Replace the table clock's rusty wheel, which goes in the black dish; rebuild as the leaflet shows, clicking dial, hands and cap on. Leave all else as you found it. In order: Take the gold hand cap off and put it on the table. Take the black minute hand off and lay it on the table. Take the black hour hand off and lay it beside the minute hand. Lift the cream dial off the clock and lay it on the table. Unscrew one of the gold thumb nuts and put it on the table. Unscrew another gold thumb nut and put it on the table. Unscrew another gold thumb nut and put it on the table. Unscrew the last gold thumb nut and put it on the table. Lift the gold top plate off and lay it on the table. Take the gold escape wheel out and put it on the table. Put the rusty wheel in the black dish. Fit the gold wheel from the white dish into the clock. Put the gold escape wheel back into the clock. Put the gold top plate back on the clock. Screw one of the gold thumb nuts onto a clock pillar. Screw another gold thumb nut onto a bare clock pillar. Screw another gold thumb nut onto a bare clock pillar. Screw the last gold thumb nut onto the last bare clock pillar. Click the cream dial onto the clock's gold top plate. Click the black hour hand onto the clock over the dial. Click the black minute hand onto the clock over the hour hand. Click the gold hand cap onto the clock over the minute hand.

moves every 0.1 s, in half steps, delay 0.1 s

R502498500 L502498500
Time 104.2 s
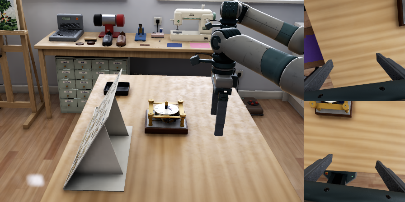C525 R583619585500600500510500600128e613564664 L554623473500600500510500600128e604567405

R502494500 L502492500
R502480500e498484498 L502478500e496484504
R502462502e498466498 L502460502e496466504
R504442502e498450498 L504442502e496448504
R504434502e498444498 L504434502e496442504
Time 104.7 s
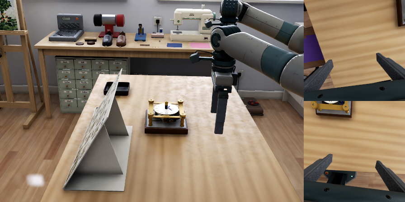C525 R582616585500600500510500599128e613562663 L554620473500600500510500600128e604564405

R504436500e498444498 L504436502e496442504
R502440500e498446498 L502440500e496444504
R502452500e498452500 L502450500e496450502
R502466502e498464500 L502466500e496462502
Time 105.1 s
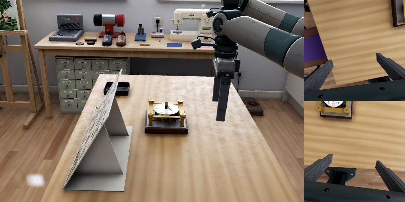C525 R583605585500600500510500599128e613552663 L554610473500600500510500600128e604554405

R502484502
hold
hold
hold
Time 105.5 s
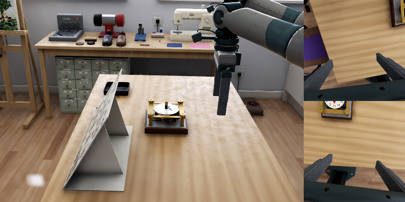C525 R583601585500600500510500599128e613547663 L555606473500600500510500600128e604550405

hold
hold
B500498500
B500494500
B500487501
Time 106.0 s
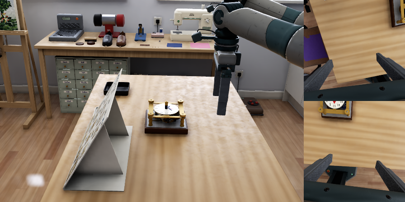C525 R583601586500600500510500599128e613547664 L554606473500600500510500600128e604550405

B500480502
B500473502
B500467502
B499461502
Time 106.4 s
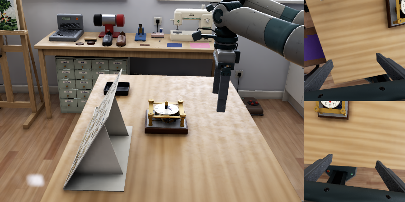C525 R583601592500600500510500600128e614547671 L555606480500600500509500600128e606549412

B499456503
B500451503
B500446503
B500441504
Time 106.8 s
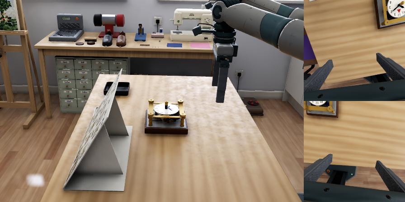C525 R585601610500600500509500600128e614547689 L558606497500600500509500600128e609550430

B500437504
B500433504
B499430504
B499428505
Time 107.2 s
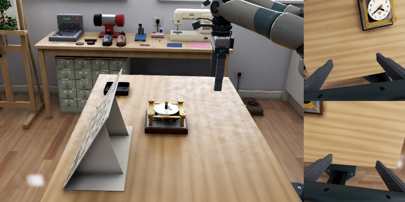C525 R586601635500600500508500600128e615547714 L561606521500600500508500600128e612550455

B500427505
B500426505
B499425504
B499425504
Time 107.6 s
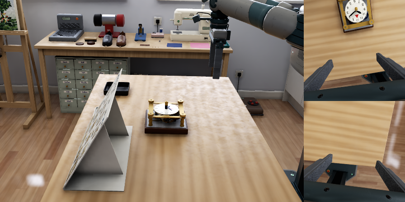C525 R588601664500600500506500600128e616547743 L564605550500600500506500600128e617550484

B500426505
B500427505
B500429504
B500431504
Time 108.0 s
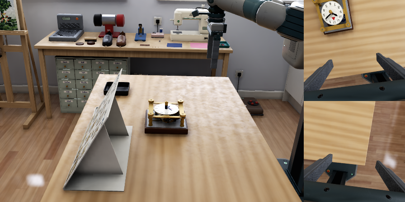C525 R590601694500600500505500600128e616547773 L567605580500600500505500600128e621550514

B500434504
B499438504
B499442504
B500447504
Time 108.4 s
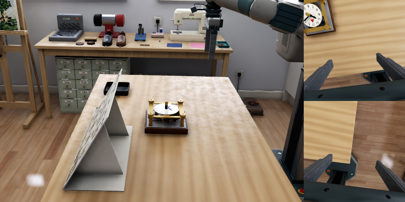C525 R591601721500600500504500600128e616547800 L570605607500600500504500600128e624550541

B500452503
B500457502
B500462502
B500469502
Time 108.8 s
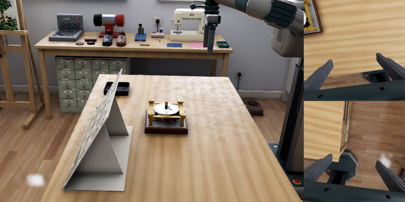C525 R591601741500600500503500600128e616547820 L571605626500600500503500600128e626550562

B499475502
B499482501
B500488501
hold
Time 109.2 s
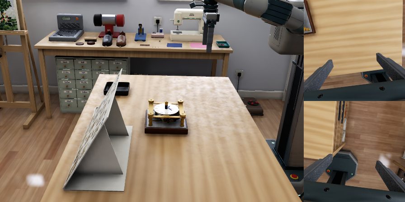C525 R591601751500600500502500600128e616547831 L572605637500600500502500600128e627550572

hold
hold
hold
hold
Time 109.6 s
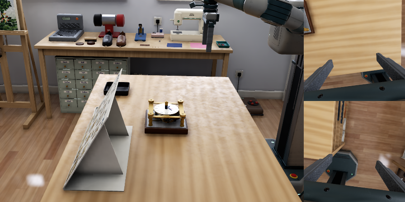C525 R591601752500600500502500600128e616547832 L572606637500600500502500600128e627550573

hold
hold
hold
hold
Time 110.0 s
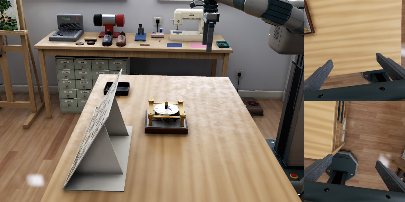C525 R591601752500600500502500600128e616547832 L572606637500600500502500600128e627550573

B500499501
B500496506
B500491513
B500485520
B500480527
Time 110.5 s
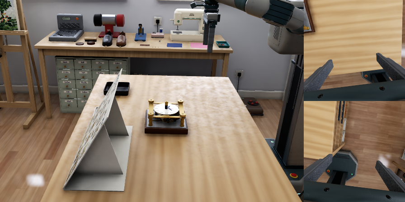C525 R591601751500600500500500600128e614547832 L573606636500600500500500600128e630550574

B501475535
B501470542
B501466548
B501462553
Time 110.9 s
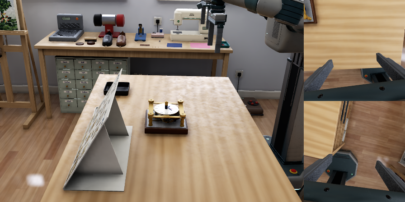C525 R587601749500600500491500600128e602547832 L581606633500600500491500600128e643549576

B502458559
B503454565
B503450570
B503447574
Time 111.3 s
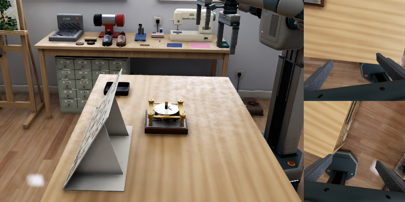C525 R582601744500600500474500596128e582547828 L596605628500600500474500596128e666550583

B503445577
B504443580
B504441583
B504439585
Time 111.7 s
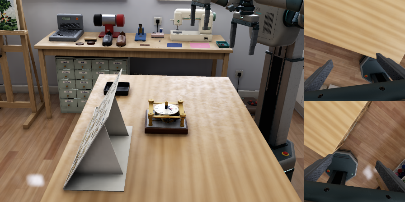C525 R576601736500600500453500588128e557547818 L615605627500600500453500588128e694550598

B504439586
B504439586
B504439586
B504439586
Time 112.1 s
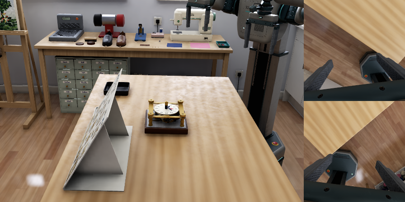C525 R571601726500600500432500573128e533547801 L637605630500600500432500573128e721550623

B505439585
B504441582
B504443580
B503446577
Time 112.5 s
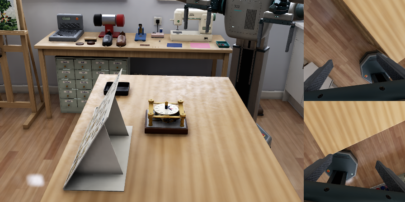C525 R569601715500600500416500554128e514547778 L656605639500600500416500554128e740550652

B503448573
B503451568
B503454564
B502459558
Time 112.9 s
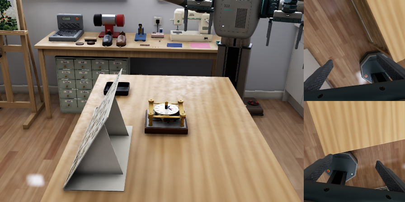C525 R570601706500600500406500535128e502547755 L672605650500600500406500535128e750550681

B501463552
B501467546
B501471541
B500476534
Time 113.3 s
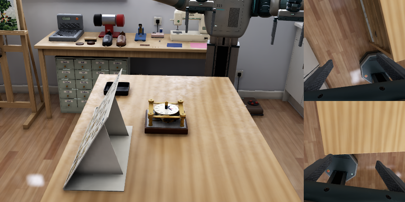C525 R571601699500600500402500520128e497547737 L681606660500600500402500520128e753550703

B500482526
B500487518
B500492511
B500496505
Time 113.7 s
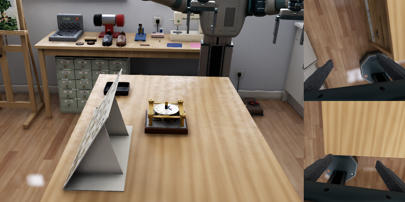C525 R572601696500600500401500512128e495547727 L685605666500600500401500512128e754550715

B500496501
B501492500
B501485501
B501478501
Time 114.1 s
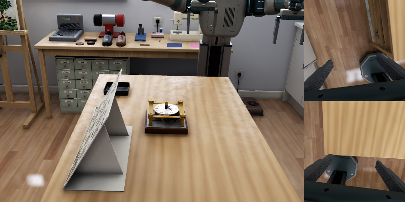C525 R572601695500600500401500511128e494547726 L685606666500600500401500511128e752550716

B501472501
B501467501
B501461502
B502456503
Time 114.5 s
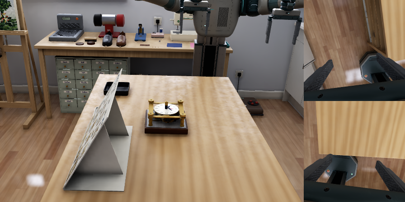C525 R561601696500600500401500510128e483547727 L673605667500600500401500510128e742549717

B502452503
B502447503
B502442503
B503438503
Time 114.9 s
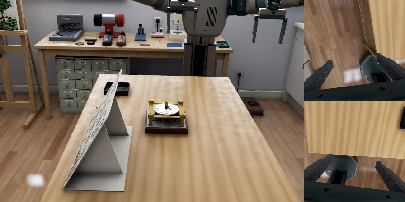C525 R542601697500600500400500509128e464547727 L655606669500600500400500509128e722550719

B503435503
B503432503
B503430504
B503428504
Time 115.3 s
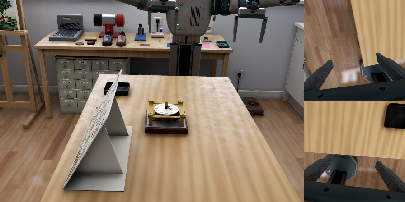C525 R516601698500600500400500509128e437547727 L629606671500600500400500509128e696550722

B503426504
B503424504
B503424504
B503424504
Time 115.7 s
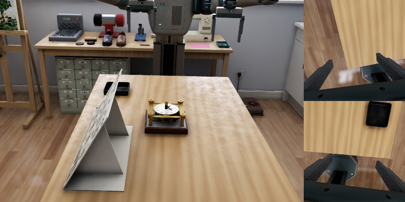C525 R486601698500600500400500507128e407547727 L600606673500600500400500507128e666550725

B503425504
B503426504
B503427504
B503429503
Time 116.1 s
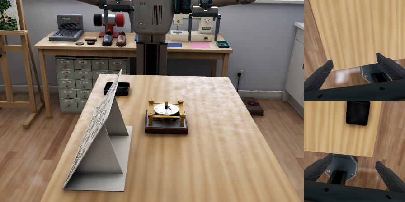C525 R455601699500600500400500506128e376547726 L569605675500600500400500506128e635550728

B503432503
B503435503
B503438504
B502441503
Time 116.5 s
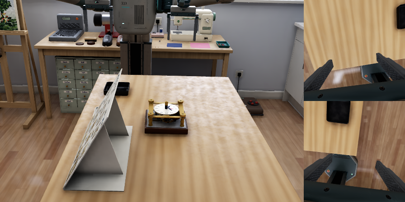C525 R427601699500600500400500505128e348547726 L541605676500600500400500505128e607550729

B502446503
B502451503
B502455502
B501460502
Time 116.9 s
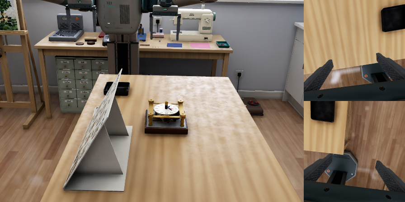C525 R405601699500600500400500504128e325547725 L519605677500600500400500504128e584550731

B501466502
B501472502
B501478501
B501484501
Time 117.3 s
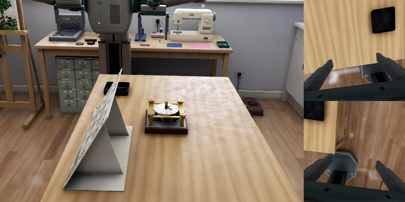C525 R390601699500600500400500504128e311547724 L505605677500600500400500504128e570550732

B501490500
hold
hold
hold
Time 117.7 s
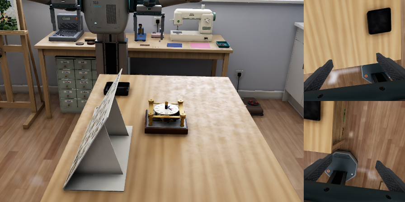C525 R386601698500600500400500504128e306547724 L500605677500600500400500504128e565550732

hold
hold
hold
hold
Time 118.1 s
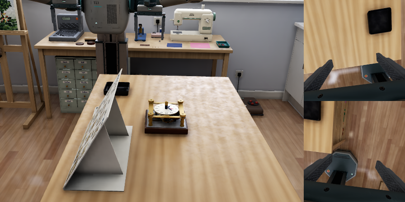C525 R386601698500600500400500504128e306547724 L501606677500600500400500504128e565550732

B501497504
B502490511
B504483519
B507476527
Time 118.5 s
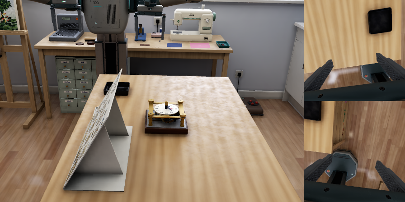C525 R387601697500600500400500502128e306547722 L502606678500600500400500502128e565550733

B509469534
B510462541
B512457548
B515452554
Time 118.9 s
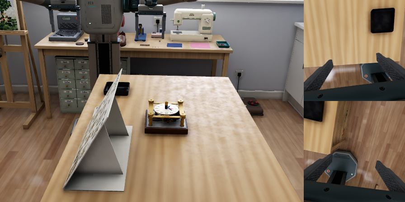C525 R386601691500600500400500493128e303547707 L502606682500600500400500493128e560549743

B516447560
B517443565
B519439570
B521435573
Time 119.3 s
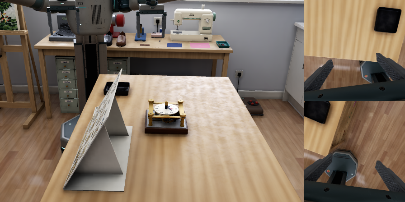C525 R387601679500600500403500475128e303547681 L503606691500600500403500475128e550550761

B521432576
B522431579
B523430580
B523429580
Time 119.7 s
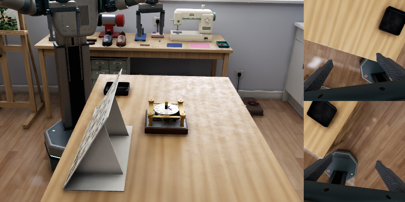C525 R392601664500600500411500455128e310547647 L502605701500600500411500454128e532550780

B522429580
B522431580
B522432577
B521434574
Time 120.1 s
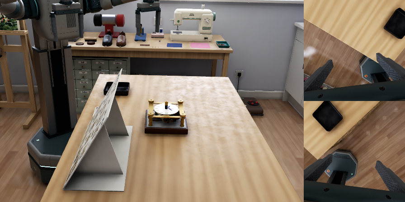C525 R400601649500600500424500435128e324547614 L498605712500600500424500435128e509550795

B520437571
B518441567
B517445562
B515450557
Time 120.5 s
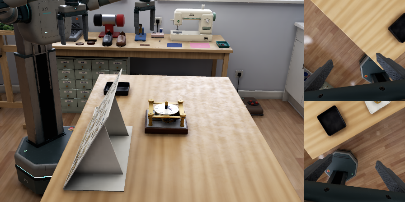C525 R410601638500600500439500420128e344547588 L493605720500600500440500420128e486550804

B513455551
B511461544
B509467537
B507474530
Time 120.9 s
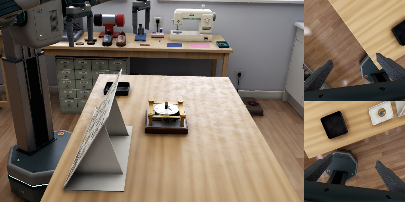C525 R419601632500600500452500412128e361547572 L488605725500600500452500412128e469550807

B505481522
B504488514
B502494506
B502496502
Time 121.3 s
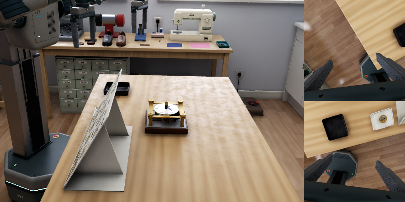C525 R423601629500600500459500409128e369547566 L486605727500600500459500409128e461550808

B504492500
B508484500
B512477500
B516471500
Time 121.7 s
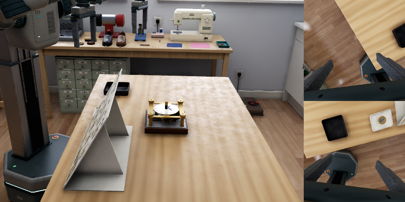C525 R424601627500600499459499409128e370547562 L487606725500600499459499409128e461550805

B520465499
B523459499
B526454500
B528450501
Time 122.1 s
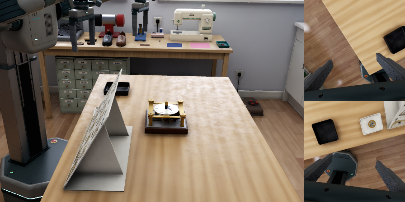C525 R425601610500600500459500409128e371547545 L488606708500600500459500409128e462550788

B530446500
B532442500
B534439500
B535437500
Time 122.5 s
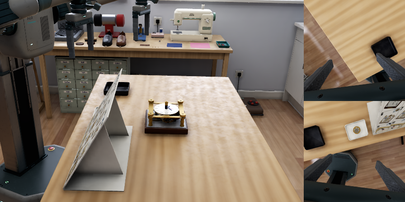C525 R427601584500600500459500409128e374547520 L490606682500600500459500409128e464550762

B535436499
B535436500
B535436500
B535437500
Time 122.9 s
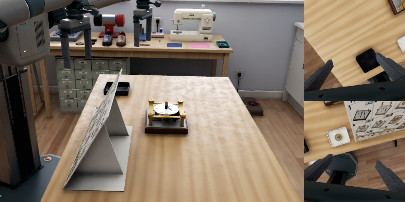C525 R430601553500600500459500409128e376547489 L493606651500600500459500409128e467550731

B534438500
B533441500
B531444500
B529448500
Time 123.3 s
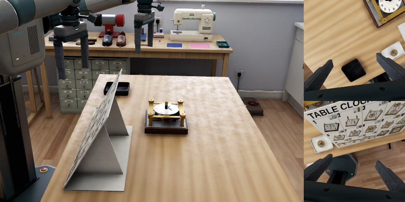C525 R432601523500600500459500409128e378547459 L495606621500600500459500409128e469550702

B527452500
B524457500
B520463500
B517469500
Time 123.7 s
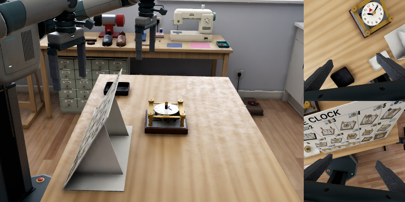C525 R434601499500600500459500409128e380547435 L497605597500600500459500409128e471549678

B514475500
B510482500
B506489500
hold
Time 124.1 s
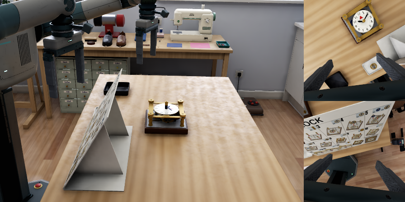C525 R435601487500600500459500409128e381547423 L498605585500600500459500409128e472549666

hold
hold
L506504494500458500460 B500500500
L514510482500416500460
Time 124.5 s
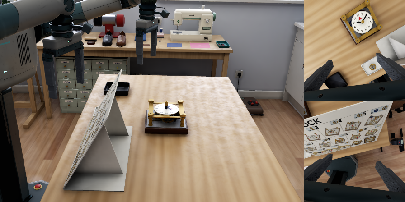C525 R435601486500600500459500409128e381547422 L498605584500600500459500409128e472549664

L525522465500382500460e515494464
L535530455500374498460e519494452
L541536449500372498460e523494439
L545538449500372498473e522498437
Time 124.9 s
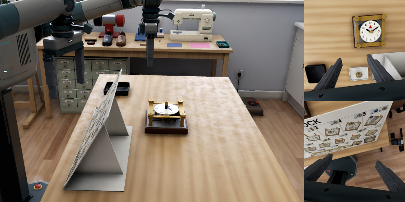C525 R435601486500600500459500409128e382547422 L502609579500600500515500401058e474549660

L545540449500372498500
L543540449500372498500
L543542447498372498500
L541544449498370498500e520510433
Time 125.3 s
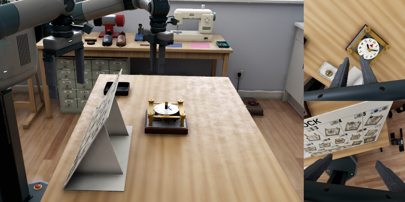C525 R435601486500600500459500409128e382547422 L510616570500600501579501438031e478549649

L541548451500370498500e516510436
L537548455500374498500e516510434
L527544465500392498500
L517536478500416498500
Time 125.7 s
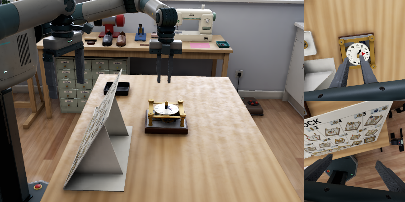C525 R435601486500600500459500409128e382547422 L517624562499600501599501510031e481550638

L508522490500450498500
hold
hold
L498498502
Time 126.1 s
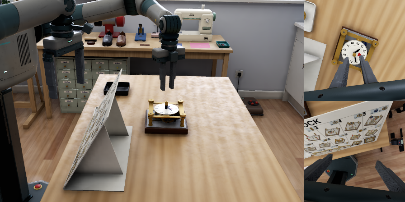C525 R435601486500600500459500409128e381547422 L520629559500600501589500546031e482552634

hold
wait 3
L496496502
hold
hold
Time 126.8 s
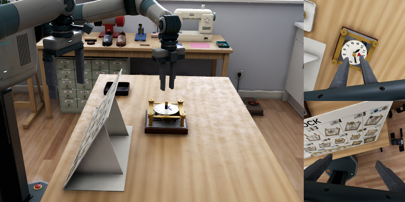C525 R435601486500600500459500409128e381547422 L520629559500600501589500546031e482552635

L496496500
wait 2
L498514498498498500500
L498532496
L500556496
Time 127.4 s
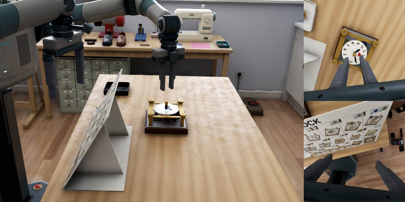C525 R435601486500600500459500409128e381547422 L519630559500600500588500547031e482552635

L500570496
L500570500
L498562500
L496542502
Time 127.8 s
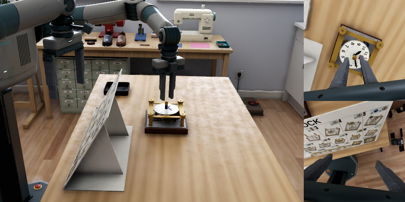C525 R435601486500600500459500409128e381547422 L520641558499600500588500547031e483557634

L496528500
hold
hold
hold
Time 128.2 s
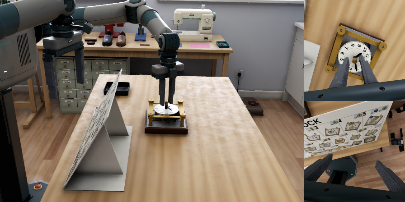C525 R435601486500600500459500409128e381547422 L520646558500600500588500547031e483561634

L498498502500500498469
hold
hold
hold
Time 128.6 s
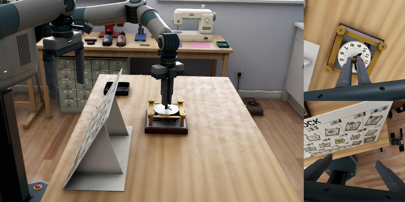C525 R435601486500600500459500409128e381547422 L520646558500600500588500547013e483561634

hold
L498494500
L498490500
L498480500
L498470502
L504466518
L517468538e494484518
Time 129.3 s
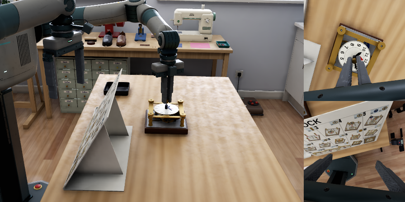C525 R435601486500600500459500409128e381547422 L520643558501600500588500547013e483560634

L536482569
L548502595
L557520611
L559532615
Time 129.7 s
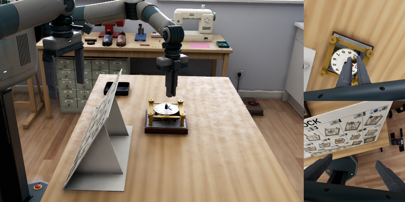C525 R435601486500600500459500409128e381547422 L526641570500600500588500547013e482558641

L557538615
L557544613
L557546611
L557550609e495532526
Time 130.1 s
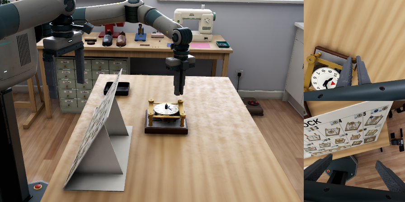C525 R435601486500600500459500409128e381547422 L536648589500600500588500547013e480563651

L557552609
L553554605
L548554597
L542552585
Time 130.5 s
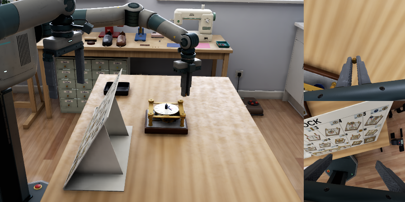C525 R435601486500600500459500409128e381547422 L546658608500600500588500547013e479569656

L530546561
L519536540
L508522520
hold
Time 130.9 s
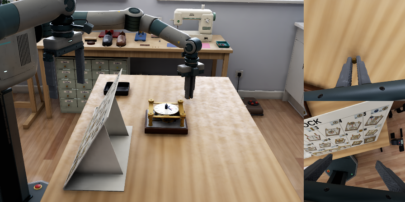C525 R435601486500600500459500409128e381547422 L552666618500600500588500547013e479575657

hold
hold
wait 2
L496496496
hold
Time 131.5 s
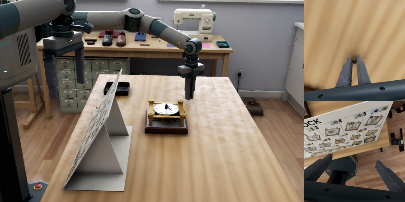C525 R435601486500600500459500409128e381547422 L552667619500600500588500547013e479576657

hold
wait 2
L496504500
L496512500500500502500
L496516500
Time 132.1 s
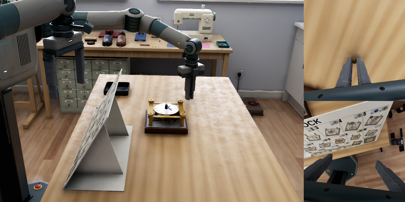C525 R435601486500600500459500409128e381547422 L552667618500600500588500547013e479576657

L498516500
L498510500
L498506500500500498516
hold
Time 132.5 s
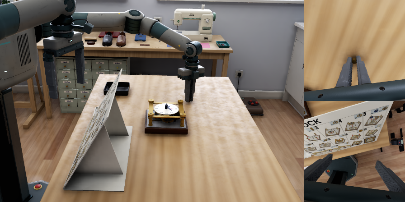C525 R435601486500600500459500409128e381547422 L552670618499600500588501547013e479578656

hold
hold
L496496500
L496492500
L498484500
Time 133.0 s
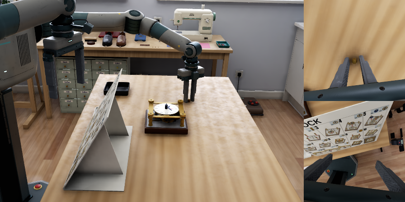C525 R435601486500600500459500409128e381547422 L552670618500600500588500547029e479578656

L498472500
L496460496
L490448484
L481440466
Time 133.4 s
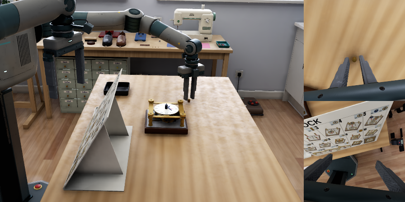C525 R435601486500600500459500409128e381547422 L552666618500600500588500547029e479576657

L467436441
L454434417e506458482
L444440401e507456474
L439444395
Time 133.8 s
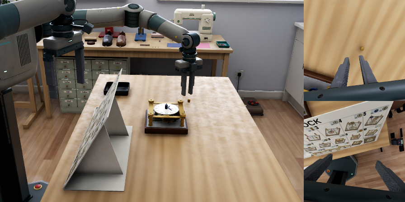C525 R435601486500600500459500409128e381547422 L547656608501600500588500547029e478570657

L439452391
L439456391
L437462388
L437464388
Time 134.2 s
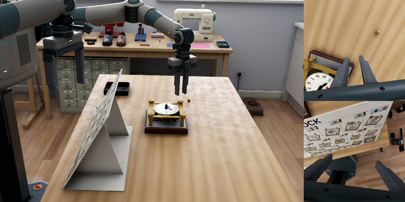C525 R435601486500600500459500409128e382547422 L537648590501600500588499547029e480564653

L435468388
L437472390
L441478395e512480430
L448486405
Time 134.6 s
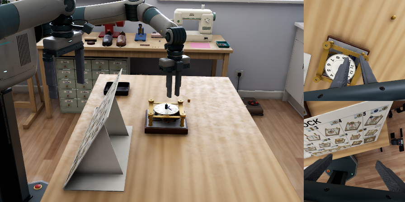C525 R435601486500600500459500409128e382547422 L526643571500600500588500547029e482560644

L458498427
L471506451
L483508474
L492504490
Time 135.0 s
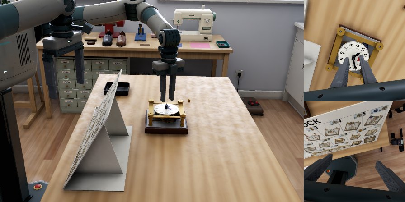C525 R435601486500600500459500409128e382547422 L520643558500600500588500547029e483558634

hold
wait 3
L498498502
L500498504
hold
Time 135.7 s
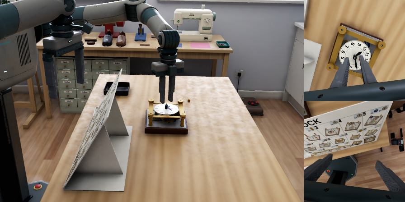C525 R435601486500600500459500409128e381547422 L519643558500600500588500547029e483558634

hold
hold
hold
L498516500
L498532500
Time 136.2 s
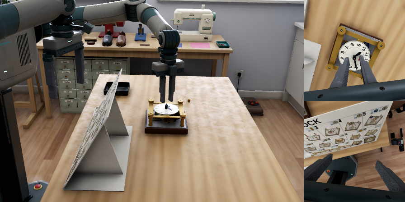C525 R435601486500600500459500409128e381547422 L520643558500600500588500547029e483558634

L498534500
L498522500
hold
hold
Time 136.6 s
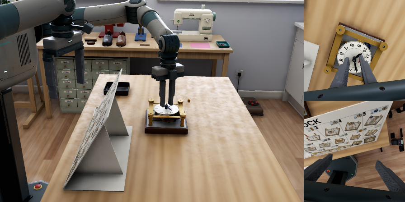C525 R435601486500600500459500409128e381547422 L520648558500600500588500547029e484561633

hold
L498498500500500500471
hold
hold
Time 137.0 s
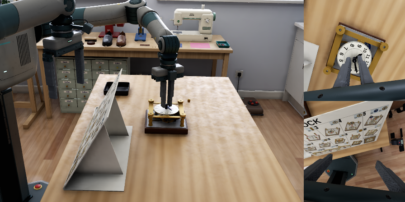C525 R435601486500600500459500409128e381547422 L520649558500600500588500547011e484561633

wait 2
L498492500
L498486500
L498470500
L494456504
L485454522
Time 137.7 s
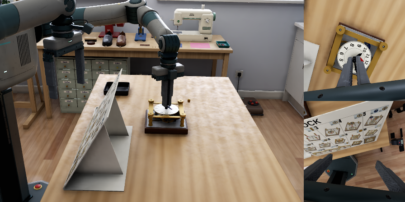C525 R435601486500600500459500409128e381547422 L520647558500600500588500547011e483561633

L469460545
L454476571
L440492592
L434508602e471500605
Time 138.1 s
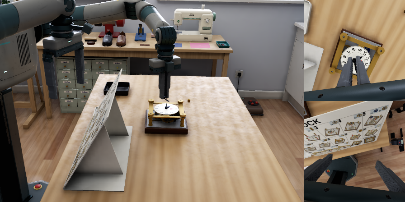C525 R435601486500600500459500409128e381547422 L516641564501600500588500547011e482557641

L431518606e467504603
L431526604
L432532602
L434540600
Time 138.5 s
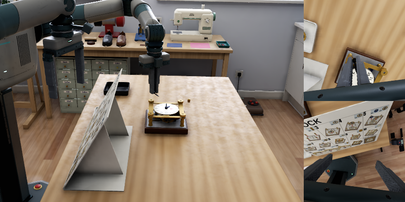C525 R435601486500600500459500409128e381547422 L505643582501600499588500547011e476557660

L436546598
L436554594
L440562590
L450570575e461534561
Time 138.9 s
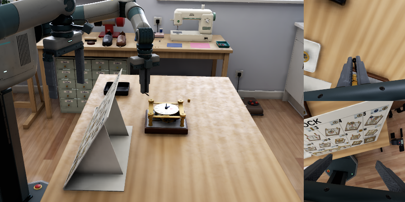C525 R435601486500600500459500409128e381547422 L495651598500600500588500547011e468563677

L459572559
L473562537
L484548518
L494528506
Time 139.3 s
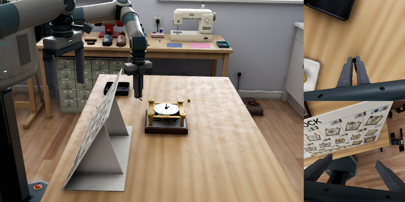C525 R435601486500600500459500409128e382547422 L487663610500600500588500547011e462569687

hold
hold
hold
hold
hold
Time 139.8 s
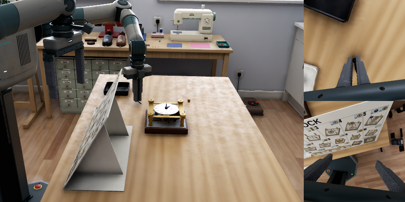C525 R435601486500600500459500409128e382547422 L487667611500600500588500547011e462570687

hold
L496496498
hold
hold
L498498498
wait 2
L498506500
L498514500
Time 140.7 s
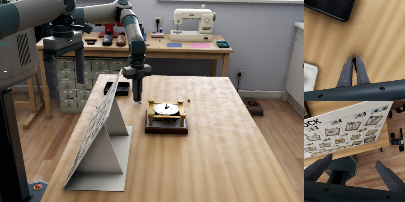C525 R435601486500600500459500409128e382547422 L487667610500600500588500547011e462570687

L498518500
L498516500
L498510500
L498506500500500500515
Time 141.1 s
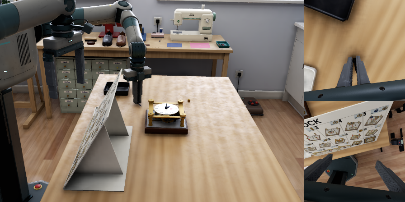C525 R435601486500600500459500409128e382547422 L487670610500600500588500547011e462571686

hold
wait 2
L498496500
L498486500
L498472498500502500500
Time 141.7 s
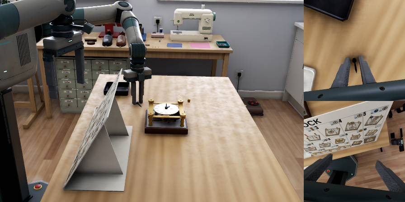C525 R435601486500600500459500409128e382547422 L487671610500600500588500547026e463572686

L500454494500514500503
L506438486500528500500e506472490
L517430468500538500500e517464474
L529426451500542500500
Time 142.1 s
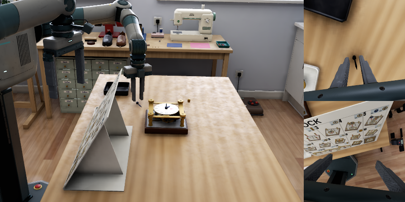C525 R435601486500600500459500409128e382547422 L487664610500600500591500541029e462569686

L538432435500544500500
L544438425500544500500
L546448421502544500500
L548454417500542498500
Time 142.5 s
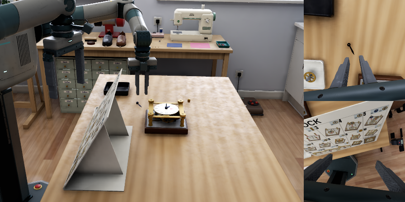C525 R435601486500600500459500409128e382547422 L494653600499600500599501516029e467563678

L550460415500542498500e544474411
L552466415500542498500
L554470413500542500500
L552474413500542500500
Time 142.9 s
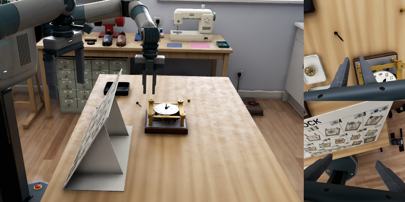C525 R435601486500600500459500409128e382547422 L502646586500600500600500491029e475559664

L552478411500544500500
L554482413498544498500
L552488415498542498500
L548494421498542498500
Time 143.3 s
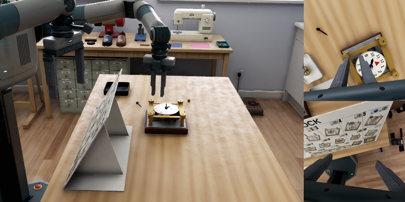C525 R435601486500600500459500409128e382547422 L512642571499600501594501466029e480558648

L536502437500542498500e516508422
L525510457500540498500
L511510478500528498500
hold
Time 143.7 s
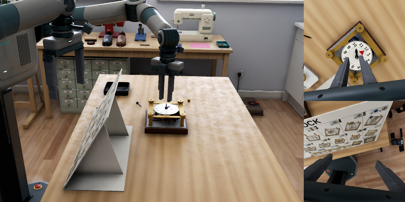C525 R435601486500600500459500409128e382547422 L519643559499600500583501444029e483559635

hold
hold
hold
hold
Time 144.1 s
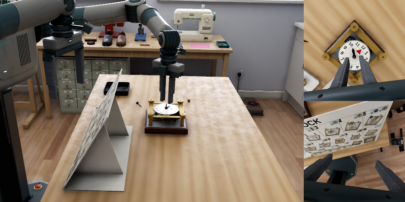C525 R435601486500600500459500409128e381547422 L520644558500600500579500439029e483560633

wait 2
L498498502
L498498502500502500500
hold
L498498502
hold
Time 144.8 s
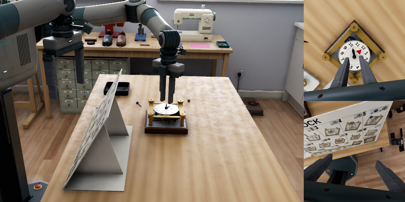C525 R435601486500600500459500409128e381547422 L520644558500600500579500438029e483560634

hold
L498510500
L498522500
L498534500
L498538502
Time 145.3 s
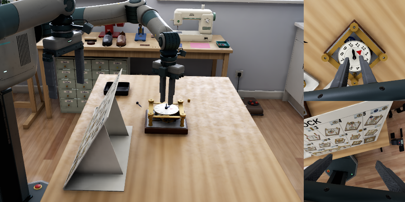C525 R435601486500600500459500409128e381547422 L520646558500600500579500438029e484561634

L498530502
L498518502
hold
hold
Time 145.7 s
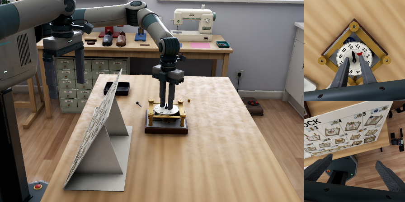C525 R435601486500600500459500409128e381547422 L520651558500600500579501438029e484564633

hold
L498498500500500500471
hold
hold
hold
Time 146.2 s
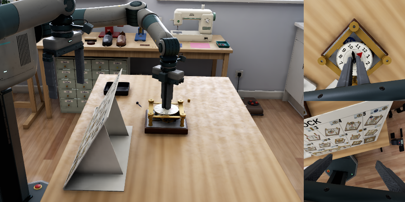C525 R435601486500600500459500409128e381547422 L520651558500600500579501438011e484564633

L496494500
L496486500
L496470500
L496446500
L482444514
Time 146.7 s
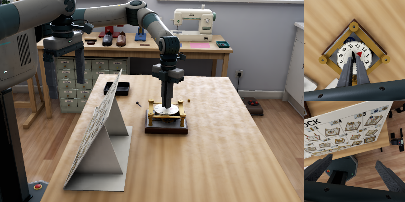C525 R435601486500600500459500409128e381547422 L520649558500600500579500438011e484563633

L459452535
L428472562e482476574
L410492578e476484593
L400510586
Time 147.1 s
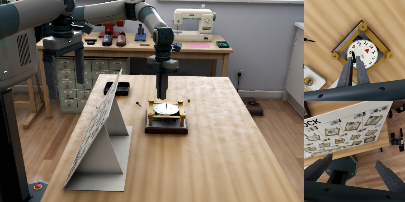C525 R435601486500600500459500409128e381547422 L513641564501600500579500438011e482559641

L398524589
L398534589
L398542587
L400550584e466526583
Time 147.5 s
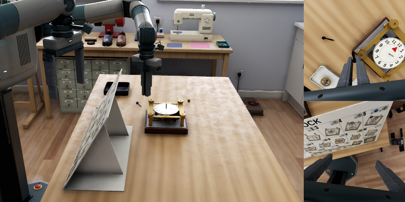C525 R435601486500600500459500409128e381547422 L496646579501600500579500438011e477559658

L404558580e466530577
L414566572e470536565
L427576560e477542549
L449572543e485540532
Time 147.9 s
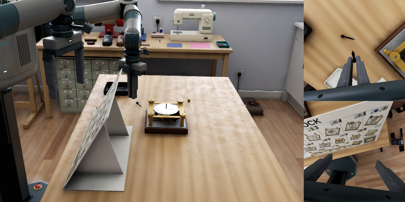C525 R435601486500600500459500409128e381547422 L481656593500600500579500438011e471564673

L469562525e494534514
L484540510e500518504
L492520502
hold
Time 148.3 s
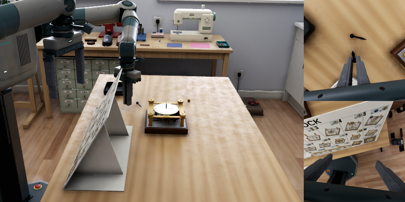C525 R435601486500600500459500409128e382547422 L476666597500600500579501438011e469570677

hold
L498498500
hold
L498500500
L498506500
L498514500
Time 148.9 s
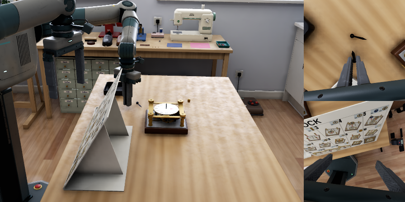C525 R435601486500600500459500409128e382547422 L475667597500600500579501438011e469570677

L498516500
L498516500498500498500
L498510500
L498506500500500500515
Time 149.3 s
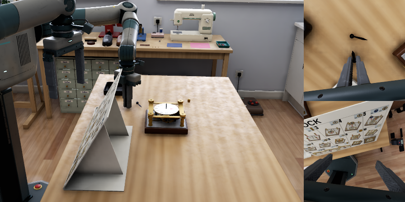C525 R435601486500600500459500409128e382547422 L476670597500600500579500438011e469571676

L498502500500500500500
hold
hold
L498496500
L498486500
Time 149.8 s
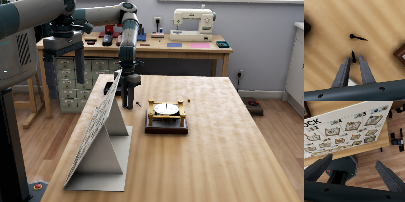C525 R435601486500600500459500409128e382547422 L476671597500600500579500438026e469572676

L498472498
L504454494500502500500
L514440486500504500500
L533428469500506500500
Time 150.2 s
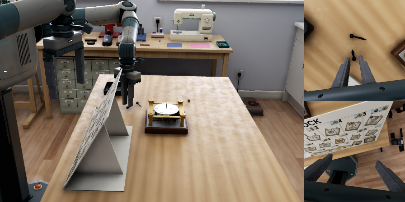C525 R435601486500600500459500409128e382547422 L476666597500600500578500438026e469570677

L551424453500506500500e523458453
L566426438500506500500
L574432432502506500500
L578440428502506500500
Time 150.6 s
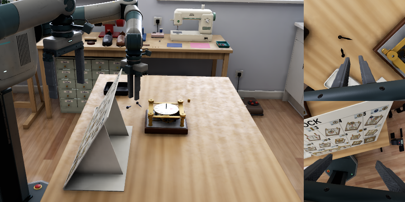C525 R435601486500600500459500409128e382547422 L485654589500600500576500435026e471564672

L580444426500506498540
L582450426500506498540e532476413
L584456424498506498540e530480411
L586464422500506498540e530486403
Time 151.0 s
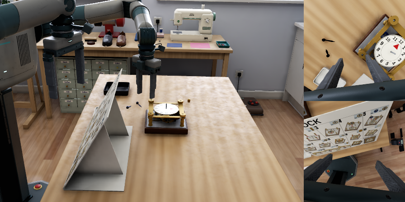C525 R435601486500600500459500409128e382547422 L499645576499600500574501432066e477559659

L586472422500506498540e528494401
L582484426500506498518e524500403
L572496434498506498500
L551512455498506498500
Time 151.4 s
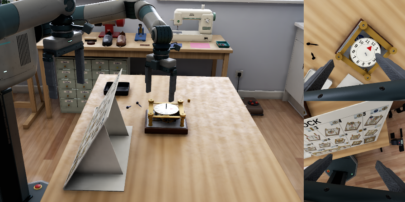C525 R435601486500600500459500409128e382547422 L514640563499600500571501430123e481557642

L531520473
L514518490500504498500
hold
hold
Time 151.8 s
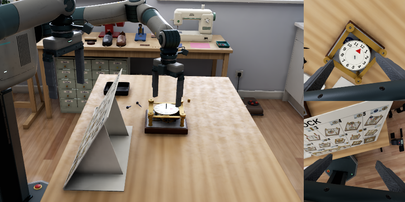C525 R435601486500600500459500409128e381547422 L520643558499600500569500428123e483560634

hold
L498514500
L498528500
L496544502500498500500
L498546502
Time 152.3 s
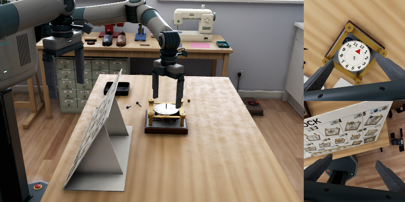C525 R435601486500600500459500409128e381547422 L520645558500600500569500428123e483561634

L498536502
L498520500
hold
hold
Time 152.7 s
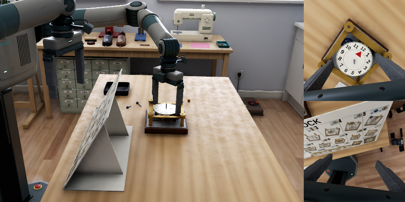C525 R435601486500600500459500409128e381547422 L520652558500600500570500428123e484564633

hold
L498498502500500500460
L498498502500500500460
L498498502500500500460
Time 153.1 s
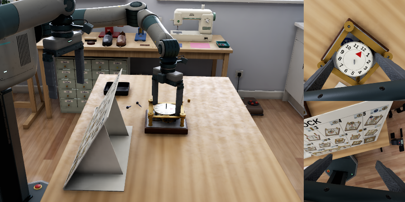C525 R435601486500600500459500409128e381547422 L520653558500600500570500428120e484565633

L498498500500500500490
L498498500500500500490
L498490500500500500490
L498480500
L498456500
L496440508
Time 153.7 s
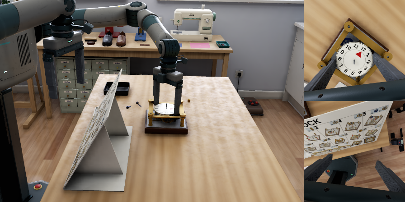C525 R435601486500600500459500409128e381547422 L520652558500600500570500428107e484564633

L497446540
L498466578
L499492612e480496591
L501506628e474502601
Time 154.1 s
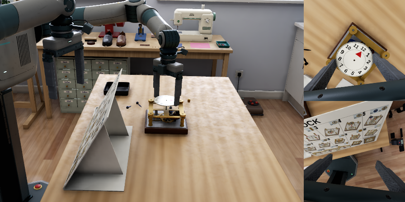C525 R435601485500600500459500409128e381547422 L520644563500600500570500428107e483560639

L501516632
L499522632
L497524630
L497526632
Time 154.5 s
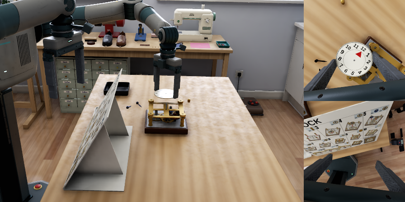C525 R435601486500600500459500409128e381547422 L520646585500600499569500428107e478561658

L499526632
L499528632e456522583
L499530630e454518577
L499530630e452516573
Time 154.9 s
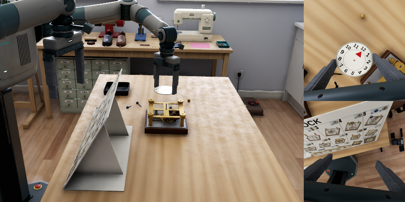C525 R435601486500600500459500409128e381547422 L521651608500600499569500428107e470566675

L499532628
L499532628
L499534628
L499536626
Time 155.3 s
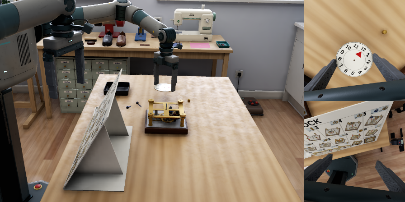C525 R435601486500600500459500409128e381547422 L521657630500600499569500428107e461569688

L499538616
L499538602
L500532576
L497526552
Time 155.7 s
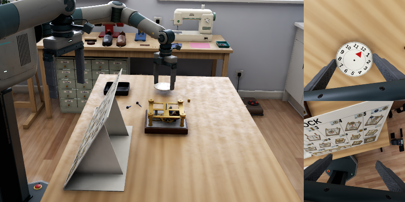C525 R435601486500600500459500409128e381547422 L521664650499600499569500428107e453573697

L499514526
hold
hold
hold
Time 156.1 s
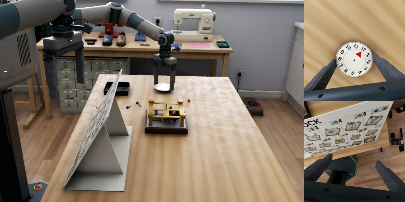C525 R435601486500600500459500409128e381547422 L522667657500600500570500428107e451575698

hold
hold
L496496498
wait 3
L498510498
L498520498
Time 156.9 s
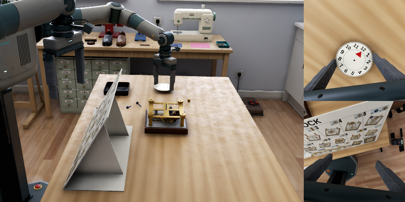C525 R435601486500600500459500409128e381547422 L522667657500600500570500428107e451575699

L496522498
L496512498500500498511
hold
hold
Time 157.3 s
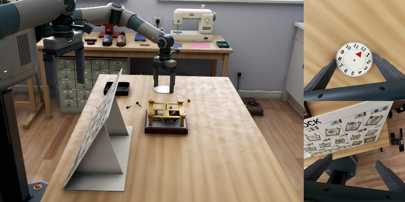C525 R435601486500600500459500409128e381547422 L522671657500600500569500428118e452576698

hold
L498496500
L498488500
L498478496500504500460e504490494
L494466480500522500460e506486494
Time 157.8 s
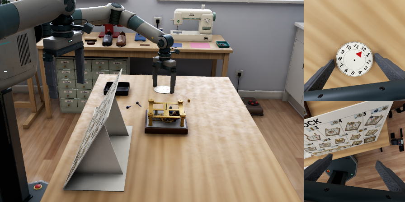C525 R435601486500600500459500409128e381547422 L521671657500600500569500428118e451576698

L489458460500544500460e510482490
L482452428500560500463
L478446403500566500500
L473446383500568500500
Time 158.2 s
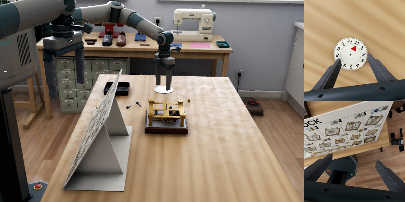C525 R435601486500600500459500409128e381547422 L520665651500600500554500416078e452573698

L471448375500568500500
L469452373500568500500
L469452371500568500500e552472437
L469456371500568502500
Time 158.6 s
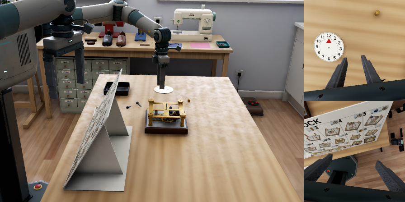C525 R435601486500600500459500409128e381547422 L516656631501600500516500401041e458570691

L469456371500568502500
L469460371500568502500
L471460369500568500500
L469464369498568500500e552476409
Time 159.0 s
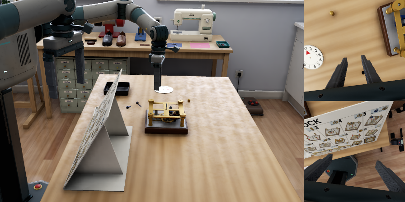C525 R435601486500600500459500409128e382547422 L511649609500600500476500403041e466565680

L469466371498568500500e548474407
L471472377498568500500e544476405
L473478389500566500500
L480492414500556500500
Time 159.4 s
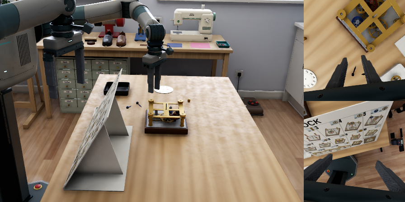C525 R435601486500600500459500409128e382547422 L506644587500600500439500421041e474561665

L485500442500544500500
L491504470498526500500
hold
hold
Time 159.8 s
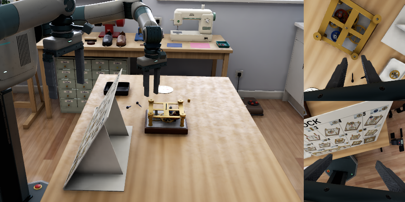C525 R435601486500600500459500409128e382547422 L503643575500600500419500441041e478560655

hold
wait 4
L498500502
hold
hold
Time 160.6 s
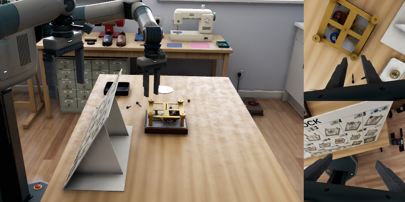C525 R435601486500600500459500409128e381547422 L503643575500600500418500442041e478560655

hold
L498510500
L498524500
L498536502
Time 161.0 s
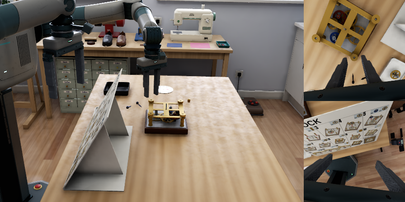C525 R435601486500600500459500409128e381547422 L503644575500600500418500442041e478561655

L498540500
L498532500
L498522500
hold
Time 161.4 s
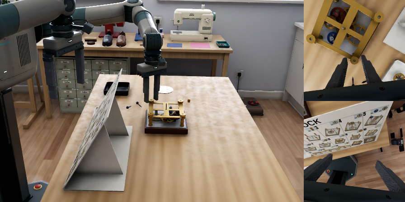C525 R435601486500600500459500409128e381547422 L504651575500600500418500442041e479564655

hold
hold
L496498500500500500460
hold
hold
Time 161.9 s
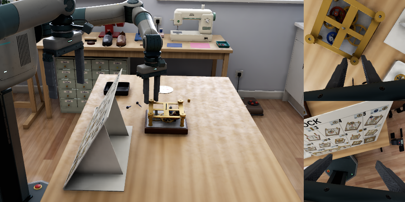C525 R435601486500600500459500409128e381547422 L504652575500600500418500442029e479565655

hold
L498498500500474500500
L498498500500430500500e502496494
L498498500500390500500
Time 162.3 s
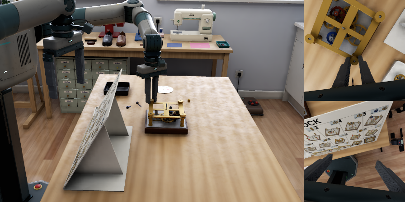C525 R435601486500600500459500409128e381547422 L504652575500600500420500440024e479565655

L498498500500368500500
L498498500500362500500e502492492
L498498500500360500500
L498498500500358500500
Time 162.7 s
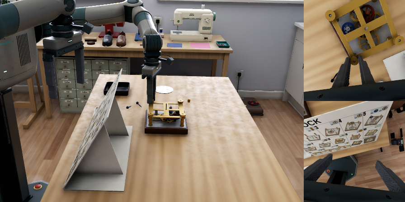C525 R435601486500600500459500409128e382547422 L504652575500600500478500403024e479564654

L498498500500358500500e502494492
L498498500500360500500
L498498500500360500500
L498498500500360500500e502494492
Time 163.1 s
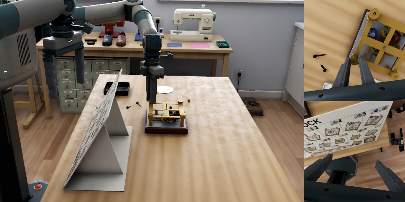C525 R435601486500600500459500409128e382547422 L504652575500600500557500418024e479562654

L498498500500358500500
L498498500500358500500
L498498500500358500500e502494492
L498498500500360500500
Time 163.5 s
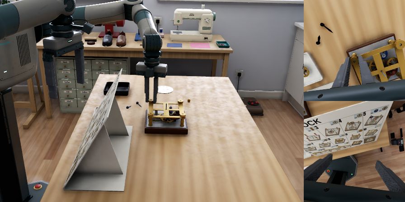C525 R435601486500600500459500409128e382547422 L504652575500600500599500487024e479561654

L498498500500360500500
L498498500500360500500e502492492
L498498500500360500500
L498498500500358500500
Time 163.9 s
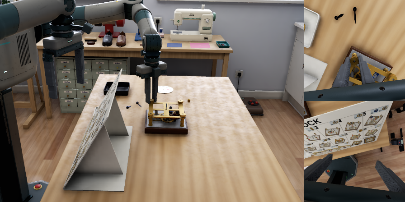C525 R435601486500600500459500409128e382547422 L504652575500600500577500564024e479560653

L498498500500358500500e500490496
L498498500500358500500
L498498500500360500500
L498498500500360500500
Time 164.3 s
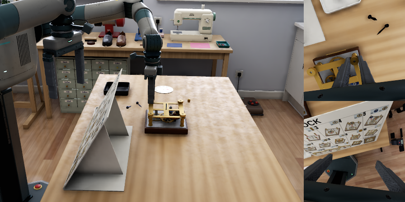C525 R435601486500600500459500409128e382547422 L504652575500600500504500600024e479558652

L498498500500360500500e500488494
L498498500500360498500
L498498500500360498500
L498498500500384500500
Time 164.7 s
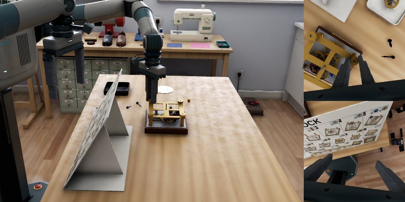C525 R435601486500600500459500409128e382547422 L504652575499600500429500570024e479556652

L498498500500428500500
L498498500500468500500
hold
hold
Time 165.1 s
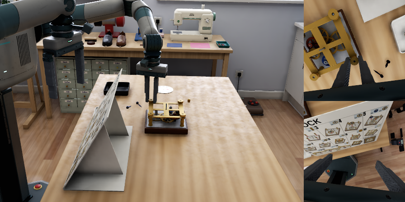C525 R435601486500600500459500409128e382547422 L504652575500600500403500526024e479556652

hold
L498498500500546500515
L498498500500592500500e502506498
L498498500500628500500
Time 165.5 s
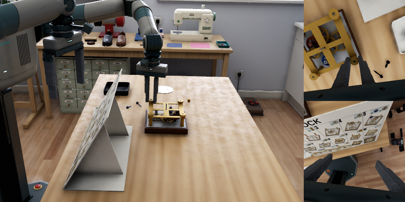C525 R435601486500600500459500409128e382547422 L504652575500600500405500530026e479556652

L496498500500638500500
L496498500500642500500e502510500
L498498500500642500500
L498498500500642500500
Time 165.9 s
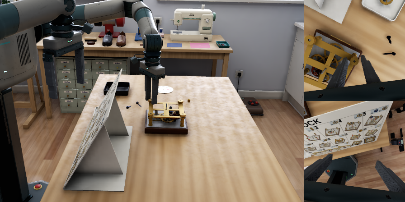C525 R435601486500600500459500409128e381547422 L503652575500600500453499588039e479558652

L498498500500640500500e502510500
L498498502498640500500
L498498500498640500500
L498498500500642500500e502510498
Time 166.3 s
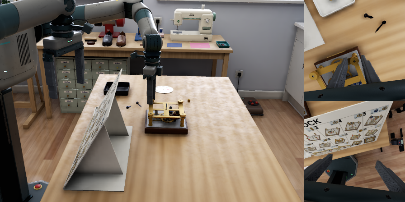C525 R435601486500600500459500409128e382547422 L503652575500600500534500594039e479559653

L498498500500642500500
L498498500500642500500
L498498500500640500500e502508498
L498498500500640500500
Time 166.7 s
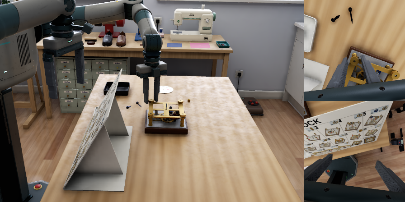C525 R435601486500600500459500409128e381547422 L504652575500600500593500538039e479561653

L498498500500640500500
L498498500500642500500e502508498
L498498500500642500500
L498498500500642500500
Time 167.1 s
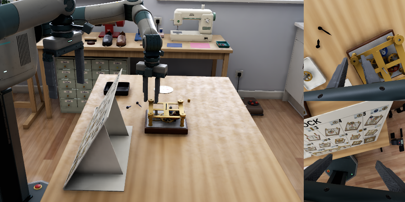C525 R435601486500600500459500409128e381547422 L503652575500600500590500457039e479562654

L498498500500640500500e502506496
L498498500500640500500
L498498500500642500500
L496498500500642500500e502508498
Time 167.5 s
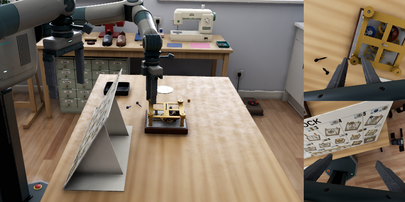C525 R435601486500600500459500409128e381547422 L504652575500600500529500404039e479563654

L496498502500634500500
L498498500500594500500
L498498500500550500500
hold
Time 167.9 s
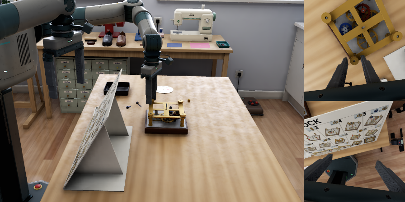C525 R435601486500600500459500409128e382547422 L503652575500600500454500411039e479564655

L498498500500504500462
hold
hold
hold
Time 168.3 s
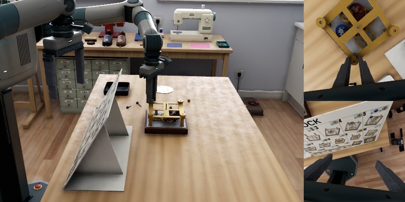C525 R435601486500600500459500409128e382547422 L504652575500600500448499415022e479564655

L498498500500492500500
L498498500500454500500
L498498500500408500500e502494492
L498498500500376500500
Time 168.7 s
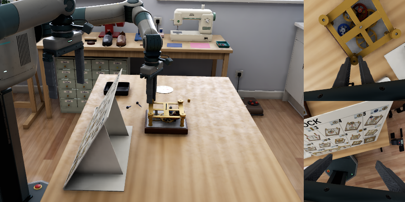C525 R435601486500600500459500409128e382547422 L504652575500600500460500408022e479564655

L498498500500364500500
L498498500500360500500e502494492
L498498500500358500500
L498498500500358500500
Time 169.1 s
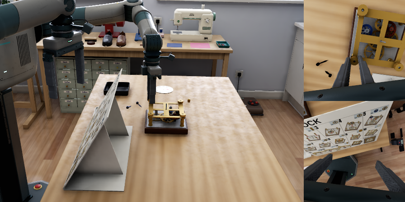C525 R435601486500600500459500409128e382547422 L504652575500600500537500407022e479563654

L498498500500358500500e502492492
L498498500500358500500
L498498500500358500500
L498498500500360500500
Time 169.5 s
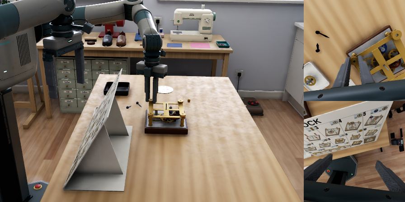C525 R435601486500600500459500409128e382547422 L504652575500600500594500466022e479561654

L498498500500360500500e502494492
L498498500500360500500
L498498500500358500500
L498498500500358500500e502494492
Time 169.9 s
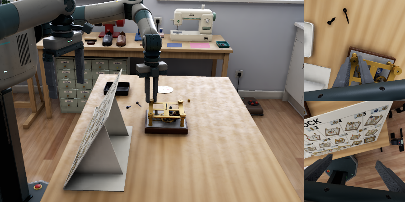C525 R435601486500600500459500409128e382547422 L504652575500600500589500546022e479560653

L498498500500358500500
L498498500500358500500e502490490
L498498500500358500500
L498498500500360500500
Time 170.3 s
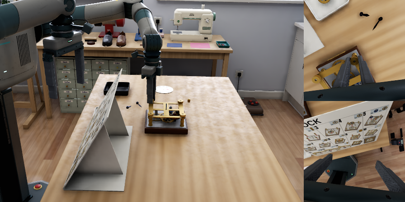C525 R435601486500600500459500409128e382547422 L504652575500600500525500597022e479559653

L498498500500360500500e502492490
L498498500500360500500
L498498500500366500500
L498498500500404500500
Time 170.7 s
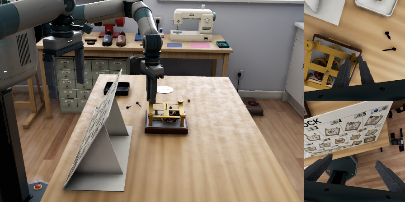C525 R435601486500600500459500409128e382547422 L504651575500600500445500584022e479557652

hold
hold
L498498500500496500500
hold
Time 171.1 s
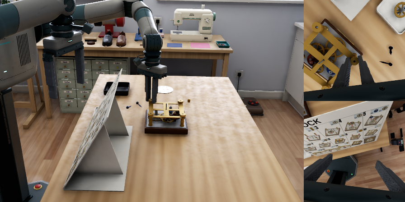C525 R435601486500600500459500409128e382547422 L504651575500600500422500562022e479557652

hold
hold
L498498500500546500516e502500494
L498498500500592500500
L498498500500628500500
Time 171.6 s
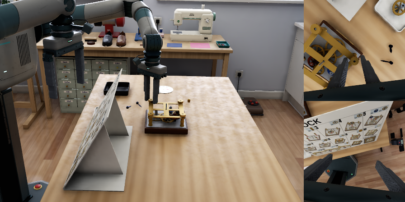C525 R435601486500600500459500409128e382547422 L504651575500600500430500572038e479557652

L496498500500638500500e502510500
L498498500500640500500
L498498502500642500500
L498498502500642500500e502510500
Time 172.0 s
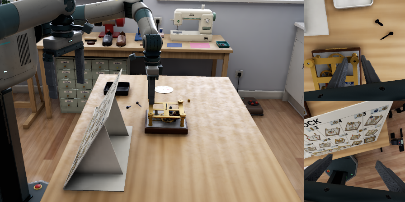C525 R435601486500600500459500409128e382547422 L503651575500600500503500600038e479558652

L498498500500642500500
L498498500500640500500
L498498500500640500500e502510498
L498498500500640500500
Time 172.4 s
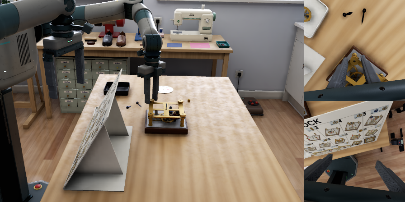C525 R435601486500600500459500409128e382547422 L504652575500600501576500565038e479560653

L498498500498642500500
L496498500500642500500e502510498
L498498502500642500500
L498498500500640500500e502504496
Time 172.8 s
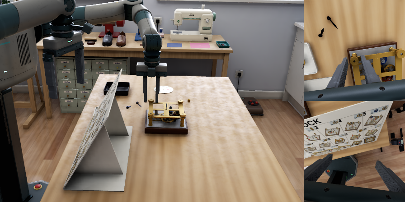C525 R435601486500600500459500409128e381547422 L503652575500600500599500487038e479561654

L498498500500640500500
L498498500500640500500
L498498500500642500500e502508498
L498498500500642500500
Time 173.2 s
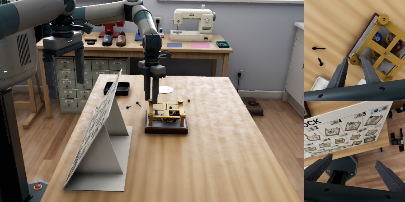C525 R435601486500600500459500409128e381547422 L503651575500600500557500418038e479562654

L498498500500642500500
L498498500500642500500e502504496
L498498500500634500500
L498496500500594500500
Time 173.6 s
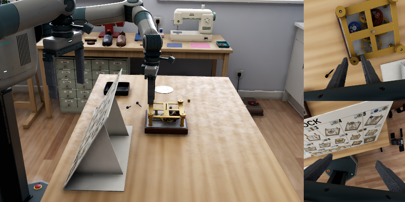C525 R435601486500600500459500409128e382547422 L504652575500600499477499403038e479564655

L496498500500550500500
hold
L498498500500504500462
hold
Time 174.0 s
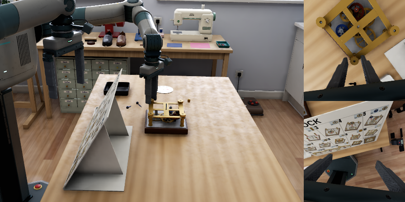C525 R435601486500600500459500409128e381547422 L503652575499600499448499415033e479564655

hold
hold
L498498500500492498500
L498498500500452498500
L498498500500408500500
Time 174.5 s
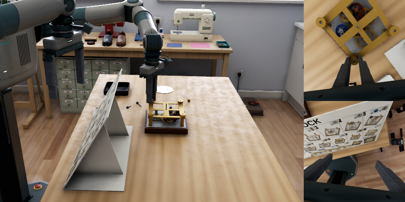C525 R435601486500600500459500409128e381547422 L503652575499600500448499414022e479564654

L498498500500376500500e502494492
L498498500500364500500
L498498500500360500500
L498498500500358500500
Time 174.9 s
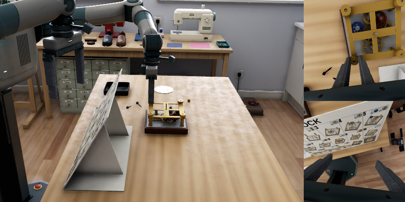C525 R435601486500600500459500409128e382547422 L503651575500600499507499400022e479563654

L498498500500358500500e502492492
L498498500500358500500
L498498500500360500500
L498498500500360500500e502494492
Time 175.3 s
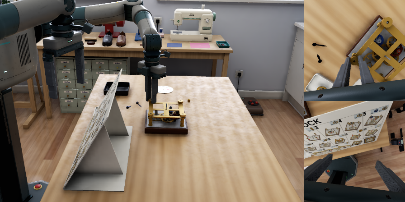C525 R435601486500600500459500409128e382547422 L503651575500600500579499439022e479562654

L498498500500360500500
L498498500500358500500
L498498500500358500500e502492492
L498498500500358500500
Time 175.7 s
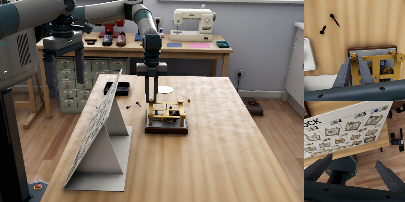C525 R435601486500600500459500409128e382547422 L504651575500600500599500517022e479561653

L498498500500358500500
L498498500500358500500e502492490
L498498500500358500500
L498498500500360500500
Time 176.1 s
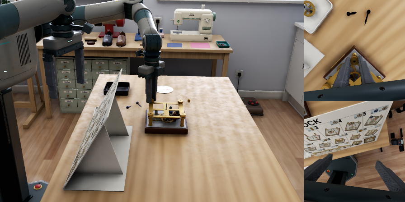C525 R435601486500600500459500409128e382547422 L504651575500600500553500585022e479559653

L498498500500360500500e502494492
L498498500500360500500
L496498500500358500500
L496498500500358500500e500488494
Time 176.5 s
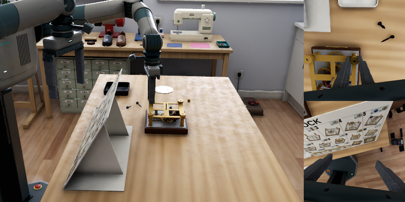C525 R435601486500600500459500409128e382547422 L504651575500600500474500596022e479558652

L498498500500358500500
L498498500500366500500
L498498500500406500500
L498498500500450500500
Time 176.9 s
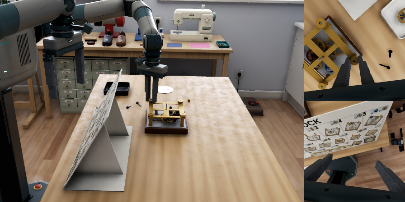C525 R435601486500600500459500409128e382547422 L504651575500600500411500545022e479556652

hold
hold
hold
hold
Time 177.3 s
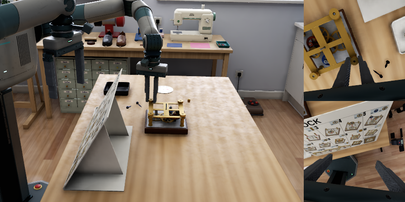C525 R435601486500600500459500409128e382547422 L504651575500600500403500525022e479556652

L498498500500546500516
L498498500500592500500e502506498
L498498500500628500500
L496498500500638500500
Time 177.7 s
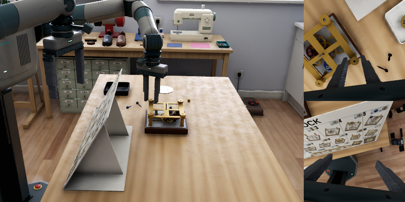C525 R435601486500600500459500409128e381547422 L504651575500600500416499554038e479556652

L496498500500640500500e502510500
L496498500500642500500
L498496500498642500500
L498498500498642500500e502512500
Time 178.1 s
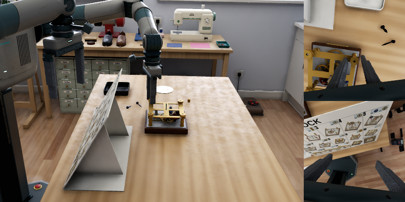C525 R435601486500600500459500409128e381547422 L503651575500600501483499598038e479558652

L498498500500640500500
L498498500500640498500
L498498500500640500500e502508498
L498498502500642500500
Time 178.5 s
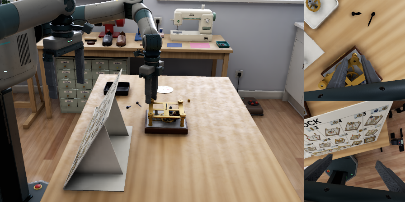C525 R435601486500600500459500409128e381547422 L503651575500600500561500579038e479559653

L498498500500642500500
L498498500500642500500e502508498
L498498500500640500500
L498498500500640500500
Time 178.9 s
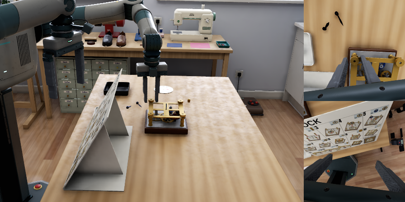C525 R435601486500600500459500409128e381547422 L503651575500600500600500507038e479561653

L498498500500640500500e502510498
L498498500500642500500
L498498500500642500500
L498498500500642500500e502504496
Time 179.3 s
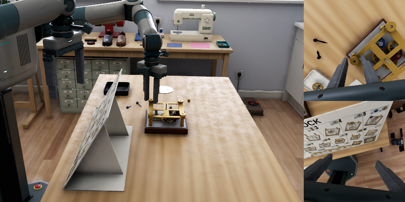C525 R435601486500600500459500409128e381547422 L503651575500600500572500431038e479562654

L498498500500640500500
L498498500500640500500
L498498500500640500500
L498498502500634500500e502506496
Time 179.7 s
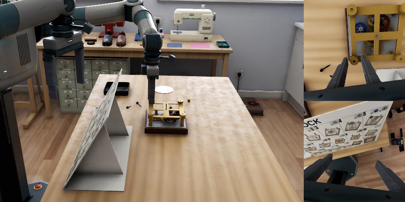C525 R435601486500600500459500409128e382547422 L503651575500600499498499400038e479563654

L498498500500596500500
hold
hold
L498498500502504500462
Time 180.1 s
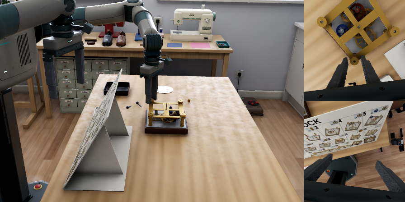C525 R435601486500600500459500409128e381547422 L504651575500600499448499414038e479564655

hold
L498498500500500500500
hold
L498498500500492498500
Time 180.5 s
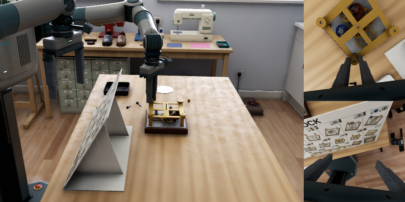C525 R435601486500600500459500409128e381547422 L504651575499600500448500415024e479564654

L498498500500454498500
L498498500500410500500
L498496500500376500500e502496494
L498496500500362500500
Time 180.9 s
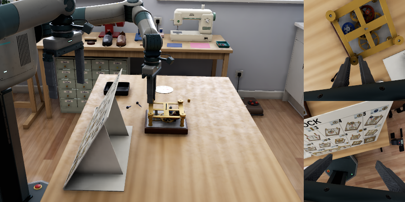C525 R435601486500600500459500409128e381547422 L504651575500600500477500403024e479564654

L498496500500360500500
L498496500500358500500e502494492
L498496500500358500500
L498496500500358500500
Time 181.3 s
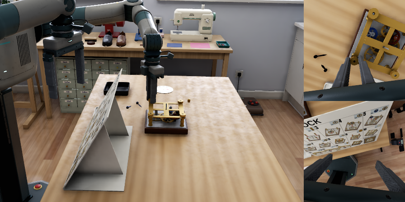C525 R435601486500600500459500409128e382547422 L504651575500600500556500417024e479563654

L498496500500358500500e502492492
L498496500500360500500
L498496500500360500500
L498494500500358500500e502492490
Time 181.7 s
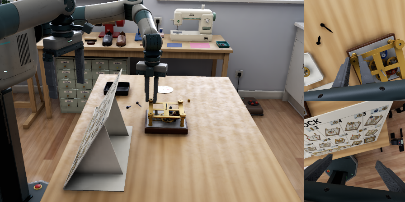C525 R435601486500600500459500409128e382547422 L504651575500600500599500486024e479561654

L498494500500358500500
L498494500500358500500
L498494500500360500500e502490490
L498494500500360500500
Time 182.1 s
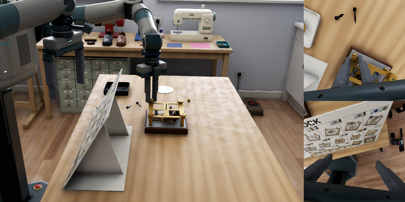C525 R435601486500600500459500409128e381547422 L503651575500600500577500564024e479560653

L498494500500358500500
L498494500500358500500
L498494500500358500500e502490490
L498494500500360500500
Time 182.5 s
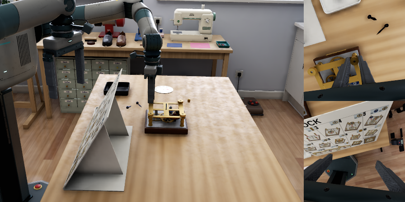C525 R435601486500600500459500409128e381547422 L503651575500600500504500600024e479559653

L498492500500360500500
L496496500500366500500e502490488
L496498500500404500500
hold
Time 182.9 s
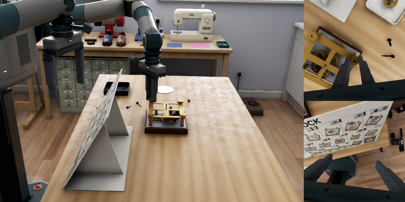C525 R435601486500600500459500409128e382547422 L504650575500600500431500572024e479557652

hold
hold
hold
L498484500
L496474502500506500500
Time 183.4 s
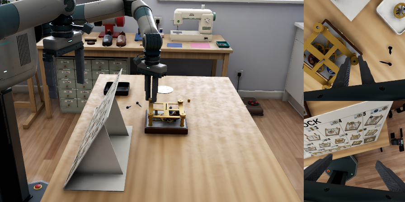C525 R435601486500600500459500409128e381547422 L503650575500600500422500562024e479556652

L484468510500544500500
L469476521500586500500
L455490529500620500500e489504532
L451504533500632500500e489510534
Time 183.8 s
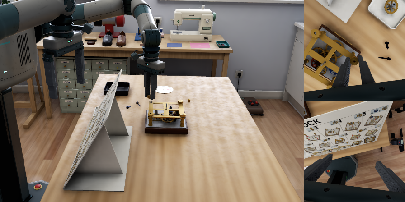C525 R435601486500600500459500409128e382547422 L501647576500600500437500577024e477555655

L449516533500634500500e489514534
L451526531500634500500e491520530
L455532529500634500500
L459536527500634500500
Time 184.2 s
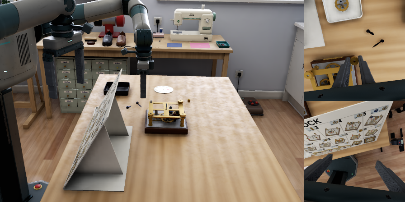C525 R435601486500600500459500409128e381547422 L493649582500600500510500600024e475556662

L463542523500634500500
L467546521500634500500e498526512
L470552517500636500500e502526502
L478554513500632500500e504522498
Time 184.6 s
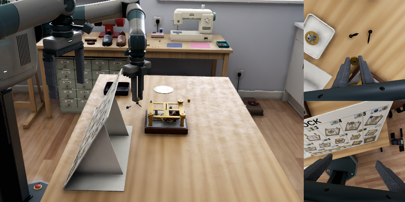C525 R435601486500600500459500409128e381547422 L487656586500600500578500563024e474561666

L484550508500614500500
L490540504500588500500
L494524502500554500500
hold
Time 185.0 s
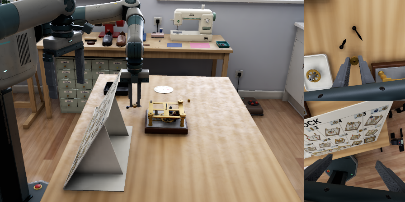C525 R435601486500600500459500409128e382547422 L484665588500600500600500498024e474565666

L498502500
hold
hold
hold
L498510500
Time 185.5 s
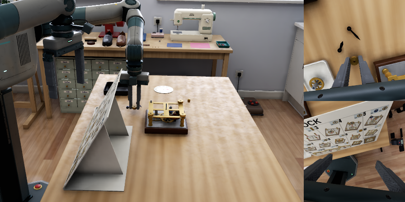C525 R435601486500600500459500409128e382547422 L484666588500600500599500487024e475566666

L498522500
L498524500
L498514500500500500515
L498504500
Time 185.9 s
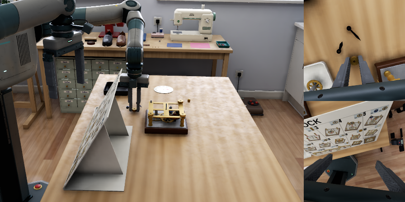C525 R435601486500600500459500409128e382547422 L484670588500600500599500487024e475568665

hold
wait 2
L498494500
L498490500
L498480500
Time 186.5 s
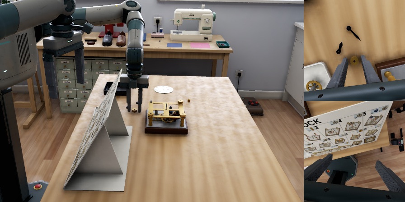C525 R435601486500600500459500409128e382547422 L484670588500600500599500487039e475568665

L498470500500508498500
L500454494500542498500e498472498
L504440486500582500500e500464492
L513424464502612500500e509456468
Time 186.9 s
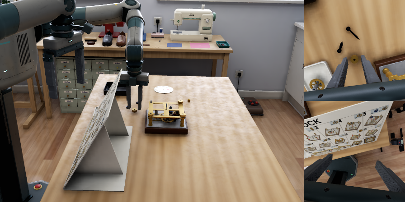C525 R435601486500600500459500409128e382547422 L484666588500600500598500480039e474566666

L523414441502624500500e517454448
L530414419500628500500e524458425
L536424407500628500503e526464415
L539436397500628500500e528474403
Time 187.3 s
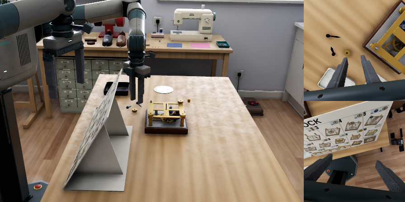C525 R435601486500600500459500409128e382547422 L488653580500600500563500423039e476558659

L541446393500628500500e527482395
L543456387500628500500
L543468387500628500500
L541482393500628500500
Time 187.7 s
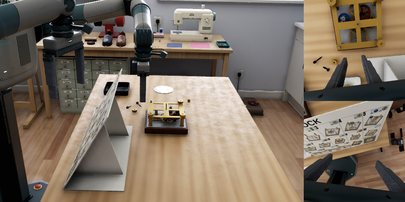C525 R435601486500600500459500409128e382547422 L495643562500600500493500400042e481554643

L538494405498624498500e516518402
L526508429498606498500
L515516456498582498500
L506514480500550498500
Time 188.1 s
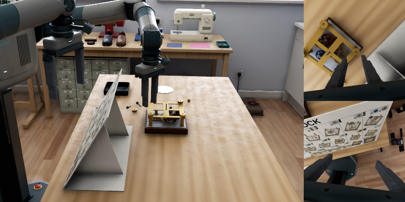C525 R435601486500600500459500409128e382547422 L502641545499600500429499430042e483556626

L502508494
hold
hold
hold
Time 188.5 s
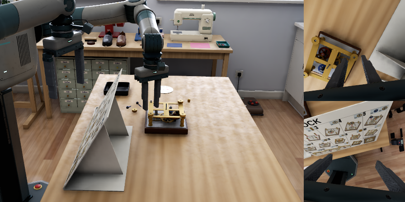C525 R435601486500600500459500409128e381547422 L503643542500600500415500447042e484559623

hold
hold
L498498504
hold
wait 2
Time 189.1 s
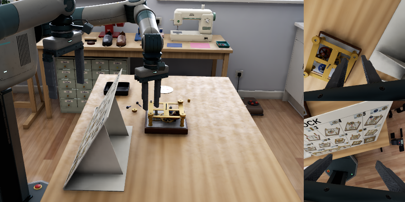C525 R435601486500600500459500409128e381547422 L503644542500600500415500447042e484559624

hold
L498510500500502500500
L498524500500504500500
L496538500
L498540502
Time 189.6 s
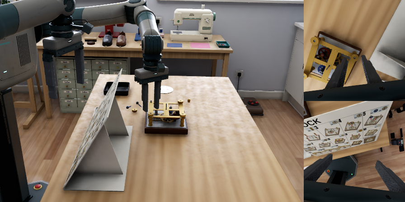C525 R435601486500600500459500409128e381547422 L503646542500600500414500448042e484559623

L498532502
L498520500
L498510500
hold
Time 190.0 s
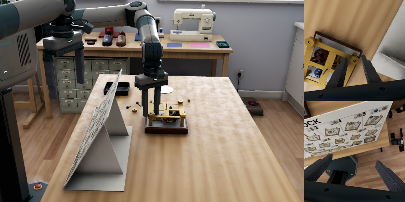C525 R435601486500600500459500409128e381547422 L503651542500600500414500449042e485563623

hold
L498498502498500500460
L498498502498500500460
L498498502500500500464
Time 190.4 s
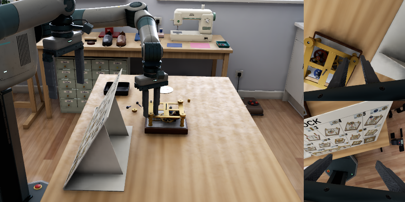C525 R435601486500600500459500409128e381547422 L503652542500600500414500449024e485563623

L498498502
L498498502500492500500
L498498502500454500500
L498498502500410500500e500492490
L498498502500376500500
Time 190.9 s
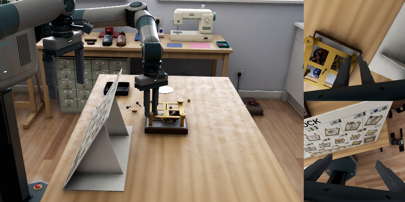C525 R435601486500600500459500409128e381547422 L503652542500600500418500443023e485563623

L498498502500362500500
L498498502500360500500
L498498502500360500500e498486492
L498498502500360500500
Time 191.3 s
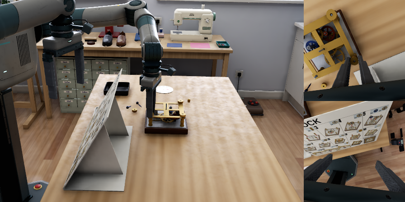C525 R435601486500600500459500409128e381547422 L503652542500600500480500402023e484561623

L498498502500358500500
L498498502500358500500
L498498502500360500500e498484488
L498498502500360500500
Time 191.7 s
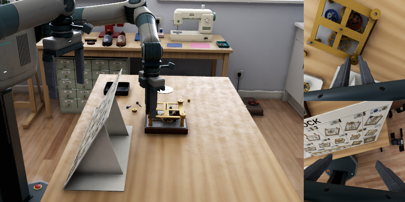C525 R435601486500600500459500409128e381547422 L503652542500600500559500419023e484559622

L498498502500360500500
L498498502500358500500
L498498502500358500500e498486486
L498498502500360500500
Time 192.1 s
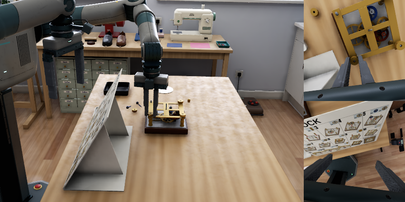C525 R435601486500600500459500409128e381547422 L503652542500600500599500489023e484556621

L498498502500360500500
L498498502500360502500e496482484
L498498502500358502500
L498498502500358500500
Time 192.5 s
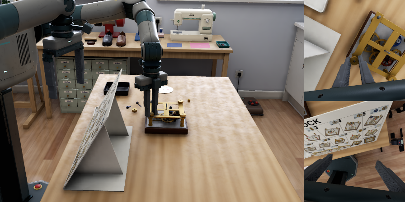C525 R435601486500600500459500409128e381547422 L503652542500600500575500566023e483552619

L498498502500360500500
L498498502500360500500e494476480
L498498502500360500500
L498498502502358500500
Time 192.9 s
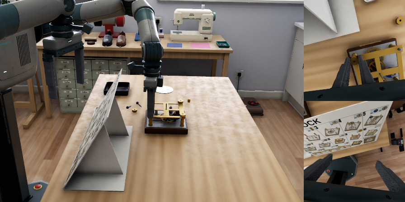C525 R435601486500600500459500409128e381547422 L503652542500600500502500600023e482548617

L498498502502360500500
L498498502502360500500
L498498502500366500500
L498498502500404500500
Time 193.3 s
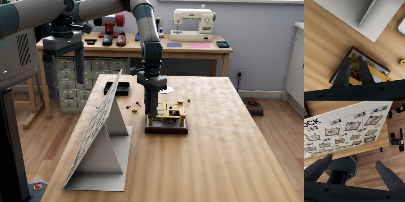C525 R435601486500600500459500409128e381547422 L503652542500600500427500569023e480543614

hold
hold
hold
hold
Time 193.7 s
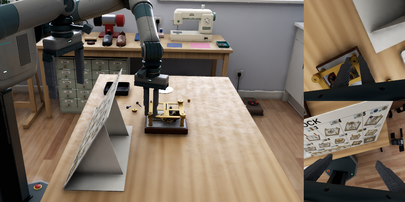C525 R435601486500600500459500409128e381547422 L503652542500600500406500533023e479541612

L496498502500546500515e515542522
L498498502500592500500e521564533
L498498502500628500500
L500498502500638500500
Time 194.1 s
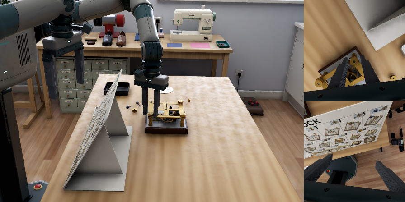C525 R435601486500600500459500409128e381547422 L503652542500600500415500552038e481545615

L500498502500640500500
L498498500500640500500
L498498500500640500500
L498498502500642500500
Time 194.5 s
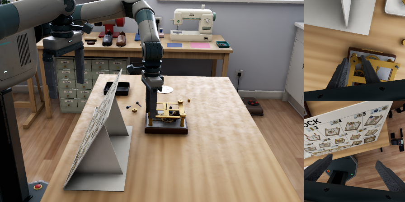C525 R435601486500600500459500409128e381547422 L503652542499600500480500598038e483552619

L498498502498642500500e504520506
L498498502498642500500
L498498500498640500500
L498498500500640500500
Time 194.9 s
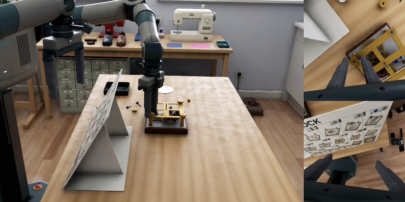C525 R435601486500600500459500409128e381547422 L503652542500600500560500580038e483555620

L498500502500640500500
L498500502500642500500e502516502
L498500502500642500500
L498496500500642500500
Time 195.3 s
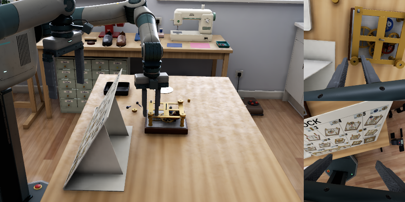C525 R435601486500600500459500409128e381547422 L503652542500600500599500510038e484559622

L498498500500640500500
L498498500500640500500e502516502
L498500502500640500500
L498498502500642500500
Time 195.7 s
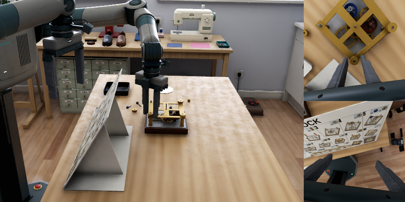C525 R435601486500600500459500409128e381547422 L503652542500600500574500433038e484561622

L498498502500642500500
L498498500500642500500e502514496
L498498502500640500500
L498498500500632500500
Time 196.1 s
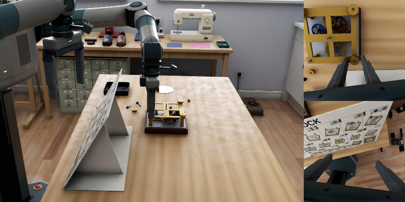C525 R435601486500600500459500409128e381547422 L503652542500600500500500400038e485564623

L498498502500594500500
L498498500500550500500
hold
L498498500500504500462
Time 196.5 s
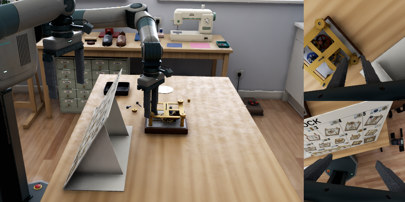C525 R435601486500600500459500409128e381547422 L503652542500600500443500418038e485565624

hold
hold
hold
hold
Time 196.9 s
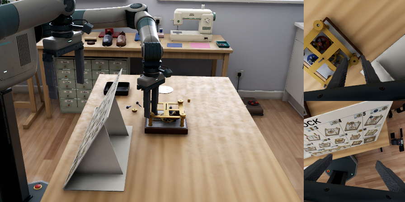C525 R435601486500600500459500409128e381547422 L503652542500600500441500419032e485565624

hold
L498498502500492500500
L498498502500454500500e500496494
L498498502500410500500
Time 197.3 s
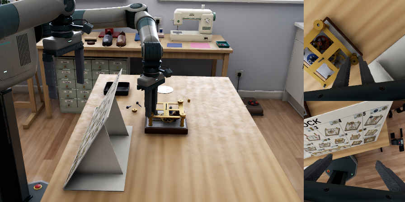C525 R435601486500600500459500409128e381547422 L503652542500600500443500418023e485565623

L498498502500376500500
L498498502500362500500e500492490
L498498502500360500500
L498498502500360500500
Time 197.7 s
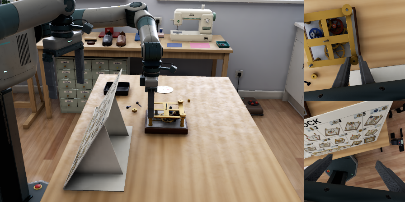C525 R435601486500600500459500409128e381547422 L503652542500600500510500400023e485564623

L498498502500360500500e498486492
L498498502500358500500
L498498502500358500500
L498498502500358500500
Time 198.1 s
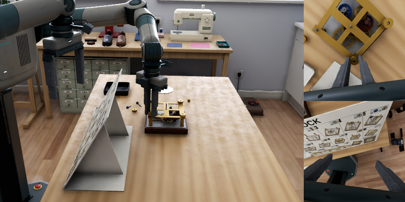C525 R435601486500600500459500409128e381547422 L503652542500600500580500440023e484561622

L498498502500358500500
L498498502500360500500e498484490
L498498502500360500500
L498498502502360500500
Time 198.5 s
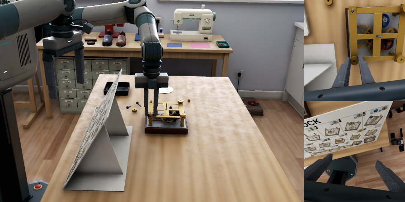C525 R435601486500600500459500409128e381547422 L503652542500600500598500519023e484559622

L498498502502358500500
L498498502500358500500e498486486
L498498502500358500500
L498498502500358500500
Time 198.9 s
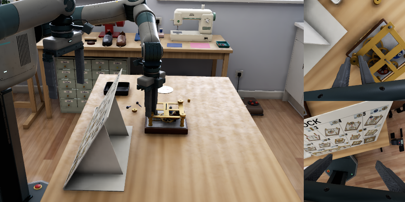C525 R435601486500600500459500409128e382547422 L503651542500600500552500586023e484556620

L498498502500358500500e496480486
L498498502500358500500
L498498502500360500500
L498498502500368500500
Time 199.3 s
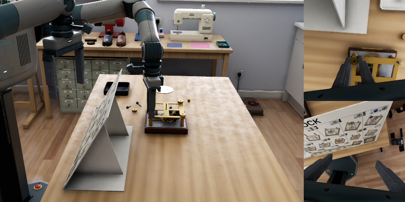C525 R435601486500600500459500409128e381547422 L503651542500600500471500596023e483552619

L498498502500406500500
L498498502500448500500
hold
hold
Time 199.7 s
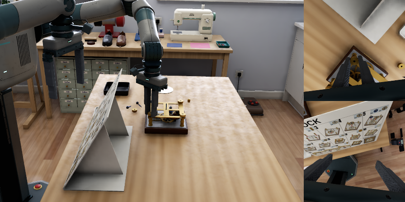C525 R435601486500600500459500409128e381547422 L503651542500600500427500569023e482549618

hold
hold
L498498502500548500515
L498498502500594500500
L498498502500628500500e506524502
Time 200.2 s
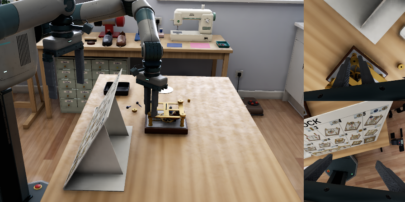C525 R435601486500600500459500409128e381547422 L503651542500600500430500572023e482550618

L498498502500638500500
L498498502500640500500
L498498502500642500500
L498498500500642500500e504522502
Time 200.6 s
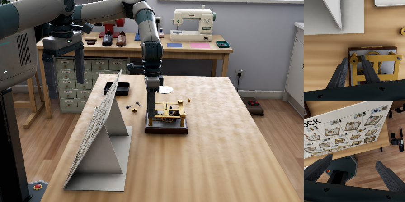C525 R435601486500600500459500409128e381547422 L503651542500600500501500600038e483553620

L498500502500642500500
L498498500500640500500
L498498502500640500500
L498498500500640500500e502516502
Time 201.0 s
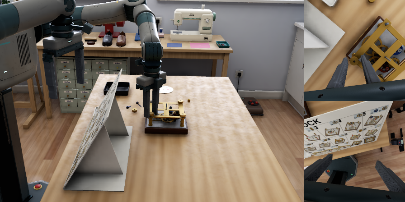C525 R435601486500600500459500409128e381547422 L503652542500600501575500566038e484557621

L498500502500640500500
L498498500500642500500
L498498500500642500500
L498498500500642500500e502516502
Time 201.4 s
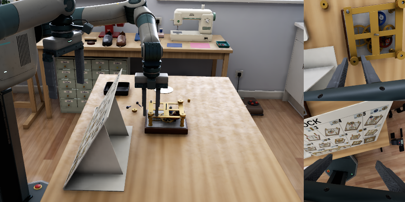C525 R435601486500600500459500409128e381547422 L503651542500600501599500489038e484559622

L498498502500640500500
L498498502500640500500
L498498502500640500500
L498498500500642500500e502514498
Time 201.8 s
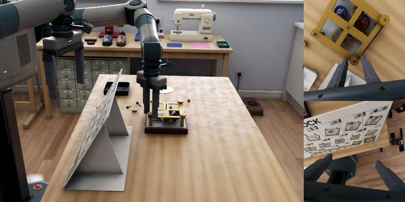C525 R435601486500600500459500409128e381547422 L503651542500600500559500419038e484562623

L498498502500642500500
L498498500500642500500
L498498502500634500500
L498498502500594500500
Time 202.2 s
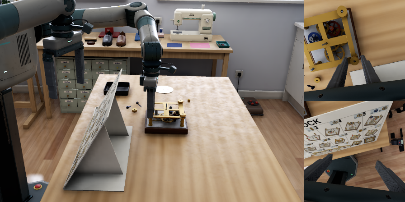C525 R435601486500600500459500409128e381547422 L503651542500600500479500402038e485564624

L498498502500550500500
hold
L498498500500504500462
hold
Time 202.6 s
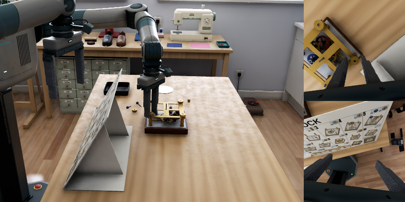C525 R435601486500600500459500409128e381547422 L503651542500600499441500419038e485565624

hold
hold
L498498502500492500500e500494492
L498498502500452500500
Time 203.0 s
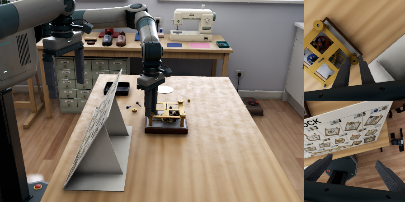C525 R435601486500600500459500409128e381547422 L503651542500600499441499419024e485565624

L498498502500408500500
L498498502500376500500
L498498502500364500500
L498498502500360500500e500490488
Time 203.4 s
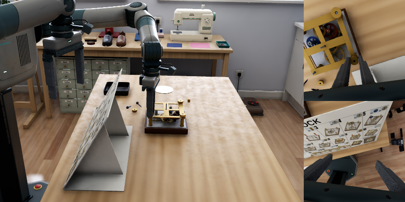C525 R435601486500600500459500409128e381547422 L503651542500600499489499401024e485564624

L498498502500358500500
L498498502500358500500
L498498502500360500500e500490486
L498498502500360500500
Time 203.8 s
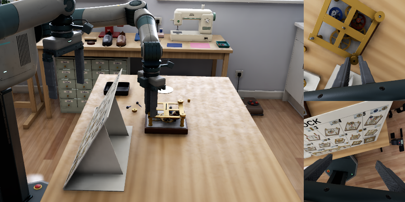C525 R435601486500600500459500409128e381547422 L503651542500600500566499425024e484562623

L498498502500358500500
L498498504500358500500e498486490
L498498504500358502500
L498498504500360502500
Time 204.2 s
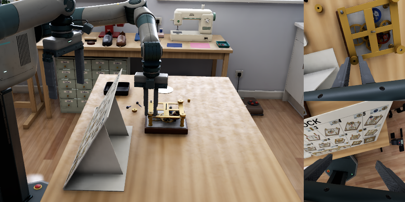C525 R435601486500600500459500409128e381547422 L503651542501600500600499499024e484559622

L498498504500358500500
L498498502500358500500e498484486
L498498502500358500500
L498498502500360500500
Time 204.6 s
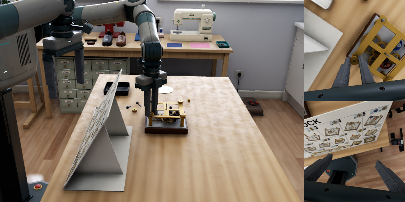C525 R435601486500600500459500409128e381547422 L503651542500600500568500573024e484557621

L496498502500360500500
L496498502500358500500e496480486
L496498502500358500500
L496498502500358500500
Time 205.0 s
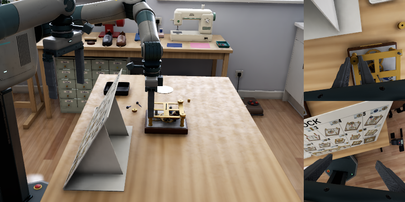C525 R435601486500600500459500409128e382547422 L503651542500600500491500600024e483553620

L496498502500360500500
L496498502500360500500
L498498502500366500500e494478482
L498498502500404500500
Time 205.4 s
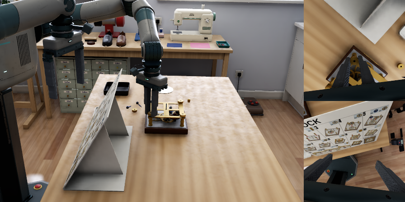C525 R435601486500600500459500409128e381547422 L503651542500600500421500561024e482549618

hold
L498498502500484500500
hold
hold
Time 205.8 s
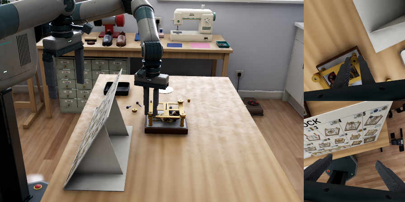C525 R435601486500600500459500409128e381547422 L503651542500600500406500533024e481547616

hold
L498498502500546500514
L498498502500592500500
L498498502500628500500
L498498500500638500500
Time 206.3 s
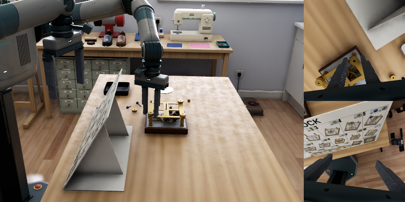C525 R435601486500600500459500409128e381547422 L503651542500600500415500552038e482548617

L498500500500640500500e506526506
L498498500500640500500
L498498502500642500500
L498498502500642500500
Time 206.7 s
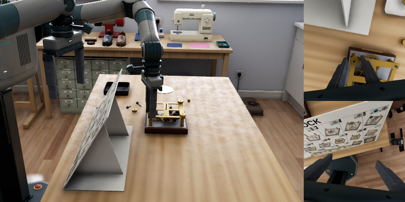C525 R435601486500600500459500409128e381547422 L503651542500600500480500598038e483552619

L498498500500642500500
L498500500500640500500e504522502
L498498500500640500500
L498498502500640500500
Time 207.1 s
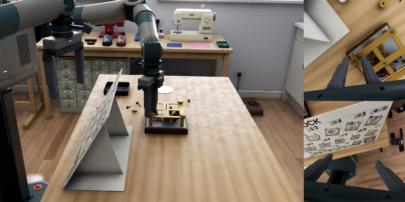C525 R435601486500600500459500409128e381547422 L503651542500600501560499580038e484556620

L498498502500642502500
L498500502500642502500e502516502
L500498500500642500500
L498498500500640500500
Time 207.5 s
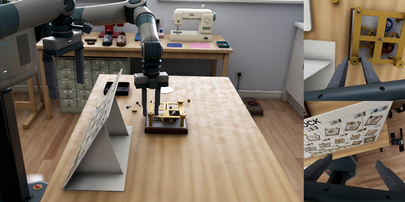C525 R435601486500600500459500409128e381547422 L503651542500600501600500510038e484559622

L498498500500640500500
L496498502500640500500
L498498502500642500500e502516502
L498498502500642500500
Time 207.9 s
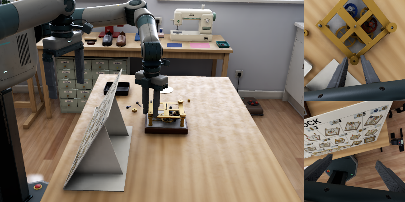C525 R435601486500600500459500409128e381547422 L503651542500600500574500433038e484562622

L498498500500642500500
L498500502500640500500e502514498
L498498500500640500500
L498498502500634500500
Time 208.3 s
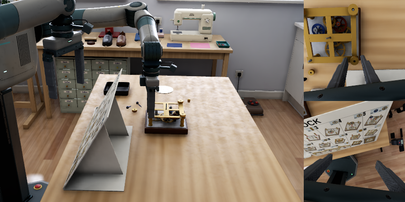C525 R435601486500600500459500409128e381547422 L503651542500600500500500400038e485564623

L498498502500596500500
hold
L498498500
L498498500500504500462
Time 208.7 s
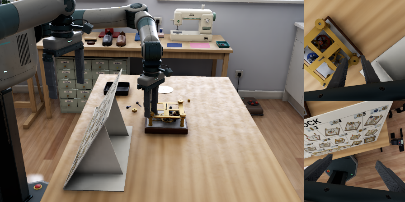C525 R435601486500600500459500409128e381547422 L503651542500600500442500418038e485565624

L498498500500500500500
hold
hold
L498498502500492500500
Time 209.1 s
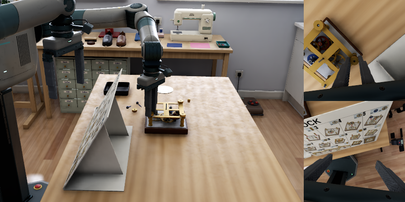C525 R435601486500600500459500409128e381547422 L503651542500600500441500419024e485565624

L498498502500454500500
L498498502500410500500e500490490
L498498502500376500500
L498498502500362500500
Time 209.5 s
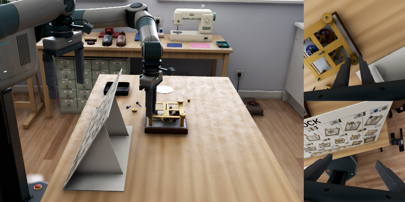C525 R435601486500600500459500409128e381547422 L503651542500600499469499405024e485565624

L498496502500360500500
L498496502500360500500e500492488
L498496502500360500500
L498496502500358500500
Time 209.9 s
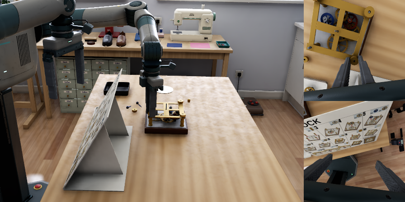C525 R435601486500600500459500409128e381547422 L503651542500600500549500413024e485563623

L498496502500358500500e498484490
L498496502500358500500
L498496502500358500500
L498496502500358500500
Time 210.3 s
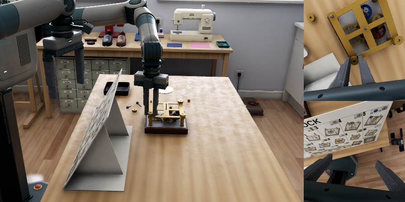C525 R435601486500600500459500409128e381547422 L503651542500600500598500478024e484560622

L498496502500360500500e498486488
L498494502500360500500
L498494502500360500500
L498494502500358500500
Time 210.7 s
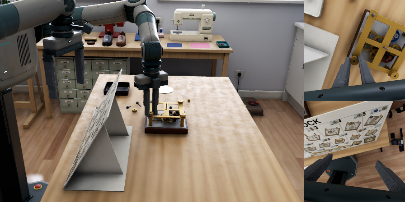C525 R435601486500600500459500409128e381547422 L503651542500600500582500557024e484557621

L498494502500358500500e498484486
L498494502500358500500
L498494502500358500500
L498494502500358500500e496480486
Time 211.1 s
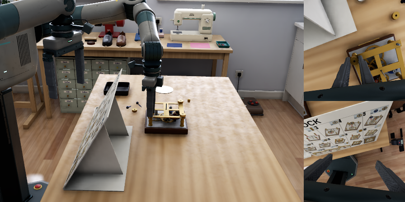C525 R435601486500600500459500409128e381547422 L503651542500600500512500599024e483554620

L498494502500358500500
L498494502500366500500
L498494502500406500500
L498494502500450500500
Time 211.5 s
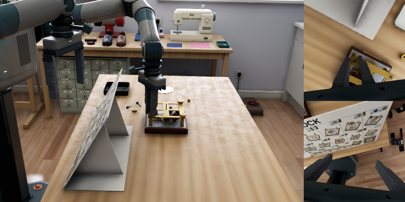C525 R435601486500600500459500409128e381547422 L503651542499600500437500577024e482551618

hold
hold
L498498500
hold
hold
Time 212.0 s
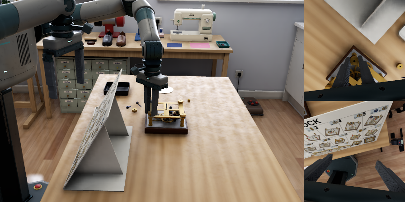C525 R435601486500600500459500409128e381547422 L503651542499600500427499568024e482549618

hold
hold
L496496500
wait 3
L498486500
L500472498500506500500
L508464486500540500500
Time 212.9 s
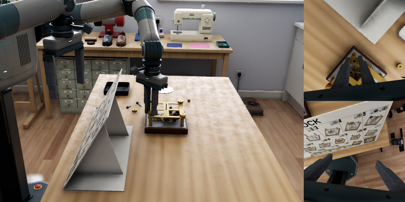C525 R435601486500600500459500409128e381547422 L503650542499600500427499568024e482549618

L519466472500578500500
L529480457500606500500e505526454
L535494449500618500500e505534446
L537510447498620498500e507544440
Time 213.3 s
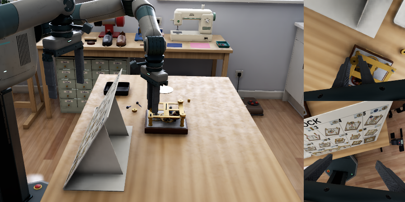C525 R435601486500600500459500409128e381547422 L506645538499600500456499590024e482550615

L535522449498622498500e505550444
L533532453498620498500
L527540457498620498500
L523550465500620498500
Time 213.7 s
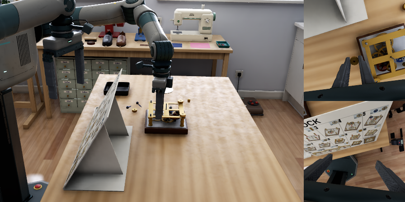C525 R435601486500600500459500409128e381547422 L512648529499600500525500597024e483557606

L519556472500622498500
L516562480500622500500
L510562486498618500500
L506556494498602500500
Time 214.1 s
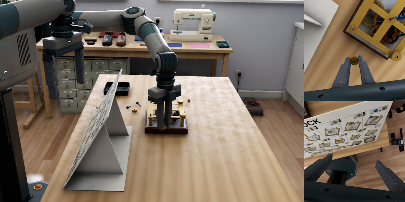C525 R435601486500600500459500409128e381547422 L516657523500600501582500557024e483567598

L500544498498578498500
L500526500498548498500
L498510500
hold
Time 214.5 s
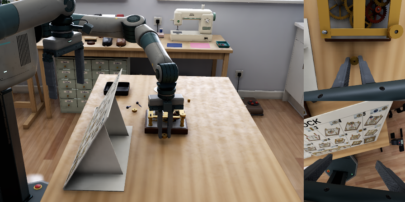C525 R435601486500600500459500409128e381547422 L517666522500600500600500509024e483574597

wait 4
L498498504
hold
hold
L500498502
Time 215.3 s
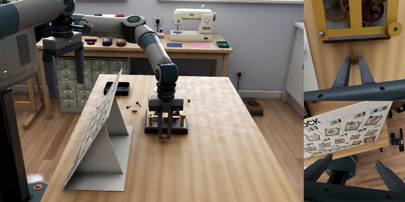C525 R435601486500600500459500409128e381547422 L517666522500600500600500506024e483575598

hold
hold
hold
L498506502
L498514502
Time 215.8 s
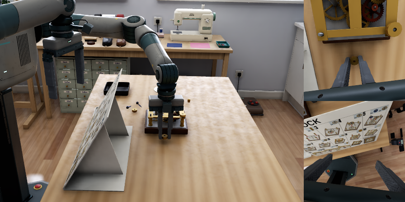C525 R435601486500600500459500409128e381547422 L517666522500600500600500506024e483575597

L498518502
L498516500
L498510500
L496506502500500500516
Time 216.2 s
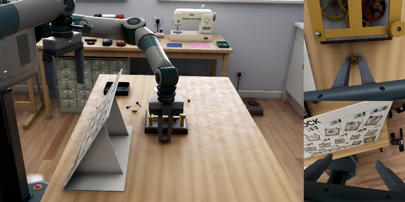C525 R435601486500600500459500409128e381547422 L517670522500600500600500506024e483576597

hold
L498500502
hold
hold
L498494502
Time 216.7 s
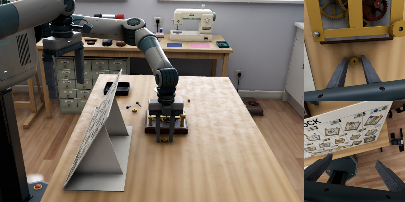C525 R435601486500600500459500409128e381547422 L517670522500600500600500506040e483577597

L498488502
L498478502
L498468502500508500500
L498456504500546500500e500478498
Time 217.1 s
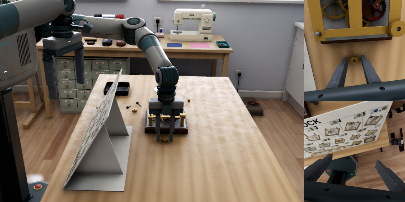C525 R435601486500600500459500409128e381547422 L517669522500600500600500506040e483576597

L502442506500588500500e500470500
L508426512500620500500e500468510
L519412522500632500500
L529410533500632500500
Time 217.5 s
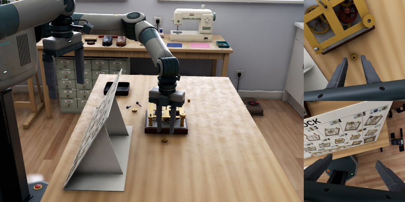C525 R435601486500600500459500409128e381547422 L518658523500600500590500457040e483571599

L537416543500630500500
L545432551502626500500
L551446557502624500500
L555462559500622500500
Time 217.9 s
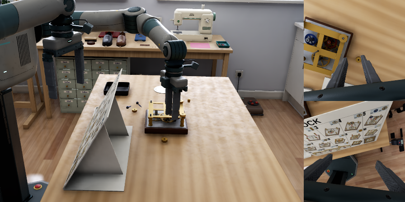C525 R435601486500600500459500409128e381547422 L525645530500600500536500407040e484566604

L554478561500622500500
L547494555500614500500
L535506541502598498500
L521512525502572498500
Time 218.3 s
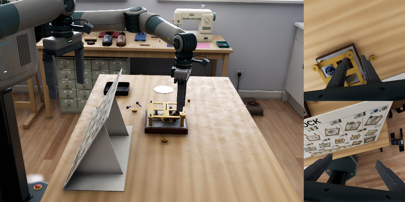C525 R435601486500600500459500409128e381547422 L534642539500600499467499406040e485567609

L508510512
L502504504500518500500
hold
hold
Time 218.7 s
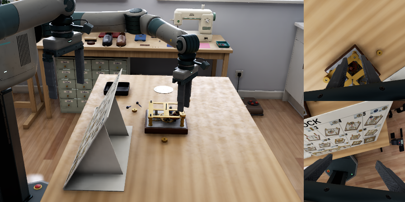C525 R435601486500600500459500409128e381547422 L536644541500600500445500417040e485568610

hold
L496510502
L496522502e500510490
L496536502
L498538500
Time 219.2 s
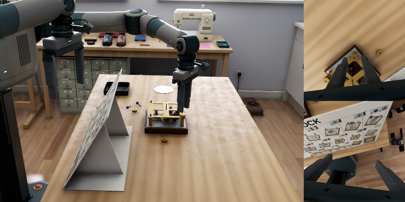C525 R435601486500600500459500409128e381547422 L536645542500600500445500417040e485569610

L496534500
L498522502
L498510502
hold
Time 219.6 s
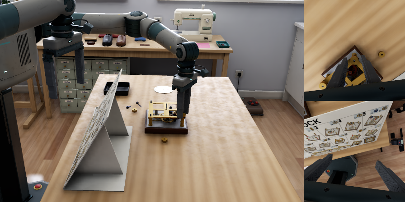C525 R435601486500600500459500409128e381547422 L536651541500600500445500417040e485572610

hold
L498498502500500500460
hold
hold
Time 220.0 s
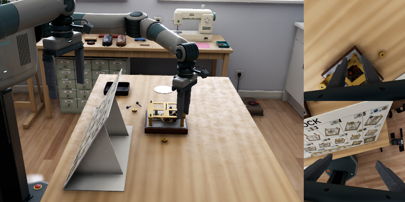C525 R435601486500600500459500409128e381547422 L536652541500600500445500417034e485572610

hold
L498498502500492500500
L498498502500454500500
L498498502500410500500
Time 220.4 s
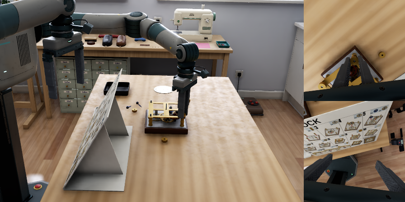C525 R435601486500600500459500409128e381547422 L536652541500600500447500415023e485572609

L498498502500378498500
L498498502500364500500
L498498502500360500500
L498498502500358500500e498492488
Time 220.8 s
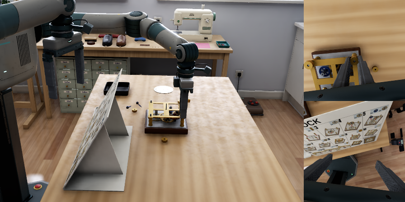C525 R435601486500600500459500409128e381547422 L536652541500600500513500401022e485572610

L498498502500358500500
L498498502500360500500
L498498502500360500500
L498498502500360500500
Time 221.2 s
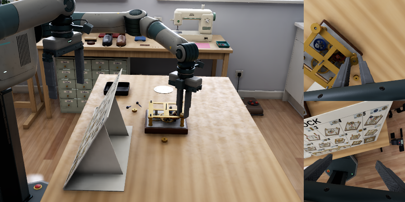C525 R435601486500600500459500409128e381547422 L536652541500600500582500443022e485570609

L498498502500358500500
L498498502500358500500
L498498502500358500500
L496498502500360500500e500492484
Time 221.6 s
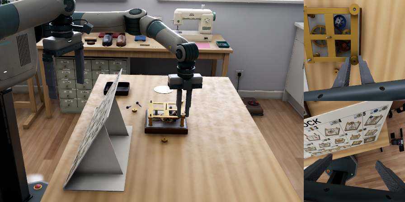C525 R435601486500600500459500409128e381547422 L536652541500600500597500523022e485569609

L496498502500360500500
L496498502500360500500
L496498502500360500500
L496498502500360500500
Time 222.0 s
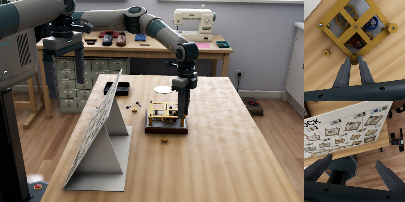C525 R435601486500600500459500409128e381547422 L536652541500600500549500587022e484567608

L496498502500358500500
L496498502500358500500e499490478
L496498502500358500500
L496498502500360500500
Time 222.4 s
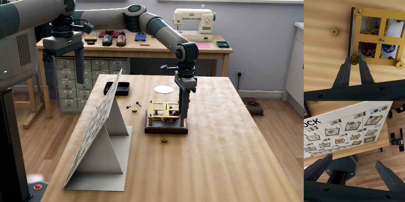C525 R435601486500600500459500409128e381547422 L536652541500600500468500595022e484565607

L496498502500360500500
L496498502500360500500
L498498502500360500500
L498498502500366500500
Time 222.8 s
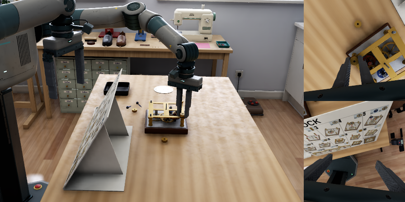C525 R435601486500600500459500409128e381547422 L536652541500600500408500540022e484562606

L498498502500406500500
L498498502500450500500
hold
hold
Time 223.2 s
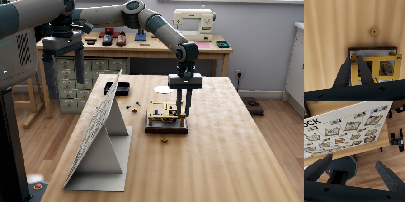C525 R435601486500600500459500409128e381547422 L536652541500600500401500490022e483560605

hold
hold
L496498502500546500516
L496498502500592500500
L496498502500628500500
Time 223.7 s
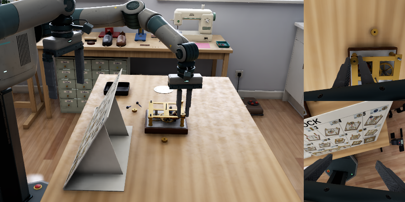C525 R435601486500600500459500409128e381547422 L536652541500600500400500494022e483560605

L498496500500638500500e502518494
L498496500500640500500
L498498502500640500500
L498498502500640500500
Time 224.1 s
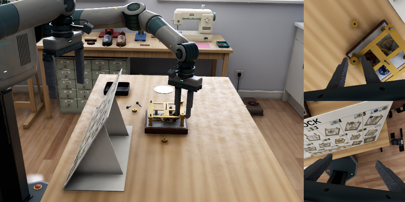C525 R435601486500600500459500409128e381547422 L536651541500600500425500566038e484563606

L498498502500642500500
L498498502500642500500
L498498502500642500500
L498498500500640500500
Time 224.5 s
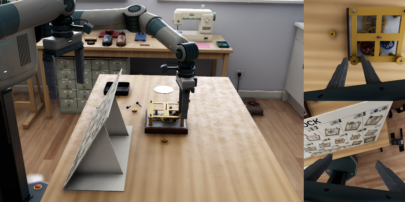C525 R435601486500600500459500409128e381547422 L536651541500600500499500600038e484565607

L498498500500640500500e500514494
L498498502500640500500
L498498502500642500500
L496498502500642500500
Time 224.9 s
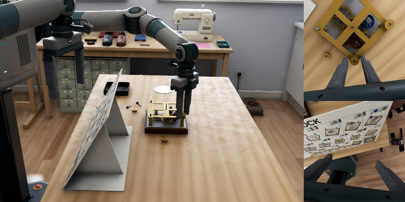C525 R435601486500600500459500409128e381547422 L536652541500600501573499568038e484567608

L498498500500642500500
L498498502500640500500
L498498502500640502500
L498498502500640500500e500510494
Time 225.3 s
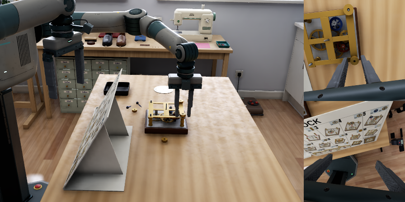C525 R435601486500600500459500409128e381547422 L536652541501600500600499491038e485569609

L498498500500642500500
L498498500500642500500
L496498502500642500500
L498498502500640500500
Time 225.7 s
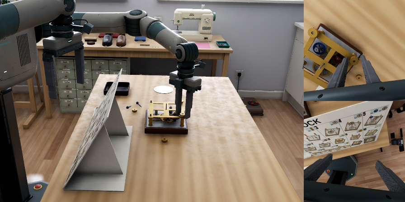C525 R435601486500600500459500409128e381547422 L536652541500600500561500420038e485570609

L498498502500634500500
L498498502500594500500
L496498500500550500500
hold
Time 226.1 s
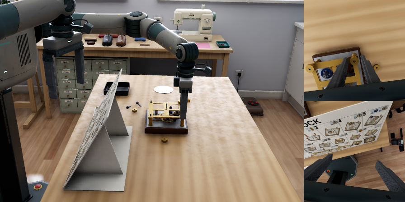C525 R435601486500600500459500409128e381547422 L536652541500600500489500401038e485572610

L498498502500504500462
L498498502
hold
hold
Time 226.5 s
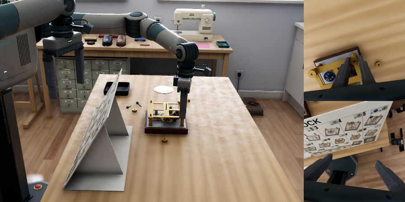C525 R435601486500600500459500409128e381547422 L536652541500600500481500402024e485572610

L498498502500492500500
L498498502500454500500
L498498502500408500500e500494486
L498498502500376500500
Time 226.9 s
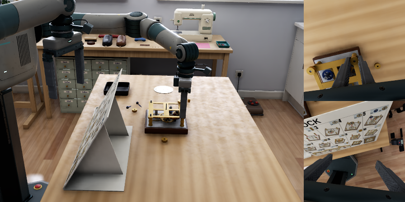C525 R435601486500600500459500409128e381547422 L536652541500600500495500400024e485572610

L498498502500362500500
L498498502500360500500
L498498502502360500500
L498498502502360500500
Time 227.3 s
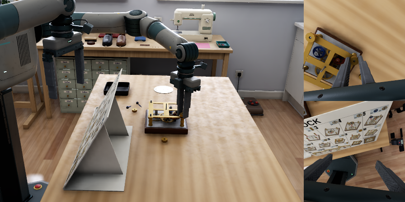C525 R435601486500600500459500409128e381547422 L536652541500600500568500427024e485570609

L498498502500358500500
L498498502500358500500
L498498502500358500500e498492486
L498498502500358500500
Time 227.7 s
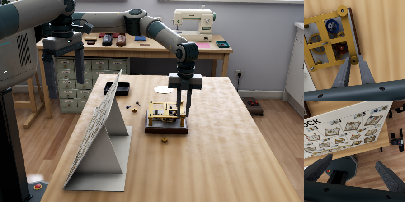C525 R435601486500600500459500409128e381547422 L536652541500600500600500501024e485569609

L496498502500358500500
L496498502500360500500
L496498502500360500500
L496498502500360500500
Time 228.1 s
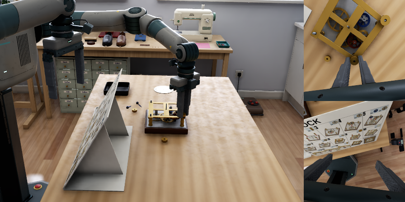C525 R435601486500600500459500409128e381547422 L536652541500600500566500575024e484567608

L496498502500358500500
L496498502500358500500e498490484
L496498502500358500500
L496498502500360500500
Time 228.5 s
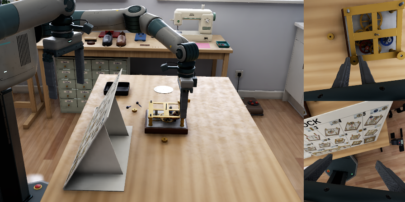C525 R435601486500600500459500409128e381547422 L536651541500600500489500599024e484565608

L496498502500360500500
L496498502500360500500
L496498502500366500500
L496498502500404500500
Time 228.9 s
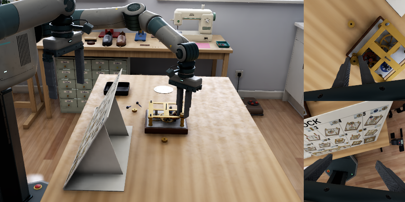C525 R435601486500600500459500409128e381547422 L536651541500600500419500559024e484563607

hold
hold
L496498502500496500500
hold
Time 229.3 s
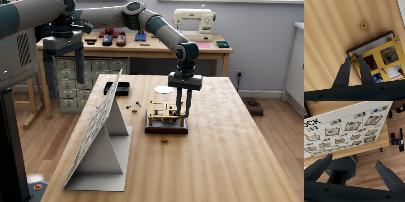C525 R435601486500600500459500409128e381547422 L536651541500600500405500530024e484562606

hold
hold
L496498502500548500515
L496498502500594500500
L498496500500628500500
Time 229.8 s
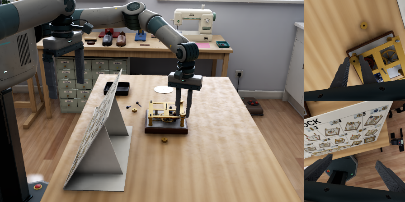C525 R435601486500600500459500409128e381547422 L536652541500600500406500535039e484562606

L500498502500638500500e502518492
L500498500500640500500
L498498502500642500500
L498498502500642500500
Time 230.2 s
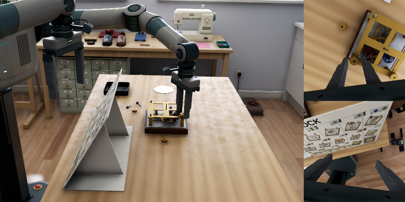C525 R435601486500600500459500409128e381547422 L536651541500600500458499591039e484564607

L496498502500642500500
L498498500498640500500
L498498500498640500500
L498498502500640500500
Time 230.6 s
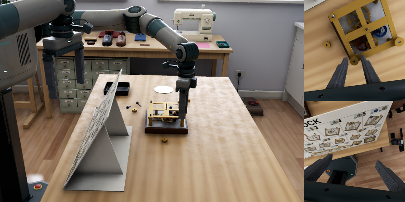C525 R435601486500600500459500409128e381547422 L536651541500600500539500592039e484566608

L498498502500642500500
L496498502500642500500e500510494
L498498502500642500500
L498498502500640500500
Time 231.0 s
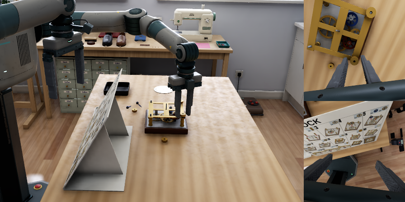C525 R435601486500600500459500409128e381547422 L536651541500600500595500533039e485568609

L498498500500640500500
L498498502500640500500
L498498502500642500500
L498498502500642500500
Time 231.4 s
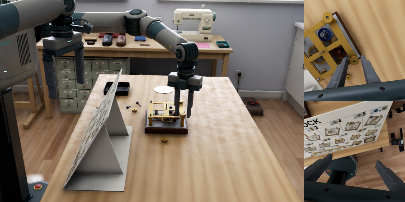C525 R435601486500600500459500409128e381547422 L536651541500600500588500452039e485570609

L498498500500642500500
L498498500500640500500
L496498502500632500500e500506492
L496498502500594500500
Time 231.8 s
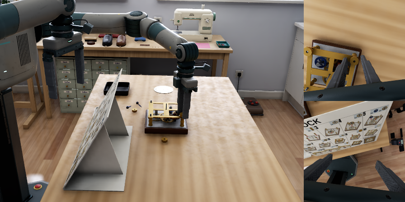C525 R435601486500600500459500409128e381547422 L536651541500600500523500403039e485572610

L498496502500550500500
L498496500500518500500
L498498500500504500462
hold
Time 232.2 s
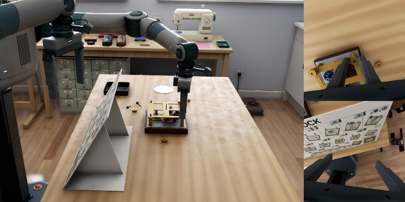C525 R435601486500600500459500409128e381547422 L536651541500600500482500402039e485571610

hold
hold
L496498502500492500500
L498498502500454500500
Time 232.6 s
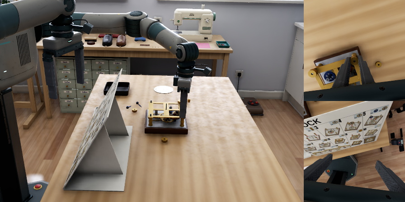C525 R435601486500600500459500409128e381547422 L536651541500600500482500402023e485571610

L498498502500410500500
L498498502500376500500
L498498502500362500500
L498498502500360500500
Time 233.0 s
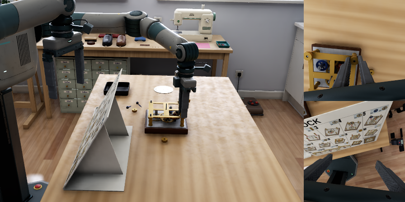C525 R435601486500600500459500409128e381547422 L536651541500600500533500405022e485571609

L498498502500358500500
L498498502500358500500e498492488
L498498502500358500500
L498498502500360500500
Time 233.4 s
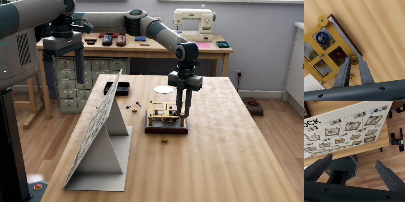C525 R435601486500600500459500409128e381547422 L536651541500600500592500461022e485570609

L498498502500360500500
L498498502500360500500
L496498502500358500500
L496498502500358500500
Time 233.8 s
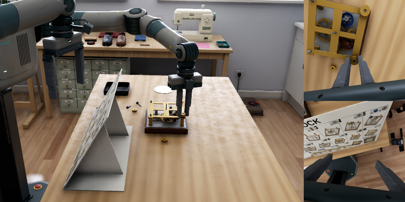C525 R435601486500600500459500409128e381547422 L536651541500600500591500541022e485568609

L496498502500358500500e498492486
L496498502500358500500
L496498502500360500500
L496498502500360500500
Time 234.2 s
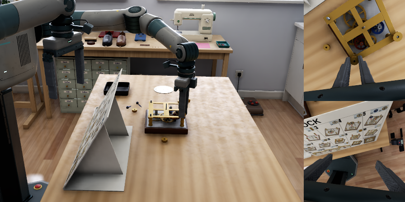C525 R435601486500600500459500409128e381547422 L536651541500600500530500595022e484566608

L496498502500358500500
L496498502500358500500e498490482
L496498502500358500500
L496498502500360500500
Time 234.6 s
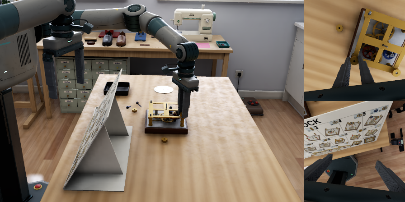C525 R435601486500600500459500409128e381547422 L536651541500600500449500586022e484564607

L496498502500360500500
L496498502500360500500
L496498502500366500500
L496498502500404500500
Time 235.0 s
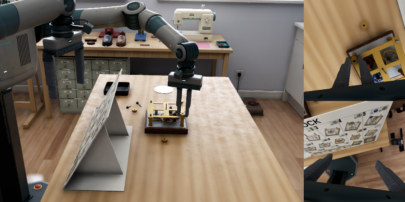C525 R435601486500600500459500409128e381547422 L536651541500600500402500521022e484561606

hold
hold
L498498500500496500500
hold
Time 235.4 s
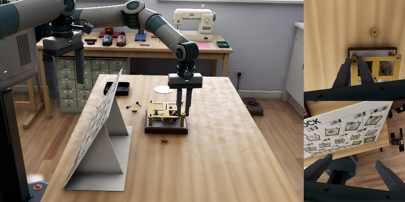C525 R435601486500600500459500409128e381547422 L536651541500600500401500489022e483560606

hold
hold
L496498502500546500516
L496498502500594500500
L498498502500628500500
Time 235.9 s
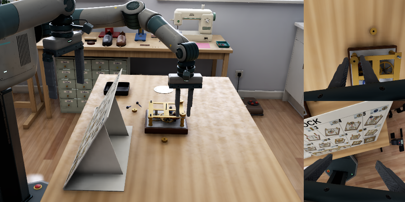C525 R435601486500600500459500409128e381547422 L536651541500600500400500502038e483561605

L498498502500638500500
L498498502500640500500e502516494
L498498502500642500500
L498498502498642500500
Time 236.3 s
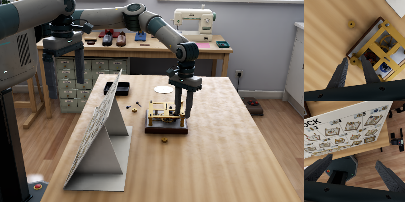C525 R435601486500600500459500409128e381547422 L536651541500600500432500573038e484563607

L498498502498640500500
L498498502500640500500
L498498502500640500500
L498498500500642500500
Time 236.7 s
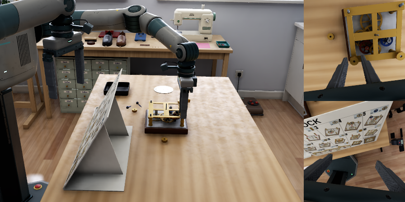C525 R435601486500600500459500409128e381547422 L536651542500600500509500600038e484565608

L498498500500642500500
L498498502500642500500
L498498502500640500500
L498498502500640500500e500510492
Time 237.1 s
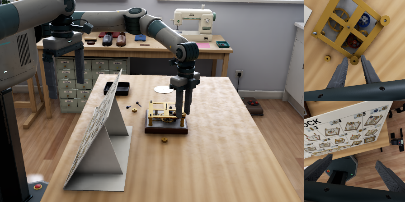C525 R435601486500600500459500409128e381547422 L536651541500600500580500560038e484568608

L496498500500640500500
L496498500500642500500
L496498500500642500500
L498498502500642500500
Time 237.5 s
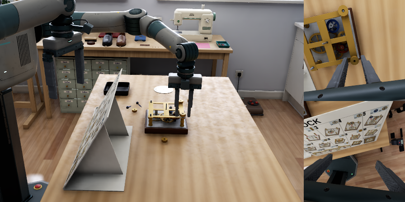C525 R435601486500600500459500409128e381547422 L536651541500600500598500481038e485569609

L500498502500640500500
L498498502500640500500
L498498502500640500500
L498498502500642500500
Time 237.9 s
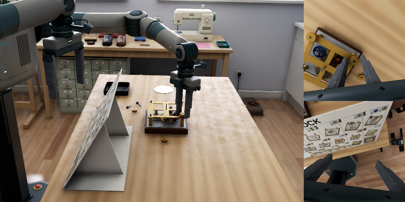C525 R435601486500600500459500409128e381547422 L536651541501600500552500415038e485571609

L498498502500634500500e500504490
L498498502500596500500
hold
hold
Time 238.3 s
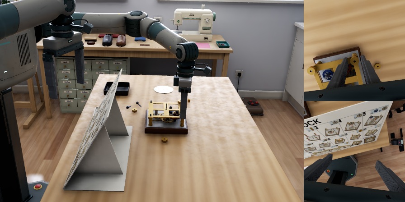C525 R435601486500600500459500409128e381547422 L536651542500600500485500401038e485571610

L496498500500502500462
L496498500500500500500
hold
hold
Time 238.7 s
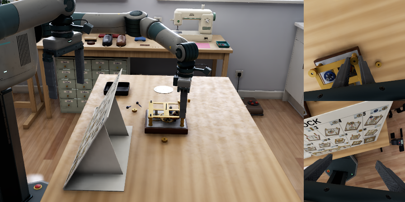C525 R435601486500600500459500409128e381547422 L536651541500600500481500402024e485571610

L498498502500492500500
L498496502500454500500
L498496502500410500500
L498496502500376500500
L498496502500362500500
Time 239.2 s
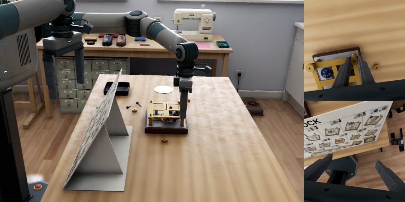C525 R435601486500600500459500409128e381547422 L536651541500600500504500400024e485571610

L498496502500360500500
L498496502500360500500
L498496502500360500500
L498496502500358500500
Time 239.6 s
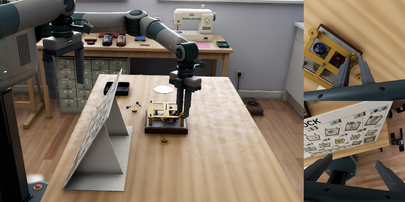C525 R435601486500600500459500409128e381547422 L536651541500600500575500434024e485570609

L498496502500358500500e498492486
L498494502500358500500
L496494502500358500500
L496494502500358500500
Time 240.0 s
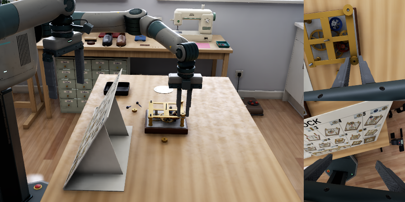C525 R435601486500600500459500409128e381547422 L536651541500600500599500512024e485568609

L496494502500358500500
L496494502500360500500
L496494502500360500500
L496494502500360500500e498490484
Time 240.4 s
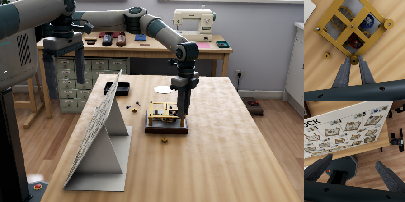C525 R435601486500600500459500409128e381547422 L536651541500600500558500582024e484567608

L496494502500358500500
L496494502500358500500
L496494502500358500500
L496492502500360500500
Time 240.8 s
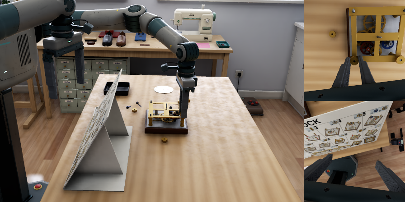C525 R435601486500600500459500409128e381547422 L536651541500600500478500598024e484565607

L496492502500360500500
L496492502500366500500
L496492502500404500500
hold
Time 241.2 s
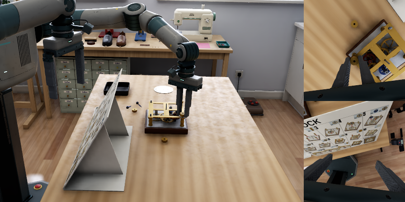C525 R435601486500600500459500409128e381547422 L536651541500600500414500551024e484562607

hold
hold
hold
hold
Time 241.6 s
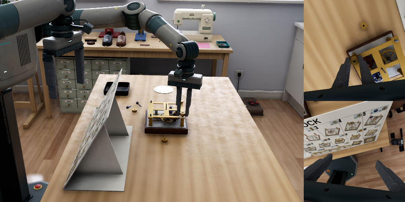C525 R435601486500600500459500409128e381547422 L536650541500600500405500531024e484562607

L498486500
L500472504500506500500e498490490
L504460520500542500500e498484506
L511456544500584500500
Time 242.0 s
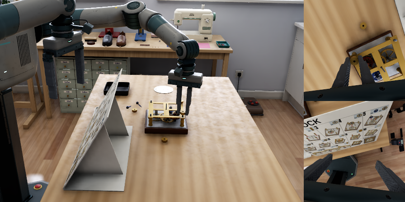C525 R435601486500600500459500409128e381547422 L536648542500600500406500533024e484561607

L522460577500614500500
L531468601500624500500
L535482615500624500500e508538584
L537496621500622500500e506554586
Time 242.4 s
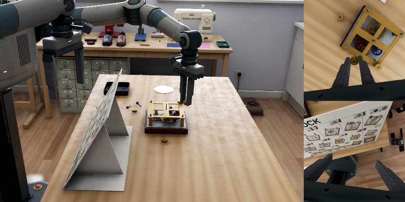C525 R435601486500600500459500409128e381547422 L540642554500600500444500583024e484558615

L537512619500620500500e502554578
L537524617500620500500e500538562
L533542607500620500500
L528560595500620500500
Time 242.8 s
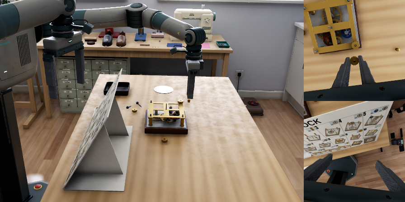C525 R435601486500600500459500409128e381547422 L547644574499600500512500599024e484566630

L522578579500622498500
L517588560500626498500
L511586542500620498500
L504572520500602500500
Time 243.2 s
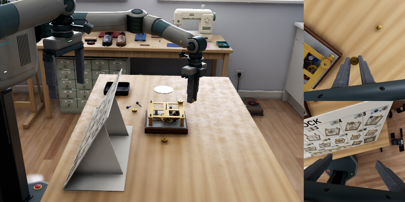C525 R435601486500600500459500409128e381547422 L551658587500600500575500566024e484574638

L500548508500576500500
L498524502500544498500
L496508500
L496500500
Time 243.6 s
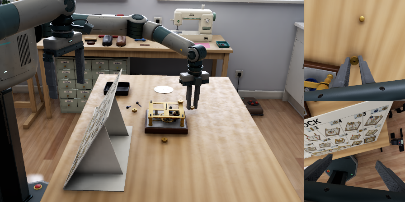C525 R435601486500600500459500409128e381547422 L552666589500600500595500530024e484580638

hold
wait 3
L496496498
hold
L496496498
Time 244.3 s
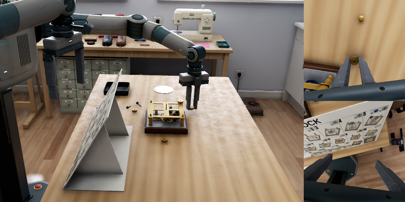C525 R435601486500600500459500409128e381547422 L552667589500600500596500529024e484580638

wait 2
L496504500
L496512500
L496518500
L498516500
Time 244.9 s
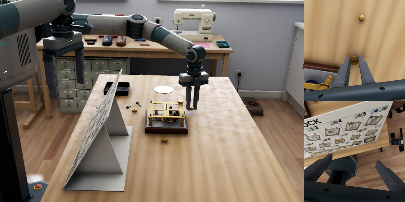C525 R435601486500600500459500409128e381547422 L552667589500600500596500529024e484580638

L498510500
L498506500500502500515
hold
hold
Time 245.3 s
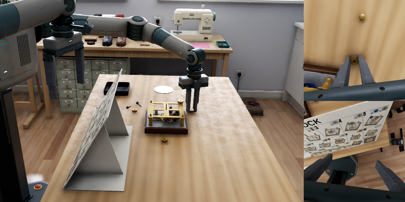C525 R435601486500600500459500409128e381547422 L552670589500600500596500529033e484582638

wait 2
L496492500
L496488500
L498478500
L498468500500506500500
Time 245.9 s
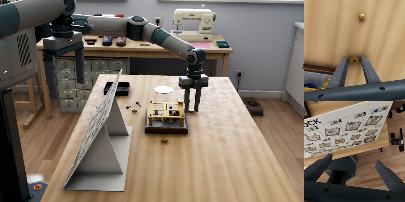C525 R435601486500600500459500409128e381547422 L552670589500600500596500528039e484582638

L496454498500540500500
L494442496500580500500
L490436494500610500500
L488432492500622500500e502470500
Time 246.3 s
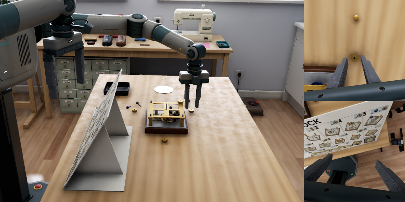C525 R435601486500600500459500409128e381547422 L552663589500600500600500509039e484579639

L484434486500626500500e500468498
L480438483500626500500
L473442477500626500500
L467446473502626500503
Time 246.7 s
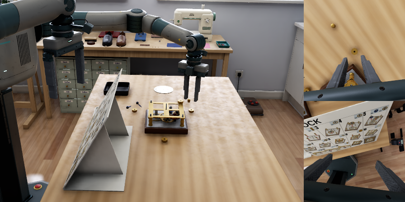C525 R435601486500600500459500409128e382547422 L550653587500600500580499440039e483573641

L463450467500626500500
L459460463500626500500
L455470459500626502500
L455480459500622500500e504490486
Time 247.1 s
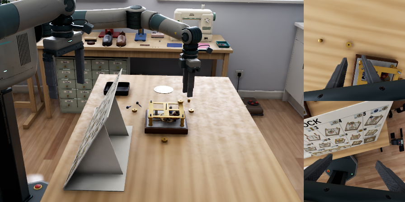C525 R435601486500600500459500409128e381547422 L544644581501600500518499402042e483570642

L459492465500604500500
L469504473500582500500
L480506484500550500500
hold
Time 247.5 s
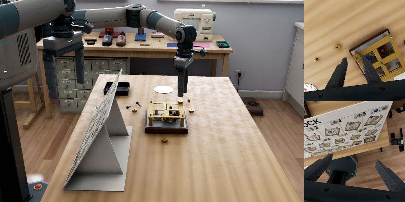C525 R435601486500600500459500409128e381547422 L537643575500600500456500410042e483568642

hold
hold
hold
L496510500
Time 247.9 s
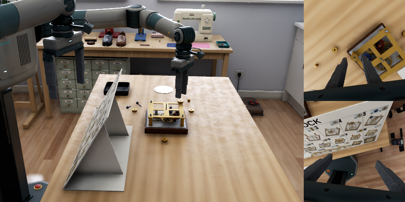C525 R435601486500600500459500409128e381547422 L537643574500600499447500415042e483569641

L496524500
L498536500
L498540500
L498532500
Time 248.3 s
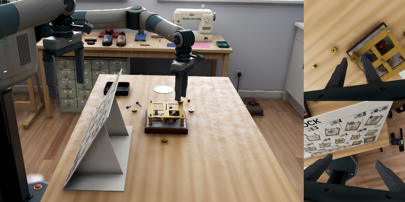C525 R435601486500600500459500409128e381547422 L536648574500600500447500415042e483570641

L498522500
L498508500
hold
hold
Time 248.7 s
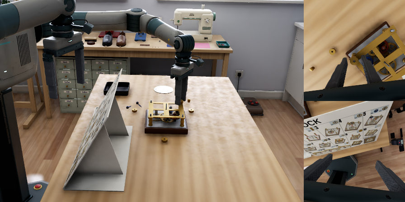C525 R435601486500600500459500409128e381547422 L536652574500600500447500415042e483573641

L498498500500500500460
L498498500500500500460
L498498500500500500461
hold
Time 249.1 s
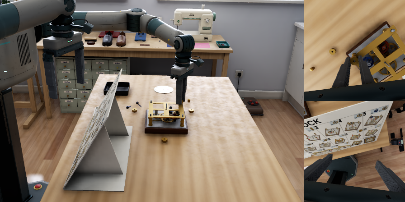C525 R435601486500600500459500409128e381547422 L537652574500600500447500415023e483573641

L496498500500476500500
L496498500500432500500
L496498500500392500500
L496498500500368500500
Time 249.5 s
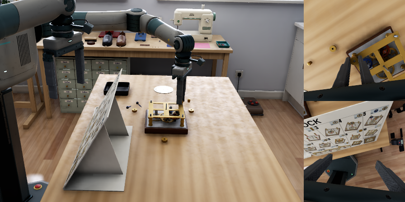C525 R435601486500600500459500409128e381547422 L536652574500600500467500406023e483573641

L498498500500362500500e504494486
L498498500500360500500
L498498500500360500500
L498498500500358500500
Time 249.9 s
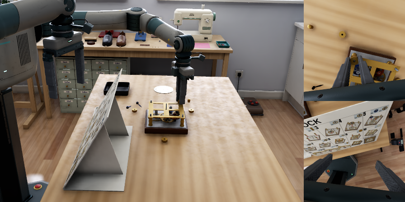C525 R435601486500600500459500409128e381547422 L536652574500600500545500411022e483572641

L498498500500358500500
L498498500500358500500
L496498500500360500500e502496490
L496498500500360500500
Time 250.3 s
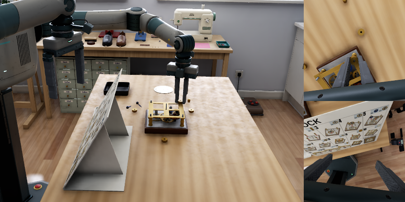C525 R435601486500600500459500409128e381547422 L537652574500600500597500474022e483572640

L496498500500360500500
L496498500500358500500
L496498500500358500500e502494490
L496498500500358500500
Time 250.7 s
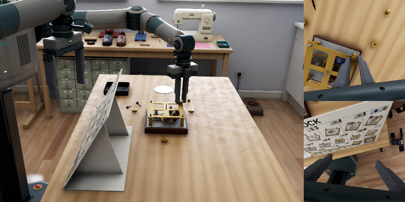C525 R435601486500600500459500409128e381547422 L537652574500600500584500554022e483571640

L496498500500360500500
L496498500500360500500
L496498500500360500500
L496498500500360500500e502494490
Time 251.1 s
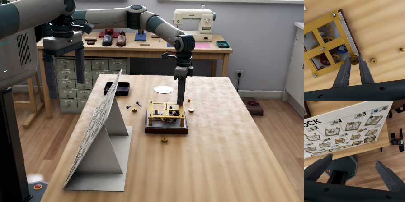C525 R435601486500600500459500409128e382547422 L537652574500600500517500599022e483569640

L496498500500360500500
L496498500500360500500
L496498500500358500500
L496498500500358500500
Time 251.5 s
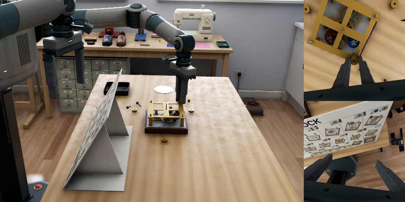C525 R435601486500600500459500409128e381547422 L537652574500600500439500579022e483568640

L496498500500358500500e502490488
L496498500500360500500
L496498498500384500500
L496498498500428500500
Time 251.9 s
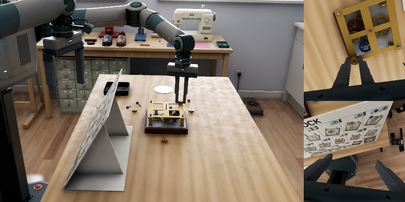C525 R435601486500600500459500409128e381547422 L537652574500600500400500508022e483566639

hold
hold
hold
hold
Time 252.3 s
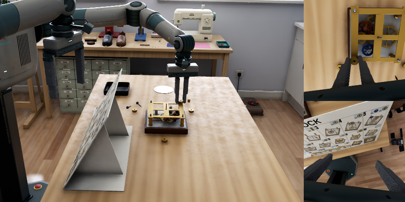C525 R435601486500600500459500409128e381547422 L537652574500600500401500486022e483565639

L496498500500546500516
L496498500500594500500
L498498500500630500500
L498496500500640500500
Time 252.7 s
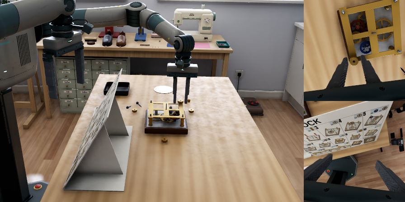C525 R435601486500600500459500409128e381547422 L536652574500600500402500518038e483566639

L498498502500640500500
L498498500500640500500e502508492
L498498500500640500500
L498496500500642500500
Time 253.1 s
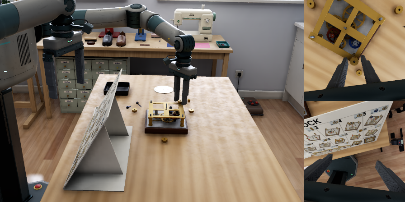C525 R435601486500600500459500409128e381547422 L536652574500600500447500585038e483568640

L498496500500642500500
L498498502500642500500
L498498500500640500500
L498498500500640500500
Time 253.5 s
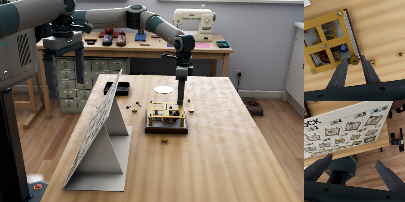C525 R435601486500600500459500409128e381547422 L536651574500600500527500596038e483569640

L498498500498640500500e502504494
L498498500500642500500
L498498500500642500500
L496498500500642500500
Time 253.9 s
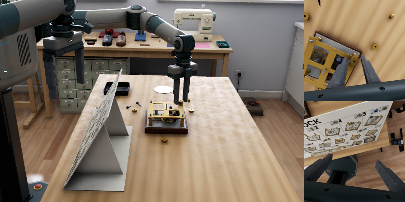C525 R435601486500600500459500409128e381547422 L537652574500600500590500544038e483570640

L496498500500640500500
L498498502500640500500
L498498500500642500500
L498498500500642500500
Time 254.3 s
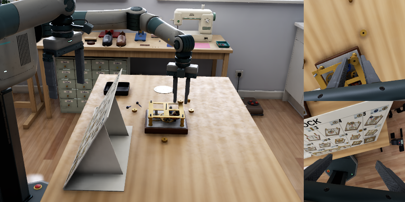C525 R435601486500600500459500409128e381547422 L536652574500600500593500464038e483571640

L498498500500642500500e502502492
L498496500500640500500
L498496500500640500500
L496496498500634500500
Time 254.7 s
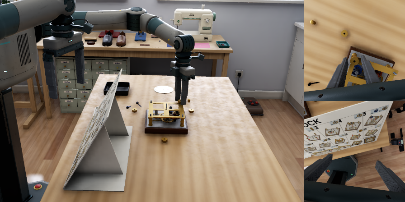C525 R435601486500600500459500409128e381547422 L537652574500600500535500406038e483572641

L496498500500594500500
L498498500500550500500
hold
L498498500500504500462
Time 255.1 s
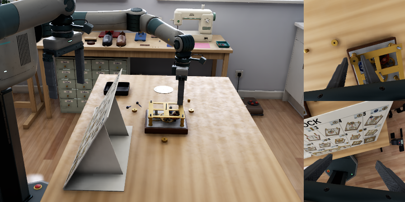C525 R435601486500600500459500409128e381547422 L536652574500600500484500401038e483573641

hold
hold
hold
L496498500500492500500
L496498500500454500500
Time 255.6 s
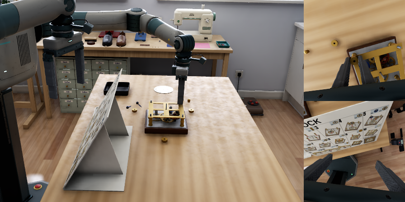C525 R435601486500600500459500409128e381547422 L536652574500600500484500401024e483573641

L496498500500408500500
L496498500500376500500
L498498500500364500500e502496490
L498498500500360500500
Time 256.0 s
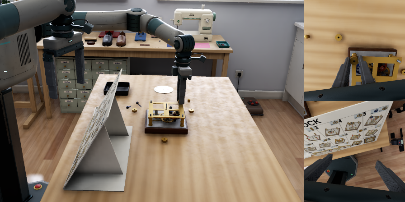C525 R435601486500600500459500409128e381547422 L536651574500600500525500403024e483573641

L496498500500358500500
L496498500500358500500
L496498500500360500500e502494490
L496498500500360500500
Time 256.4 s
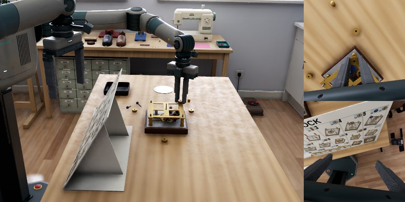C525 R435601486500600500459500409128e381547422 L537651574500600500589500453024e483572641

L496498500500360500500
L496498500500358500500
L496498500500358500500
L496498500500358500500
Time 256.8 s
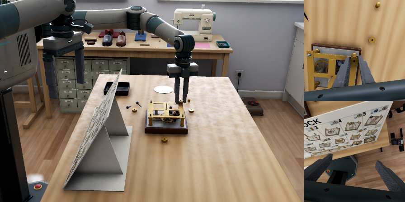C525 R435601486500600500459500409128e381547422 L537651574500600500594500534024e483570640

L496498500500358500500e502492488
L496498500500358500500
L496498500500360500500
L496498500500360500500
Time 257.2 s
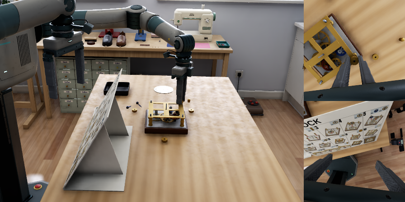C525 R435601486500600500459500409128e381547422 L537651574500600500538500593024e483569640

L496498500500360500500
L496498500500358500500
L496498500500358500500e500492492
L496498500500358500500
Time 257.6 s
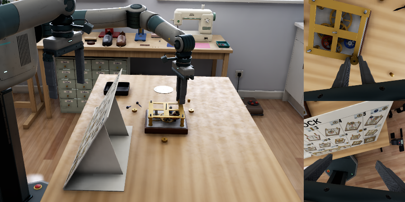C525 R435601486500600500459500409128e381547422 L537651574500600500457500590024e483568639

L496498500500366500500
L496498500500406500500
L496498500500450500500
hold
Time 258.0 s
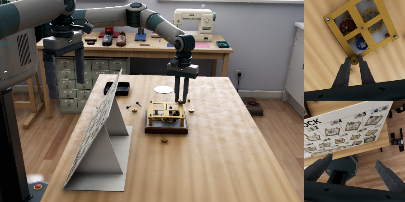C525 R435601486500600500459500409128e381547422 L537651574500600500406500535024e483566639

hold
hold
hold
L496498500500546500514
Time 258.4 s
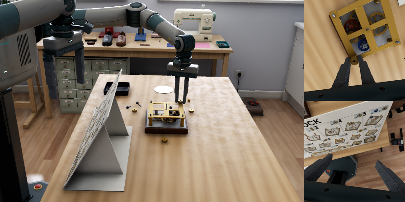C525 R435601486500600500459500409128e381547422 L537651574499600500404499528024e483566639

L496498500500592500500
L496498500498628500500
L496498500498640500500
L496498500500642500500e502510494
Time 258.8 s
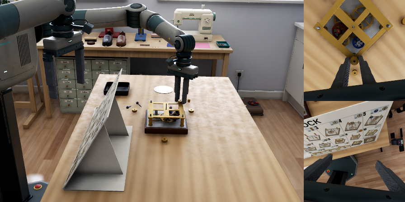C525 R435601486500600500459500409128e381547422 L536651574499600500430500571038e483567639

L498496500500642500500
L498496500500642500500
L498498500500642500500
L498500500500642500500
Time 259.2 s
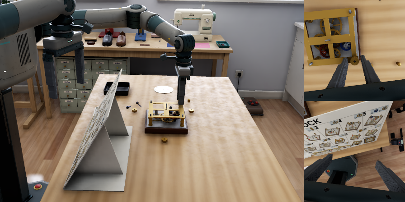C525 R435601486500600500459500409128e381547422 L536651574499600500507500600038e483569639

L498498500498640500500e502508494
L498498500498640500500
L498496502498640500500
L498496500500642500500
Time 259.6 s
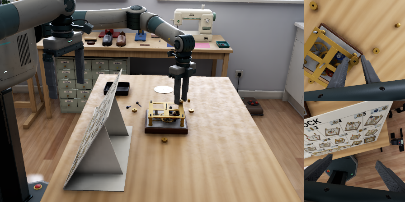C525 R435601486500600500459500409128e381547422 L536651574500600500578500562038e483570640

L498498500500642500500
L498498500500642500500e502506492
L498498500500640500500
L498498500500640500500
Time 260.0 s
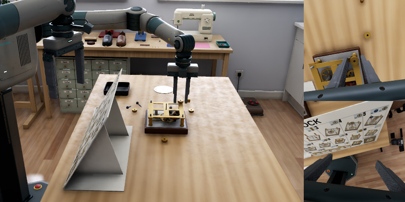C525 R435601486500600500459500409128e381547422 L536651574500600500599500483038e483571640

L496498500500640500500
L496498500500642500500
L498498500500642500500
L498498500500642500500e500502494
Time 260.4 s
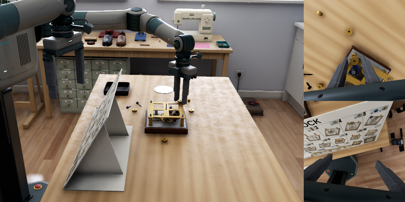C525 R435601486500600500459500409128e381547422 L536651574500600500554500416038e483572641

L498498500500634500500
L498496500500594500500
L498496500500550500500
hold
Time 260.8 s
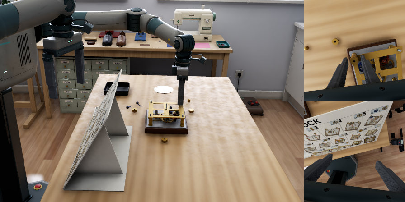C525 R435601486500600500459500409128e381547422 L536651574500600500487500401038e483572641

L498498500500504500462
hold
hold
hold
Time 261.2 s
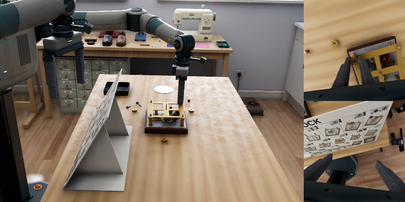C525 R435601486500600500459500409128e381547422 L537651574500600500483500401024e483572641

L496498500500492500500
L496498500500454500500
L496498500500408500500
L496498500500376500500
L496498500500362500500
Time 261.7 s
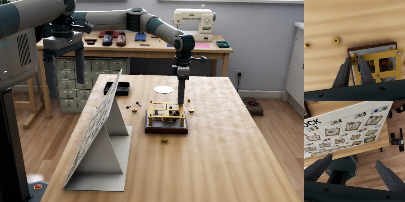C525 R435601486500600500459500409128e381547422 L537651574500600500506500400023e483572641

L496498500500360500500e502492490
L496498500500360500500
L496498500500360500500
L496498500500358500500
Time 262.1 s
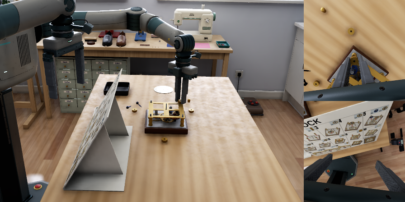C525 R435601486500600500459500409128e381547422 L537651574500600500577500436023e483571641

L496498500500358500500
L496498500500358500500
L496498500500358500500
L496498500500358500500
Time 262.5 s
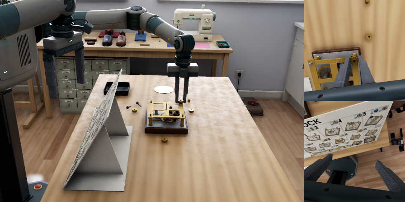C525 R435601486500600500459500409128e381547422 L537651574500600500599500514023e483571641

L496498500500360500500e502494490
L496498500500360500500
L496498500500360500500
L496498500500358500500
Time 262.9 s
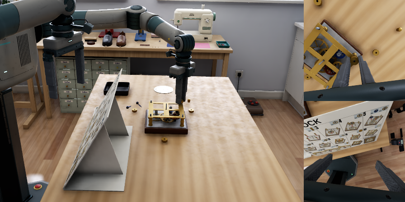C525 R435601486500600500459500409128e381547422 L537651574500600500556500583023e483569640

L496498500500358500500
L496498500500358500500e502492488
L496498500500358500500
L496498500500358500500
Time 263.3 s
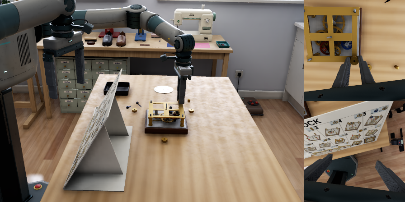C525 R435601486500600500459500409128e381547422 L537651574500600500476500597023e483568640

L496498500500358500500
L496498500500360500500
L496498500500360500500
L496498500500366500500e502492488
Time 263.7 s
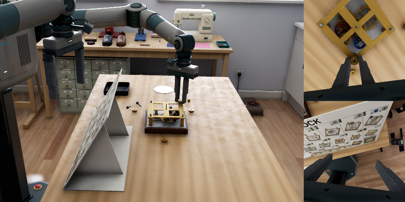C525 R435601486500600500459500409128e381547422 L537651574500600500412500548023e483567639

L496498500500404500500
hold
hold
L496498500500496500500
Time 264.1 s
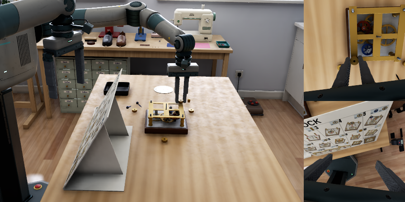C525 R435601486500600500459500409128e381547422 L537651574500600500401500488023e483565639

hold
hold
hold
L496498500500548500515
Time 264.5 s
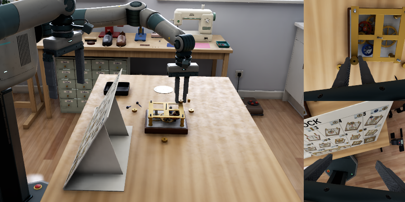C525 R435601486500600500459500409128e381547422 L537651574500600500401500486023e483565639

L496498500500594500500
L498498500500630500500
L498496500500638500500
L498498500500640500500
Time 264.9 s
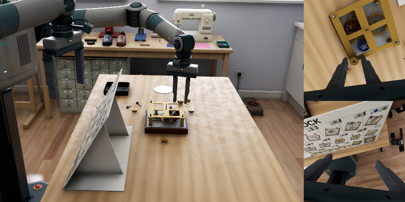C525 R435601486500600500459500409128e381547422 L536651574500600500407500538038e483566639

L498498500500640500500e502510494
L498498500500640500500
L498496502500642500500
L498498500498642500500
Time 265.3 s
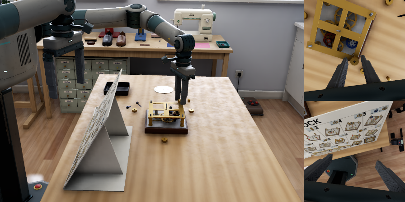C525 R435601486500600500459500409128e381547422 L536651574500600500465499594038e483568639

L498498500498642500500
L498500500500640500500e502508492
L498498500500640500500
L498496500500640500500
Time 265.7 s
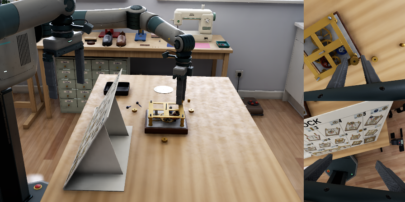C525 R435601486500600500459500409128e381547422 L536651574500600500546500589038e483570640

L498496500500642500500
L498498502500642500500
L496498500500642500500
L498498500500640500500e502504492
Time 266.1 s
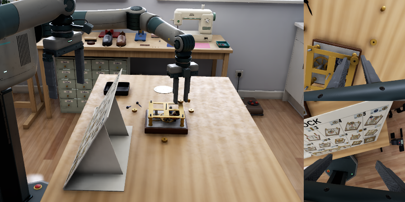C525 R435601486500600500459500409128e381547422 L537651574500600500597500525038e483571640

L496498500500640500500
L498498500500642500500
L496498500500642500500
L498498500500642500500
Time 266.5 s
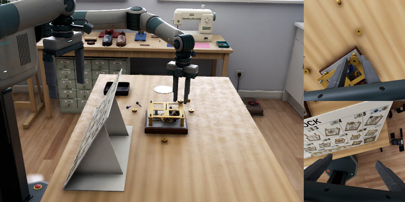C525 R435601486500600500459500409128e381547422 L536651574500600500583500445038e483571641

L498498500500640500500
L498498500500640500500
Re502504500 L498498500500634500500e502502492
L498496500500596500500
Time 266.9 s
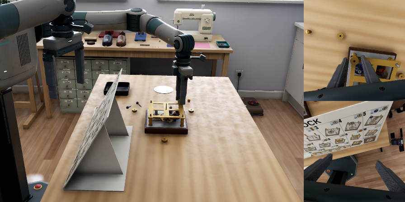C525 R435601486500600500459500409128e381547422 L536651574500600500515500401038e483573641

L498496500
hold
L498498500500502500462
L498498500500500500500
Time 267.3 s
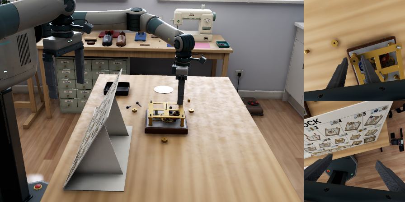C525 R435601486500600500459500409128e381547422 L536651574500600500484500401038e483572641

hold
hold
L496498500500492500500
L496498500500454500500
L496498500500410500500
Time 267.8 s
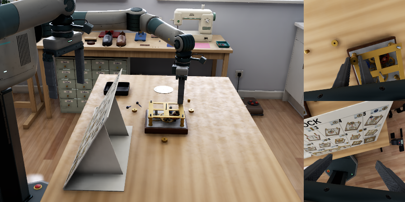C525 R435601486500600500459500409128e381547422 L536651574500600500485500401022e483572641

L496498500500376500500
L498496500500364500500
L498496500500360500500
L498496500500358500500e502496490
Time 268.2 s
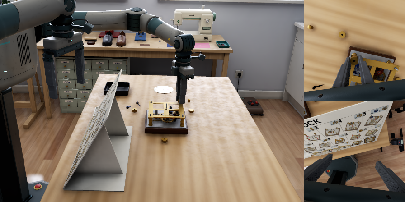C525 R435601486500600500459500409128e381547422 L536651574500600500544500410022e483572641

L496496500500358500500
L496496500500358500500
L496496500500360500500
L496496500500360500500e502494490
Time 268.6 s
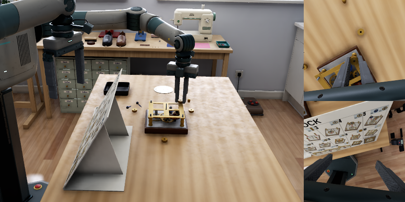C525 R435601486500600500459500409128e381547422 L537651574500600500596500473022e483571641

L496496500500358500500
L496496500500358500500
L496494500500358500500
L496494500500360500500
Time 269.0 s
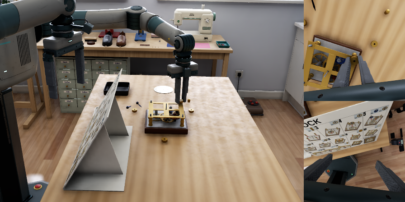C525 R435601486500600500459500409128e381547422 L537651574500600500585500553022e483570640

L496494500500360500500e502490488
L496494500500358500500
L496494500500358500500
L496494500500358500500
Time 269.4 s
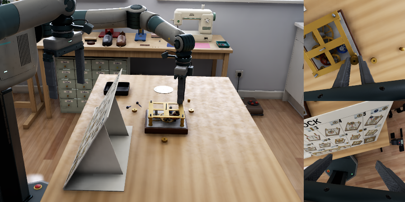C525 R435601486500600500459500409128e381547422 L537651574500600500518500598022e483569640

L496494500500360500500
L496494500500360500500
L496494500500358500500e502490488
L496492500500366500500
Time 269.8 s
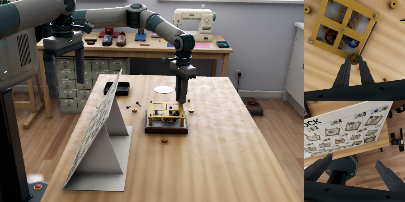C525 R435601486500600500459500409128e381547422 L537651574500600500439500579022e483568640

L496492500500404500500
hold
L496496500
L498500500500496500500
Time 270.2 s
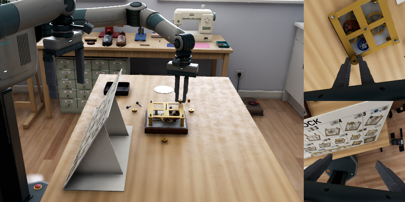C525 R435601486500600500459500409128e381547422 L536650574500600500405500530022e483566640

hold
hold
L496484500
L498472504500506500500
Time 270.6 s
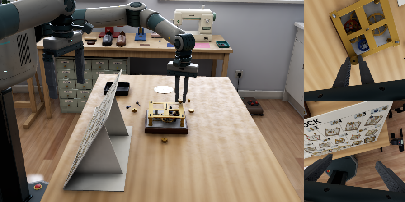C525 R435601486500600500459500409128e381547422 L537651574500600500404500528022e483566639

L509470522500532500500
L523482543500564500500
L540506573500586500500
L552530593500596500500
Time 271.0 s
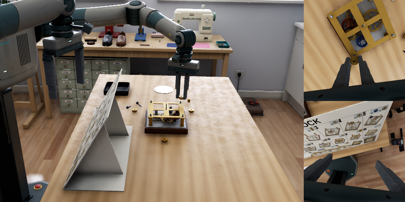C525 R435601486500600500459500409128e381547422 L538647577500600500410500543022e483565641

L559550605500596500500
L557562603500598498500
L550566591500598498500
L542566577500596498500
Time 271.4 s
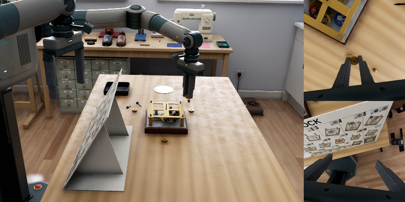C525 R435601486500600500459500409128e381547422 L548654593499600500447500585022e482571646

L527558553500582498500
L515546530500564498500
L504526512500540498500
L500510504
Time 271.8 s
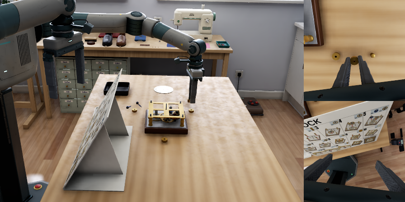C525 R435601486500600500459500409128e381547422 L554665604499600500494500600022e482579647

hold
hold
hold
L498504500
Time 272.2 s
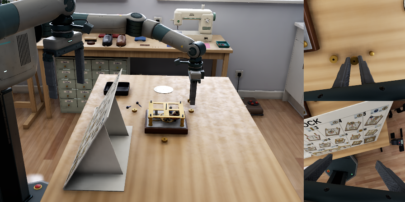C525 R435601486500600500459500409128e381547422 L554666605500600500502500600022e482580647

L496512500
L496516500
L496516500
L498510500
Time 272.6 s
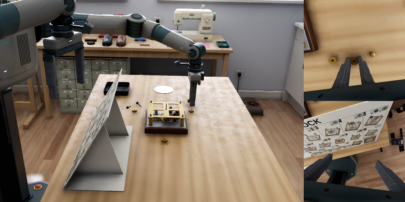C525 R435601486500600500459500409128e381547422 L554669605500600500502500600022e482581646

L498506500500500500517
hold
hold
hold
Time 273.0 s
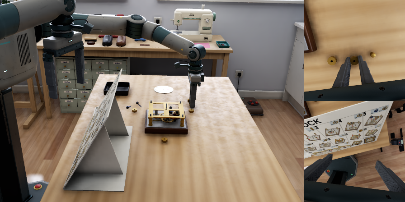C525 R435601486500600500459500409128e381547422 L554670605500600500502500600022e482582646

hold
hold
hold
L496492500
L496486500
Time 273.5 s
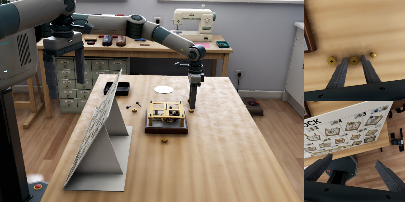C525 R435601486500600500459500409128e381547422 L554670605499600500502500600039e482582646

L496478500
L496468498500504500497
L494454492500524500500
L488440484500546500500e502466498
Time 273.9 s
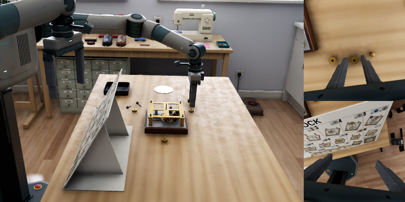C525 R435601486500600500459500409128e381547422 L554668605499600500503500600036e482580646

L473428463500562500500
L459420441500568500500
L446422421500570500500
L438432410500570500500
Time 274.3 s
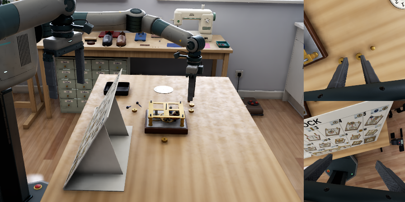C525 R435601486500600500459500409128e381547422 L551657600500600500533500594036e482574648

L434444404500570500500
L431454400500570500500
L429462398500570500500
L429466398500570502500
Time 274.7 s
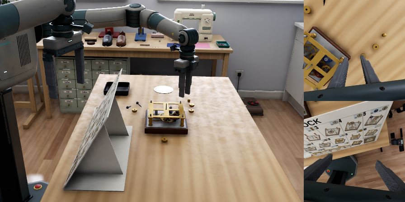C525 R435601486500600500459500409128e381547422 L540647584501600500569499573036e482568646

L427472396500570502500
L429478396500570502500e510488438
L434488402500570500500e509494442
L440496413500568500500e509498442
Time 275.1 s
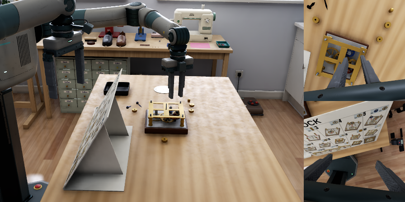C525 R435601486500600500459500409128e381547422 L529642566500600500592500538036e483565638

L452506435500558502500e507508452
L467510457498546502500e505508466
L483510478498528502500
hold
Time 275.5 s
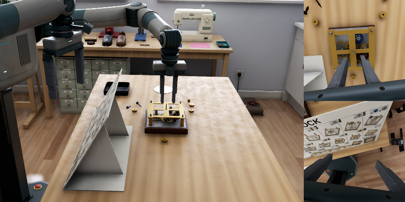C525 R435601486500600500459500409128e382547422 L520643554500600501600500503036e484565630

hold
hold
hold
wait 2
L498498502
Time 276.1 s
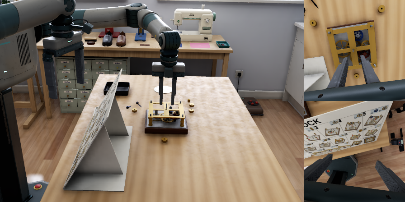C525 R435601486500600500459500409128e381547422 L520643552500600500600500498036e485565630

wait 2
L498514500
L498532500
L498546500
L498548500
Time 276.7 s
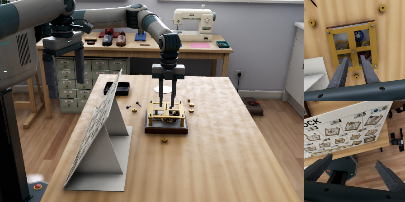C525 R435601486500600500459500409128e381547422 L520647552499600500600501498036e485567630

L498538502
L496524502
hold
hold
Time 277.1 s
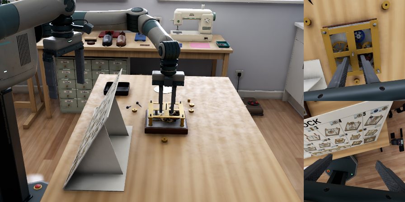C525 R435601486500600500459500409128e381547422 L520653552500600500600500498036e485570629

hold
L498498500500500498464
hold
hold
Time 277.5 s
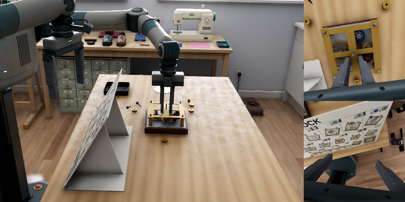C525 R435601486500600500459500409128e381547422 L519653552500600500600500498021e485571629

hold
L498496500
L498488500
L498474500
L498450502
L498430506
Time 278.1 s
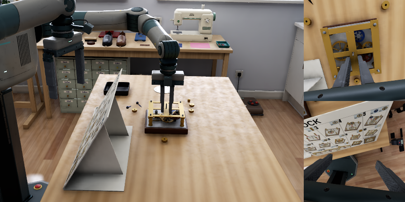C525 R435601486500600500459500409128e381547422 L520652552500600500600500498022e485570630

L499426536
L498438572
L499460606
L499480624
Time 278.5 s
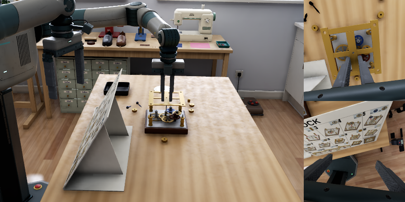C525 R435601485500600500459500409128e381547422 L520641559501600500600499498022e484565635

L499500630e474502601
L501514630e470508599
L499530626502498502500e468516593
L499546622e468526585
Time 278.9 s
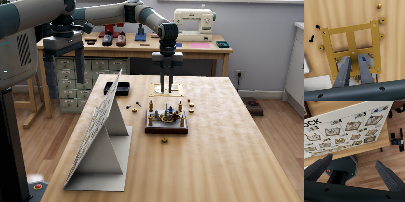C525 R435601486500600500459500409128e381547422 L520641581501600499600499497022e479564654

L497566610e472534571
L498582594
L498590570502500500500
L497590548
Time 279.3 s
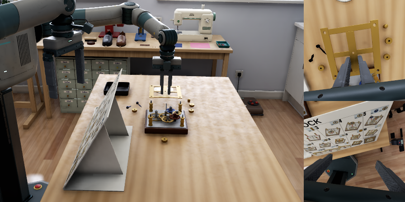C525 R435601486500600500459500409128e381547422 L521653600500600500600500498022e474570668

L497574524
L496554510
L498528502
hold
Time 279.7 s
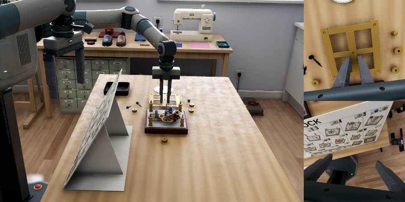C525 R436601486500600500459500409128e381547422 L521666604500600500600500498022e472576671

L498498500
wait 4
L498494498
hold
hold
L496506498
L496518498
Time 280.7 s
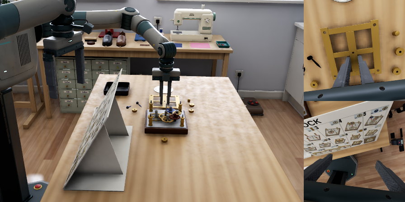C525 R435601486500600500459500409128e382547422 L521667604500600500600500498022e473577671

L496520500
L498514500500500500513
hold
hold
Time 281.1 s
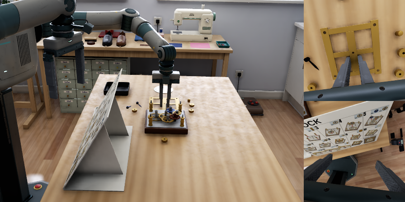C525 R435601486500600500459500409128e382547422 L521671604500600500600500498034e473578670

hold
hold
L498490500
L498480498500500500492
L498462494
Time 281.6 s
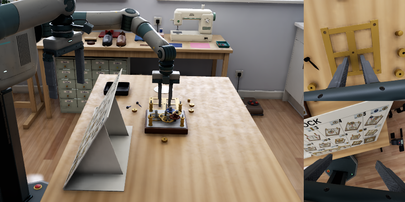C525 R435601486500600500459500409128e382547422 L521671604500600500600500498035e473578670

L500448486
L505434464e513468472
L513424442
L518422420
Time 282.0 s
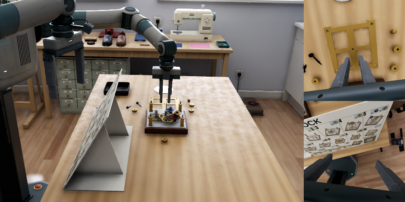C525 R435601486500600500459500409128e382547422 L521663602500600500600500498027e473575670

L520426407
L522434399
L521442397
L523450393
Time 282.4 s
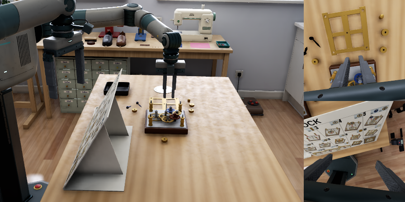C525 R435601486500600500459500409128e382547422 L525651587500600500600500498027e478570658

L523456391
L523464395
L520476407
L514492430
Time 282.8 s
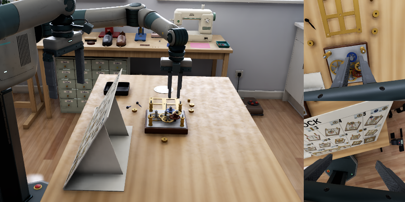C525 R435601486500600500459500409128e382547422 L529644569499600500600501498027e483567640

L509504452
L503506476
hold
hold
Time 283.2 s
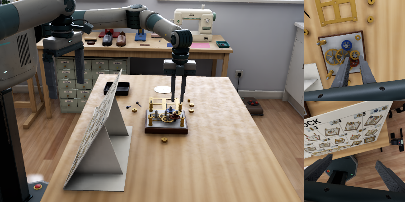C525 R435601486500600500459500409128e381547422 L531643559499600500600501498027e485567630

hold
hold
hold
L500498502
hold
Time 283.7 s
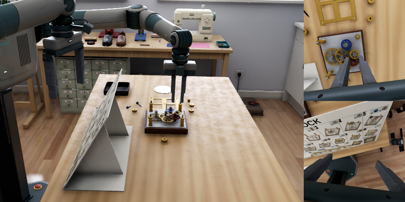C525 R435601486500600500459500409128e381547422 L531643559500600500600500498027e485567630

L498498502
hold
hold
L498518500
L498538500
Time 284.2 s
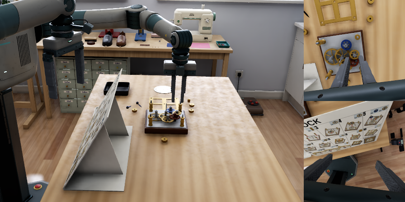C525 R435601486500600500459500409128e381547422 L531643559500600500600500498027e485567630

L498558500
L498562502e502528490
L498550502
L498534502
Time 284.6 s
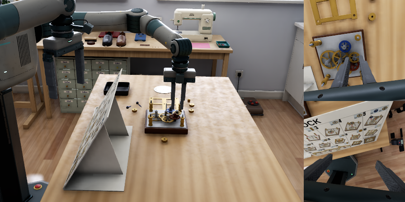C525 R435601486500600500459500409128e381547422 L532653559499600500600501498027e485571629

L498516500
hold
hold
L498498500500500498473
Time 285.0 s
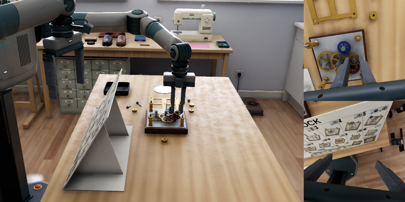C525 R435601486500600500459500409128e381547422 L532656559500600500600500498027e485573629

hold
hold
hold
L496496502
L496484502
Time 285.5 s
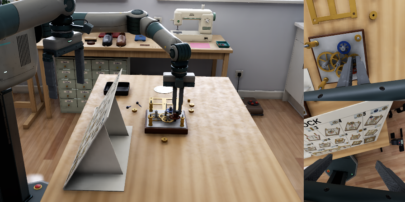C525 R435601486500600500459500409128e381547422 L532656559500600500600500498011e485573629

L498470502
L498442500
L502426504
L529440521
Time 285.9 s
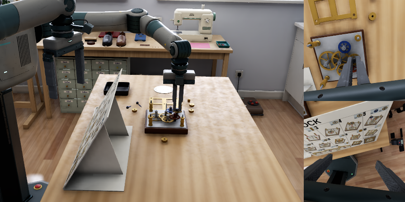C525 R435601486500600500459500409128e381547422 L532652559500600500600500498011e485571630

L561470543
L585512558
L592540562
L581560556
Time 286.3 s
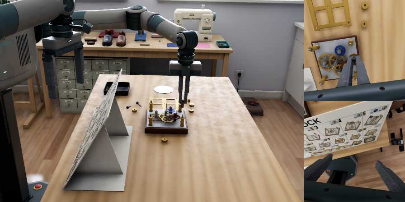C525 R435601486500600500459500409128e381547422 L540646564500600500600500498011e485569629

L567566546
L543560529
L522548517
L508528506
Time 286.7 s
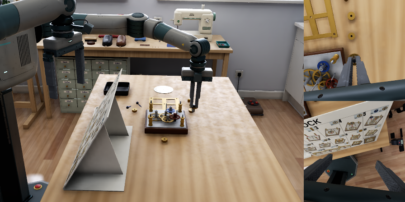C525 R435601486500600500459500409128e381547422 L552656573499600500600501498011e485577624

hold
L498502500
hold
hold
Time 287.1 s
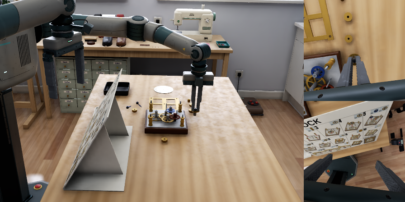C525 R435601486500600500459500409128e381547422 L554660573500600500600500498011e485579624

L498506500
L498512500
L496516500
L496516500
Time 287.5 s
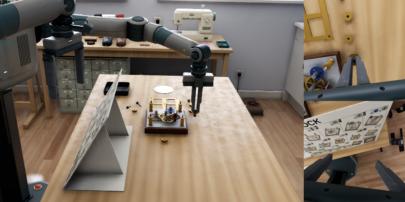C525 R435601486500600500459500409128e381547422 L554662573500600500600500498011e485580623

L496512500
L496508500500500500514
hold
hold
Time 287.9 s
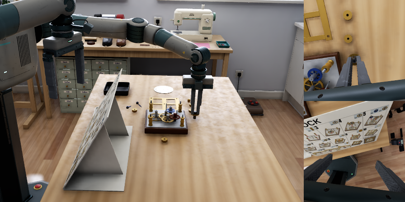C525 R435601486500600500459500409128e381547422 L554664573500600500600500498025e485581623

hold
L498496502
L498492502
L498488502
L496480500
L494472498500502500503
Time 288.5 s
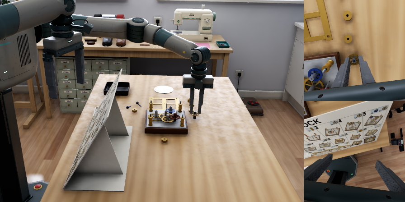C525 R435601486500600500459500409128e381547422 L554663573500600500600500498025e485581623

L486460492500510500500
L476450483500518500500
L455438463500524500500
L435430448500526500500
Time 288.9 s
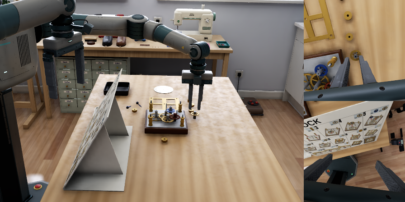C525 R435601486500600500459500409128e381547422 L552657571500600500600500492028e485578625

L420430434500526500500
L414434430500526500500e500460494
L416448432500528502500e500464484
L422462438500528502500
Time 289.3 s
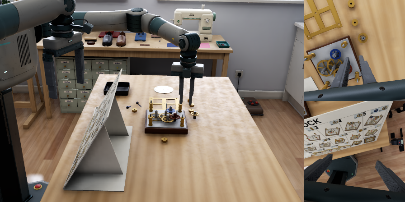C525 R435601486500600500459500409128e381547422 L539646560501600500597499476028e485570627

L441482451500528502500
L457498467500526502500
L478504483
hold
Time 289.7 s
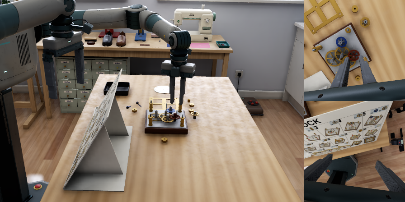C525 R435601486500600500459500409128e381547422 L529643553501600501592500461028e485566625

hold
hold
L496520500500502500500
L496540500
L496562502
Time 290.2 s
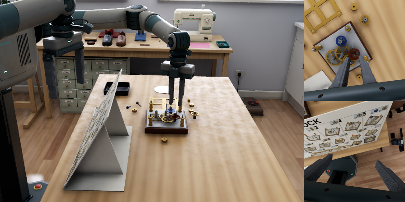C525 R435601486500600500459500409128e381547422 L529644552500600500591500459028e485567625

L498568502
L498556502
L498538500498500500500
L498516500
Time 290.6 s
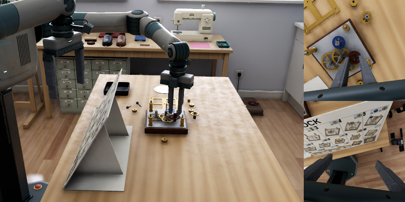C525 R435601486500600500459500409128e381547422 L529655552500600501591500459028e485573624

hold
hold
L498498502500500500472
hold
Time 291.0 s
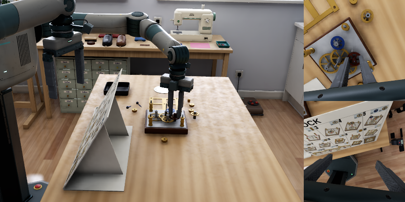C525 R435601486500600500459500409128e381547422 L529657552500600500591500459028e485575624

hold
hold
L498496500
L498484500
L498470500
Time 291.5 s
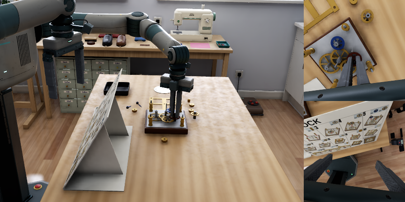C525 R435601486500600500459500409128e381547422 L529657552500600500591500459010e485575624

L498442500
L496420502
L490398510
L481390524
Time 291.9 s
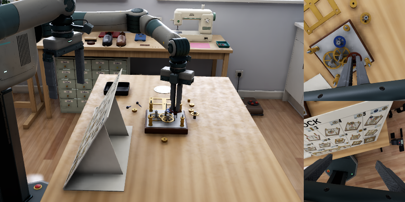C525 R435601486500600500459500409128e381547422 L529648552500600500591500459010e485571625

L463396549
L448412569e484450578
L432436588
L424456600
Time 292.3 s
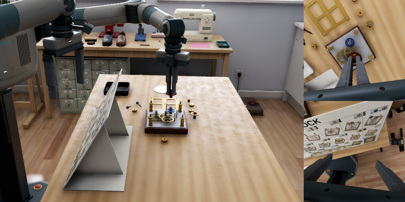C525 R435601486500600500459500409128e381547422 L523631560501600500591499459010e483561634

L421478606
L419490608
L419502608
L419508608e455510607
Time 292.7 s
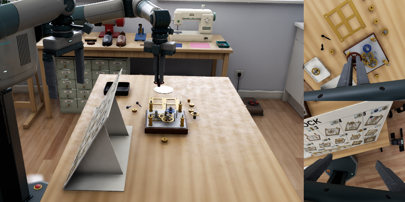C525 R435601486500600500459500409128e381547422 L510627578501600499591499459010e478559655

L419516606e449514607
L419520606e445520603
L419526606e439526604
L419528606e432528602
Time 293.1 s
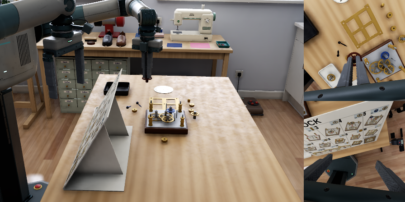C525 R435601486500600500459500409128e381547422 L497630596501600499591499459010e469561675

L419530604
L420532602
L420536602
L420538602
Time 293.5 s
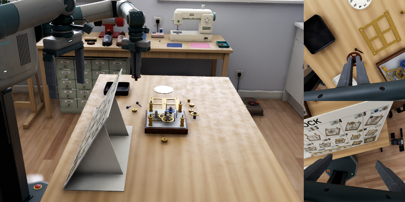C525 R435601486500600500459500409128e382547422 L484635614500600499591499459010e457566693

L422540600
L422542600
L422544598
L424548596
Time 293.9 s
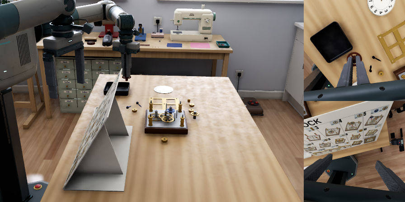C525 R435601486500600500459500409128e382547422 L471643632500600499591500459010e439573708

L430546588
L438546578e393528547
L453538557e421522532
L469530539e446518519
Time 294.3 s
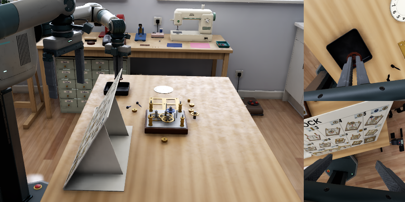C525 R435601486500600500459500409128e382547422 L460651647500600499591500459010e419578719

L482518518
hold
hold
hold
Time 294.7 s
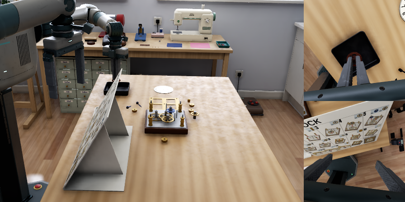C525 R435601486500600500459500409128e382547422 L457655650500600500591500459010e412581722

hold
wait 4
L496508498
L496520498
L496534500
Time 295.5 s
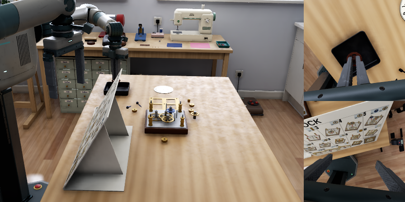C525 R435601486500600500459500409128e382547422 L457655650500600500591500459010e412581722

L498542500500500498500
L498538500
L498528498
L498516498
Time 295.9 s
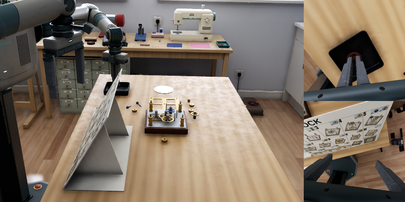C525 R435601486500600500459500409128e382547422 L457662650500600500591500459010e413580721

L498508500500500500515
L498502500
hold
hold
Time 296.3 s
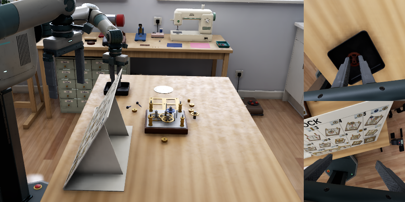C525 R435601486500600500459500409128e382547422 L457664650500600500591500459025e413580721

hold
L498492498
L498484498
L498472498
L498464496500500500503
L509462474
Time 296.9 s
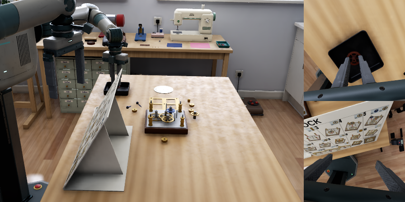C525 R435601486500600500459500409128e382547422 L457661650500600500591500459027e413580721

L521468445
L534480411
L539490387
L539494373
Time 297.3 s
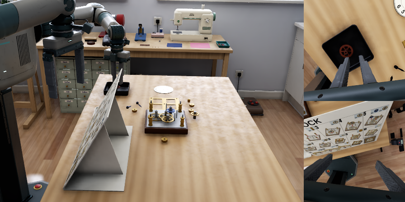C525 R435601486500600500459500409128e382547422 L461657640500600500591500459028e422579718

Re502502500 L531496367e650472402
L517496366e639470393
L503496364
L485498366
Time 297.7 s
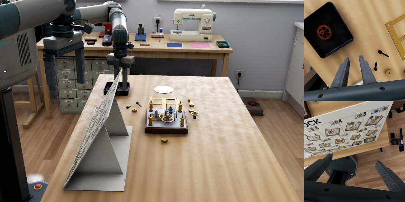C525 R435601486500600500459500409128e382547422 L466656618500600500591500459028e447574702

L471498367
L457498369e599490368
L447498375e589490362
L441498387e575494366
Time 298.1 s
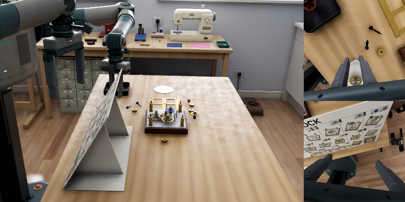C525 R435601486500600500459500409128e382547422 L461657595500600500591500459028e466572681

L442498401e561496378
L452498423
L465498447
L479498471
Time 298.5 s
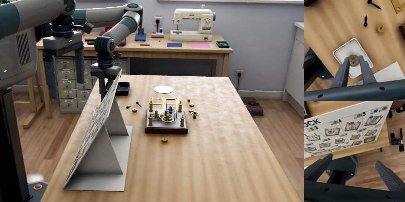C525 R435601486500600500459500409128e382547422 L453656579500600500591500459028e478570659

L490498488
hold
hold
hold
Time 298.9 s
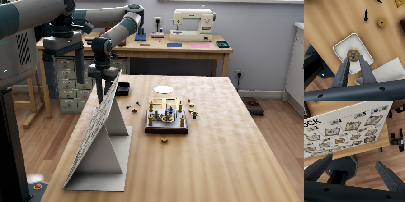C525 R435601486500600500459500409128e382547422 L451656577500600500591500459028e480571654

hold
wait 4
L496520502
L494540504
L494546504
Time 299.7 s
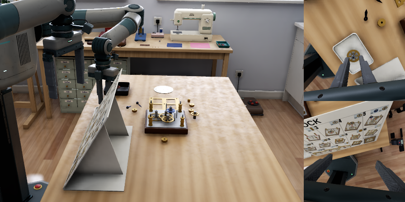C525 R435601486500600500459500409128e382547422 L451657577500600500591500459028e480571654

L496534502
L498518500
hold
hold
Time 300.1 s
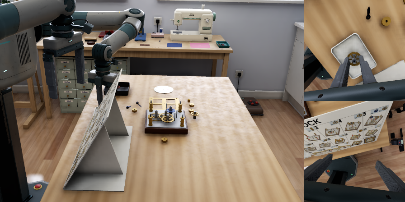C525 R435601486500600500459500409128e382547422 L450664577500600500591500459028e480576654

L498498500500500500472
hold
hold
hold
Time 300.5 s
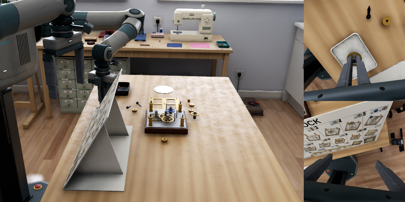C525 R435601486500600500459500409128e382547422 L450664577500600500591500459011e480576654

hold
L498492500
L498484500
L498472500
L500462500
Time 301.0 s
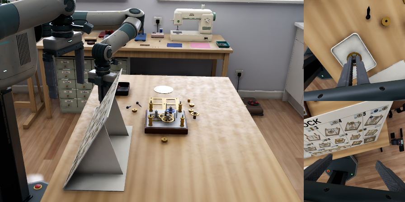C525 R435601486500600500459500409128e382547422 L451663577500600500591500459010e480576654

L516452496e498462502
L538444489
L565438478
L587436472
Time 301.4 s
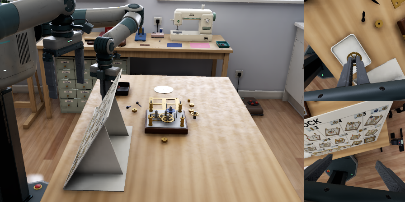C525 R435601486500600500459500409128e382547422 L454655576500600500591500458010e480570655

L601436467
L607438465500500498500
L609442465
L611444465e505472468
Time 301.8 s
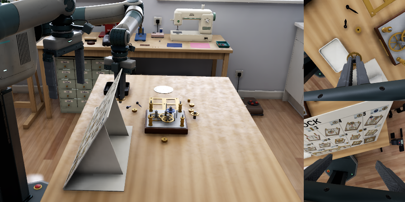C525 R435601486500600500459500409128e382547421 L472644570499600500591501459010e479564654

L611450465e507474462
L613454465
L615458463
L617464463
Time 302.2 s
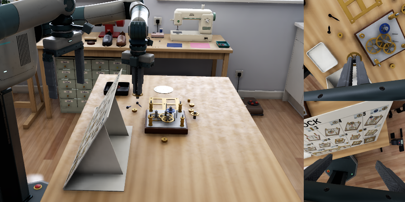C525 R435601486500600500459500409128e382547422 L491636564499600500591501459010e480560649

L619472463
L619482463
L619500463
L613518463e514518416
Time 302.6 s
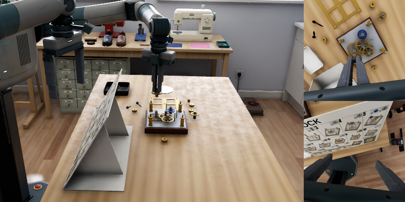C525 R435601486500600500459500409128e382547422 L512632557499600500591501459010e482559639

L593544470
L569560478
L540564489
L518552496
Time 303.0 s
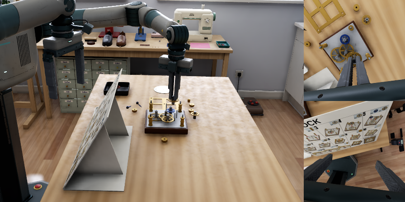C525 R435601486500600500459500409128e382547422 L527639552499600500591501459010e484563627

L504532500
hold
hold
hold
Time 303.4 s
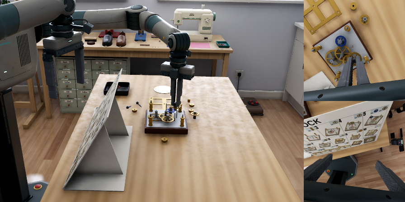C525 R435601486500600500459500409128e382547422 L529644552500600500591500459010e485567625

hold
L498508500
L498516500
L498520500
L498518500
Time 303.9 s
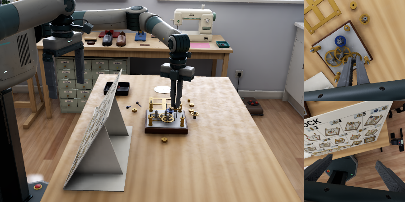C525 R435601486500600500459500409128e382547422 L529646552500600500591500459010e485568625

L496512500
L496508500
hold
hold
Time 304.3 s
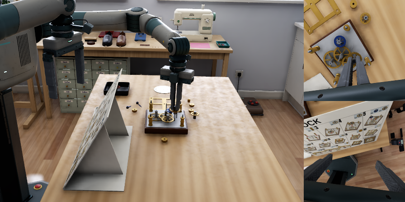C525 R435601486500600500459500409128e382547422 L529649552500600500591500459010e485569625

hold
L498508500
L498518500
L498530500
L498534500
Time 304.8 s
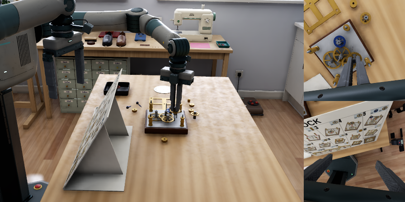C525 R435601486500600500459500409128e382547422 L529650552500600500591500459010e485570625

L498532500
L498526500
L498516500
L498510500500500500515
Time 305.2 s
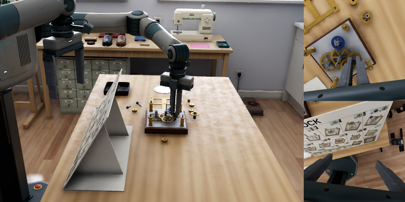C525 R435601486500600500459500409128e382547422 L529656552500600500591500459010e485574624

hold
hold
hold
L496496502
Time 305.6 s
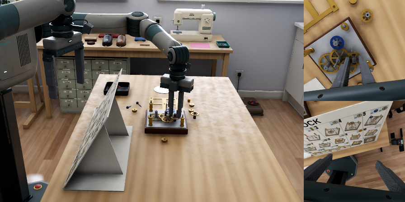C525 R435601486500600500459500409128e382547422 L529658552500600500591500459025e485574624

L496492502
L498484502
L498474502
L500468504500500500503
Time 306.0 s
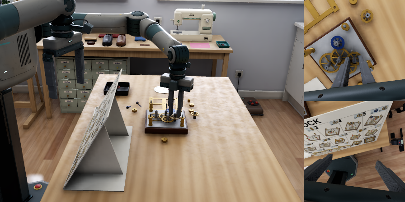C525 R435601486500600500459500409128e382547422 L529656552500600500591500459025e485574624

L514472516
L533482531
L555492551
L570498562
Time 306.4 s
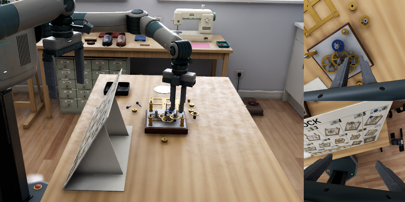C525 R435601486500600500459500409128e382547422 L532652555500600500591500459028e485572625

L580500570
L580502572
L572508566
L561518556
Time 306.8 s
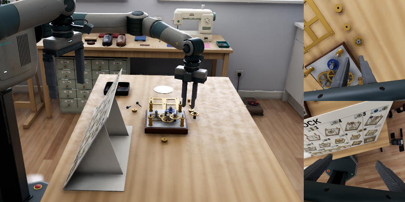C525 R435601486500600500459500409128e382547422 L546653566499600500591501459028e485574626

L543524541
L527524525
L510516512
hold
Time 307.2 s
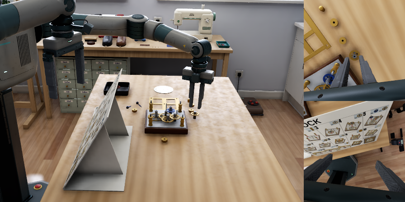C525 R435601486500600500459500409128e382547422 L553657573499600500591501459028e485577624

hold
hold
hold
hold
L498518500
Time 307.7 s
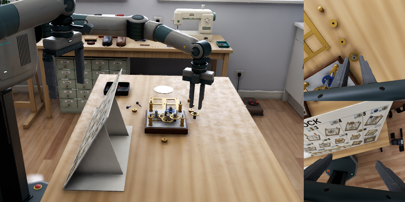C525 R435601486500600500459500409128e382547422 L554658573500600500591500459028e485578623

L496534500
L496540500
L498528502
L498514502
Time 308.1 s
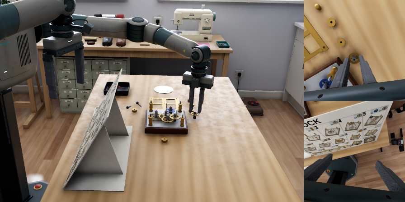C525 R435601486500600500459500409128e382547422 L554663573500600500591500459028e485580623

hold
hold
L496498500500500498472
hold
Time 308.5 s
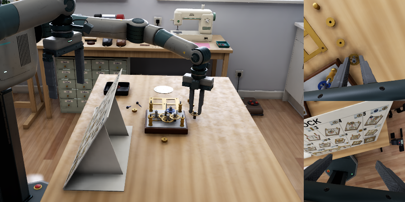C525 R435601486500600500459500409128e382547422 L554664573500600500591500459025e485582622

hold
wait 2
L498490502
L496480500
L494464498
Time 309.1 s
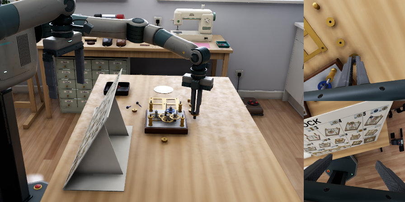C525 R435601486500600500459500409128e382547422 L554664573500600500591500459010e485581623

Re504506500 L486448494e502470496
L470432483
L451420471
L433420458500500502500
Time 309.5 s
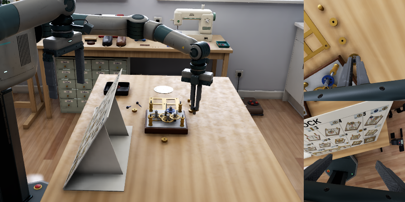C525 R435601486500600500459500409128e382548422 L552657572501600500591499459010e485576625

L421428452
L417444448
L419462452
L435484462
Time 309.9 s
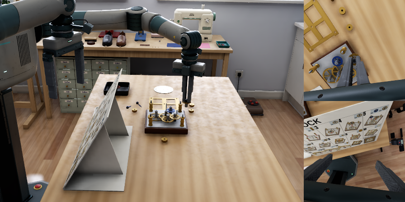C525 R435601486500600500459500409128e382548422 L540645564501600500591499459010e485568629

L455500475
L476504487
hold
L494500498
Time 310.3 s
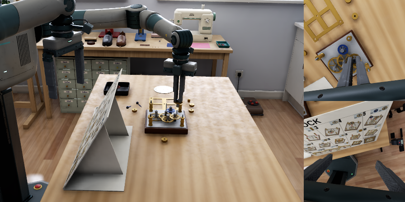C525 R435601486500600500459500409128e382548422 L532643559500600500591500459010e485567630

hold
hold
hold
L498506500
L498516500
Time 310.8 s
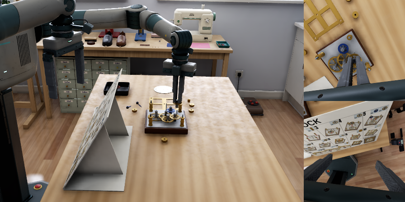C525 R435601486500600500459500409128e382548422 L531644559500600500591500459010e485567630

L498520500
L498518500
L498512500
L498508502
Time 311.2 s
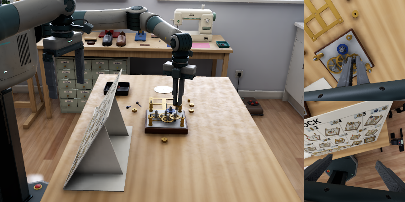C525 R435601486500600500459500409128e382548422 L531647559500600500591500459010e485569630

hold
hold
hold
hold
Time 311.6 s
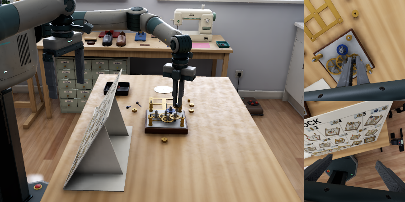C525 R435601486500600500459500409128e382548422 L531648559500600500591500459010e485570630

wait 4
L496506500
L496516500
L496530500
L496536502
L496534502
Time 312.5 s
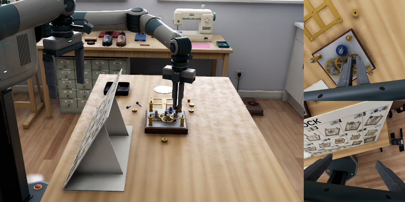C525 R435601486500600500459500409128e382548422 L531651559500600500591500459010e485571630

L496526502
L496516500
L496508500500500500515
hold
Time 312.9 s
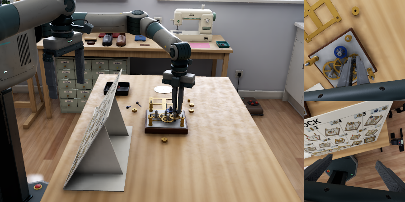C525 R435601486500600500459500409128e382548422 L531656559500600500591500459010e485574630

hold
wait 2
L498494502
L498488502
L498478502
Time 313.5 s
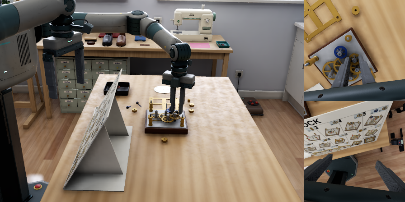C525 R435601486500600500459500409128e382548422 L531656559500600500591500459025e485574629

L498470502
L496458510500494500500e498474504
L493450524500486500500
L485454554500482500500
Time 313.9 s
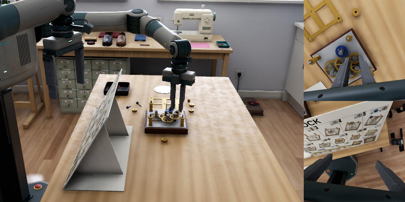C525 R435601486500600500459500409128e382548422 L531652559500600500591500459025e485572630

L476470583500480500500
L473488605500480500500
L471506611500480500500
L471520611500482500500
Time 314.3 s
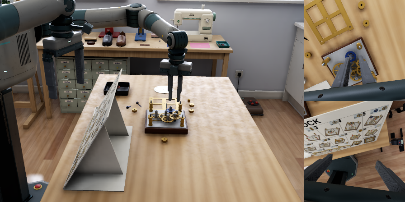C525 R435601486500600500459500409128e382548422 L528647571501600500595499470025e483567643

L471532607500482502511
L473542605500480502500
L472550599500480502500
L476556589500480500500
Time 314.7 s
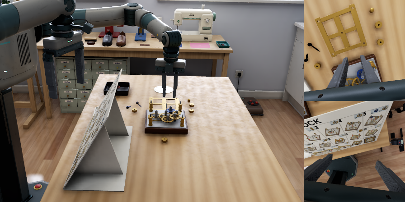C525 R435601486500600500459500409128e382548422 L524651590500600500598500481036e477570660

L480558573502480500500
L485550548500480500500
Re502500502 L491540526500482500500e496512508
L494522510500488500500
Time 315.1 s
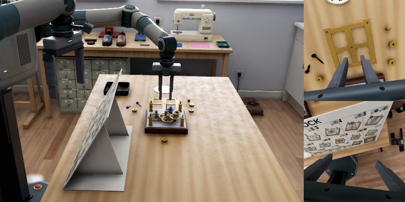C525 R435601486500600500459500409128e382548422 L521661603500600500600500493036e473574671

hold
hold
hold
hold
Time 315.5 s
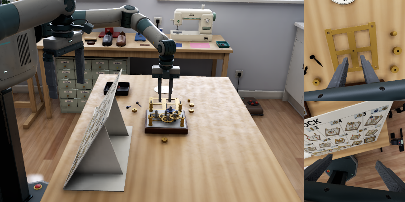C525 R435601486500600500459500409128e382547422 L520664604500600500600500498036e472575671

hold
L498498498
hold
L498498498
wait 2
L498518498
L498536498
L498540500500498500500
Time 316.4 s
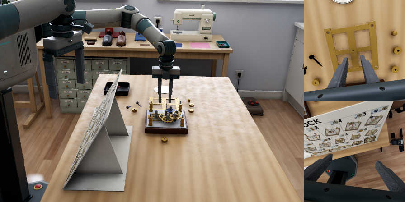C525 R435601486500600500459500409128e382547422 L521666604500600500600500498036e472575671

L498528500
hold
hold
hold
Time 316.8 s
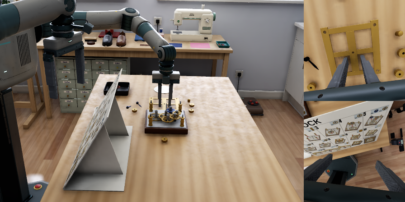C525 R435601486500600500459500409128e382547422 L521671604500600500600500499036e473577670

L498498500500500500464
hold
L498498500
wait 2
L498490500
L498480500
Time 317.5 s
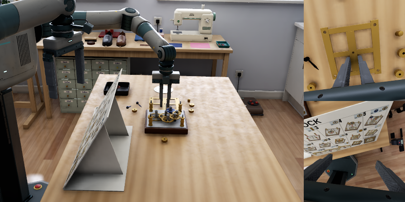C525 R435601486500600500459500409128e382547422 L521671604500600500600500499022e473578670

L498462498
L496442492
L496414480
L497396466
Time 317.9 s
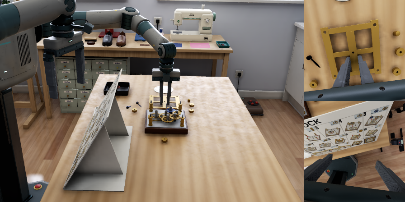C525 R436601486500600500459500409128e382547422 L521667604500600500600500499022e473576671

L497390446502502500500
L496396428e525456445
L496410408e530454427
L495422396
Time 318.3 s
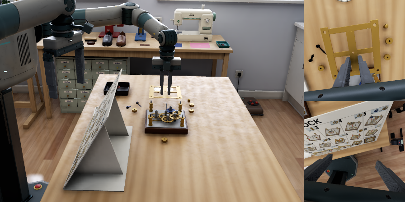C525 R435601486500600500459500409128e382547422 L520650596500600500600500498022e474569667

L495438386
L495450382
L495466376
L495480376
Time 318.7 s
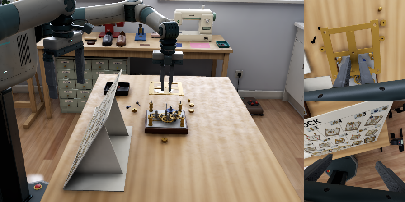C525 R435601486500600500459500409128e382547422 L520639578500600500600500498022e480563652

L495500384
L496514400
L496526430
L497528460e507516456
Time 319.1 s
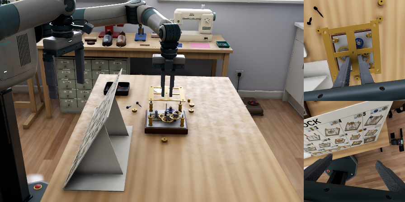C525 R435601486500600500459500409128e382547422 L520638558499600501600501498022e484563634

L498518484e503508476
Le502502486
hold
hold
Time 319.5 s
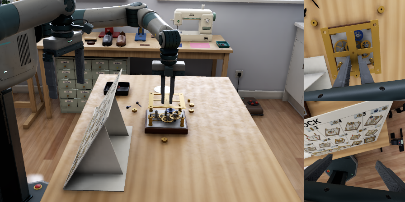C525 R435601486500600500459500409128e382547422 L520642552500600500600500498022e484564629

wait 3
L498496502
hold
hold
L498506502
L498514502
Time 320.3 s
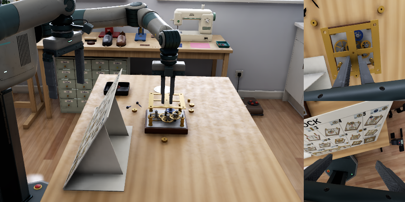C525 R435601486500600500459500409128e382547422 L520642552500600500600500498022e484564630

L498518502
L496516500
L496516500
L496516500
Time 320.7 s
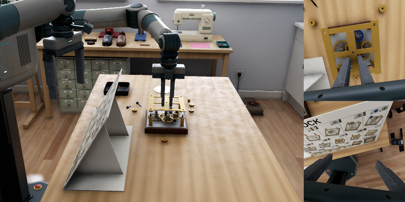C525 R435601486500600500459500409128e382547422 L520646552500600500600500498022e485566629

L498514500
L498512500
L498510502
L498510502
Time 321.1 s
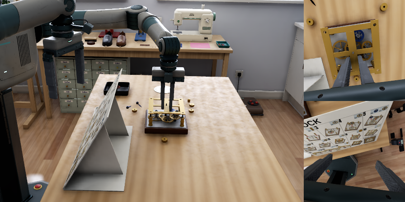C525 R435601486500600500459500409128e382547422 L520649552500600500600500498022e485568629

L498508502
L498506500
L498502500
hold
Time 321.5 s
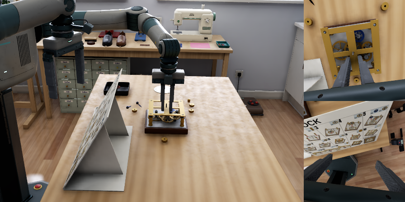C525 R435601486500600500459500409128e382547422 L520651552500600500600500498022e485569629

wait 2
L496502500
L496510500
L496510500
L498508502500500500513
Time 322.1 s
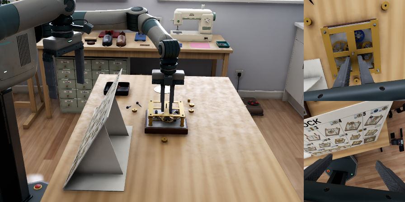C525 R435601486500600500459500409128e382547422 L520652552500600500600500498022e485570629

hold
L498500502
hold
L498498500
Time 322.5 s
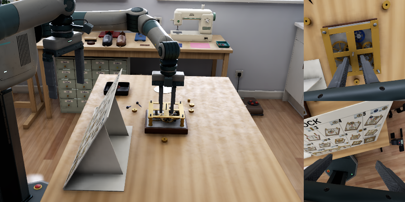C525 R435601486500600500459500409128e382547422 L520653552500600500600500498035e485570629

L498488500
L498476500
L498454500
L494440504500496500500
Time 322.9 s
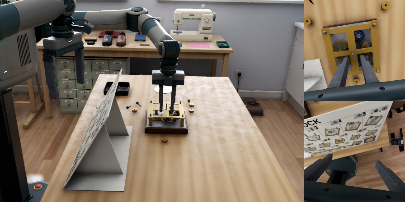C525 R435601486500600500459500409128e382547422 L520651552500600500600500498035e485570629

L477436523500474500500
L455448545500448500500
L434468566500430500500e486472574
L422490578500424500500e480480591
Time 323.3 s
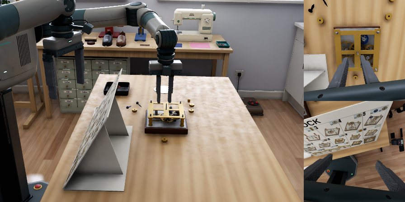C525 R435601486500600500459500409128e382547422 L515642556500600500599500516035e484565634

L416506584500422500500
L414520584500422500500
L414530582500422502500
L416540580500422502500
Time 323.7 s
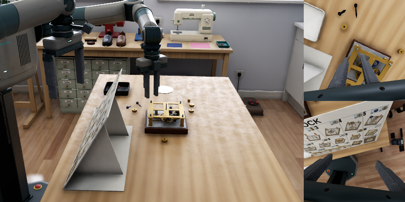C525 R435601486500600500459500409128e382547422 L502643570501600500581499558035e480562650

L422550578500420502500
L426560572500420502506e474528567
L437568560500422502500e479528551
L453570543500424502500
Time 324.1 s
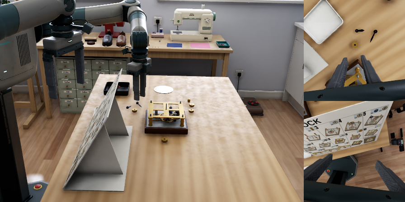C525 R435601486500600500459500409128e382547422 L489652583501600500546500589041e475566664

L471562527502434502500
L482548514502448502500
L492528506500470500500
hold
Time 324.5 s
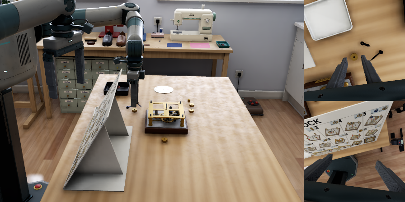C525 R435601486500600500459500409128e382547422 L484662588500600501511499599041e474571669

hold
hold
hold
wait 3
L498498498
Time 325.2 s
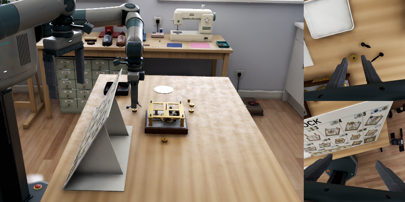C525 R435601486500600500459500409128e382547422 L484663588500600500508500600041e473572669

L498498496
hold
hold
hold
hold
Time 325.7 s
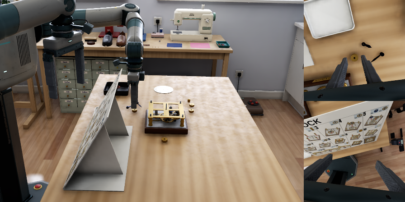C525 R435601486500600500459500409128e382547422 L484663588500600500508500600041e474572669

L498518500
L498536500
L498542500
L498530500
L498516500
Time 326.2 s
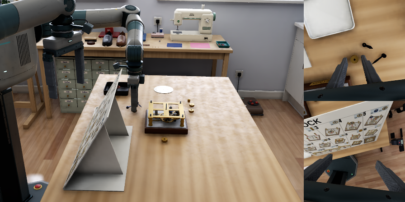C525 R435601486500600500459500409128e382547422 L484668588500600500508500600041e474574668

L498506500500500500460
L498500500
hold
hold
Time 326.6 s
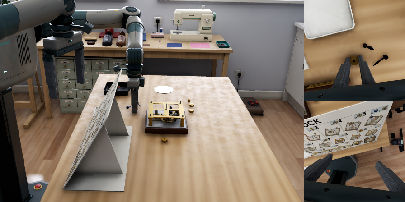C525 R435601486500600500459500409128e382547422 L484670588500600500508500600024e474576668

L498496500
L498490500
L498480500500492500500
L502464496500462500500
L510446492500426500500e502478494
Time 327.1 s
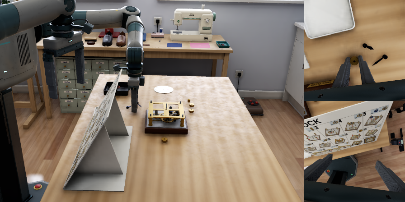C525 R435601486500600500459500409128e382547422 L484669588500600500505500600024e474575668

L524422481500400500500e506464486
L539406473500390500500e509454476
L553396463502388500500
L561398458502388500500
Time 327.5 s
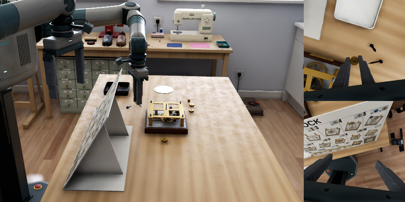C525 R435601486500600500459500409128e382547422 L489656585500600500451500587024e474570667

L563408456502388500500
L559424457500390498500
L547452465500406498500e515472454
L533478475500426498500
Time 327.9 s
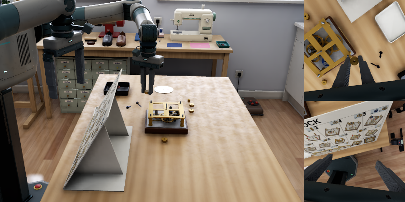C525 R435601486500600500459500409128e382547422 L500641577499600500408499539024e477563660

L520494488500456500500
hold
hold
L498500500500498498500
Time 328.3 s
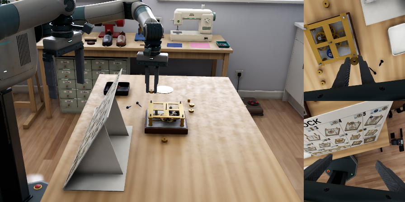C525 R435601486500600500459500409128e382547422 L504640575499600500401499514024e478561655

L496498500
hold
hold
L498520500
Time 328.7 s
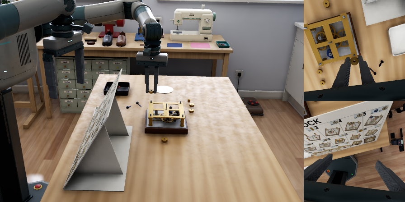C525 R435601486500600500459500409128e382547422 L504640575500600500401500513024e478561655

L498538502
L498548502
L498540502
L498530500
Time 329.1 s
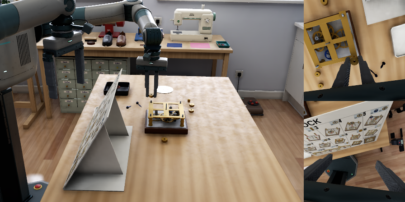C525 R435601486500600500459500409128e382547422 L504646575500600500401500513024e479563655

L498520500
L496514500
L496512500
L498508500
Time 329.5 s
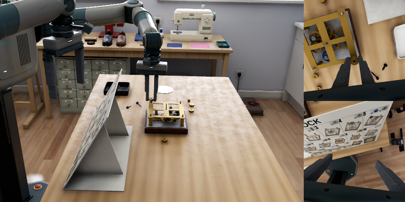C525 R435601486500600500459500409128e382547422 L504650575500600500401500513024e479566655

L498506500
hold
L498500500500508500500
L498500500500544500500
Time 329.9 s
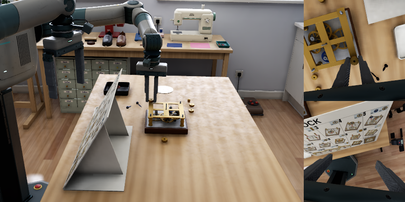C525 R435601486500600500459500409128e382547422 L504651575500600500401500513024e479566655

L498500500500586500500e502500494
L498500500500618500500
L498500500500630500500
L498500500500634500500
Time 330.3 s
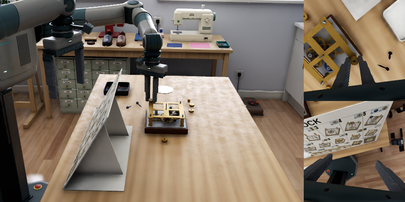C525 R435601486500600500459500409128e382547422 L504651575500600500419500558024e479566655

L498500500500634500500
L498500500500634500500e502504496
L498500500500634500500
L498500500500634500500
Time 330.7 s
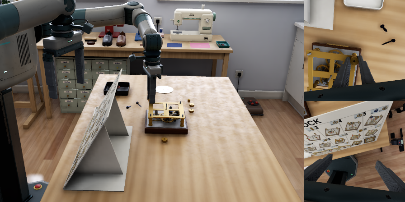C525 R435601486500600500459500409128e382547422 L504651575500600500484500599024e479567655

L498500500500634500500
L498500500500634500500e502504496
L498500500500634500500
L498500500500634500500
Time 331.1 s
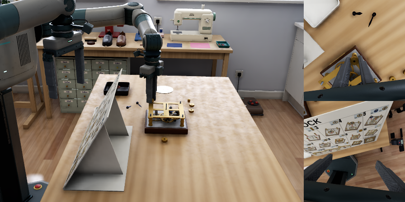C525 R435601486500600500459500409128e382547422 L504651575500600500559500581024e479568655

L498500500500634500500
L498500500500632500500e502500494
L498500500500632500500
L498500500500632500500
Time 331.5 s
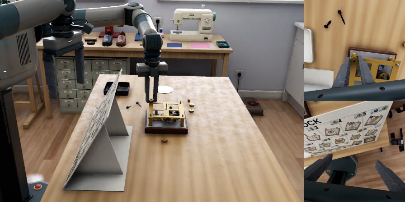C525 R435601486500600500459500409128e382547422 L504651575500600500599500515024e479569655

L498500500500634500500
L498500500500634500500
L498500500500634500500e502504496
L498500500500632500500
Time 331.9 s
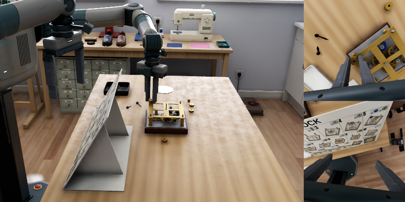C525 R435601486500600500459500409128e382547422 L504651575500600500580500441024e479569655

L498500500500632500500
L498500500500632500500e502504496
L498500500500634500500
L498500500500634500500
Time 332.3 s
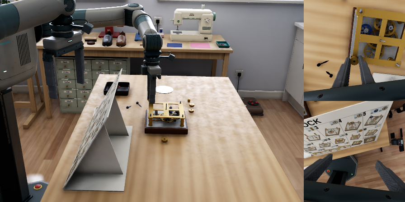C525 R435601486500600500459500409128e382547422 L503651575500600500515500401024e479569655

L498500500500634500500e502500494
L498500500500634500500
L498500500500626500500
L498500500500590500500
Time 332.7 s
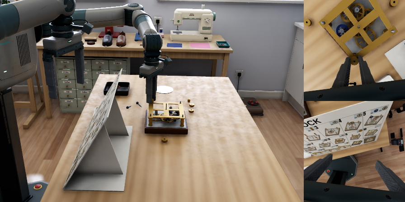C525 R435601486500600500459500409128e382547422 L503651575500600500440500420024e479569655

hold
hold
hold
hold
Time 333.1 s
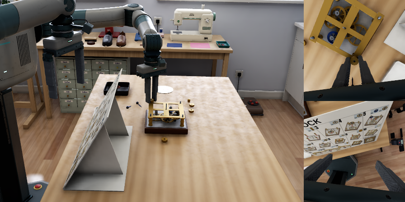C525 R435601486500600500459500409128e382547422 L504651575500600500419500441024e479570655

L498500500500454500515
L498500500500408500500e502496494
L498500500500372500500
L498496500500362500500
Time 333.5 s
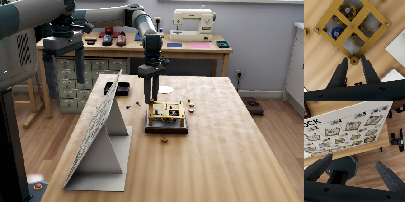C525 R435601486500600500459500409128e382547422 L504652575500600500441500419039e479570655

L498496500498360500500
L498496500500358500500e502498494
L498498500500358500500
L498498500500358500500
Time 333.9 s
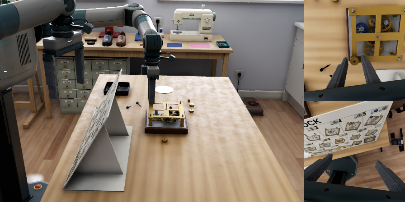C525 R435601486500600500459500409128e382547422 L504652575500600500520500402039e479569656

L498498500500360498500
L496498500500360498500e502496494
L496498500500360500500
L498496500500358500500
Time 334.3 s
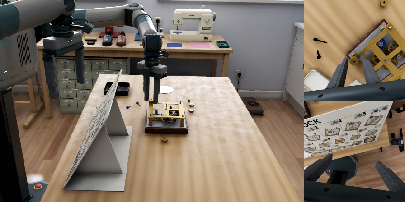C525 R435601486500600500459500409128e382547422 L504652575500600500586500449039e479569655

L498498500500358500500
L498498500500358500500e502496494
L498498500500358500500
L498496500500358498500
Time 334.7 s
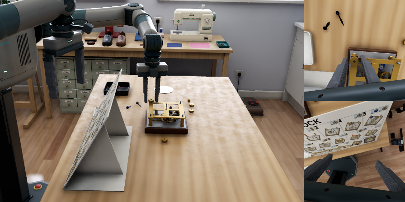C525 R435601486500600500459500409128e382547422 L504652575500600500595500530039e479569655

L498498500500360498500
L498498500500360498500e502498494
L498498500500360500500
L498498500500358500500
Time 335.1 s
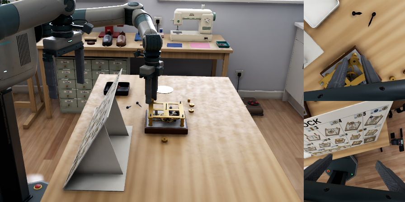C525 R435601486500600500459500409128e382547422 L504652575500600500542500591039e479568655

L498498500500358500500e502496494
L496498500500366500500
L498496500500406500500
L496498500500450500500
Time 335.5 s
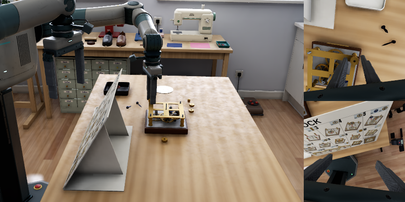C525 R435601486500600500459500409128e382547422 L504651575500600500463500593039e479567655

hold
L498498500500496500462
hold
hold
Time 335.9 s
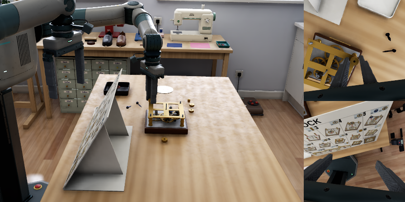C525 R435601486500600500459500409128e382547422 L503651575500600500451500587024e479567655

hold
L498498500500508500500
L498498500500548500500
L498498500500592500500
L498498500500624500500e502504496
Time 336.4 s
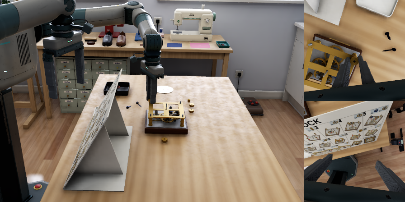C525 R435601486500600500459500409128e382547422 L503651575500600500457500590024e479567655

L498498500500636500500
L498498500500640500500
L498498500500642500500e502500494
L498498500500642500500
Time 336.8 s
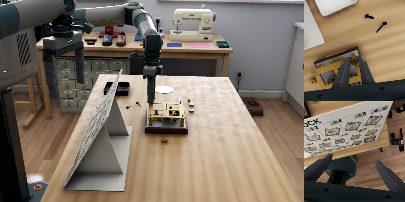C525 R435601486500600500459500409128e382547422 L503651575500600500531500595024e479568655

L498498500500642500500
L498498500500640500500
L498498500500640500500e502506496
L498498500500640500500
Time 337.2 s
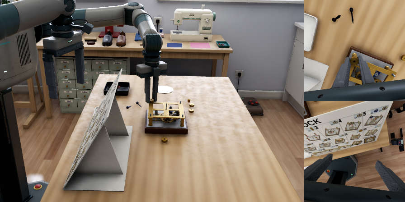C525 R435601486500600500459500409128e382547422 L504651575500600500592500540024e479568655

L498498500500642500500
L498498500500642500500e502500494
L498498500500642500500
L498498500500640500500
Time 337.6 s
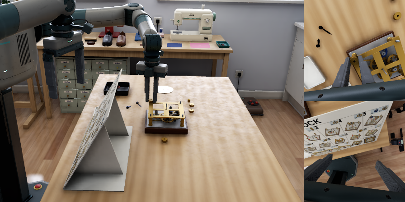C525 R435601486500600500459500409128e382547422 L504651575500600500591500459024e479569655

L498498500500640500500
L498498500500640500500e502506496
L498498500500642500500
L498498500500642500500
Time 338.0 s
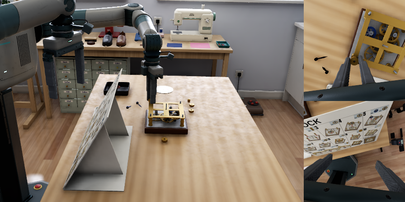C525 R435601486500600500459500409128e382547422 L504652575500600500532500405024e479569656

L498498500500642500500e502500494
L498498500500642500500
L498498500500634500500
L498498500500594500500
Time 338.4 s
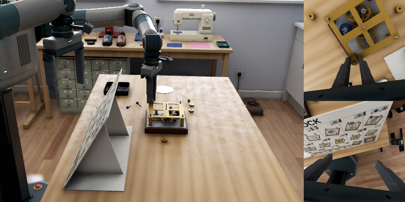C525 R435601486500600500459500409128e382548422 L504652575500600500451500413024e479569656

L498498500500550500500
hold
hold
hold
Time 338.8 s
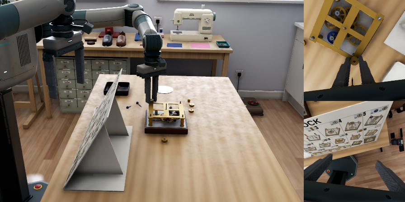C525 R435601486500600500459500409128e382548422 L504652575500600500420500441024e479570656

hold
L498498500500454500514
L498498500500408500500e502496494
L498498500500372500500
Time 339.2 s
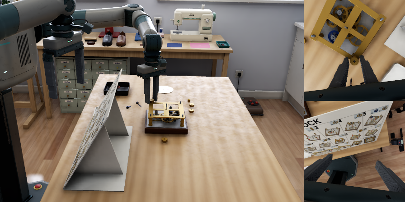C525 R435601486500600500459500409128e382548422 L504652575500600500428500431038e479570656

L498498500500362500500
L496498500500360500500
L496498500500358500500e502494494
L498498500500358500500
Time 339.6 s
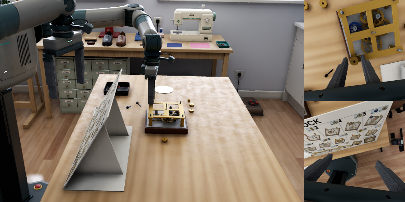C525 R435601486500600500459500409128e382547422 L504652575500600500499500400038e479570656

L498498500500358500500
L498498500500360500500
L498498500500360500500
L498496500500360500500e502496494
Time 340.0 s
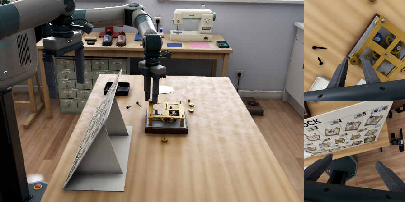C525 R435601486500600500459500409128e382547422 L504652575500600500574500433038e479569655

L498496500500358500500
L498498500500358498500
L496498500500358498500
L496498500500360498500e502498494
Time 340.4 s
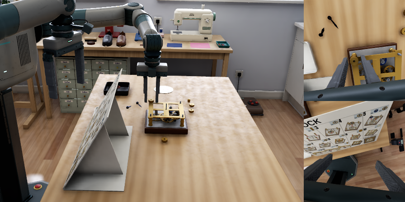C525 R435601486500600500459500409128e382547422 L504652575500600500600500510038e479568655

L498498500500360500500
L498498500500360500500
L498498500500358500500e502496494
L498498500500358500500
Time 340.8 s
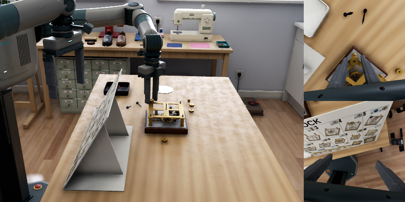C525 R435601486500600500459500409128e382547422 L504652575500600500560500580038e479568655

L498498500500358498500
L498498500500360498500
L496498500500368500500e502498494
L498498502500406500500
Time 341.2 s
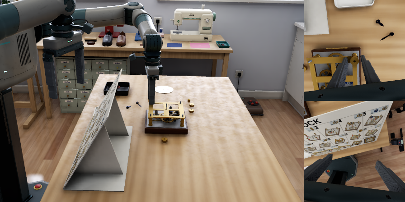C525 R435601486500600500459500409128e382547422 L504652575500600500481500598038e479568655

L498498500500450500500
L498498500
L498498500500496500462
hold
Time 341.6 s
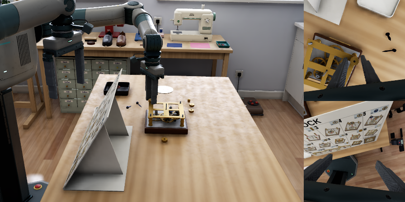C525 R435601486500600500459500409128e382547422 L504652575500600500451500587038e479567655

hold
hold
L498498500500508500500
L498498500500546500500
L498498500500590500500
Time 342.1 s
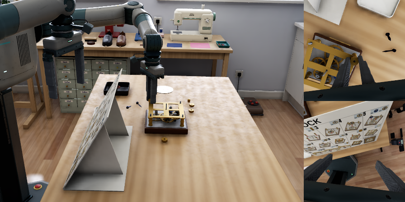C525 R435601486500600500459500409128e382547422 L504652575500600500452500588024e479567655

L498498500500624500500e502504496
L498498500500638500500
L498498500500640500500
L498498500500640500500e502500494
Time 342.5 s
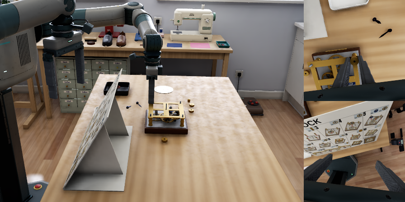C525 R435601486500600500459500409128e382547422 L504652575500600500511500599024e479568655

L498498500500640500500
L498498500500642500500
L498498500500642500500
L498498500500642500500e502504496
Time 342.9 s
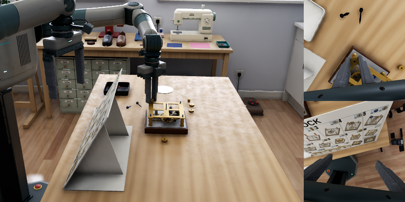C525 R435601486500600500459500409128e382547422 L504652575500600500581500559024e479568655

L498498500500642500500
L498498500500642500500
L498498500500640500500
L498498500500640500500e502500494
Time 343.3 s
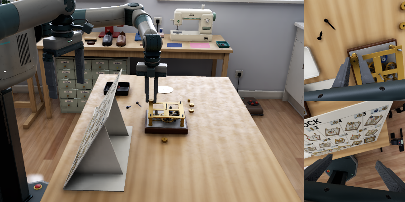C525 R435601486500600500459500409128e382547422 L504652575500600500598500479024e479569655

L498498500500640500500
L498498500500642500500
L498498500500642500500
L498498500500642500500e502506496
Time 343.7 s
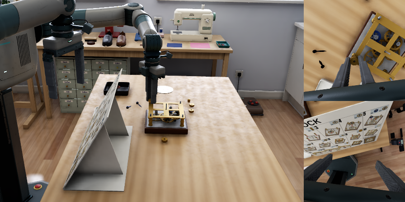C525 R435601486500600500459500409128e382547422 L504652575500600500550500414024e479569655

L498498500500640500500
L498498500500640500500
L498498500500642500500e502498494
L498498500500634500500
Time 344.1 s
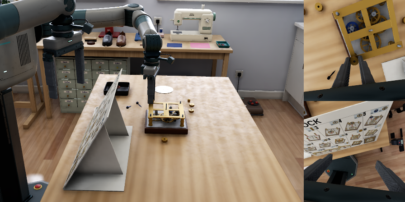C525 R435601486500600500459500409128e382547422 L504652575500600500470500405024e479570656

L498498500500596500500
hold
hold
L498498500500504500500
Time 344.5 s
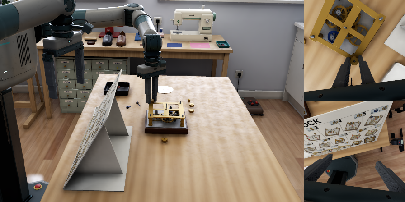C525 R435601486500600500459500409128e382547422 L504652575500600500420500439024e479570656

hold
hold
hold
L498498500500454500514
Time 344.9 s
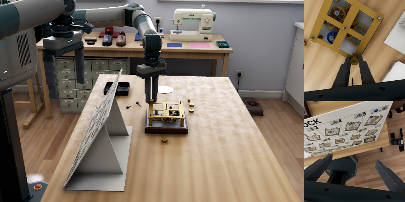C525 R435601486500600500459500409128e382547422 L504652575500600500419500441024e479570656

L498498500500408500500
L498498500500372500500
L498498500500362500500e502496494
L498498500500360500500
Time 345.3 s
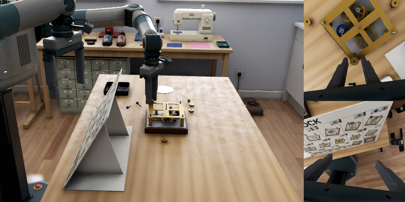C525 R435601486500600500459500409128e382547422 L504652575500600500459500409038e479570656

L498498500500358500500
L496496500500358500500
L496498500500358500500e502496494
L498498500500360500500
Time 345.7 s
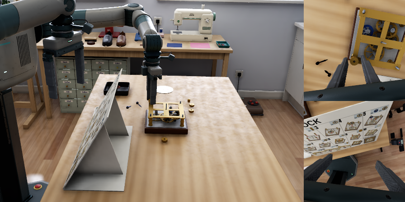C525 R435601486500600500459500409128e382548422 L504652575500600500540500409038e479569655

L498498500500360500500
L498498500500360500500
L496498500500358498500
L498498500500358498500e502496494
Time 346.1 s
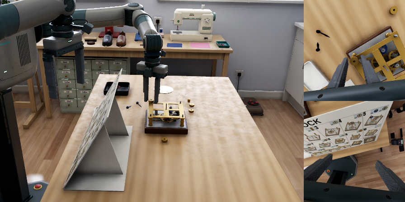C525 R435601486500600500459500409128e382547422 L504652575500600500595501468038e479569655

L498498500500358498500
L498496500500358500500
L498498500500360500500
L498498500500360500500e502498494
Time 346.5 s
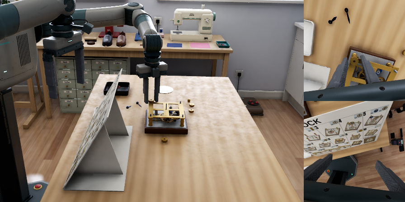C525 R435601486500600500459500409128e382547422 L504652575500600500587500549038e479568655

L498498500500360500500
L498498500500358498500
L496498500500358498500e502498494
L496498500500358500500
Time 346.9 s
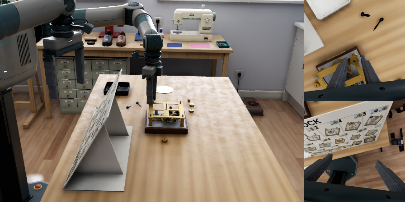C525 R435601486500600500459500409128e382547422 L504652575500600500522500598038e479568655

L498496500500366500500
L498498502500406500500
L498498502500450500500
hold
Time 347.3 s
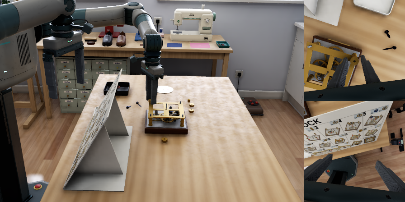C525 R435601486500600500459500409128e382547422 L504652575500600500454500589038e479568655

L498498500500496500462
hold
hold
hold
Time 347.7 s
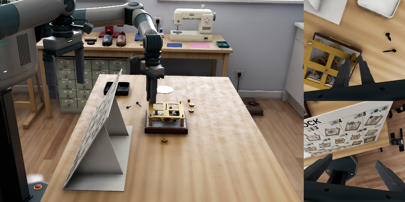C525 R435601486500600500459500409128e382547422 L504652575500600500451500587023e479568655

L498498500500508500500
L498498500500548500500e502496494
L498498500500592500500
L498498500500624500500
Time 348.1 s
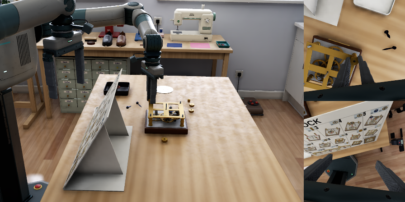C525 R435601486500600500459500409128e382547422 L504652575500600500464500593022e479568655

L498498500500636500500
L498498500500640500500e502504496
L498498500500642500500
L498498500500642500500
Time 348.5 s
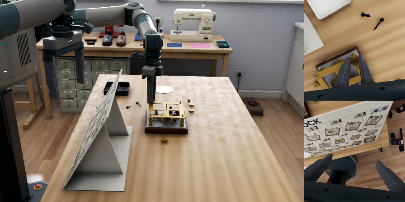C525 R435601486500600500459500409128e382547422 L504652575500600500541500591022e479568655

L498498500500640500500e502500494
L498498500500640500500
L498498500500640500500
L498498500500642500500
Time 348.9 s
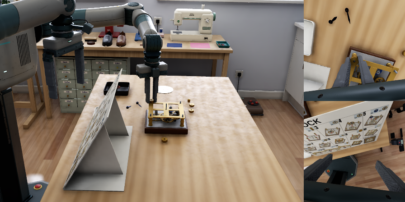C525 R435601486500600500459500409128e382547422 L504652575500600501595500531022e479568655

L498498500500642500500e502506496
L498498500500642500500
L498498500500640500500
L498498500500640500500e500502500
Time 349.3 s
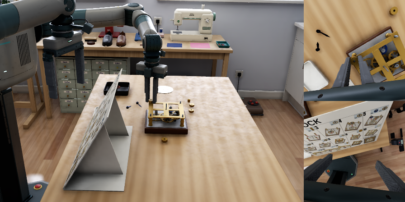C525 R435601486500600500459500409128e382547422 L504652575500600500587500450022e479569655

L498498500500642500500
L498498500500642500500
L498498500500642500500e502504496
L498498500500640500500
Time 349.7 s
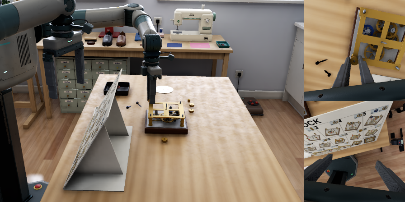C525 R435601486500600500459500409128e382548422 L503652575500600500521500402022e479570656

L498498500500640500500
L498498500500642500500e502498494
L498498500500634500500
L498498500500596500500
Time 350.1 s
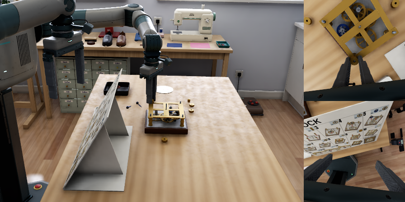C525 R435601486500600500459500409128e382547422 L503652575500600500442500419022e479570656

hold
L498498500500518500500
hold
hold
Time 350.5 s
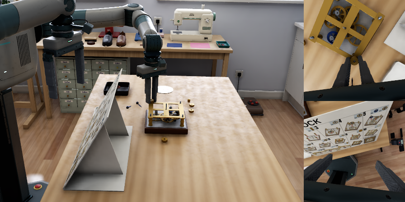C525 R435601486500600500459500409128e382547422 L504652575500600500420500440022e479570656

hold
L498498500500500500510
L498498500500500500508
hold
hold
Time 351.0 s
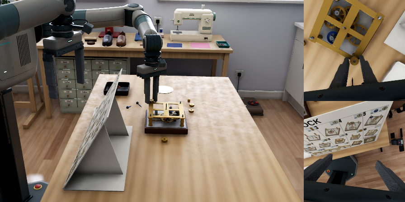C525 R435601486500600500459500409128e382547422 L504652575500600500420500441030e479570656

L498498500500480500508
L498498500500440500500
L498498500500400500500
L498498500500374500500e502496494
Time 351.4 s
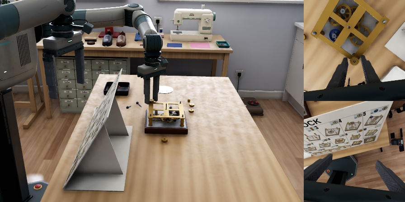C525 R435601486500600500459500409128e382547422 L504652575500600500432500426038e479570656

L498498500500390500500
L498498500500430500500
hold
hold
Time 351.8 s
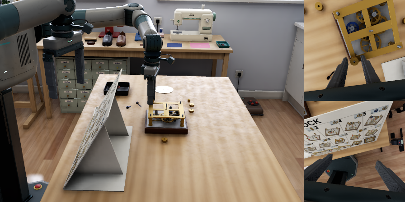C525 R435601486500600500459500409128e382547422 L504652575500600500483500401038e479569656

L498498500500498500462
hold
hold
hold
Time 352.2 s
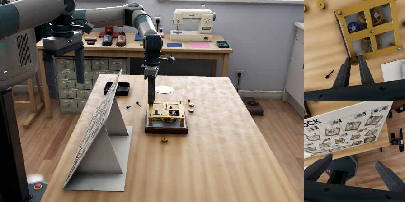C525 R435601486500600500459500409128e382547422 L504652575500600500485500401022e479569656

L496498500500520500500
L496498500500554500500
L496498500500586500500
L496498500500602500500
L498498500500608500500
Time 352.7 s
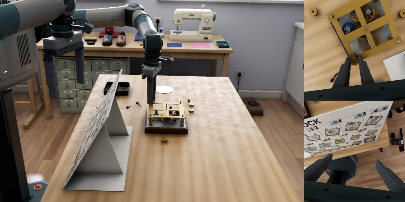C525 R435601486500600500459500409128e382547422 L504652575500600500462500408022e479570656

L498498500500610500500e502502496
L498498500500592500500
L498498500500558498500
L498498500500528498500
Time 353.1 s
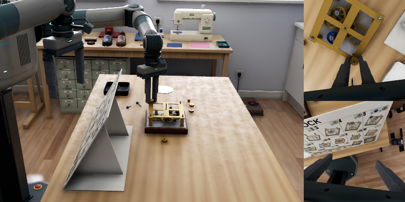C525 R435601486500600500459500409128e382547422 L504652575499600500416499445024e479570656

hold
hold
hold
L498498500500500500515
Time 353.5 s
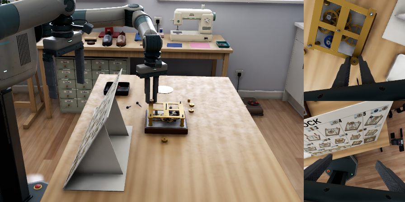C525 R435601486500600500459500409128e382547422 L504652575500600500410500456024e479570656

hold
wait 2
L498496500
L498492500
L498488500
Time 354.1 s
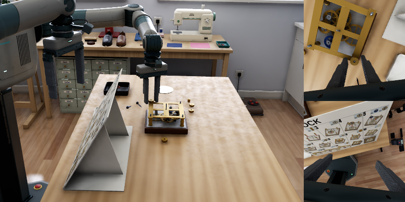C525 R435601486500600500459500409128e382547422 L504652575500600500410500456039e479570656

L498480500
L500472502500492500503
L514464506500456500500
L532462511500412500500e500482496
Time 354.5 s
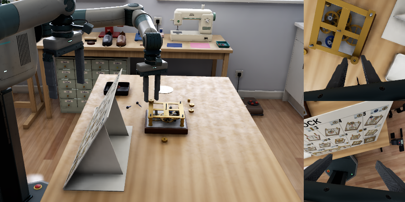C525 R435601486500600500459500409128e382547422 L504649575500600500411500455042e479569656

L558466519500380500500e502480490
L581474524500368500500
L593484528500364500500
L599492530500364500500
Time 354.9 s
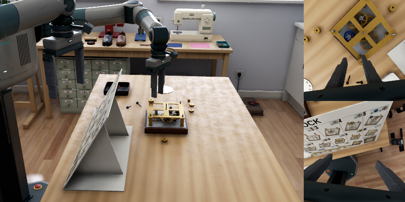C525 R435601486500600500459500409128e382547422 L512644577500600500451500413042e479566656

L597500530500364500500
L597508530500364498500e515504460
L595518530502364498500
L593526528502364498500
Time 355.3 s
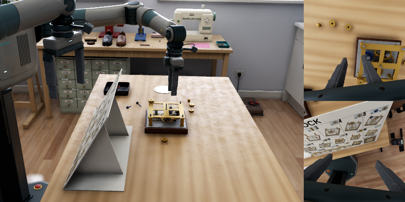C525 R435601486500600500459500409128e382547422 L529644582499600500530500404042e480567652

L587540526502364498500
L581554524502364498500
L565568520502364496500
L546574515500368496500
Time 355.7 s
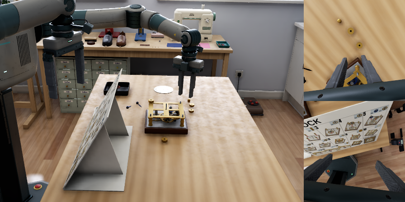C525 R435601486500600500459500409128e382547422 L545650587499600500590501456042e483570644

L526566509500388496500
L512550504500414498500
L502528502500448498500
L500512500500474498500
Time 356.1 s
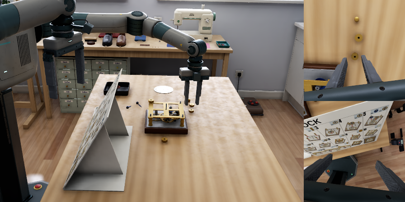C525 R435601486500600500459500409128e382547422 L552662589499600500597501523042e484577638

hold
hold
hold
L496518500e506508482
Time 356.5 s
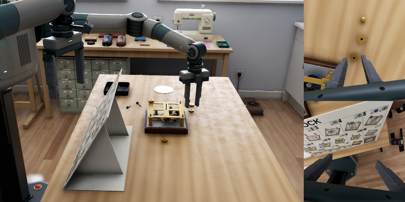C525 R435601486500600500459500409128e382547422 L552663589500600500594500534042e484578638

L496536500
L496540498
L496530498
L498514498
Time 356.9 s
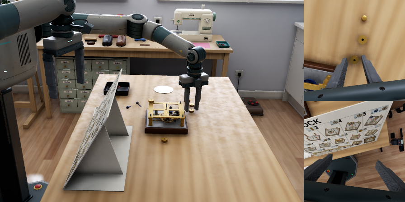C525 R435601486500600500459500409128e382547422 L552669589500600500594500534042e484579637

L498506500500500500460
L498500500500500500460
L498498500500500500461
hold
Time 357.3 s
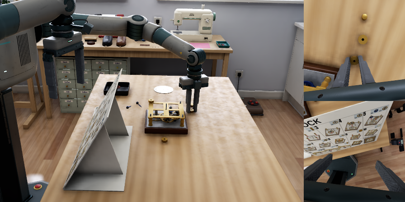C525 R435601486500600500459500409128e382547422 L552670589500600500594500534024e484581636

L496496500
L496490502
L496480500500492500500
L498462498500456500500
L496446492500414500500
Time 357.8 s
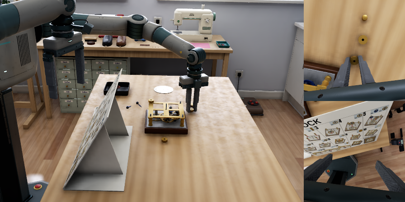C525 R435601486500600500459500409128e382547422 L552669589500600500593500536024e484580637

L492426480500382500500
L485412466502372500500
L479410449502372500500
L474416437502374500500
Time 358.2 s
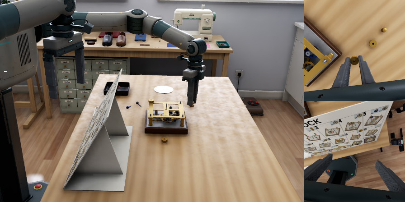C525 R435601486500600500459500409128e382547422 L551657585500600500551500586024e484574637

L472428427500376500500e503456454
L470436421500376500500e503458446
L468444413500376500500e500454436
L468450409500372500500e500458428
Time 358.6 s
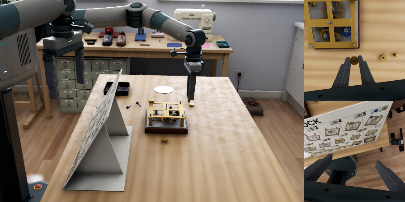C525 R435601486500600500459500409128e382547422 L546645573500600500480500598024e484565631

L466458405500372500500e498464424
L466466401500370500500
L464476401500370500500
L466486405500370500500
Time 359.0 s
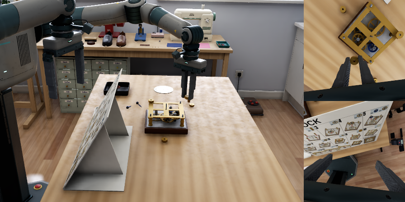C525 R435601486500600500459500409128e382547422 L541638556500600500418500558024e484558620

L470498417500376500500
L477510441500394500500
L485516462498420500500
L492514484498454500500
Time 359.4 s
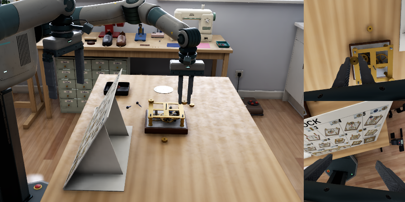C525 R435601486500600500459500409128e382547422 L536638543500600501400500492024e483556609

hold
L496500502500494500500
hold
hold
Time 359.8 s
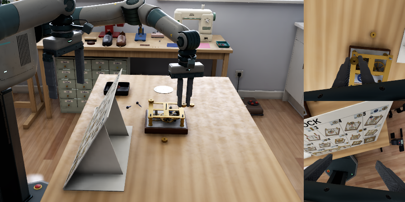C525 R435601486500600500459500409128e382547422 L536640541500600500402499478024e483557607

L498518502500494500500
L498538502500490500500
L498548504
L498540502
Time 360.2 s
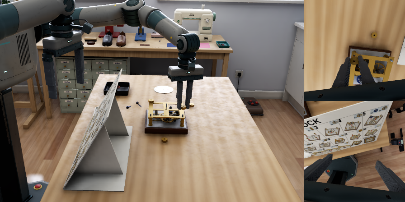C525 R435601486500600500459500409128e382547422 L536644541499600500403499474024e483558607

L498528502
L496520502
L496514502
L496512500
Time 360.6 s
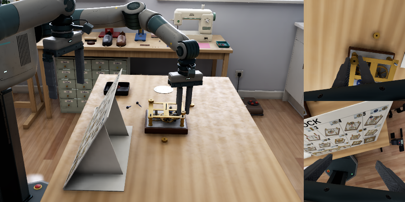C525 R435601486500600500459500409128e382547422 L536649541499600500404499474024e484561607

L498508500
L498506500
hold
L498500500500506498500
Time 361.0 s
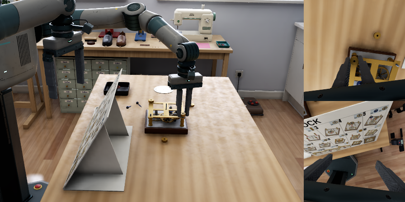C525 R435601486500600500459500409128e382547422 L536651542500600500404500474024e484563606

L498500500500544500500
L498500500500586500500
L498500500500618500500
L496500500498630500500
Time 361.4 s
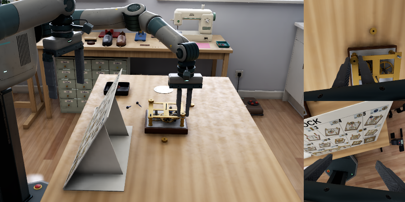C525 R435601486500600500459500409128e382547422 L536651542500600500400500503024e484563606

L496500500498632500500
L496500500498634500500e502512494
L496500500500634500500
L496500500500634500500
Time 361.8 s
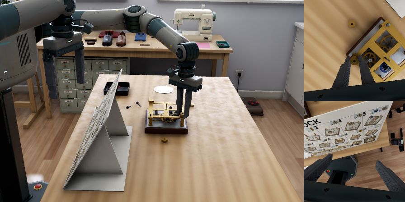C525 R435601486500600500459500409128e382547422 L536651541500600500431500572024e484565607

L496500500500634500500
L496500502500634500500
L496500502500634500500
L496500502500634500500
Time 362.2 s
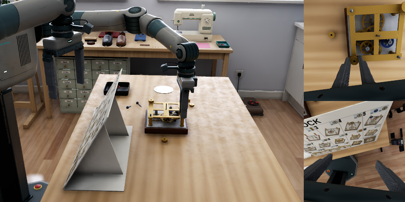C525 R435601486500600500459500409128e382547422 L536651541500600500503500600024e484567608

L496500502500634500500
L496500502500634500500
L496500502500634500500
L496500502500632500500
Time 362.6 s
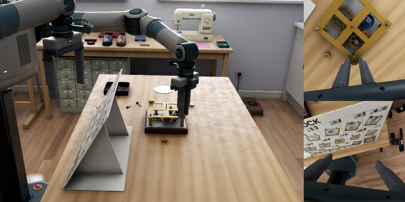C525 R435601486500600500459500409128e381547422 L536651541500600500573500568023e485569609

L496500502500632500500
L496500502500632500500
L496500504500634500500e502508490
L496500504500634500500
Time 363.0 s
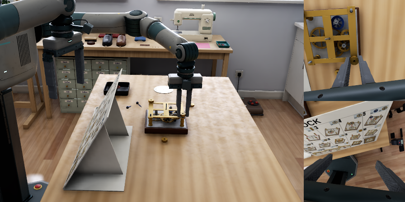C525 R435601486500600500459500409128e382547422 L536651541500600500600500497023e485570609

L498500504500634500500
L498500504500634500500
L498500502500634500500
L498500502500632500500
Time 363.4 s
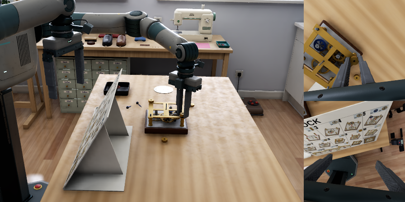C525 R435601486500600500459500409128e381547422 L536651541500600500568500427023e485571610

L498500502500632500500
L498500502500632500500
L498500502500634500500
L498500502500626500500
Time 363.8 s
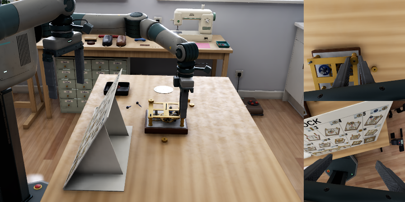C525 R435601486500600500459500409128e382547422 L536651541500600500496500400023e485573610

L498500502500590500500
hold
L498500502500516500500
hold
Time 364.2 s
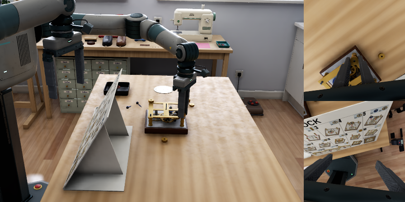C525 R435601486500600500459500409128e382547422 L536651541500600500450500414024e485574610

hold
hold
L498500502500452500515
L498500502500406500500e500496488
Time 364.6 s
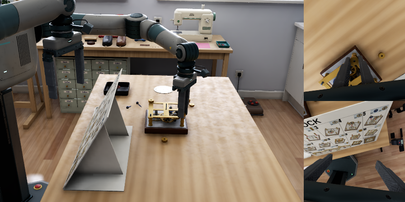C525 R435601486500600500459500409128e382547422 L536651541500600500449500414029e485574610

L498498500500372500500
L498494500500362498500
L496496500500360498500
L498496502500358500500
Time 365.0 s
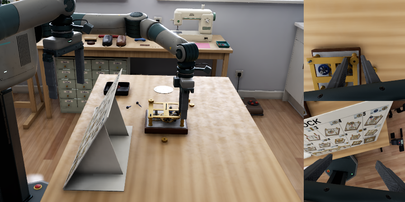C525 R435601486500600500459500409128e382547422 L536652541500600500519500402039e485573610

L498498502500358500500
L498498502500358500500
L498498502500360500500e498494490
L498496502500360500500
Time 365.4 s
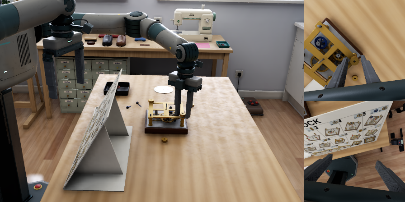C525 R435601486500600500459500409128e382547422 L536652541500600500586500448039e485572609

L498496502500360500500
L498498502500358500500
L498498500500358498500
L498498500500358498500
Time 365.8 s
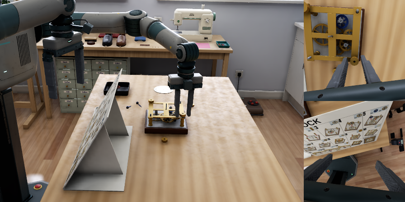C525 R435601486500600500459500409128e382547422 L536651542500600500596500529039e485570609

L496498500500360498500
L496496502500360500500e498494490
L498496502500360500500
L498496502500358500500
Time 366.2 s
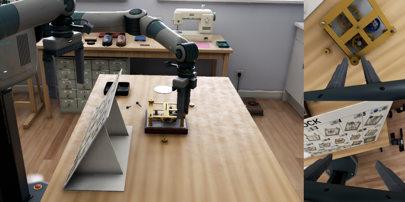C525 R435601486500600500459500409128e382547422 L536651541500600500543500590039e485569609

L498498502500358500500
L498498500500358500500e498492484
L498498500500360500500
L496498500500366500500
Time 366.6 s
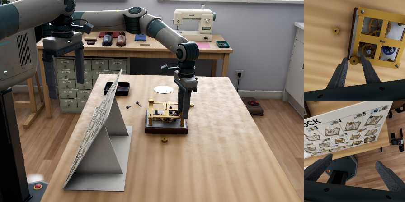C525 R435601486500600500459500409128e382547422 L536652541499600500462500592039e484567608

L496498502500406500500
L496498502500450500500
hold
L498498502500496500462
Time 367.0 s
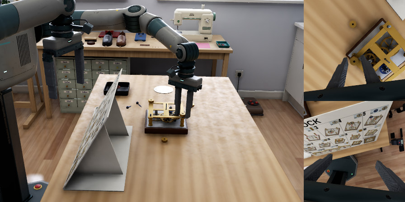C525 R435601486500600500459500409128e382547422 L536651541499600500421500561039e484565608

hold
hold
hold
L498498502500508500500
L498498502500546500500
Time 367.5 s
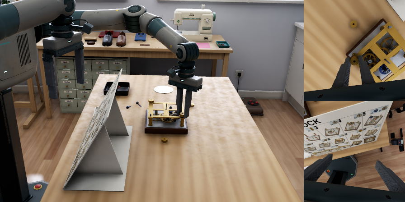C525 R435601486500600500459500409128e382547422 L536651541499600500421500561024e484565608

L498498502500592500500
L498498502500624498500
L498498502500636498500
L498498502500640500500
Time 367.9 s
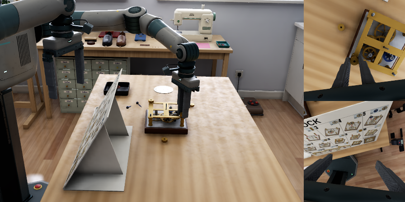C525 R435601486500600500459500409128e382547422 L536651541500600500461500592024e484566608

L496498502500642500500
L496498502500642500500
L498498502500640500500e500512492
L498498502500640500500
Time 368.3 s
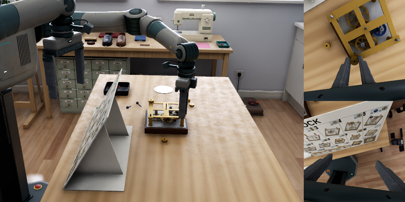C525 R435601486500600500459500409128e382547422 L536651541500600500542500591024e485569609

L498498502500640500500
L498498502500642500500
L498498502500642500500
L498498502500642500500
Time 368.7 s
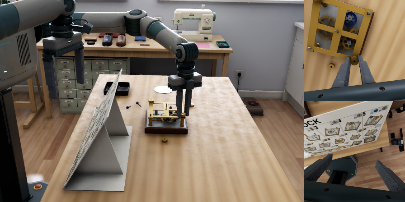C525 R435601486500600500459500409128e382547422 L536651541500600500596500530024e485570609

L498498502500642500500
L498498502500642500500
L498498502500640500500e500506490
L498498502500640500500
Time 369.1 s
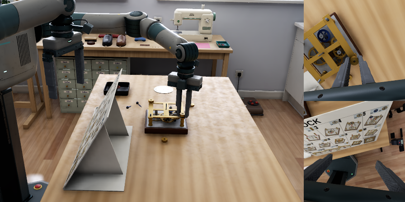C525 R435601486500600500459500409128e382547422 L536652541500600500586500449024e485572610

L498498502500640500500
L498498502500642500500
L498498502500642500500
L498498502500642500500
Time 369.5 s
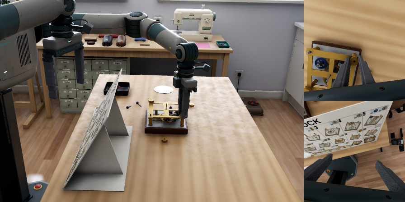C525 R435601486500600500459500409128e381547422 L536652541500600500520500402024e485572610

L498498502500634500500
L498498502500594500500
L498498502500550500500
hold
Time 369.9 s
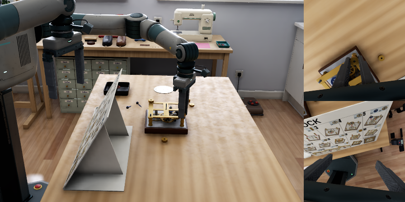C525 R435601486500600500459500409128e382547422 L536652541500600500452500412024e485574610

hold
hold
hold
L498498502500454500514
L498498502500408500500
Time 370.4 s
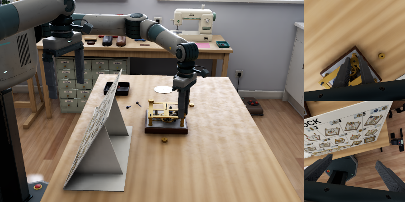C525 R435601486500600500459500409128e382547422 L536652541500600500449500414024e485574610

L496498502500372500500e500494488
L496498500500362500500
L496496500500360500500
L498496500500360500500
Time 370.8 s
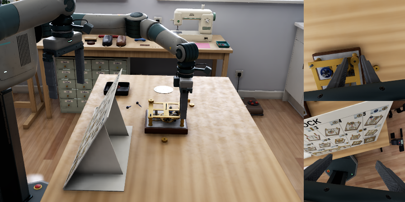C525 R435601486500600500459500409128e382547422 L536652542500600500509500400038e485572610

L498496502500358500500
L498498502500358500500
L498498502500358500500
L498498502500360500500e498492488
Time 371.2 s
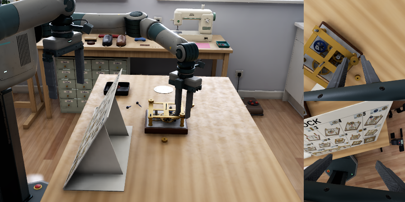C525 R435601486500600500459500409128e382547422 L536652541500600500580500440038e485572609

L498498500500360500500
L496498500500358498500
L496498500500358498500
L496498502500358498500
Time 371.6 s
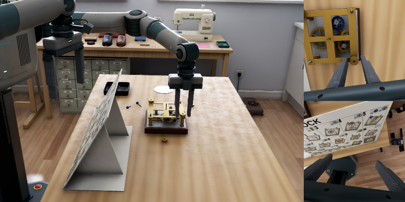C525 R435601486500600500459500409128e382547422 L536652541500600500598500518038e485570609

L498496502500360500500
L498496502500360500500
L498498502500360500500
L498498502500358500500
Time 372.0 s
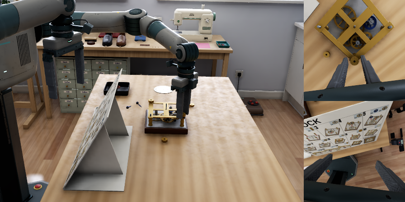C525 R435601486500600500459500409128e382547422 L536651541500600500552500585038e485569608

L498498502500358500500
L498498500500358498500e498490486
L496498500500360498500
L496498500500368500500
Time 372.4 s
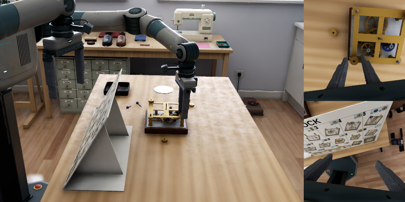C525 R435601486500600500459500409128e382547422 L536652542500600500472500596038e484567608

L498496502500406500500
L498498502500450500500
L498498502500482500500
L498498502500496500462
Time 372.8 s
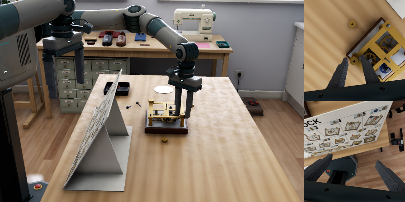C525 R435601486500600500459500409128e382547422 L536651541500600500422500562038e484565608

hold
hold
hold
L496498502500508500500
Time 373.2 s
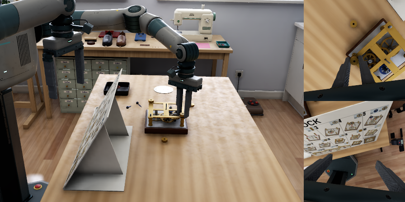C525 R435601486500600500459500409128e382547422 L536651541500600500421500561024e484565608

L496498502500546500500
L496498502500592500500
L496498502500624500500
L496498502500636500500
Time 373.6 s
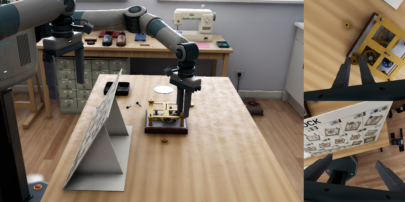C525 R435601486500600500459500409128e382547422 L536652541500600500444500583024e484566608

L496498502500640500500
L496498502500642500500
L496498502500642500500
L496498502500640500500e500512492
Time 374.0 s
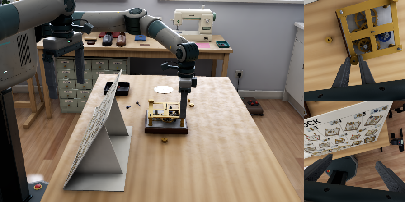C525 R435601486500600500459500409128e382547422 L536652541500600500523500597024e485568609

L496498502500640500500
L496498502500640500500
L496498502500642500500
L496498502500642500500
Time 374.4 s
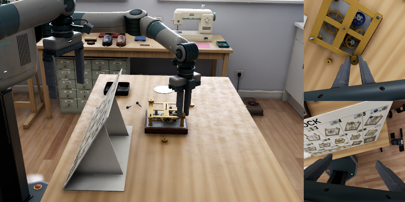C525 R435601486500600500459500409128e382547422 L536652541500600500587500549024e485569609

L498498502500642500500
L498498502500642500500
L498498502500642500500
L498498502500640500500e500508490
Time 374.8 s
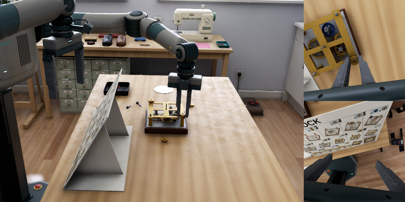C525 R435601486500600500459500409128e382547422 L536652541500600500595500468024e485571609

L498498502500640500500
L498498502500640500500
L498498502500642500500
L498498502500642500500
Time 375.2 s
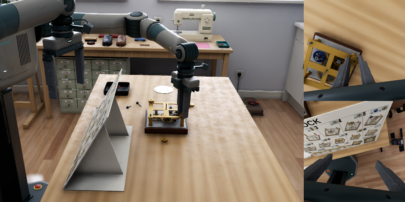C525 R435601486500600500459500409128e382547422 L536652541500600500540500408024e485572610

L498498502500642500500
L498498502500634500500
L498498502500594500500
L498498502500550500500
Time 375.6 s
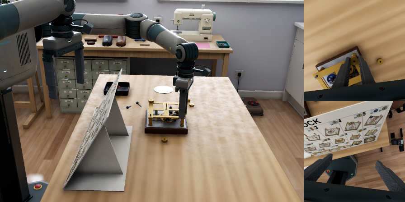C525 R435601486500600500459500409128e382547422 L536652541500600500461500408024e485574610

hold
hold
hold
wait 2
L498498502500454500514
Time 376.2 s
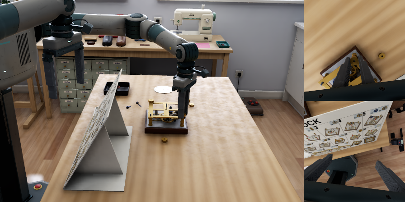C525 R435601486500600500459500409128e382547422 L536652541500600500449500414024e485574610

L498498502500408500500e498496490
L498498502500372500500
L496498500500362500500
L496498500500360500500
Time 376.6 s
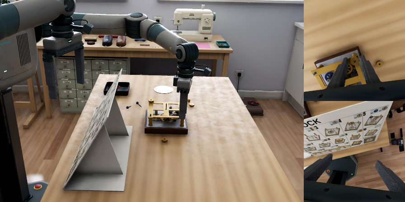C525 R435601486500600500459500409128e382547422 L536652542500600500488500401038e485573610

L496498500500358500500
L498498500500358500500
L498498502500358498500
L498498502500360498500e498492492
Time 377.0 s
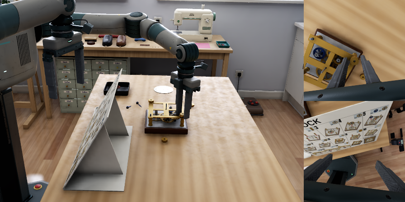C525 R435601486500600500459500409128e382547422 L536652541500600500566501425038e485572609

L498498502500360498500
L498496502500360500500
L498496502498358500500
L498498502498358500500
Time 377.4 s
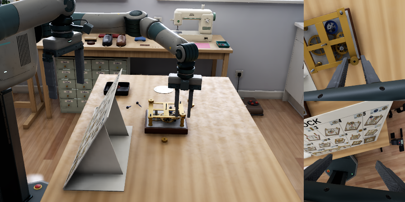C525 R435601486500600500459500409128e382547422 L536652541500600501600500497038e485571609

L498498502500358500500
L498498502500360500500
L498498500500360500500
L496498500500360498500e500488486
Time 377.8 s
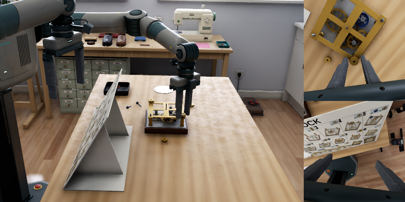C525 R435601486500600500459500409128e382547422 L536652542499600500569500573038e485570609

L496498500500358500500
L496496502500358500500
L498498502500358500500
L498498502500358500500
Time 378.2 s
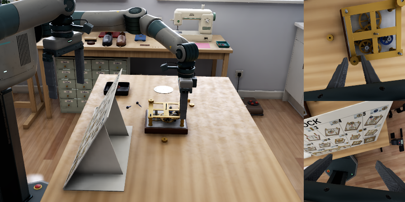C525 R435601486500600500459500409128e382547422 L536652541500600500492500600038e484567608

L498498502500366500500
L498498502500406500500
L496496500500450500500
hold
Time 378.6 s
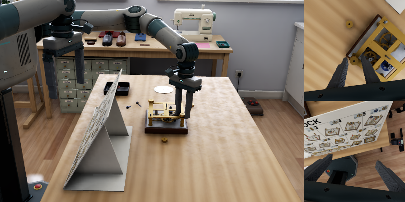C525 R435601486500600500459500409128e382547422 L536652542500600500425500566038e484566608

L498498500500496500462
hold
hold
hold
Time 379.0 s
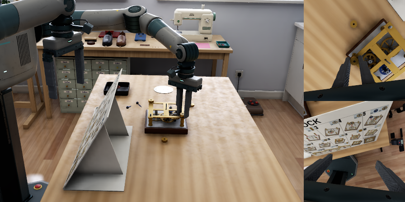C525 R435601486500600500459500409128e382547422 L536652541500600500420500561023e484566608

L498498502500508500500
L498498502500548500500
L498498502500592500500
L498498502500624500500
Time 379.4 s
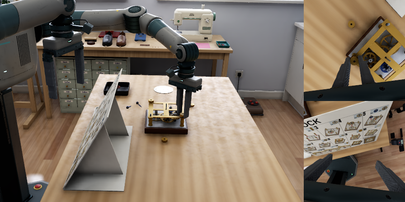C525 R435601486500600500459500409128e382547422 L536652541500600500430500571023e484566608

L496498502500636500500
L496498502500640500500
L496498502500640500500
L496498502500642500500
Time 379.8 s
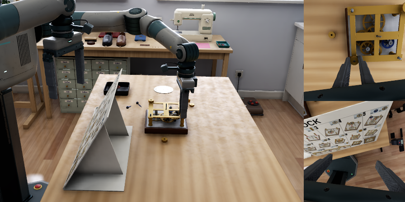C525 R435601486500600500459500409128e382547422 L536652541500600500502500600022e485568608

L496498502500642500500e500508490
L496498502500642500500
L496498502500640500500
L496498502500640500500
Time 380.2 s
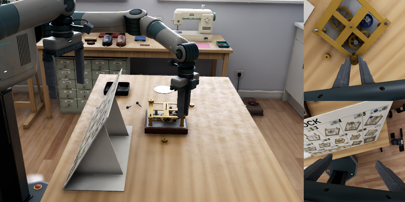C525 R435601486500600500459500409128e382547422 L536652541500600500576500566022e485569609

L496498502500642500500
L498498502500642500500
L498498502500642500500
L498498502500640500500
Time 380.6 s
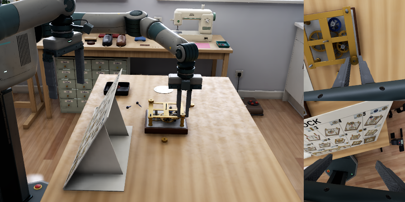C525 R435601486500600500459500409128e382547422 L536652541500600500599500488022e485571609

L498498502500640500500
L498498502500640500500
L498498502500642500500
L498498502500642500500
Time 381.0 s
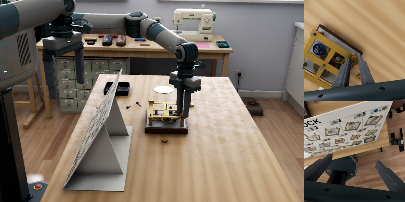C525 R435601486500600500459500409128e381547422 L536652541500600500558500419022e485572610

L498498502500642500500e500504488
L498498502500642500500
L498498502500634500500
L498498502500594500500
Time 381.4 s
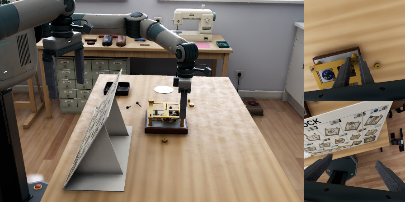C525 R435601486500600500459500409128e381547422 L536652541500600500479500402022e485573610

L498498502500550500500
hold
hold
hold
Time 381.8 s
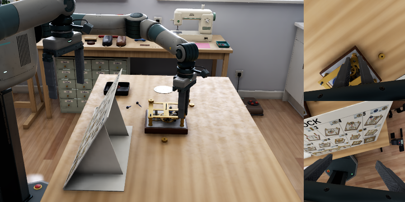C525 R435601486500600500459500409128e382547422 L536652541500600500450500413022e485573610

hold
L498498502500502500510
L498498502500502500508
hold
hold
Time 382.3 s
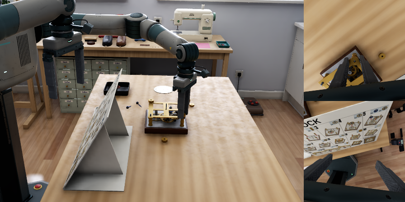C525 R435601486500600500459500409128e382547422 L536652542500600500449500414030e485573610

L496498500500478500508
L496498500500438500500
L496498500500400500500
L498498502500376500500
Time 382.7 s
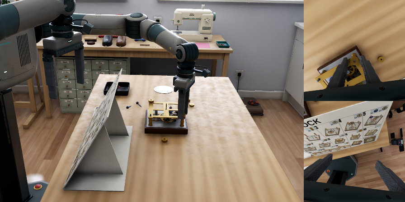C525 R435601486500600500459500409128e382547422 L536652541500600500467500406038e485573610

L498498502500390500500
L498498502500430500500
L498498500500468500500
hold
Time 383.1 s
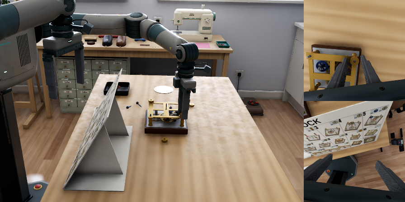C525 R435601486500600500459500409128e382547422 L536652541500600500523500403038e485573610

L498498502500498500462
hold
hold
hold
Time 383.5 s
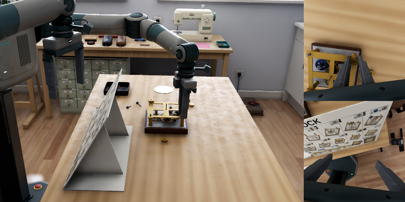C525 R435601486500600500459500409128e382547422 L536652541500600500525500403022e485573609

L498498502500520498500
L498498502500554500500
L498498502500586500500
L498498502500602500500
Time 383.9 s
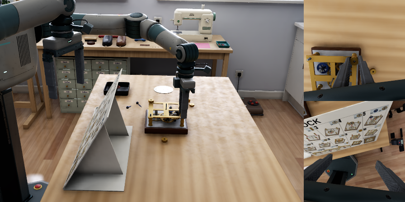C525 R435601486500600500459500409128e381547422 L536652541500600500509500400022e485573610

L498498502500608500500
L496498502500610500500
L496498502500594500500
L496498502500560500500
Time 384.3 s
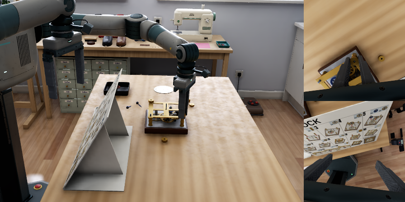C525 R435601486500600500459500409128e382547422 L536652541500600500450500413024e485574610

hold
hold
hold
hold
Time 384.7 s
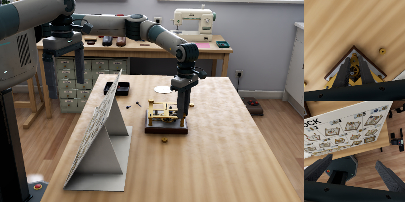C525 R435601486500600500459500409128e382547422 L536652541500600500435500424024e485575610

hold
hold
L498498502e498496492
hold
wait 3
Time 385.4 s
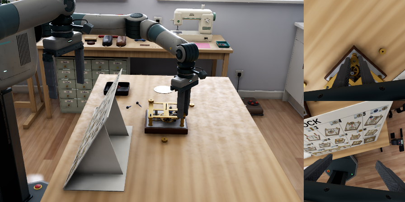C525 R435601486500600500459500409128e382547422 L536652541500600500435500424024e485574610

L498498504500500500515
hold
hold
hold
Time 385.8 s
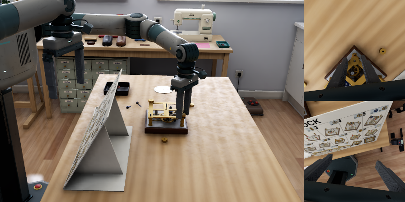C525 R435601486500600500459500409128e382547422 L536652542500600500435500424039e485574610

L496496500
L496492500
L498488500
L498478502
L496472500500494498500
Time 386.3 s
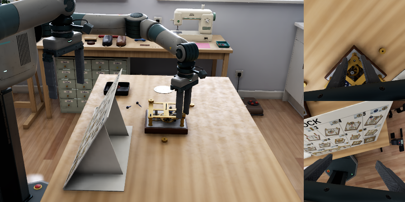C525 R435601486500600500459500409128e382547422 L536651542500600500435500424039e485573610

L486468488500458498500
L473468477500418500500
L463476465500388500500
L457488459500378500500
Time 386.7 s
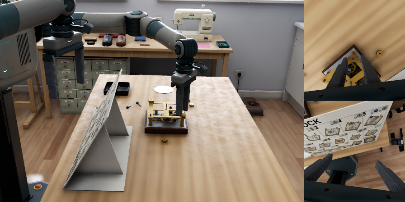C525 R435601486500600500459500409128e382547422 L534647540500600500452500412039e485570610

L455502457500376500500
L455510457498374500500
L455518457498372500500e495498470
L457524459498372500500e495500468
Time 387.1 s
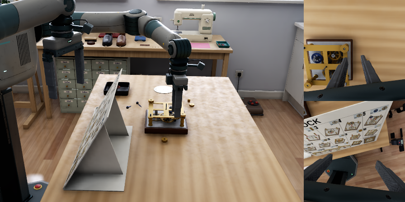C525 R435601486500600500459500409128e382547422 L527646533500600500522500402039e484569607

L459530461500370500500e495508462
L463536465500368500500e495518466
L467548471500366500503e495522468
L473556479498364500500
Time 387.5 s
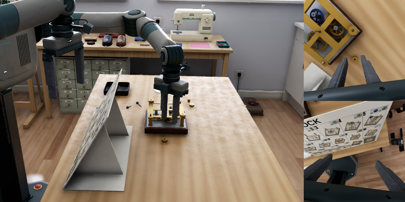C525 R435601486500600500459500409128e382547422 L520651526500600501584500445039e484569602

L480554484498376500500
L488548492498398500500
L494534496500430500500
L498518500500462500500
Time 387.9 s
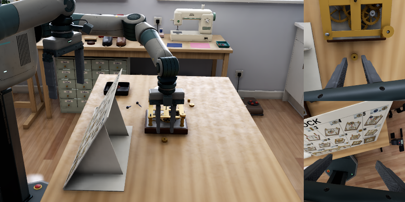C525 R435601486500600500459500409128e382547422 L517661522500600500599500515042e483573599

hold
L498500502
hold
hold
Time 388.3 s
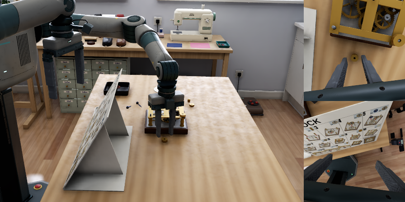C525 R435601486500600500459500409128e382547422 L517663522500600500595500532042e483574598

L498518502
L498536500
L498542500
L500530500
L498516502
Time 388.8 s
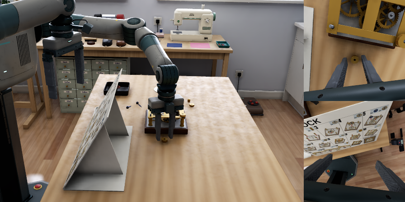C525 R435601486500600500459500409128e382547422 L517668522500600500595500532042e483577597

L498506502500500498460
L498498502500500498460
L498496502500500500470
hold
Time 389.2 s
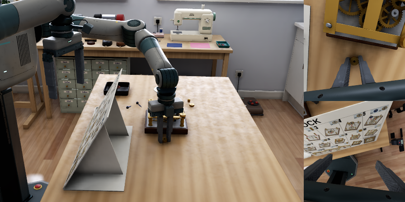C525 R435601486500600500459500409128e382547422 L517670522500600500595500531024e483579597

hold
L498490502
L498480502500492500500
L498464504500454498500
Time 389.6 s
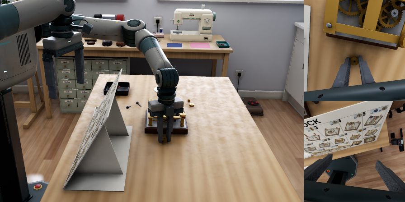C525 R435601486500600500459500409128e382547422 L517670522500600501595500531024e483579597

L494450506500412500500
L490438512500382500500
L486430518500370500500
L481430526500368500500e503446526
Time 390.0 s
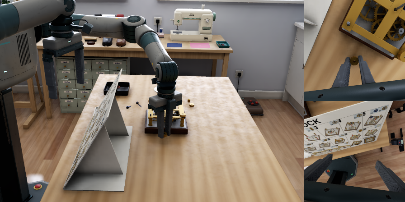C525 R435601486500600500459500409128e382547422 L516663523500600500575500566024e483574599

L479432533500368500500e501442532
L475436537500370500500e499442538
L471442541500370502500e499448538
L467444543500372502500
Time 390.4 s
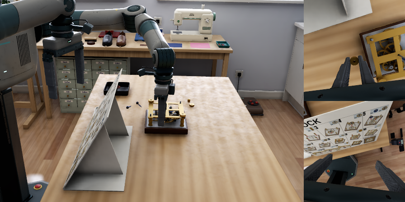C525 R435601486500600500459500409128e382547422 L513652527500600500507500600024e484563605

L467448545500372502500
L465454549500372500500
L461458551502370502500
L465472549502382502500
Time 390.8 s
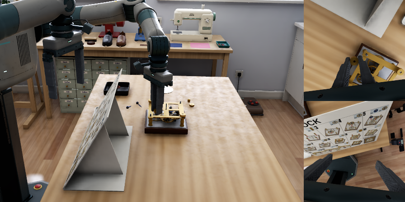C525 R435601486500600500459500409128e382547422 L508643535500600499436501577024e483554614

L471486539500404502500
L481498526500434502500
hold
hold
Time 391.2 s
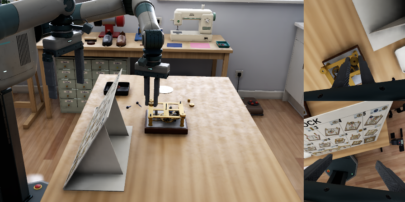C525 R435601486500600500459500409128e382547422 L503640542500600500404500527024e482548621

hold
hold
L498518502500496498500e502506490
L498538504500492498500
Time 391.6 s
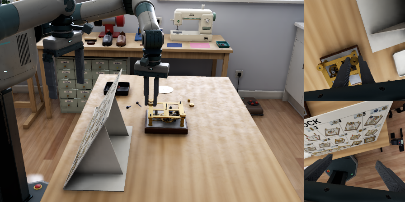C525 R435601486500600500459500409128e382547422 L503640542499600500402499522024e482548622

L498548504
L498542502500496500500
L498530500
L498520500
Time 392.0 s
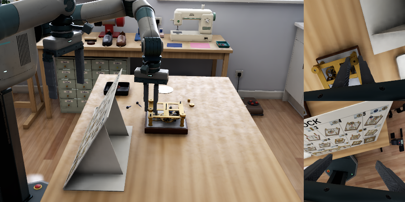C525 R435601486500600500459500409128e382547422 L503648542500600500402500518024e483551621

L498514500
L498512502
L498508502
L498506502
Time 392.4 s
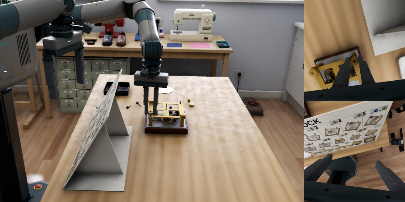C525 R435601486500600500459500409128e382547422 L503651542500600500402500518024e483553620

hold
L498500502500506500500
L498498502500544500500
L498498502500586500500
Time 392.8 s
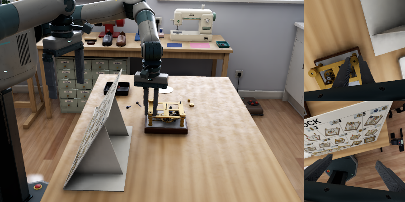C525 R435601486500600500459500409128e382547422 L503651542500600500402500520024e483553620

L498498502500618500500
L498498502500628500500
L498498502500632500500e504520498
L498498502500632500500
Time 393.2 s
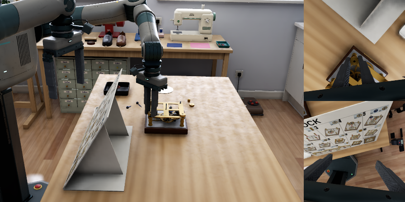C525 R435601486500600500459500409128e382547422 L503651542500600500435500576024e484556621

L498498502500632500500
L498498502500632500500
L498498502500634500500e502514498
L498498502500634500500
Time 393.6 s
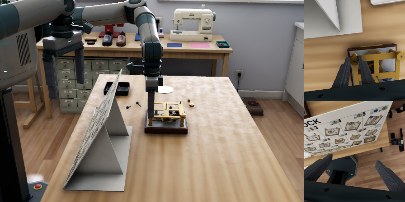C525 R435601486500600500459500409128e382547422 L503651542500600500508500600024e484559622

L498498502500634500500
L498498502500634500500
L498498502500634500500
L498498502500634500500e502512496
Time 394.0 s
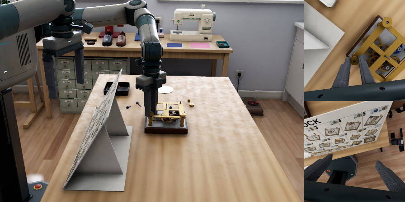C525 R435601486500600500459500409128e382547422 L503651542500600500577500564024e484561622

L498498502500632500500
L498498502500632500500
L498498502500632500500
L498498502500634500500
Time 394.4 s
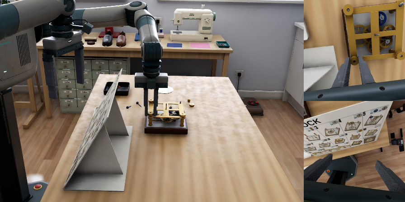C525 R435601486500600500459500409128e382547422 L503651542500600500600500491024e485563623

L498498502500634500500e502512496
L498498502500634500500
L498498502500632500500
L498498502500632500500
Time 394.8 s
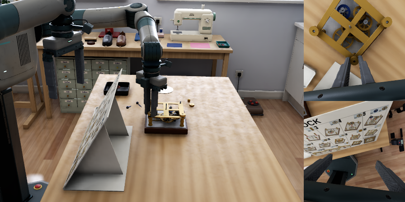C525 R435601486500600500459500409128e382547422 L503651542500600500564500423024e485565624

L498498502500634500500e500506498
L498498502500634500500
L498498502500634500500
L498498502500632500500
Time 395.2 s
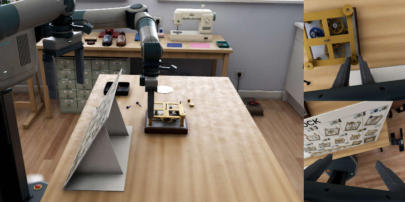C525 R435601486500600500459500409128e382547422 L503651542500600500491500400024e485566624

L498498502500634500500
L498498502500626500500
L498498502500590500500e500502496
L498498502500548500500
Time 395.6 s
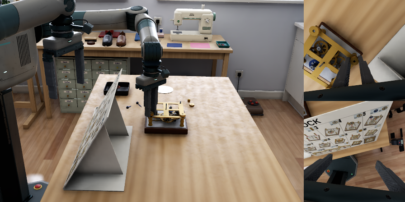C525 R435601486500600500459500409128e382547422 L503651542500600500424500435024e485568625

hold
hold
hold
hold
L498498502500454500515
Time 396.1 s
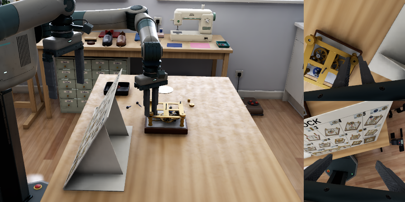C525 R435601486500600500459500409128e382548422 L503651542500600500417500445024e485567624

L498498502500408500500
L498498502500372500500
L498498500500362500500
L498498500500358500500e500492494
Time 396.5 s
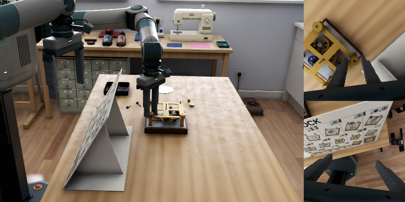C525 R435601486500600500459500409128e382548422 L503652542500600500446500416039e485567624

L498498500500358500500
L498498500500358500500
L498498502500360500500
L498498502500360500500e500494492
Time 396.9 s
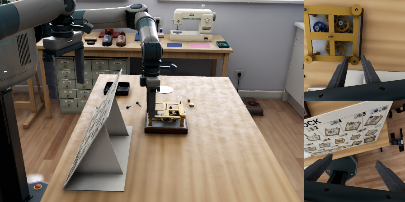C525 R435601486500600500459500409128e382547422 L503651542500600500526500403039e485566624

L498498502500358500500
L498498500500358500500
L498498500500358498500e500492490
L498498500500360498500
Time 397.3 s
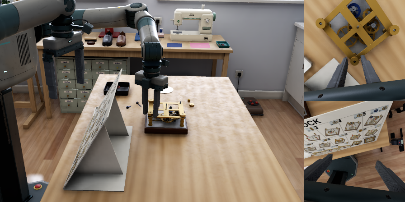C525 R435601486500600500459500409128e382547422 L503652542500600500589500455039e485564623

L498498502500360498500
L498496502498358500500e498488496
L498496502498358500500
L498498502500358500500
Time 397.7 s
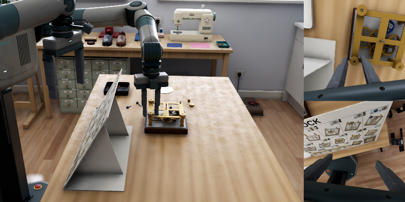C525 R435601486500600500459500409128e382547422 L503652542500600500594500535039e485562623

L498498500500360500500
L498498500500360500500
L498498502500360500500e498484492
L498498502500358500500
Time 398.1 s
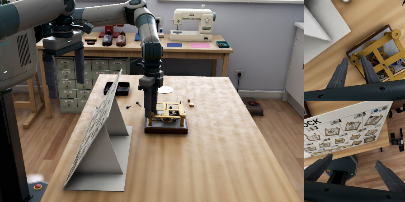C525 R435601486500600500459500409128e382547422 L503651542500600500536500593039e484560622

L498496500500366500500
L498498500500406500500
L498498500500450500500
hold
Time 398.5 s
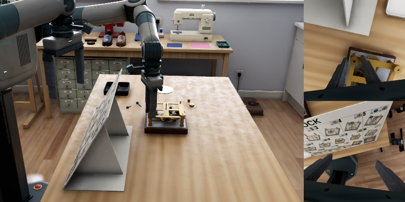C525 R435601486500600500459500409128e382547422 L503651542500600500462500592039e484557621

L498498502500496500462
hold
hold
hold
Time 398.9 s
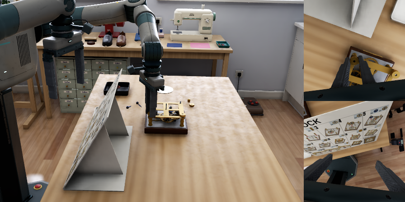C525 R435601486500600500459500409128e382547422 L503651542500600500455500589024e484557621

L498498502500508500500
L498498502500546500500
L498498502500592500500
L498498502500624500500
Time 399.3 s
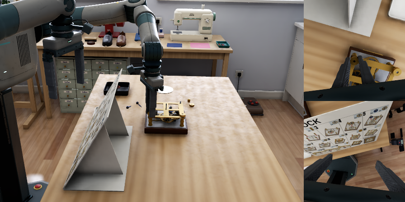C525 R435601486500600500459500409128e382547422 L503651542500600500468500595024e484558622

L498498502500636500500e502514500
L498498502500640500500
L498498502500642500500
L498498502500642500500
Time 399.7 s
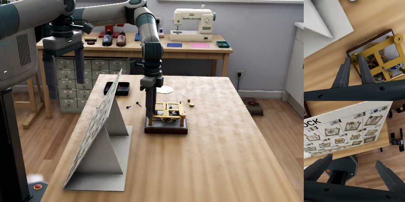C525 R435601486500600500459500409128e382547422 L503651542500600500545500589024e484560622

L498498502500640500500
L498498502500640500500e502514498
L498498502500640500500
L498498502500642500500
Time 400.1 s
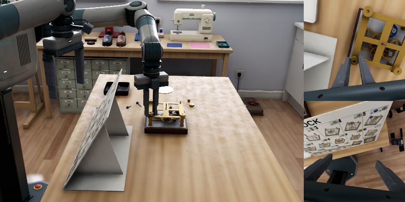C525 R435601486500600500459500409128e382547422 L503651542500600500596500527024e485563623

L498498502500642500500
L498498502500642500500e500510502
L498498502500640500500
L498498502500640500500
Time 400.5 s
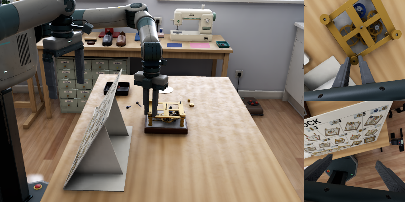C525 R435601486500600500459500409128e382547422 L503652542500600500584500446024e485564623

L498498502500642500500
L498498502500642500500e502512496
L498498502500642500500
L498498502500640500500
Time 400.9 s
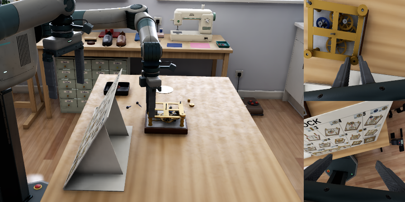C525 R435601486500600500459500409128e382547422 L503652542500600500517500401024e485566624

L498498502500640500500
L498498502500642500500e500506498
L498498502500634500500
L498498502500596500500
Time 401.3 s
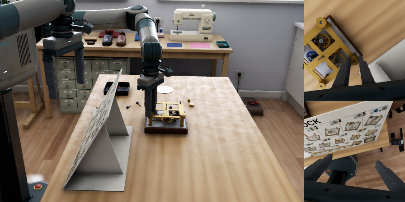C525 R435601486500600500459500409128e382547422 L503652542500600500438500421024e485568625

hold
hold
L498498502500504500500
hold
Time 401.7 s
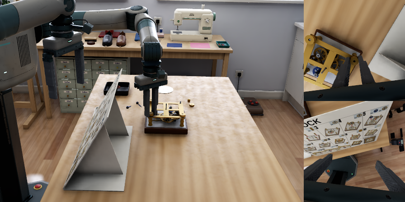C525 R435601486500600500459500409128e381548422 L503652542500600500417500444024e485568625

hold
L498498502500454500514
L498498502500408500500
L498498500500372500500
L498498500500362500500e500490492
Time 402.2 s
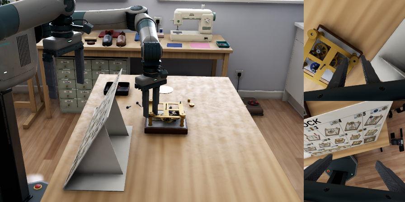C525 R435601486500600500459500409128e382548422 L503652542500600500431500428038e485568625

L498498500500360500500
L498496500500358500500
L498498500500358500500
L498498502500358500500
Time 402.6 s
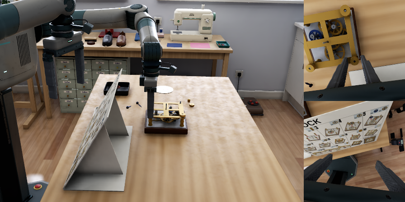C525 R435601486500600500459500409128e382547422 L503652542500600500506500400038e485566624

L498498502498360500500e500492494
L498498502498360500500
L498498502500360500500
L498498500500358500500
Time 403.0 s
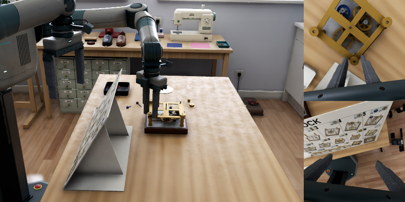C525 R435601486500600500459500409128e382547422 L503652542500600500578500437038e485565624

L498498500500358500500e500494490
L498498500500358500500
L498498502500360500500
L498496502500360498500e498486494
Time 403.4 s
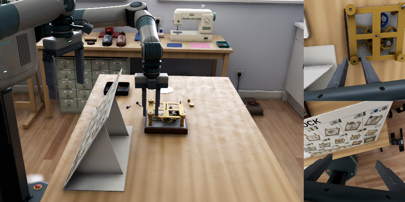C525 R435601486500600500459500409128e382547422 L503652542500600500599500516038e485563623

L498498502500360498500
L498498502500358498500
L498498500500358500500
L498498500500358500500e498486492
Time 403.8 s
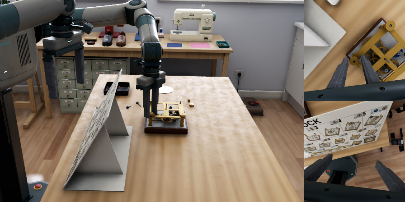C525 R435601486500600500459500409128e382547422 L503652542500600500555500583038e484561622

L498498500500360500500
L498498500500368500500
L498498502500406500500
L498496502500450500500
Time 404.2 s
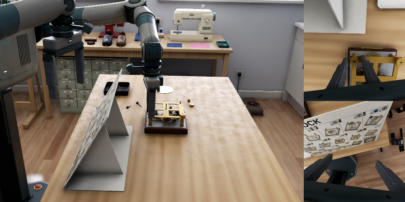C525 R435601486500600500459500409128e382547422 L503652542500600500476500597038e484558621

hold
L498498502500496500462
hold
hold
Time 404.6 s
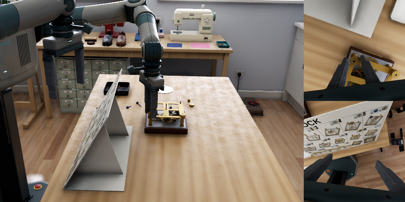C525 R435601486500600500459500409128e382547422 L503651542500600500455500589024e484558621

hold
L498500502500508500500
L498500502500546500500
L498500502500592500500
L498500502500624500500e502514498
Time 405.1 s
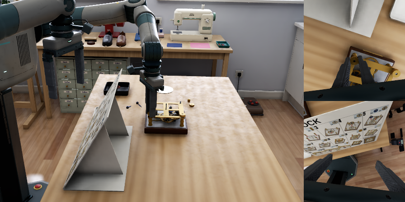C525 R435601486500600500459500409128e382547422 L503651542500600500461500592024e484558622

L498500502500638500500
L498500502500640500500
L498500502500642500500
L498500502500642500500
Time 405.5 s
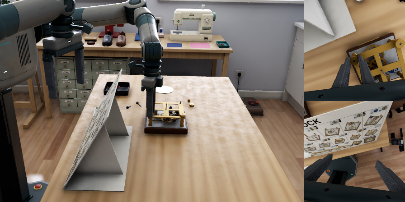C525 R435601486500600500459500409128e382547422 L503651542500600500536500593024e484560622

L498500502500642500500e502514498
L498500502500640500500
L498500502500640500500
L498500502500640500500
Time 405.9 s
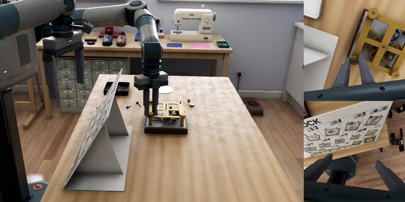C525 R435601486500600500459500409128e382547422 L503651542500600500593500536024e485562623

L498500502500642500500
L498500502500642500500e502512496
L498500502500642500500
L498500502500640500500
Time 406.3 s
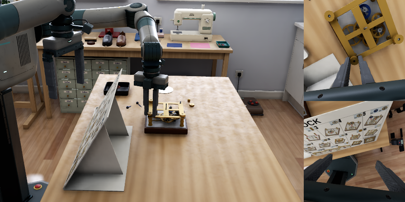C525 R435601486500600500459500409128e382547422 L503652542500600500589500455024e485565623

L498500502500640500500
L500500502500642500500e500510500
L500500502500642500500
L500500502500642500500
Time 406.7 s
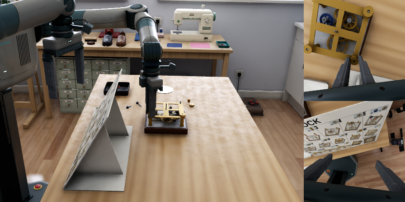C525 R435601486500600500459500409128e382547422 L503652542500600500527500404024e485566624

L500500502500640500500
L500500502500640500500e502510494
L500500502500634500500
L500500500500596500500
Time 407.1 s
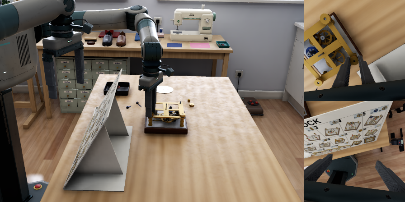C525 R435601486500600500459500409128e382548422 L503652542500600500447500415024e485568624

hold
hold
hold
hold
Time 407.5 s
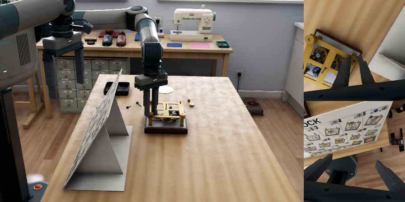C525 R435601486500600500459500409128e382547422 L503652542500600500417500444024e485568624

L498500500500454500515
L498500502500408498500
L498498502500372498500e500494494
L498496502500362498500
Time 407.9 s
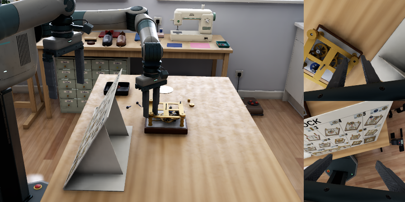C525 R435601486500600500459500409128e382547422 L503652542500600500431500428039e485568624

L498496500498360500500
L498498500498358500500e500492492
L498498500500358500500
L498496500500358500500
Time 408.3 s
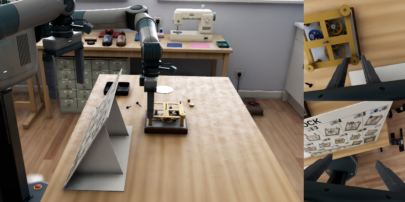C525 R435601486500600500459500409128e382547422 L503652542500600500505500400039e485567624

L498498500500360500500
L498498502500360500500
L498498502500360500500e500494492
L498498502500358500500
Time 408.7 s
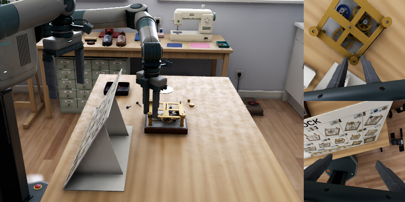C525 R435601486500600500459500409128e382547422 L503652542500600500578500437039e485565623

L498498500500358498500
L498498500500358498500e500492492
L498498502500360498500
L498496502498360500500e498484496
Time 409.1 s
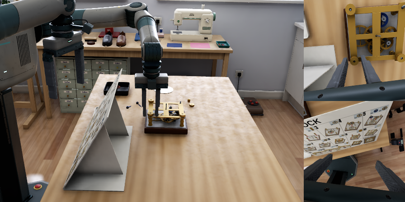C525 R435601486500600500459500409128e382547422 L503652542500600501599500516039e485564623

L498498502498358500500
L498498500500358500500
L498498500500358500500
L498498500500360500500
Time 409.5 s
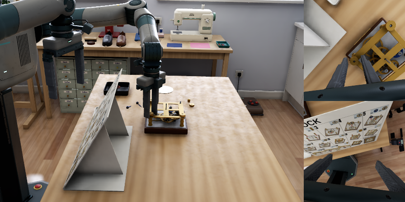C525 R435601486500600500459500409128e382547422 L503652542500600500555500584039e484561622

L498498502500360500500
L498498502500368500500e498484490
L498498502500406500500
L498498502500450500500
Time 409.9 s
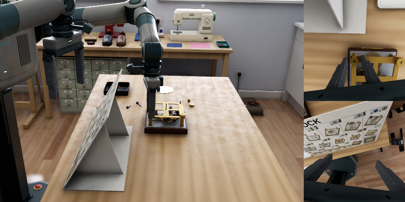C525 R435601486500600500459500409128e382547422 L503652542500600500476500597039e484559622

L498498500500482500500
L498498500500496500462
hold
hold
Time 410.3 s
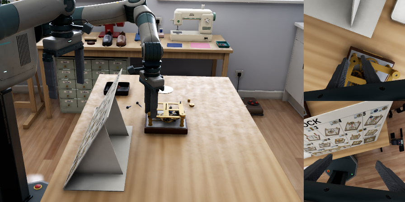C525 R435601486500600500459500409128e382547422 L503652542500600500455500589030e484557621

hold
L498498502500508500500
L498498502500546500500
L498498502500590500500
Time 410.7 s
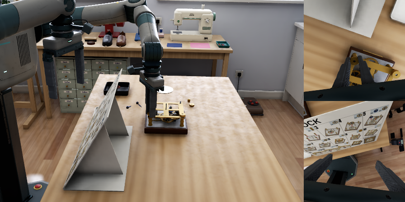C525 R435601486500600500459500409128e382547422 L503652542499600500458500591023e484558621

L498498502500624500500
L498498502500636500500
L498498502500640500500
L498498502500640500500e502514498
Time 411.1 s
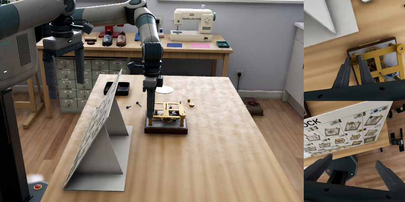C525 R435601486500600500459500409128e382547422 L503652542500600500526500597022e484560622

L498498502500642500500
L498498502500642500500
L498498502500642500500
L498498502500640500500e502514498
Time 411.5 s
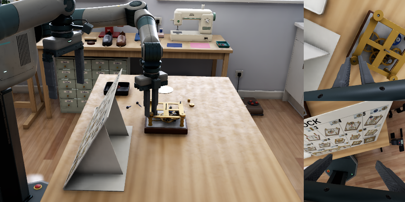C525 R435601486500600500459500409128e382547422 L503652542500600500589500546022e485562623

L498498502500640500500
L498498502500640500500
L498498502500642500500
L498498502500642500500e500508500
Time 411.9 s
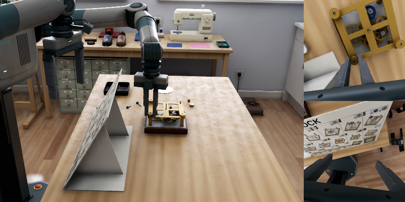C525 R435601486500600500459500409128e382547422 L503652542500600500594500465022e485564623

L498498502500642500500
L498498502500642500500
L498498502500640500500
L498498502500640500500
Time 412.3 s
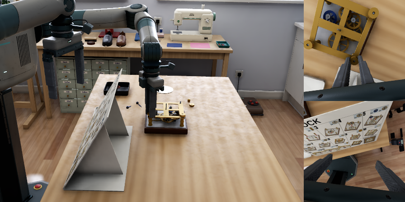C525 R435601486500600500459500409128e382547422 L503652542500600500537500407022e485566624

L500498502500640500500e502510494
L500498502500642500500
L500498502500642500500
L498498502500634500500
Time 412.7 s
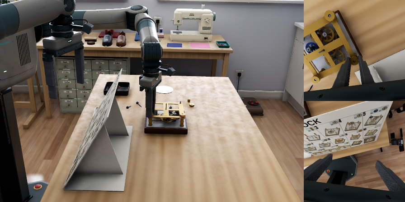C525 R435601486500600500459500409128e382547422 L503652542500600500456500410022e485567624

L498498502500596500500
hold
hold
hold
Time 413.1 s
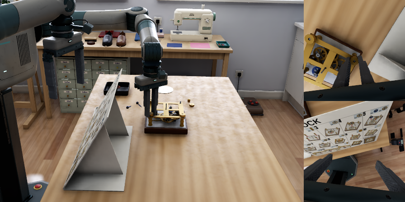C525 R435601486500600500459500409128e382547422 L503652542500600500417500444022e485569625

hold
L498498502500502500510
L498498500500502500508
L498498500500494500506
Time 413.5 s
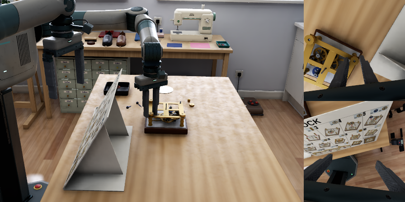C525 R435601486500600500459500409128e382547422 L503652542500600500417500444032e485569625

L498498500500460500500e500494492
L498498500500418500500
L498498500500384500500
L498498500500376500500
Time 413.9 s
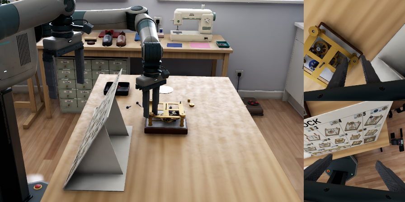C525 R435601486500600500459500409128e382547422 L503652542500600500436500423038e485568624

L498498502500408500500
hold
hold
L498498500500496500462
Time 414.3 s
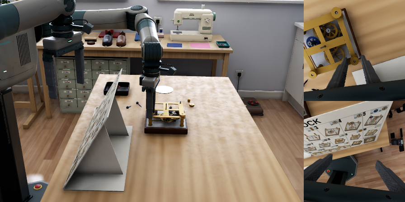C525 R435601486500600500459500409128e382547422 L503652542500600500480500402038e485568624

hold
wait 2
L498498502500506500500
L498498502500536500500
L498498502500570500500e500498494
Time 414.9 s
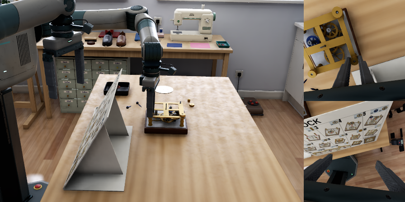C525 R435601486500600500459500409128e382547422 L503652542500600500480500402022e485568624

L498498502500596500500
L498498502500606498500
L498498502500610498500
L498498502500606500500
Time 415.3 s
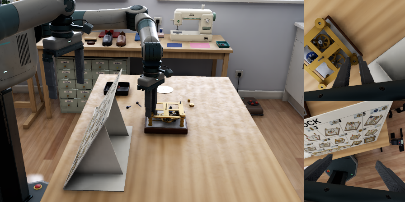C525 R435601486500600500459500409128e382547422 L503652542500600500439500421022e485568624

L498498502500578500500
hold
hold
hold
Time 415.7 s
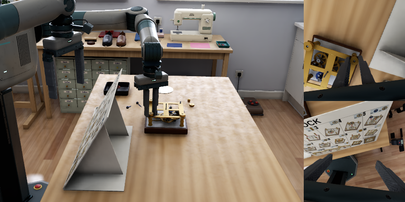C525 R435601486500600500459500409128e382547422 L503652542500600500409500458024e485569625

hold
L498498500500502500515
hold
hold
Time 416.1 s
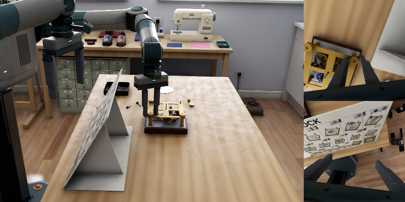C525 R435601486500600500459500409128e382547422 L503652542500600500408500460039e485569625

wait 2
L498494502
L498488502
L498480502
L500472504500492500503
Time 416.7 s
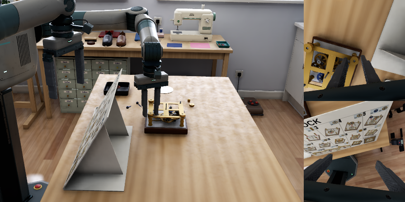C525 R435601486500600500459500409128e382547422 L503651542500600500408500460039e485568625

L510462516500460500500
L525456531500422500500e496476520
L548460561500392500500e495476538
L566470586500382500500e493480552
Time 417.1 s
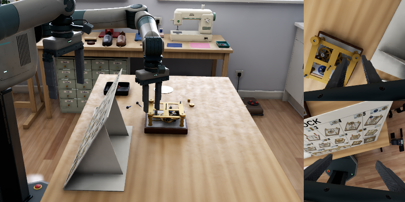C525 R435601486500600500459500409128e382547422 L504646544500600500418500443042e485566627

L579484602500378500500
L585492606500378500500
L585502608500378500500
L585508608500380500500
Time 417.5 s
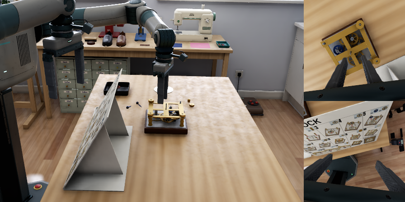C525 R435601486500600500459500409128e382547422 L517642559500600500475499403042e483563637

L583514608502380498500
L583518606502380498500e495508528
L583524606502378498500
L583530604500378498500
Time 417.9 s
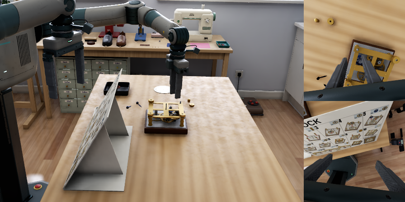C525 R435601486500600500459500409128e382547422 L532645578500600500545500411042e482565646

L581540602500380498500
L576548596500380498500
L566558584502380498500
L554564569502382498500
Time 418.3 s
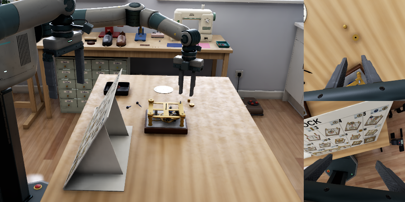C525 R435601486500600500459500409128e382547422 L546651595500600500593500462042e481569649

L535558545502400498500
L519546524500422498500
L506528508500452498500
hold
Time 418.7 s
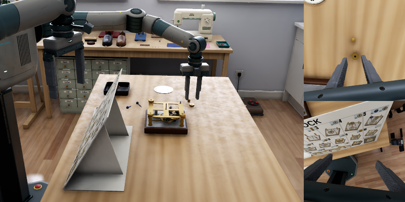C525 R435601486500600500459500409128e382547422 L554661605499600500597501523042e482575647

hold
hold
hold
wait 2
L496496498
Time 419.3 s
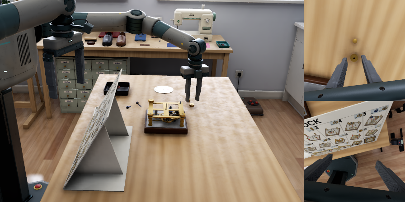C525 R435601486500600500459500409128e382547422 L554663605500600500594500533042e482576647

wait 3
L496516500
L496534500e506520482
L496542500e506524480
L498530498e504516482
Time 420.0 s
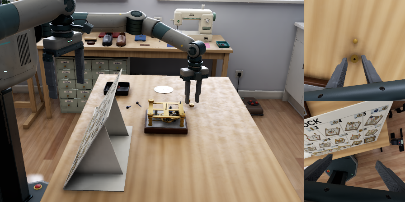C525 R435601486500600500459500409128e382547422 L554667605500600500594500533042e482577646

L498516500
L496504500500500500460
L496498500500500500460
L496498500500500500464
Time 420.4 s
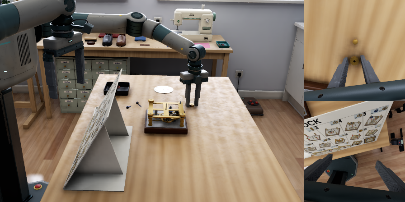C525 R435601486500600500459500409128e382547422 L554670605500600500594500533025e482579645

L498498498
L498496498
L498490498
L496480498500494500500
L492464492500458498500
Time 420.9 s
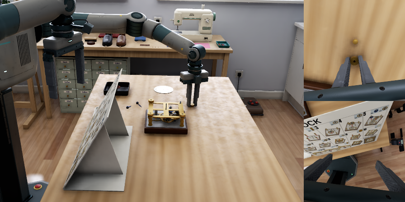C525 R435601486500600500459500409128e382547422 L554670605500600500594500533024e482579645

L488454484500416500500
L481448474500386500500
L477446467500376500500
L475448461500374500500
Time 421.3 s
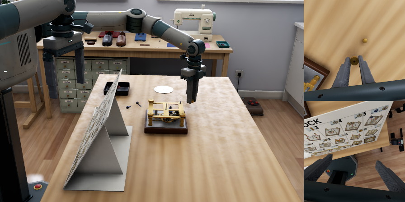C525 R435601486500600500459500409128e382547422 L553663602500600500569500573024e482575646

L473448459500374500500e502462486
L471450459500374500500e502462484
L471450457500376502500e501460478
L471452457500376502500
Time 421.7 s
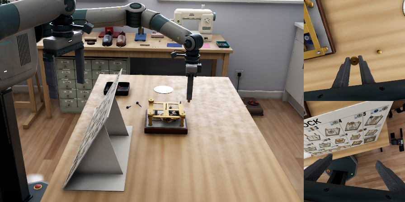C525 R435601486500600500459500409128e382547422 L548654595500600500501500600024e482568646

L471452455500374502500
L469454453500374500500
L469454451500372500500
L467456451500370500500
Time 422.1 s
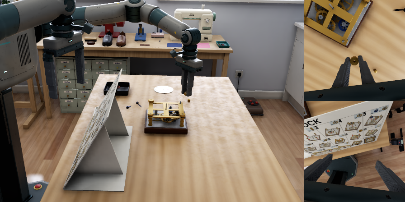C525 R435601486500600500459500409128e382547422 L544647587500600500434500575024e482561644

L467458449500370502500
L467462449500372502500e501462462
L471476455500388502500
L475488463500408500500
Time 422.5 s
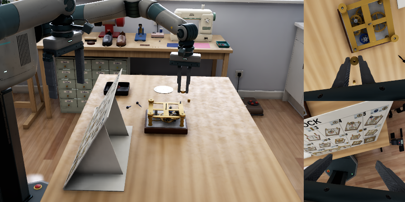C525 R435601486500600500459500409128e382547422 L539640578500600500400500508024e481555640

L483498476500442500500
hold
L496498498
L496498500500498500500
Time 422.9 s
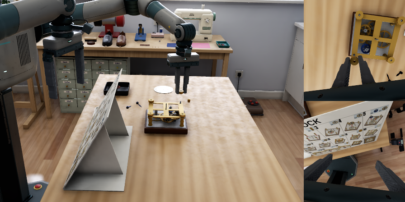C525 R435601486500600500459500409128e382547422 L536640574500600500403500476024e481551637

hold
hold
L498518500500494500500
L500538500500490500500
L500548500500490500500
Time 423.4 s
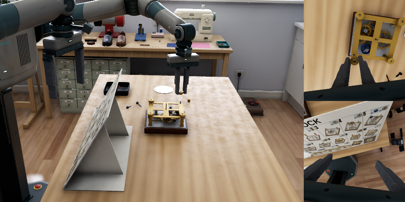C525 R435601486500600500459500409128e382547422 L536641574500600500404500474024e481552637

L500540500
L498528500
L496520500
L496514500
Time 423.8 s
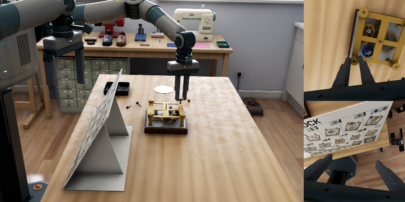C525 R435601486500600500459500409128e382547422 L537649574500600500405499470024e482555636

L496512500
L498508500
L498504500
hold
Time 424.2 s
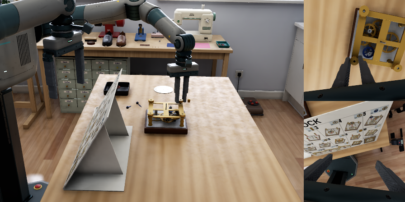C525 R435601486500600500459500409128e382547422 L536651574500600500405500470024e483557636

L496498500500506500500
L496500500500544500500
L496500500500586500500
L496500500500618500500
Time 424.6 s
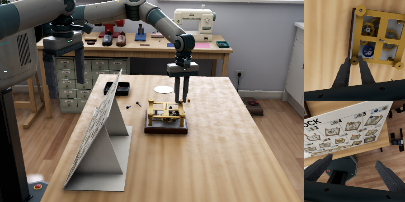C525 R435601486500600500459500409128e382547422 L536651574500600500401500483024e483557636

L496500500500628500500
L498500500500632500500
L498500500500634500500e502514496
L498500500500634500500
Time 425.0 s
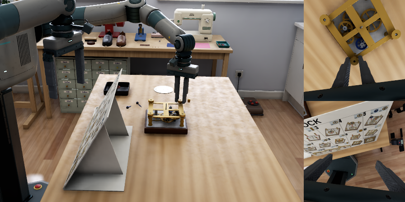C525 R435601486500600500459500409128e382547422 L536651574500600500416500554024e483560637

L498500500500634500500
L498500500500634500500
L498500500500634500500
L498500500500634500500
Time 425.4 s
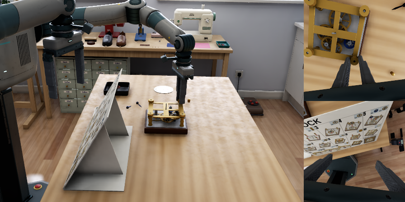C525 R435601486500600500459500409128e382547422 L536651574500600500479500598024e483562638

L498500500500634500500
L498500500500634500500e502512496
L498500500500634500500
L498500500500634500500
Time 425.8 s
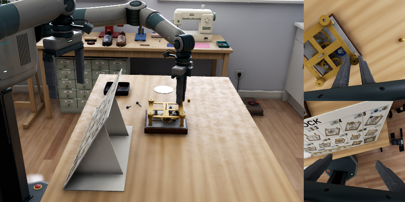C525 R435601486500600500459500409128e382547422 L536651574500600500555500583024e483564639

L498500500500632500500
L498500498500632500500
L498500498500632500500
L498500498500634500500e502512494
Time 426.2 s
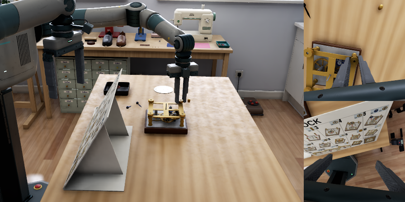C525 R435601486500600500459500409128e382547422 L536651574500600500598500520024e483566639

L498500500500634500500
L498500500500634500500
L496500500500634500500
L496500500500632500500e504510492
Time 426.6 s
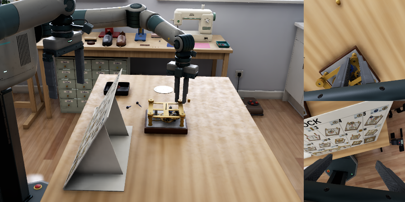C525 R435601486500600500459500409128e382547422 L537651574500600500583500444024e483568640

L496500498500632500500
L496500498500632500500
L496500498500634500500
L496500500500634500500
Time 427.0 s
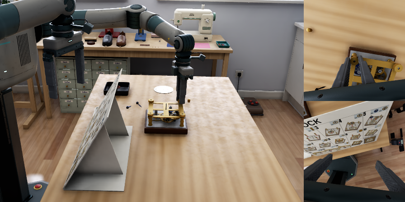C525 R435601486500600500459500409128e382547422 L537651574500600500520500402024e483569640

L496500500500626500500e504508490
L496500500500590500500
L496500500500548500500
hold
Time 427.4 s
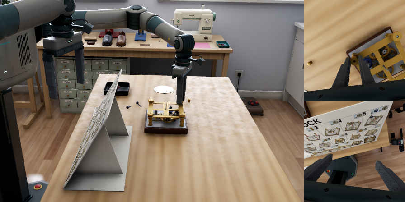C525 R435601486500600500459500409128e382547422 L537651574500600500455500410024e483570641

hold
hold
hold
L496500500500454500514
L496500500500406500500
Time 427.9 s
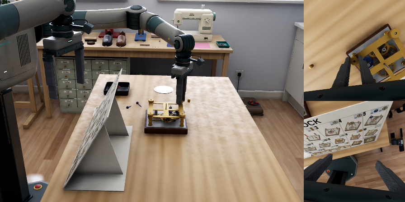C525 R435601486500600500459500409128e382547422 L537651574500600500452500412024e483570641

L498498500500370500500
L498496500500360500500e502496490
L498496500500360500500
L498498500500360500500
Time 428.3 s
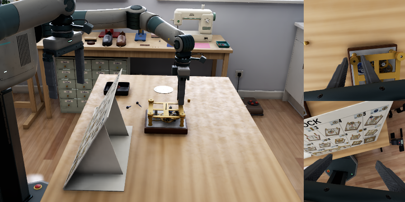C525 R435601486500600500459500409128e382547422 L536651574500600500512500401038e483569640

L498498500500358500500e502492488
L498498500500358500500
L498496500500358500500
L498496500500360500500
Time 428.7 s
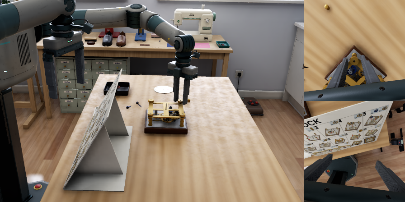C525 R435601486500600500459500409128e382547422 L536652574500600500582500443038e483568640

L498496500500360500500
L496498500500360500500e500488490
L496498500500358498500
L498498500500358498500
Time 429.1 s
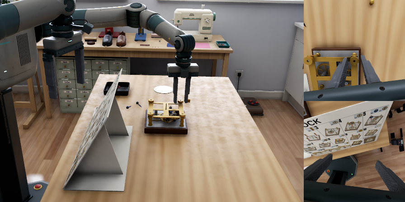C525 R435601486500600500459500409128e382547422 L536651574500600500598500522038e483566639

L498496500500358500500
L498496500500360500500
L498498500500360500500
L496498500500360500500e502492488
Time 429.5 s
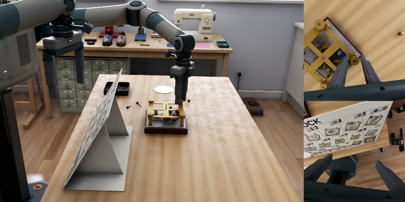C525 R435601486500600500459500409128e382547422 L536651574500600500549500587038e483564639

L496498500500358500500
L496496500500358500500
L498496500500358500500
L498498500500366500500e500488488
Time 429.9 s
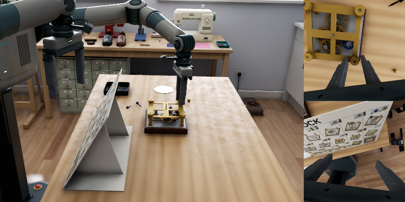C525 R435601486500600500459500409128e382547422 L536651574500600500468500595038e483562638

L498498500502406500500
L498498502502450500500
hold
L498498502500496500462
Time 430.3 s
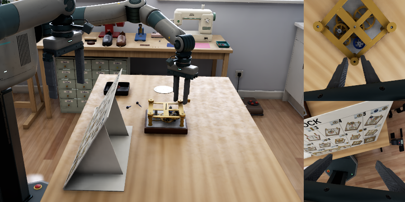C525 R435601486500600500459500409128e382547422 L536651574500600500420500559038e483560637

hold
hold
hold
hold
hold
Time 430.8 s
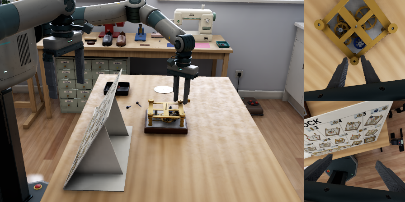C525 R435601486500600500459500409128e382547422 L536651574500600500418500558038e483560637

hold
hold
L498496500500508500500
L498498500500546500500
L498498500500592500500
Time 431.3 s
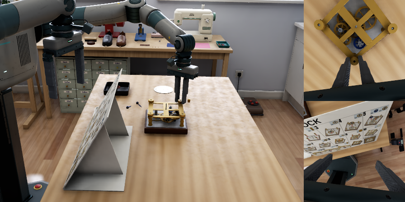C525 R435601486500600500459500409128e382547422 L536651574500600500419500559023e483560637

L498498500500624500500
L498498500500636500500
L498498500498640500500
L496498500498642500500e502512498
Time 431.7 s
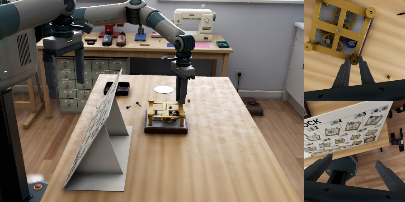C525 R435601486500600500459500409128e382547422 L536651574500600501468499595023e483563638

L496498500498642500500
L496498500500640500500
L496498500500640500500
L496498500500642500500
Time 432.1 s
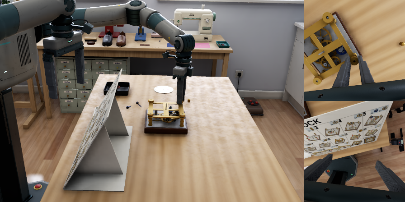C525 R435601486500600500459500409128e382547422 L536651574500600500548500587022e483564638

L496498500500642500500
L498498500500642500500e502508494
L498498500500640500500
L498498500500640500500
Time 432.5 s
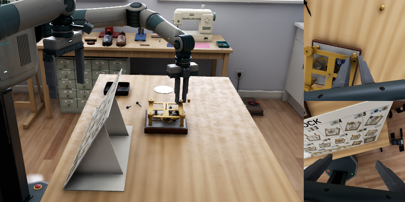C525 R435601486500600500459500409128e382547422 L536651574500600500597500523022e483566639

L498498500500640500500
L498498500500642500500
L498498500500642500500
L498498500500642500500
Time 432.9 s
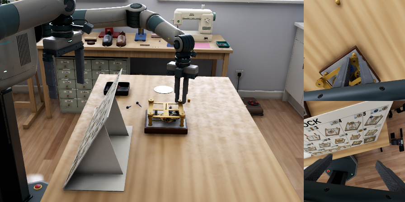C525 R435601486500600500459500409128e382547422 L536651574500600500582500443022e483568640

L498498500500642500500e504508490
L498498500500642500500
L498498500500640500500
L498498500500632500500
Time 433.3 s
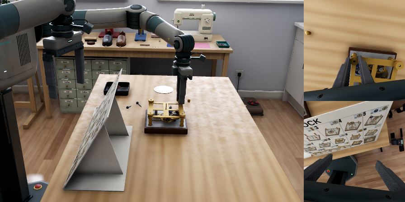C525 R435601486500600500459500409128e382547422 L536651574500600500513500401022e483569640

L498498500500594500500
L498498500500552500500
hold
hold
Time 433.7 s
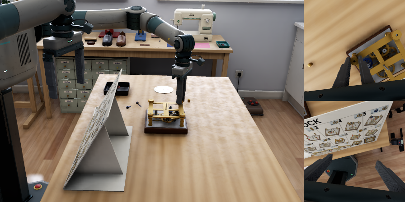C525 R435601486500600500459500409128e382547422 L536651574500600500454500411022e483570641

hold
hold
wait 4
L498498500500454500516
L498498500500406500500e502494490
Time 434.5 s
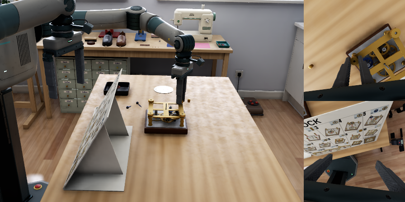C525 R435601486500600500459500409128e382547422 L536651574500600499452499412022e483570641

L498498500502372500500
L498498500502362500500
L496498500500360500500
L496498500500358500500
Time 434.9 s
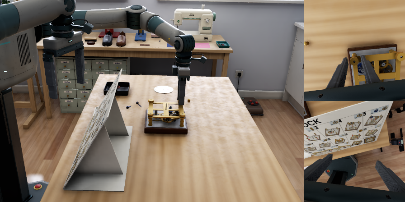C525 R435601486500600500459500409128e382547422 L537652574500600500512500401038e483569640

L498498502500358500500e500492492
L498498502500358500500
L498498500500358500500
L498496500500360498500
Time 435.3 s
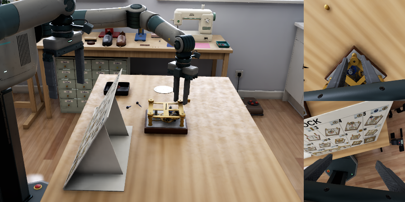C525 R435601486500600500459500409128e382547422 L537652574500600500582500443038e483568639

L498496500500360498500
L498496500500360500500e502492488
L496498500500358500500
L498498500500358500500
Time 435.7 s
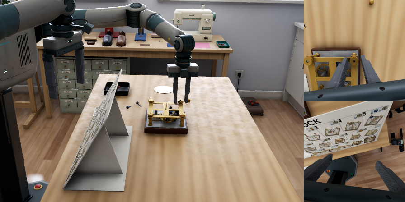C525 R435601486500600500459500409128e382547422 L537652574500600500598500522038e483567639

L496498500500358500500
L498496500500360500500
L498498500500360500500e500490490
L498498500500360498500
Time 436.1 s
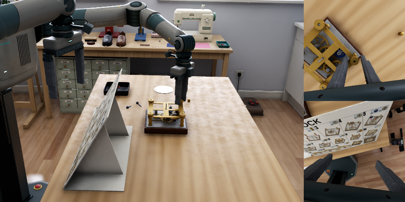C525 R435601486500600500459500409128e382547422 L536652574499600500549500587038e483565639

L496498500500358500500
L496498500500358500500
L498496500500358500500
L498496500502366500500e502488482
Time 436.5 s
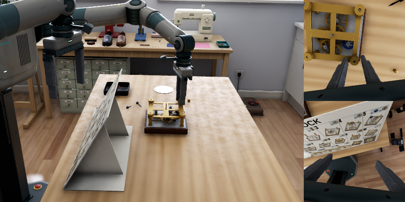C525 R435601486500600500459500409128e382547422 L536652574500600500468500595038e483563638

L498498500502406500500
L498498500500450500500
hold
L498496502500496500462
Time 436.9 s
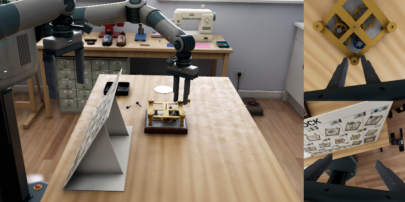C525 R435601486500600500459500409128e382547422 L537652574500600500419500559038e483561637

hold
hold
hold
L498498500500508500500
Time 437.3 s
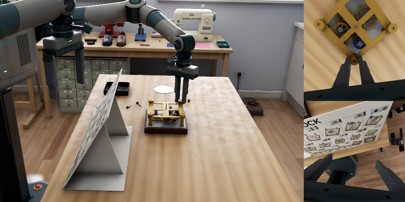C525 R435601486500600500459500409128e382547422 L537652574500600500418500558022e483561637

L498498500500548500500
L498498500500592500500
L498498500500624500500
L498498500500636500500
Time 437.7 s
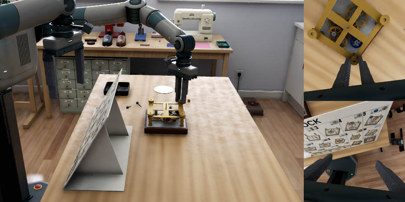C525 R435601486500600500459500409128e382547422 L537652574500600500441500581022e483562637

L498498500500640500500e502510494
L498498500500642500500
L498498500500642500500
L498498500500640500500
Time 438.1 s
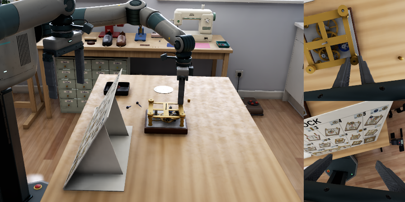C525 R435601486500600500459500409128e382547422 L537652574500600500519500598022e483563638

L498498500500640500500
L498498500500640500500
L498498500500642500500
L498498500500642500500e500510498
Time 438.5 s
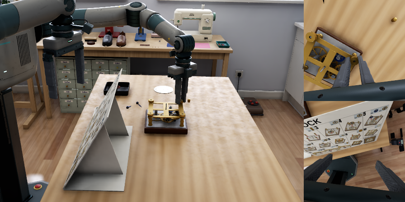C525 R435601486500600500459500409128e382547422 L537652574500600500585500552022e483566639

L498498500500642500500
L498498500500640500500
L498498500500640500500
L498498500500642500500
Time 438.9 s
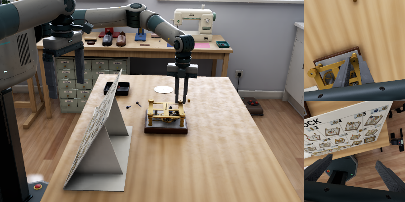C525 R435601486500600500459500409128e382547422 L536652574500600500596500471022e483567639

L498498500500642500500e502510494
L498498500500642500500
L498498500500640500500
L498498500500642500500
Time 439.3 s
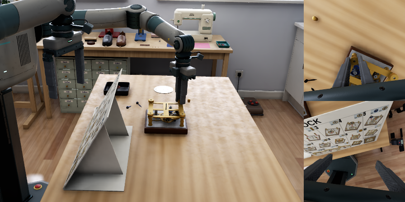C525 R435601486500600500459500409128e382547422 L536652574500600500543500410022e483569640

L498498500500642500500
L498498500500634500500e502506492
L498498500500594500500
L498498500500550500500
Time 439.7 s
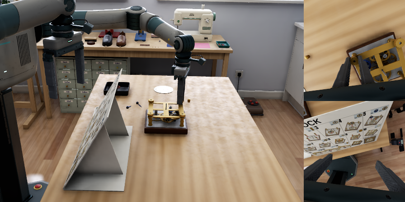C525 R435601486500600500459500409128e382547422 L536652574500600500464500407022e483570641

hold
hold
hold
hold
L498498500500454500516
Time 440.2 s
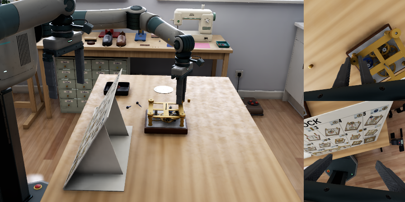C525 R435601486500600500459500409128e382547422 L536652574500600500452500412022e483570640

L498498500500408500500
L498498500500372500500
L498496500500362500500e504494486
L498496500500360500500
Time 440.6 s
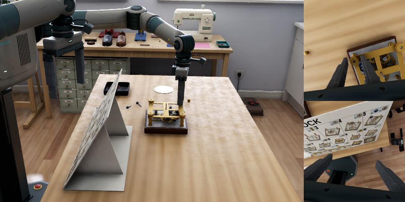C525 R435601486500600500459500409128e382547422 L537652574500600500492500400038e483570640

L498496500500358500500
L496498500500358500500
L496498502500358500500
L496498502500360500500e502494490
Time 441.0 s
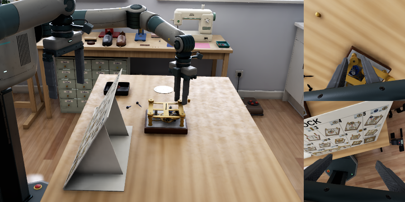C525 R435601486500600500459500409128e382547422 L537652574500600500568500427038e483569640

L498498500500360500500
L498498500500360500500
L498498500500358500500
L498498500500358498500e500490492
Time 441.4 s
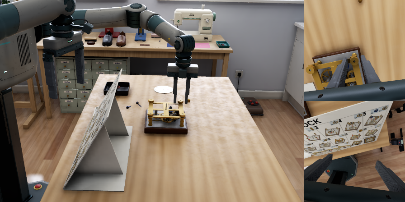C525 R435601486500600500459500409128e382547422 L537652574500600500600500501038e483567639

L498498500500358498500
L496496500500360500500
L496496500500360500500
L498496500500358500500e502490486
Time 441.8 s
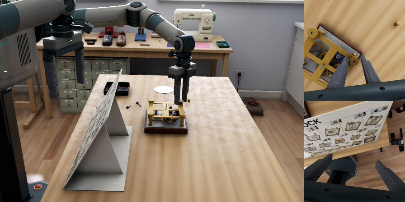C525 R435601486500600500459500409128e382547422 L537652574500600500566500575038e483565639

L498498500500358500500
L498498500500358500500
L496498500500360500500
L498496500502360500500
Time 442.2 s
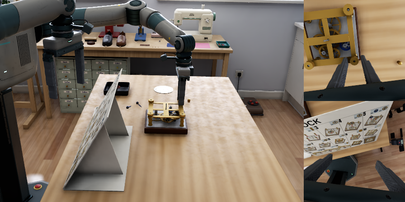C525 R435601486500600500459500409128e382547422 L537652574499600500488500599038e483563638

L498498500502368500500
L498498500500406500500e502490486
L496498500500450498500
hold
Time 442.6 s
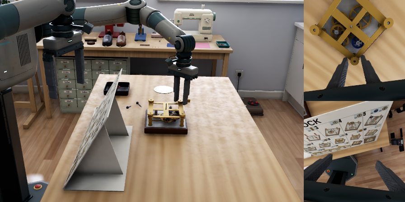C525 R435601486500600500459500409128e382547422 L537652574499600500423500564038e483562637

L498496500500496500462
hold
hold
L498498500
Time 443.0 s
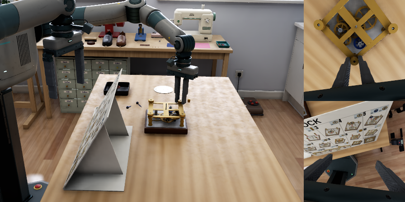C525 R435601486500600500459500409128e382547422 L536652574500600500419500558023e483561637

L498498500500508500500
L498498500500546500500
L498498500500590500500
L498498500500624500500
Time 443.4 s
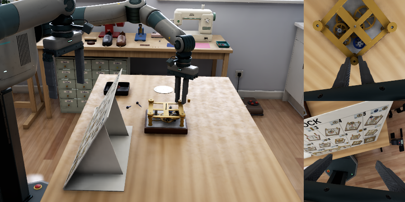C525 R435601486500600500459500409128e382547422 L536652574499600500423500564022e483561637

L498498500500638500500
L498498500500640500500
L498498500500640500500
L498498500500640500500e502510494
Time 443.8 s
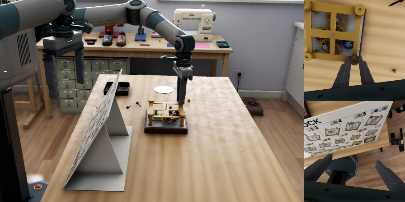C525 R435601486500600500459500409128e382547422 L536652574500600500488500599022e483564638

L498498500498642500500
L498498500498642500500
L498498500498642500500
L498498500500642500500
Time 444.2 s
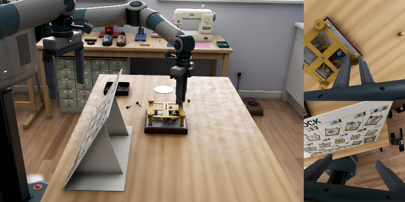C525 R435601486500600500459500409128e382547422 L536652574500600501566500576022e483565639

L498498500500640500500
L498498500500640500500e502508494
L498498500500640500500
L498498500500642500500
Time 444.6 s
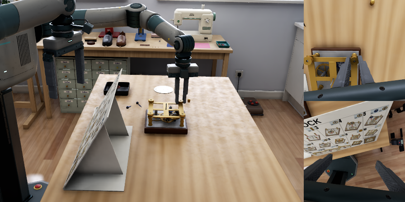C525 R435601486500600500459500409128e382547422 L537652574500600500600500502022e483567639

L498498500500642500500
L498498500500642500500
L498498500500640500500
L498498500500642500500
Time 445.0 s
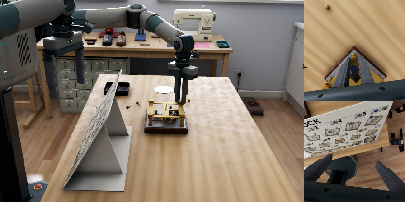C525 R435601486500600500459500409128e382547422 L537652574500600500569500427022e483569640

L498498500500642500500e502506492
L498498500500642500500
L498498500500634500500
L498498500500594500500
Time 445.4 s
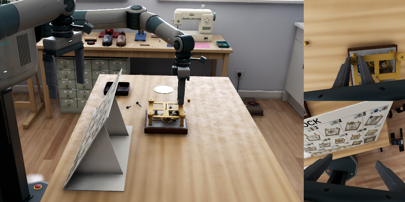C525 R435601486500600500459500409128e382547422 L537652574500600500492500400022e483570640

L498498500500550500500
hold
hold
hold
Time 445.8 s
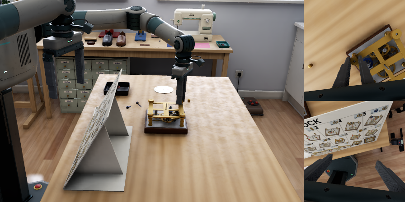C525 R435601486500600500459500409128e382547422 L537652574500600500453500411022e483571641

L498498500500502500510
L498498500500502500508
hold
hold
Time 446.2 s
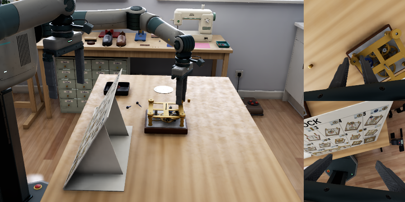C525 R435601486500600500459500409128e382547422 L537652574500600500453500412032e483571640

L496498500500494500508
L496498500500460500500
L498498500500420500500
L498498500500386500500
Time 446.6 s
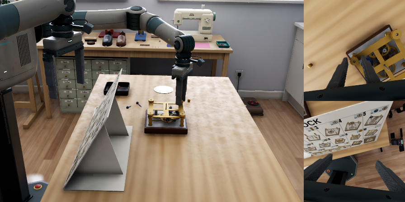C525 R435601486500600500459500409128e382547422 L536652574500600500458500409038e483571640

L498496500500376500500e502494490
L498496500500408500500
L498496500500450500500
hold
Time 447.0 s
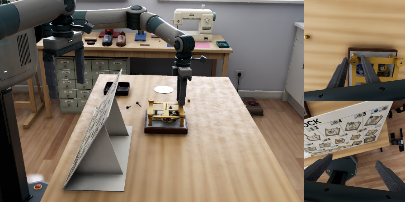C525 R435601486500600500459500409128e382547422 L537652574500600500521500402038e483570640

L496498500500496500462
hold
hold
L498498500
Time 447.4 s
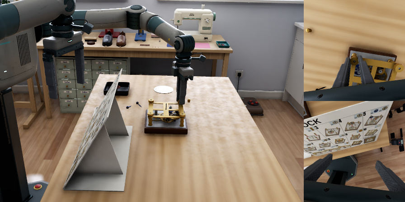C525 R435601486500600500459500409128e382547422 L537652574500600500529500404022e483569640

L498498500500506500500
L498498500500536500500
L498498500500570500500
L498498500500598500500
L498498500500608500500
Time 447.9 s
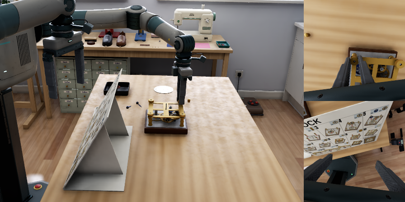C525 R435601486500600500459500409128e382547422 L537652574500600500513500401022e483570640

L496498500500612500500
L496498500500606500500e500500494
L496498500500576500500
hold
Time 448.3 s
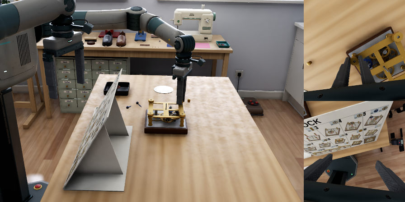C525 R435601486500600500459500409128e382547422 L537652574500600500453500412024e483571640

hold
hold
hold
L498498500500500498516
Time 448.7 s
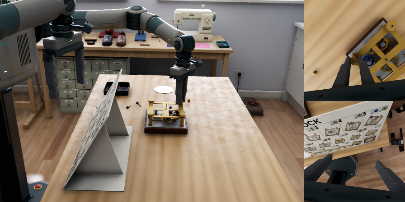C525 R435601486500600500459500409128e382547422 L536652574500600500438500422023e483570640

hold
hold
hold
L498496500
L498492500
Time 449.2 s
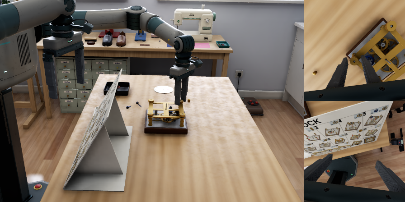C525 R435601486500600500459500409128e382547422 L536652574500600500438500422039e483570640

L498488500
L498478500
L496472504500498500540
L493472522500486500540
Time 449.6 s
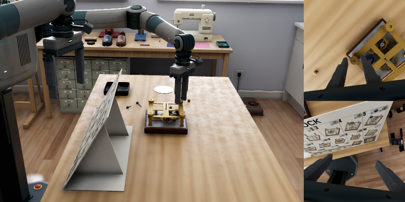C525 R435601486500600500459500409128e382547422 L537650574500600500438500422039e483569640

L489478544500472500540
L484488570500460500540
L482496588500456500534
L478504599500456502500
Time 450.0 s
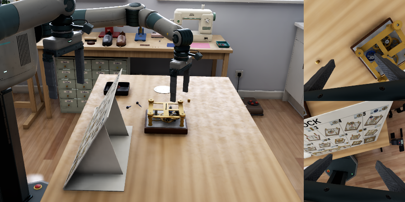C525 R435601486500600500459500409128e382547422 L535647582501600500451500413122e482567646

L478508601500456502500
L478510599500456502500
L478512599500456500500
L478514599500458500500
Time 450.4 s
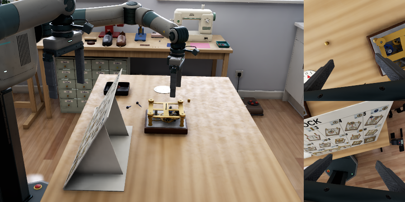C525 R435601486500600500459500409128e382547422 L532648599500600500476500403122e477568661

L478516599500458500500
L478516597500458500500
L480516597500456500500e462508563
L480518597500456500500e461506559
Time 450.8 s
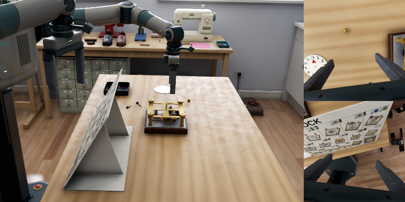C525 R435601486500600500459500409128e382547422 L529652616500600500501500400122e470570675

L480518597500456500500e459506557
L478520597500456500500
L478520597500456500500
L478522597500456500500
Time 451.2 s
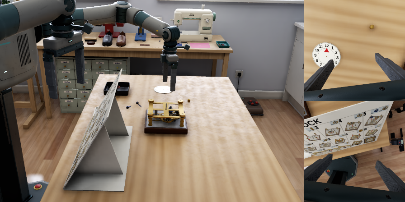C525 R435601486500600500459500409128e382548422 L526655633500600500527499404122e463571686

L478526595500458500500
L480528593502458500500
L480530587502456500500
L484528568500456500500
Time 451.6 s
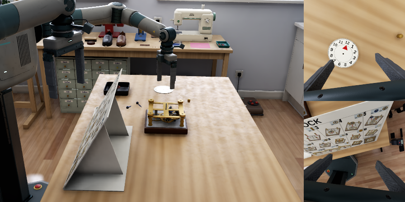C525 R435601486500600500459500409128e382548422 L523660649500600500551500414122e454574695

L489524546500458500500
L495516524500472500500
hold
hold
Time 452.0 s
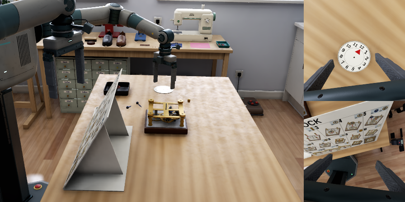C525 R435601486500600500459500409128e382548422 L522665657500600500568500427122e450576699

hold
L496496500
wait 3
L498496498
hold
hold
L496518498500498500500
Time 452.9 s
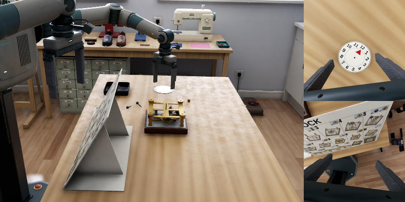C525 R435601486500600500459500409128e382548422 L522665657500600500569500427122e450576700

L496536498
L496540498
L498526498
L498510498
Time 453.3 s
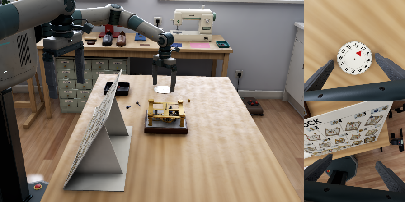C525 R435601486500600500459500409128e382548422 L521669657500600500569500428122e451577699

hold
hold
L498498498500500500460
L498498500500500500460e508496494
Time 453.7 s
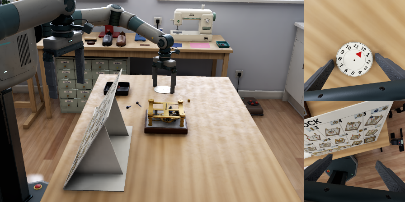C525 R435601486500600500459500409128e382548422 L521671657500600500569500428122e451578699

L498496498500500500460e508492494
L498496500500500500490
L498496500500500500490
L498488500500500500490
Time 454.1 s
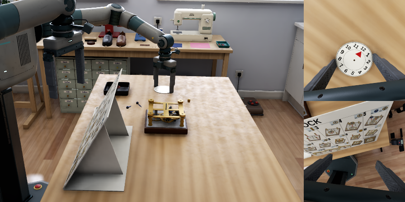C525 R435601486500600500459500409128e382547422 L522671657500600500569500428107e451577698

L496480496
L496470482
L495464464
L496456434
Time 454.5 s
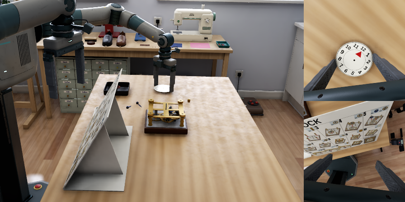C525 R435601486500600500459500409128e382547422 L521669656500600500569500428107e451576698

L498452408
L497452390
L495454382
L495456378
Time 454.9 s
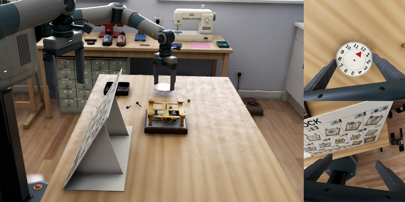C525 R435601486500600500459500409128e382547422 L521662643500600500569500428107e456574694

L495458378e554476433
L495460378
L495460378
L495462378
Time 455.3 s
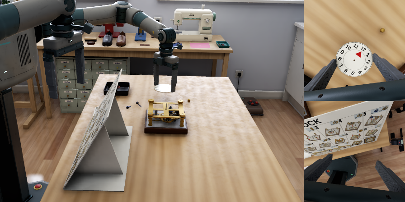C525 R435601486500600500459500409128e382548422 L521655622500600500569500428107e464571684

L495464376
L495464376
L495466376
L495466376
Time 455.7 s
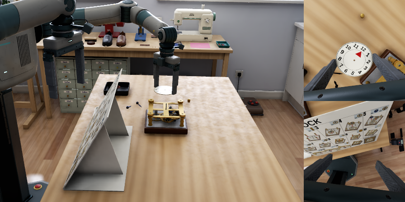C525 R435601486500600500459500409128e382548422 L520649601500600500569500428107e472568671

L495468376e541478397
L495470374
L497472376500502498500
L495478384
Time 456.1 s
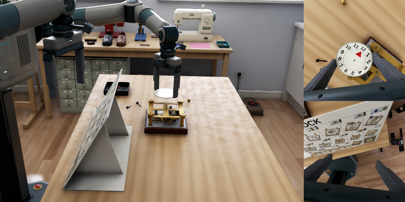C525 R435601486500600500459500409128e382547422 L520644580499600500569501428107e479564654

L495484396
L496494420
L497502446
L497504472
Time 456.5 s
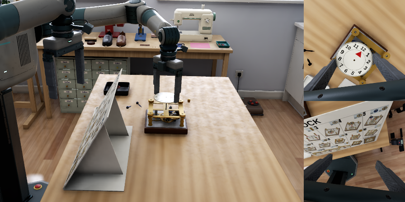C525 R435601486500600500459500409128e382547422 L520641562500600500569500427107e483563638

hold
hold
hold
hold
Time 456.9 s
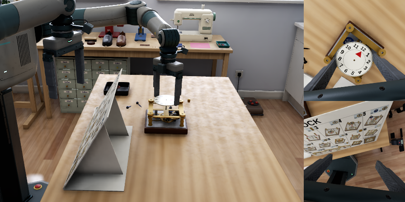C525 R435601486500600500459500409128e382547422 L519642558500600500569500427107e484563635

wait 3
L498498502
hold
hold
L498508500
L498516500500498500500
L496520500
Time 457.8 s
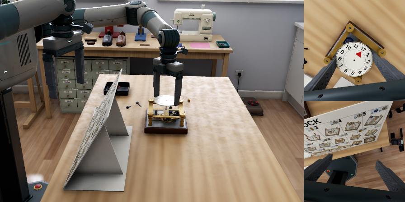C525 R435601486500600500459500409128e382547422 L520643558500600500569500427107e484564635

L498516500
L498512500
L498508500
hold
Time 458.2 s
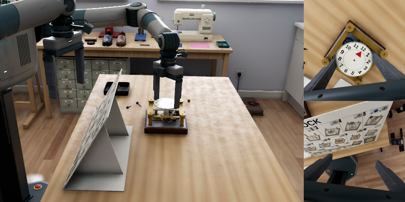C525 R435601486500600500459500409128e382547422 L520646558500600500569500428107e484565635

hold
hold
L496510502
L496520502
L498528502
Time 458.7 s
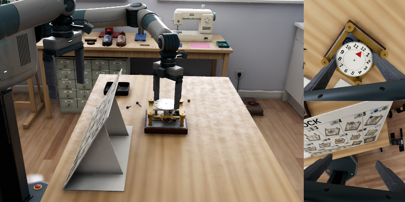C525 R435601486500600500459500409128e382547422 L519647558500600500569500428107e484566635

L498526500
L498524500
L498520500
L498518500
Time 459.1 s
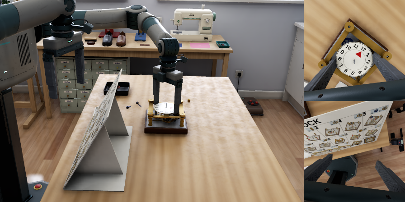C525 R435601486500600500459500409128e382547422 L520652558500600500569500428107e484569635

L496520502
L496522502
L496520502
L496506500
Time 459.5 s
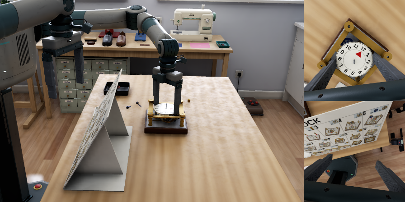C525 R435601486500600500459500409128e382547422 L520652558501600500569499428107e484569634

L496494502e500492496
L496492500
L496490500
hold
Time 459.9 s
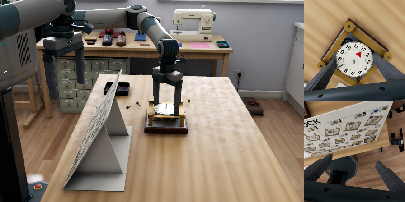C525 R436601486500600500459500409128e382547422 L520652558500600500569500428107e484568635

hold
hold
L496494500
L496498500500500500511
hold
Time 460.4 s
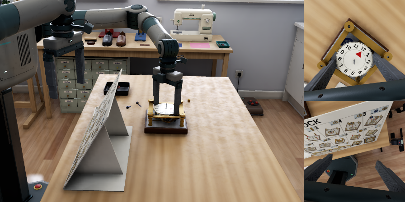C525 R435601486500600500459500409128e382547422 L520652558500600500569499428107e484568635

hold
hold
L500500502
L498490502
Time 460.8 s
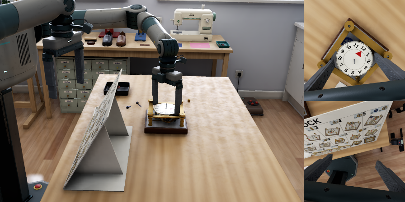C525 R435601486500600500459500409128e382547422 L519652558500600500569499428118e484568635

L498478502
L498458500
L494446504500500500460
L475444521500498500460
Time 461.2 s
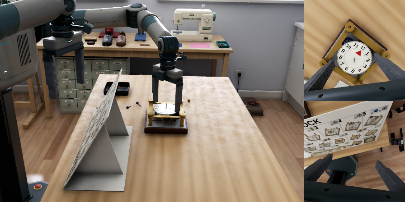C525 R435601486500600500459500409128e382547422 L519648558500600500569499428117e484567635

L449456543500496500460
L424478566500492500460
L408498580500492502460
L400514586500492502487e472502595
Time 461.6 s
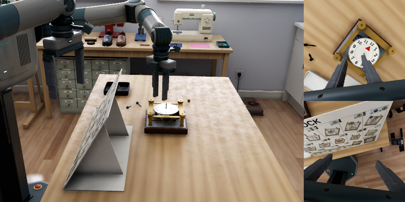C525 R435601486500600500459500409128e382547422 L511642566501600500571499430032e482563643

L400524588502492502500e468504595
L400534586502492502500
L402542584502490502500
L402550582500490502500
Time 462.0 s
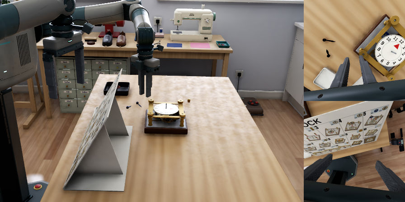C525 R435601486500600500459500409128e382547422 L495646580501600500575499433029e477563660

L406556578500490502500
L418562570500492502500
L433564556500492502500e473532549
L455558537500492502500e485528524
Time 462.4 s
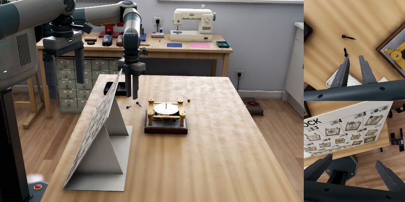C525 R435601486500600500459500409128e382547422 L480656594501600500578499438029e470569675

L473548521500492500500e494518508
L486528508e500512498
Le502504496
hold
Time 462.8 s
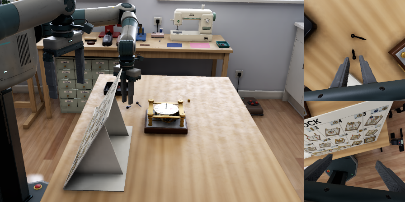C525 R435601486500600500459500409128e382547422 L475664597501600500581500441029e468573679

L498498500
hold
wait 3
L498498498
hold
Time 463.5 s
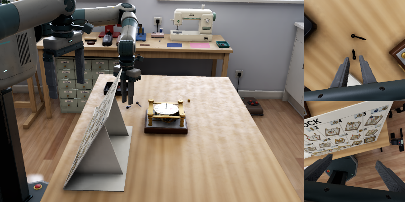C525 R435601486500600500459500409128e382547422 L475664597500600500581499441029e468573679

hold
L498518498
L498534500
L496538500
L498526500
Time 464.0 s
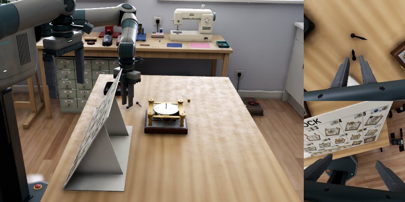C525 R435601486500600500459500409128e382547422 L475668597500600500581500441029e468574678

L498512500500500500500
hold
hold
L496498500500500500472
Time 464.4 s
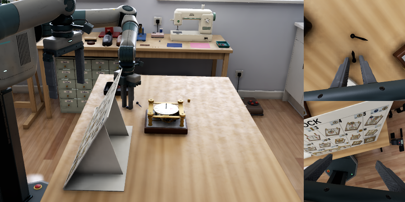C525 R435601486500600500459500409128e382547422 L475670597500600500581500441029e469576678

hold
L498498500
hold
L498496500
L498490500
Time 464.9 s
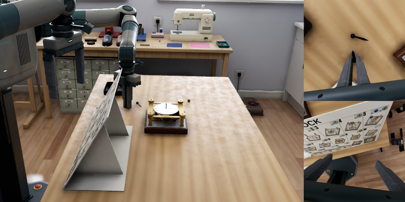C525 R435601486500600500459500409128e382547422 L475670597500600500581500441011e469576678

L498480498
L502464496
L508448490
L525432477
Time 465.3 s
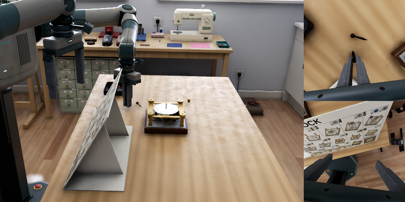C525 R435601486500600500459500409128e382547422 L476667597500600500581500441011e468575678

L541422461
L559420445e531460443
L570426434e534456433
L578434428
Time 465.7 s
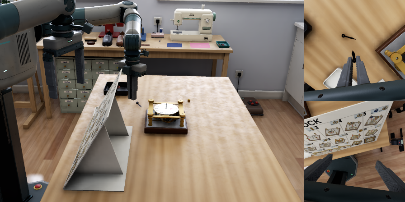C525 R435601486500600500459500409128e382547422 L483654590500600500581500441011e471569674

L582442426
L586450424
L586458424
L588464420
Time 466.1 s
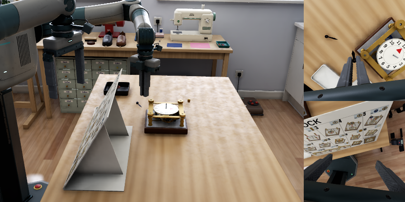C525 R435601486500600500459500409128e382547422 L498645578499600500581501441011e477564661

L588470420e530488401
L584478424
L574488432
L557500449
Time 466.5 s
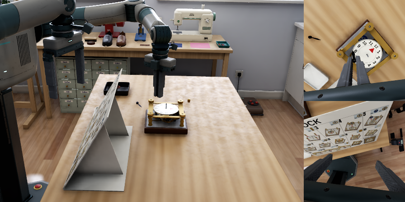C525 R435601486500600500459500409128e382547422 L513640564499600500581501441011e482561645

L537508467
L520508484
hold
hold
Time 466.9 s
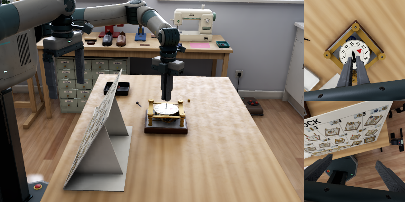C525 R435601486500600500459500409128e382547422 L519641558500600500581500441011e484563635

hold
hold
L498508502500502500500
L498516500500504500500
L498522500
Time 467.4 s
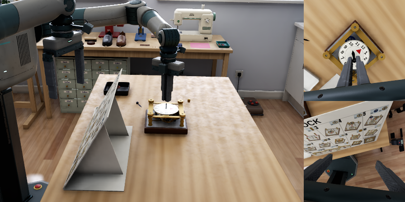C525 R435601486500600500459500409128e382547422 L519642558500600500580500440011e484563635

L498518500
L498512500
L498508502
L498506500
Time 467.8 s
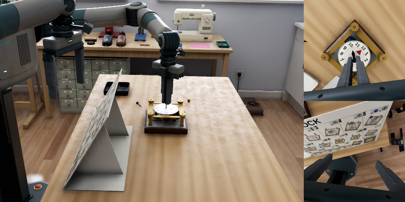C525 R435601486500600500459500409128e382547422 L520645558500600500579500439011e484565635

L498504500
hold
hold
L498508500
L498518500
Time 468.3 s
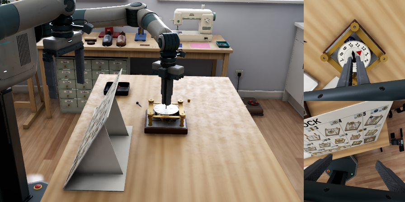C525 R435601486500600500459500409128e382547422 L520646558500600500580500439011e484565635

L498524500
L498522500
L498520500
L498518500
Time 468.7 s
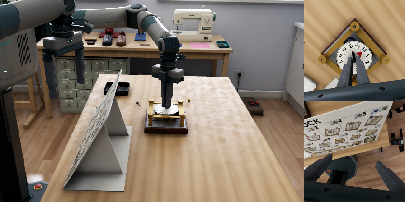C525 R435601486500600500459500409128e382547422 L520650558500600500580500439011e484567635

L498518500
L498520500
hold
hold
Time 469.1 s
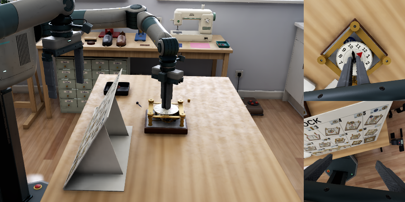C525 R435601486500600500459500409128e382547422 L520651558501600500580499439011e484568634

L498506500
L498494500
L498492500
hold
hold
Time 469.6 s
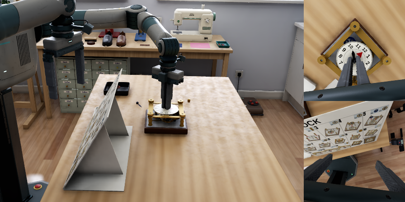C525 R436601486500600500459500409128e382547422 L520651558500600500579500439011e484568635

hold
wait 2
L498494498
L498498498500500500515
hold
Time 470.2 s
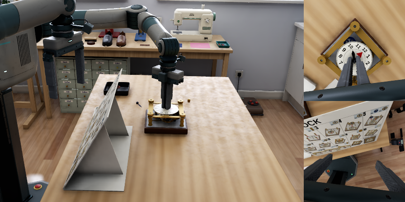C525 R435601486500600500459500409128e382547422 L520651558500600500580500439011e484568635

hold
hold
L498498502
L498492502
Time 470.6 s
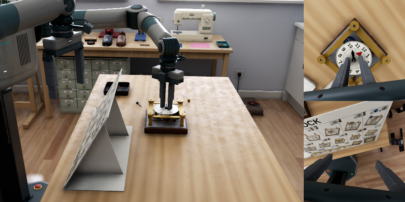C525 R435601486500600500459500409128e382547422 L520651558500600500579500439026e484568634

L496482502
L496466500
L494456504500498500503e498474498
L483456524500486498500
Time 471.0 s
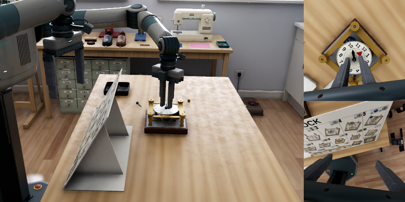C525 R435601486500600500459500409128e382547422 L519649558500600500580500439026e484567635

L469466549500472500500
L456482569500462500500
L450494579500458500500
L446506581500456500500
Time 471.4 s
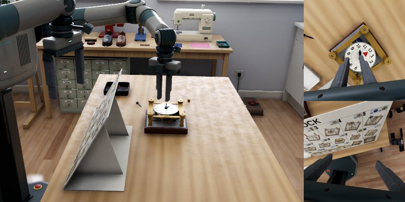C525 R435601486500600500459500409128e382547422 L516643564500600500587500450029e482563642

L446510581500456502500
L446516581500456502500
L448518581500458502500
L448522579500458502500e468506575
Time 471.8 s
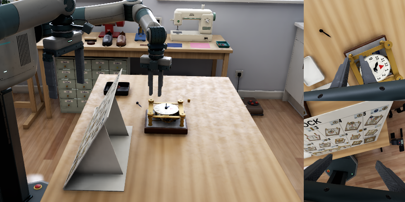C525 R435601486500600500459500409128e382547422 L507645578501600500597499474029e478563658

L448522577500458500500e466510573
L448526577502456500500e466510567
L450530577502456500500
L450534575500456502500
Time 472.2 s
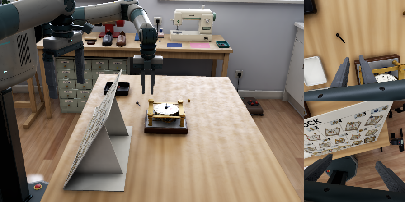C525 R435601486500600500459500409128e382547422 L498649592501600500600499499029e472565671

L452540573500458502500
L454548567500458502500
L459554561500456500500
L469552543500456500500
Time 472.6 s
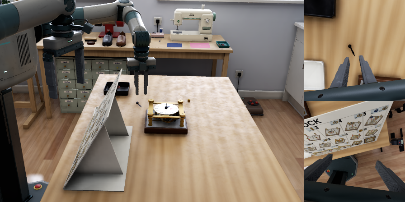C525 R435601486500600500459500409128e382547422 L491656605500600500597500525029e464569683

L481542524500458500500
L490526510500472500500
hold
L498502500
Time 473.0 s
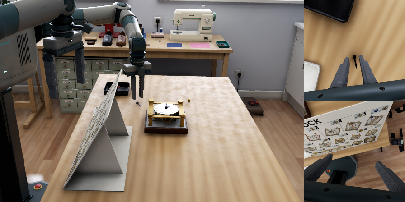C525 R435601486500600500459500409128e382547422 L487664610500600500588500547029e461573688

hold
hold
L498518498
L498534498
L498538498
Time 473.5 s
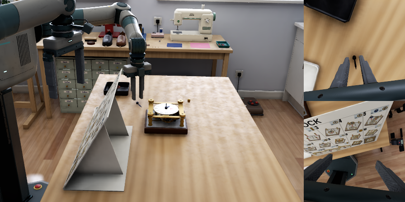C525 R435601486500600500459500409128e382547422 L487665610500600500587500549029e461574688

L498526500
hold
hold
hold
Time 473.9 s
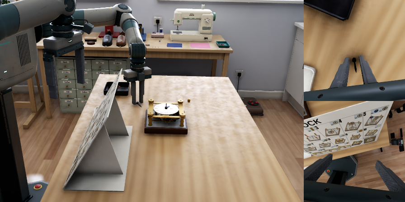C525 R435601486500600500459500409128e382547422 L487670610500600500587500549029e462576687

L498498500502500500471
hold
L498498498
hold
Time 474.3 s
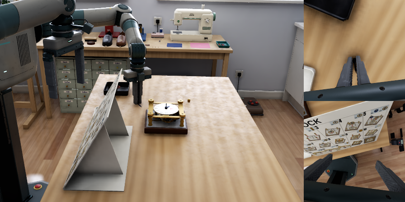C525 R435601486500600500459500409128e382547422 L487670610500600500587500549011e462576687

hold
L496490500e502492496
L498480500e502488496
L500462496e500484500
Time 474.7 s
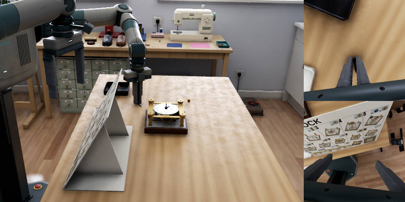C525 R435601486500600500459500409128e382547422 L487670610500600501587500548011e462575687

L504446490e504480494
L515424472e514470482
L527408453e527464463
L540408431e543460439
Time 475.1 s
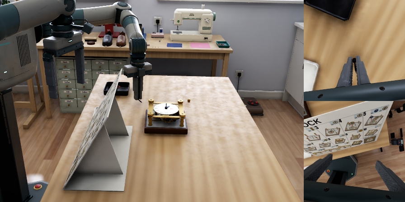C525 R435601486500600500459500409128e382548422 L488662609500600500587500549011e462572687

L550416417e550458423
L556432405e556462407
L562442398e555466397
L563452392
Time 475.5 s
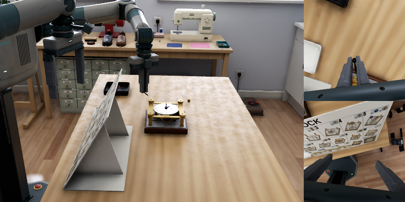C525 R435601486500600500459500409128e382547422 L496648596500600501587500549011e470565675

L565460390
L565468390
L565476390
L563486396498502498500
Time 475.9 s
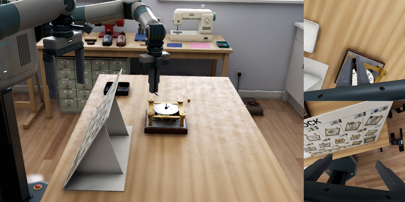C525 R435601486500600500459500409128e382547422 L508641578499600501587500549011e478561656

L556496407
L542506431
L527512453
L513512478
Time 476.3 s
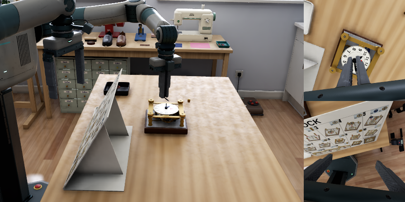C525 R435601486500600500459500409128e382547422 L518640561499600501588501548011e483561638

hold
hold
hold
hold
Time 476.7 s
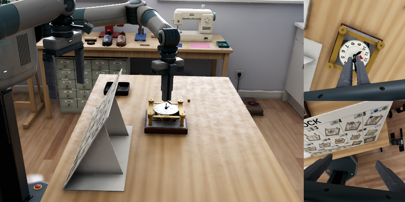C525 R435601486500600500459500409128e382547422 L519642558500600500588500548011e484563635

hold
hold
L498498502
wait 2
L498506502500498500500
L498516502e502504492
L498520502
L498518502500498500500
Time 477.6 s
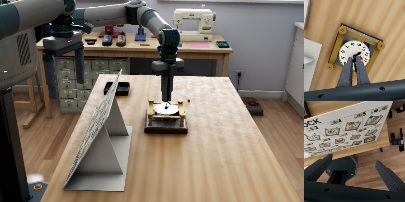C525 R435601486500600500459500409128e382547422 L520643558500600500587500548011e484563635

L498512502
L498508502
L498504502
hold
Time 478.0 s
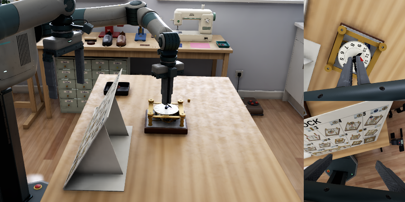C525 R435601486500600500459500409128e382547422 L520646558500600500587500549011e484564635

hold
hold
L498506500
L498516500
L498520500
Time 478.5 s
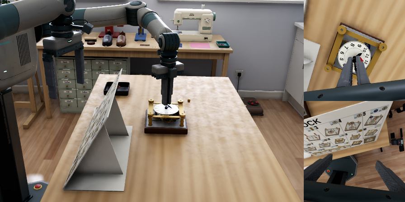C525 R435601486500600500459500409128e382547422 L520646558500600500587500549011e484564635

L498520502
L498518502
L498520502
L498522502
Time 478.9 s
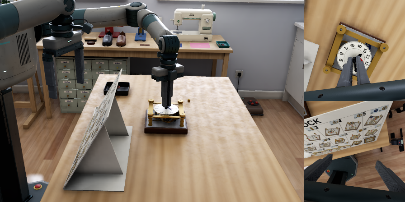C525 R435601486500600500459500409128e382547422 L520649558500600500587500549011e484565634

L498520502
L498506502
L498494502
L498492502
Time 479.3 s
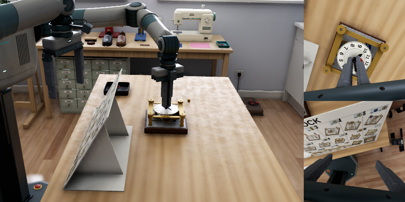C525 R435601486500600500459500409128e382547422 L520649558500600500587500549011e484566634

hold
hold
hold
hold
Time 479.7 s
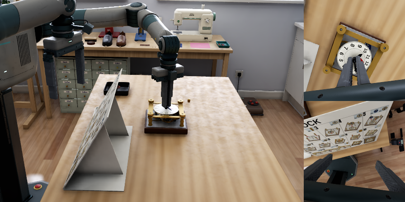C525 R435601486500600500459500409128e382547422 L520649558500600500587500549011e484565634

hold
L498494502
L498498502500500500515
hold
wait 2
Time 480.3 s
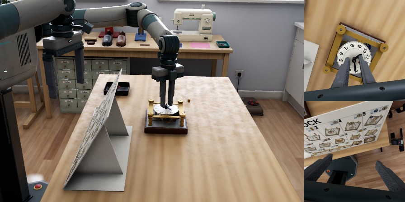C525 R435601486500600500459500409128e382547422 L520649559500600500587500549026e484565635

hold
L498494500
L498488500
L498476500
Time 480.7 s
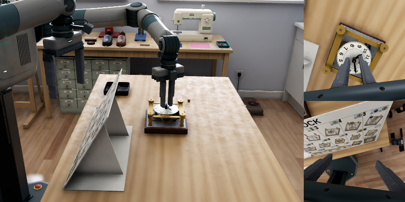C525 R435601486500600500459500409128e382547422 L520649559499600500587500549026e484565635

L498468504500500498505
L509468522
L521474543
L538488573
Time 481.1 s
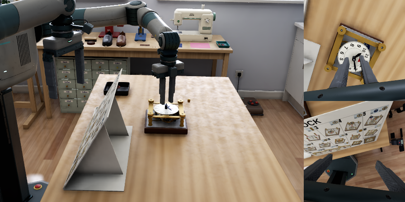C525 R435601486500600500459500409128e382547422 L520645559500600500587500549031e484563636

L548500595
L555512609
L557520613e487516554
L557524611e487516548
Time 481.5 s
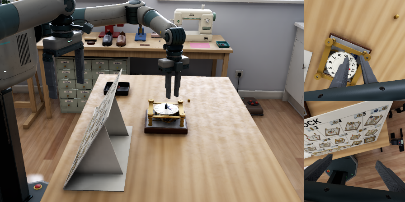C525 R435601486500600500459500409128e382547422 L528644573500600500587500549031e482564645

L557526611
L557528609
L557532609
L555536607
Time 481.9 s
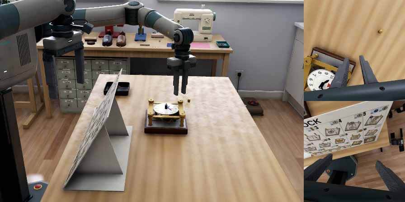C525 R435601486500600500459500409128e382547422 L538649592500600500587500549031e480567654

L553540605
L548542597
L542544583
L529538559
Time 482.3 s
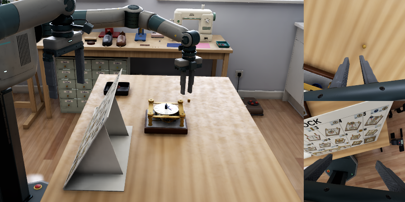C525 R435601486500600500459500409128e382547422 L548656610500600500587500549031e478573658

L519532538
L508520518
hold
hold
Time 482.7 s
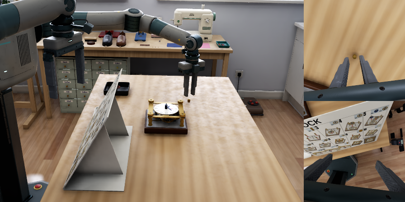C525 R435601486500600500459500409128e382547422 L552662618500600500587500549031e478577658

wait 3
L496496498
hold
L496494498
hold
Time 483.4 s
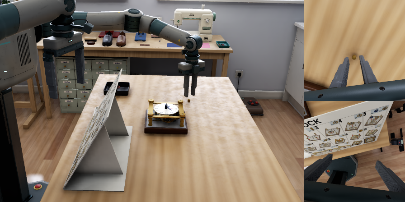C525 R435601486500600500459500409128e382547422 L552662618500600500587500549031e478577658

hold
hold
L496510498
L496522498
L496536498
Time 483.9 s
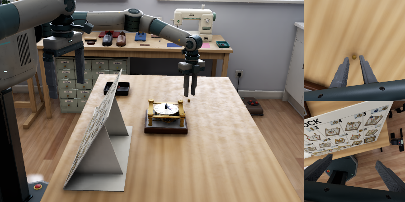C525 R435601486500600500459500409128e382547422 L552662618500600500587500549031e478577658

L498538498
L498532498
L498520498
hold
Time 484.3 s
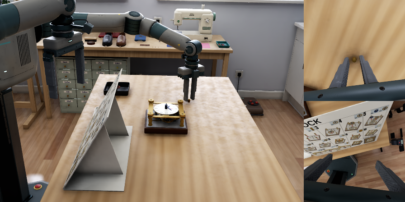C525 R435601486500600500459500409128e382547422 L552669618500600500587500549031e479580657

hold
hold
L496496500500500500469
hold
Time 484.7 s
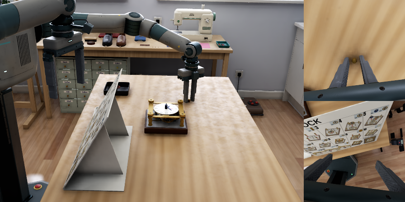C525 R435601486500600500459500409128e382547422 L552670618500600500587500549031e479581657

hold
hold
L498492498
L498486498
L494474492
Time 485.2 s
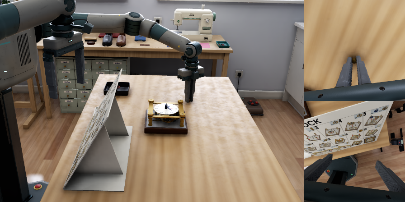C525 R435601486500600500459500409128e382547422 L552670618500600500587500549013e479581657

L486462480e502476496
L473448459
L460438431
L450432411
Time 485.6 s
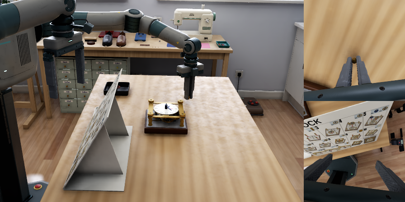C525 R435601486500600500459500409128e382547422 L550664614501600500587500549013e479577658

L443432397
L439434393
L437436392
L437440390e513464452
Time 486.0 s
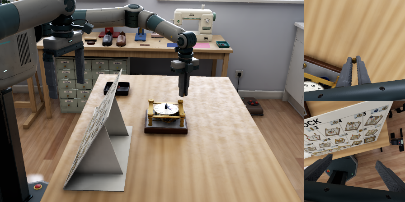C525 R435601486500600500459500409128e382547422 L541653597501600500587499549013e479571656

L437442390
L437446388
L435450386
L435462390
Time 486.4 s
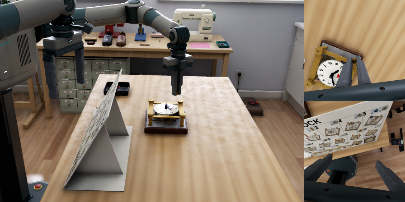C525 R435601486500600500459500409128e382547422 L530643578501600500587499549013e481564648

L439472395
L452488415
L467506441
L479514467
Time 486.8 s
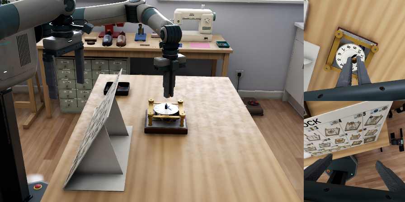C525 R435601486500600500459500409128e382547422 L521639561500600501587499549013e483561638

L490512486
hold
hold
hold
hold
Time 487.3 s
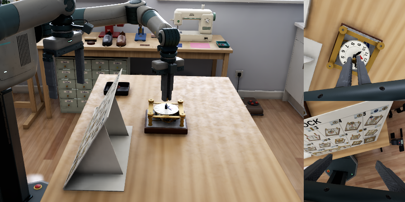C525 R435601486500600500459500409128e382547422 L520641558500600500587500549013e484562635

hold
hold
L498500502
hold
L498498502
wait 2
L498506500
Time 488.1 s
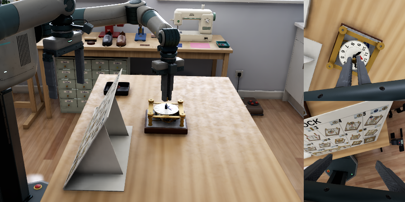C525 R435601486500600500459500409128e382547422 L520642558500600500587500549013e484562635

L498516500
L498520502
L498518502
L498514502
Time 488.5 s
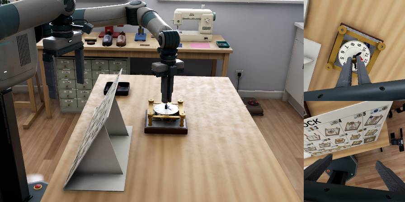C525 R435601486500600500459500409128e382547422 L520644558500600500587500549013e484564635

L498510500
hold
L498500500
hold
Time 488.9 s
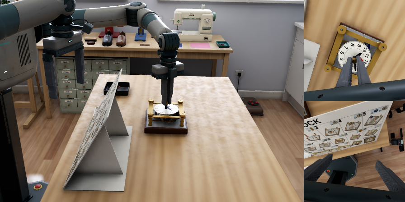C525 R435601486500600500459500409128e382547422 L520646558500600500587500549013e484565635

hold
L498504500e502498490
L498510500
L498516500
L498520502
L498520502
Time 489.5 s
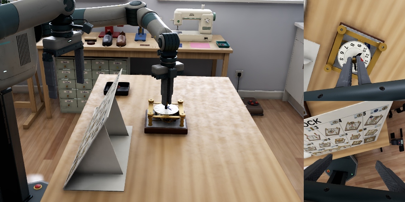C525 R435601486500600500459500409128e382547422 L520646558500600500587500549013e484564634

L498518502
L498506502
L498494502
L498492502
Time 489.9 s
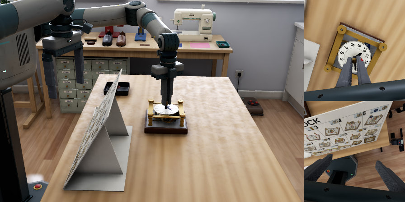C525 R435601486500600500459500409128e382547422 L520647558501600500587500549013e484564634

hold
hold
L498494500
L498498500500500500516
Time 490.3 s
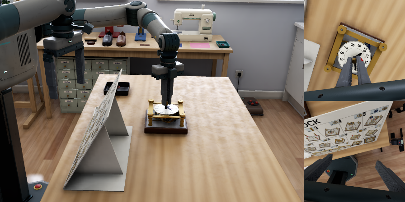C525 R435601486500600500459500409128e382547422 L520647558500600500587500549013e484564635

hold
hold
hold
hold
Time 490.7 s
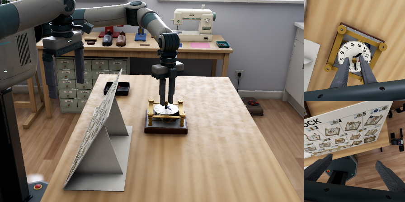C525 R435601486500600500459500409128e382547422 L520646558500600500587500549029e484564634

L498494502
L498486502
L498472502
L496462500500500500540
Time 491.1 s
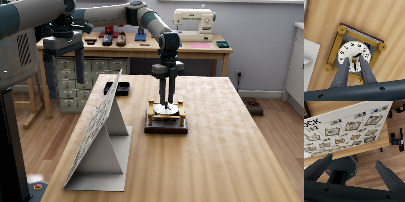C525 R435601486500600500459500409128e382547422 L520645558500600500587500549029e484564635

L490450502500500500540
L482442506500500500539
L472426513
L464414517
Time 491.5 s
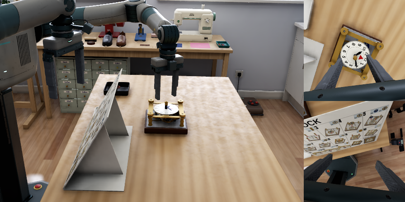C525 R435601486500600500459500409128e382547422 L518637559500600500587500549071e483560636

L460408519
L460414517
L464430515e488462514
L472450513
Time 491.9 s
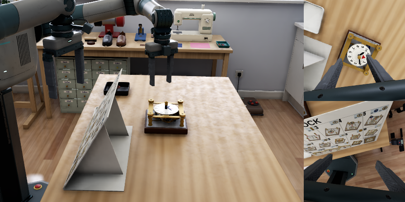C525 R435601486500600500459500409128e382547422 L512623562500600500587500549071e481553641

L482472506
L490486502
hold
hold
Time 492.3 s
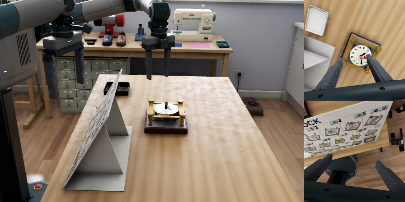C525 R435601486500600500459500409128e382547422 L509618563500600500587500549071e480549643

hold
hold
hold
hold
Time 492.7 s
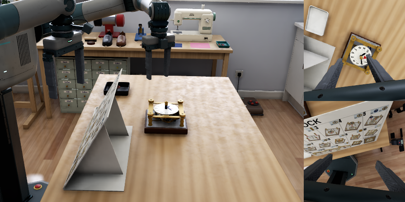C525 R435601486500600500459500409128e382547422 L509618563500600500587500549071e480549643

hold
hold
hold
hold
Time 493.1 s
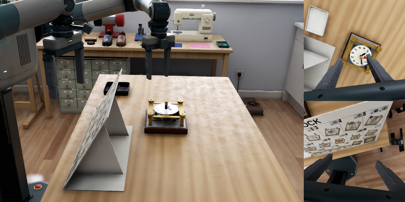C525 R435601486500600500459500409128e382547422 L509618563500600500587500549071e480549643

done
